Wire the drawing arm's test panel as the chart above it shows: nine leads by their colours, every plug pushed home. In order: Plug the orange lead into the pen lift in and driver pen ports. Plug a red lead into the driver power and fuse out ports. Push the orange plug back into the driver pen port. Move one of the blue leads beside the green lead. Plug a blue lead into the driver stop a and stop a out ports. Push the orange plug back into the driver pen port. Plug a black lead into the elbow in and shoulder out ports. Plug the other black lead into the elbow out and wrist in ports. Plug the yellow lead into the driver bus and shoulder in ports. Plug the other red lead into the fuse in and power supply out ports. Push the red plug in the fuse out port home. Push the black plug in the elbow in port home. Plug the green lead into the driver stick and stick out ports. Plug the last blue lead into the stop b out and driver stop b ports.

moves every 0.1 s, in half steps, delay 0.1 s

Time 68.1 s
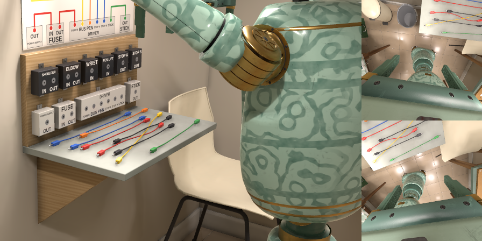C516 R532551671499600500556500583110e598515693 L489542590499600501556499583110e472500521

hold
R500506500 L500506500e507492496
R498522501e498514501 L498522501e509496495
R498538501e498526504 L497536503e509506495
R500544500e498536507 L493546504499500498500e502522499
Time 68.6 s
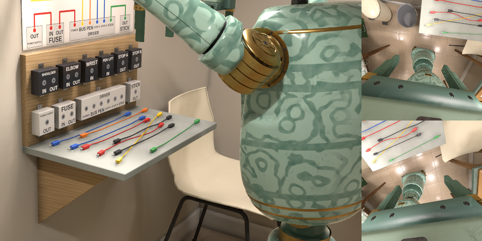C516 R532556671499600500556500583110e598518694 L489547590499600501556499583110e473500520

R502540499e498538507 L490550503e493536504
R502524499e500528506 L493538504500500497500e491536505
R503506497
hold
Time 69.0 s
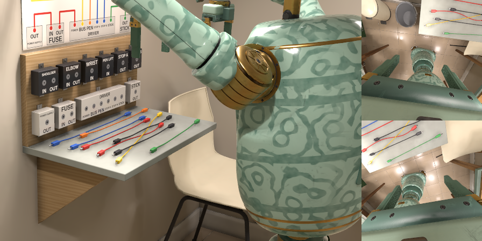C516 R532562671499600500556500583110e598524695 L487555591501600501556499583110e472506520

hold
L502502499
hold
hold
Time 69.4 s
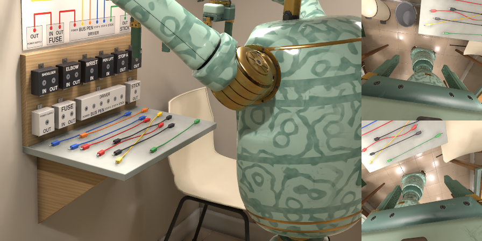C516 R532562671499600500556500583110e598524695 L487555591501600501556499583110e472506520

L500500500
L498500504501500502500
L494502508504502505500
L489504512505504506500
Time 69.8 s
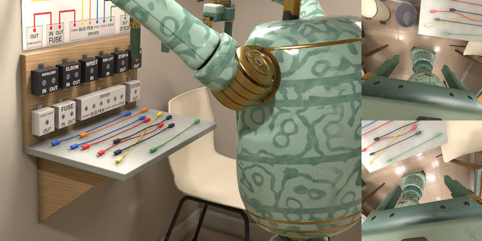C516 R532562671499600500556500583110e598524695 L487555592499600502556499583110e472506521

L487506516508506506500e500500500
L484506521511506509500e502498499
L481504524513508512500e499502498
L476504528514510514500e496504498
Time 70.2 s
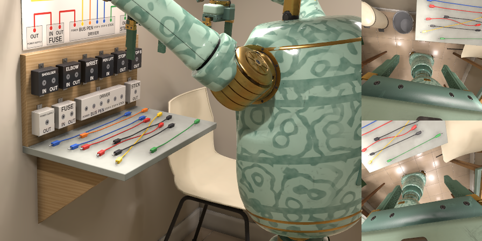C516 R532562671499600500556500583110e598524695 L483556597493599509560497580110e471507521

L473504533519514516500e497504500
L471504537518516518500e497504500
L470502542521518522500e497506503
L468498549524522525500e496506498
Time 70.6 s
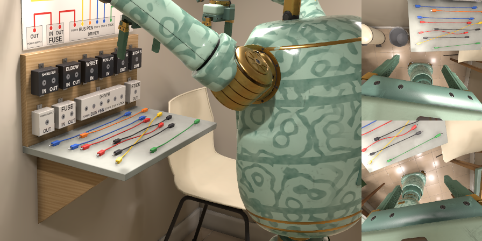C516 R532562671499600500556500583110e598524695 L477557605482596524570495572110e471507521

L468494551523524527500e494508500
L469488553526528530500e494508500
L470482557526532533500e496506498
L473476560527536538500e494508500
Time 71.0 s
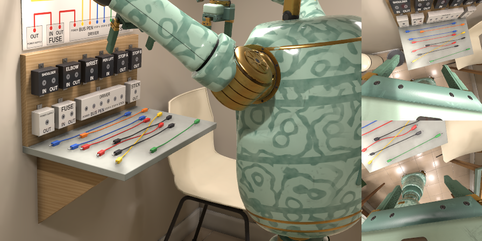C516 R532562671499600500556500583110e598524695 L470555617470584545583500555110e470509522

L481470564528540542500e494510500
L489464564526546546500e494510500
L498460562526548549500e494510500
L510458558526552552500e494510500
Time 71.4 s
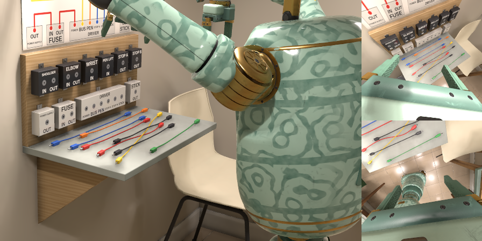C516 R532562671499600500556500583110e598524695 L467548630464563569593522528110e469511522

L523456554524554556500e492512497
L537456550523558561500e492514499
L553460544520560564500e493512501
L567464535522564568500e493512498
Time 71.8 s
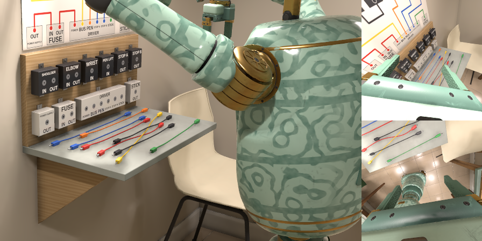C516 R532562671499600500556500583110e598524695 L475539641476537590580560497110e468512523

L579472525520566570500e493514501
L590486513518568574500e490516498
L598498501518568577500e490518501
L602514487518568577500e490516498
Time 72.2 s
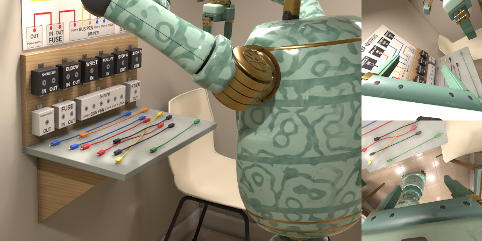C516 R532562671499600500556500583110e598524695 L493536645508520598531593479110e466515523

L604530471515570579500
L598548458515570579500
L591562449515572579500
L579576438513574581500
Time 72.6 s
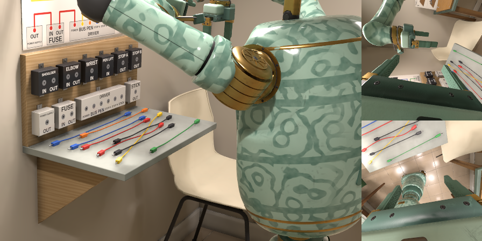C516 R532562671499600500556500583110e598524695 L514546637544525586464593491110e465518523

L564588430511572580500e494514502
L547598423509570579500e495514504
L529604420507570579500e494512502
L509606418505570577500e495512504
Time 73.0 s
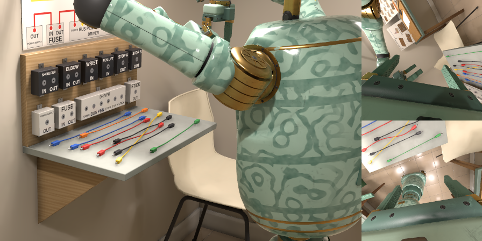C516 R532562671499600500556500583110e598524695 L524566621560551561423557528110e464520523

L489604420503568574500e495512504
L471600422500566571500e497512505
L455590428499564569500e496508501
L441582434496560569500e498508507
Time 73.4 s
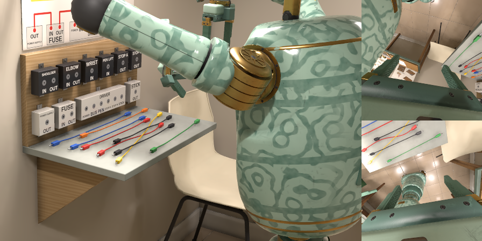C516 R532562671499600500556500583110e598524695 L518587606549580536427515567110e462523523

L431572441495556568500e497506503
L425560449494552563500e498506504
L420546458491550560500e497508505
L418536465490546559500e497504505
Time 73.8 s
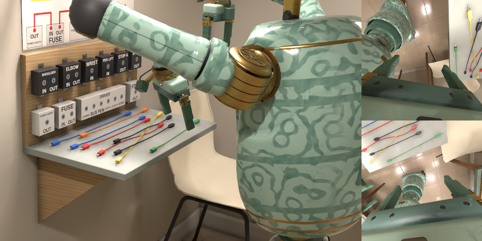C516 R532562671499600500556500583110e598524695 L502600595517597519458490590110e462525523

L419526472490540556500e497506505
L421516475490536553500e498502504
L428508480492530549500e498508504
L432498485492528546500e498504501
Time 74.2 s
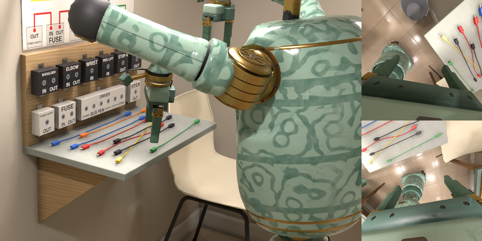C516 R532562671499600500556500583110e598524695 L485604590483598513489485598110e461527523

L437494488491524542500e498508504
L443490491491520539500e497504503
L449488493491518536500e498506507
L456486495493514532500e500500506
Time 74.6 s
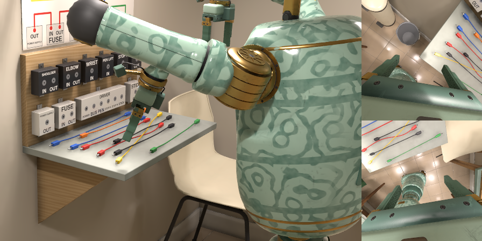C516 R532561671499600500556500583110e598524695 L473602588459590512509491599110e461528523

L463486497495512528500e497504503
L469484498495510525500e497504503
R502498499 L473486496497508521500e498502501
L479488497497506518500e498500504
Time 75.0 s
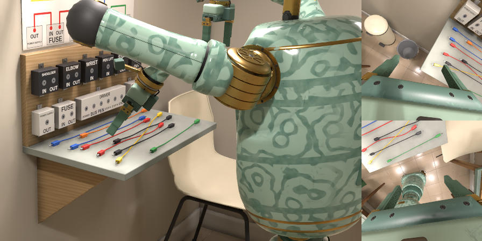C516 R532562671499600500556500583110e598524695 L466600587444582513518497598110e460529524

L483488499496504514500e498500504
L489492499498504510500e498500501
L492494499499502508500e500504500
hold
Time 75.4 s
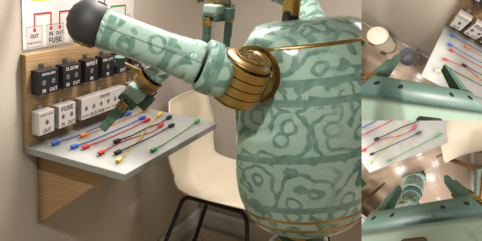C516 R532562671499600500556500583110e598524695 L463598587438577513521500598110e460529524

L500498500
hold
L502498499
hold
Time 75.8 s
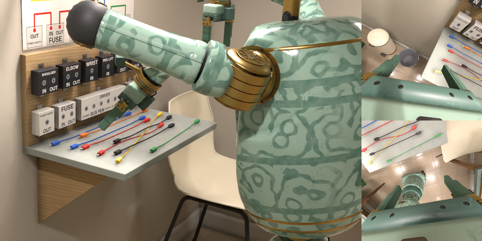C516 R532562671499600500556500583110e598524695 L463598587437577513520500598110e460530524

hold
B502496501
B506490503
B510483506
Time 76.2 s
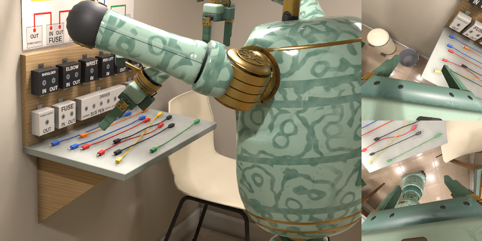C516 R532561672499600500556500583110e597524697 L463598589437577513520500598110e460530526

B514477507
B518471509
B521466511
B523463512
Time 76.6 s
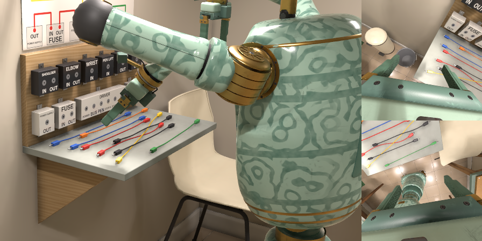C516 R529562685499600500554500584110e594524711 L463598600437577511517500598110e462530536

B524460512
B525459513
B524460513
B523463512
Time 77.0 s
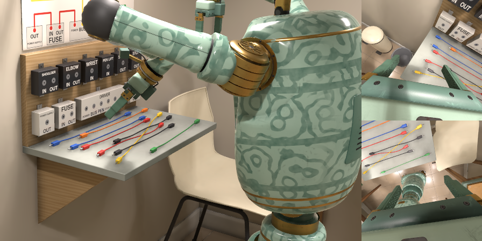C516 R525562703499600500550501586110e589524731 L462598615436577509514500599110e464530552

B520466510
B518470509
B514476508
B511482506
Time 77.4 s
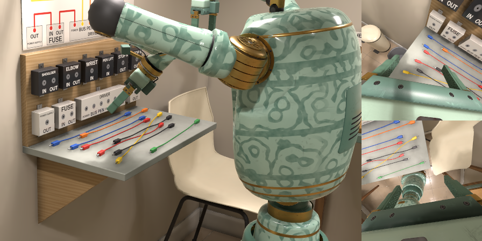C516 R522562716499600500548501588110e585524746 L461598627436577507511500599110e465530563

B506490503
hold
hold
hold
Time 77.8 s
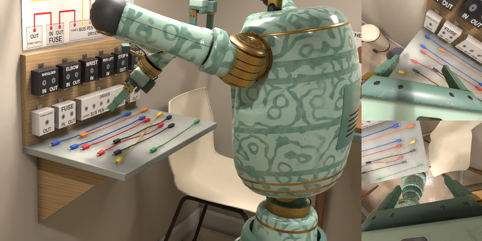C516 R521562718499600500547500588110e584524749 L461598629436577506510500599110e465530565

hold
R495512497504502505500 L504500505
R489526491509506513500 L509498511500502500500
R481542484514510520500 L511498517
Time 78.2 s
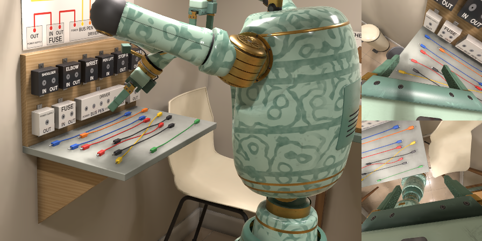C516 R520564718495600503549500587110e584526750 L462598630436577507511500599110e465529567

R477552483518512524500 L515498521500504503500
R473558481521512527500 L516500525
R473558481521514527500 L516500525501504502500e504488536
R475558480519514528500 L518498524501504502500e507484536
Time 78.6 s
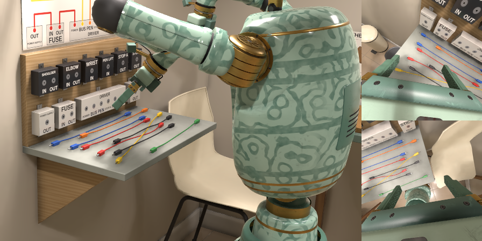C516 R514576714479596519558497581110e580531750 L465598635435576509513500599110e465528574

R475556480519514528500 L517498523e507488536
R475556480520512530500 L516500525501504502500e507494536
R473560478522512529500 L516500525e505496530
R473562481521514527500 L515504524501504502500e503502531
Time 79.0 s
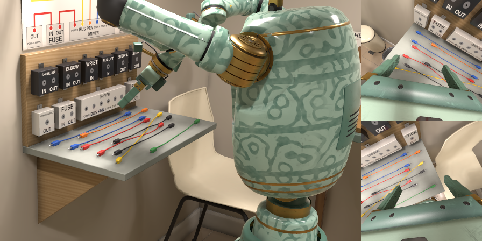C516 R508589710462585536566498575110e570535749 L468598640434575510515500599110e467526581

R474566482519512526500e426500466 L512514524498504501500
R478568487514508520500e435496466 L507532520e506508537
R482572494508506512500e443490464 L502550514501502502500e500516534
R487562503e460488471 L494552508e498524523
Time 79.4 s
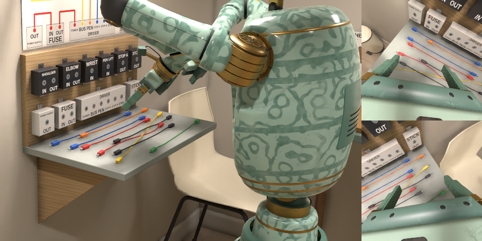C516 R503604707454575548572500569110e556535741 L470605644434574511517500599110e467528589

R493542504501500502500e476488481 L494540502
R501522502e488494489 L500522500
L500506500
R502500499
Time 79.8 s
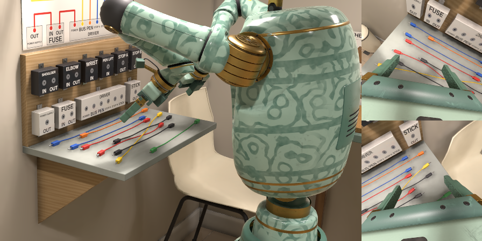C516 R502610708453574548572500569110e552533738 L469610645434574512517500598110e467531591

hold
hold
hold
hold
hold
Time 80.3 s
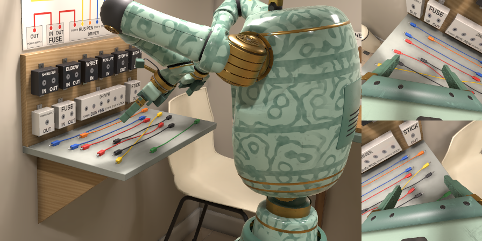C516 R502610708454574548572500569110e552533738 L469610645434574512518500598110e467531590

R501502504498506501500 L499502498500494500500
R501504510498514501500 L496504498502486499500
R494508521496522501500 L486508502503478497500
R485510529496528501500 L472510508505472496500
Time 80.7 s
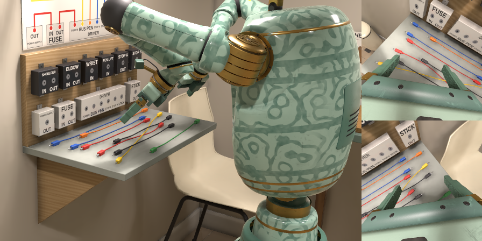C516 R502611710458575551578502562110e552534739 L467611645434575506508499600110e467533592

R474512538496532501500 L462512514505468496500
R467514541494534502460 L456512519505468496460
R464514544493534501460 L450512522505468496460
R461514544493532501460 L450512522505468496460
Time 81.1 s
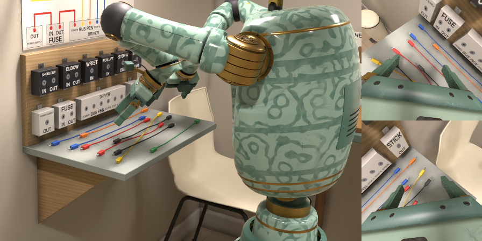C516 R495614719471577557591505541070e550538738 L457614649437577493484496599080e467538595

R463514542494532502460 L451512523505468496460
R463514542494532502460 L453514522505468496460
R461516544494532502489 L450516522506468498488e503536521
R460520545494532502500 L450520522506468498500
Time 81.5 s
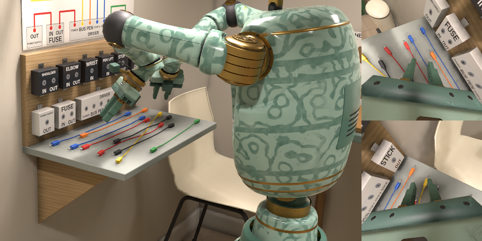C516 R487618729484580558598507517029e547544737 L447617654442579480460493591029e467544600

R460530542494530502500 L453530522506470498500
R462536538497528503500 L457536521504472499500
R469536529498520501500 L469534516504480499500
R477528517498512501500 L479526510503490500500
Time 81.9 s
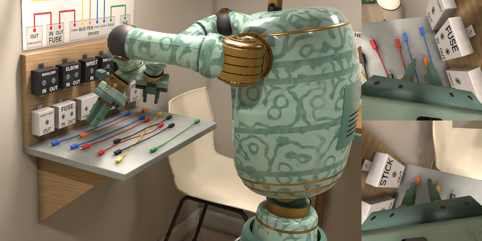C516 R479625737496581558600508497029e541551733 L438625658449581471442492581029e470553607

R490514506 L491514505503496500500
L498504501
hold
hold
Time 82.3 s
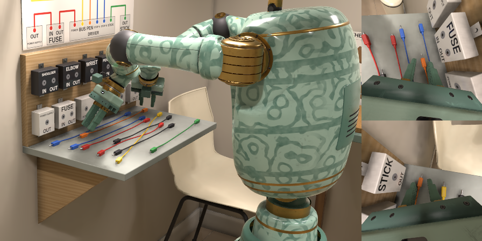C516 R477627738496582558599508494029e540553732 L436626659450582471440491580029e471555608

R500500500
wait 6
R503496500
hold
hold
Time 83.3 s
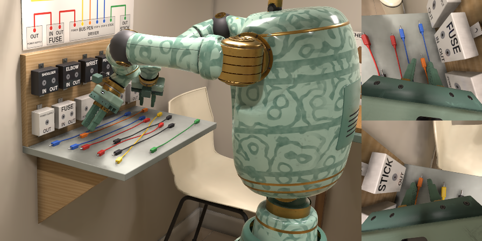C516 R478627739496581558599508495029e541553732 L436626659450582472440491580029e471555608

hold
R488510505 L492508506
R479520510 L485518510
R485526507 L490526506
R494524502 L497524503
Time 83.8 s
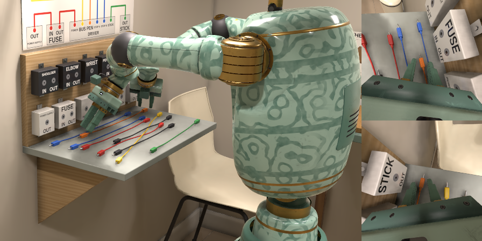C516 R475630740497582558600508494029e539556730 L434629660450582471440491580029e472558610

R500514500 L500514500
hold
hold
R502500499498500501485 L503500500500500500485
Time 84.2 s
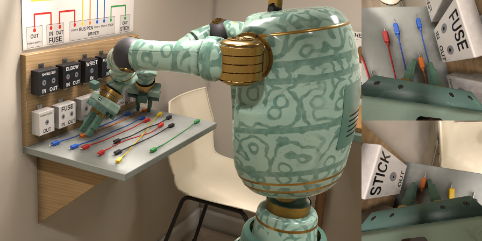C516 R474633740496581558600508495029e538558729 L434632660450582471440491580029e472560610

hold
R502500499500500500500
R500498500
hold
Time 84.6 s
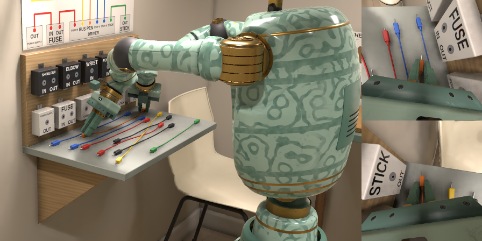C516 R474633740496582558599509495014e539558729 L434632660450582471440491580014e472560610

hold
hold
hold
R502500499500500500493 L500498500500500500493
R502500499500500500493 L500498500500500500493
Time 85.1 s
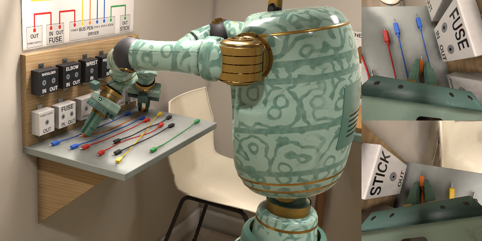C516 R474633740496582558599509495014e539558729 L434632660450582471440491580014e473560610

R503500500500500500494 L502498499500500500493
R503500500500500500495 L502500499500500500495
R503496500500500500495 L502496499500500500495
R506484498 L503484497500500500495
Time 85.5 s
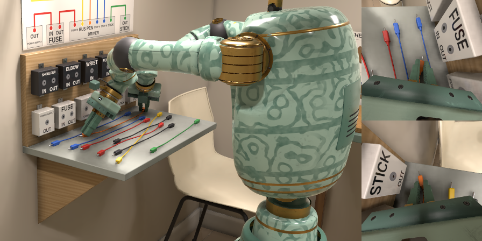C516 R475633740496582558599509495011e539557730 L434632660450582471440491580011e472559610

R509472495 L509472495
R513470491 L516470491
R517478489 L519478492
R512488492 L513488494
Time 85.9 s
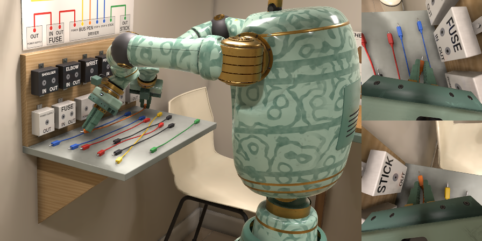C516 R477628739496582558599509495011e540553732 L436627659450582472440491580011e471555608

R506496498
hold
hold
hold
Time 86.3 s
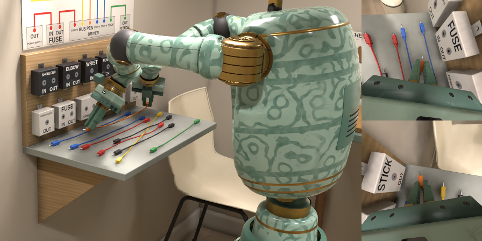C516 R478627738496582558599509495011e541553732 L437626659450582471440491580011e471554608

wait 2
R506480495500496503500 L506484498501504502500
R514456488500492503500e523476520 L512468498503508500500
R517432480497486505500e531460527 L520450499506516500500
R516424473497478508500e537452529 L524446503508522501500
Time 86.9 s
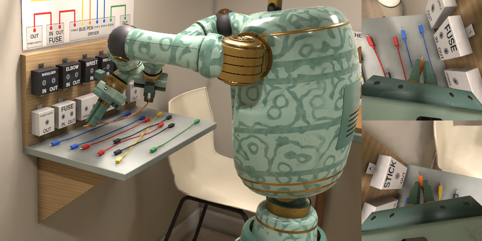C516 R480619736490582556599511501011e545548735 L440620659448582477446489583011e469549604

R506428464495472510500 L524456513511528501500
R494442456493470511500 L525470526513530500500
R483458452493468511500 L523488536513532500500e491504477
R475466453495468512500 L521496540514532501500
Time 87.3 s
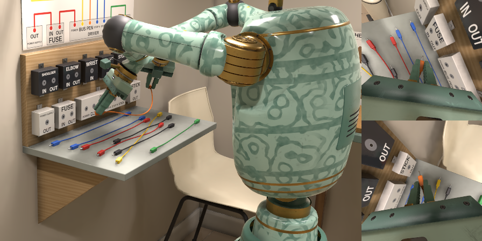C516 R479606727472583549596520522011e551541739 L445614664444583496465481592011e467545598

R473470452493468514500 L521500540514532501500
R473470450493468514500 L521498540514534501500
R474470451492466512500 L521500540516534500500
R474470451493466511500 L522500541516534500500
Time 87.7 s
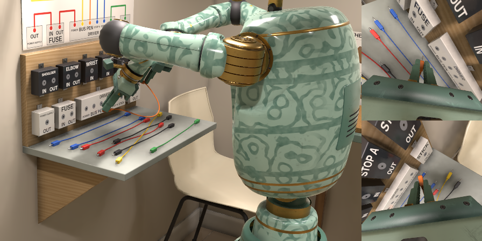C516 R473600716454581536585530543011e553540741 L449614673446582518489471595011e465548595

R474472451495468512500 L522500541514532501500
R473470450493468514500 L519498541514532501500
R474470451493466514500 L521500540514534501500
R474470451493468514500 L521500540514534501500
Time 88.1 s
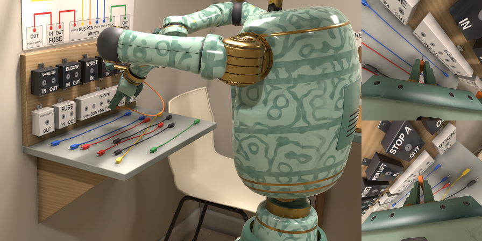C516 R467594706440577520569539561011e554541742 L454614682452579539512462592011e464552592

R475472455493468514500 L517500538514532501500
R476472460492468512500 L510500536516532500500
R477474473493470511500 L500506531514532501500
R479480484493472511500 L490508525511528501500
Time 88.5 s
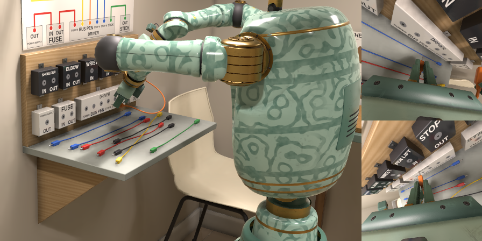C516 R461588698431572501550547573011e555544743 L456614689463573557533453582011e464557589

R477488498497480508500 L480506520508518501500
R478492508498490504500 L476504518504510499500
R485496507 L484502509
hold
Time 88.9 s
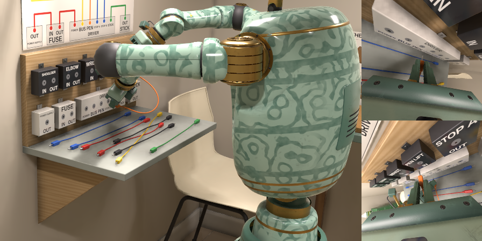C516 R457587698429570493541550576011e555545743 L451616693469571563541450577011e464560588

hold
L500498500501500502500
hold
hold
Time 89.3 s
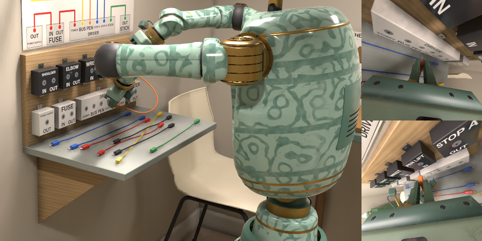C516 R457587698429570493541550576011e555545743 L451615693468571563541450576011e464560588

L502498499
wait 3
R498502507 L493500498
R495502512499498498500 L486500496
R490502513 L483500499
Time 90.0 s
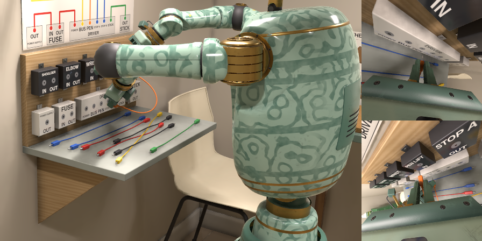C516 R456587700429570492541550576011e555546743 L450616693468571563541450576011e464560588

R489500512 L483498501503498500500
R487498509 L485498505
R485498507 L487498506
R487498506 L488500508
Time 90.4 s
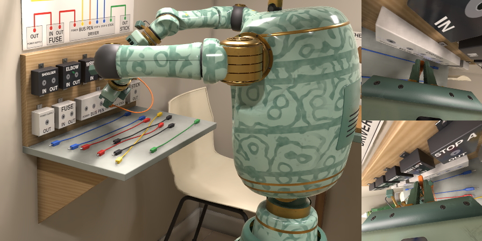C516 R453587702429570492541550576011e554546743 L446615694468570564540449576011e464561588

R491498505 L490500506
R493498504 L493498504
hold
hold
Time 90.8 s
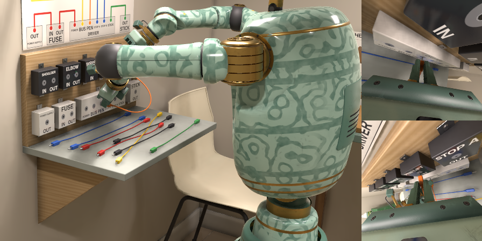C516 R452587703430571492541550576011e554546742 L445616694468570563540449576011e464561589

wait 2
L498498501
L500498500500500500510
L500498500500500500508
hold
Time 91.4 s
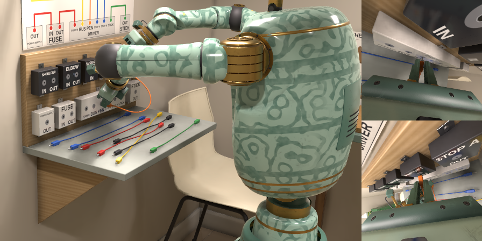C516 R452587703430571492541550576011e553546742 L445616695468571563540449576018e464560589

L502500499
L503500497
L508500494
L512500492
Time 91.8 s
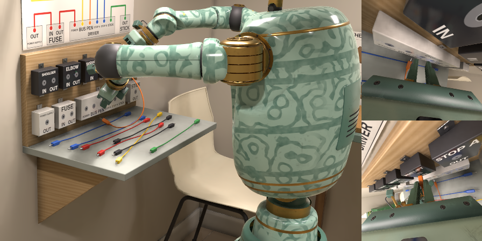C516 R452587703430571492541550576011e553546742 L446616694468570563540449576019e464560589

L509498495
hold
hold
L500500500500500500481
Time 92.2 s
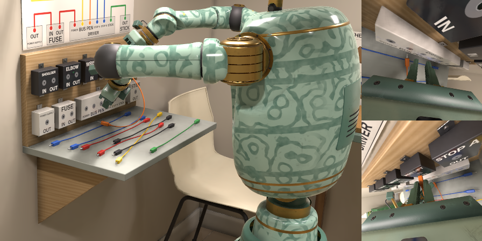C516 R452587703430571492541550576011e553546742 L447616693468570563540449576019e464560588

hold
hold
hold
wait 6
R493498504 L493498504
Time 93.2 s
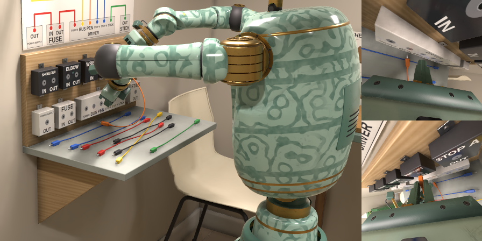C516 R452587703430570492541550576011e553546742 L447616693468571563540449576000e464560588

R485500507 L484498509
R478500511 L481500511
R475500514 L481502508
R479500510 L485502505
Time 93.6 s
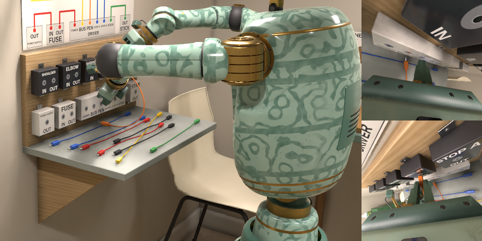C516 R450587703430571491541550576011e552546741 L444615695468570563540449576000e464561590

hold
hold
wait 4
L494504502
hold
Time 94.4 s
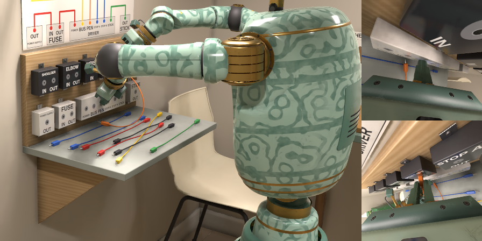C516 R450587703431572491541550576011e552546741 L443615695468570563540449576000e464561590

hold
L496510498493500504525
L499518496484500506500
L505522496475500508500
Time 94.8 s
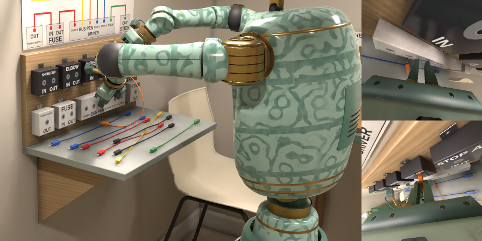C516 R450587703431572491541550576011e552546741 L443617695466573560541454579025e465560592

L504526489468498509500
L507528486464498510500
L507528486464498510500
R482500510 L505528488464498510500
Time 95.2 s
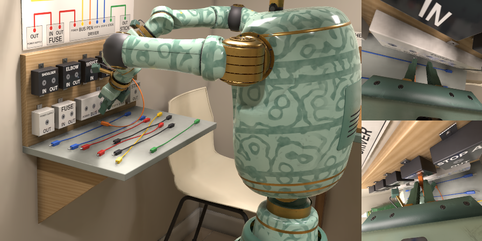C516 R450587703431572491541550576011e552546741 L445622692460582540543478588025e468555602

L505526488465498509500
L504518489472498508500
L502514493483500504500
L500508497491500502500
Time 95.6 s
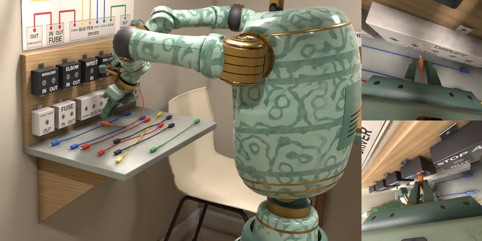C516 R450587703431572491541550576011e552546741 L447626690455586523543499590025e472553610

hold
hold
hold
hold
L497504503501500504500
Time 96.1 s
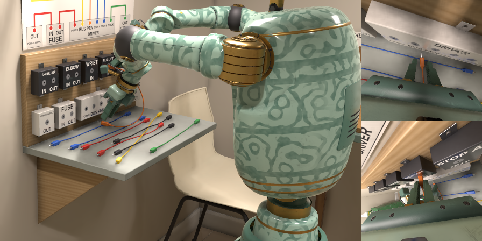C516 R450587703431572491541550576011e552546741 L447627690454586522542500591025e473553611

L497506503503500510500
L497508505507498515500
L497510505510498518500
L497514505509498516500
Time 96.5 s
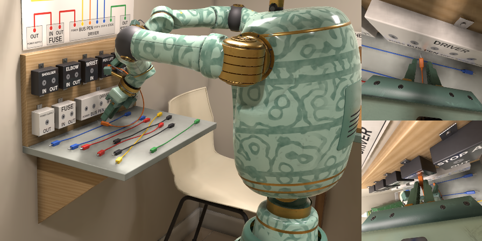C516 R450587703431572491541550576011e552546741 L447628691445580525542500591025e473553612

L497518503506498513500
L497522503
L497522500500500503500
L496514501
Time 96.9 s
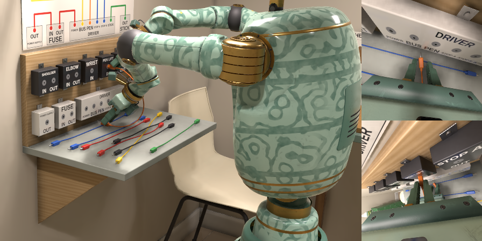C516 R450587703431572491541550576011e552546741 L447632691440576527541500591025e474556613

hold
L497504500
L497504500500500500475
hold
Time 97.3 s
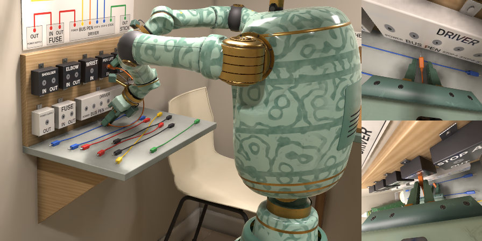C516 R450587703431572491541550576011e552546741 L446632691440575527541500591011e474556613

hold
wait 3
L498500501
L502488499
L506476498
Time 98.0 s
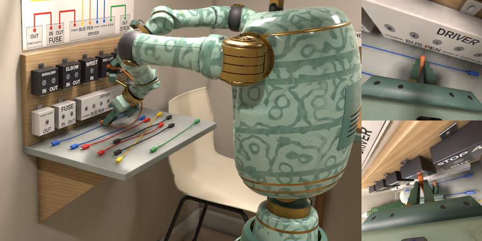C516 R450587703431572491541550576011e552546741 L447632691440575527541500591011e474555613

L510474494
L515480493
L509492495
hold
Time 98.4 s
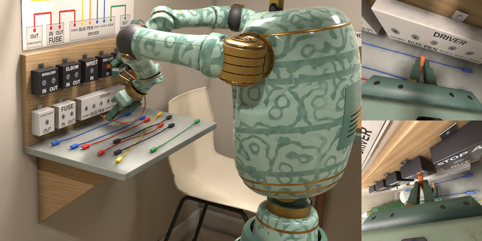C516 R450587703431572491541550576011e552546741 L450626689440575527541500591011e473551612

L497502503
hold
hold
hold
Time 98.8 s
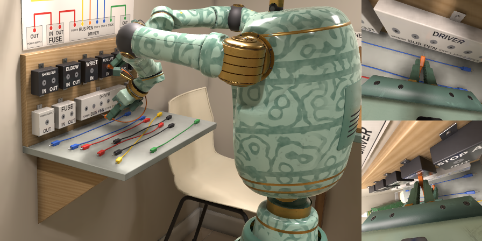C516 R450587703431572491541550576011e552546741 L450626689440575526541500591011e473551612

R494500502 L509488495500500497500
R508500494503502503500 L524472488503502495500
R534498479504502502500 L541452481506502495500e485464470
R561498464504500499500 L553442476509502492500
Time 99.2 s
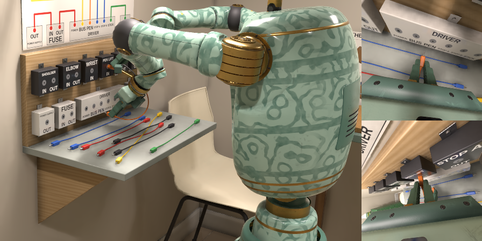C516 R452587702429570494542549577011e553546742 L454621687442576529542497591011e471546609

R579496454505498496500 L551448480515502484500
R573496459508498494500 L536468487519504479500
R552500472509500492500 L519490497522506476500
R531498484509500492500 L508500503523506475500
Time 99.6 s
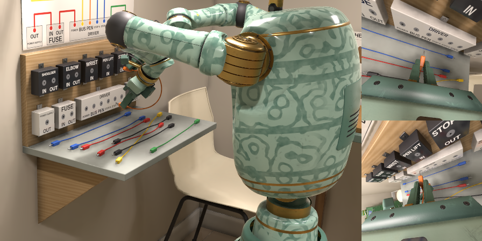C516 R466587694431573497542544579011e557542744 L463614685454579541543480588011e467544599

R506498495509500492500 L496502511525506474500
R484498503509500492500 L483504517526508475500
R465498511508500494500 L468508522523506478500
R458498515507500496500 L461508525520504480500
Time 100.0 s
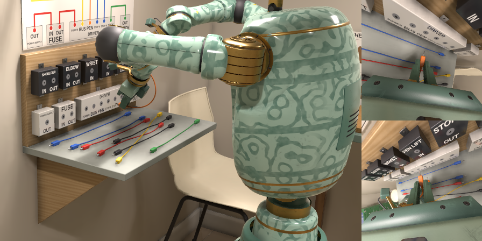C516 R463586695436576501545536582011e553539741 L459615688470577556541458581011e463553589

R462498517 L463504524514504488500
R470498515503500500500 L469502519508502494500
R485498507 L484500509
hold
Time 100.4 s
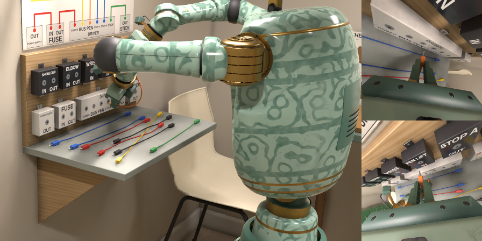C516 R457586698436577503545534583011e550539738 L453616692476575561539450577011e463557588

L500498500
hold
R500500500
hold
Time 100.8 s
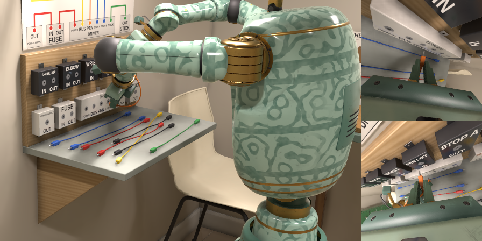C516 R457586698436577503545534583011e550539739 L453616692476575561539450577011e463557588

hold
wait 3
L504496499
L506496498
hold
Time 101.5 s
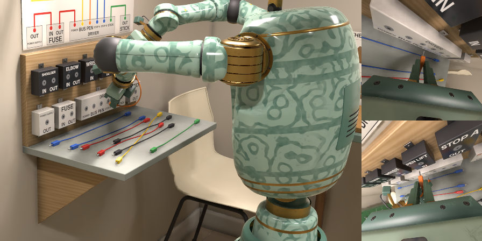C516 R457586698436577503545534583011e550539738 L453615692476575561539450577011e463556588

hold
hold
R499502508499498498500 L496500498501500502500
R495504515 L489502496
R490502516500498500500 L486504499501500502500
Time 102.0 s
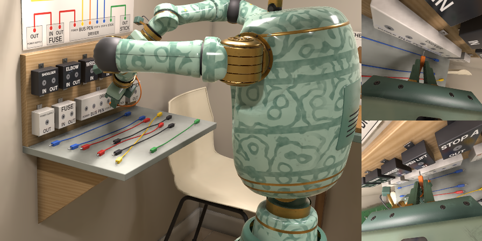C516 R456587699437577502544534583011e550540739 L453615692475575561540450577011e463557588

R488500513 L486502502
R487500509 L487500503
R487500506 L487498506
R488498505 L488498508
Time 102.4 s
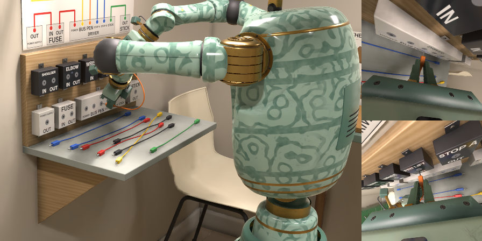C516 R453587702436577502544534583011e549540738 L450616692475575562540450577011e464557589

R490498506 L491498505
L493496504
hold
hold
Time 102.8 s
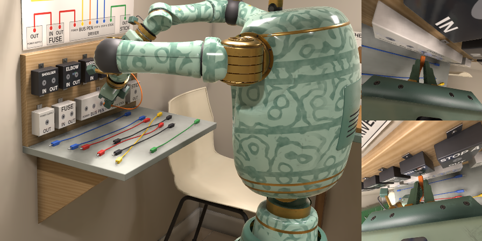C516 R452587702437578501544534583011e549540738 L448616693476575561540450577011e464557589

hold
hold
R491498505 L491498505
R484498509 L484498509
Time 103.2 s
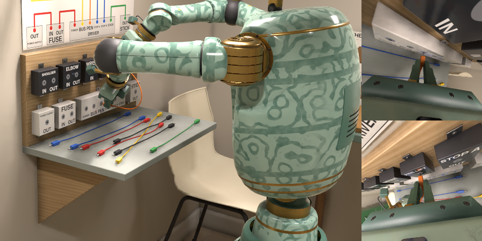C516 R452587703437578501544534583011e549541738 L448616693476575561540450577011e464557590

R481498511 L479498513
R475500514 L478498514
L479498513
hold
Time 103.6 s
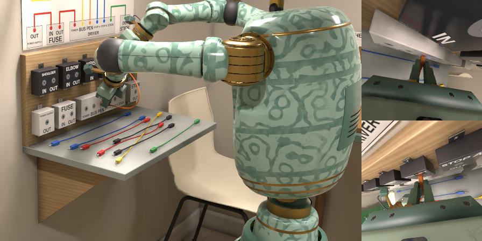C516 R450587703438578501544534583011e547541737 L446616694476576561539450577011e464558591

hold
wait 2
R494498505 L495498504
R503498500 L504498499
R504498499
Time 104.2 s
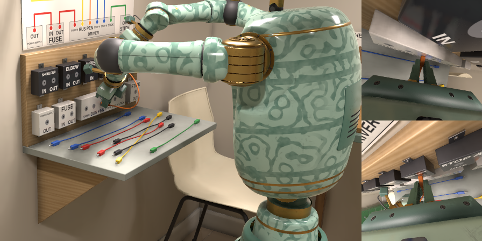C516 R450587703437578501544534583011e548541737 L446616694476575561540450577011e464558590

R504498499 L504496499
hold
hold
R504498499502500499510 L504496499501502502510
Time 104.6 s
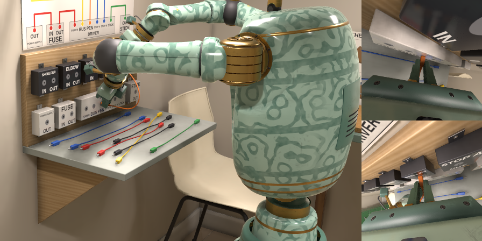C516 R450587703436577502544534583011e548541738 L446616694475575562540450577011e464558590

R504498499502500499508 L504496499501502502508
L503498497500500500500
hold
R509492498 L505494490
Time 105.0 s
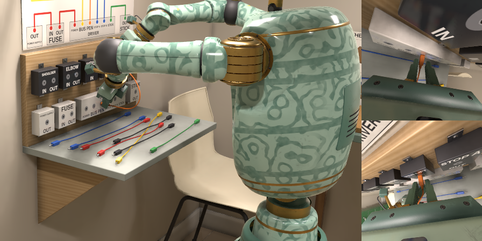C516 R451587703437577502544533583019e548540737 L447616694475574562540450577019e464558590

R526478496 L513480476500498500500
R545476501499508498500 L518476456499492498500
R559490508499520496500 L519486436493482495500
R561510513501528492500 L513498426489472493500
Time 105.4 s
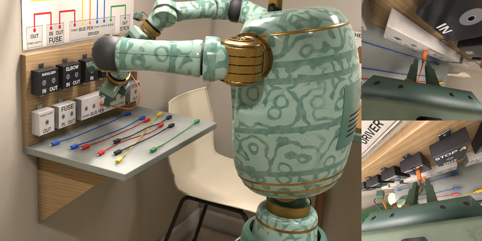C516 R459584704438578506550534580019e553537740 L450612685472576559535451580019e462554583

R557522514499532490500 L507506425488466495500
R549528514498532488500 L503508432488464495500
R540534513500534487500 L500510435486464493500
R535536510501534489500 L496512437484464493500
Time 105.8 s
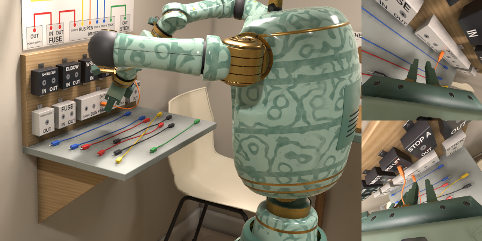C516 R470589707447583519569530565019e555535741 L450614671463582544511457589019e462550577

R532538507499534490500 L495512439485464495500
R532536507499534490500 L498512442486464493500
R533538508501534489500 L498510442486464493500
R532536507499534490500 L499510440486464493500
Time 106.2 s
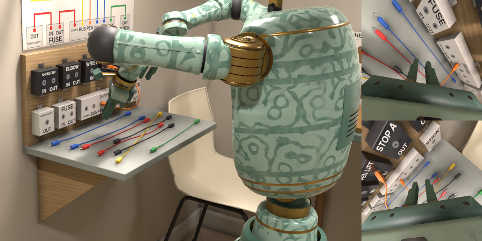C516 R476598708459586530586524546019e551536739 L449617658458587525485466593019e462548576

R532536507499534490500 L499510440486464493500
R529534504499534490503 L500510445486464493503
R528536499499534490500 L501510449486464493500
R529538497499534490500 L503512451485464495500
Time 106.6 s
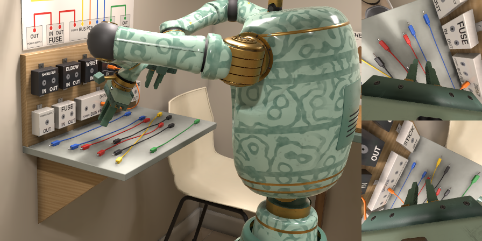C516 R483606709474589538596518522022e547538736 L449619646458591506459476588022e462546575

R526536494499532490500 L504510455485466495500
R523536491499534490500 L506510458488466495500
R524536488499534490500 L507510459488466495500
R524534488499534490500 L507510459486464493500
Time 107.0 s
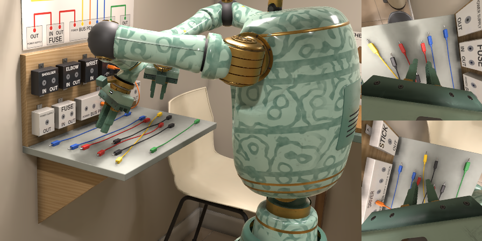C516 R488614707491590542599511497022e542542732 L450622637463592487437486577022e462546577

R523534491499534490500 L509508461486464493500
R519536492499532490500 L506508464488466495500
R512538492499532490500 L500510466488466495500
R490534503499528490500 L482512482488470495500
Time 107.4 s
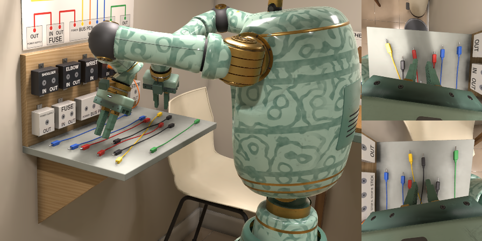C516 R491622706508591541596504473022e537548728 L451624629473592470419495558022e462547579

R459528519499522493500 L457514502490476495500
R444522530499514496500 L446512517495484497500
R451512526499508498500 L456508519
R469504516 L472504513500498500500
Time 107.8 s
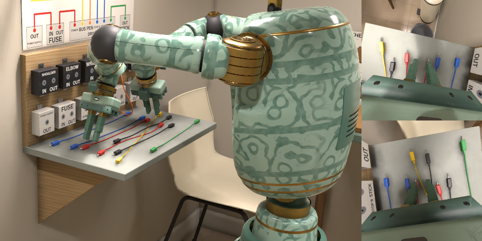C516 R482627711517591539592499460022e532552722 L441627631481591462412501547022e463550586

R488500508 L488500508
R497498503
hold
hold
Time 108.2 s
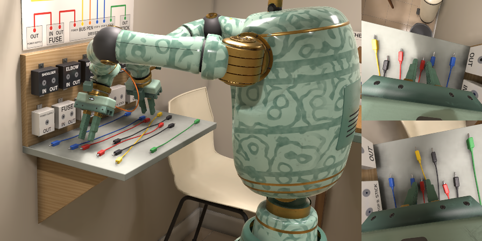C516 R480627712517591539592500460022e532553721 L440627632481591463412501547022e463550587

hold
R494512492 L504510507
R488524486 L506522513
R491528487 L503528510
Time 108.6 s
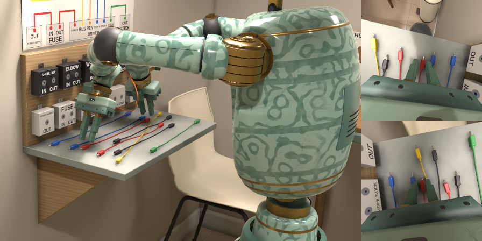C516 R479630710517591539592500461022e530555719 L440629634481591463412501547022e463552589

R495524494 L501526504
R502514499e503518500 L503514500
hold
R501504502
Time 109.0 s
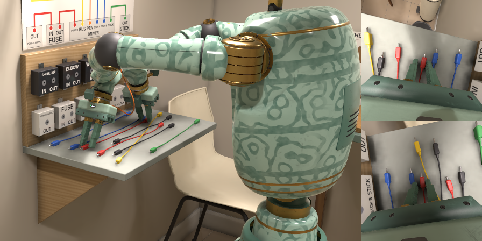C516 R478633710516591539592500461022e530558718 L440633634480591463412500547022e464554590

R501504502 L500500500
L500500500
R501504502500500500478 L500500500498500501478
hold
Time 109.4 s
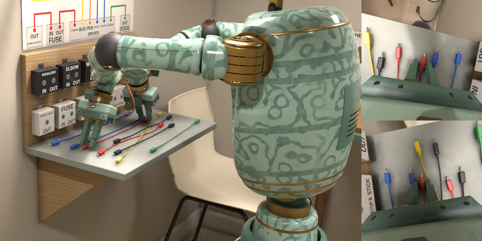C516 R478633710516590539592501461011e530558718 L440633634480590462412500547017e464554590

L500498500500500500500
hold
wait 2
R503502500 L503496500
R506490498 L504484499
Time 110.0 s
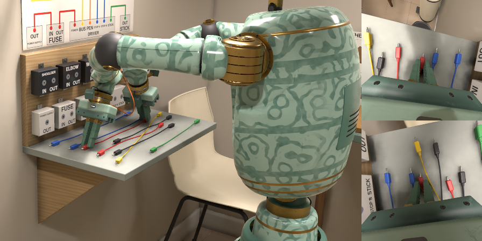C516 R478633710516590539592500461011e530558718 L440633634480591462412500547011e464554590

R512476495 L509472498
R516470491 L516470494
R518476490 L521478490
R512486492 L513488494
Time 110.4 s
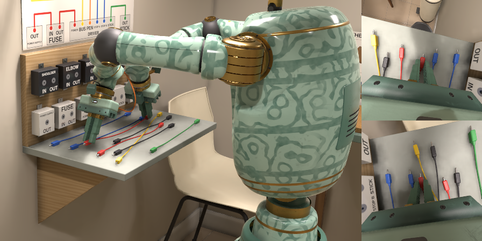C516 R480628708516591539592501461011e531554720 L443628633480591463412500547011e463550588

hold
L502498499
hold
hold
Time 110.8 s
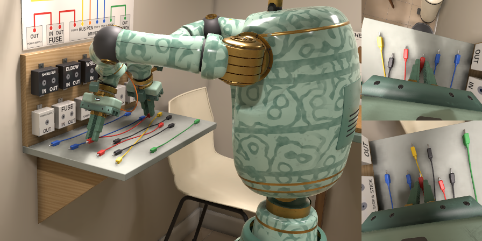C516 R481628708517591539592500461011e531554720 L444627633480590462412500547011e463550587

hold
R522496489 L518498490
R544492478500498500500 L538492480501502502500
R565480465498494501500 L559480468503506500500e492488454
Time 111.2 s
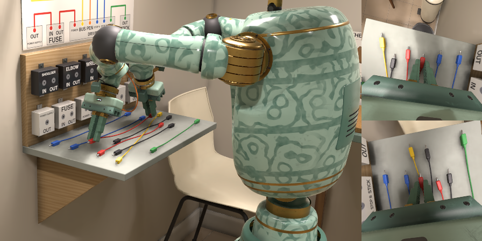C516 R486627705516591539592501461011e533553722 L448627631479591463412499548011e463549585

R576468459498490501500 L567468464504512499500
R554450465500480503500 L549452474506520500500
R527438464503460510500 L528436487510528502500
R510442460504444520500 L516446491513532502500
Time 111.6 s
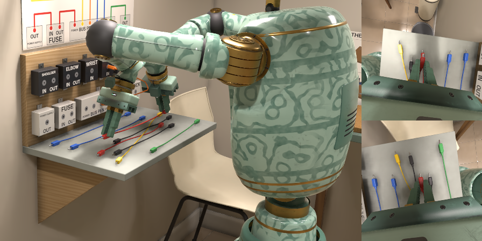C516 R494619701519591536593495463011e536546726 L456618627474592471420496560011e462542574

R502460459503438529500 L512470492514534504500
R494486474498460513500 L501490502512536505500
R480504480497466505500 L491504508511536504500
R481502477498466507500 L494502505513534502500
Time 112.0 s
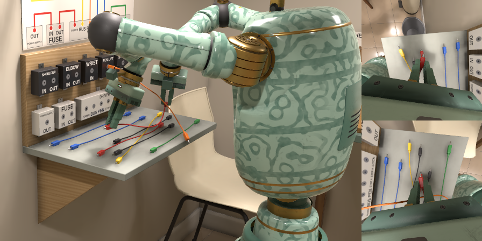C516 R493614693491592539600510500011e538542728 L457614626465593488439488578011e462540566

R489496472498466510500 L503496500514534504500
R489498472498466510500e503506503 L504496502514536504500
R485500473498468510500e502512506 L500500506514536504500
R481500472498466510500e499508498 L499502508514534504500
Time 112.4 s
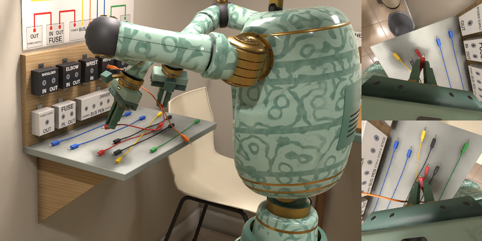C516 R490614688475591534596517524011e538543728 L458614627462592507462478590011e463542556

R481500466499466508500e496502495 L505500512514534504500
R482498463499466508500e495504494 L509498513514536504500
R481500459498466510500 L509500516514536504500
R478498459498466510500 L508500519513536502500
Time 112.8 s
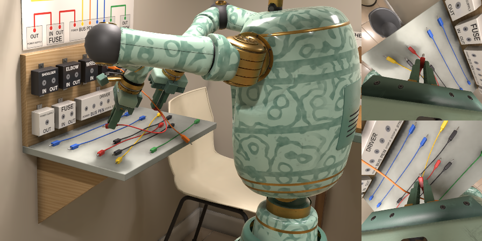C516 R485614680462589525585523547011e537544727 L459614630463589525487468594011e465544548

R478498459498466510500 L510498521513536502500
R478498459498466510500 L510498521514536504500
R473498460498466510500 L507498520514534504500
R459500467497468508500 L492500531514534504500
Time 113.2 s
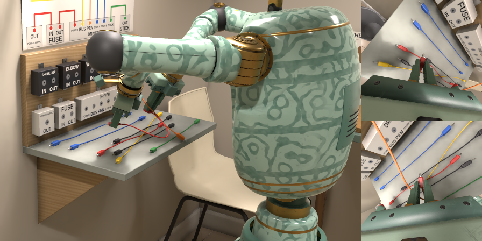C516 R480614671451586514569529567011e536545726 L460614634470585543513459590011e467547542

R439502478497470508500 L475502542513532502500
R423506492498474507500 L456502550511526501500
R414508507498480507500 L445502555508520501500
R411508516498484507500 L439504558507516502500
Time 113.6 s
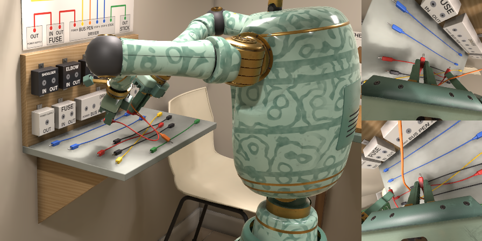C516 R464615669446584503553532578011e534550724 L452615645479581554531453583011e465549546

R411506518498488504500 L437502556505514503500
R412506517498488504500 L440502553505512503500
R419504516498490504500 L442502549504510502500
R436504518500494503500 L452500539503506500500
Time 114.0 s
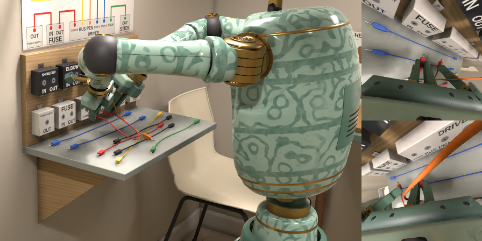C516 R446617673444583497545534583011e531554719 L439615656483579559539451578011e463551556

R458500515500496503500 L465500524
R481498508 L482498513501500502500
R494496505
L500498500
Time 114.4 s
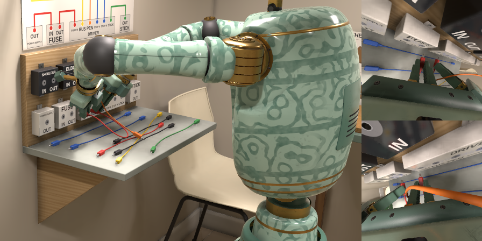C516 R440617675443582496543534583011e529556717 L434615660483578560540450577011e462552560

hold
hold
hold
R498500504500500497500 L495502497500502500500
R495502510498498494500 L486506493
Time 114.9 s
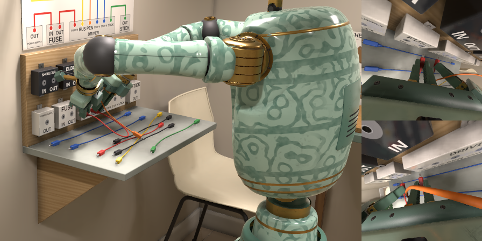C516 R440617676444582496543534583011e529556717 L434616660484578560541450577011e462552560

R491502511498498494500 L482506497
R491500511 L483504501503500500500
R489498509502500499500 L485500505
R487498506 L487498506
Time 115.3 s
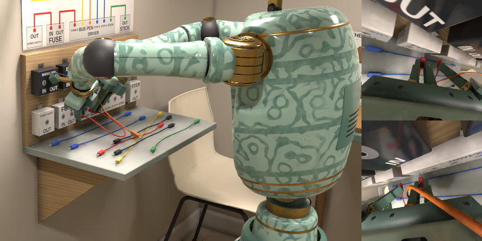C516 R438617678446584494543534584011e529556716 L430617660484578561541449576011e462554561

R487500506 L488498508
R487500509 L490500506
R488500508 L491500505
L493500504
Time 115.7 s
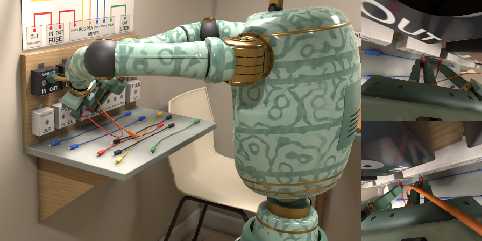C516 R437617678447585494544533584011e528556714 L429617660485578561541449576011e462554562

hold
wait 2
R487500509 L491500505
R482500510 L487500506
R476500512 L482500510
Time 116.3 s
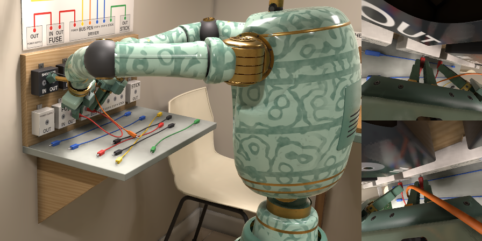C516 R436617678447585494544533584011e528557714 L428616661485578560541449576011e462555563

R476500512 L476500512
R476500512 L476500512
hold
R476502512
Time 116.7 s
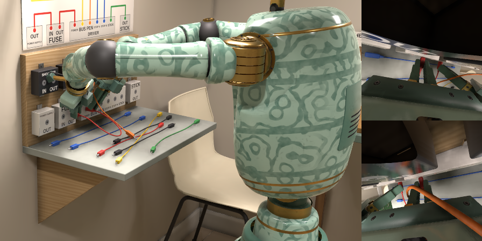C516 R436617679449586494544533583011e527557713 L427616661485579560541449576011e462555564

hold
hold
hold
hold
R490502506 L494500502
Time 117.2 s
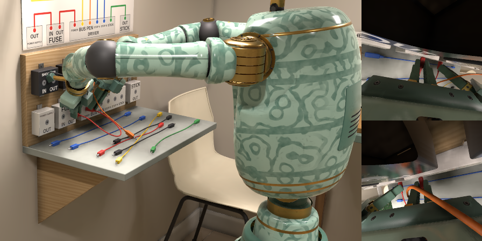C516 R436617679449586494544533583011e527557713 L427616661485579560541449576011e462555564

R500502500 L503500497
R504502499 L506498498
hold
hold
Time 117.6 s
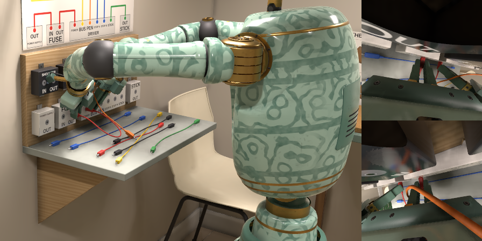C516 R436617679446584495543533584011e528556715 L427617661484578561541449576011e461554563

R497500503
R491500505 L503498497
R485500507
R484502509
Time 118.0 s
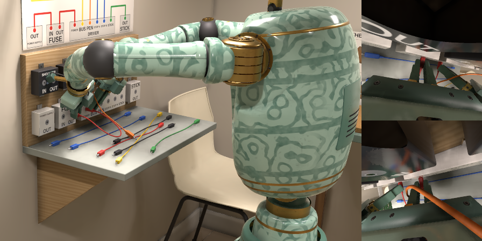C516 R436617679447585494544533584011e528556714 L427617661483578561541449576011e462555563

R484502509
hold
R484502509
hold
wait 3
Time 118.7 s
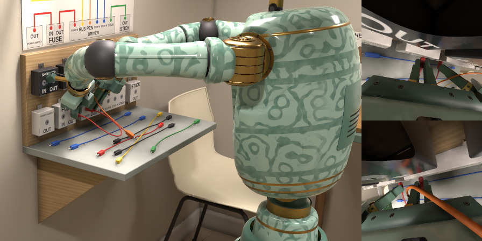C516 R436617679448585494544533584011e527556713 L428617661483578561541449576011e462555563

R484502509502502506510 L503498497499502498510
R484502509502502506508 L503498497499502498508
hold
R502500499500500500500 L500498500
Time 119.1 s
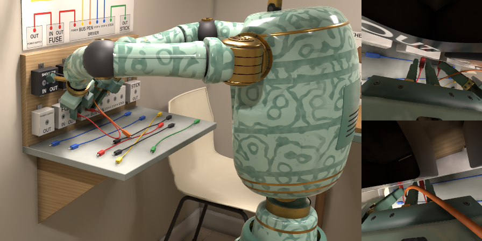C516 R434617680447584495544533583019e527557713 L428616661484578560541450576019e462554563

L498500501
R500498500
hold
hold
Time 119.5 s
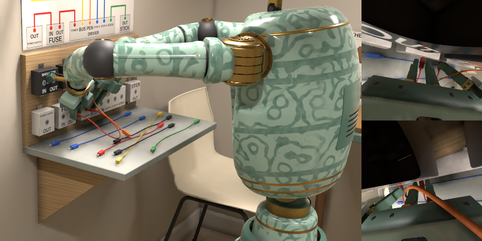C516 R434617680447585494544533583019e527557713 L427617661484578560541450576019e462554563

hold
R517488496 L509490489
R535476491 L516478479
R542462488 L519470470498498501500
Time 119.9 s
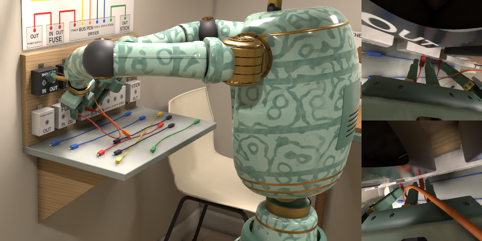C516 R437614679447584494544533583019e529554716 L429615659484578560541450576019e462553560

R544450484 L521470466495496504500
R547432478 L523470459491494505500
R550416476 L527468451484492506500
R550402484501500502500 L528464447481490508500
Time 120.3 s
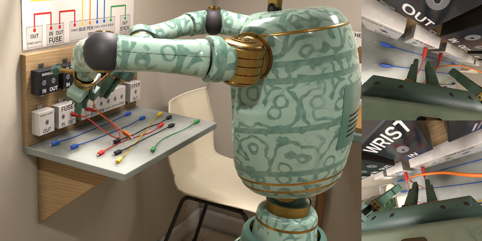C516 R447601675446584494544533583019e533544722 L434608650479581554540456581019e464546552

R543398498501502502503 L531466444479490510505
R537400519501502502500 L533470443477488509500
R534412540503502503500 L537476445474486512500
R530444572503502503500 L538484452472484513500
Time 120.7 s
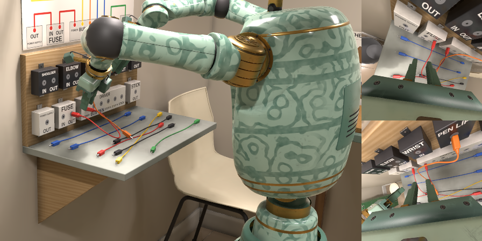C516 R455580678444583496544533583022e540531727 L441602638468586539535473590024e466537547

R524476596501502504500 L539490459471484512500
R512502603 L537496469472486511500
R501514594501502502500 L535498473475486511500
R485520565501502502500 L527498479481488508500
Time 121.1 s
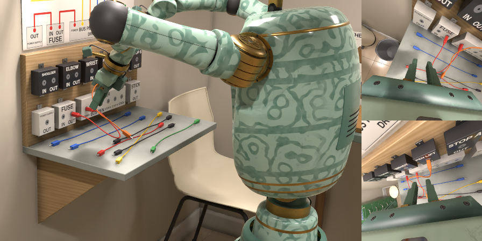C516 R458579698442582497544534583022e551533738 L448601631457588518526493596024e467530552

R476520534 L520498486487492506500
R482512513 L509500492493498504500
hold
hold
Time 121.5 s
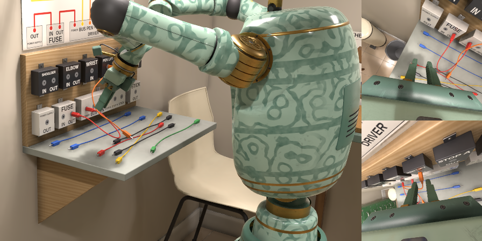C516 R455582703442582498545534583022e550535738 L451601629454588511523500597024e467527555

R502498499
hold
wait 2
R488508502504500499500 L510500502499488498496
R474518504507500496500 L518502503499478496500
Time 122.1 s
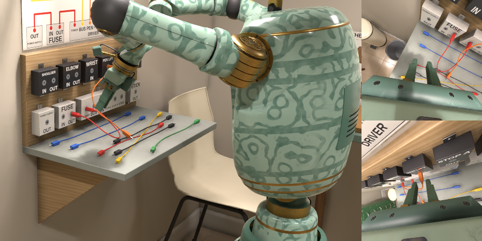C516 R455582703442581498545534583022e549535737 L451601629454588511522500598023e467527557

R473524502 L520504504500470494500
R483522499503500497500 L520504504500466494500
R493514498 L522502505499464493500
R499504498503500500478 L522504505499462493500
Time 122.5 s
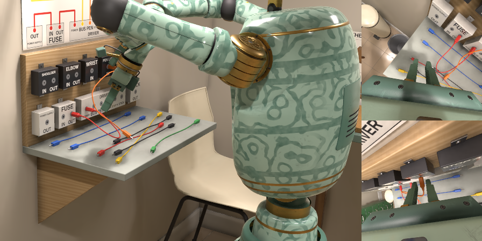C516 R450587704444583501545529584022e545537734 L455602630457590500499500600020e466527564

L522506505500462494500
L522506507500462494500
L522504507500462494500
L522506507503462495500
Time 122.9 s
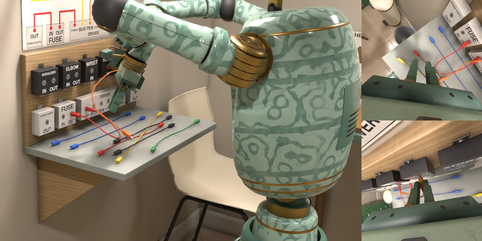C516 R449587704444583502546529584011e545537734 L460603631463592489471500596020e465528572

L521506509503462495500
L521506509503462495500
L522508510503462495500
L520508512503462495500
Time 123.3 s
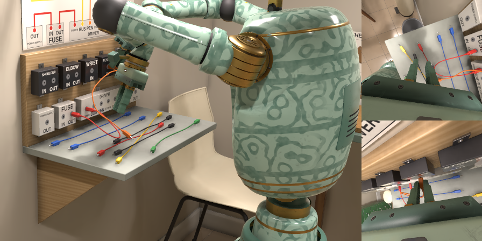C516 R449587704444583502546529584011e545537734 L464605633471594481445500583020e464531577

L520508512503462495500
L520508512505462496500
L520508512506462498500
L520508512506462498500
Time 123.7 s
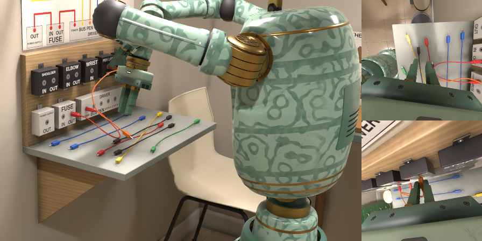C516 R449587704444583502546529584011e545537734 L468607636481595477424500564020e464535581

L519508513506462495500
L517510514506462495500
L516510515506462498500
L517510514507464499500
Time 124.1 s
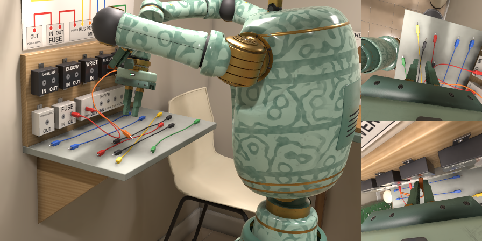C516 R449587704444583502546529584011e545537734 L472609639490597477408500540020e463540583

L516510515507462499500
L516510515507462499500
L514510517507462499500
L511510517506462500500
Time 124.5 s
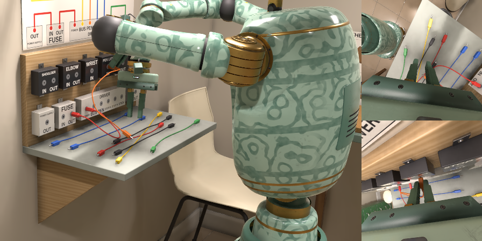C516 R449587704444583502546529584011e545537734 L475611642497598480401500513020e463545583

L511512517506462500500
L510510518506464500500
L509512516507462502500
L507512518507462502500
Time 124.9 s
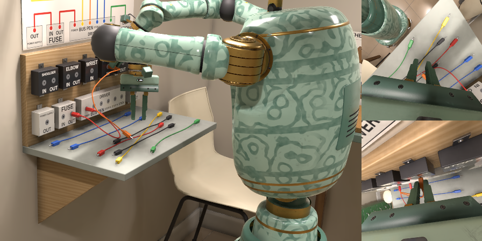C516 R449587704444583502546529584011e545537734 L477614646502599484401500484020e463550584

L506512519507462502500
L506510519507464502500
L503510519508462503500
L501512517507462505500
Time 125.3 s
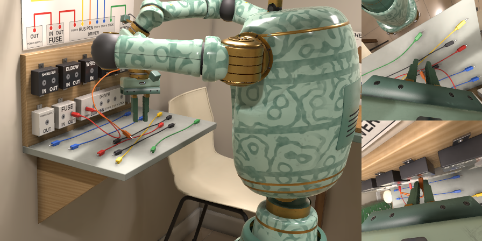C516 R449587704444583502546529584011e545537734 L478616650505599490410500457020e463555585

L499512517505462503500
L497512518505462503500
L494512518505462506500
L494512518505462506500
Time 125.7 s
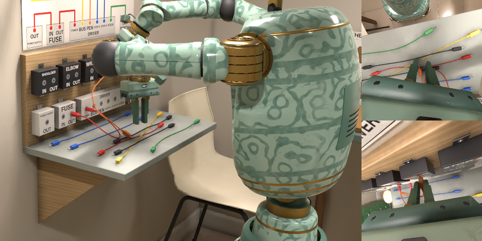C516 R449587704444583502546529584011e545537734 L477619654504600496426500433020e463559586

L493512516505464506500
L489512518504464505500
L487512519502470506500
L486512517501478504500
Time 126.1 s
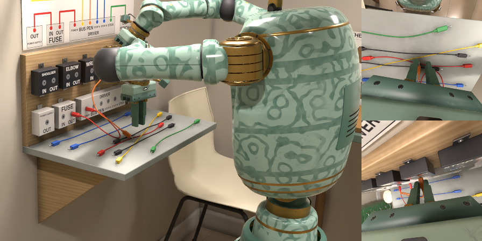C516 R449587704444583502546529584011e545537734 L475622658501600499447500415020e464563588

L482512513503484503500
L482510513503486503500
L488506508
hold
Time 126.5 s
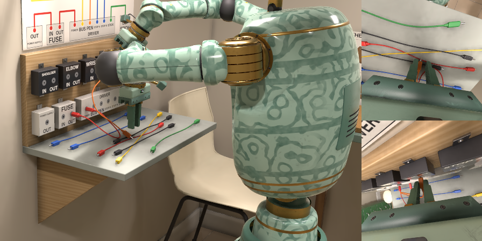C516 R449587704444583502546529584011e545537734 L471625661499600501457500410020e465565589

hold
hold
hold
R497498503
R493498504
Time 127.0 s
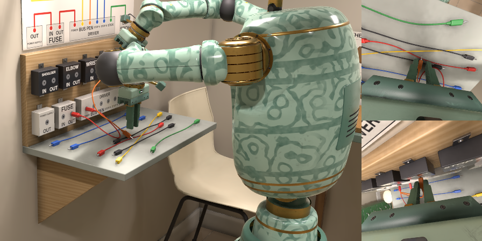C516 R449587704444583502545529584011e545537734 L471625661499600501457500410020e465565589

R487498506
R482498510500500503500
hold
hold
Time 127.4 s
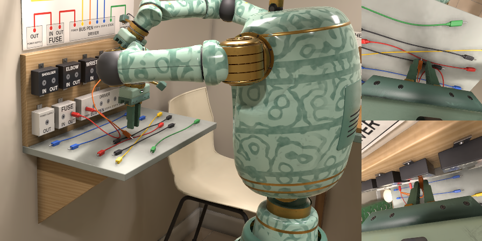C516 R449587704446584500545529584011e544537733 L471624661498600501457500410020e465565589

hold
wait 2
R494498502
R503498497
R505498496
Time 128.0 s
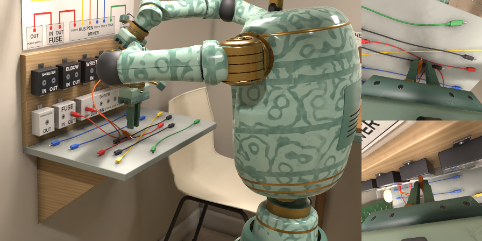C516 R449587704444583501545529584011e545537734 L471625661499600501457500410020e464565589

hold
hold
hold
L491510505
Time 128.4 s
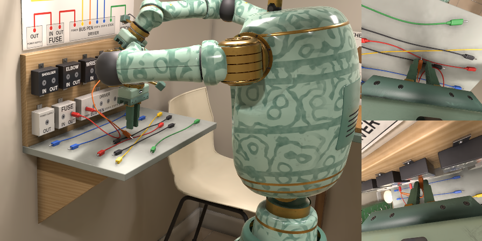C516 R449587704444583502545529584011e545537734 L471625662499600501457500410020e464565589

L481522511
L481528511
L487524506
L494512502
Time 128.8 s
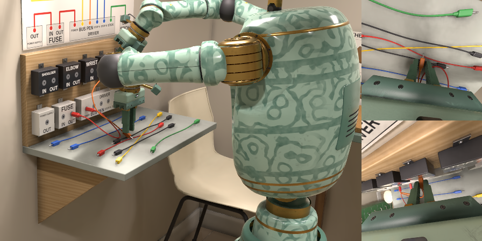C516 R449587704444583502545529584011e545537734 L467630664499600500457500410020e466567591

hold
hold
L502498499501500502480
hold
hold
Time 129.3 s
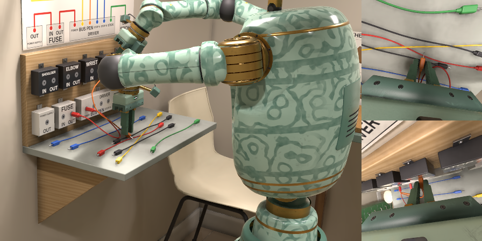C516 R449587704444583502545529584011e545537734 L467631664498600501457500410011e466568591

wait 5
L503498497
L507486496
L513474494
L521470490
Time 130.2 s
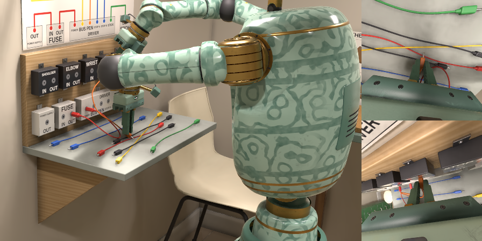C516 R449587704444583502545529584011e545537734 L467629663498600501457500410011e465566591

L525472486
L525476486
L521484487
L513492491
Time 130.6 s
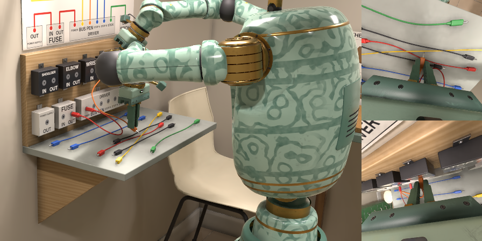C516 R449587704444583502545529584011e545537734 L472624661498600501457500410011e464564588

hold
hold
hold
L534488500500514500500
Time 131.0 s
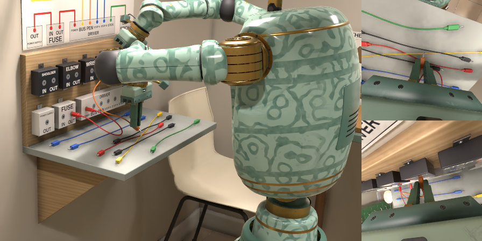C516 R449587704444583502545529584011e545537734 L473623660498600501457500410011e464564588

L564480498500530500500
L570478496499536498500
L563480494499536498500
L556482492499538498500
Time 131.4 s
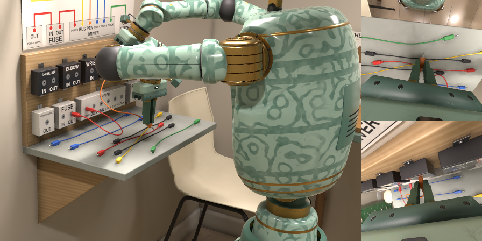C516 R449587704444583502545529584011e545537734 L486619660499600501437500422011e464561591

L546486489499538498500
L536488487497538497500
L528492487497536497500e500496500
L523494483499536498500
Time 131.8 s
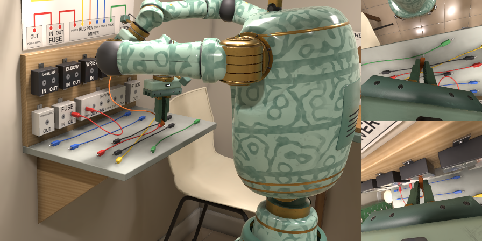C516 R449587704444583502545529584011e545537734 L494617657500600499418500443011e464559592

L517494480499536498500
L514494480497538500500
L513496481496538498500
L509496482496536498500
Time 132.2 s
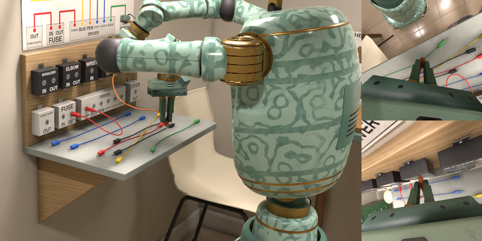C516 R449587704444583502545529584011e545537734 L497617653500600497405499468011e464556591

L504496483496536498500
L500496484496536498500
L494494487497534500500
L491494487496534501500
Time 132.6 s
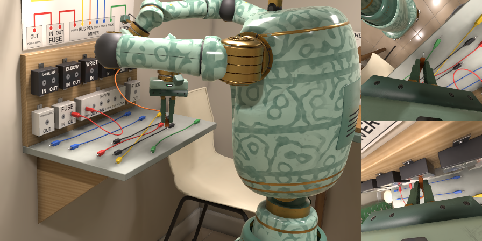C516 R449587704444583502545529584011e545537734 L497616650500600495400499494011e464553590

L488496486494536500500
L485494489493536501500
L484494487493536501500
L481494487494536502500
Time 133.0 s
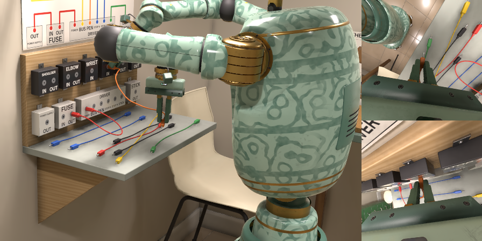C516 R449587704444583502545529584011e545537734 L494615648497599490402499522011e464548589

L480496488493534504500
L481496493493536504500
L482496497493538504500
L483496501494536505500
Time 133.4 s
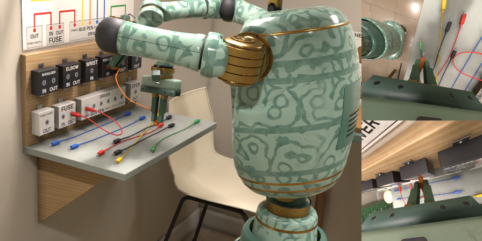C516 R449587704444583502545529584011e545537734 L489615646492599486412499547011e464543590

L483496504495536504500
L484498509495536504500
L481498511498534504500
L478498514500536506500
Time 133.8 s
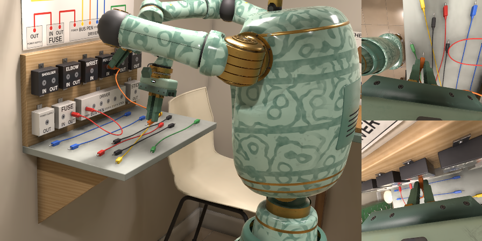C516 R449587704444583502545529584011e545537734 L485614648485598486427498569011e465540592

L476498515500536506500
L474498519501536504500
L474498519501536504500
L473498521504536505500
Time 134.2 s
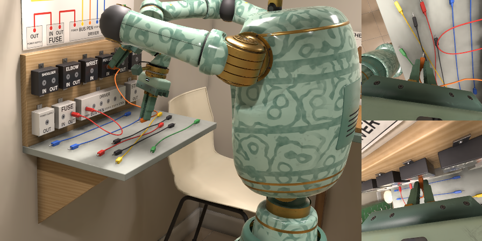C516 R449587704444583502545529584011e545537734 L479614652478597491449497586011e466537594

L473498521505536506500
L471498522505534506500
L471498525507534505500
L472498532510534505500
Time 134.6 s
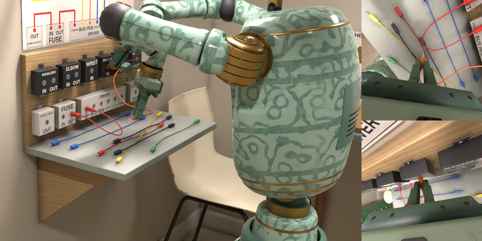C516 R449587704444583502545529584011e545537734 L473614657474596501473492596011e466537592

L474500538512534505500
L475502545515534505500e494522492
L476502549520534504500
L478502551520532504500
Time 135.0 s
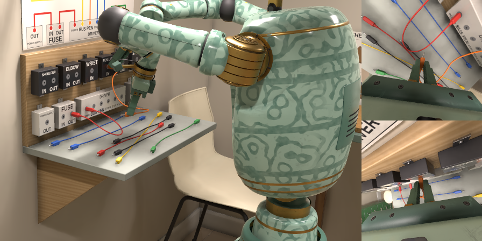C516 R449587704444583502545529584011e545537734 L467615667473595518498481598011e465540591

L478502551521530506500
L476502552522528505500
L474500553524530506500
L474500553526528506500
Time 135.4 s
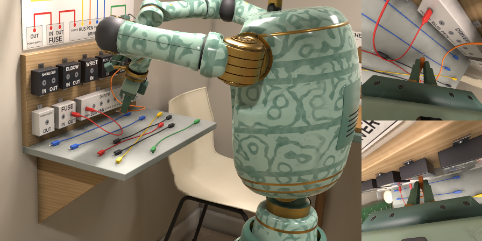C516 R449587704444583502545529584011e545537734 L461615678475589537521467592011e464546589

L476500552526526506500
L476498552526524506500
L478498551526522506500
L480498535518512503500
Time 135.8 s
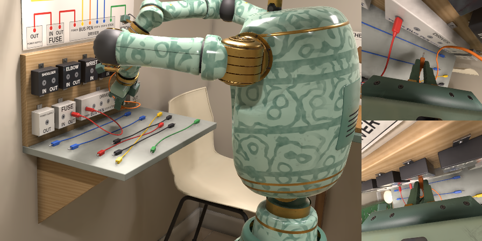C516 R449587704444583502545529584011e545537734 L456616690480580557539453579011e463554589

L485498516508504501500
L490496506
L493498504
hold
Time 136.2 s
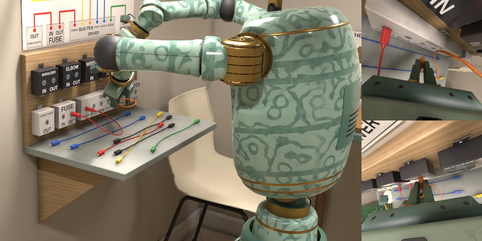C516 R449587704444583502545529584011e545537734 L453615693481577561541450576011e464555589

hold
hold
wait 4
L503496497
hold
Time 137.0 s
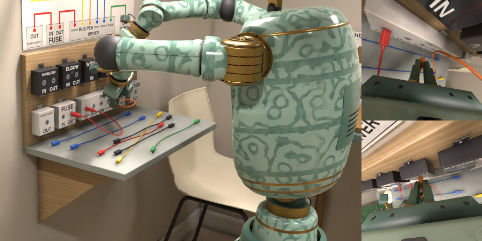C516 R449587704444583502545529584011e545537734 L453616693481577561540450577011e464555589

hold
hold
L493500498
L486502496
L483502499
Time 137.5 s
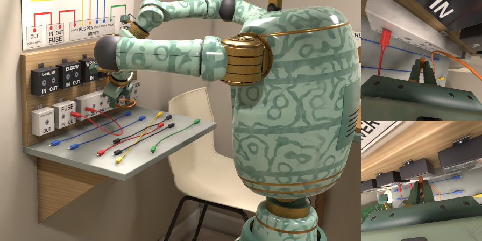C516 R449587704444583502545529584011e545537734 L452616692481577561540450577011e464556589

L483500501
L485498505
L487498506501500502500
L490498506
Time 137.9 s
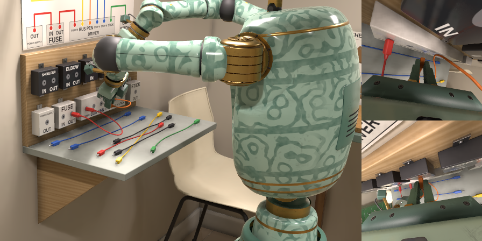C516 R449587704444583502545529584011e545537734 L448616693481577561541450576011e464556590

L490496503
L493496504
L494496502501500502500
hold
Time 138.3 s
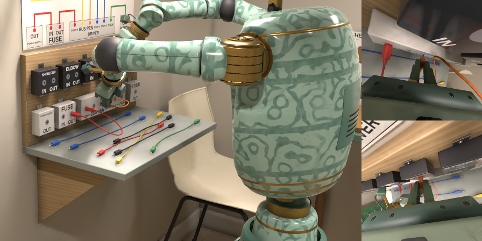C516 R449587704444583502545529584011e545537734 L446616694482577561541450576011e464557591

hold
L493496504
L485498507
L479498510
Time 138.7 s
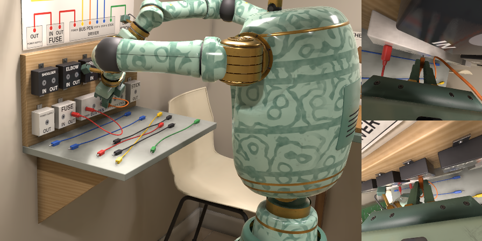C516 R449587704444583502545529584011e545537734 L446616694482578561541450576011e464557591

L476498512
L482498510
hold
hold
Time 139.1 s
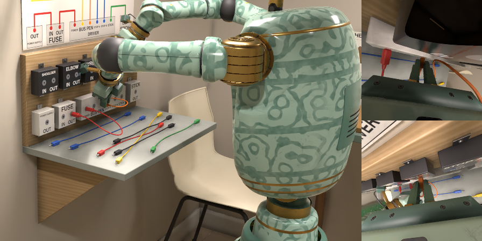C516 R449587704444583502546529584011e545537734 L445616695483578560541450576011e465557592

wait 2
L493498504
L502498499
L503498497
hold
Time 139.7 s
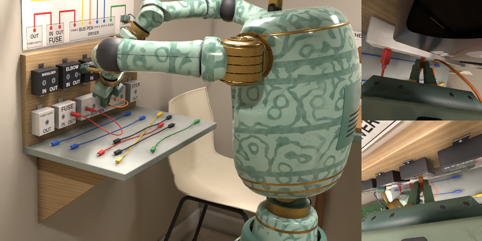C516 R449587704444583501545529584011e545537734 L445616695481577561541450576011e464557591

hold
R503498500500500500510 L504496499500500500510
R502498499500500500508 L504496499500500500508
R502498499 L502498499
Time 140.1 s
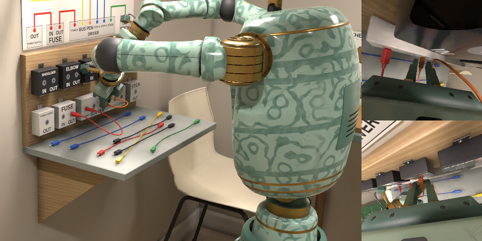C516 R449587704444583501545529584019e545537734 L445616695481577561541450576020e464557591

hold
R503498500 L503498497
R517486496 L511486485
R535474491502504499500 L521476472500496500500
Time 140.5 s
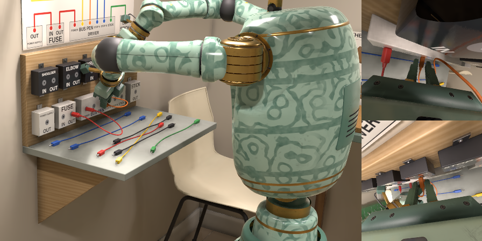C516 R451586703444583501545529584019e546536735 L446615694481577561541450576019e464556590

R550482484503512497500 L533478459494488500500
R558502479503520495500 L540490448489478499500
R555522485501526492500 L532504442485470497500
R549532493502530490500 L518510438485468497500
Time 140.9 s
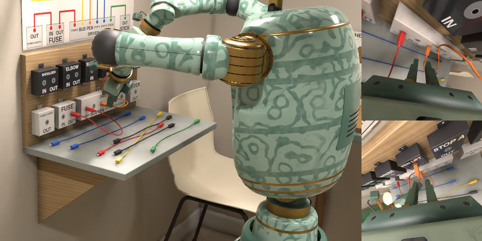C516 R462586700448585510557527578019e549532736 L453613683474581553529454584019e463550584

R543540501502532490500 L505512432485468497500
R539542506502532490500 L500512429483466496500
R539542509502530490500 L497512429483466496500
R540544510502530490500 L496514430482466497500
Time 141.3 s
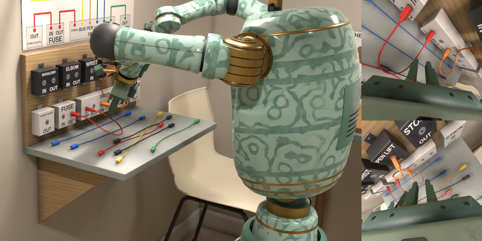C516 R470595701457588522575521563019e547532734 L453616669465586536506464593019e462546581

R540544510502532490500 L494512429482466497500
R538544510502532490511 L496512427482466497508
R538544510502530490500 L496512427485466497500
R538542510503530492500 L496514427485466497500
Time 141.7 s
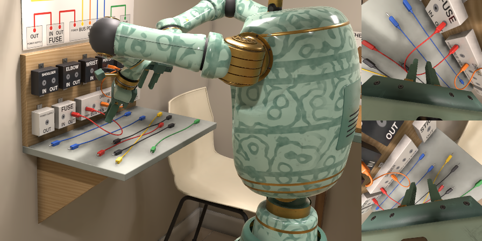C516 R478605703469590531589515543030e545534733 L452619653460590516482475595027e462544578

R539542509503530492500 L496512430482468497500
R539542509502530490500 L497512429482466497500
R539542512502530490500 L496512430482466497500
R538542510502530490500e489528496 L496512430483466496500
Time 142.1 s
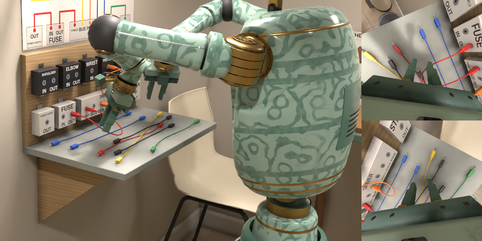C516 R486614705483591538597509523030e543538732 L451621639461592496459486590027e462542575

R535544510502532490500e489532496 L493512430485466497500
R527542514502530490500 L488512437483468499500
R497538524503526492500 L466512460485472497500
R465534535502520493500 L444514487487478498500
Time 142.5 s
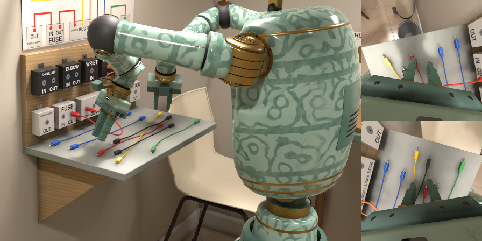C516 R491624709498591542600502501030e540544730 L447624626466591477439497579027e462542574

R440524541500512497500 L431512512493486498500
R433512539500506500500 L434508527497494500500
R444504530 L448504528
R457500521 L463504521
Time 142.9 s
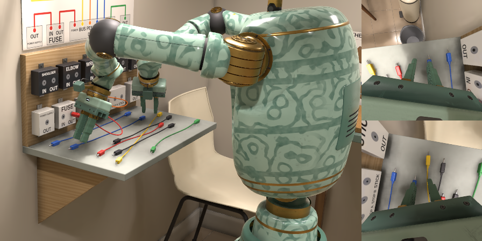C516 R478627717503591542600499494030e535549725 L434627630469591471433501574027e462546582

R475500511 L479500513
hold
hold
hold
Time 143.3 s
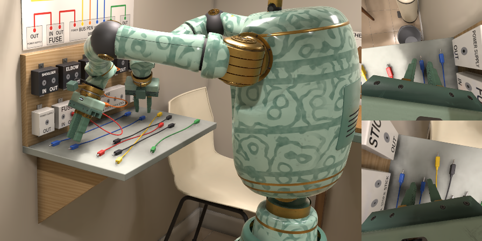C516 R475627718503591542600500494030e534550724 L431627632469591472433500575027e463547583

R500498500500500500500
L500500500
hold
hold
hold
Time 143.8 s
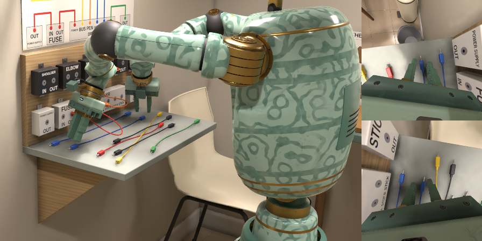C516 R475627718503591542600500494030e534550724 L431627632468591472434500575027e463547583

hold
hold
hold
L500500500
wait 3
R497510487500500500497 L505510509
R492522478 L509520516
R493528482 L506526513
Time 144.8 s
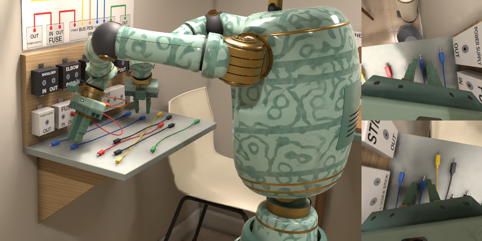C516 R474630716503591542600500494027e532551722 L432629634469591472434500575027e463549585

R499526493 L502526506
R500516497 L503516500
hold
hold
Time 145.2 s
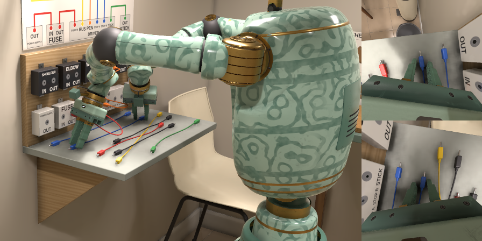C516 R474634715503591542600500494027e531554720 L432633634468591472434500575027e463551587

hold
R503498500500500500487 L500498500500500500487
hold
hold
L503500500
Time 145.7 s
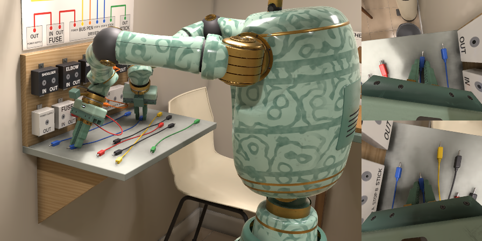C516 R474634715503591542600500494014e531554720 L432633634468591472434500575014e463551587

R500498500500500500493 L503500500500500500493
R500500500500500500493 L502500499500500500486
R500500500500500500495
R502500499500500500495
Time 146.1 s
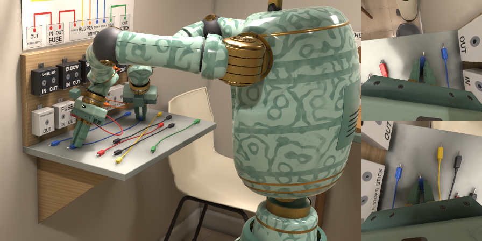C516 R474634715503591542600500494011e531554720 L432633635468591472434500575011e463551587

R503492497500500500495 L503492497
R507478496 L507478496
R512468492 L512468495
R518472490 L518472493
R516482491 L518482493
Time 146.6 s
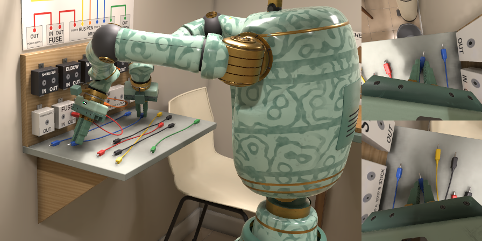C516 R475629714502591542600500495011e532550722 L434629634468591472434500575011e463547585

hold
hold
hold
hold
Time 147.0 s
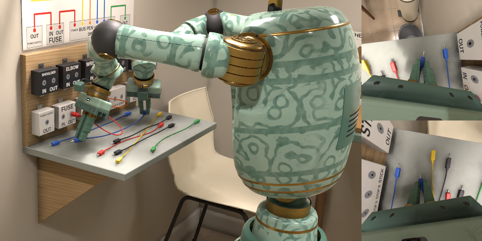C516 R477628713503591542600500494011e533549722 L435627633469591472434500575011e463546584

R522498492 L522498492500498500500
R545498482500502500500 L542498485
R566498478500504500500e521496527 L560498478498496501500
R576498478500506500500 L573498477500494500500
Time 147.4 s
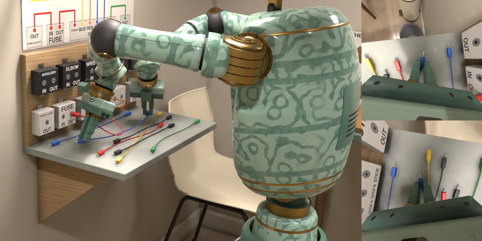C516 R483628711503591542600500494011e536548726 L441627631468591472433500574011e462545582

R579498488500508500500 L579498485500492500500
R578498499502512499500 L581498497499490498500
R579498519500518497500 L586500511499484498500
R574498537499522498500 L586500527500478500500
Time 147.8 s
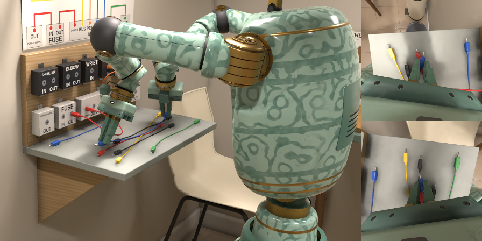C516 R499628709505590542599500487011e543546733 L458627629470590470428500569011e463544584

R568498549499524498500 L585500535500476500500
R563500549502524499500 L579500538499478498500
R549508539502520499500 L562508529499482498500e511528543
R532516525502512499500 L541518520500488500500
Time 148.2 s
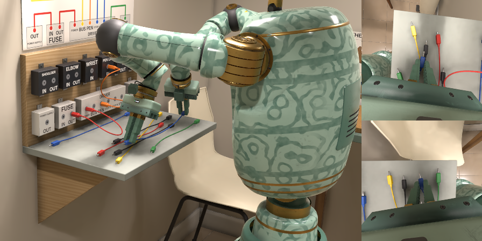C516 R513628719513591540596500470011e553546742 L475628636476590465418500557011e465549595

R516524513500506500500 L522526510
R507526505 L508526503
R503518500 L502516499
R500506497500500500511 L500506500500500500511
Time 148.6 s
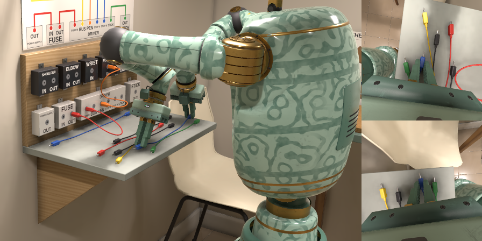C516 R517633721514591540594500466011e554549743 L479633638477590464416500554011e466553597

hold
hold
hold
R501496502 L500496500
R501484502 L500484500
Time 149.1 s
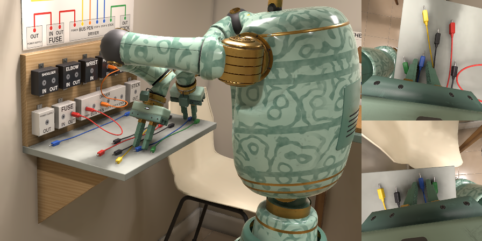C516 R517633721514591540594500466022e554549743 L479633638477590464415500553022e466553598

R502472499 L502472499
R502468499 L502468499
R502472499 L500472500
R500484500 L500484500
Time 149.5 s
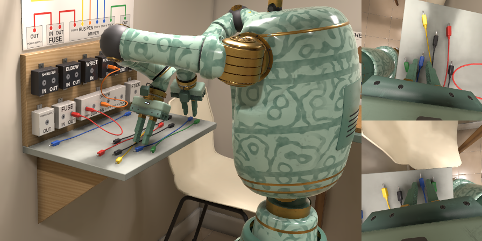C516 R517628721514591540594500466022e556545743 L479628638477590464416500554022e466549597

hold
hold
hold
R499498498503492500500 L498498494501508502500
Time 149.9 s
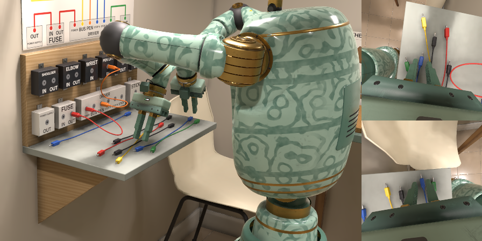C516 R517627721514591540594500466022e556545743 L479627638477590464416500554022e466548597

R497498497503484500500 L494498490500516503500
R494498492504474502500 L488498486498524504500
R489498491505468503500 L483498486498532504500
R483498486507464502500 L478496487500536506500
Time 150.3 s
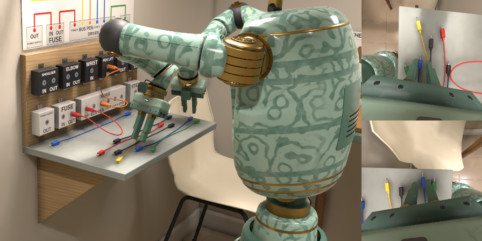C516 R515627720506589544599502483022e554543742 L476626635469589468426499567022e465545595

R479496481507464502500 L477496488498536504500
R475496480505464503500e484496487 L474496491498536504500
R475496480505464503500e485498489 L472496492500536506500
R473496478505462503500 L474496494498536507500
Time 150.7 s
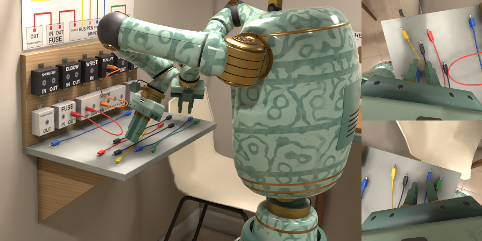C516 R510626716492587549599503510022e550542740 L471626634458588477447497585022e465541591

R473496478507462502478 L474496491497536505478
R475496477507464502500 L475494492498536504500
R474496475505464503500 L475496492500536506500
R472496476505464503500 L472496492498536507500
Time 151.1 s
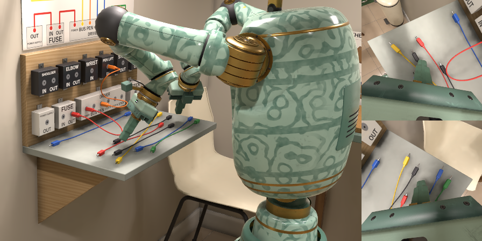C516 R504625711477584549593503537000e547540736 L465625632450586488472496596000e464537586

R473496478505464503500 L474496494497538505500
R475496477505462503500 L474494494498536504500
R475496477507462505500 L475494492500536506500
R475496477508462503500 L474496491500536506500e497494453
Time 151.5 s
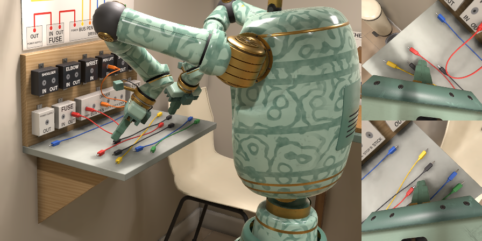C516 R498625706462581544579503562000e545538734 L459624631445583502499497600000e464534579

R471496478507464502500 L472496492500536506500
R459496485505466503500 L462498501498536504500
R446498496504468502500 L448500510497534505500
R432502513503476500500 L434502522498522504500
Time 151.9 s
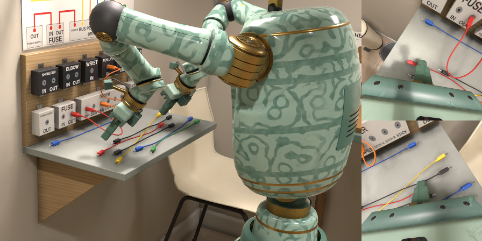C516 R489624703451579537560500580000e544537733 L450624631444581515526500597000e463534570

R422504529501486502500 L427502531500512503500
R419504538500494503500 L426504537
R420504542 L426504540501502502500
R422504541 L427504541
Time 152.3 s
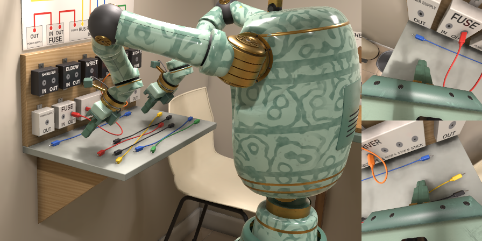C516 R472625711448578534555500584000e543541733 L434625638444580518531500595000e463537572

R425504538500498500500 L432502540500502500500
R438502532 L444502530
R459502522 L463500521
R479500510 L481498511
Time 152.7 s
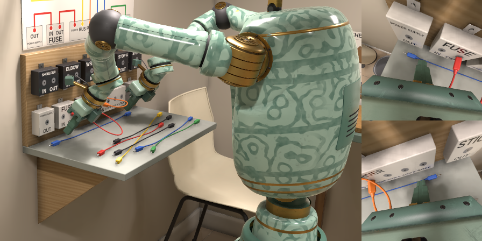C516 R459626718448578534554499584000e540544730 L422626645444581519532501595000e463540577

R494498502
hold
hold
hold
R498506504501496504500 L496506501
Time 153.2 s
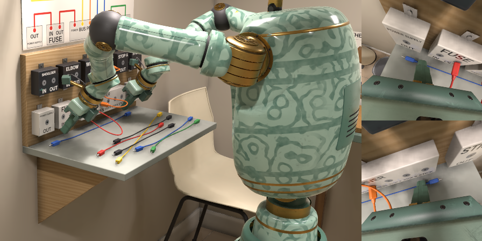C516 R458626718448578534554500584000e539545730 L421626646444581519532500595000e463540577

R494514505504492507500 L490514503500498497500e497522503
R489522509504490507500 L485520507500496497500e495536504
R484522509502490506500 L481524506
R485522507501494504500 L483524504500498500500
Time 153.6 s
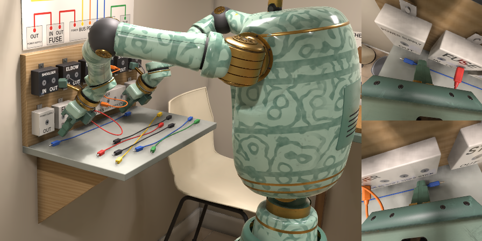C516 R455630720442575532548500588000e540549731 L418630647445581518530500595000e462546578

R487518506 L487520503
R493510504 L494510502
R500502500 L500502500
R513498494 L513498494
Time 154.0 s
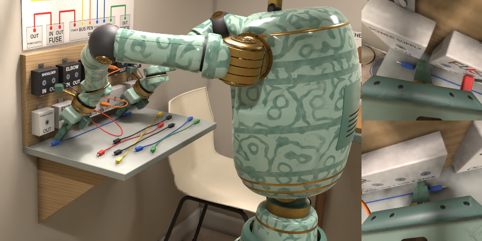C516 R454633721441574532548500588000e539552730 L416633647445581517530500595000e462548580

R526498488 L525498486
R534498481 L533498483
R536498480 L534498481
R534500484 L531498484
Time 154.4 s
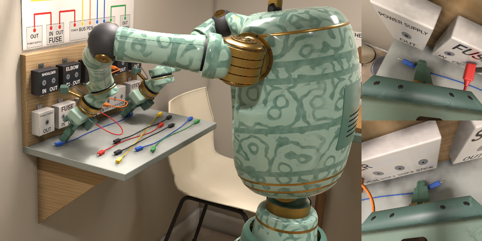C516 R460633718441574532547500588000e541550732 L422633644444581517530500595000e462546576

R526498488 L524496488
R513482494 L512482492
R503466500502502499500 L502468499500498500500
R500468503499510498500 L497468497499492498500
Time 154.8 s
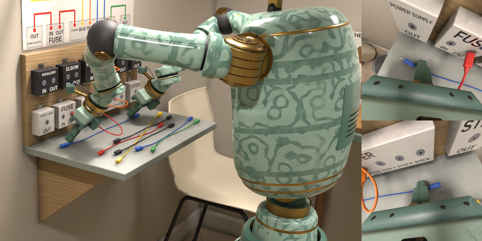C516 R463629716441574532548500588000e542547733 L425629643444581517529500596000e462543574

R504480505497518497500 L498480494500484497500
R509492508496526495500 L499490490500476497500
R512498508493532495500 L502496487500470497500
R512498508493536495500 L503498485500468497500
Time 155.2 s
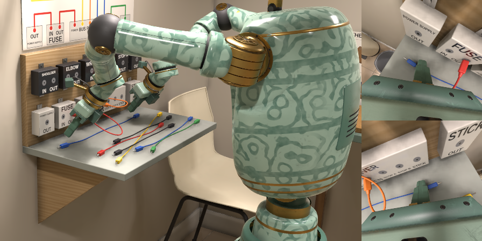C516 R464627718450577539563502578000e541545731 L425627640444582508513499599000e462542576

R512498508493538495500 L503498485500468497500
R514498507493538495500 L503498485499466496500
R515500508494536492500 L503500485499466496500
R516500507494536492500 L503498485500466497500
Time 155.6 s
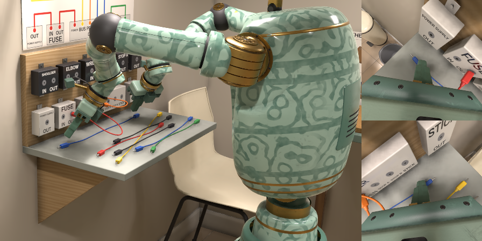C516 R467627719465581547582502557000e538545728 L425627637446584495489499599000e462542580

R515498505493538495500 L504498486500468497500
R514498504493536495500 L504498486500468497500
R514498507495534494529 L504498486500468497527
R512498505495532494500 L504498486500472497500
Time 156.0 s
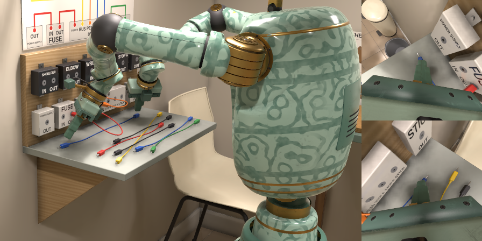C516 R470627721481585550594501533003e535546725 L426626634451585482465499594000e463542583

R510498502495528497500 L504498489500478497500
R508498501497520497500 L503498492500482497500
R507498502499512498500 L503498495500488497500
R504500502499506498500 L502500496500494500500
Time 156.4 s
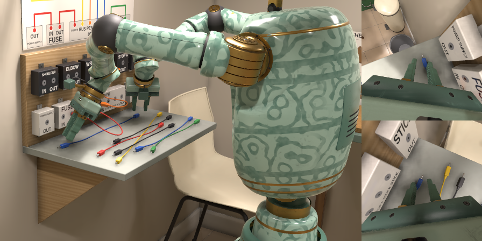C516 R472627721491586550598500518029e534546723 L426626632456587476452500588027e463543584

hold
hold
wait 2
R494502500500508500500 L497502505500500500503
R487508498500514500500 L495508510
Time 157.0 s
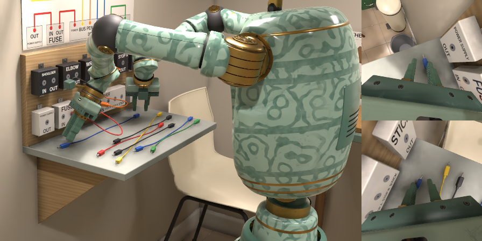C516 R472627721492587549599500516029e533547722 L426627632456586476452500588027e463543585

R483514496500518500500 L493514514
R483518496501518502500 L493518514
R490522498501512502500 L497522508
R497524500500506500500 L500524503
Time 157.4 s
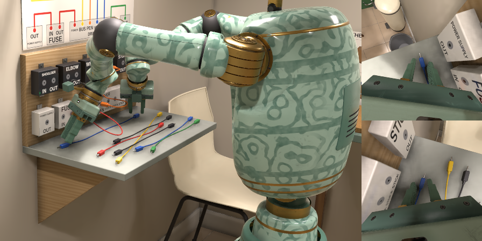C516 R468631721498586550600500504029e529552717 L425630635456586476452500587030e463547588

R500516500 L500514500
L500504500
hold
hold
R502498499500500500485 L502498499500500500484
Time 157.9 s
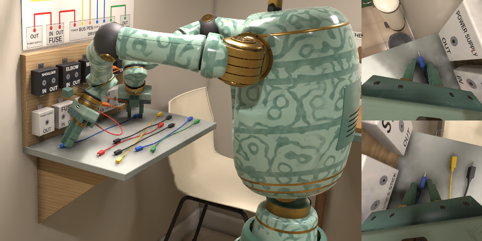C516 R468634721499587550600500502029e529554716 L424633635456586476452500588030e463548589

hold
hold
hold
R500498500501500502493 L500498500500500500493
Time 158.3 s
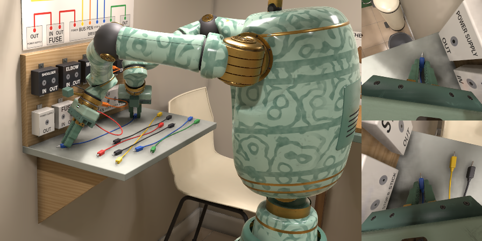C516 R468633721499587550600499502014e529553716 L424633635456586476452500588014e463548588

R500498500501500502493 L500498500500500500493
R501496502500500500494 L502496499500500500494
R506484498500500500494 L506484498500500500495
R510472494500500500495 L510472497500500500495
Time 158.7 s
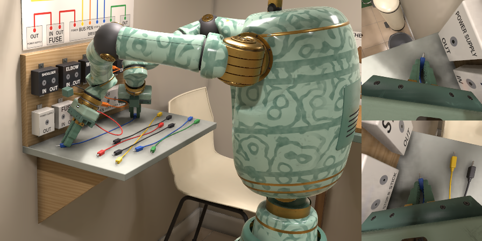C516 R468633721499586550600500502011e529552717 L425632635456587476452500588011e463547588

R516470491 L516472494
R518478490 L519478492
R512488492 L513488494
hold
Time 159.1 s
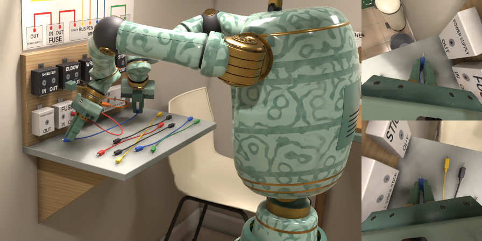C516 R471628719499586550600500502011e530548719 L428627634456587476452500588011e463543586

hold
L502500499
hold
hold
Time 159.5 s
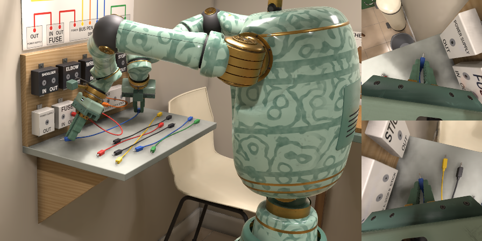C516 R471628719499587550600500502011e530548719 L428627634456587476452500588011e463543586

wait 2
R522496489 L519496489
R546494477500498500500 L541494478
R570490464e523482530 L564490467500502500500
R587486457500498500500 L578486459500502500500
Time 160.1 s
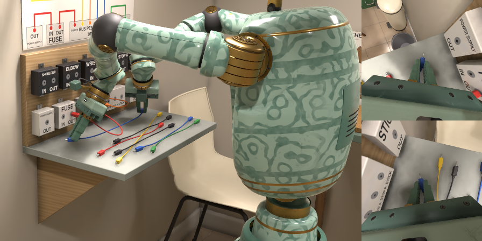C516 R477627716498586550600500503011e533545722 L433627631456586476452500588011e463540582

R590470457500496500500 L583474461502504499500
R582450464498492501500 L578460471503508500500
R552428487497484503500 L558450503504516499500
R525414510495476504500 L541446542507522499500
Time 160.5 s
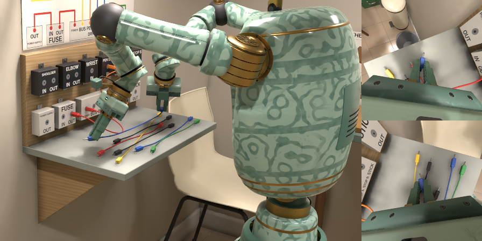C516 R495619707493587549600502509011e541535729 L450620624454587481457497590011e464532575

R515424527495468504500 L538462575510528499500
R513438534495464507500 L545482596513534500500
R512452532495466507500 L550494602513534500500
R508458528495468507500 L550496605513532500500
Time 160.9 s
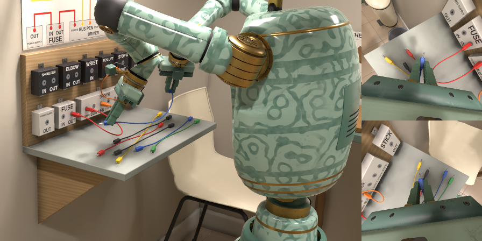C516 R498604713478588543594507532011e556526739 L459614641452588497478491597011e466530584

R504462517495468507500 L551500606513530500500
R501462507497470508500 L554500606513528500500
R498466501497474505500 L553498605513526500500
R493468498497474505500 L550498605510526499500
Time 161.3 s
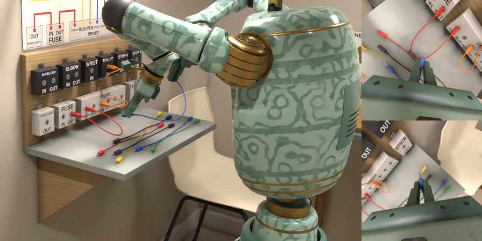C516 R498596716465587534584513552011e568524744 L470614663453587514498483599011e469533598

R484470500495472507500 L540500608510528499500
R473472505495472507500 L527502609513528500500e516532547
R451476510495470507500 L502502604513530500500e509540532
R435484513495470507500 L476504592513530500500
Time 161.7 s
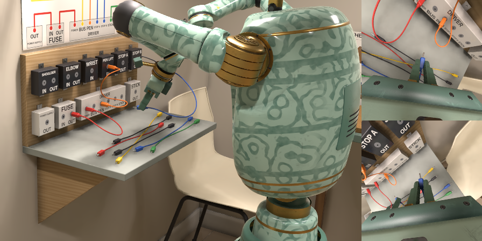C516 R494590717456587523571518568011e573525747 L477614686458586529517476596011e473539610

R423488518495472507500 L455504583513528500500
R420490521497472508500 L447504577513526500500
R423492518497474508500 L448504565511524501500
R431492514495478507500 L449504551510520502500
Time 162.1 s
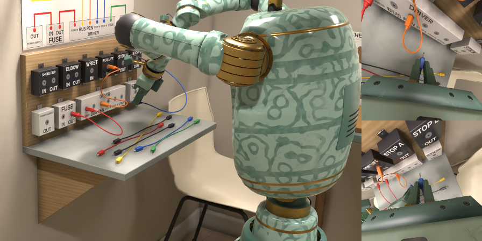C516 R478588721448585510554523581011e569529747 L468615703466584543536469588011e473547612

R448496500497486505500 L457500518507514502500
R464498486 L467500483
R476498478 L474500467
R483498480500500500500 L477498467
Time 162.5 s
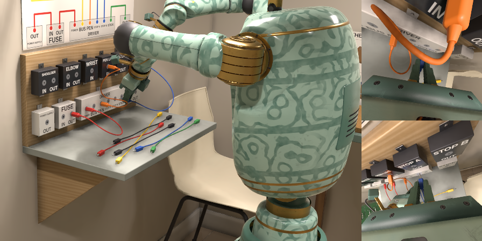C516 R467587721445584504546526585011e563531744 L460615705469581549543466584011e471550608

R491500489 L487498482
hold
R502498499 L502500499
hold
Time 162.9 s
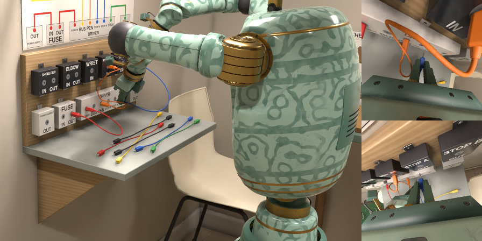C516 R465587719445584504546526585011e561531744 L458615702469582549543466584011e470549606

hold
hold
hold
hold
R497500505 L492502497503500500500
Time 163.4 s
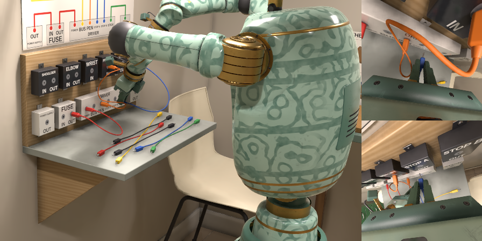C516 R465587719445584504546526585011e561531744 L458615702469582549543466584011e470549606

R493502511503498500500 L485506495503502500500
R489502512 L482506497
R488500510 L483502501501500502500
R487500509 L485500505
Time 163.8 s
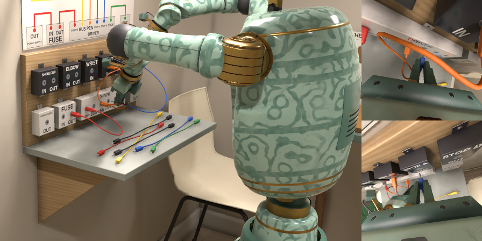C516 R463588721445584505545525586011e560532743 L454617701469581550544465583011e469551605

R488498508 L487500506
R487498506 L488498508
R488498505 L490498506
hold
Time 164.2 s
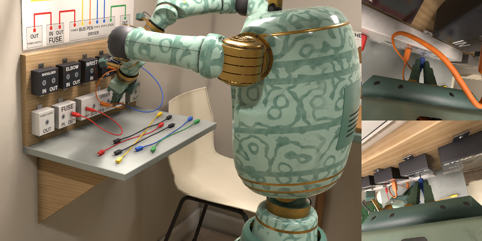C516 R461587722446584504545525586011e558532742 L452617703469581550544465583011e470552606

hold
R497500500500500503500 L494498502
hold
hold
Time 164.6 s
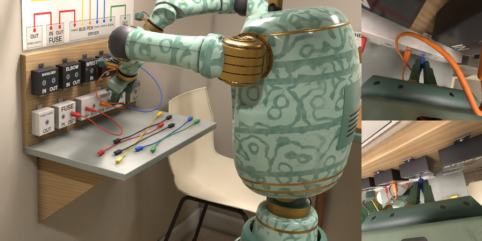C516 R460588723445583504545525585011e558533742 L451617703469581550544465583011e470552606

R491498505 L493498504
R484498509 L485498507
R478498511 L478498511
R475498514 L475498514
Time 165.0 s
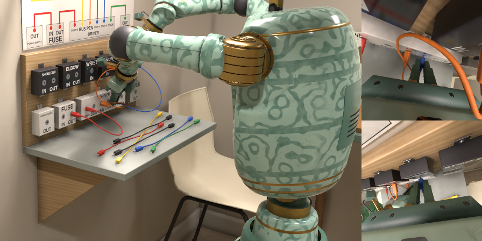C516 R460587723446584504546525585011e557533742 L451617703470581550544465583011e470552607

R478498511 L476498512
hold
hold
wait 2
R493498504 L493498504
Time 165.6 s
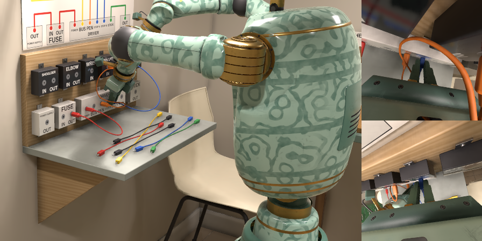C516 R459587723447584504546525585011e556533741 L450617704470582550544465583011e471553608

R502498499 L502498499
R504498499 L503498497
R503498497
hold
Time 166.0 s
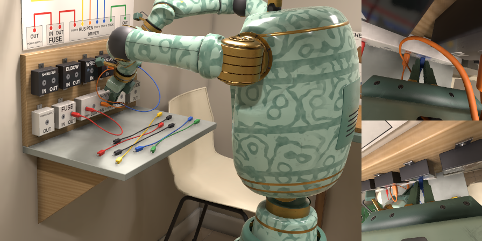C516 R459588723445583504545525586011e558533742 L450617704469581551544465583011e470552607

hold
R503498497500500500510 L502498499500500500510
R503498497500500500508 L503498497500500500508
hold
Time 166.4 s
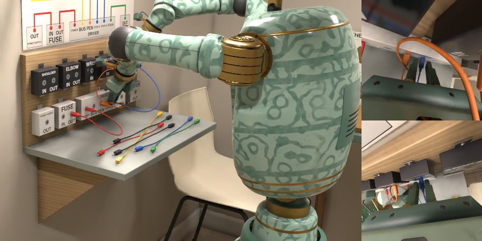C516 R459588723445583504545525585019e558533742 L450617704469581551544465583019e470552606

hold
R510492499 L506492495
R523478496 L515478484
R535472489 L535472470
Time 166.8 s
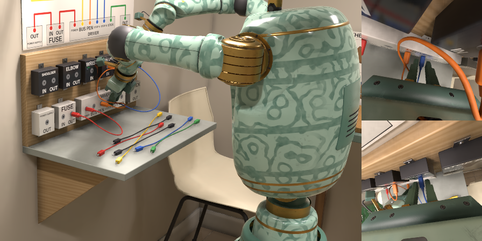C516 R461586723445583504545526585019e560532743 L452615702469581551544465583019e469550605

R543478482 L558478461
R545492485500504497500 L565490455497494500500
R543500495502512496500 L553498452495486497500
R536506506502518493500 L530502456492476497500
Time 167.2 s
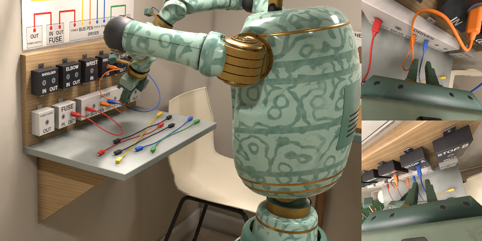C516 R470583720446584507549525584019e566529745 L463612693467581548540466585019e467544600

R530508514503522492500 L506502461489470496500
R527514519503526492500 L491504465487468498500
R527518519503526492500 L490506464489466496500
R531528515502526490500 L494508456489466496500
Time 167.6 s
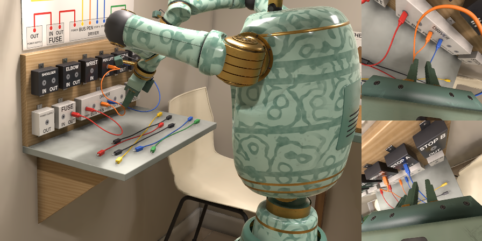C516 R476586724453586518564520574019e566527745 L463613685460585533518472594019e468541601

R538540510502526490500 L498510449488466495500
R543550508503526492500 L503512445486466496500
R546556505503526492500 L506514442487466498500
R548560504503528492515 L508516441489466496510
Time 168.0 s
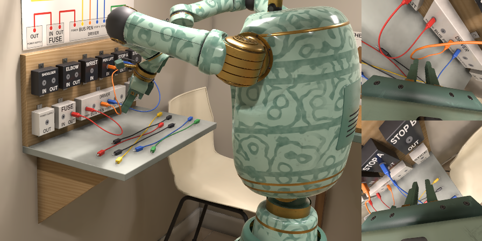C516 R485597726463589527579514560019e566528745 L463616674456589515493480598018e469539601

R547560499503526492500 L509516443488466495500
R543560495502526490500 L511516446486466496500
R543560492502526490500 L515516450487466498500
R542560491503526492500 L517518452488466495500
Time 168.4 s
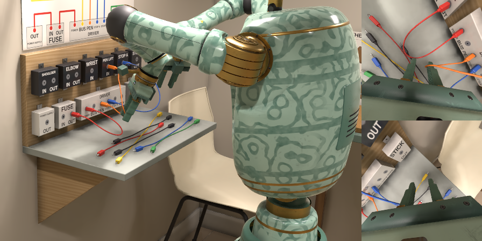C516 R494610726475590535590508544034e562532744 L464619663457590498468487594031e469539602

R541560486503526492500 L523520446486466493500
R534556484503526492500 L527524443484466493500
R524554488503524492500 L531530437482466491500
R502494493500500500500 L502496493500500500500 B500500500
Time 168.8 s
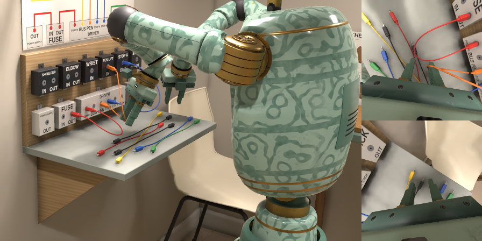C516 R501624725488591540597502526034e555538742 L466622659460590484448492585034e470540604

L499492498503508500500
R499480498 L497486508501502502506
hold
hold
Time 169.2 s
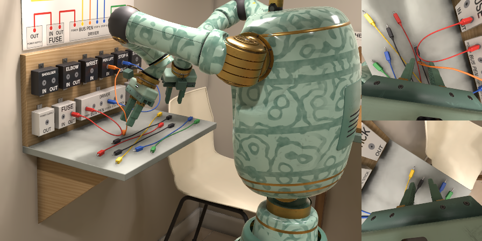C516 R500620724485591539595503530034e557537743 L466621658459590486451491586035e470539604

hold
L503496500
L511482504
L519464507
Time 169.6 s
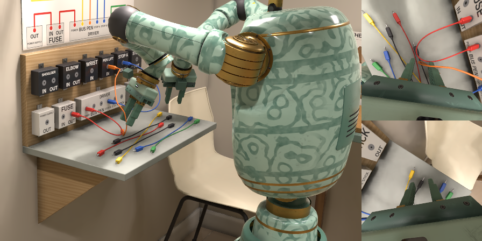C516 R500620724485591540595503530034e557537743 L467619659459590486451491587035e470538604

L526450509
L525444510500502500487
L518438511498508501500
L510434512496516501500
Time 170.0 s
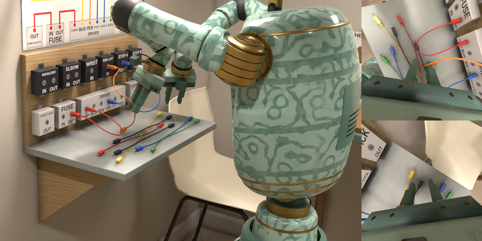C516 R500620724485591540595503530034e557537743 L471608661458590487453491588022e473531605

L496432511493526501500
R505498496 L485434513491532502500
R519496489 L479440515490536503500
R537494482500500503500 L478444521490536503500
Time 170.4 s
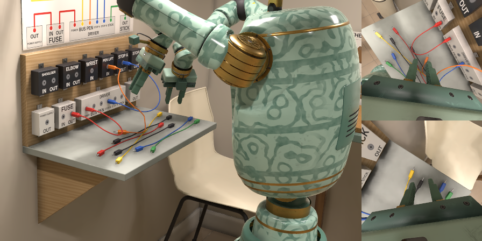C516 R502620723485591539595503530034e558536743 L469594664454588492474496597022e476521604

R546492471497500505500 L482450531490536503500
R547492460494500505489 L481454542490536503500
R532494449492500506500 L482462552490536503500
R513496441489500509500 L481468558491534502500
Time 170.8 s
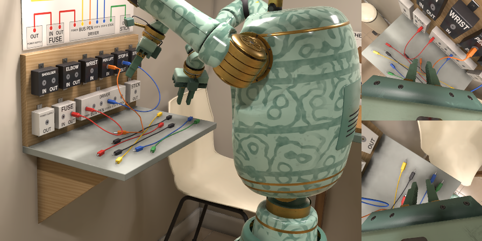C516 R511618715480591536595509530023e561536745 L465584673451587497501504600022e480516606

R497500444489500509500 L481468561491536502500
R489500454491500508500 L482470562490536503500
R492500472 L482476562491536505500
L479486562493534504500
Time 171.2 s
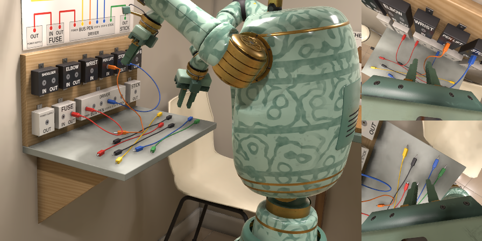C516 R509618705475592531594516529023e557537743 L461578686449586504527512596022e484517614

L477500559494528502500
L474512556494524502500
L478516548497520503500
L481516537497514503500
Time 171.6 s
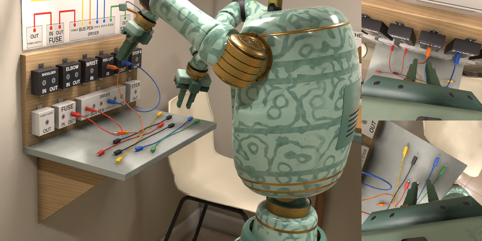C516 R509619705476592531594515529023e557537743 L456580698450586509544516588022e488523622

L488510520498508501500
hold
hold
hold
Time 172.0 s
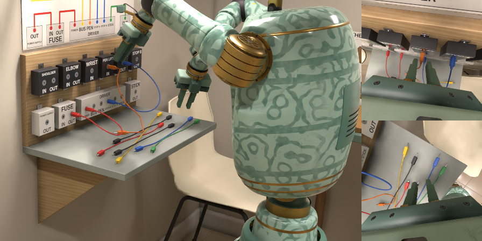C516 R509619705475592531594515529023e557537743 L454581701449586510547517587022e489525624

hold
R504500517502502499500 L490510503506500498500
R510500536503504495500 L480522507510500497500
R515502548506506492500 L478526505509500495500
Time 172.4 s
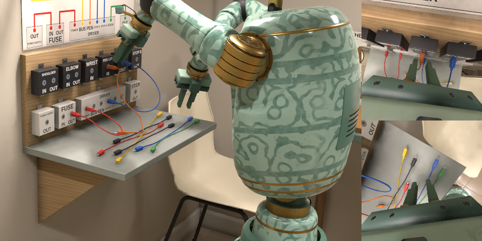C516 R510619709478592532595513528023e560537745 L452583702451586513547513587022e487527623

R515504555508506491511 L487524503506500498500
R508504559508506491500 L496514501
R500506558508508491500 L500504500502500499478
R489508552508506491500
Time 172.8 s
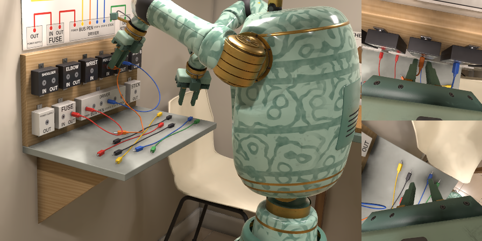C516 R512620721486592538597505524034e564536747 L450587702452586515547510588011e485530623

R477508544508504494500
R475508532506504495500
R478506521
R488504510502502499500
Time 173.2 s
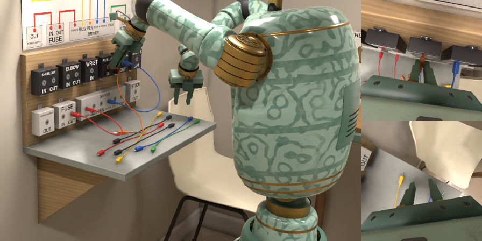C516 R507622729491591541598500521034e561537745 L450587702452587516547510588011e485530622

hold
hold
hold
R500498500 L496500501
L493500504
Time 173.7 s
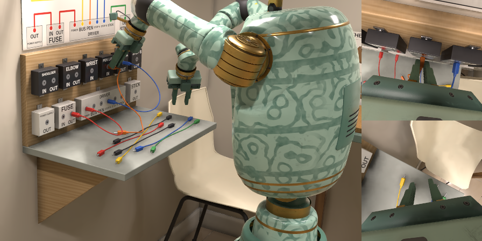C516 R507622729491590542598500520034e561537745 L450587702452587515547510588011e485530623

L487500506
L484500509
L485500507
hold
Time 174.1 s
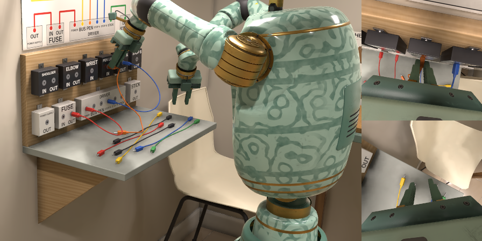C516 R507622729491590542598500520034e561537745 L450587702454587515547510588011e486531624

hold
hold
hold
L494500502
L502500499
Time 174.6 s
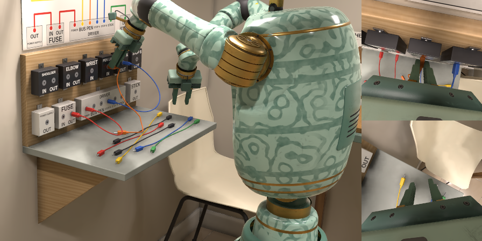C516 R507622729491590542598500520034e561537745 L450587702453587515547510588011e486531623

L503500497
hold
hold
hold
L504498499500500500510
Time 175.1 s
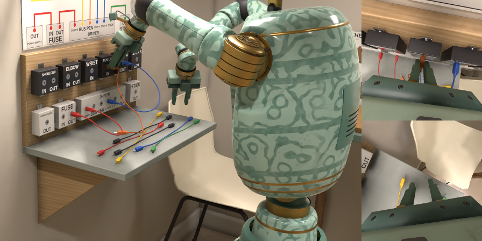C516 R507622729491590542598500520034e561537745 L450587702452586516547510588011e485530622

L504498499500500500508
hold
hold
L502498499
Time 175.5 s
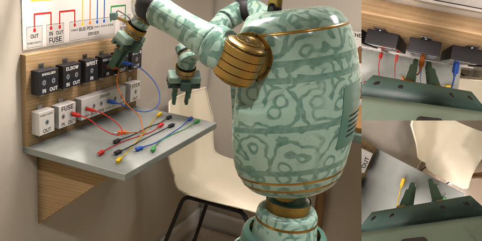C516 R507622729491590542598500520034e561537745 L450587702452586516547510588021e485530622

L513486491
L531472481500498500500e494474481
L547476460500492500500e489464465
L557490441503486500500e484460456
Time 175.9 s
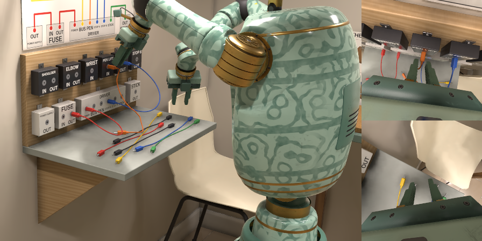C516 R507622729491590542598500521034e561537745 L456583698452586515545510589019e483525618

L563504426504482499500
L565518419503478497505
L560542422503474497500
L554562431503472497500
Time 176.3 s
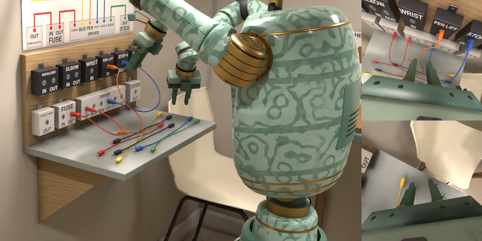C516 R507622729491590542598500521034e561537745 L469587682450586511531506595024e480519609

L547580441503472497500
L538590449504472499500
L523596462504472499500
L506600474503474497500
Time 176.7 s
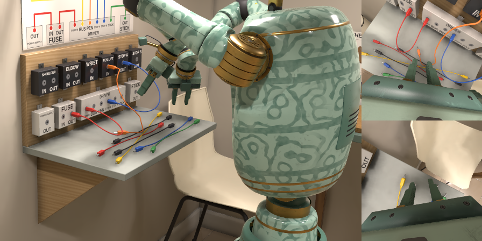C516 R507622729491590542598500520034e561537745 L477606672449586504511502599024e477526611

L485598492503478497500e486576517
L468588506504484499500
L455564509503490500500
L450538509503494500500
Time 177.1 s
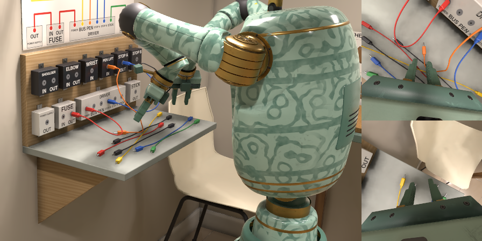C516 R506622729491590542598500521034e561537745 L471624672450587499498500600024e475541614

L452518509
L458510507500500500500
L476502502
hold
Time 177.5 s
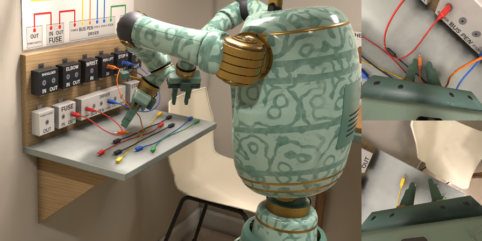C516 R507622729491590542598500520034e561537745 L462627673451587498497500600024e474544613

hold
hold
hold
L502510496
L503522495
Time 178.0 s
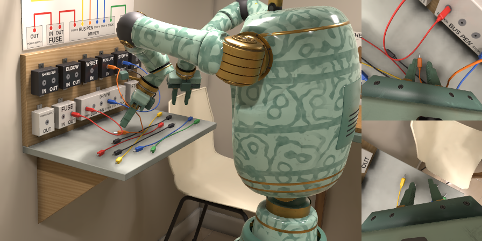C516 R507622729491590542598500520034e561537745 L462627673450587499497500600024e474544613

L503528495
L503522497
L502512499
L502504499
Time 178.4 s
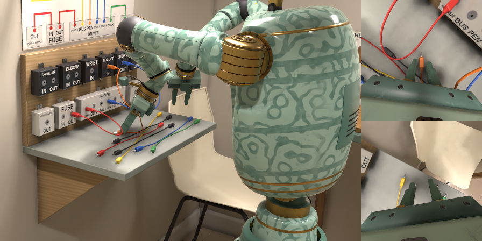C516 R507622729491590542598500521034e561537745 L463632672450587498497500600024e474547614

hold
hold
L500498500500500500476
hold
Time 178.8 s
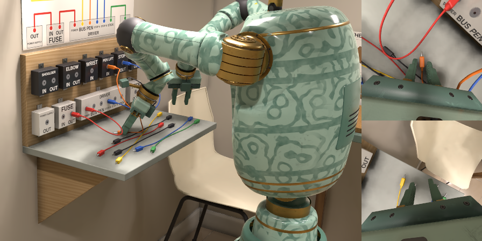C516 R507622729491590542598500520034e561537745 L463633672450587499497500600024e474547614

hold
hold
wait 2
L502496499
L506484498
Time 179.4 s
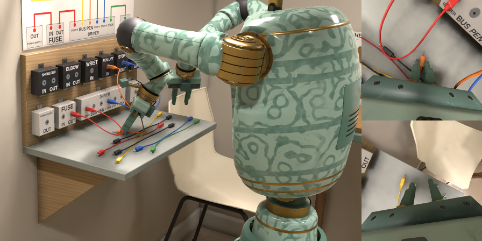C516 R507622729491590542598500520034e561537745 L463633672450587498497500600011e474547614

L509472495
L515472493
L519478492
L513488494
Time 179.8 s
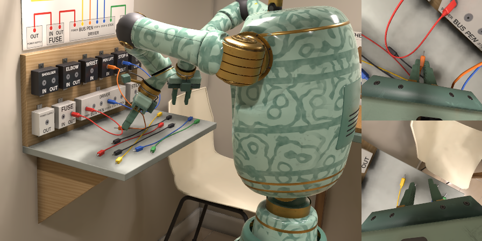C516 R507622729491590542598500520034e561537745 L465628671450587499497500600011e474543613

hold
hold
L512486498504506499500
L523472496512512498500
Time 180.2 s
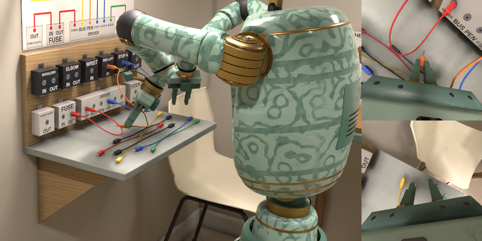C516 R507622729491590542598500520034e561537745 L466627671450587499498500600011e474542612

L532458491517518496500
L533454496522524495500
L516460507523528493500
L493474522523528493500
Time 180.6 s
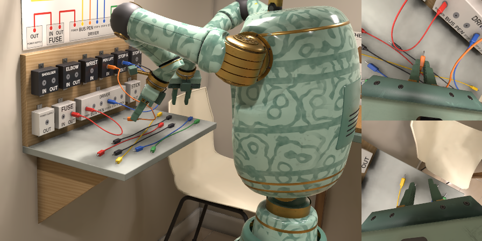C516 R507622729491590542598500521034e561537745 L472618670454587518513486598011e469536601

L473488533523528493500
L463494542525528495500
L455498549525526495500
L453498553522524495500
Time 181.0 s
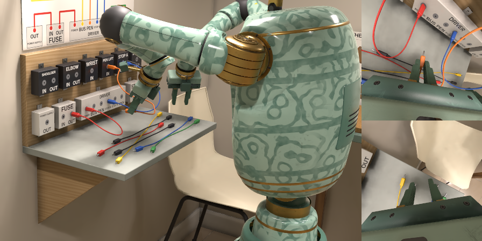C516 R507622729491590542598500521034e561537745 L466615678464584541531469590011e465542592

L456498556517520496500
L459498556514514498500
L464498547508508501500
L469500532
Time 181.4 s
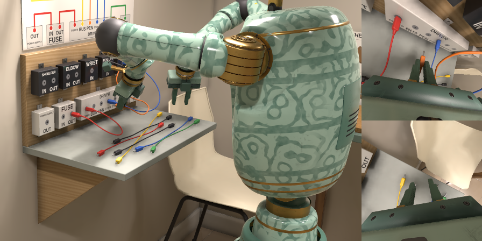C516 R507622729491590542598500520034e561537745 L457615689473579554541459581011e464547593

L482500516503502500500
hold
L499498498500500500500
hold
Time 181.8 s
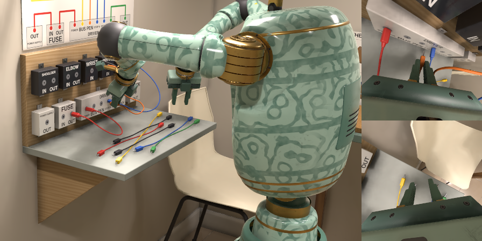C516 R507622729491590542598500521034e561537745 L454615692473578556542457580011e465548594

hold
hold
L495502497
L488504495501498502500
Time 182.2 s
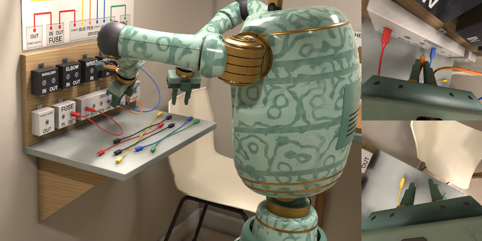C516 R507622729491590542598500520034e561537745 L453615692473579556542458580011e465548594

L485504497
L484502500
L485500505
L487498506
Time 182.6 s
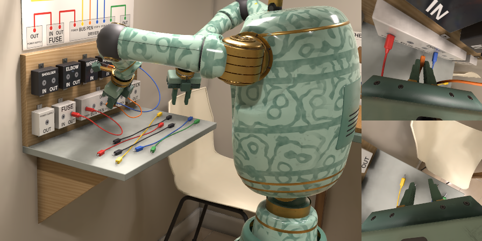C516 R507622729491590542598500521034e561537745 L450616692472578556542458580011e465549593

L490498506
L490500506
hold
hold
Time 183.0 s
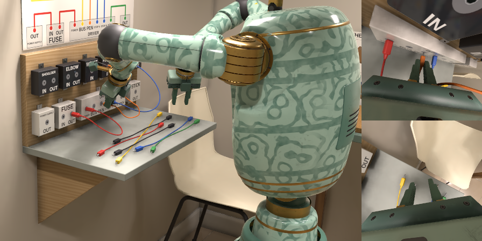C516 R507622729491590542598500520034e561537745 L448616693473579556542458580011e465550595

hold
L488498505
L484498509
L481498511
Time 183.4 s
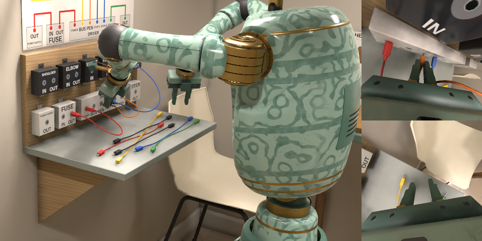C516 R507622729491590542598500520034e561537745 L447616694473579555542458581011e465550595

L476498512
hold
hold
L485498507
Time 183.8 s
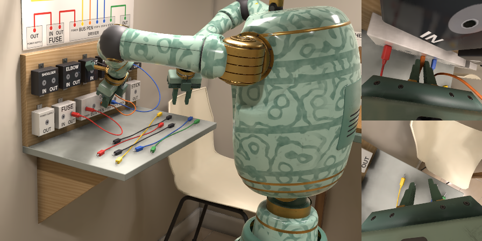C516 R507622729491590542598500521034e561537745 L446616694474579555541458581011e465550596

hold
hold
L494498502
L503498497
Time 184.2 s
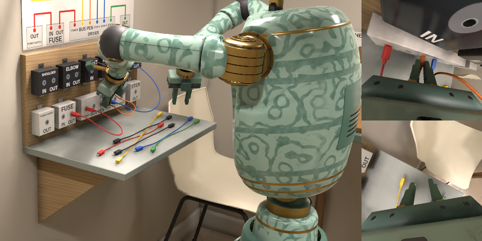C516 R507622729491590542598500520034e561537745 L446616694473579555542458581011e465550596

L506498498
hold
hold
hold
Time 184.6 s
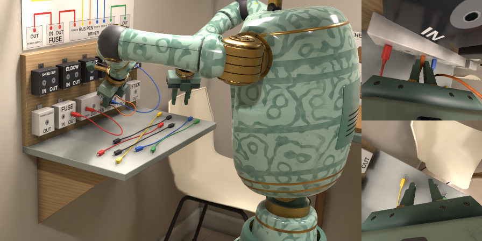C516 R506622729491590542598500520034e561537745 L446616694472578556542458580011e465550595

L504498499500500500510
L504498499500502500508
hold
L500498497500500500500
L502496496
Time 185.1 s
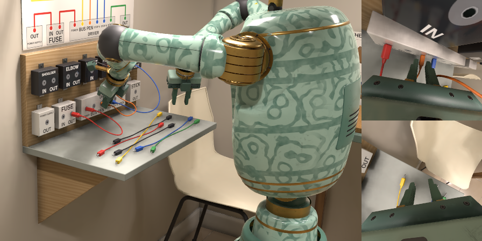C516 R507622729491590542598500520034e561537745 L447616694472578556542458580019e465550595

L512486487
L525476474500498500500
R500500497 L546476461497492500500
R497500497500498500500 L565484453493486498510
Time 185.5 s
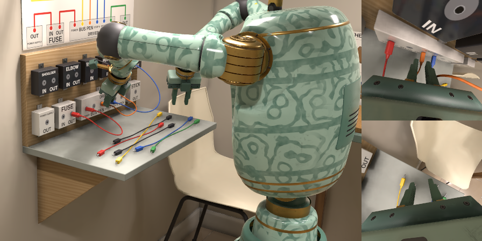C516 R507622729491590542598500520034e561537745 L450613690471578555541458581019e464546591

R497502497 L576492448492480497500
R496502495500498500500 L574500445489474496500
R498502494500496500500 L555504448486470496500
R498502494 L532508454483466496500
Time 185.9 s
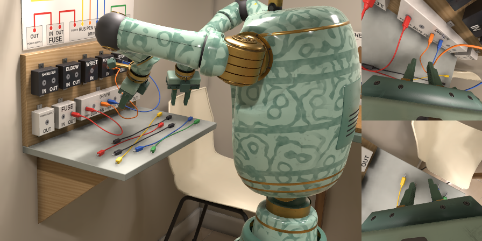C516 R506623728491590542598500522034e560538745 L465612679465582545527462589029e465540590

R496504495500498500500 L520510459485466495500
R495504494500498500500 L516510463485466495500
R495504494 L513510463483466496500
R495502494500498500500 L511510464485466497500
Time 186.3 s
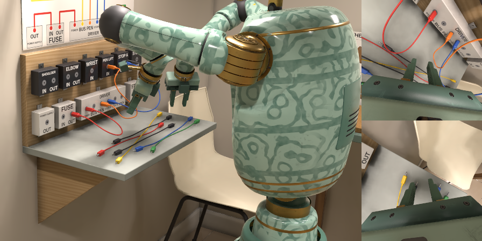C516 R505624727490590541597500524034e558538744 L469614671459587526502472596029e467537595

R495504494 L508512467486466496500
R493504495500498500500 L504514471486466496500
R490504495 L497518479486468496500
R489506496500498500500 L494522484485466495500
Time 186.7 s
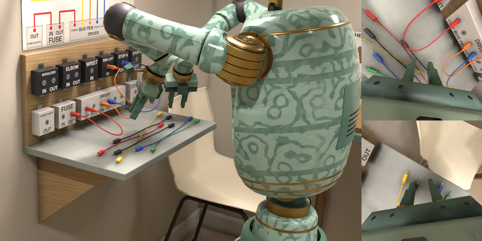C516 R503625726490591541597500525034e556539743 L470617664458590507477482596029e468538601

R488508495 L491526489485466495500
R486508496500498500500 L489528491485468497500
R486506496 L488526492487468498500
R489504496500498503500 L488522492487470498500
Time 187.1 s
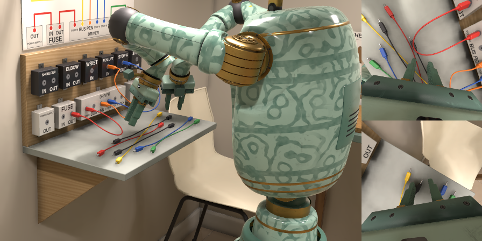C516 R500627726489591541596499526034e554540742 L468623662461591487454493588029e471542607

R492504497 L492516494490478498500
R495504497500498500500 L496512495493486498500
L497506497497492500500
hold
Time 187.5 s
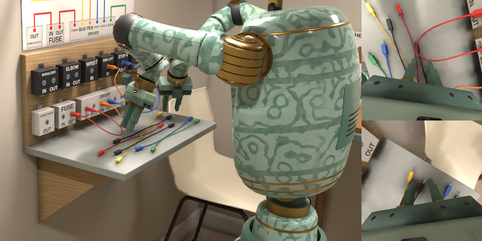C516 R498628725488590541596500528034e553541741 L466627661466591475441500580029e473545611

hold
hold
hold
R496512493 L500498500
R494526487
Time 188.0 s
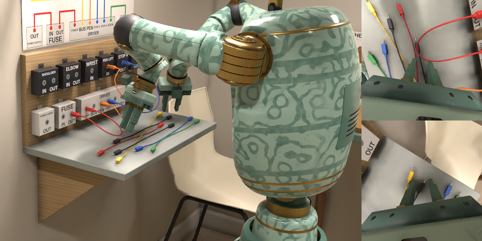C516 R498628725488590541596500528034e552542741 L466627661466591475440500580029e473545611

R494530490
R498526494
R502516499
hold
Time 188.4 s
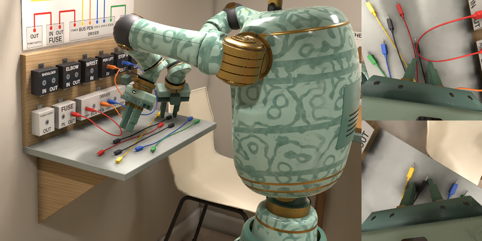C516 R497634723488590541596500528034e550546740 L466627661466591475440500580029e473545611

hold
R500500500500500500466
hold
hold
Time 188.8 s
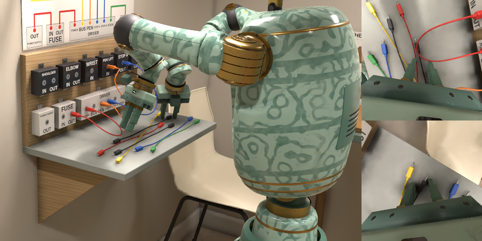C516 R497634723488590541596500528012e550546740 L466627661466591475440500580029e473545611

hold
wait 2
R503496500
R506486510
R511474519 L501498502
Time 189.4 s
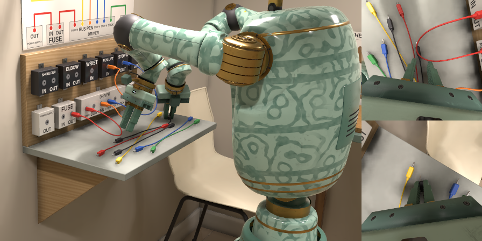C516 R497634723488590541596500528011e551545740 L466627661466591475440500580029e473545611

R519478534 L508498512
R525486545 L514500522
R528492552 L515500527
R527494550 L514498525
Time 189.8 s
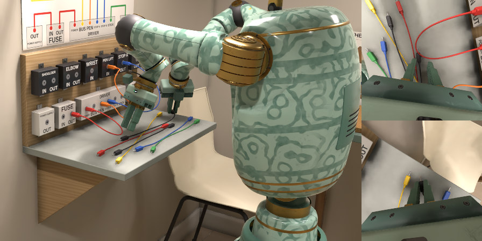C516 R502630731488591541596500528011e559542745 L467627664466591475440500580029e475546614

R524496543 L509498513
R517496535
R510496521
hold
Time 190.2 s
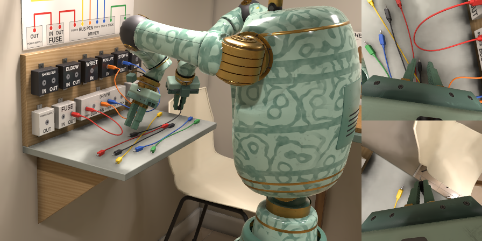C516 R506629740488591541596500528011e566541748 L469627666466591475440500580029e476546616

hold
hold
hold
L511506507500500500497
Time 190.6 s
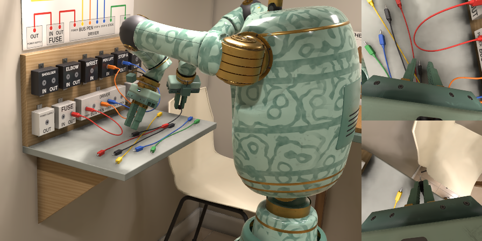C516 R506629741488590541596500528011e566541748 L469627666466591475440500580029e476546616

L519512513
L520518514
L516520513
R500498497 L509520508
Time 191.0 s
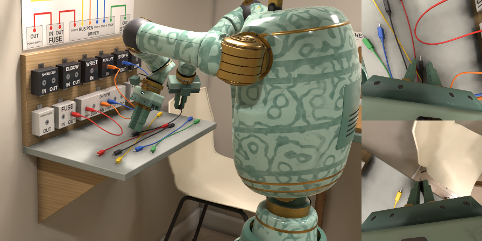C516 R506629741488590541596500528011e566541748 L472631669466591475440500580026e478549619

L504518502
L502512499
hold
hold
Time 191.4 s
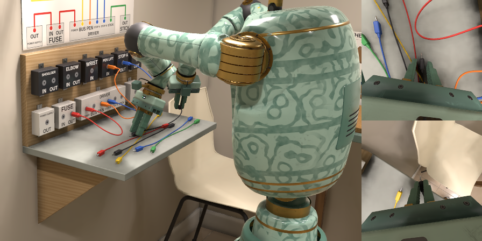C516 R506629740488590541596500528011e566541748 L473633670466591475440500580025e479551620

L500500500500500500474
hold
hold
hold
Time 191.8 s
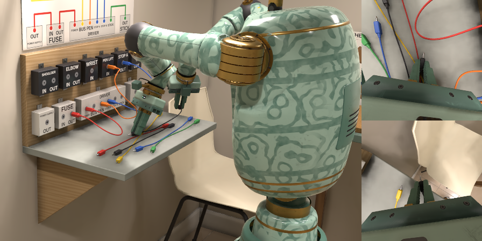C516 R506629740488590541596500528011e566541748 L473633670466591475440500580011e479551620

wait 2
R503500497 L502492499
R506500495 L507478496
R512498492 L513472494
R517498489 L519474492
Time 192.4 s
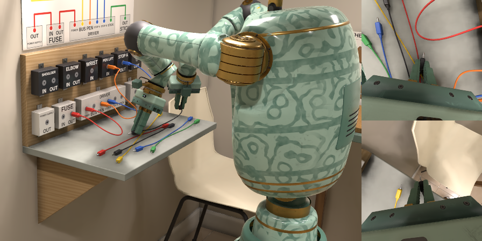C516 R507629740488590541596500528011e566541748 L474630669466591475440500580011e478548619

R515498490 L516482491
hold
hold
hold
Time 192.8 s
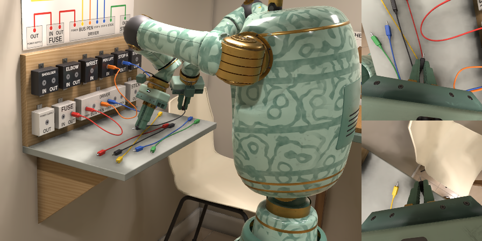C516 R509629738488590541596500528011e567541749 L476627668466591475440500580011e478546619

hold
R502498499
R509494495 L506494498e495504494
R524486488498498501500 L513486494503504500500e491496489
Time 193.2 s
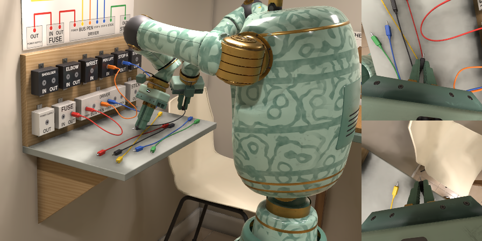C516 R510629738488590541596500528011e567541749 L477627668466591475440500580011e478547619

R529464478500496503500 L514468488503508500500
R521432472498492504500 L508440485506512500500
R502416462497488505500 L498424476508516501500
R480422446494484505500 L484428463511522501500
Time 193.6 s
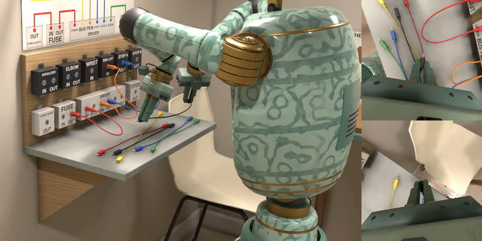C516 R513617732483591538594504533011e574534750 L478616665464591482448495585011e474538612

R463436429494480508500 L473442452513526500500
R453454414492478509500 L465456443514528501500
R451466408492476509500 L462466437515530503500
R451470405491476511500 L465468435515532503500
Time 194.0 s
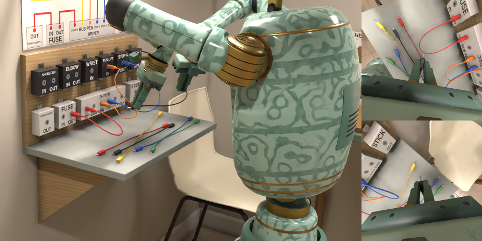C516 R504606715472591530587511547011e566529746 L471606653460592501467485593011e467529591

R451472405491478511500 L467470436514530501500
R451474405491478511500 L468472441514530501500
R449474404492478512500 L470474444514528501500
R449474404491478511500 L473472450514528501500
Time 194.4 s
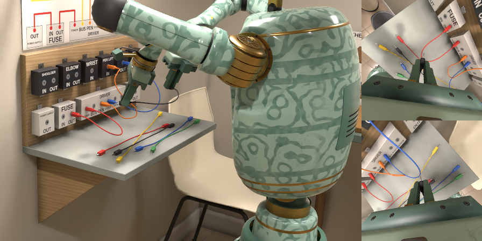C516 R493600695461590520577521560011e555528739 L464600641462590520489474596011e465528564

R449476404492480509500 L477474454514528501500
R451476405492480509500 L479474460513526502500
R451476405492480509500 L479476463513524502500
R451476405492480509500 L480476464513526500500
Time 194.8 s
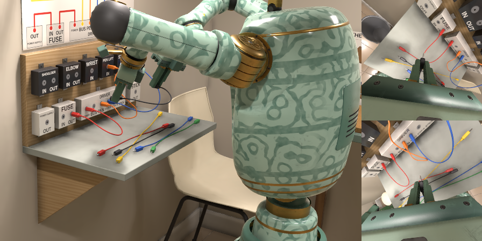C516 R482595674453588508566529569011e543527729 L459594632466587536509465593011e470532542

R445476405493480511500 L477476464513526500500
R439476410493480511500 L471476469513524502500
R434480425492484509500 L466478482513522502500
R425482449494486508500 L456480501511520501500
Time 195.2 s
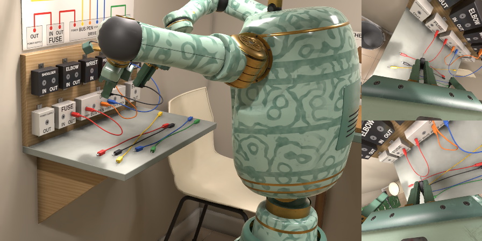C516 R469590655447585498555536576011e534529717 L453589625473583550526456586011e476538527

R414486470494488508500 L446486517508516501500
R411490492495490507500 L442490531507512502500
R410492503497492505500 L439492539504510502500
R411492507497494505500 L439494539504508502500
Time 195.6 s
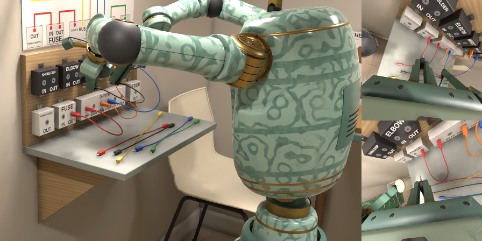C516 R451588652445583491547540579011e528533710 L441587631478580556534452581011e473538531

R413494509497494505500 L440494538504508502500
R416494509498494504500 L442494537504508502500
R427494510498496504500 L449494533504506502500
R447496511 L461496525
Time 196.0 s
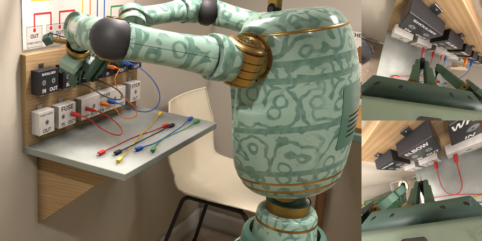C516 R434587653444582487543542580011e523539702 L428586639481578560539450577011e468539541

R466496513 L475496516
L488498508501500502500
R497500505501500502500
hold
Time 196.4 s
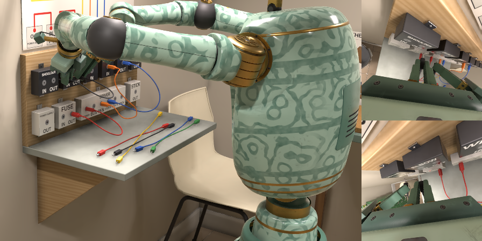C516 R429587655443581487542542580011e522540699 L425586641481577560540450577011e467539543

R501498502
hold
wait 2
R498500504 L496502498
R495502510501498502500 L490506495501500502500e500500500
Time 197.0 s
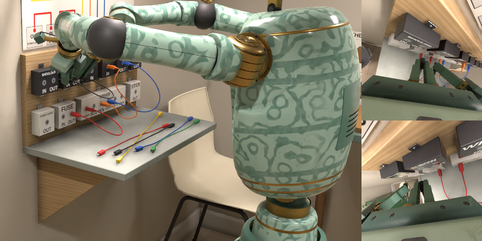C516 R429587655443581487542542580011e522540699 L424586641481577560540450577011e467539543

R493502511 L487506498
R491500511501500502500 L487502500501500502500
R489500509 L488500505501500502500
R488500508 L490500506
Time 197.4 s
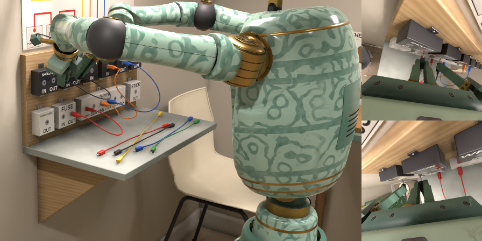C516 R427587658442581488542542581011e522541699 L421587641480577561541449576011e467540544

R488498505 L490500506
R490498503 L490498506
hold
R494496505
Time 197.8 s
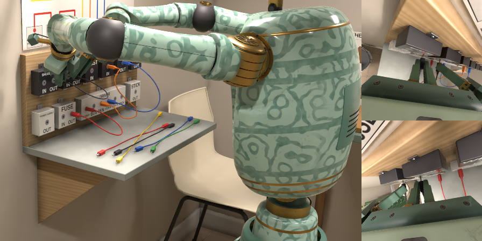C516 R426587658443581487542542581011e522542697 L420587642481577561540450576011e466540546

L497498503
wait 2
R485498507 L490498506
R478498511 L484498509
R474496512 L479498513
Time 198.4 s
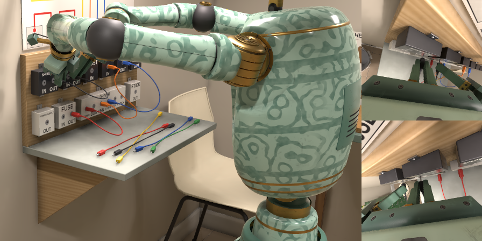C516 R425588659443581487542542581011e521543695 L419587643481577561540450576011e466540547

R476496512 L476498512
hold
hold
R479496510
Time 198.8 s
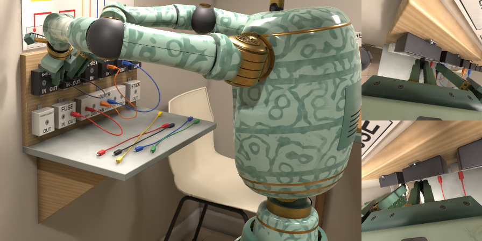C516 R424588659445582487542541581011e521544693 L418587643482577560540450577011e465540549

hold
hold
R491498505
R502498499502502509500
R504500499
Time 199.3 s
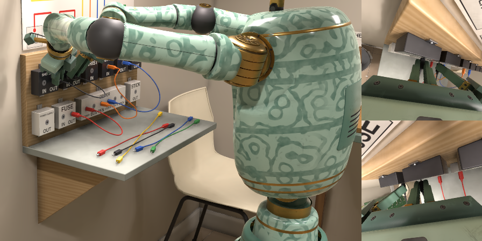C516 R424588659443581488542541581011e521543695 L418587643482577561540450576011e465540549

hold
R494498502 L484498509
R491498505
R484498509
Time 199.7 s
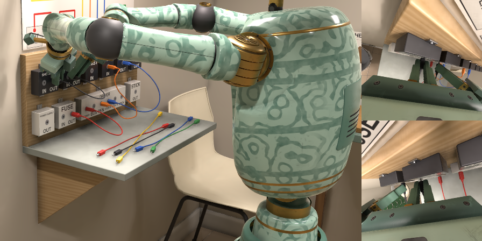C516 R424588659442581488542542581011e521543695 L418587643482578561540450576011e465540549

R476498512
hold
hold
hold
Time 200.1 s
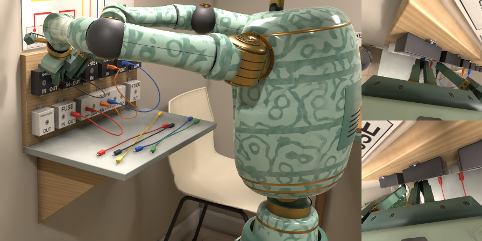C516 R423588659443581488542541581011e521544693 L418587643482578560540450577011e465540549

hold
hold
R494498502 L495498504
R503498500 L504498499
R504498499 L506498498
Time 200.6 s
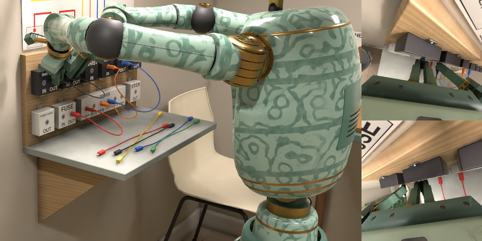C516 R423588659442581489542542581011e521543695 L418587643480577561540450576011e465540548

hold
hold
R503498500500500500510 L504498499500500500510
R503498500500500500508 L504498499500500500508
hold
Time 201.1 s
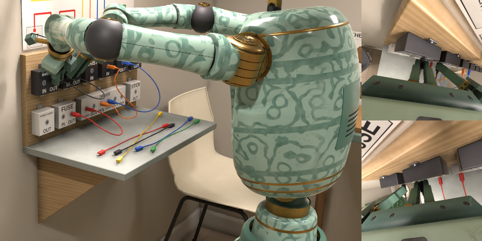C516 R423588659442580488542542581021e521543696 L418587643480576561540449576020e466540547

hold
R504498499 L503496497
R519486497 L511486485
R537474497500502500500 L522476473498498501500
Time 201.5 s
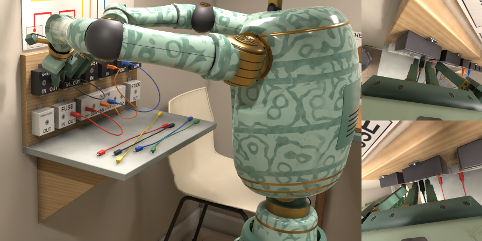C516 R424588659442581488542542581019e522542697 L418587643480576561540449576019e466540546

R564478498503510497500 L540478461496492501500
R585488498505518493500 L556486455492484499500
R599496499505526490500 L565494450489478499500
R605502500505530490500e525456529 L569500449487474498500e528478455
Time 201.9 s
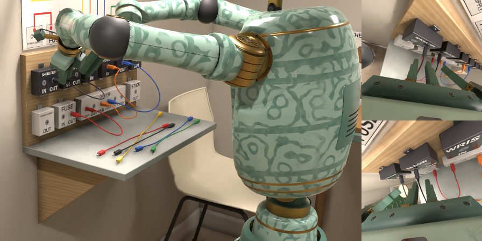C516 R438584658443582495550539577019e527532706 L428583634475579556534453581019e471537536

R609508504507532489500 L571506450487472498500
R607512509505534488504 L569510454486472499508
R596520518505534488500 L560516465486472499500
R586530530507536486500 L550526473485470497500
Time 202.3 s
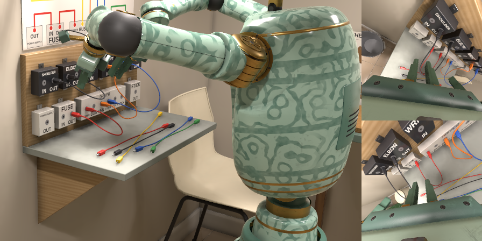C516 R460586659449585510569533564023e531524710 L442585624465583543516460590027e475534530

R573538540507536486500 L541536483483470499500
R567542545505536488500 L535540491483470499500
R566544549507536489500 L531542497486470499500
R563544549508536488500 L530542495486472499500
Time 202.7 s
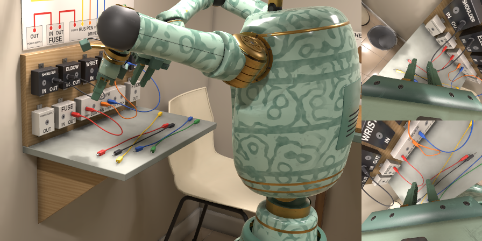C516 R476594667461588525586525545023e533523712 L450592621458587525495470595027e472531537

R563546549508536488500 L532542494484472500500
R561544547505536488500 L532540494484470500500e479484571
R561544547505536488500 L533542496486470499500
R559544547507534489500 L531542497486470499500
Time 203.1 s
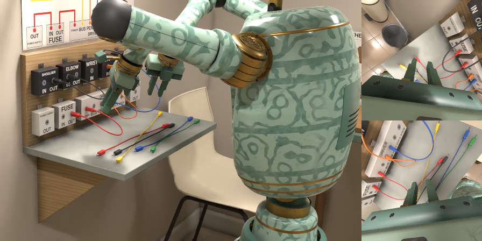C516 R489604678476590538596516522023e533526715 L456602620455589506474480594027e467529551

R550546547507534489500 L527546501486472499500
R540548547507536489500 L524550506486472499500
R526552549507536489500e496542517 L519556516486470499500
R516554550507534489500 L513558521486470499500
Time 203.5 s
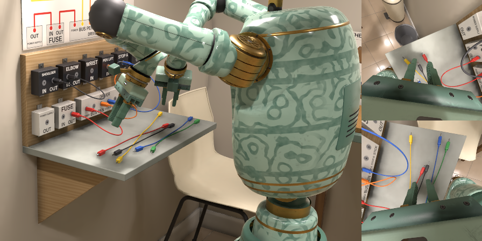C516 R499614688494589545600508497023e533532718 L462612620457589487453490588027e464533569

R508554546507532489500 L509556523487474500500
R505550543505530490500 L508554522487476500500
R504538533503524495500 L507542518490480501500
R503524521502516496500 L506528513494486500500
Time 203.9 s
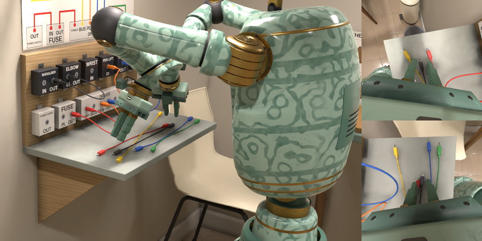C516 R500625698512587548597501474023e532541720 L463625625461587470437499578027e463541585

R502510512 L504514505
R501502502
hold
hold
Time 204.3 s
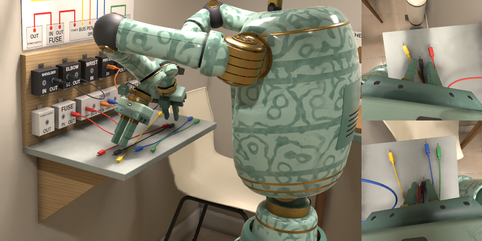C516 R500628700516587548595500469023e532542720 L464627626463587467433500575027e463543586

hold
R495512494 L503510503
R491524489 L504520505
R494528490 L503524503
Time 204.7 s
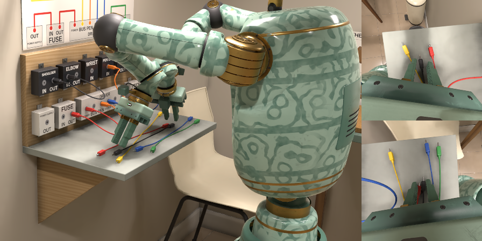C516 R500630699515587548595500469023e531544718 L464629627463587467434500575027e463544587

R499524496 L501522502
R500522497 L502516499
hold
hold
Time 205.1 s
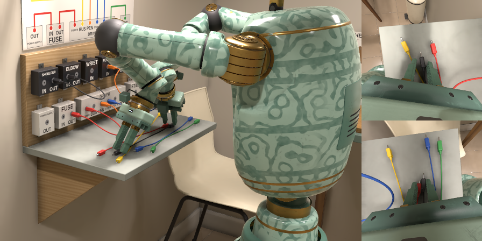C516 R499631699515586549595502468022e530545717 L465633627463587467434500575027e463547588

R500522497497498497492 L497500503500500500487
hold
hold
hold
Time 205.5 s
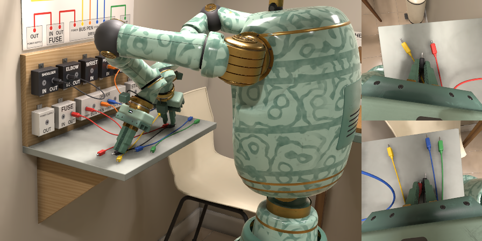C516 R499631699515585550595502468016e529545716 L464633627463587467434500575014e463547588

R505522496493498498484 L498500501500500500493
L500500500500500500493
R503520500 L500498500500500500495
R506508500 L502486499500500500495
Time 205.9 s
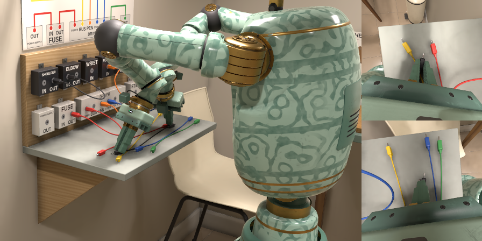C516 R499631698515586549595501469000e530545717 L465633627462587467434500575011e463546588

R510494497 L506472498500500500495
R519484492 L513470494
R522480489 L521476490
R512486492 L513488494
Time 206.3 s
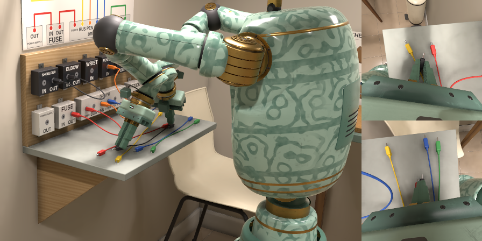C516 R501629697515586548595500469000e531543718 L467628626462587467434499575010e463542587

R503496497
L500500500
hold
R502498499500500500524
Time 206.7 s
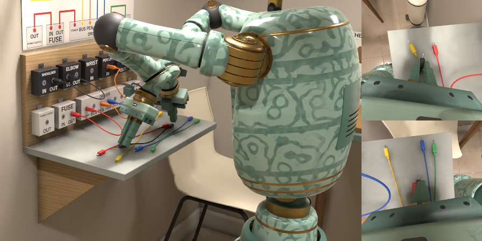C516 R502628696515587548595500469000e531542718 L468627626462587467434500575010e463542587

hold
R500500500
hold
hold
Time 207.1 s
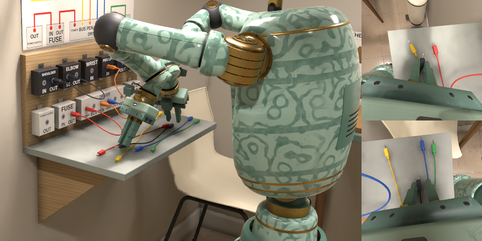C516 R502628696515587548595500469024e531542718 L468627626462587467434500575010e464542587

R500498503
R498498504
R497498503
hold
hold
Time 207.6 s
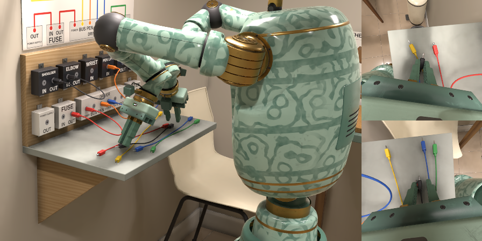C516 R502628697515587548595500469024e531542718 L468627626462587467434500575010e464542587

hold
hold
R491510502500502500497
R483522501500504500497
R486528502
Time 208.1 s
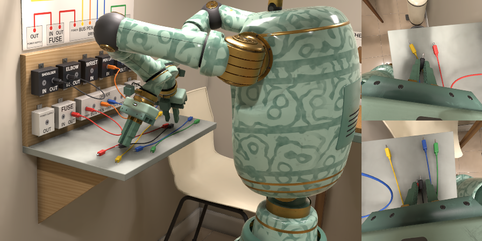C516 R500630697516587547595500468021e530544717 L468627626462587467434500575010e464542587

R494526500
R499520498
L498502501
hold
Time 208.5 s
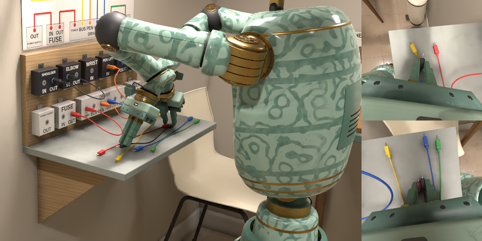C516 R499631697516586549594501467020e529545716 L468627626462587467434499575010e464542587

R500520500496498498480
hold
R504520499497500497500
hold
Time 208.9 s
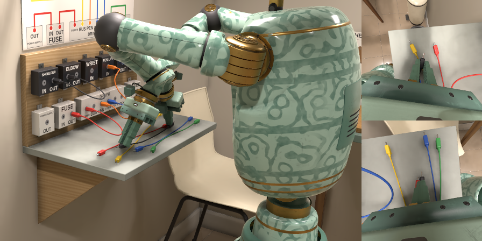C516 R498631697516586548594501467000e529545716 L468627625462587467434499575010e464542587

hold
hold
R504514505 L501500502
R508500503 L504500499
R514488498 L512498495
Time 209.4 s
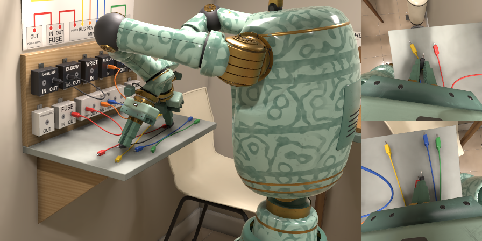C516 R499631697516586548594500467000e529545716 L468627625462587467434500575010e463542587

R522480492 L519498492
R518482490 L519498492
R509490495
R502498499
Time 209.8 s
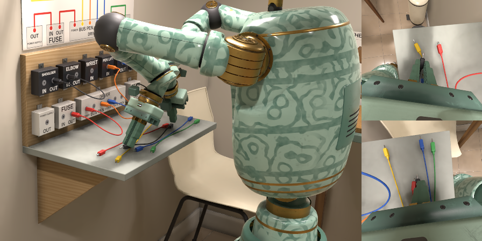C516 R502628695516586548594500467000e530542717 L471627624462587467434499575010e464542587

hold
hold
hold
R500500500500500500524
hold
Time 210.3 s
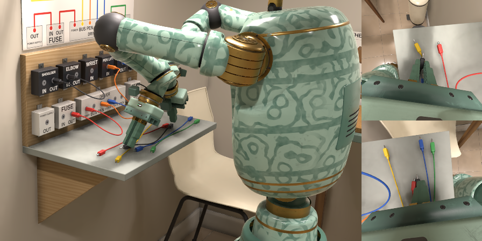C516 R502628695516586548594500467000e530542717 L471627624462587467434500575010e464542587

hold
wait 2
R500498503
R498498504
hold
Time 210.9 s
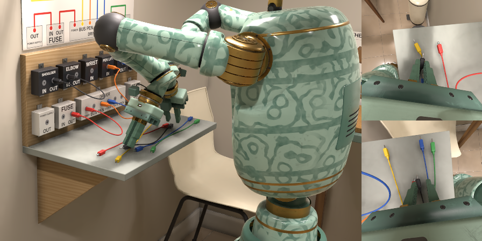C516 R502628696516586548594500467024e530542717 L471627624462587467434500575010e464542587

hold
hold
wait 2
R490510503500498500497
R482522507500496500500
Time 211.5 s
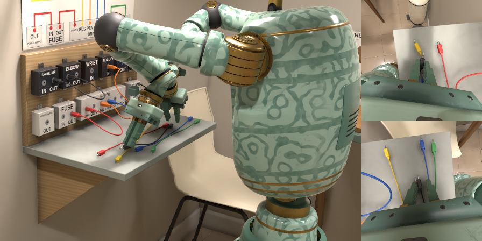C516 R501629696516586548595500467021e530543717 L471627624462587467434500575010e464542587

R485526505
R496524501
R500520500
R498520501499498498479
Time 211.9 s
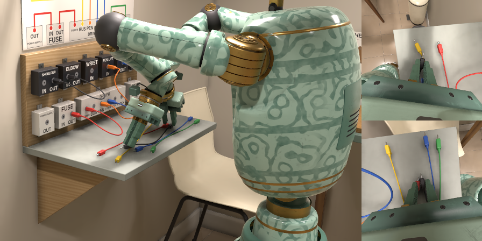C516 R499631697515586549595501468021e529545716 L472627624462587467434499575010e464542587

hold
hold
hold
hold
hold
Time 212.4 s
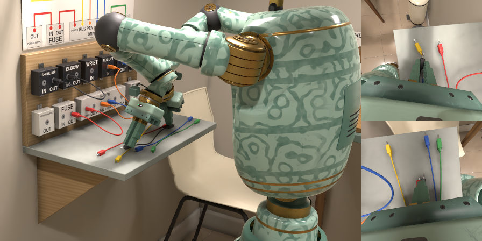C516 R498631697516586549595501468000e529545715 L471627624462587467434499575010e464542587

R503518500
R506506498 L503500500
R512492495 L509500498
R519482492 L516498494
R521478490498500501500 L521496490
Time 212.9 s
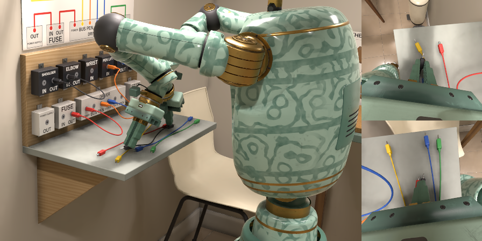C516 R500630696516586549595500469000e529543716 L472627624463587467434500575010e464542588

R512486492 L515498493
R505496496
hold
hold
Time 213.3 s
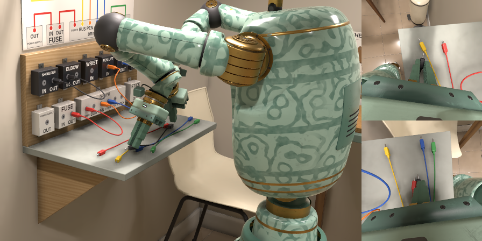C516 R502628695515586548595500469000e530542717 L475627623462587467434500575010e464542588

R494498490500500500522 L487500490
R483498480 L470500481
R478498474 L458500473
R478500474e486512478 L458500473
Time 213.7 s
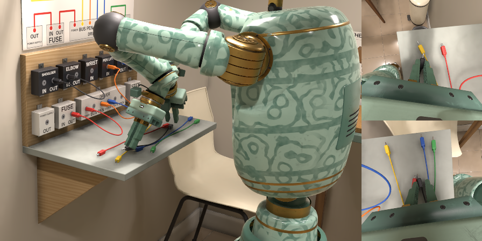C516 R499628692516586548595500469022e528542713 L470627620463587467434500575010e463541583

R481498477 L462498477
R484498482 L469498482
R490498488 L481498487
hold
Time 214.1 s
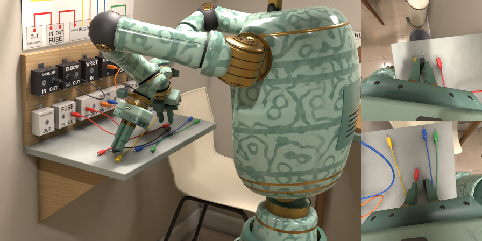C516 R495627688516586548595500469022e526544710 L463627616463587467433500575010e462540577

hold
hold
hold
hold
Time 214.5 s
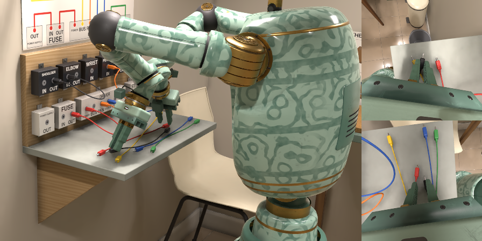C516 R495627688515586548595500469022e526544710 L462627615462587467434500575010e462540576

R503512495
R505524490
R503528492 L500500500
R502526496
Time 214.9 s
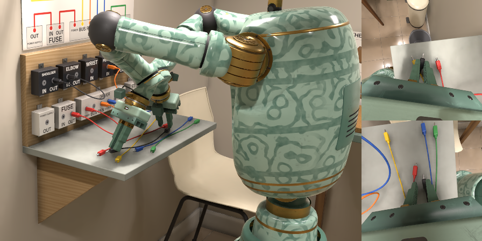C516 R496631687516586548595500469022e525547708 L462627615462587467434500575010e462540576

R503518497
R502518499
hold
R494516502498500501477
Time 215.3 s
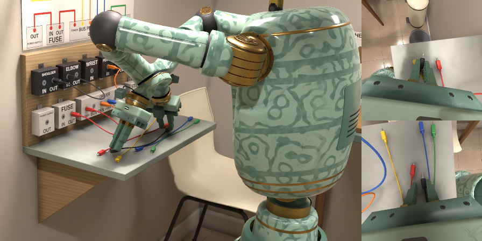C516 R496633686516586548595500469022e525548708 L463627615462587467434500575010e462540577

hold
R503498500500500503500
hold
R500498500
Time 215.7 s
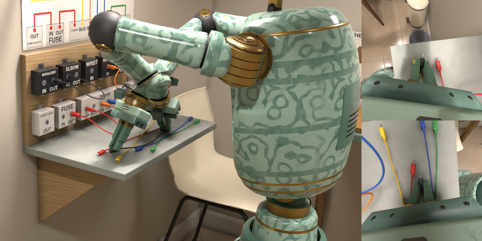C516 R496634686516586548595500469011e525548708 L462627615462587467434499575010e462540576

hold
R503490497 L504500499
R507476496 L509500498
R512470492 L513498494
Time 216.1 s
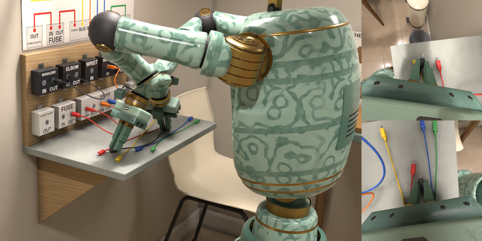C516 R496631686515586548595501469011e525547708 L463627615462587467434500575010e462540577

R517474489 L519498492
R515484490 L516498491
R509494495
hold
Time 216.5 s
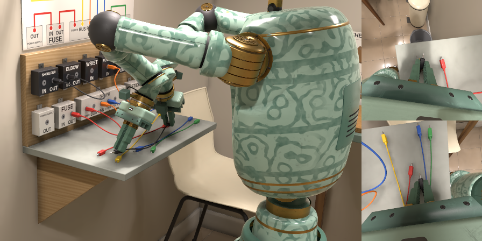C516 R499628684515586548595500469011e525544709 L466627614462587467434499575010e462540576

hold
hold
R497478503498496501500 L498480504502504499500
R490454503498490504500 L492458509503508500500
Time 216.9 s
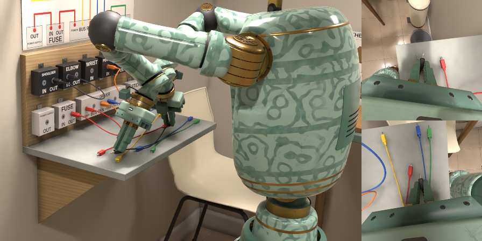C516 R498626684515587548595500470011e526543709 L465625614462587468434500576010e462539576

R483432504498482507500 L486434514506516500500
R480420504497474508500 L483422517506522500500e511452467
R482426500496470511500 L486428520508526501500
R482440494495468512500 L490442522508528501500
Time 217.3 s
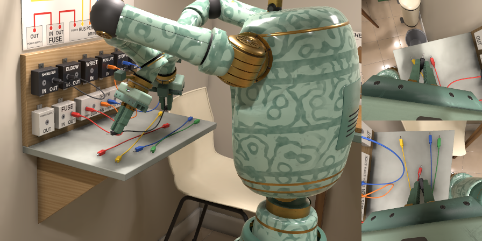C516 R494611685500588547599506487011e530530712 L462611618458588478446495584010e464530569

R484456493495468512500 L494456524508530501500
R484464490495468512500 L495464522510528502500
R485468489493466514500e521488524 L497466524510528502500
R484468485493466514500 L499466527508530501500
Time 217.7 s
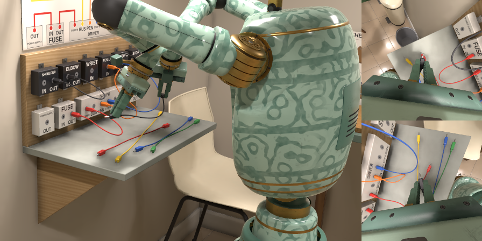C516 R491603683481589541598516511011e535525717 L461602623454588494466489593010e466525563

R483470483493468514500 L503468531508530501500
R479470478495468512500 L503468534510530502500
R478470474495468512500 L504468536511528501500
R477468470495466512500 L505468540510528499500
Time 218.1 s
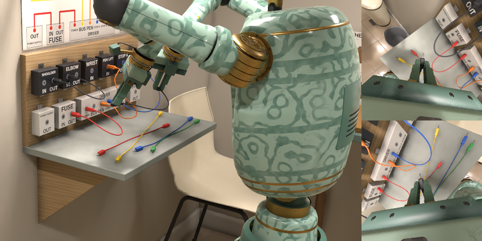C516 R486596678464588531591526533011e539522720 L462595630453588510487482598010e468523559

R473468471493466514500 L505468543508530501500
R468472475493466514500 L499470545510530502500
R457476484493468514500 L486474549511528501500
R443480491493468514500 L472480553510530499500
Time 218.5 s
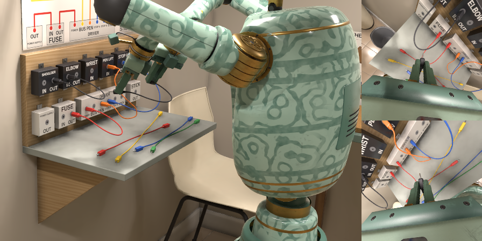C516 R479590673449585516577536554011e541522724 L461589640457586526509476597010e468523558

R429486503493468514500 L456486556508530501500
R418490512493468514500 L447490558510528502500
R415490517495468512500 L443492559510526502500
R418492518495470512500 L441494558508526501500
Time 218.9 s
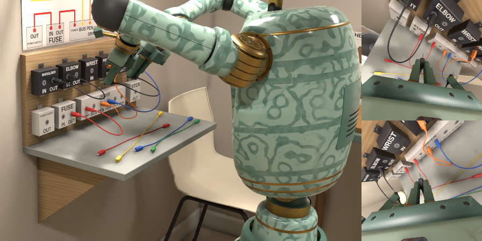C516 R462588675440580500558544568011e542529728 L451587652463584539529470591010e466527560

R421492518495472512500 L442494555508524501500
R425494517495476512500 L446494551508522501500
R442496515497484508500 L456496538507514502500
R461498512498492504500 L467498523504506502500
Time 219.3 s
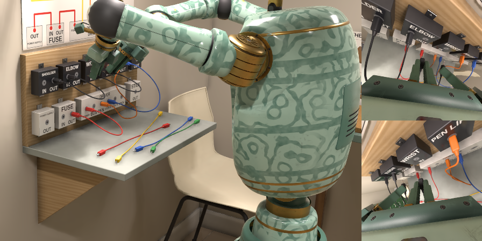C516 R447587679436576487543549576011e540536729 L439586663470582549543466584010e464532565

R482498507 L483498511
R496498501 L497500503500502500500
hold
hold
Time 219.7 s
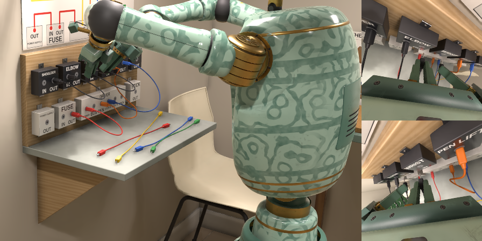C516 R444586680435575486541550576011e539537728 L437585664470582550544466583010e464533566

hold
R498502504500500503500 L495502497501500502500
R495504510501500504500 L488504495
R491504511 L485504497
R488502510501500502500 L486502502501500502500
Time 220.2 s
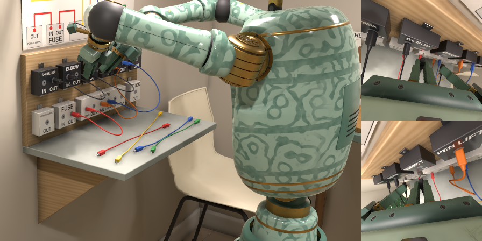C516 R444587681434574486540550576011e539538728 L435586664470581550544465583010e464533565

R488500508 L488500505
R488498508 L488500508
R490498506 L488498508
R490498506 L490498506
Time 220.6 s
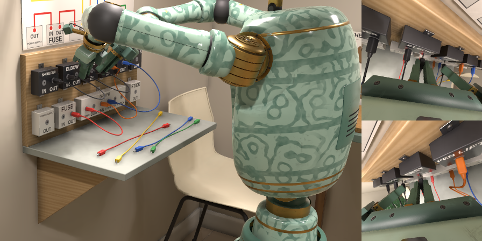C516 R441587683434574486540550577011e538539727 L432586665469581550545465583010e463534567

R491498505 L491500505
hold
hold
hold
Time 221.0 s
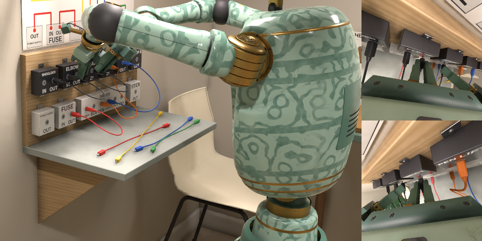C516 R440588684435574486541550577011e538539727 L431586665469581550544465583010e463534568

R490498506 L491500505
R482498510 L485498510
R478498511 L479498513
R476498512 L475500514
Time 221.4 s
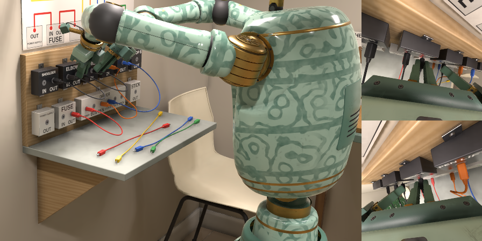C516 R439588684435575486541550577011e537540726 L430586666471582550544466583010e463535569

R476498512 L479500513
L482500510
R484498509501500504500
hold
hold
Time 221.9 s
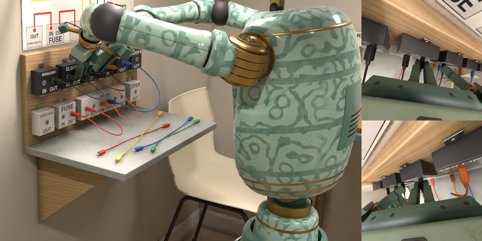C516 R438588685435575486541549577011e536540726 L430586666471582549544466583010e463535570

R494498502 L494500505
R504498499 L503500500
R506498498 L504500499
hold
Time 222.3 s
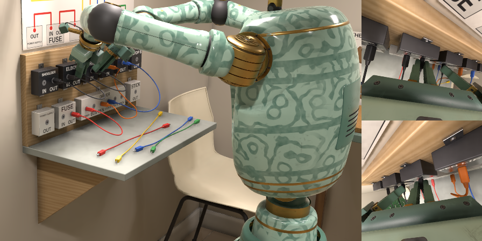C516 R438588685434574486540550577011e537540727 L430586666469581550545465583010e463535568

hold
R504498499500500500510 L503498500500502500510
R504498499500500500508 L503498500500502500508
hold
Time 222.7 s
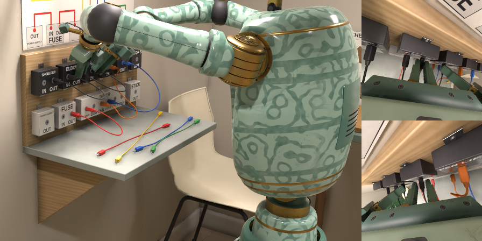C516 R438588685434574486540550577019e537540727 L430586666470581551545465582010e463535568

hold
hold
hold
R504496499 L503496497
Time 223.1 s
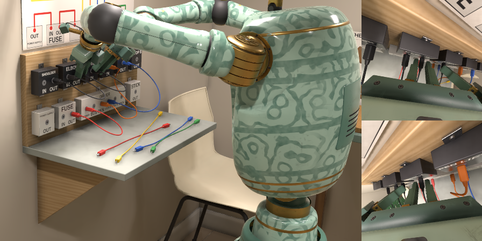C516 R439588685434574486540550577019e538539727 L430586666470581551545465582018e463535568

R518486500 L512486487
R537476497 L526474475500498500500
R563472491502502499500 L547470463499494498500
R585476485503504497500 L565478453497490500500
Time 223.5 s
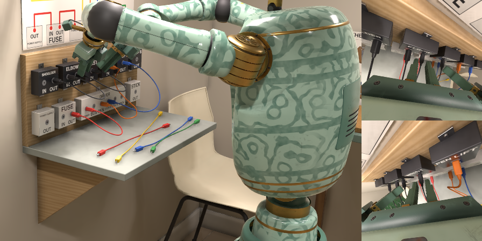C516 R446584684434574487540550577019e542535731 L436582661469581550544465583018e464531563

R598482482503506497500 L575484446496486498500
R604486480503508495500 L580488443496484498500
R607488480503508495500 L583490443496484498500
R606492486503508495500 L580494443494482500500
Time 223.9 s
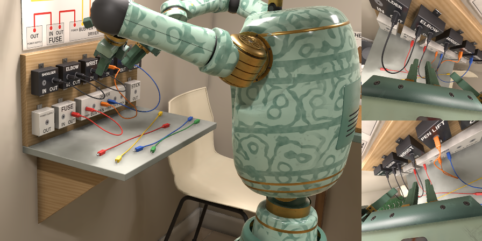C516 R468580679435575492545547576019e551528736 L452579650464582545534467588018e468526553

R601504501505512493500 L570504443493474498500e515470484
R592518521508516491500 L557516446492468497500
R573532540508518491500 L536526456489464496500
R558542553508518491500 L521534463489464496500
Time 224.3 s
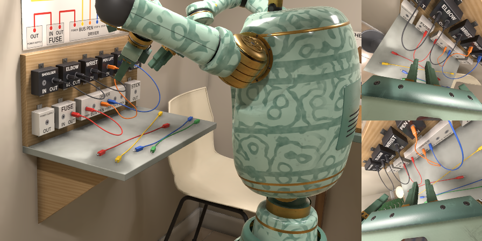C516 R487583683438578502555542572019e560525740 L464582638457584532514471595018e470521553

R548544559509518489500 L514536470490464498500
R545542559509520489500 L511536470490464498500
R546542558509520492500 L512536468489464499500
R545542556509518492500 L512534468489464499500
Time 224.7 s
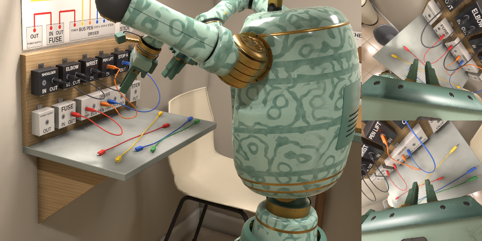C516 R496593695444582515567534566019e565527744 L466590632452587514487478597018e469521560

R545544559508518491500 L512534468490462498500
R544542557508518491500 L512534471490464498500
R540540553509518492500 L512534471490464498500
R533540551509518492515 L509536471492464499505
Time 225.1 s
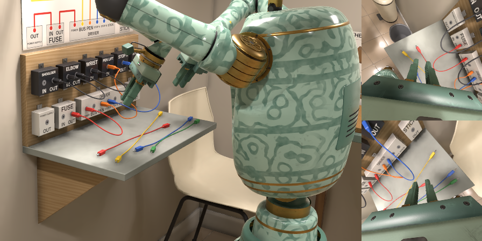C516 R506602707452584526577526558019e571530748 L469598625452588494461485591018e467522568

R520542546509518492500e496504501 L505538475492464499500
R510542539509518492500 L500538479490464498500
R497540534508518491500 L497540481490464498500
R490540532506516492500 L494540481492464499500
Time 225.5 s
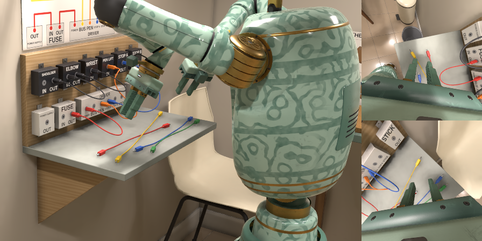C516 R508611717461584537585518549034e568532747 L469607621458587476438491578023e465527575

R488540529508516494500 L496540483493464498500
R485540529508516494500 L494540484492464497500
R473540531506514495500 L494544481490464498500
R462538532506514495500 L496546483492466499500
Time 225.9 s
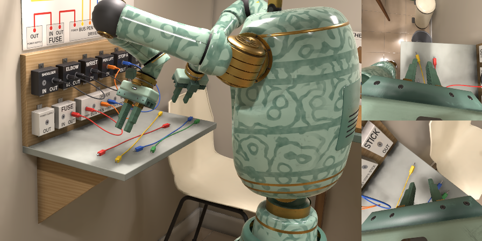C516 R504620723470584545591511539034e561536745 L467616617468586460419497558023e463534579

R446534535506512495500 L497548481493470498500
R435526532505508496500 L496546483494476500500
R443518525502504499500 L498538486496482501500
R459510517500502500500 L501524492497488500500
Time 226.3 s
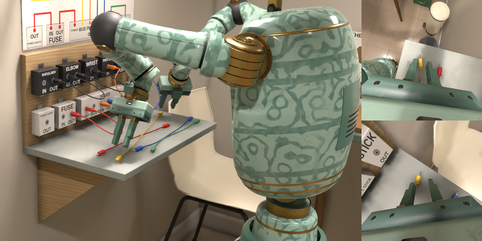C516 R492627730476584550594507533034e552542741 L466625614477584451409499542023e462542581

R478504508 L502510496
hold
hold
hold
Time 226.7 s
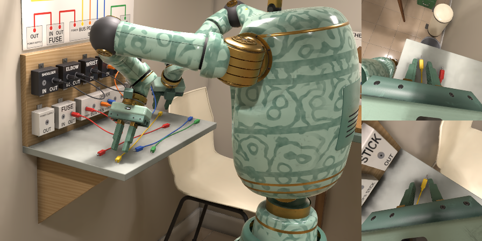C516 R489627732476584550594507533034e551543740 L466627613478584450408500540023e462544581

R500498500
hold
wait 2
R500510500 L501512504
R500522500 L499524508
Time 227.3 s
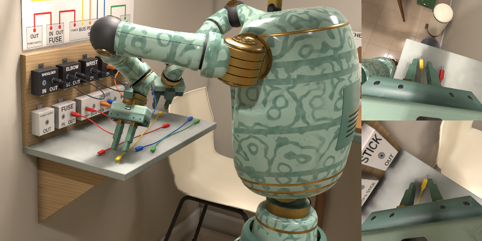C516 R489628732476584550594507533034e551543740 L466628614478584450408500540023e462544581

R500528500 L501528507
R500524500 L503524503
R502512499 L503514500
R502504499
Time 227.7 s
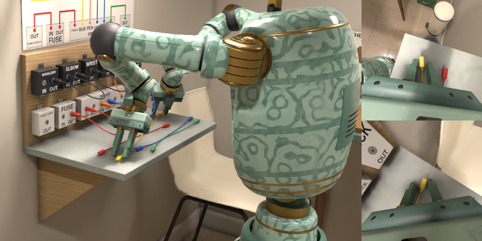C516 R489633732476584550594507533034e550546740 L466633615478584450408500540023e462548583

L500500500
hold
R500498500500500500480 L500498500500500500490
hold
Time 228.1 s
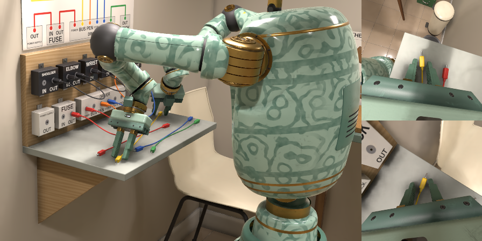C516 R489633732476584550594507533016e550546740 L466633615478584450408500540013e462548583

hold
L502500499
R502500499500500500493 L502500499500500500493
R502500499500500500493 L502500499500500500486
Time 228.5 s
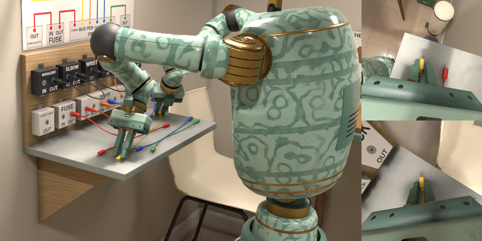C516 R489633732476584550594507533011e550546740 L466633615478584450408500540011e462548583

R502498499500500500495 L500496500
R506486498500500500495 L504484499
R509472495500502500495 L510472497
R516470491 L518470493
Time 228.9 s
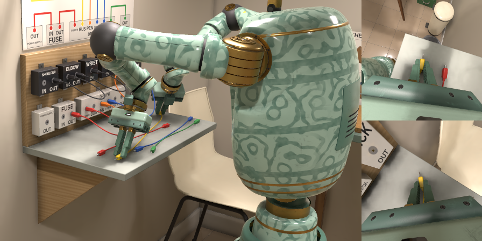C516 R490630731476584550594507532011e550544740 L467630614478584450408500540010e462546583

R518476490 L519478492
R510488494 L512488492
hold
R502500499
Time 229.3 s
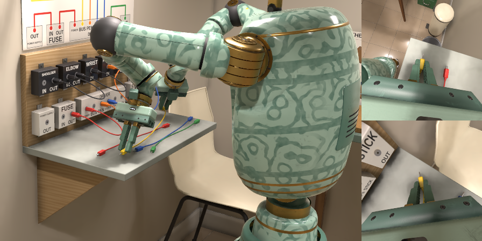C516 R492627730477584550595507532011e551542740 L470627613478584450408500540010e462544582

hold
R504498499
R519494489500498500500 L502494499
R540492476 L500488497501502502500
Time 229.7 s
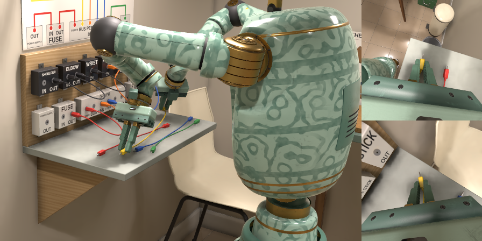C516 R494627729477584550594507532011e552541741 L470627613478584450408500540010e462544582

R560486459500498500500 L499476493501506502500
R570478446500496500500 L497464490503510500500
R559468431498492501500 L487440485503518500500
R533460422498488501500 L477418483504526502500
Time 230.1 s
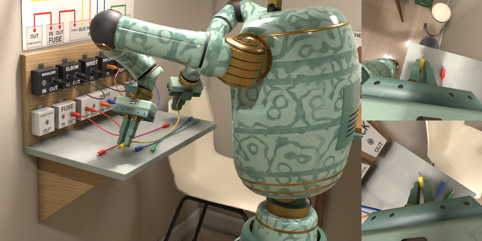C516 R506623717474584548593509536011e554537741 L468619611474585454412499547010e463537577

R505458422498486501500 L472408482504532502500
R485460426497484503500 L470410483504534502500
R474468433497484503500 L471424488504536502500
R471480438497484503500 L474442494507536502500
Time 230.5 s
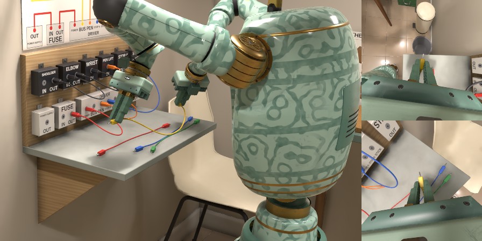C516 R504615702467584544588511546011e547532734 L462600608462586465427495568010e467522564

R470492444495482504500 L476458500507536502500
R470498449495482504500e476512478 L479472503505536503500
R471500451497484505500e476514481 L480476507505536503500e509500453
R473502452497484505500 L480478507507536502500
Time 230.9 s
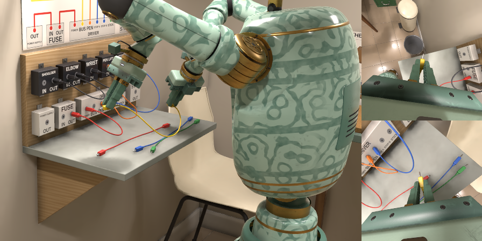C516 R498614691460584537582514556011e541533729 L457593608453586481448490585010e471519553

R471504451497482503500 L478480505507536502500
R471504454497482503500 L478478508507536502500
R471506459495482504500 L479482510507536502500
R472508464495482504500 L478486511507536502500
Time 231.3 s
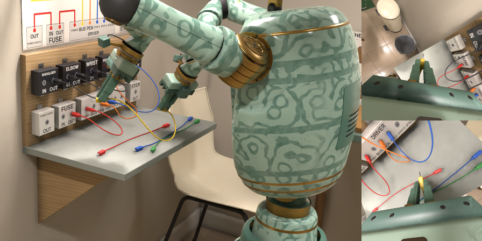C516 R491615681454584530573517566011e537535725 L452589610449586499473485595010e474521542

R467510468497482505500 L476490512507536502500
R467512470497482505500 L475490514507536502500
R468514475495482504500 L473492515507536502500
R469514476495480504500 L475492516505536503500
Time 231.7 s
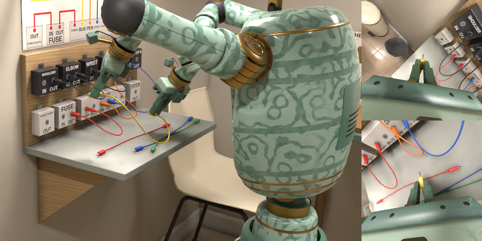C516 R484618675448583521563521575011e534539723 L447587613450585516500481598010e476526533

R465514477495480504500 L473494518507536502500
R457514484497482505500 L470494520507536502500
R441512498497484505500 L461496528507536502500
R424508515497486503500 L452496539507536502500
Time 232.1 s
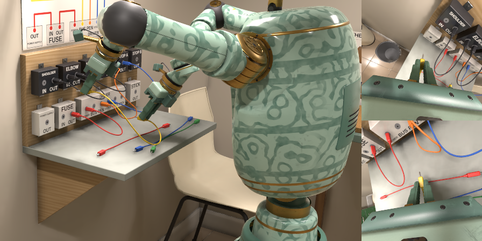C516 R474621671443581512552524582011e533544722 L440586618456583533526477594010e477530530

R414502529497488503500 L445498544507532502500
R409494535497492503500 L442500546507526502500
R418480533498496501500 L444500542504514502500e478496542
R428470530 L447498540501508502500e479492544
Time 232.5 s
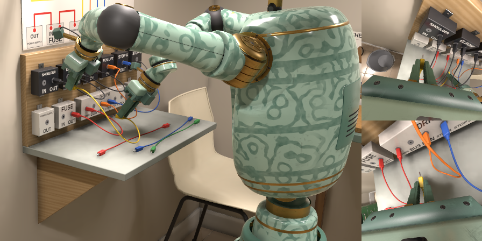C516 R455620678442581507547526585011e533547722 L427586628462582544543474586010e472531536

R447474524500498503500 L458496531e483496538
R463484516 L468498522e488498529
R481494508 L483500511
hold
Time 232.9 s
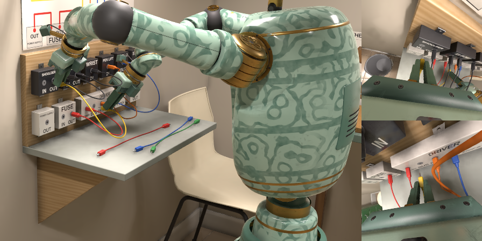C516 R447617682442581506545526585011e532547720 L420586632463581544545474585010e470531543

R500496500
hold
hold
hold
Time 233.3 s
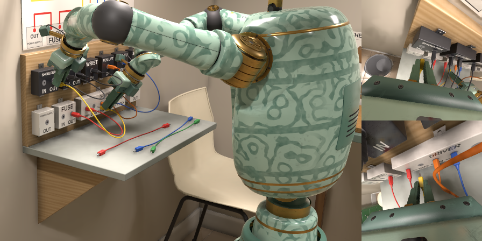C516 R447616682441581507545526585011e532547720 L420586633462581544545474586010e470530543

hold
R498500507 L493500498501500502500
R493502514503500500500 L486502496
R490504516 L483502499503500500500
R488502513 L483500504
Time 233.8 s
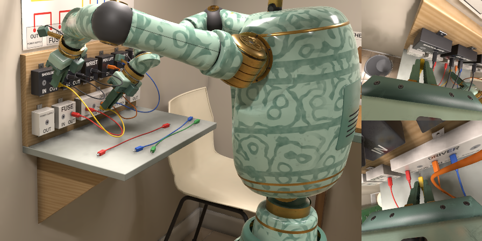C516 R446617684441581507545525585011e532547720 L418586632462581545545474585010e469531543

R488500510 L484500506
R488498508 L487498506
R487498506 L490498506
R488500508 L490498506
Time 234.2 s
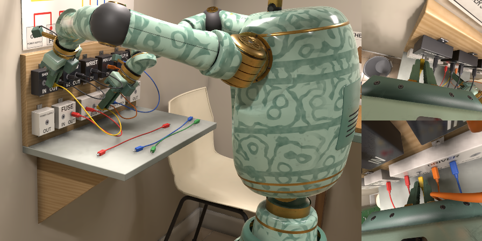C516 R443617686441581507545525586011e531548720 L415586633462581545545473585010e468532545

L491500505
hold
hold
hold
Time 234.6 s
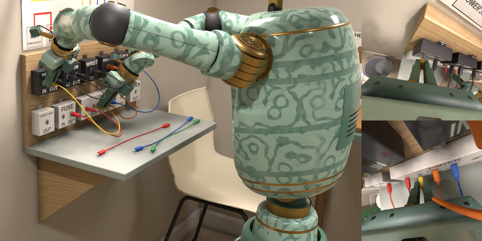C516 R442617686441581507545525586011e531548719 L414586634462581545545473585010e468532546

R490498506 L491498505
R484498509 L485498507
R476498512 L478498511
R473498515 L475498514
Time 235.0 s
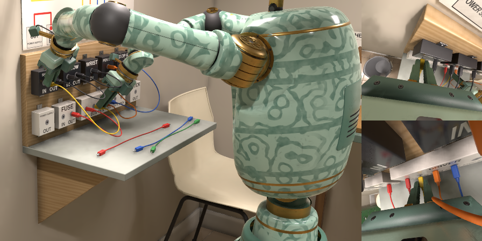C516 R441617687442581507546525585011e530549718 L413586634463581545545473585010e467532548

R476500512 L476498512
hold
hold
hold
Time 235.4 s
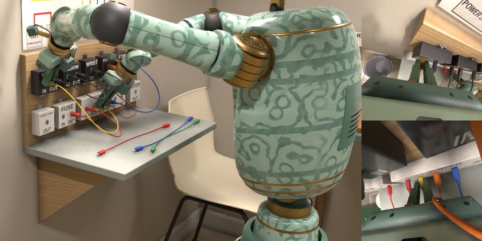C516 R441617687443582507546525586011e530549718 L412586635464582545545473585010e467532549

hold
R491500505 L493498504
R502500499 L502498499
R504500499 L503498497
hold
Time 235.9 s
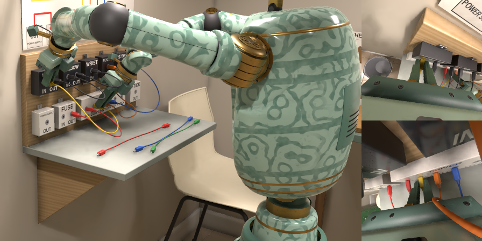C516 R441617687441581507545525586011e530548719 L412586635462581545545473585010e467532547

R503498500
hold
hold
hold
R503498500500502500510 L502498499500500500510
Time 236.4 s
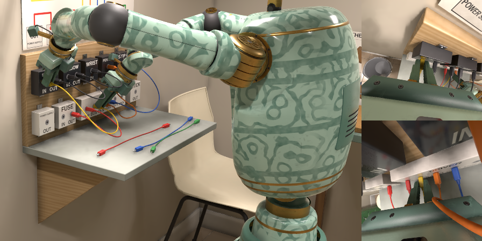C516 R441617687441581507545525586011e531548719 L412586635462581546545473585010e468532547

R504498499500500500508 L503498497500500500508
hold
hold
R502496499 L503498500
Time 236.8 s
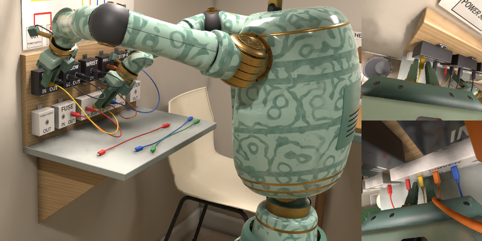C516 R441617687441581507545525586019e531548719 L413586634462581546545473585018e468532546

R516484494 L514486488
R536474490 L529474475
R556480479 L550478457498498501500
R571492469502502499500 L567496443498496501500
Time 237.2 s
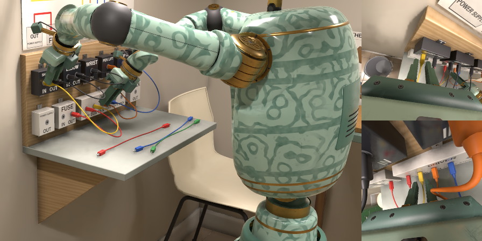C516 R448613685441580507545526586019e533544722 L419583629462581545545474586018e471531539

R581502462502506499500 L579514438499490498500
R588506462502508499500 L583530440497484497500
R595504469503514497500 L587542444495476497500
R597504478505520496509 L585552454492470497512
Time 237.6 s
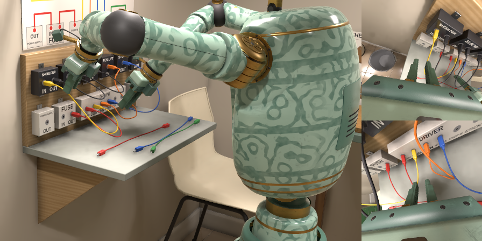C516 R466614677442581512551524583019e535540724 L436589616457582539534475590018e478535526

R590504486506526495500 L575556465489466496500
R583506495505530493500 L567558474489464496500
R566508510506534492500 L552552487492464497500
R549510521508538494500 L536544499492464497500
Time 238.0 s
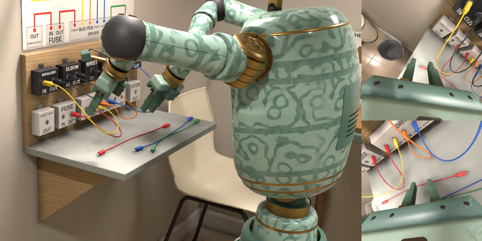C516 R483615676449582526567519571028e533536720 L449600611451585522509480598030e475535529

R540510526508538494500 L525540505492466497500
R536512530506538492500 L522536507492468497500
R534512531508538494500e491510489 L523536509493466498500
R533510530508538494500 L522536510493466498500
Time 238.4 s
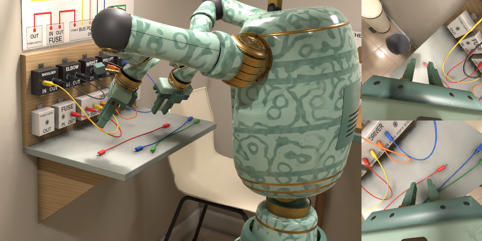C516 R491618682462582543586513550028e531536717 L454609612450587504483486598030e468534544

R533510530508536494500 L519536510492468497500
R532512528508536494500 L518536509492468497500
R525512529508538494500 L513534512492468497500
R516514528508538494500 L504534517493468498500
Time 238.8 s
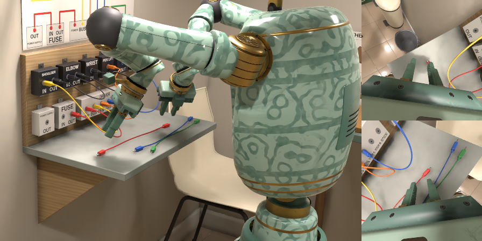C516 R497620688480581555597507525028e530538715 L458617614453587487460492591030e463537560

R503516529506536495500 L494532521493470498500
R495518528506536495500 L485530523493470498500
R489520528506536495500 L480528525493470498500
R488518526506532495500 L480524525495474497500
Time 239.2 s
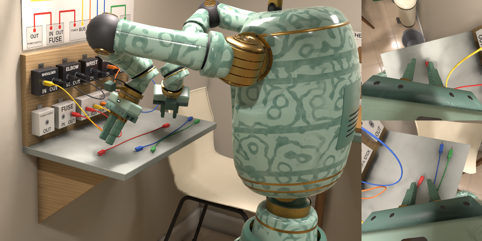C516 R497624694499579561600502498028e528542713 L455624619459587472440497580030e462542573

R491514521505526496500 L486518520496480498500
R495508512503518497500 L490512513497486500500
R498504504
hold
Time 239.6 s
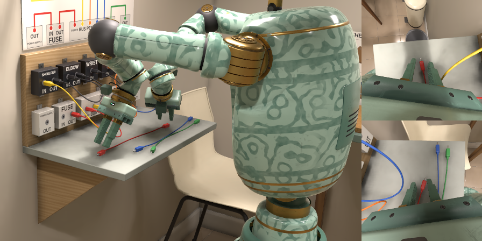C516 R495627697510578562599500484028e526545711 L452627623464587466431500572030e462545579

R500498500
R500498500500500500500 L500500500500500500500
L500500500
hold
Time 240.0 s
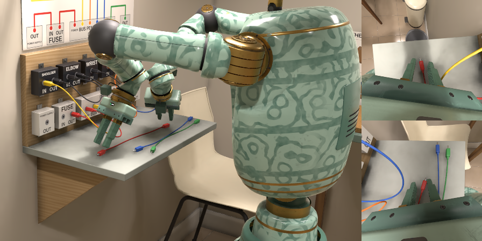C516 R495627698510578562599500484028e526545711 L452627623464587466431500572030e462546579

hold
R499512498 L503510510500500500497
R496526498500502500500 L507522518
R497530500 L505528515
R500526500 L502526506
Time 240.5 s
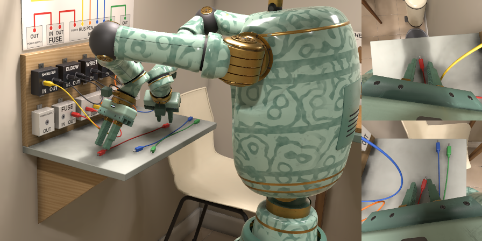C516 R494631697511578562599500483028e526549710 L453630625464587465431500572027e462548582

R502514499 L503514500
hold
R500500500
R500500500500500500486 L500500500500500500486
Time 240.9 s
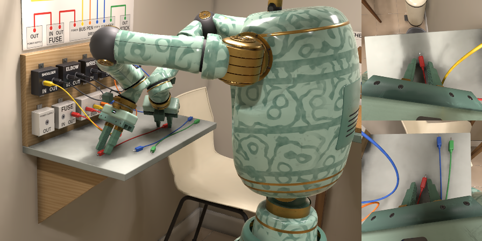C516 R494633697511577562599500483028e525550710 L453633625464587466431500572027e462550583

hold
hold
hold
R503498500500500500486 L502498499500500500486
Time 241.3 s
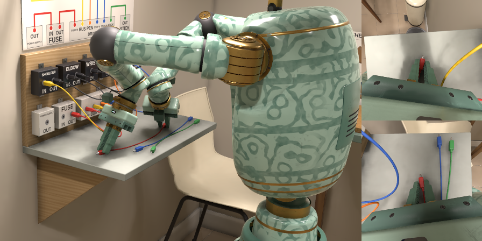C516 R494633697511577562599500483014e525550709 L453633625464587465431500572013e462550583

hold
R502496499 L502496499
R503484497 L504484499
R509472495 L509472498
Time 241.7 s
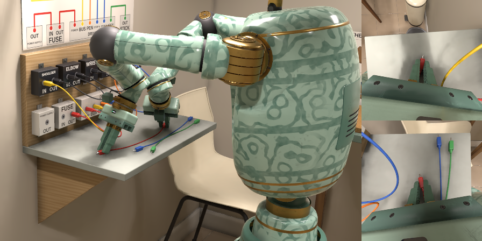C516 R494633697511577562599500483011e525549710 L453633625464587465431500572011e462549582

R516472491e505484509 L516470494
R518478490 L519476492
R512488492 L513488494500500500500
hold
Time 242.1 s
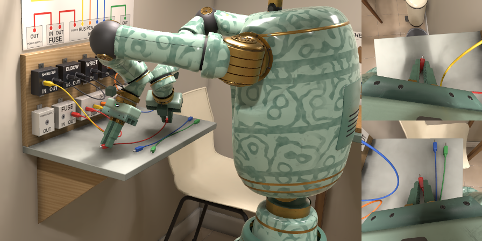C516 R497628696510578562599500483011e526546711 L456627624464587466431500572011e462546581

hold
hold
R504482486500496503500 L508484488503504500500
R505466472498490504500 L510468475506510500500
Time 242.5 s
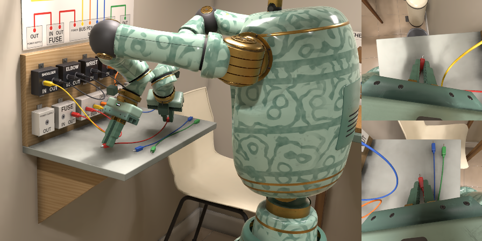C516 R498627694510578562599500484011e526545711 L457626623464587467432499573011e462545579

R499456453497482505500 L506460461510518502500
R491456440497474505500 L498462452514524501500e504478402
R481466437497470508500 L490470448517528501500
R472476437495468510500 L483480452517530501500
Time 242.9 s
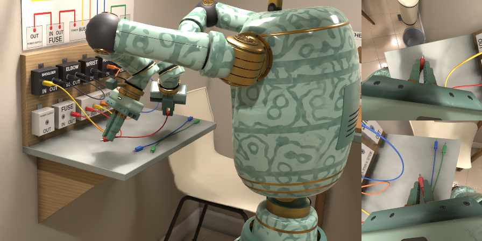C516 R496618683495579561600505502011e525538706 L456619614458589482445491583011e463540560

R471482438495468510500 L480486454515532503500
R470484437495468510500 L481488456515532503500
R471486438495468510500e493496477 L482490460517530501500
R469488439495466510500e494500481 L481492466518530503500
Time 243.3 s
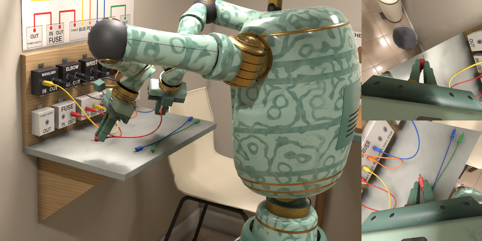C516 R489614669475580555596512525011e523536699 L452616605455589504467479592011e470541535

R469492445495466510500 L485494476518530503500
R469496448493466511500 L488496486518530503500
R470500452493466511500 L489500496517530501500e546536443
R470502455493466511500 L490502501517530501500
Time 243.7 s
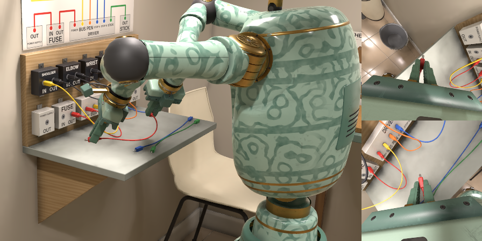C516 R482614658457579543585520548011e522537696 L449615601457587525488467594011e481548518

R470502455495466510500 L491502502515530503500
R470502455495466510500 L493502504518530503500
R466502458493466511500 L491504508517530501500
R461504460493466511500 L486506512517530501500
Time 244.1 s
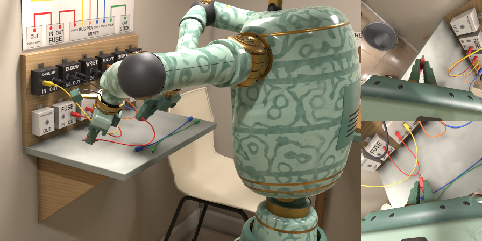C516 R475614648443577528569528567011e522539695 L447616602463582545510456589011e488552511

R451508468495468510500 L480508523517530501500
R442510476495470510500 L473512533518530503500
R427512486494472508500 L460516545518530503500
R414516495495476507500 L448518553517528501500
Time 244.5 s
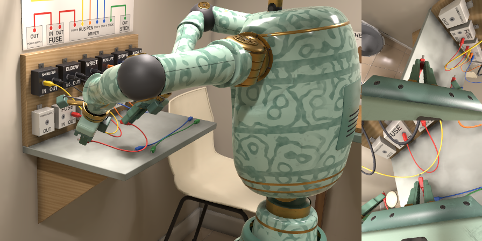C516 R462616643434574511551534579011e521544697 L441619609474574562530445578011e485552515

R403516504497484505500e498548504 L436514554511518501500
R401512511 L429508555507510502500
R409504517 L434498559
R421494518 L444490564
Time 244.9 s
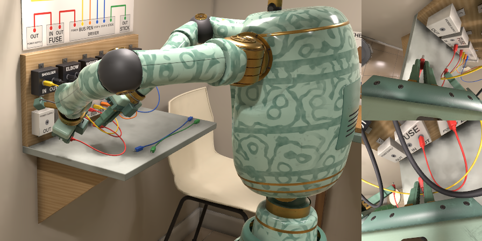C516 R442619645432573506544535582011e520553695 L426621621480570568537441571011e474553528

R435488519498500501500 L457484560
R448486516 L470480554
R464488513 L488478544
R477488509 L499480533
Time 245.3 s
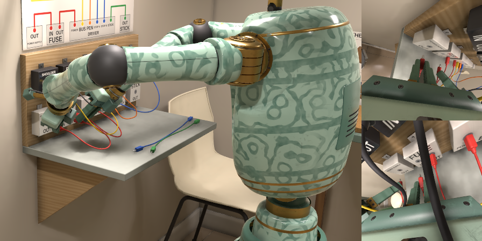C516 R430617648431573505544536582011e520555690 L419617633480570568537441572011e468552539

R488492508 L504488517
hold
L503500500500502500500
hold
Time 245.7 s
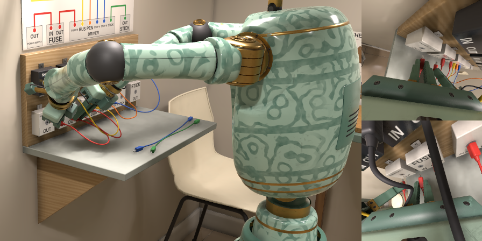C516 R429616649431572505544536582011e519555690 L420615635480570568538441571011e467552540

hold
L501498502
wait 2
R495500507 L494500500501500502500
R490502513 L489504499
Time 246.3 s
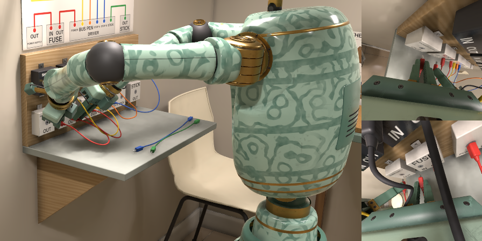C516 R428616649431572505544536582011e519556690 L420616635480570568538441571011e467552540

R486504514500498500500 L486504502501500502500
R485502513 L485502505
R485500510 L484500506
R488498508 L487498506
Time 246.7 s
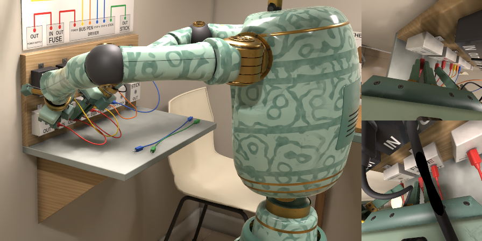C516 R425617652431572505544536583011e519557689 L416616636480570569538441571011e466554542

R490498506 L487498506
R490498506501500502500 L488498508
R491498505 L491498508
R493498504
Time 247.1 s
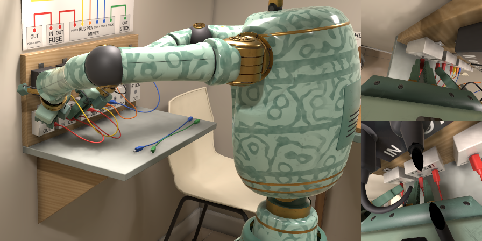C516 R424617653432573505544535583011e519558688 L415616636480570569538441571011e466554544

L494498505
R493498504
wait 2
R491498505 L490498506
R488498508 L485498507
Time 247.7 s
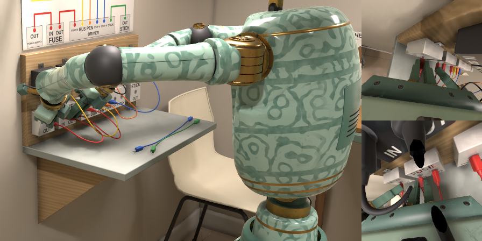C516 R424617653432573505544535583011e519558688 L414616636480570569538441571011e466555544

R481498511 L481498511
R475498514 L475498514
R478498514 L481498511503498503500
hold
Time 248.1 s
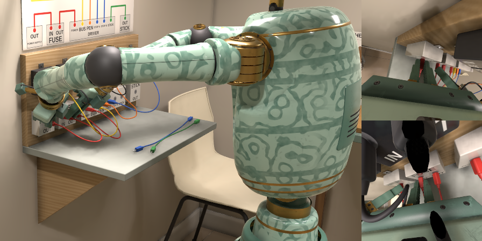C516 R422617654432573505544535583011e519559686 L413616637481570569538441571011e465555546

hold
hold
hold
R494498505 L493498504
R503498500 L502498499
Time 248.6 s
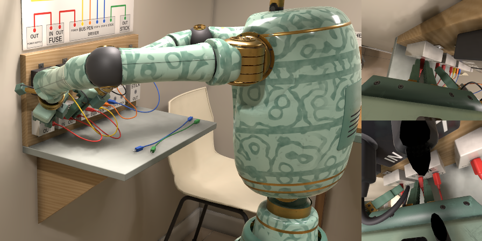C516 R422617654432573505544535583011e519559687 L413616637481570569538441571011e465555545

R504498499 L504498499
hold
R504498502
hold
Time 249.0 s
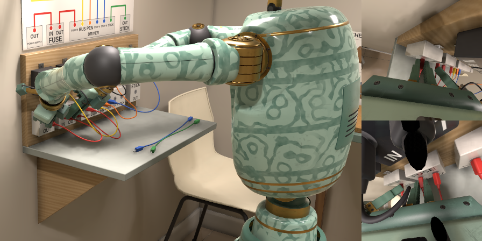C516 R422617654431572505543535583011e519558688 L413617637479569569538441571011e466555544

hold
hold
hold
R504498499499502498510 L504496499500500500510
R504498499499500498508 L504496499500500500508
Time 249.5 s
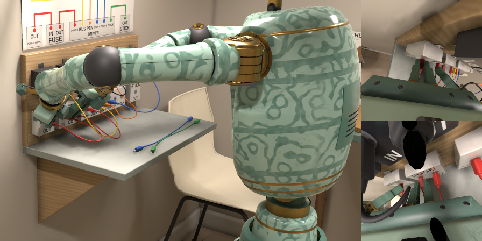C516 R422617654431572505543536583013e519558688 L414616637479569569538441571021e466555544

R504498499500500500500
hold
R508492501 L505494490
R518478500 L518482474
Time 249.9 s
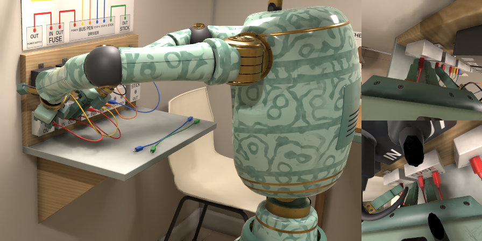C516 R423617654431572505544536583019e519558689 L414616636479569569538441571019e466554543

R528472505502500499503 L535476457
R536474517503500497500 L553480442
R533482530505500496500 L568490429
R525492539506500498500 L577494424e555490416
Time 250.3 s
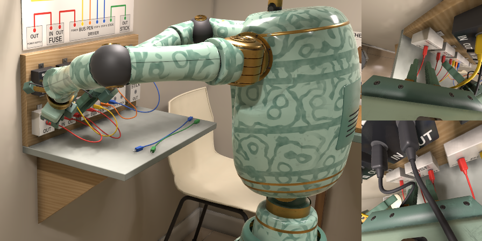C516 R429612657432573507544534583022e521551696 L424612624479569569538441571019e473551529

R511504535506500498500 L580482427496502501503
R497516521 L576460438490502503500
R487520509 L562438455482500507500
R484520503 L543418479477500509500
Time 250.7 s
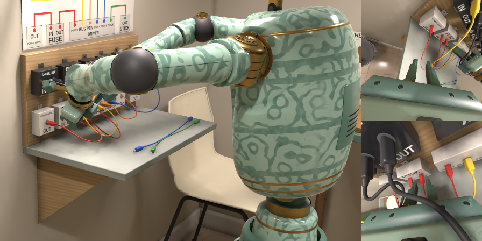C516 R429614662433574509544531584022e521552698 L439605611476573564540447575022e486550513

R488514502 L526418496477502509500
R494508502 L514436501482502507500
L508460501488500505500
hold
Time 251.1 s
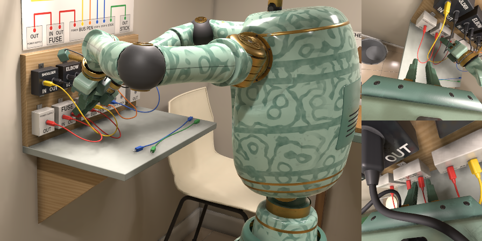C516 R428617662433574509544531584022e521554697 L443591610472579555543460581022e487546513

R502498499
hold
R502498499500500500478
hold
hold
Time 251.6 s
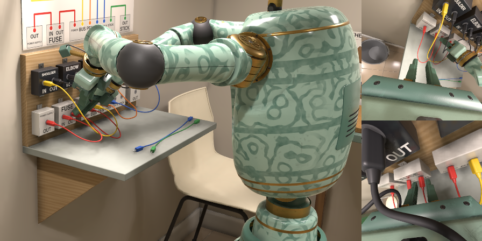C516 R428616662433573509544531584015e521554697 L443591610472579554543460581022e486546513

hold
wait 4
R497500503
R491500505
R488498508
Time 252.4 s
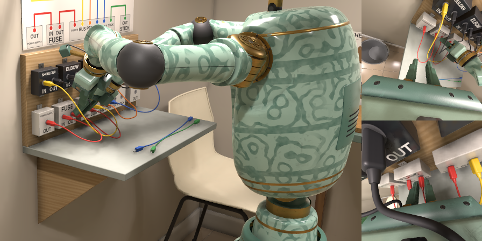C516 R428617662433574508545531584015e521554696 L444591610472579554543460581022e486546513

R487498509 L498500501
R487498509
R488498508
R492498506
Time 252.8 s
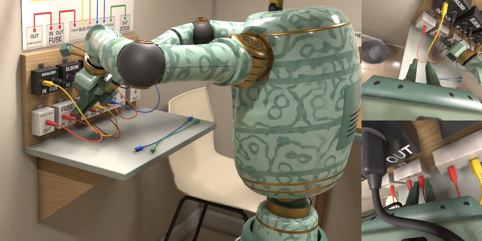C516 R427617662434575508545531584015e521554696 L444591610472579554543460581022e486546513

R497498503
R498498501
hold
hold
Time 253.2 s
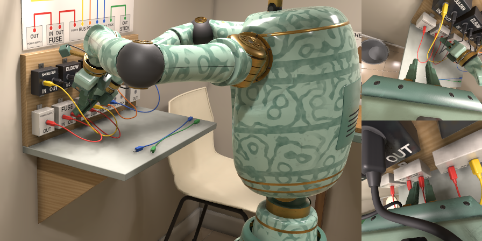C516 R427617662433574508544531584015e521554696 L443591610472579554543460581022e486546514

R497498503500502500510
R497498503500502500508
R503496500
R519484497
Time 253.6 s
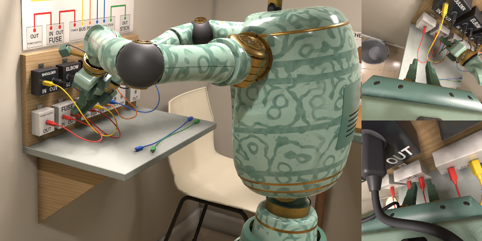C516 R427616662433574509545531584023e521554696 L443591610472579554543460581022e486546514

R535474494
R557476483
R575484470e509468526
R588492464500502500500e507472518
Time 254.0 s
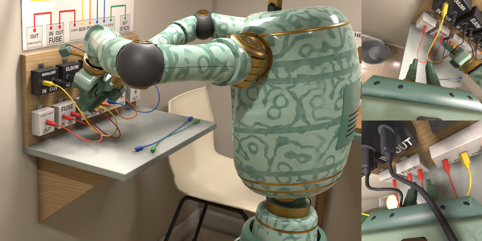C516 R438612659433574509545531584023e523547702 L443591610472579554543460581022e486546513

R597498459502504499500e506474510
R601500458500504497500
R601500461500506497500 L503496503
R601502482499514496500 L507486515496500501500
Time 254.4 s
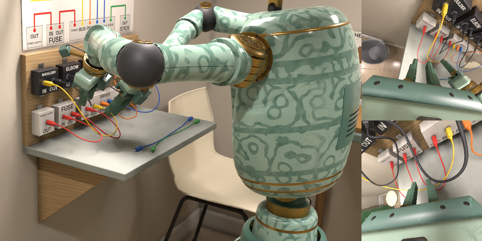C516 R459612650434574511548531582023e524541703 L443591610472579554543460581022e486546514

R602504508499522493500 L512472529493500504500
R591506538499528490500 L516456550490500506500
R575506560500534487500 L519446565487500506500
R565506570500536487500 L510452573487500506500e455434580
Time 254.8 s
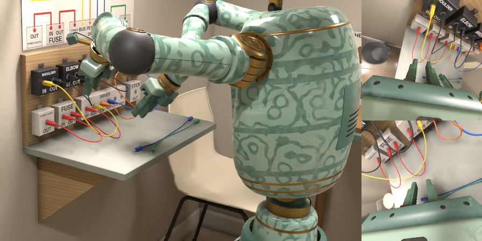C516 R477613656441578522564529571023e525536706 L446582620469582548545468584022e479538523

R562506573498536488500 L497464576488500508500
R562508573498536488500 L480480572491500505500
R562506573501538489500 L471492567493500504500
R564506572501538489500 L462504564494502505500
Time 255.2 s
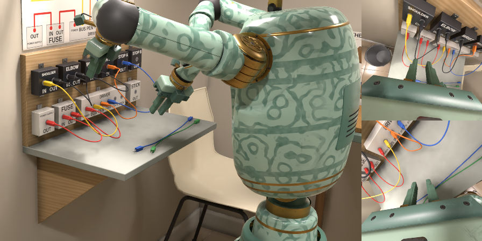C516 R491614671455582534582524551023e530535714 L443578635466585541545476586022e471528541

R564506572501536489500 L458508562495502504500
R561508572500536487500e529506546 L457512560495500504500
R558510571498538488500e533512551 L457512558495500504500
R556516568498538488500e532514547 L465510548497500503500
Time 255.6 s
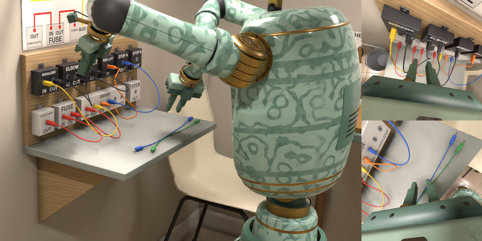C516 R503616686472586543595518527023e536535724 L434580649464585538547481586022e467526557

R550518565501536489500e529516541 L475506535497500503500
R543520563501534489500e531516539 L486502517
R540522563498536488500 L495500504
R538524560498536488500
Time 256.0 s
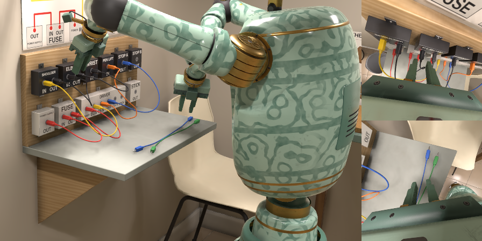C516 R513621700491588547600510501023e543539733 L431581654464586537547483587022e466527563

R537524558499536490500
R535524557499534490500
R533522554499530490500
R525516542499524493500
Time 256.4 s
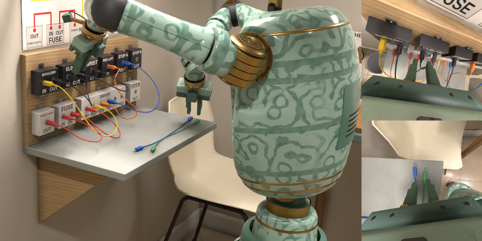C516 R521626713509588546597502476023e550543740 L431581654463586537547483587022e466527563

R518510527500516494500
R508504512500508497500
hold
R502500499
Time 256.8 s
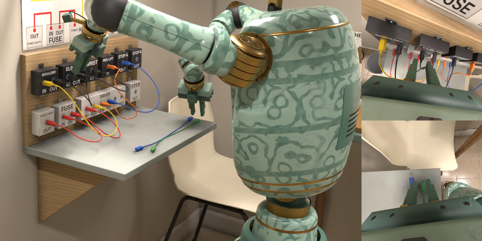C516 R523628716515588545595500469023e553544742 L431581654463585537547483587022e466527563

hold
hold
hold
L494510505
L483522511
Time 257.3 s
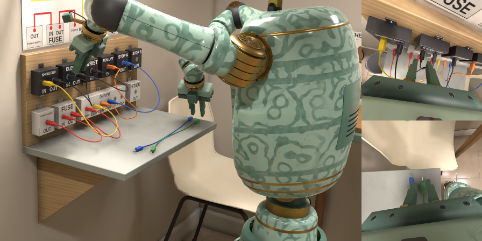C516 R523628716515588545595500469023e553544741 L430581654463585537547483587022e465527564

L480528514
L485524513
L491512508
hold
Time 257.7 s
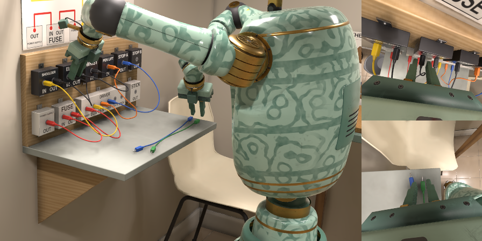C516 R523628716515588545595500469023e553544741 L427586657464586537547483587022e464530567

hold
L502498499500500500478
hold
hold
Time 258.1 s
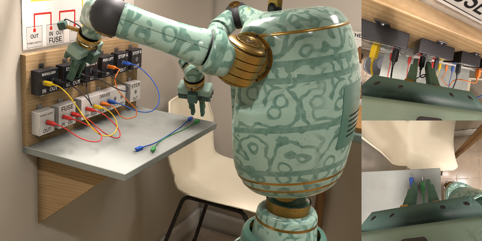C516 R523628716515588545595500469023e553544741 L426587657464586537547483587011e464530567

hold
hold
L497498503
L493498504
L488498505
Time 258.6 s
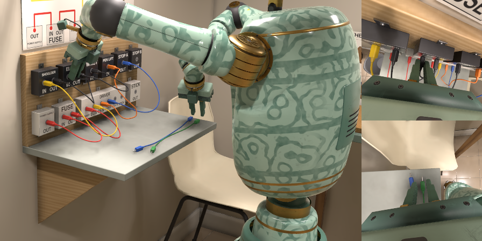C516 R523627716515588545595500469023e553544741 L426586657464586536547483587011e464530568

L485500507
hold
R498500501
L493500504
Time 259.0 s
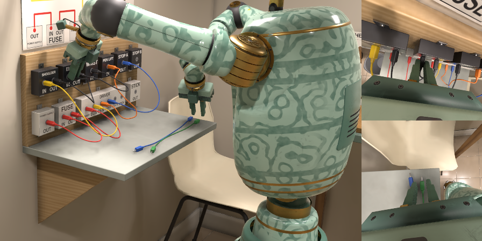C516 R523627716515588545595500469023e553544741 L426586657465586536547483587011e464531568

L497500500
hold
L498498501
hold
hold
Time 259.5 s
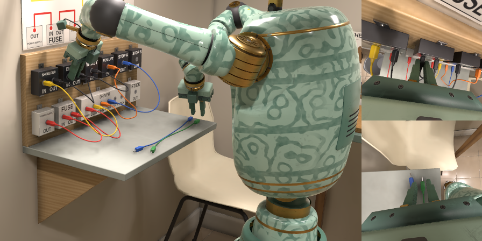C516 R523627716515588545595500469023e553544742 L426586657464586536547483587011e464530568

L498498501501500502510
L498498501501500502508
hold
L500500500
L508492494
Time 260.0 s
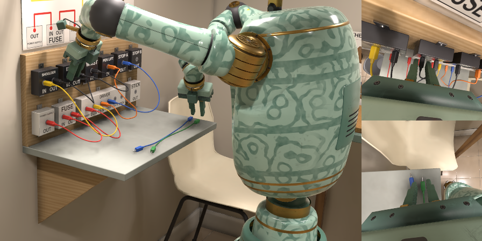C516 R523628716515588545595500469023e553544742 L426586657464586537547483587019e464531568

L521476485500498500500
L542470472500494500500
L565476463500488500500
L585484454497482500500
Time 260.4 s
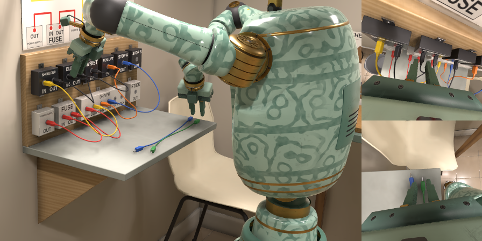C516 R523628716515588545595500469023e553544742 L432582653462585536544483588019e466526561

L595490451496478498500
L598494448496476498500
L598498448496472498500
L587506454496468498503
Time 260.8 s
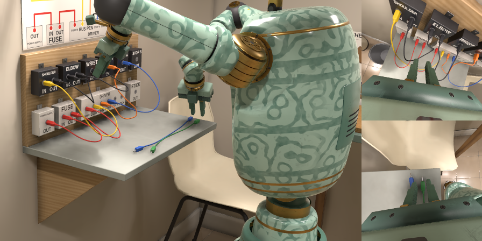C516 R523628716515588545595500469023e553544742 L452580642457586528529484594019e469520556

L575516465494466500500
L554524477494464500500
L538532486495462497500
L528536489495460497500
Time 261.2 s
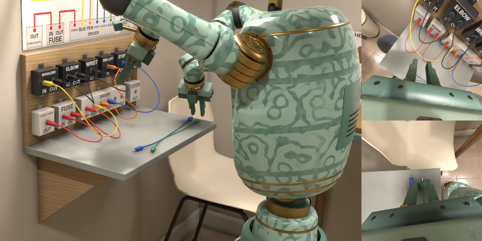C516 R523628716515588545595500469023e553544741 L465584636452587514504486599022e470517564

L525536492494460500500
L523536493494462500500
L525536495494464500500
L522534495496464498500
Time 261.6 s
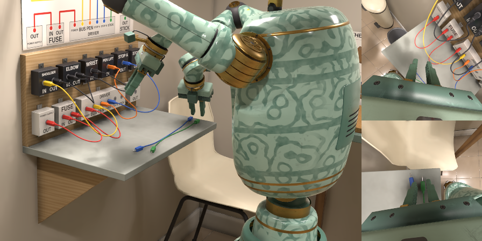C516 R523628716515588545595500469023e553544741 L470592634451587496475490596022e469518577

L523536493496462498500
L525536492494462500500
L526536494496462501500
L525534495497464500500
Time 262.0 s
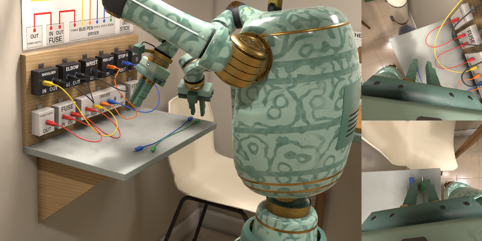C516 R523628716515588545595500469023e553544741 L475600633455587480449494586022e468523587

L525534495496464498500
L525536495494464500500
L526538496494462500500
L525538502497462500500
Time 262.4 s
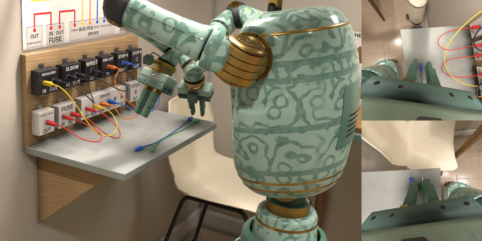C516 R523627716515588545595500469023e553544741 L480608632463586466428496569022e468531595

L522538507497464500500
L521542509496462498500
L520544512496462498500
L520542514496464501500
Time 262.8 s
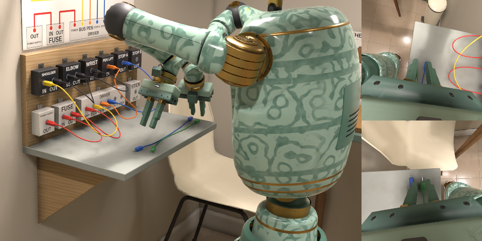C516 R523628716515588545595500469023e553544741 L485617634475586454411499546022e468541601

L519542516496466501500
L516536513497472500500
L512526508500478500500
L507514505500486500500
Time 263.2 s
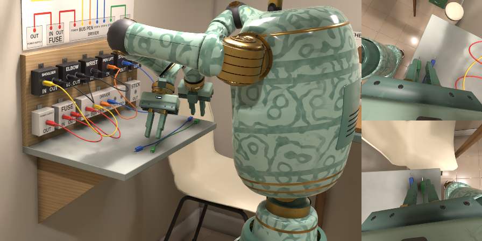C516 R523628716515588545595500469023e553544741 L488626637487584447403500524022e469550606

hold
hold
hold
hold
hold
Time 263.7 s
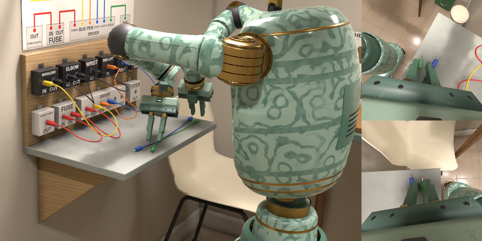C516 R523628716515588545595500469023e553544741 L489627637489584447402500519022e469551606

R496512493 L503512500
R494524487 L503524500
R494530490 L503528500
R498526494 L502524499
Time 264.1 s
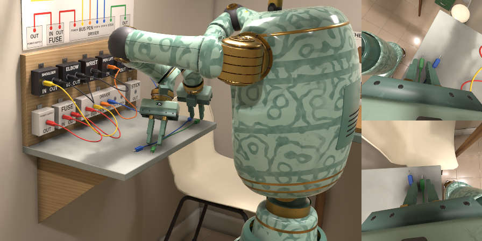C516 R522632715515588545595499469023e550547740 L489631637490584447402500519022e470553607

R500516497 L502516499
hold
hold
R500498500500500500477 L502498499500500500478
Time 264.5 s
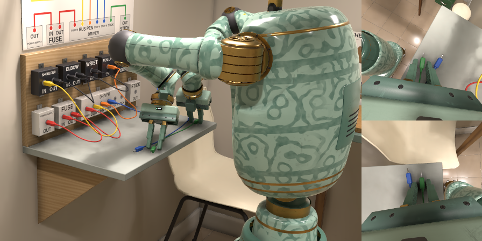C516 R522634714515588545595500469023e550548740 L489633637489584447402500519022e470555607

hold
hold
hold
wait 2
R502496499 L501496502
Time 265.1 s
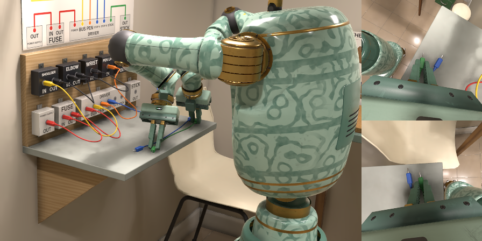C516 R522634714515588545595500469011e550548740 L489633637489584447402500519011e470555607

R506484498 L504484499
R509472495 L510472497
R515472490 L516472494
R518478490 L519478492
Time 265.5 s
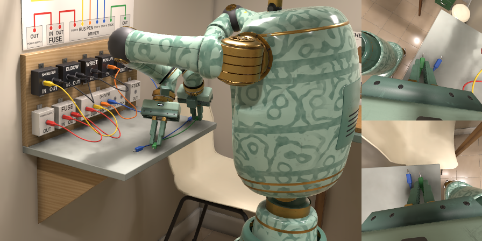C516 R523630713515588545595500469011e551545740 L491629637489584447402500519011e470552606

R513488494 L513488494
L505496496
hold
hold
R494486500500492503500 L494486505503508500500
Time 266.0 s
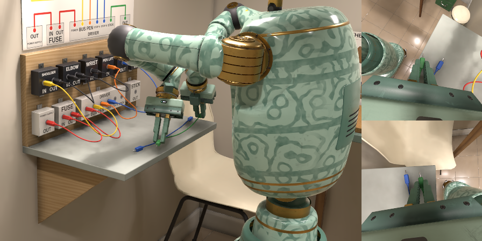C516 R525628713515588545595500469011e551544740 L493627636489584447402500519011e469551606

R488472502498484504500 L486472512504514502500
R484462506498476507500 L480460517508522503500
R482458507497470508500 L478456521510528505500
R482464507497466508500 L480460525510532505500
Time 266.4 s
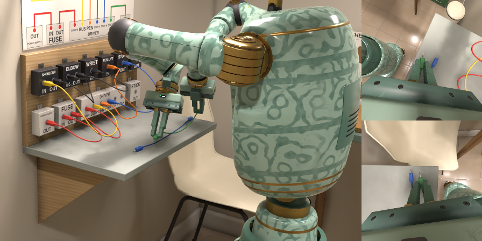C516 R522622713505589545598503482011e555538742 L489621638482586452405497531011e470543606

R485472507497466508500 L483468530510534505500
R488482508497466508500 L488478532511534507500
R489488509495466510500 L492486531512536505500
R492490509495466510500 L493488532512536505500e502490499
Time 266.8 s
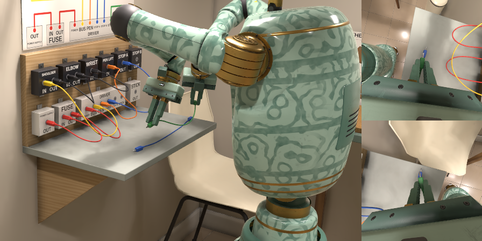C516 R519617715489590542599509508011e563534745 L486615645467588465416490553011e472537607

R494490508495466510500 L493488532512534505500
R492488506495466510500 L495488531510534505500
R492490506497466508500 L495488531510534505500
R492492506497466508500 L497490534512534505500
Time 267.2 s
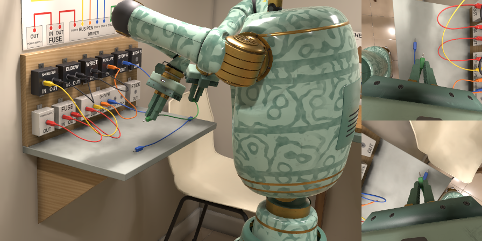C516 R517615717473590534593516532011e574534750 L485613652457589482433483573011e472534606

R492492506497468508500 L499490535512534505500
R492494506495472507500 L503492537511534504500
R491496505495476507500 L505496540511534504500
R491498505497478505500 L507498542512536505500
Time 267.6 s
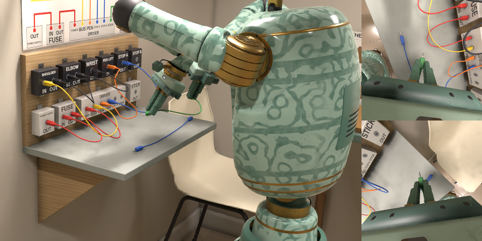C516 R515614718462589524583522552011e584537753 L485611660452588501454474585011e472533606

R491498505497478505500 L508500543512536505500
R491498505498478507500 L511500543512534505500
R491498505498478507500e535524507 L512500542512534505500
R493498504497478505500e538532507 L512498542512534505500
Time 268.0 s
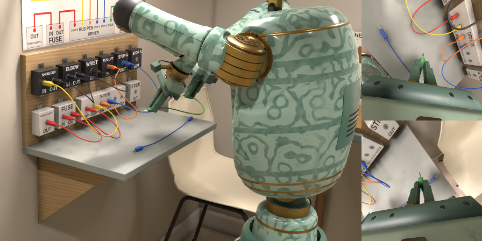C516 R513614720454588515572526564011e591540754 L486611669451585521479465591011e472533607

R493498504497478505500e532524504 L511498543511534504500
R493498504497478505500 L512498545510534505500
R493500504497478505500 L511500543512536505500
R487500506497480505500 L508500546512536505500
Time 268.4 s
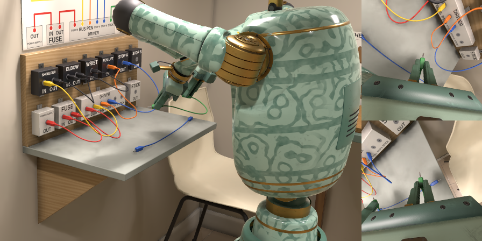C516 R512613721450586505559530575011e597543755 L489611679456581539504458591011e472535607

R479500510497482505500e513514502 L501500547512534505500
R460502518497482505500e490512501 L483502557511534504500
R441504527498486504500e469504500 L462506566511534504500
R424506534500490503500e445496497 L443512572510528502500
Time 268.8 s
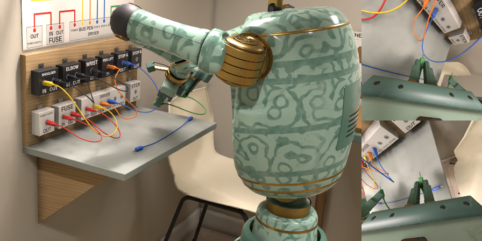C516 R505614724446584496547534581011e595545755 L487611690466576556528452583011e470541605

R416508537 L433518573508522503500
R415508539498498501500 L433522573
R419506538 L439522570503504500500
R429504531 L455512565
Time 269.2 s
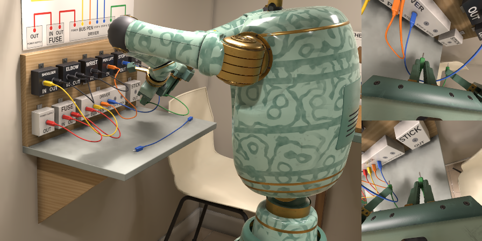C516 R487616732446584493544535583011e580545753 L474616706472573563539449576011e471548609

R446504523 L470498554
R463500516 L482488544
R479498510 L492486533
R491498505 L498490520
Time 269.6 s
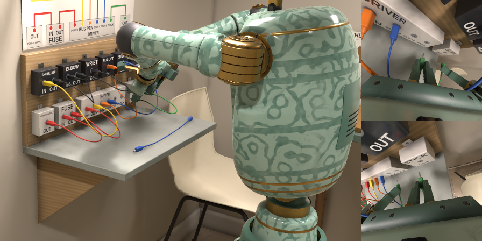C516 R477617737446584494544535583011e573546752 L468616717473572563540448576011e475551616

hold
hold
hold
hold
R498502507502500499500 L492504497
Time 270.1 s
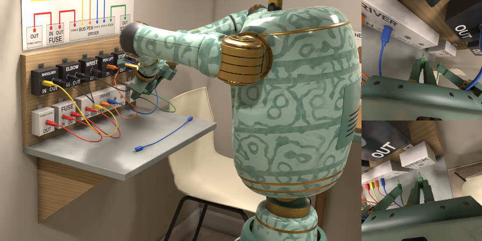C516 R476617737446584494544535583011e573546752 L468615719472572563539448576011e476551617

R495504512502498499500 L482506494
R492504512502498499500 L479506497
R491502511 L480502501501498502500
R489500509 L485500505
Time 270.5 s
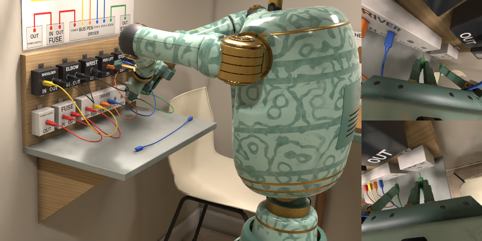C516 R475617740447584494544533584011e571547751 L464616719472572563539448576011e475552616

R488498508 L487498506
R487498506 L490498506
R488500505 L490500506
R493498504500500500500
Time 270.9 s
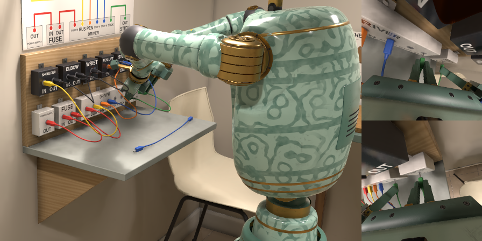C516 R472618741447585494544533584011e569548750 L462616720472572564539448576011e476553617

hold
hold
R490498506 L490498503
R482498510 L484500509
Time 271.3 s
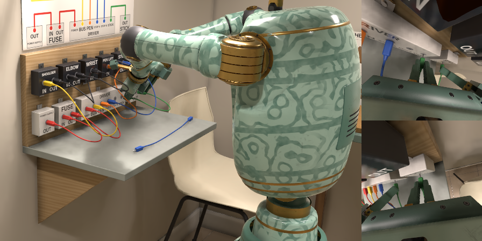C516 R472618741448585494544533583011e568548750 L461616720472572564539448576011e476553617

R478498511 L478500511
R476498512 L476500512
R476498512 L476500512
hold
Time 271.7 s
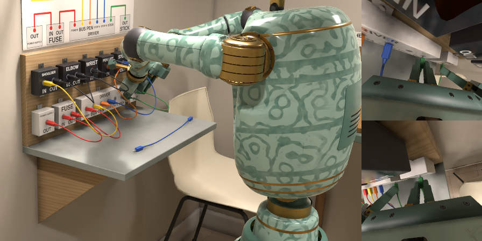C516 R471617742449586493544533583011e566549749 L460616721473573563539449576011e478554618

hold
hold
hold
R490500506504502507500 L491500505
R502500499 L502500499
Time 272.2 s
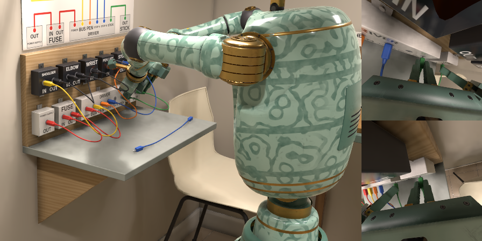C516 R471618742449585494544533583011e567548749 L460616721472573563539449576011e477554618

R504498499 L503500497
R502498499
R496498501 L496498501500500500500
R488498505 L490498503
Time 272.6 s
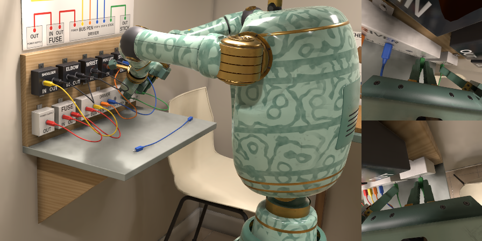C516 R471618742447585494544533583011e568548750 L460616721472572564539448576011e476554617

R484498509 L482498507
R478498511 L478500511
L478500511
R484498509 L478500511
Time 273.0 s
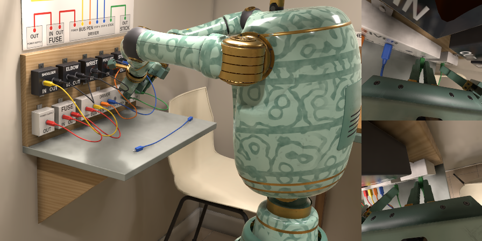C516 R470618743448585494544533583011e566549749 L460616721473573563539448576011e477554618

hold
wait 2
L491500505
L502500499
L503500497
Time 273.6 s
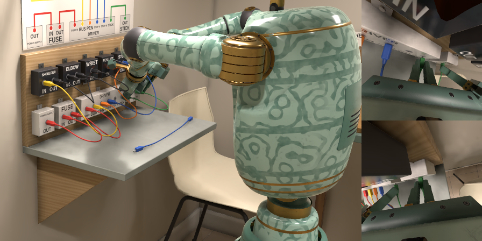C516 R470618743448585493544533583011e566549749 L460616721472572563539448576011e477554618

hold
L497498503
L490498506
L482500510
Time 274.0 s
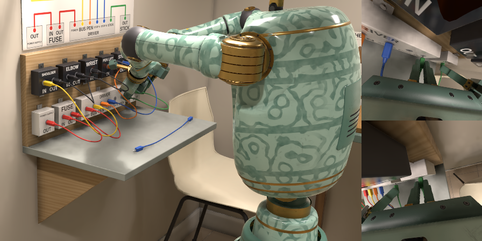C516 R470618743448585493544533583011e566549749 L460616721472572563539448576011e477554618

L476500512
L476502512
L478504514
L479506515
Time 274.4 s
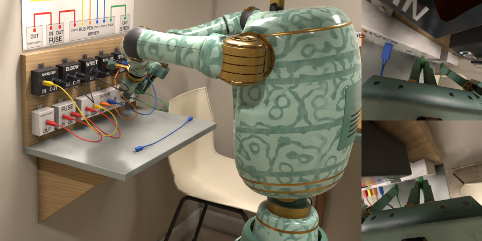C516 R470618743448585494544533583011e566549749 L460616721473573563539448576011e477554618

L480508514
L487504509
L485500507
L484496506
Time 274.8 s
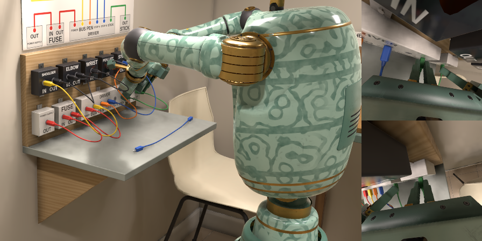C516 R470618743448585494544533583011e566549749 L459616722472572563539448576011e478555619

L483494504
L483492504
L481490503
L484494506
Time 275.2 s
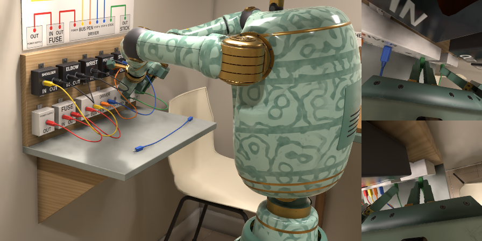C516 R470618743448585493544533583011e566549749 L459616721473573563539449576011e477554618

L485498507
hold
hold
hold
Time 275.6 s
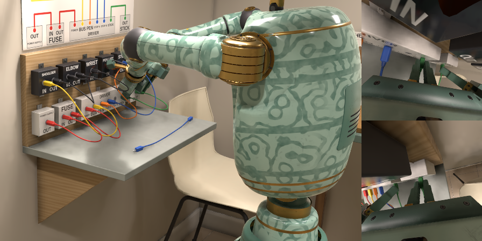C516 R470618743448585494544533583011e566549749 L459616721473573563539448576011e477554619

hold
hold
R493498504 L494498502
R502498499 L500498497
R503498497 L503498497
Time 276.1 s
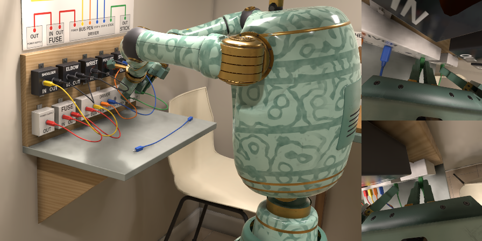C516 R470618743447585494544533583011e567548750 L459616721472572564539448576011e477554618

L502498496
hold
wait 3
R506496498
hold
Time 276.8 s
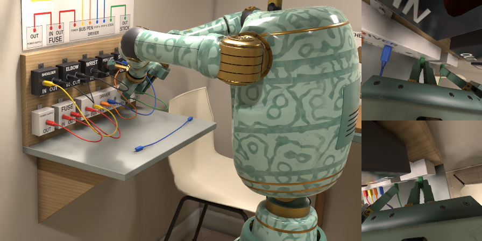C516 R470618743447584495544533584011e568548750 L459617721472571564540448576011e477554618

hold
R506496498500500500510 L502498496500500500510
R506496498500500500508 L502498496500500500508
hold
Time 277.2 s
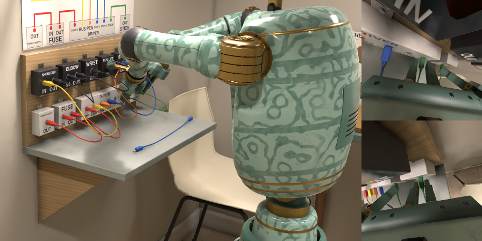C516 R471618742446584495544533584020e568548750 L459616721472571564540448575018e477554617

R502498499
R503498497e500492500 L503496497
R517486496 L511486485
R535472491 L524474469
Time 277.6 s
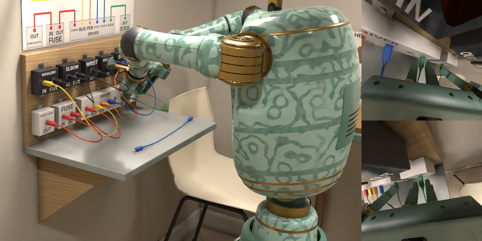C516 R472617742447584495544533584019e570547750 L460615720472571564540448576019e476552616

R557468480502504499500 L542470454
R575476468503508497500 L560474441
R583486461503514495500 L571480432497496500500
R586492459503518495500 L577486427496494498500
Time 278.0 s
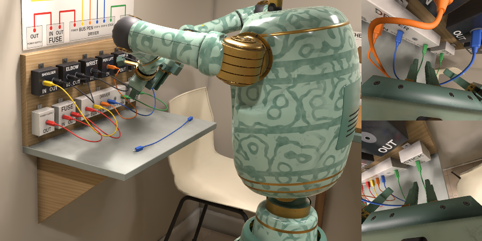C516 R486612736448585499549531581019e581542753 L471610708471572564539448576019e471544608

R585498461505522493500 L577490424494492500500
R582504464506526492509 L573494422493488501509
R573508469506530492500 L561498417489480499500
R562512474508532491500 L544504416484472500500
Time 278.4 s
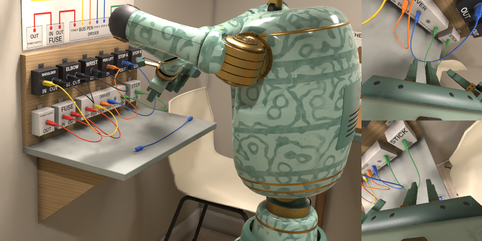C516 R503612728452587512565526572028e589541754 L486609691465574557531452582028e470537605

R544514481508530491500 L520510422482468500500
R528514487506528492500e466488494 L501514428480468501500
R521514490506526492500 L494514431480466501500
R518512490506524492500 L493512433480466501500
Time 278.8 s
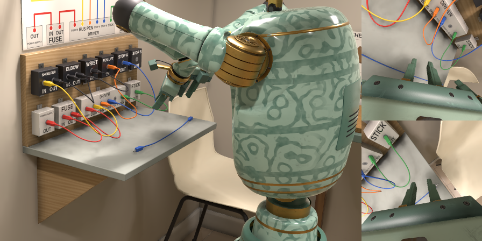C516 R510615725461589525580519557028e583539753 L488611676454580538511463592028e473532607

R521512490506526492500 L491512434480466501500
R521512490506526492500 L491512434480466501500
R518512490505524493500 L494512434480466501500
R518512490505524493500 L494514434482466500500
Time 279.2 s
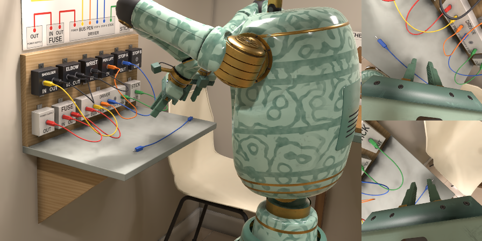C516 R514618723472589535590512542028e575538751 L486614662447583514488476596028e474530608

R516514491506526492500 L491516437482466500500
R512518495506526492500 L486522438480466501500
R507522499506526492500 L485528442481468503500
R504524502506526492500 L482532445481468503500
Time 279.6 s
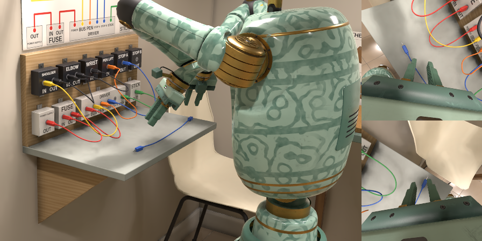C516 R517622722484589543597506524028e565539748 L483619648446583490465488593028e474532609

R500524503506524495500 L480532449483468501500
R500524503506522495500 L483532452484470500500
R501518502503518495500 L487526464487476500500
R501510502502512496500 L492516475490486501500
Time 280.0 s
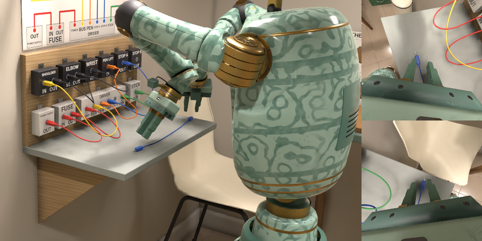C516 R517627723496588548600501508028e558543745 L479626639450581469446498584028e473537610

R501504502502506499500 L495508488496494501500
hold
R502500499
hold
hold
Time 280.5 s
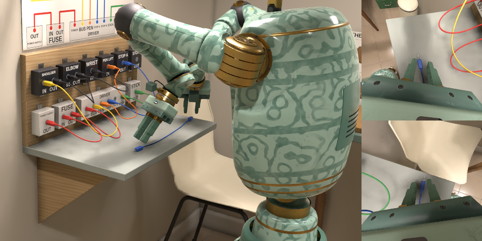C516 R517628723497587549600500505028e557543744 L478627637450580466443500582028e473538610

hold
L502498499
hold
R498500501
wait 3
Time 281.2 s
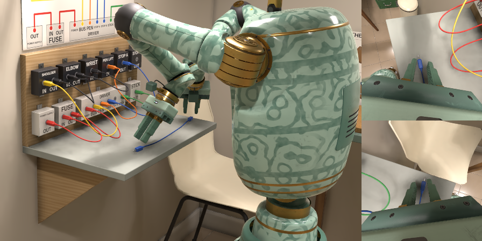C516 R516628723497587549600500505028e557543744 L478627637450580466443500582028e473538610

R496510493 L503512500
R493522485 L503524500
R492528488 L503530500
R498526494 L502526499
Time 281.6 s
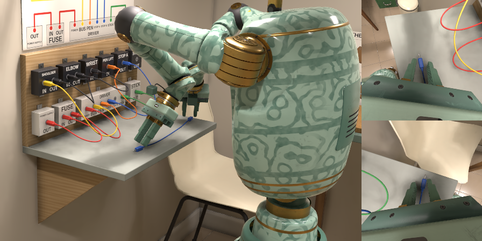C516 R515632721498587549600500505028e554546743 L479631637450580466443500582028e473541611

R502516499 L502514499
R502504499
hold
R499498498500500500486 L502500499500500500486
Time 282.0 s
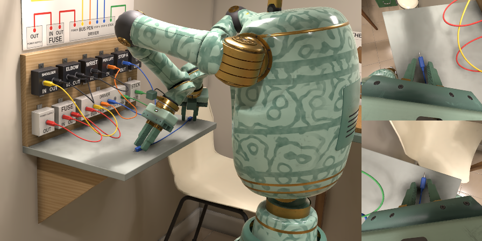C516 R515634721497587549600500505028e553547742 L479633637450580466443500582028e473543612

hold
hold
hold
R503498500500500500493 L500498500500500500493
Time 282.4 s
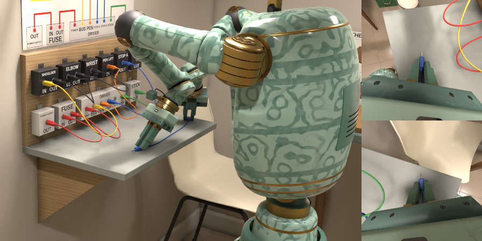C516 R515634721498587549600500505014e553548742 L479633637450580466443500582014e473543612

R503498500500500500493 L500498500500500500493
R502498499500500500494 L500496500500500500495
R503486497500500500495 L506484498500498500495
R509472495500500500495 L510472497500498500495
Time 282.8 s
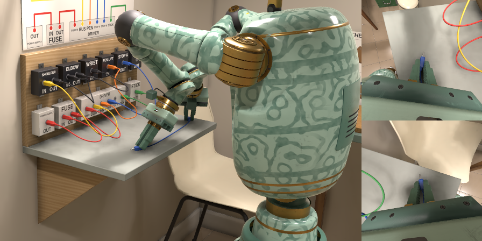C516 R515633721498587549600500505011e554547743 L479632637451580466443500582011e473542612

R516470491 L515472493500500500500
R518478490 L518478490
R512490492 L513488494
hold
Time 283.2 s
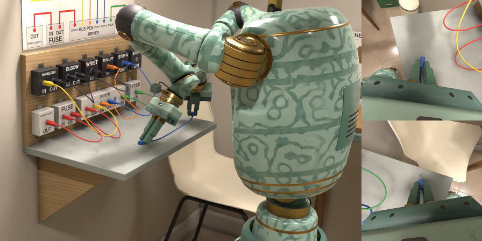C516 R518628719497587549600500505011e555544743 L482627636451580466443500582011e474538611

hold
R500498500
hold
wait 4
R498478501500494503500 L501482510500506500500
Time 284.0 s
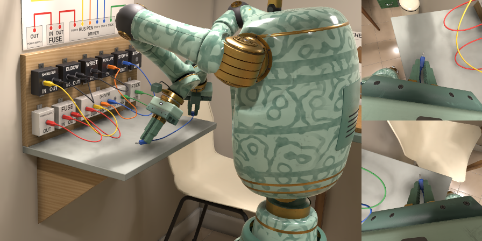C516 R518628719498587549600500505011e555543743 L482627636451580466443500582011e474538611

R493454504500488503500 L500462524503512500500
R490434506498480504500 L502450543506520500500
R487426509497474505500 L502448558506530500500
R483430511495470507500 L506458569507534502500
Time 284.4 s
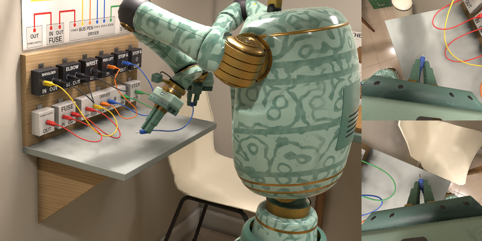C516 R516616720488588546598503519011e562535745 L482618644446581476456498590011e476531612

R485440513497468508500 L511472572508536501500e514486514
R486446512497466508500 L514480572508536501500
R488448510497466508500 L514482572508536501500
R486450512494468508500 L516484571508536501500
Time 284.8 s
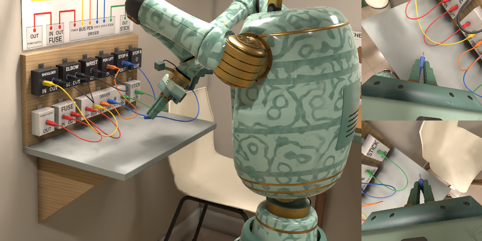C516 R513603723472588539590510542011e576530749 L485613660442581495481492598011e480528616

R483454511494468508500 L517488569507536499500
R481456511497466508500 L513492568507536499500
R478462508497468508500 L510494565508536501500
R474464506497468508500 L510498565508536501500
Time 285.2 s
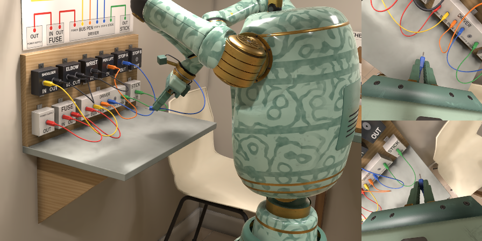C516 R509594725459587527577516562011e588530752 L488611675443581514507487599011e482528619

R472468508497466508500 L509502563508536501500
R468472509495466510500 L506504563508536501500
R465474509494468508500 L498504565507536499500
R451478513495472507500 L475506569507532499500
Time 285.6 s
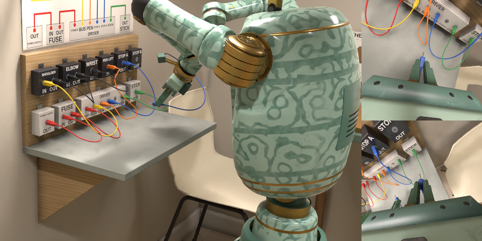C516 R502588727449585513558523578011e593532753 L489612689449580533533483593011e482531620

R436482520497476505500 L449508570507526499500
R427490525498484504500 L428510564504518499500
R426498527498492504500 L419510556504510499500
R430502528500496503500 L421512546503504500500
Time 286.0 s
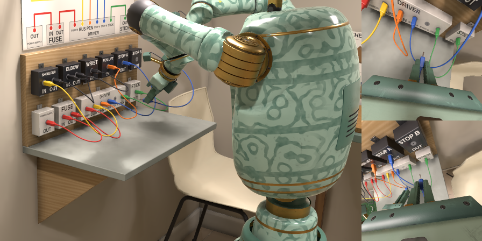C516 R487586733446584504547526585011e585533752 L476614703455579542545480587011e479538619

R435504529 L430514538
R447502524 L447510530
R463502518 L463504518
R484498509 L481500508
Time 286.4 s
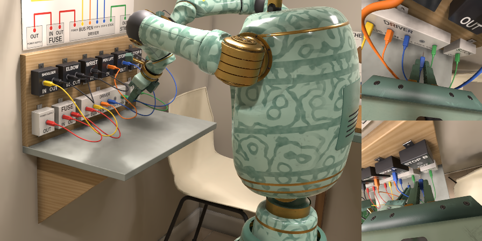C516 R476587738445584504546526585011e576533750 L464616710455578543546479586011e480544621

R496498501
hold
R502500499 L500500497
hold
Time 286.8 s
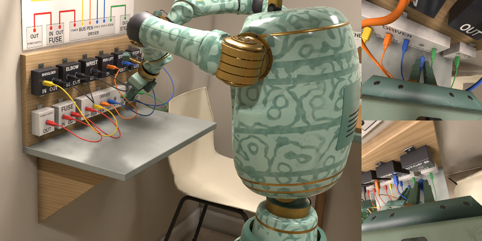C516 R475587738445583504546526585011e576533750 L463616710455578543546479586011e480544621

hold
hold
R498502504 L493502495500502500500
R495504512500498500500 L485504495
R490504513 L482504497502500499500
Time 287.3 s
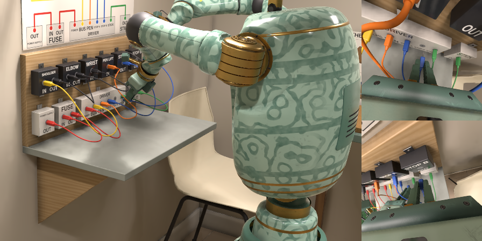C516 R475587740445584504545526585011e575534750 L461616710455578543547479586011e479545620

R489500509 L482502500
R488500508 L483500504501500502500
R487500506 L485498507
R488500508 L488498508
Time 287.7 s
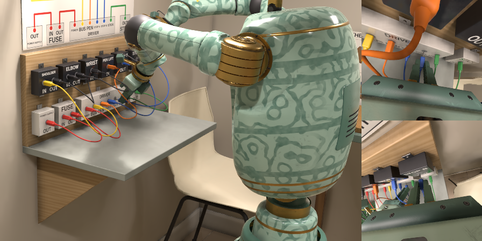C516 R472588742445584504545526585011e573535750 L458617711455578544547479586011e479546620

R488498508 L488500505
R491500505
hold
hold
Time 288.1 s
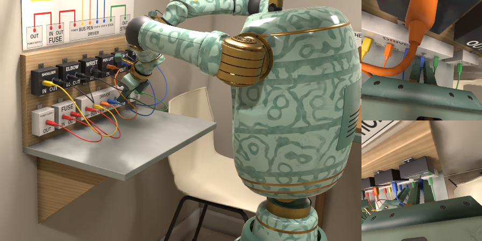C516 R471588742445584504545526586011e572535749 L457617711455578544547479586011e479547620

hold
hold
R491500505 L491500505
R485500507 L484500509
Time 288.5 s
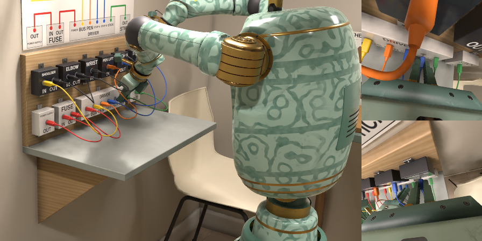C516 R470587742445584504545526585011e571535749 L456617712455578544546479586011e479547621

R478500511 L478500511
R475500514 L475500514
R476500512 L476500512
hold
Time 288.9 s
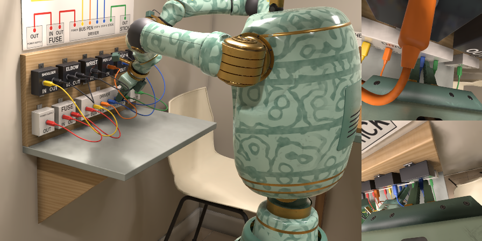C516 R469587743447584503545525585011e569535748 L455617712456579543546479586011e480549622

hold
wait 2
R493500504e508492501 L494500502
R504500499 L503500497
R506500498 L506500498
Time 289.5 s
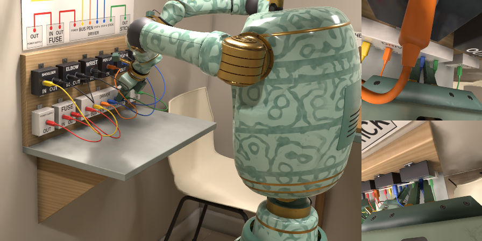C516 R469588743445584504545526585011e570534749 L455617712455578544546479586011e479547621

hold
hold
R503498497500500500510 L503498497500500500510
R503498497500500500508 L503498497499500498508
hold
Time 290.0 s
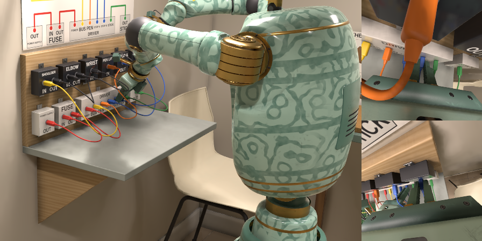C516 R469588743445583504545526585021e571534749 L455617712455578544547479586020e479547621

L502498499500500500500
R504498499 L503498497
R515486495 L511486491
R529474491 L523474483
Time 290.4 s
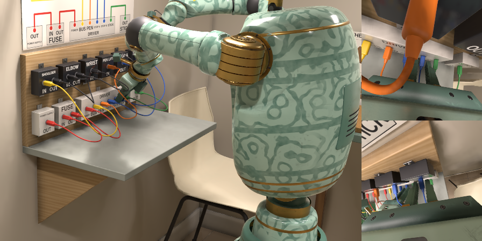C516 R470587743445583504545526585019e572533749 L456616712455578544547479586019e479546620

R550472481 L540470473e489468481
R567476474 L556472468
R579482467500500497500 L568476463
R588488462500502497500 L577480455
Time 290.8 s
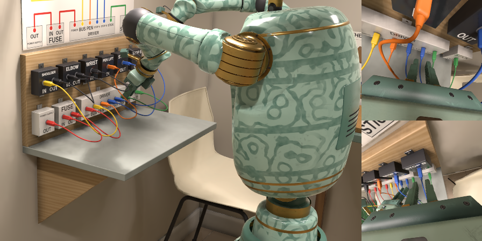C516 R481582739445583504545526585019e584531752 L465611706455578544547479586019e477538616

R588494462503502497500 L581484447
R585498464505502496540 L577486442497498500540
R579502467506504495540 L569484436494496500540
R573508472506506495539 L559482431493494501530
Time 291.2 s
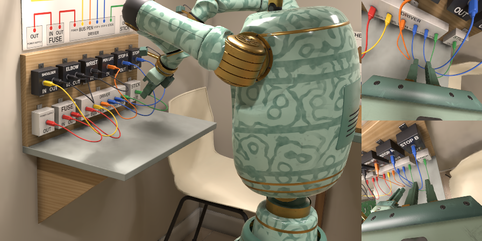C516 R499581731446584507547523585036e597532753 L482607694455578543546479586045e478529614

R564512477508506494500 L544478425491494502500
R557514480509506492500e521496497 L529474423490492501500
R548514483509508492500e513490497 L516472423488490502500
R542514485508508494500 L509472427488490502500
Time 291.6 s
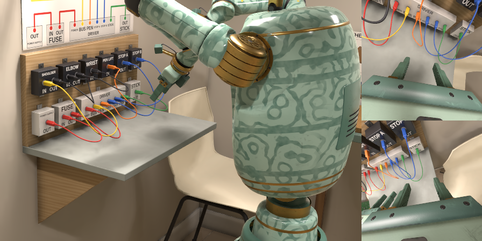C516 R512583726450585515552516584060e603532753 L490602678452580536542485589060e479520609

R533512490506506495500 L506476442491492502500
R523510493505504496500 L505484459493494501500
R513506497 L503492479
L501498492
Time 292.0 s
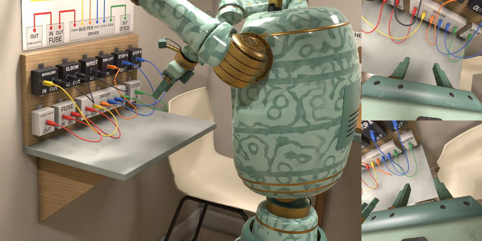C516 R519586724453586520556511582060e604532753 L491598668449581530538490592060e479515605

hold
R500498500
hold
hold
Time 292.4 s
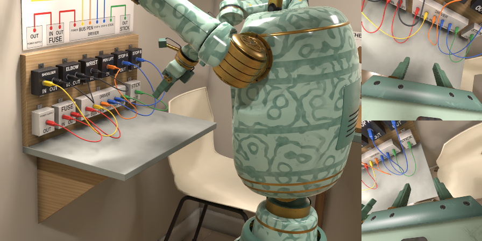C516 R519586724453586520556511582060e604532753 L491598667449581529538491592060e479515605

hold
hold
hold
hold
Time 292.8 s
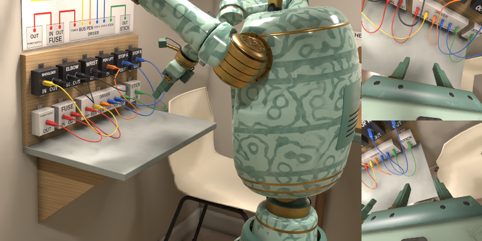C516 R519586724453586520556511582060e604532753 L491598667449581529538491592060e479515605

done
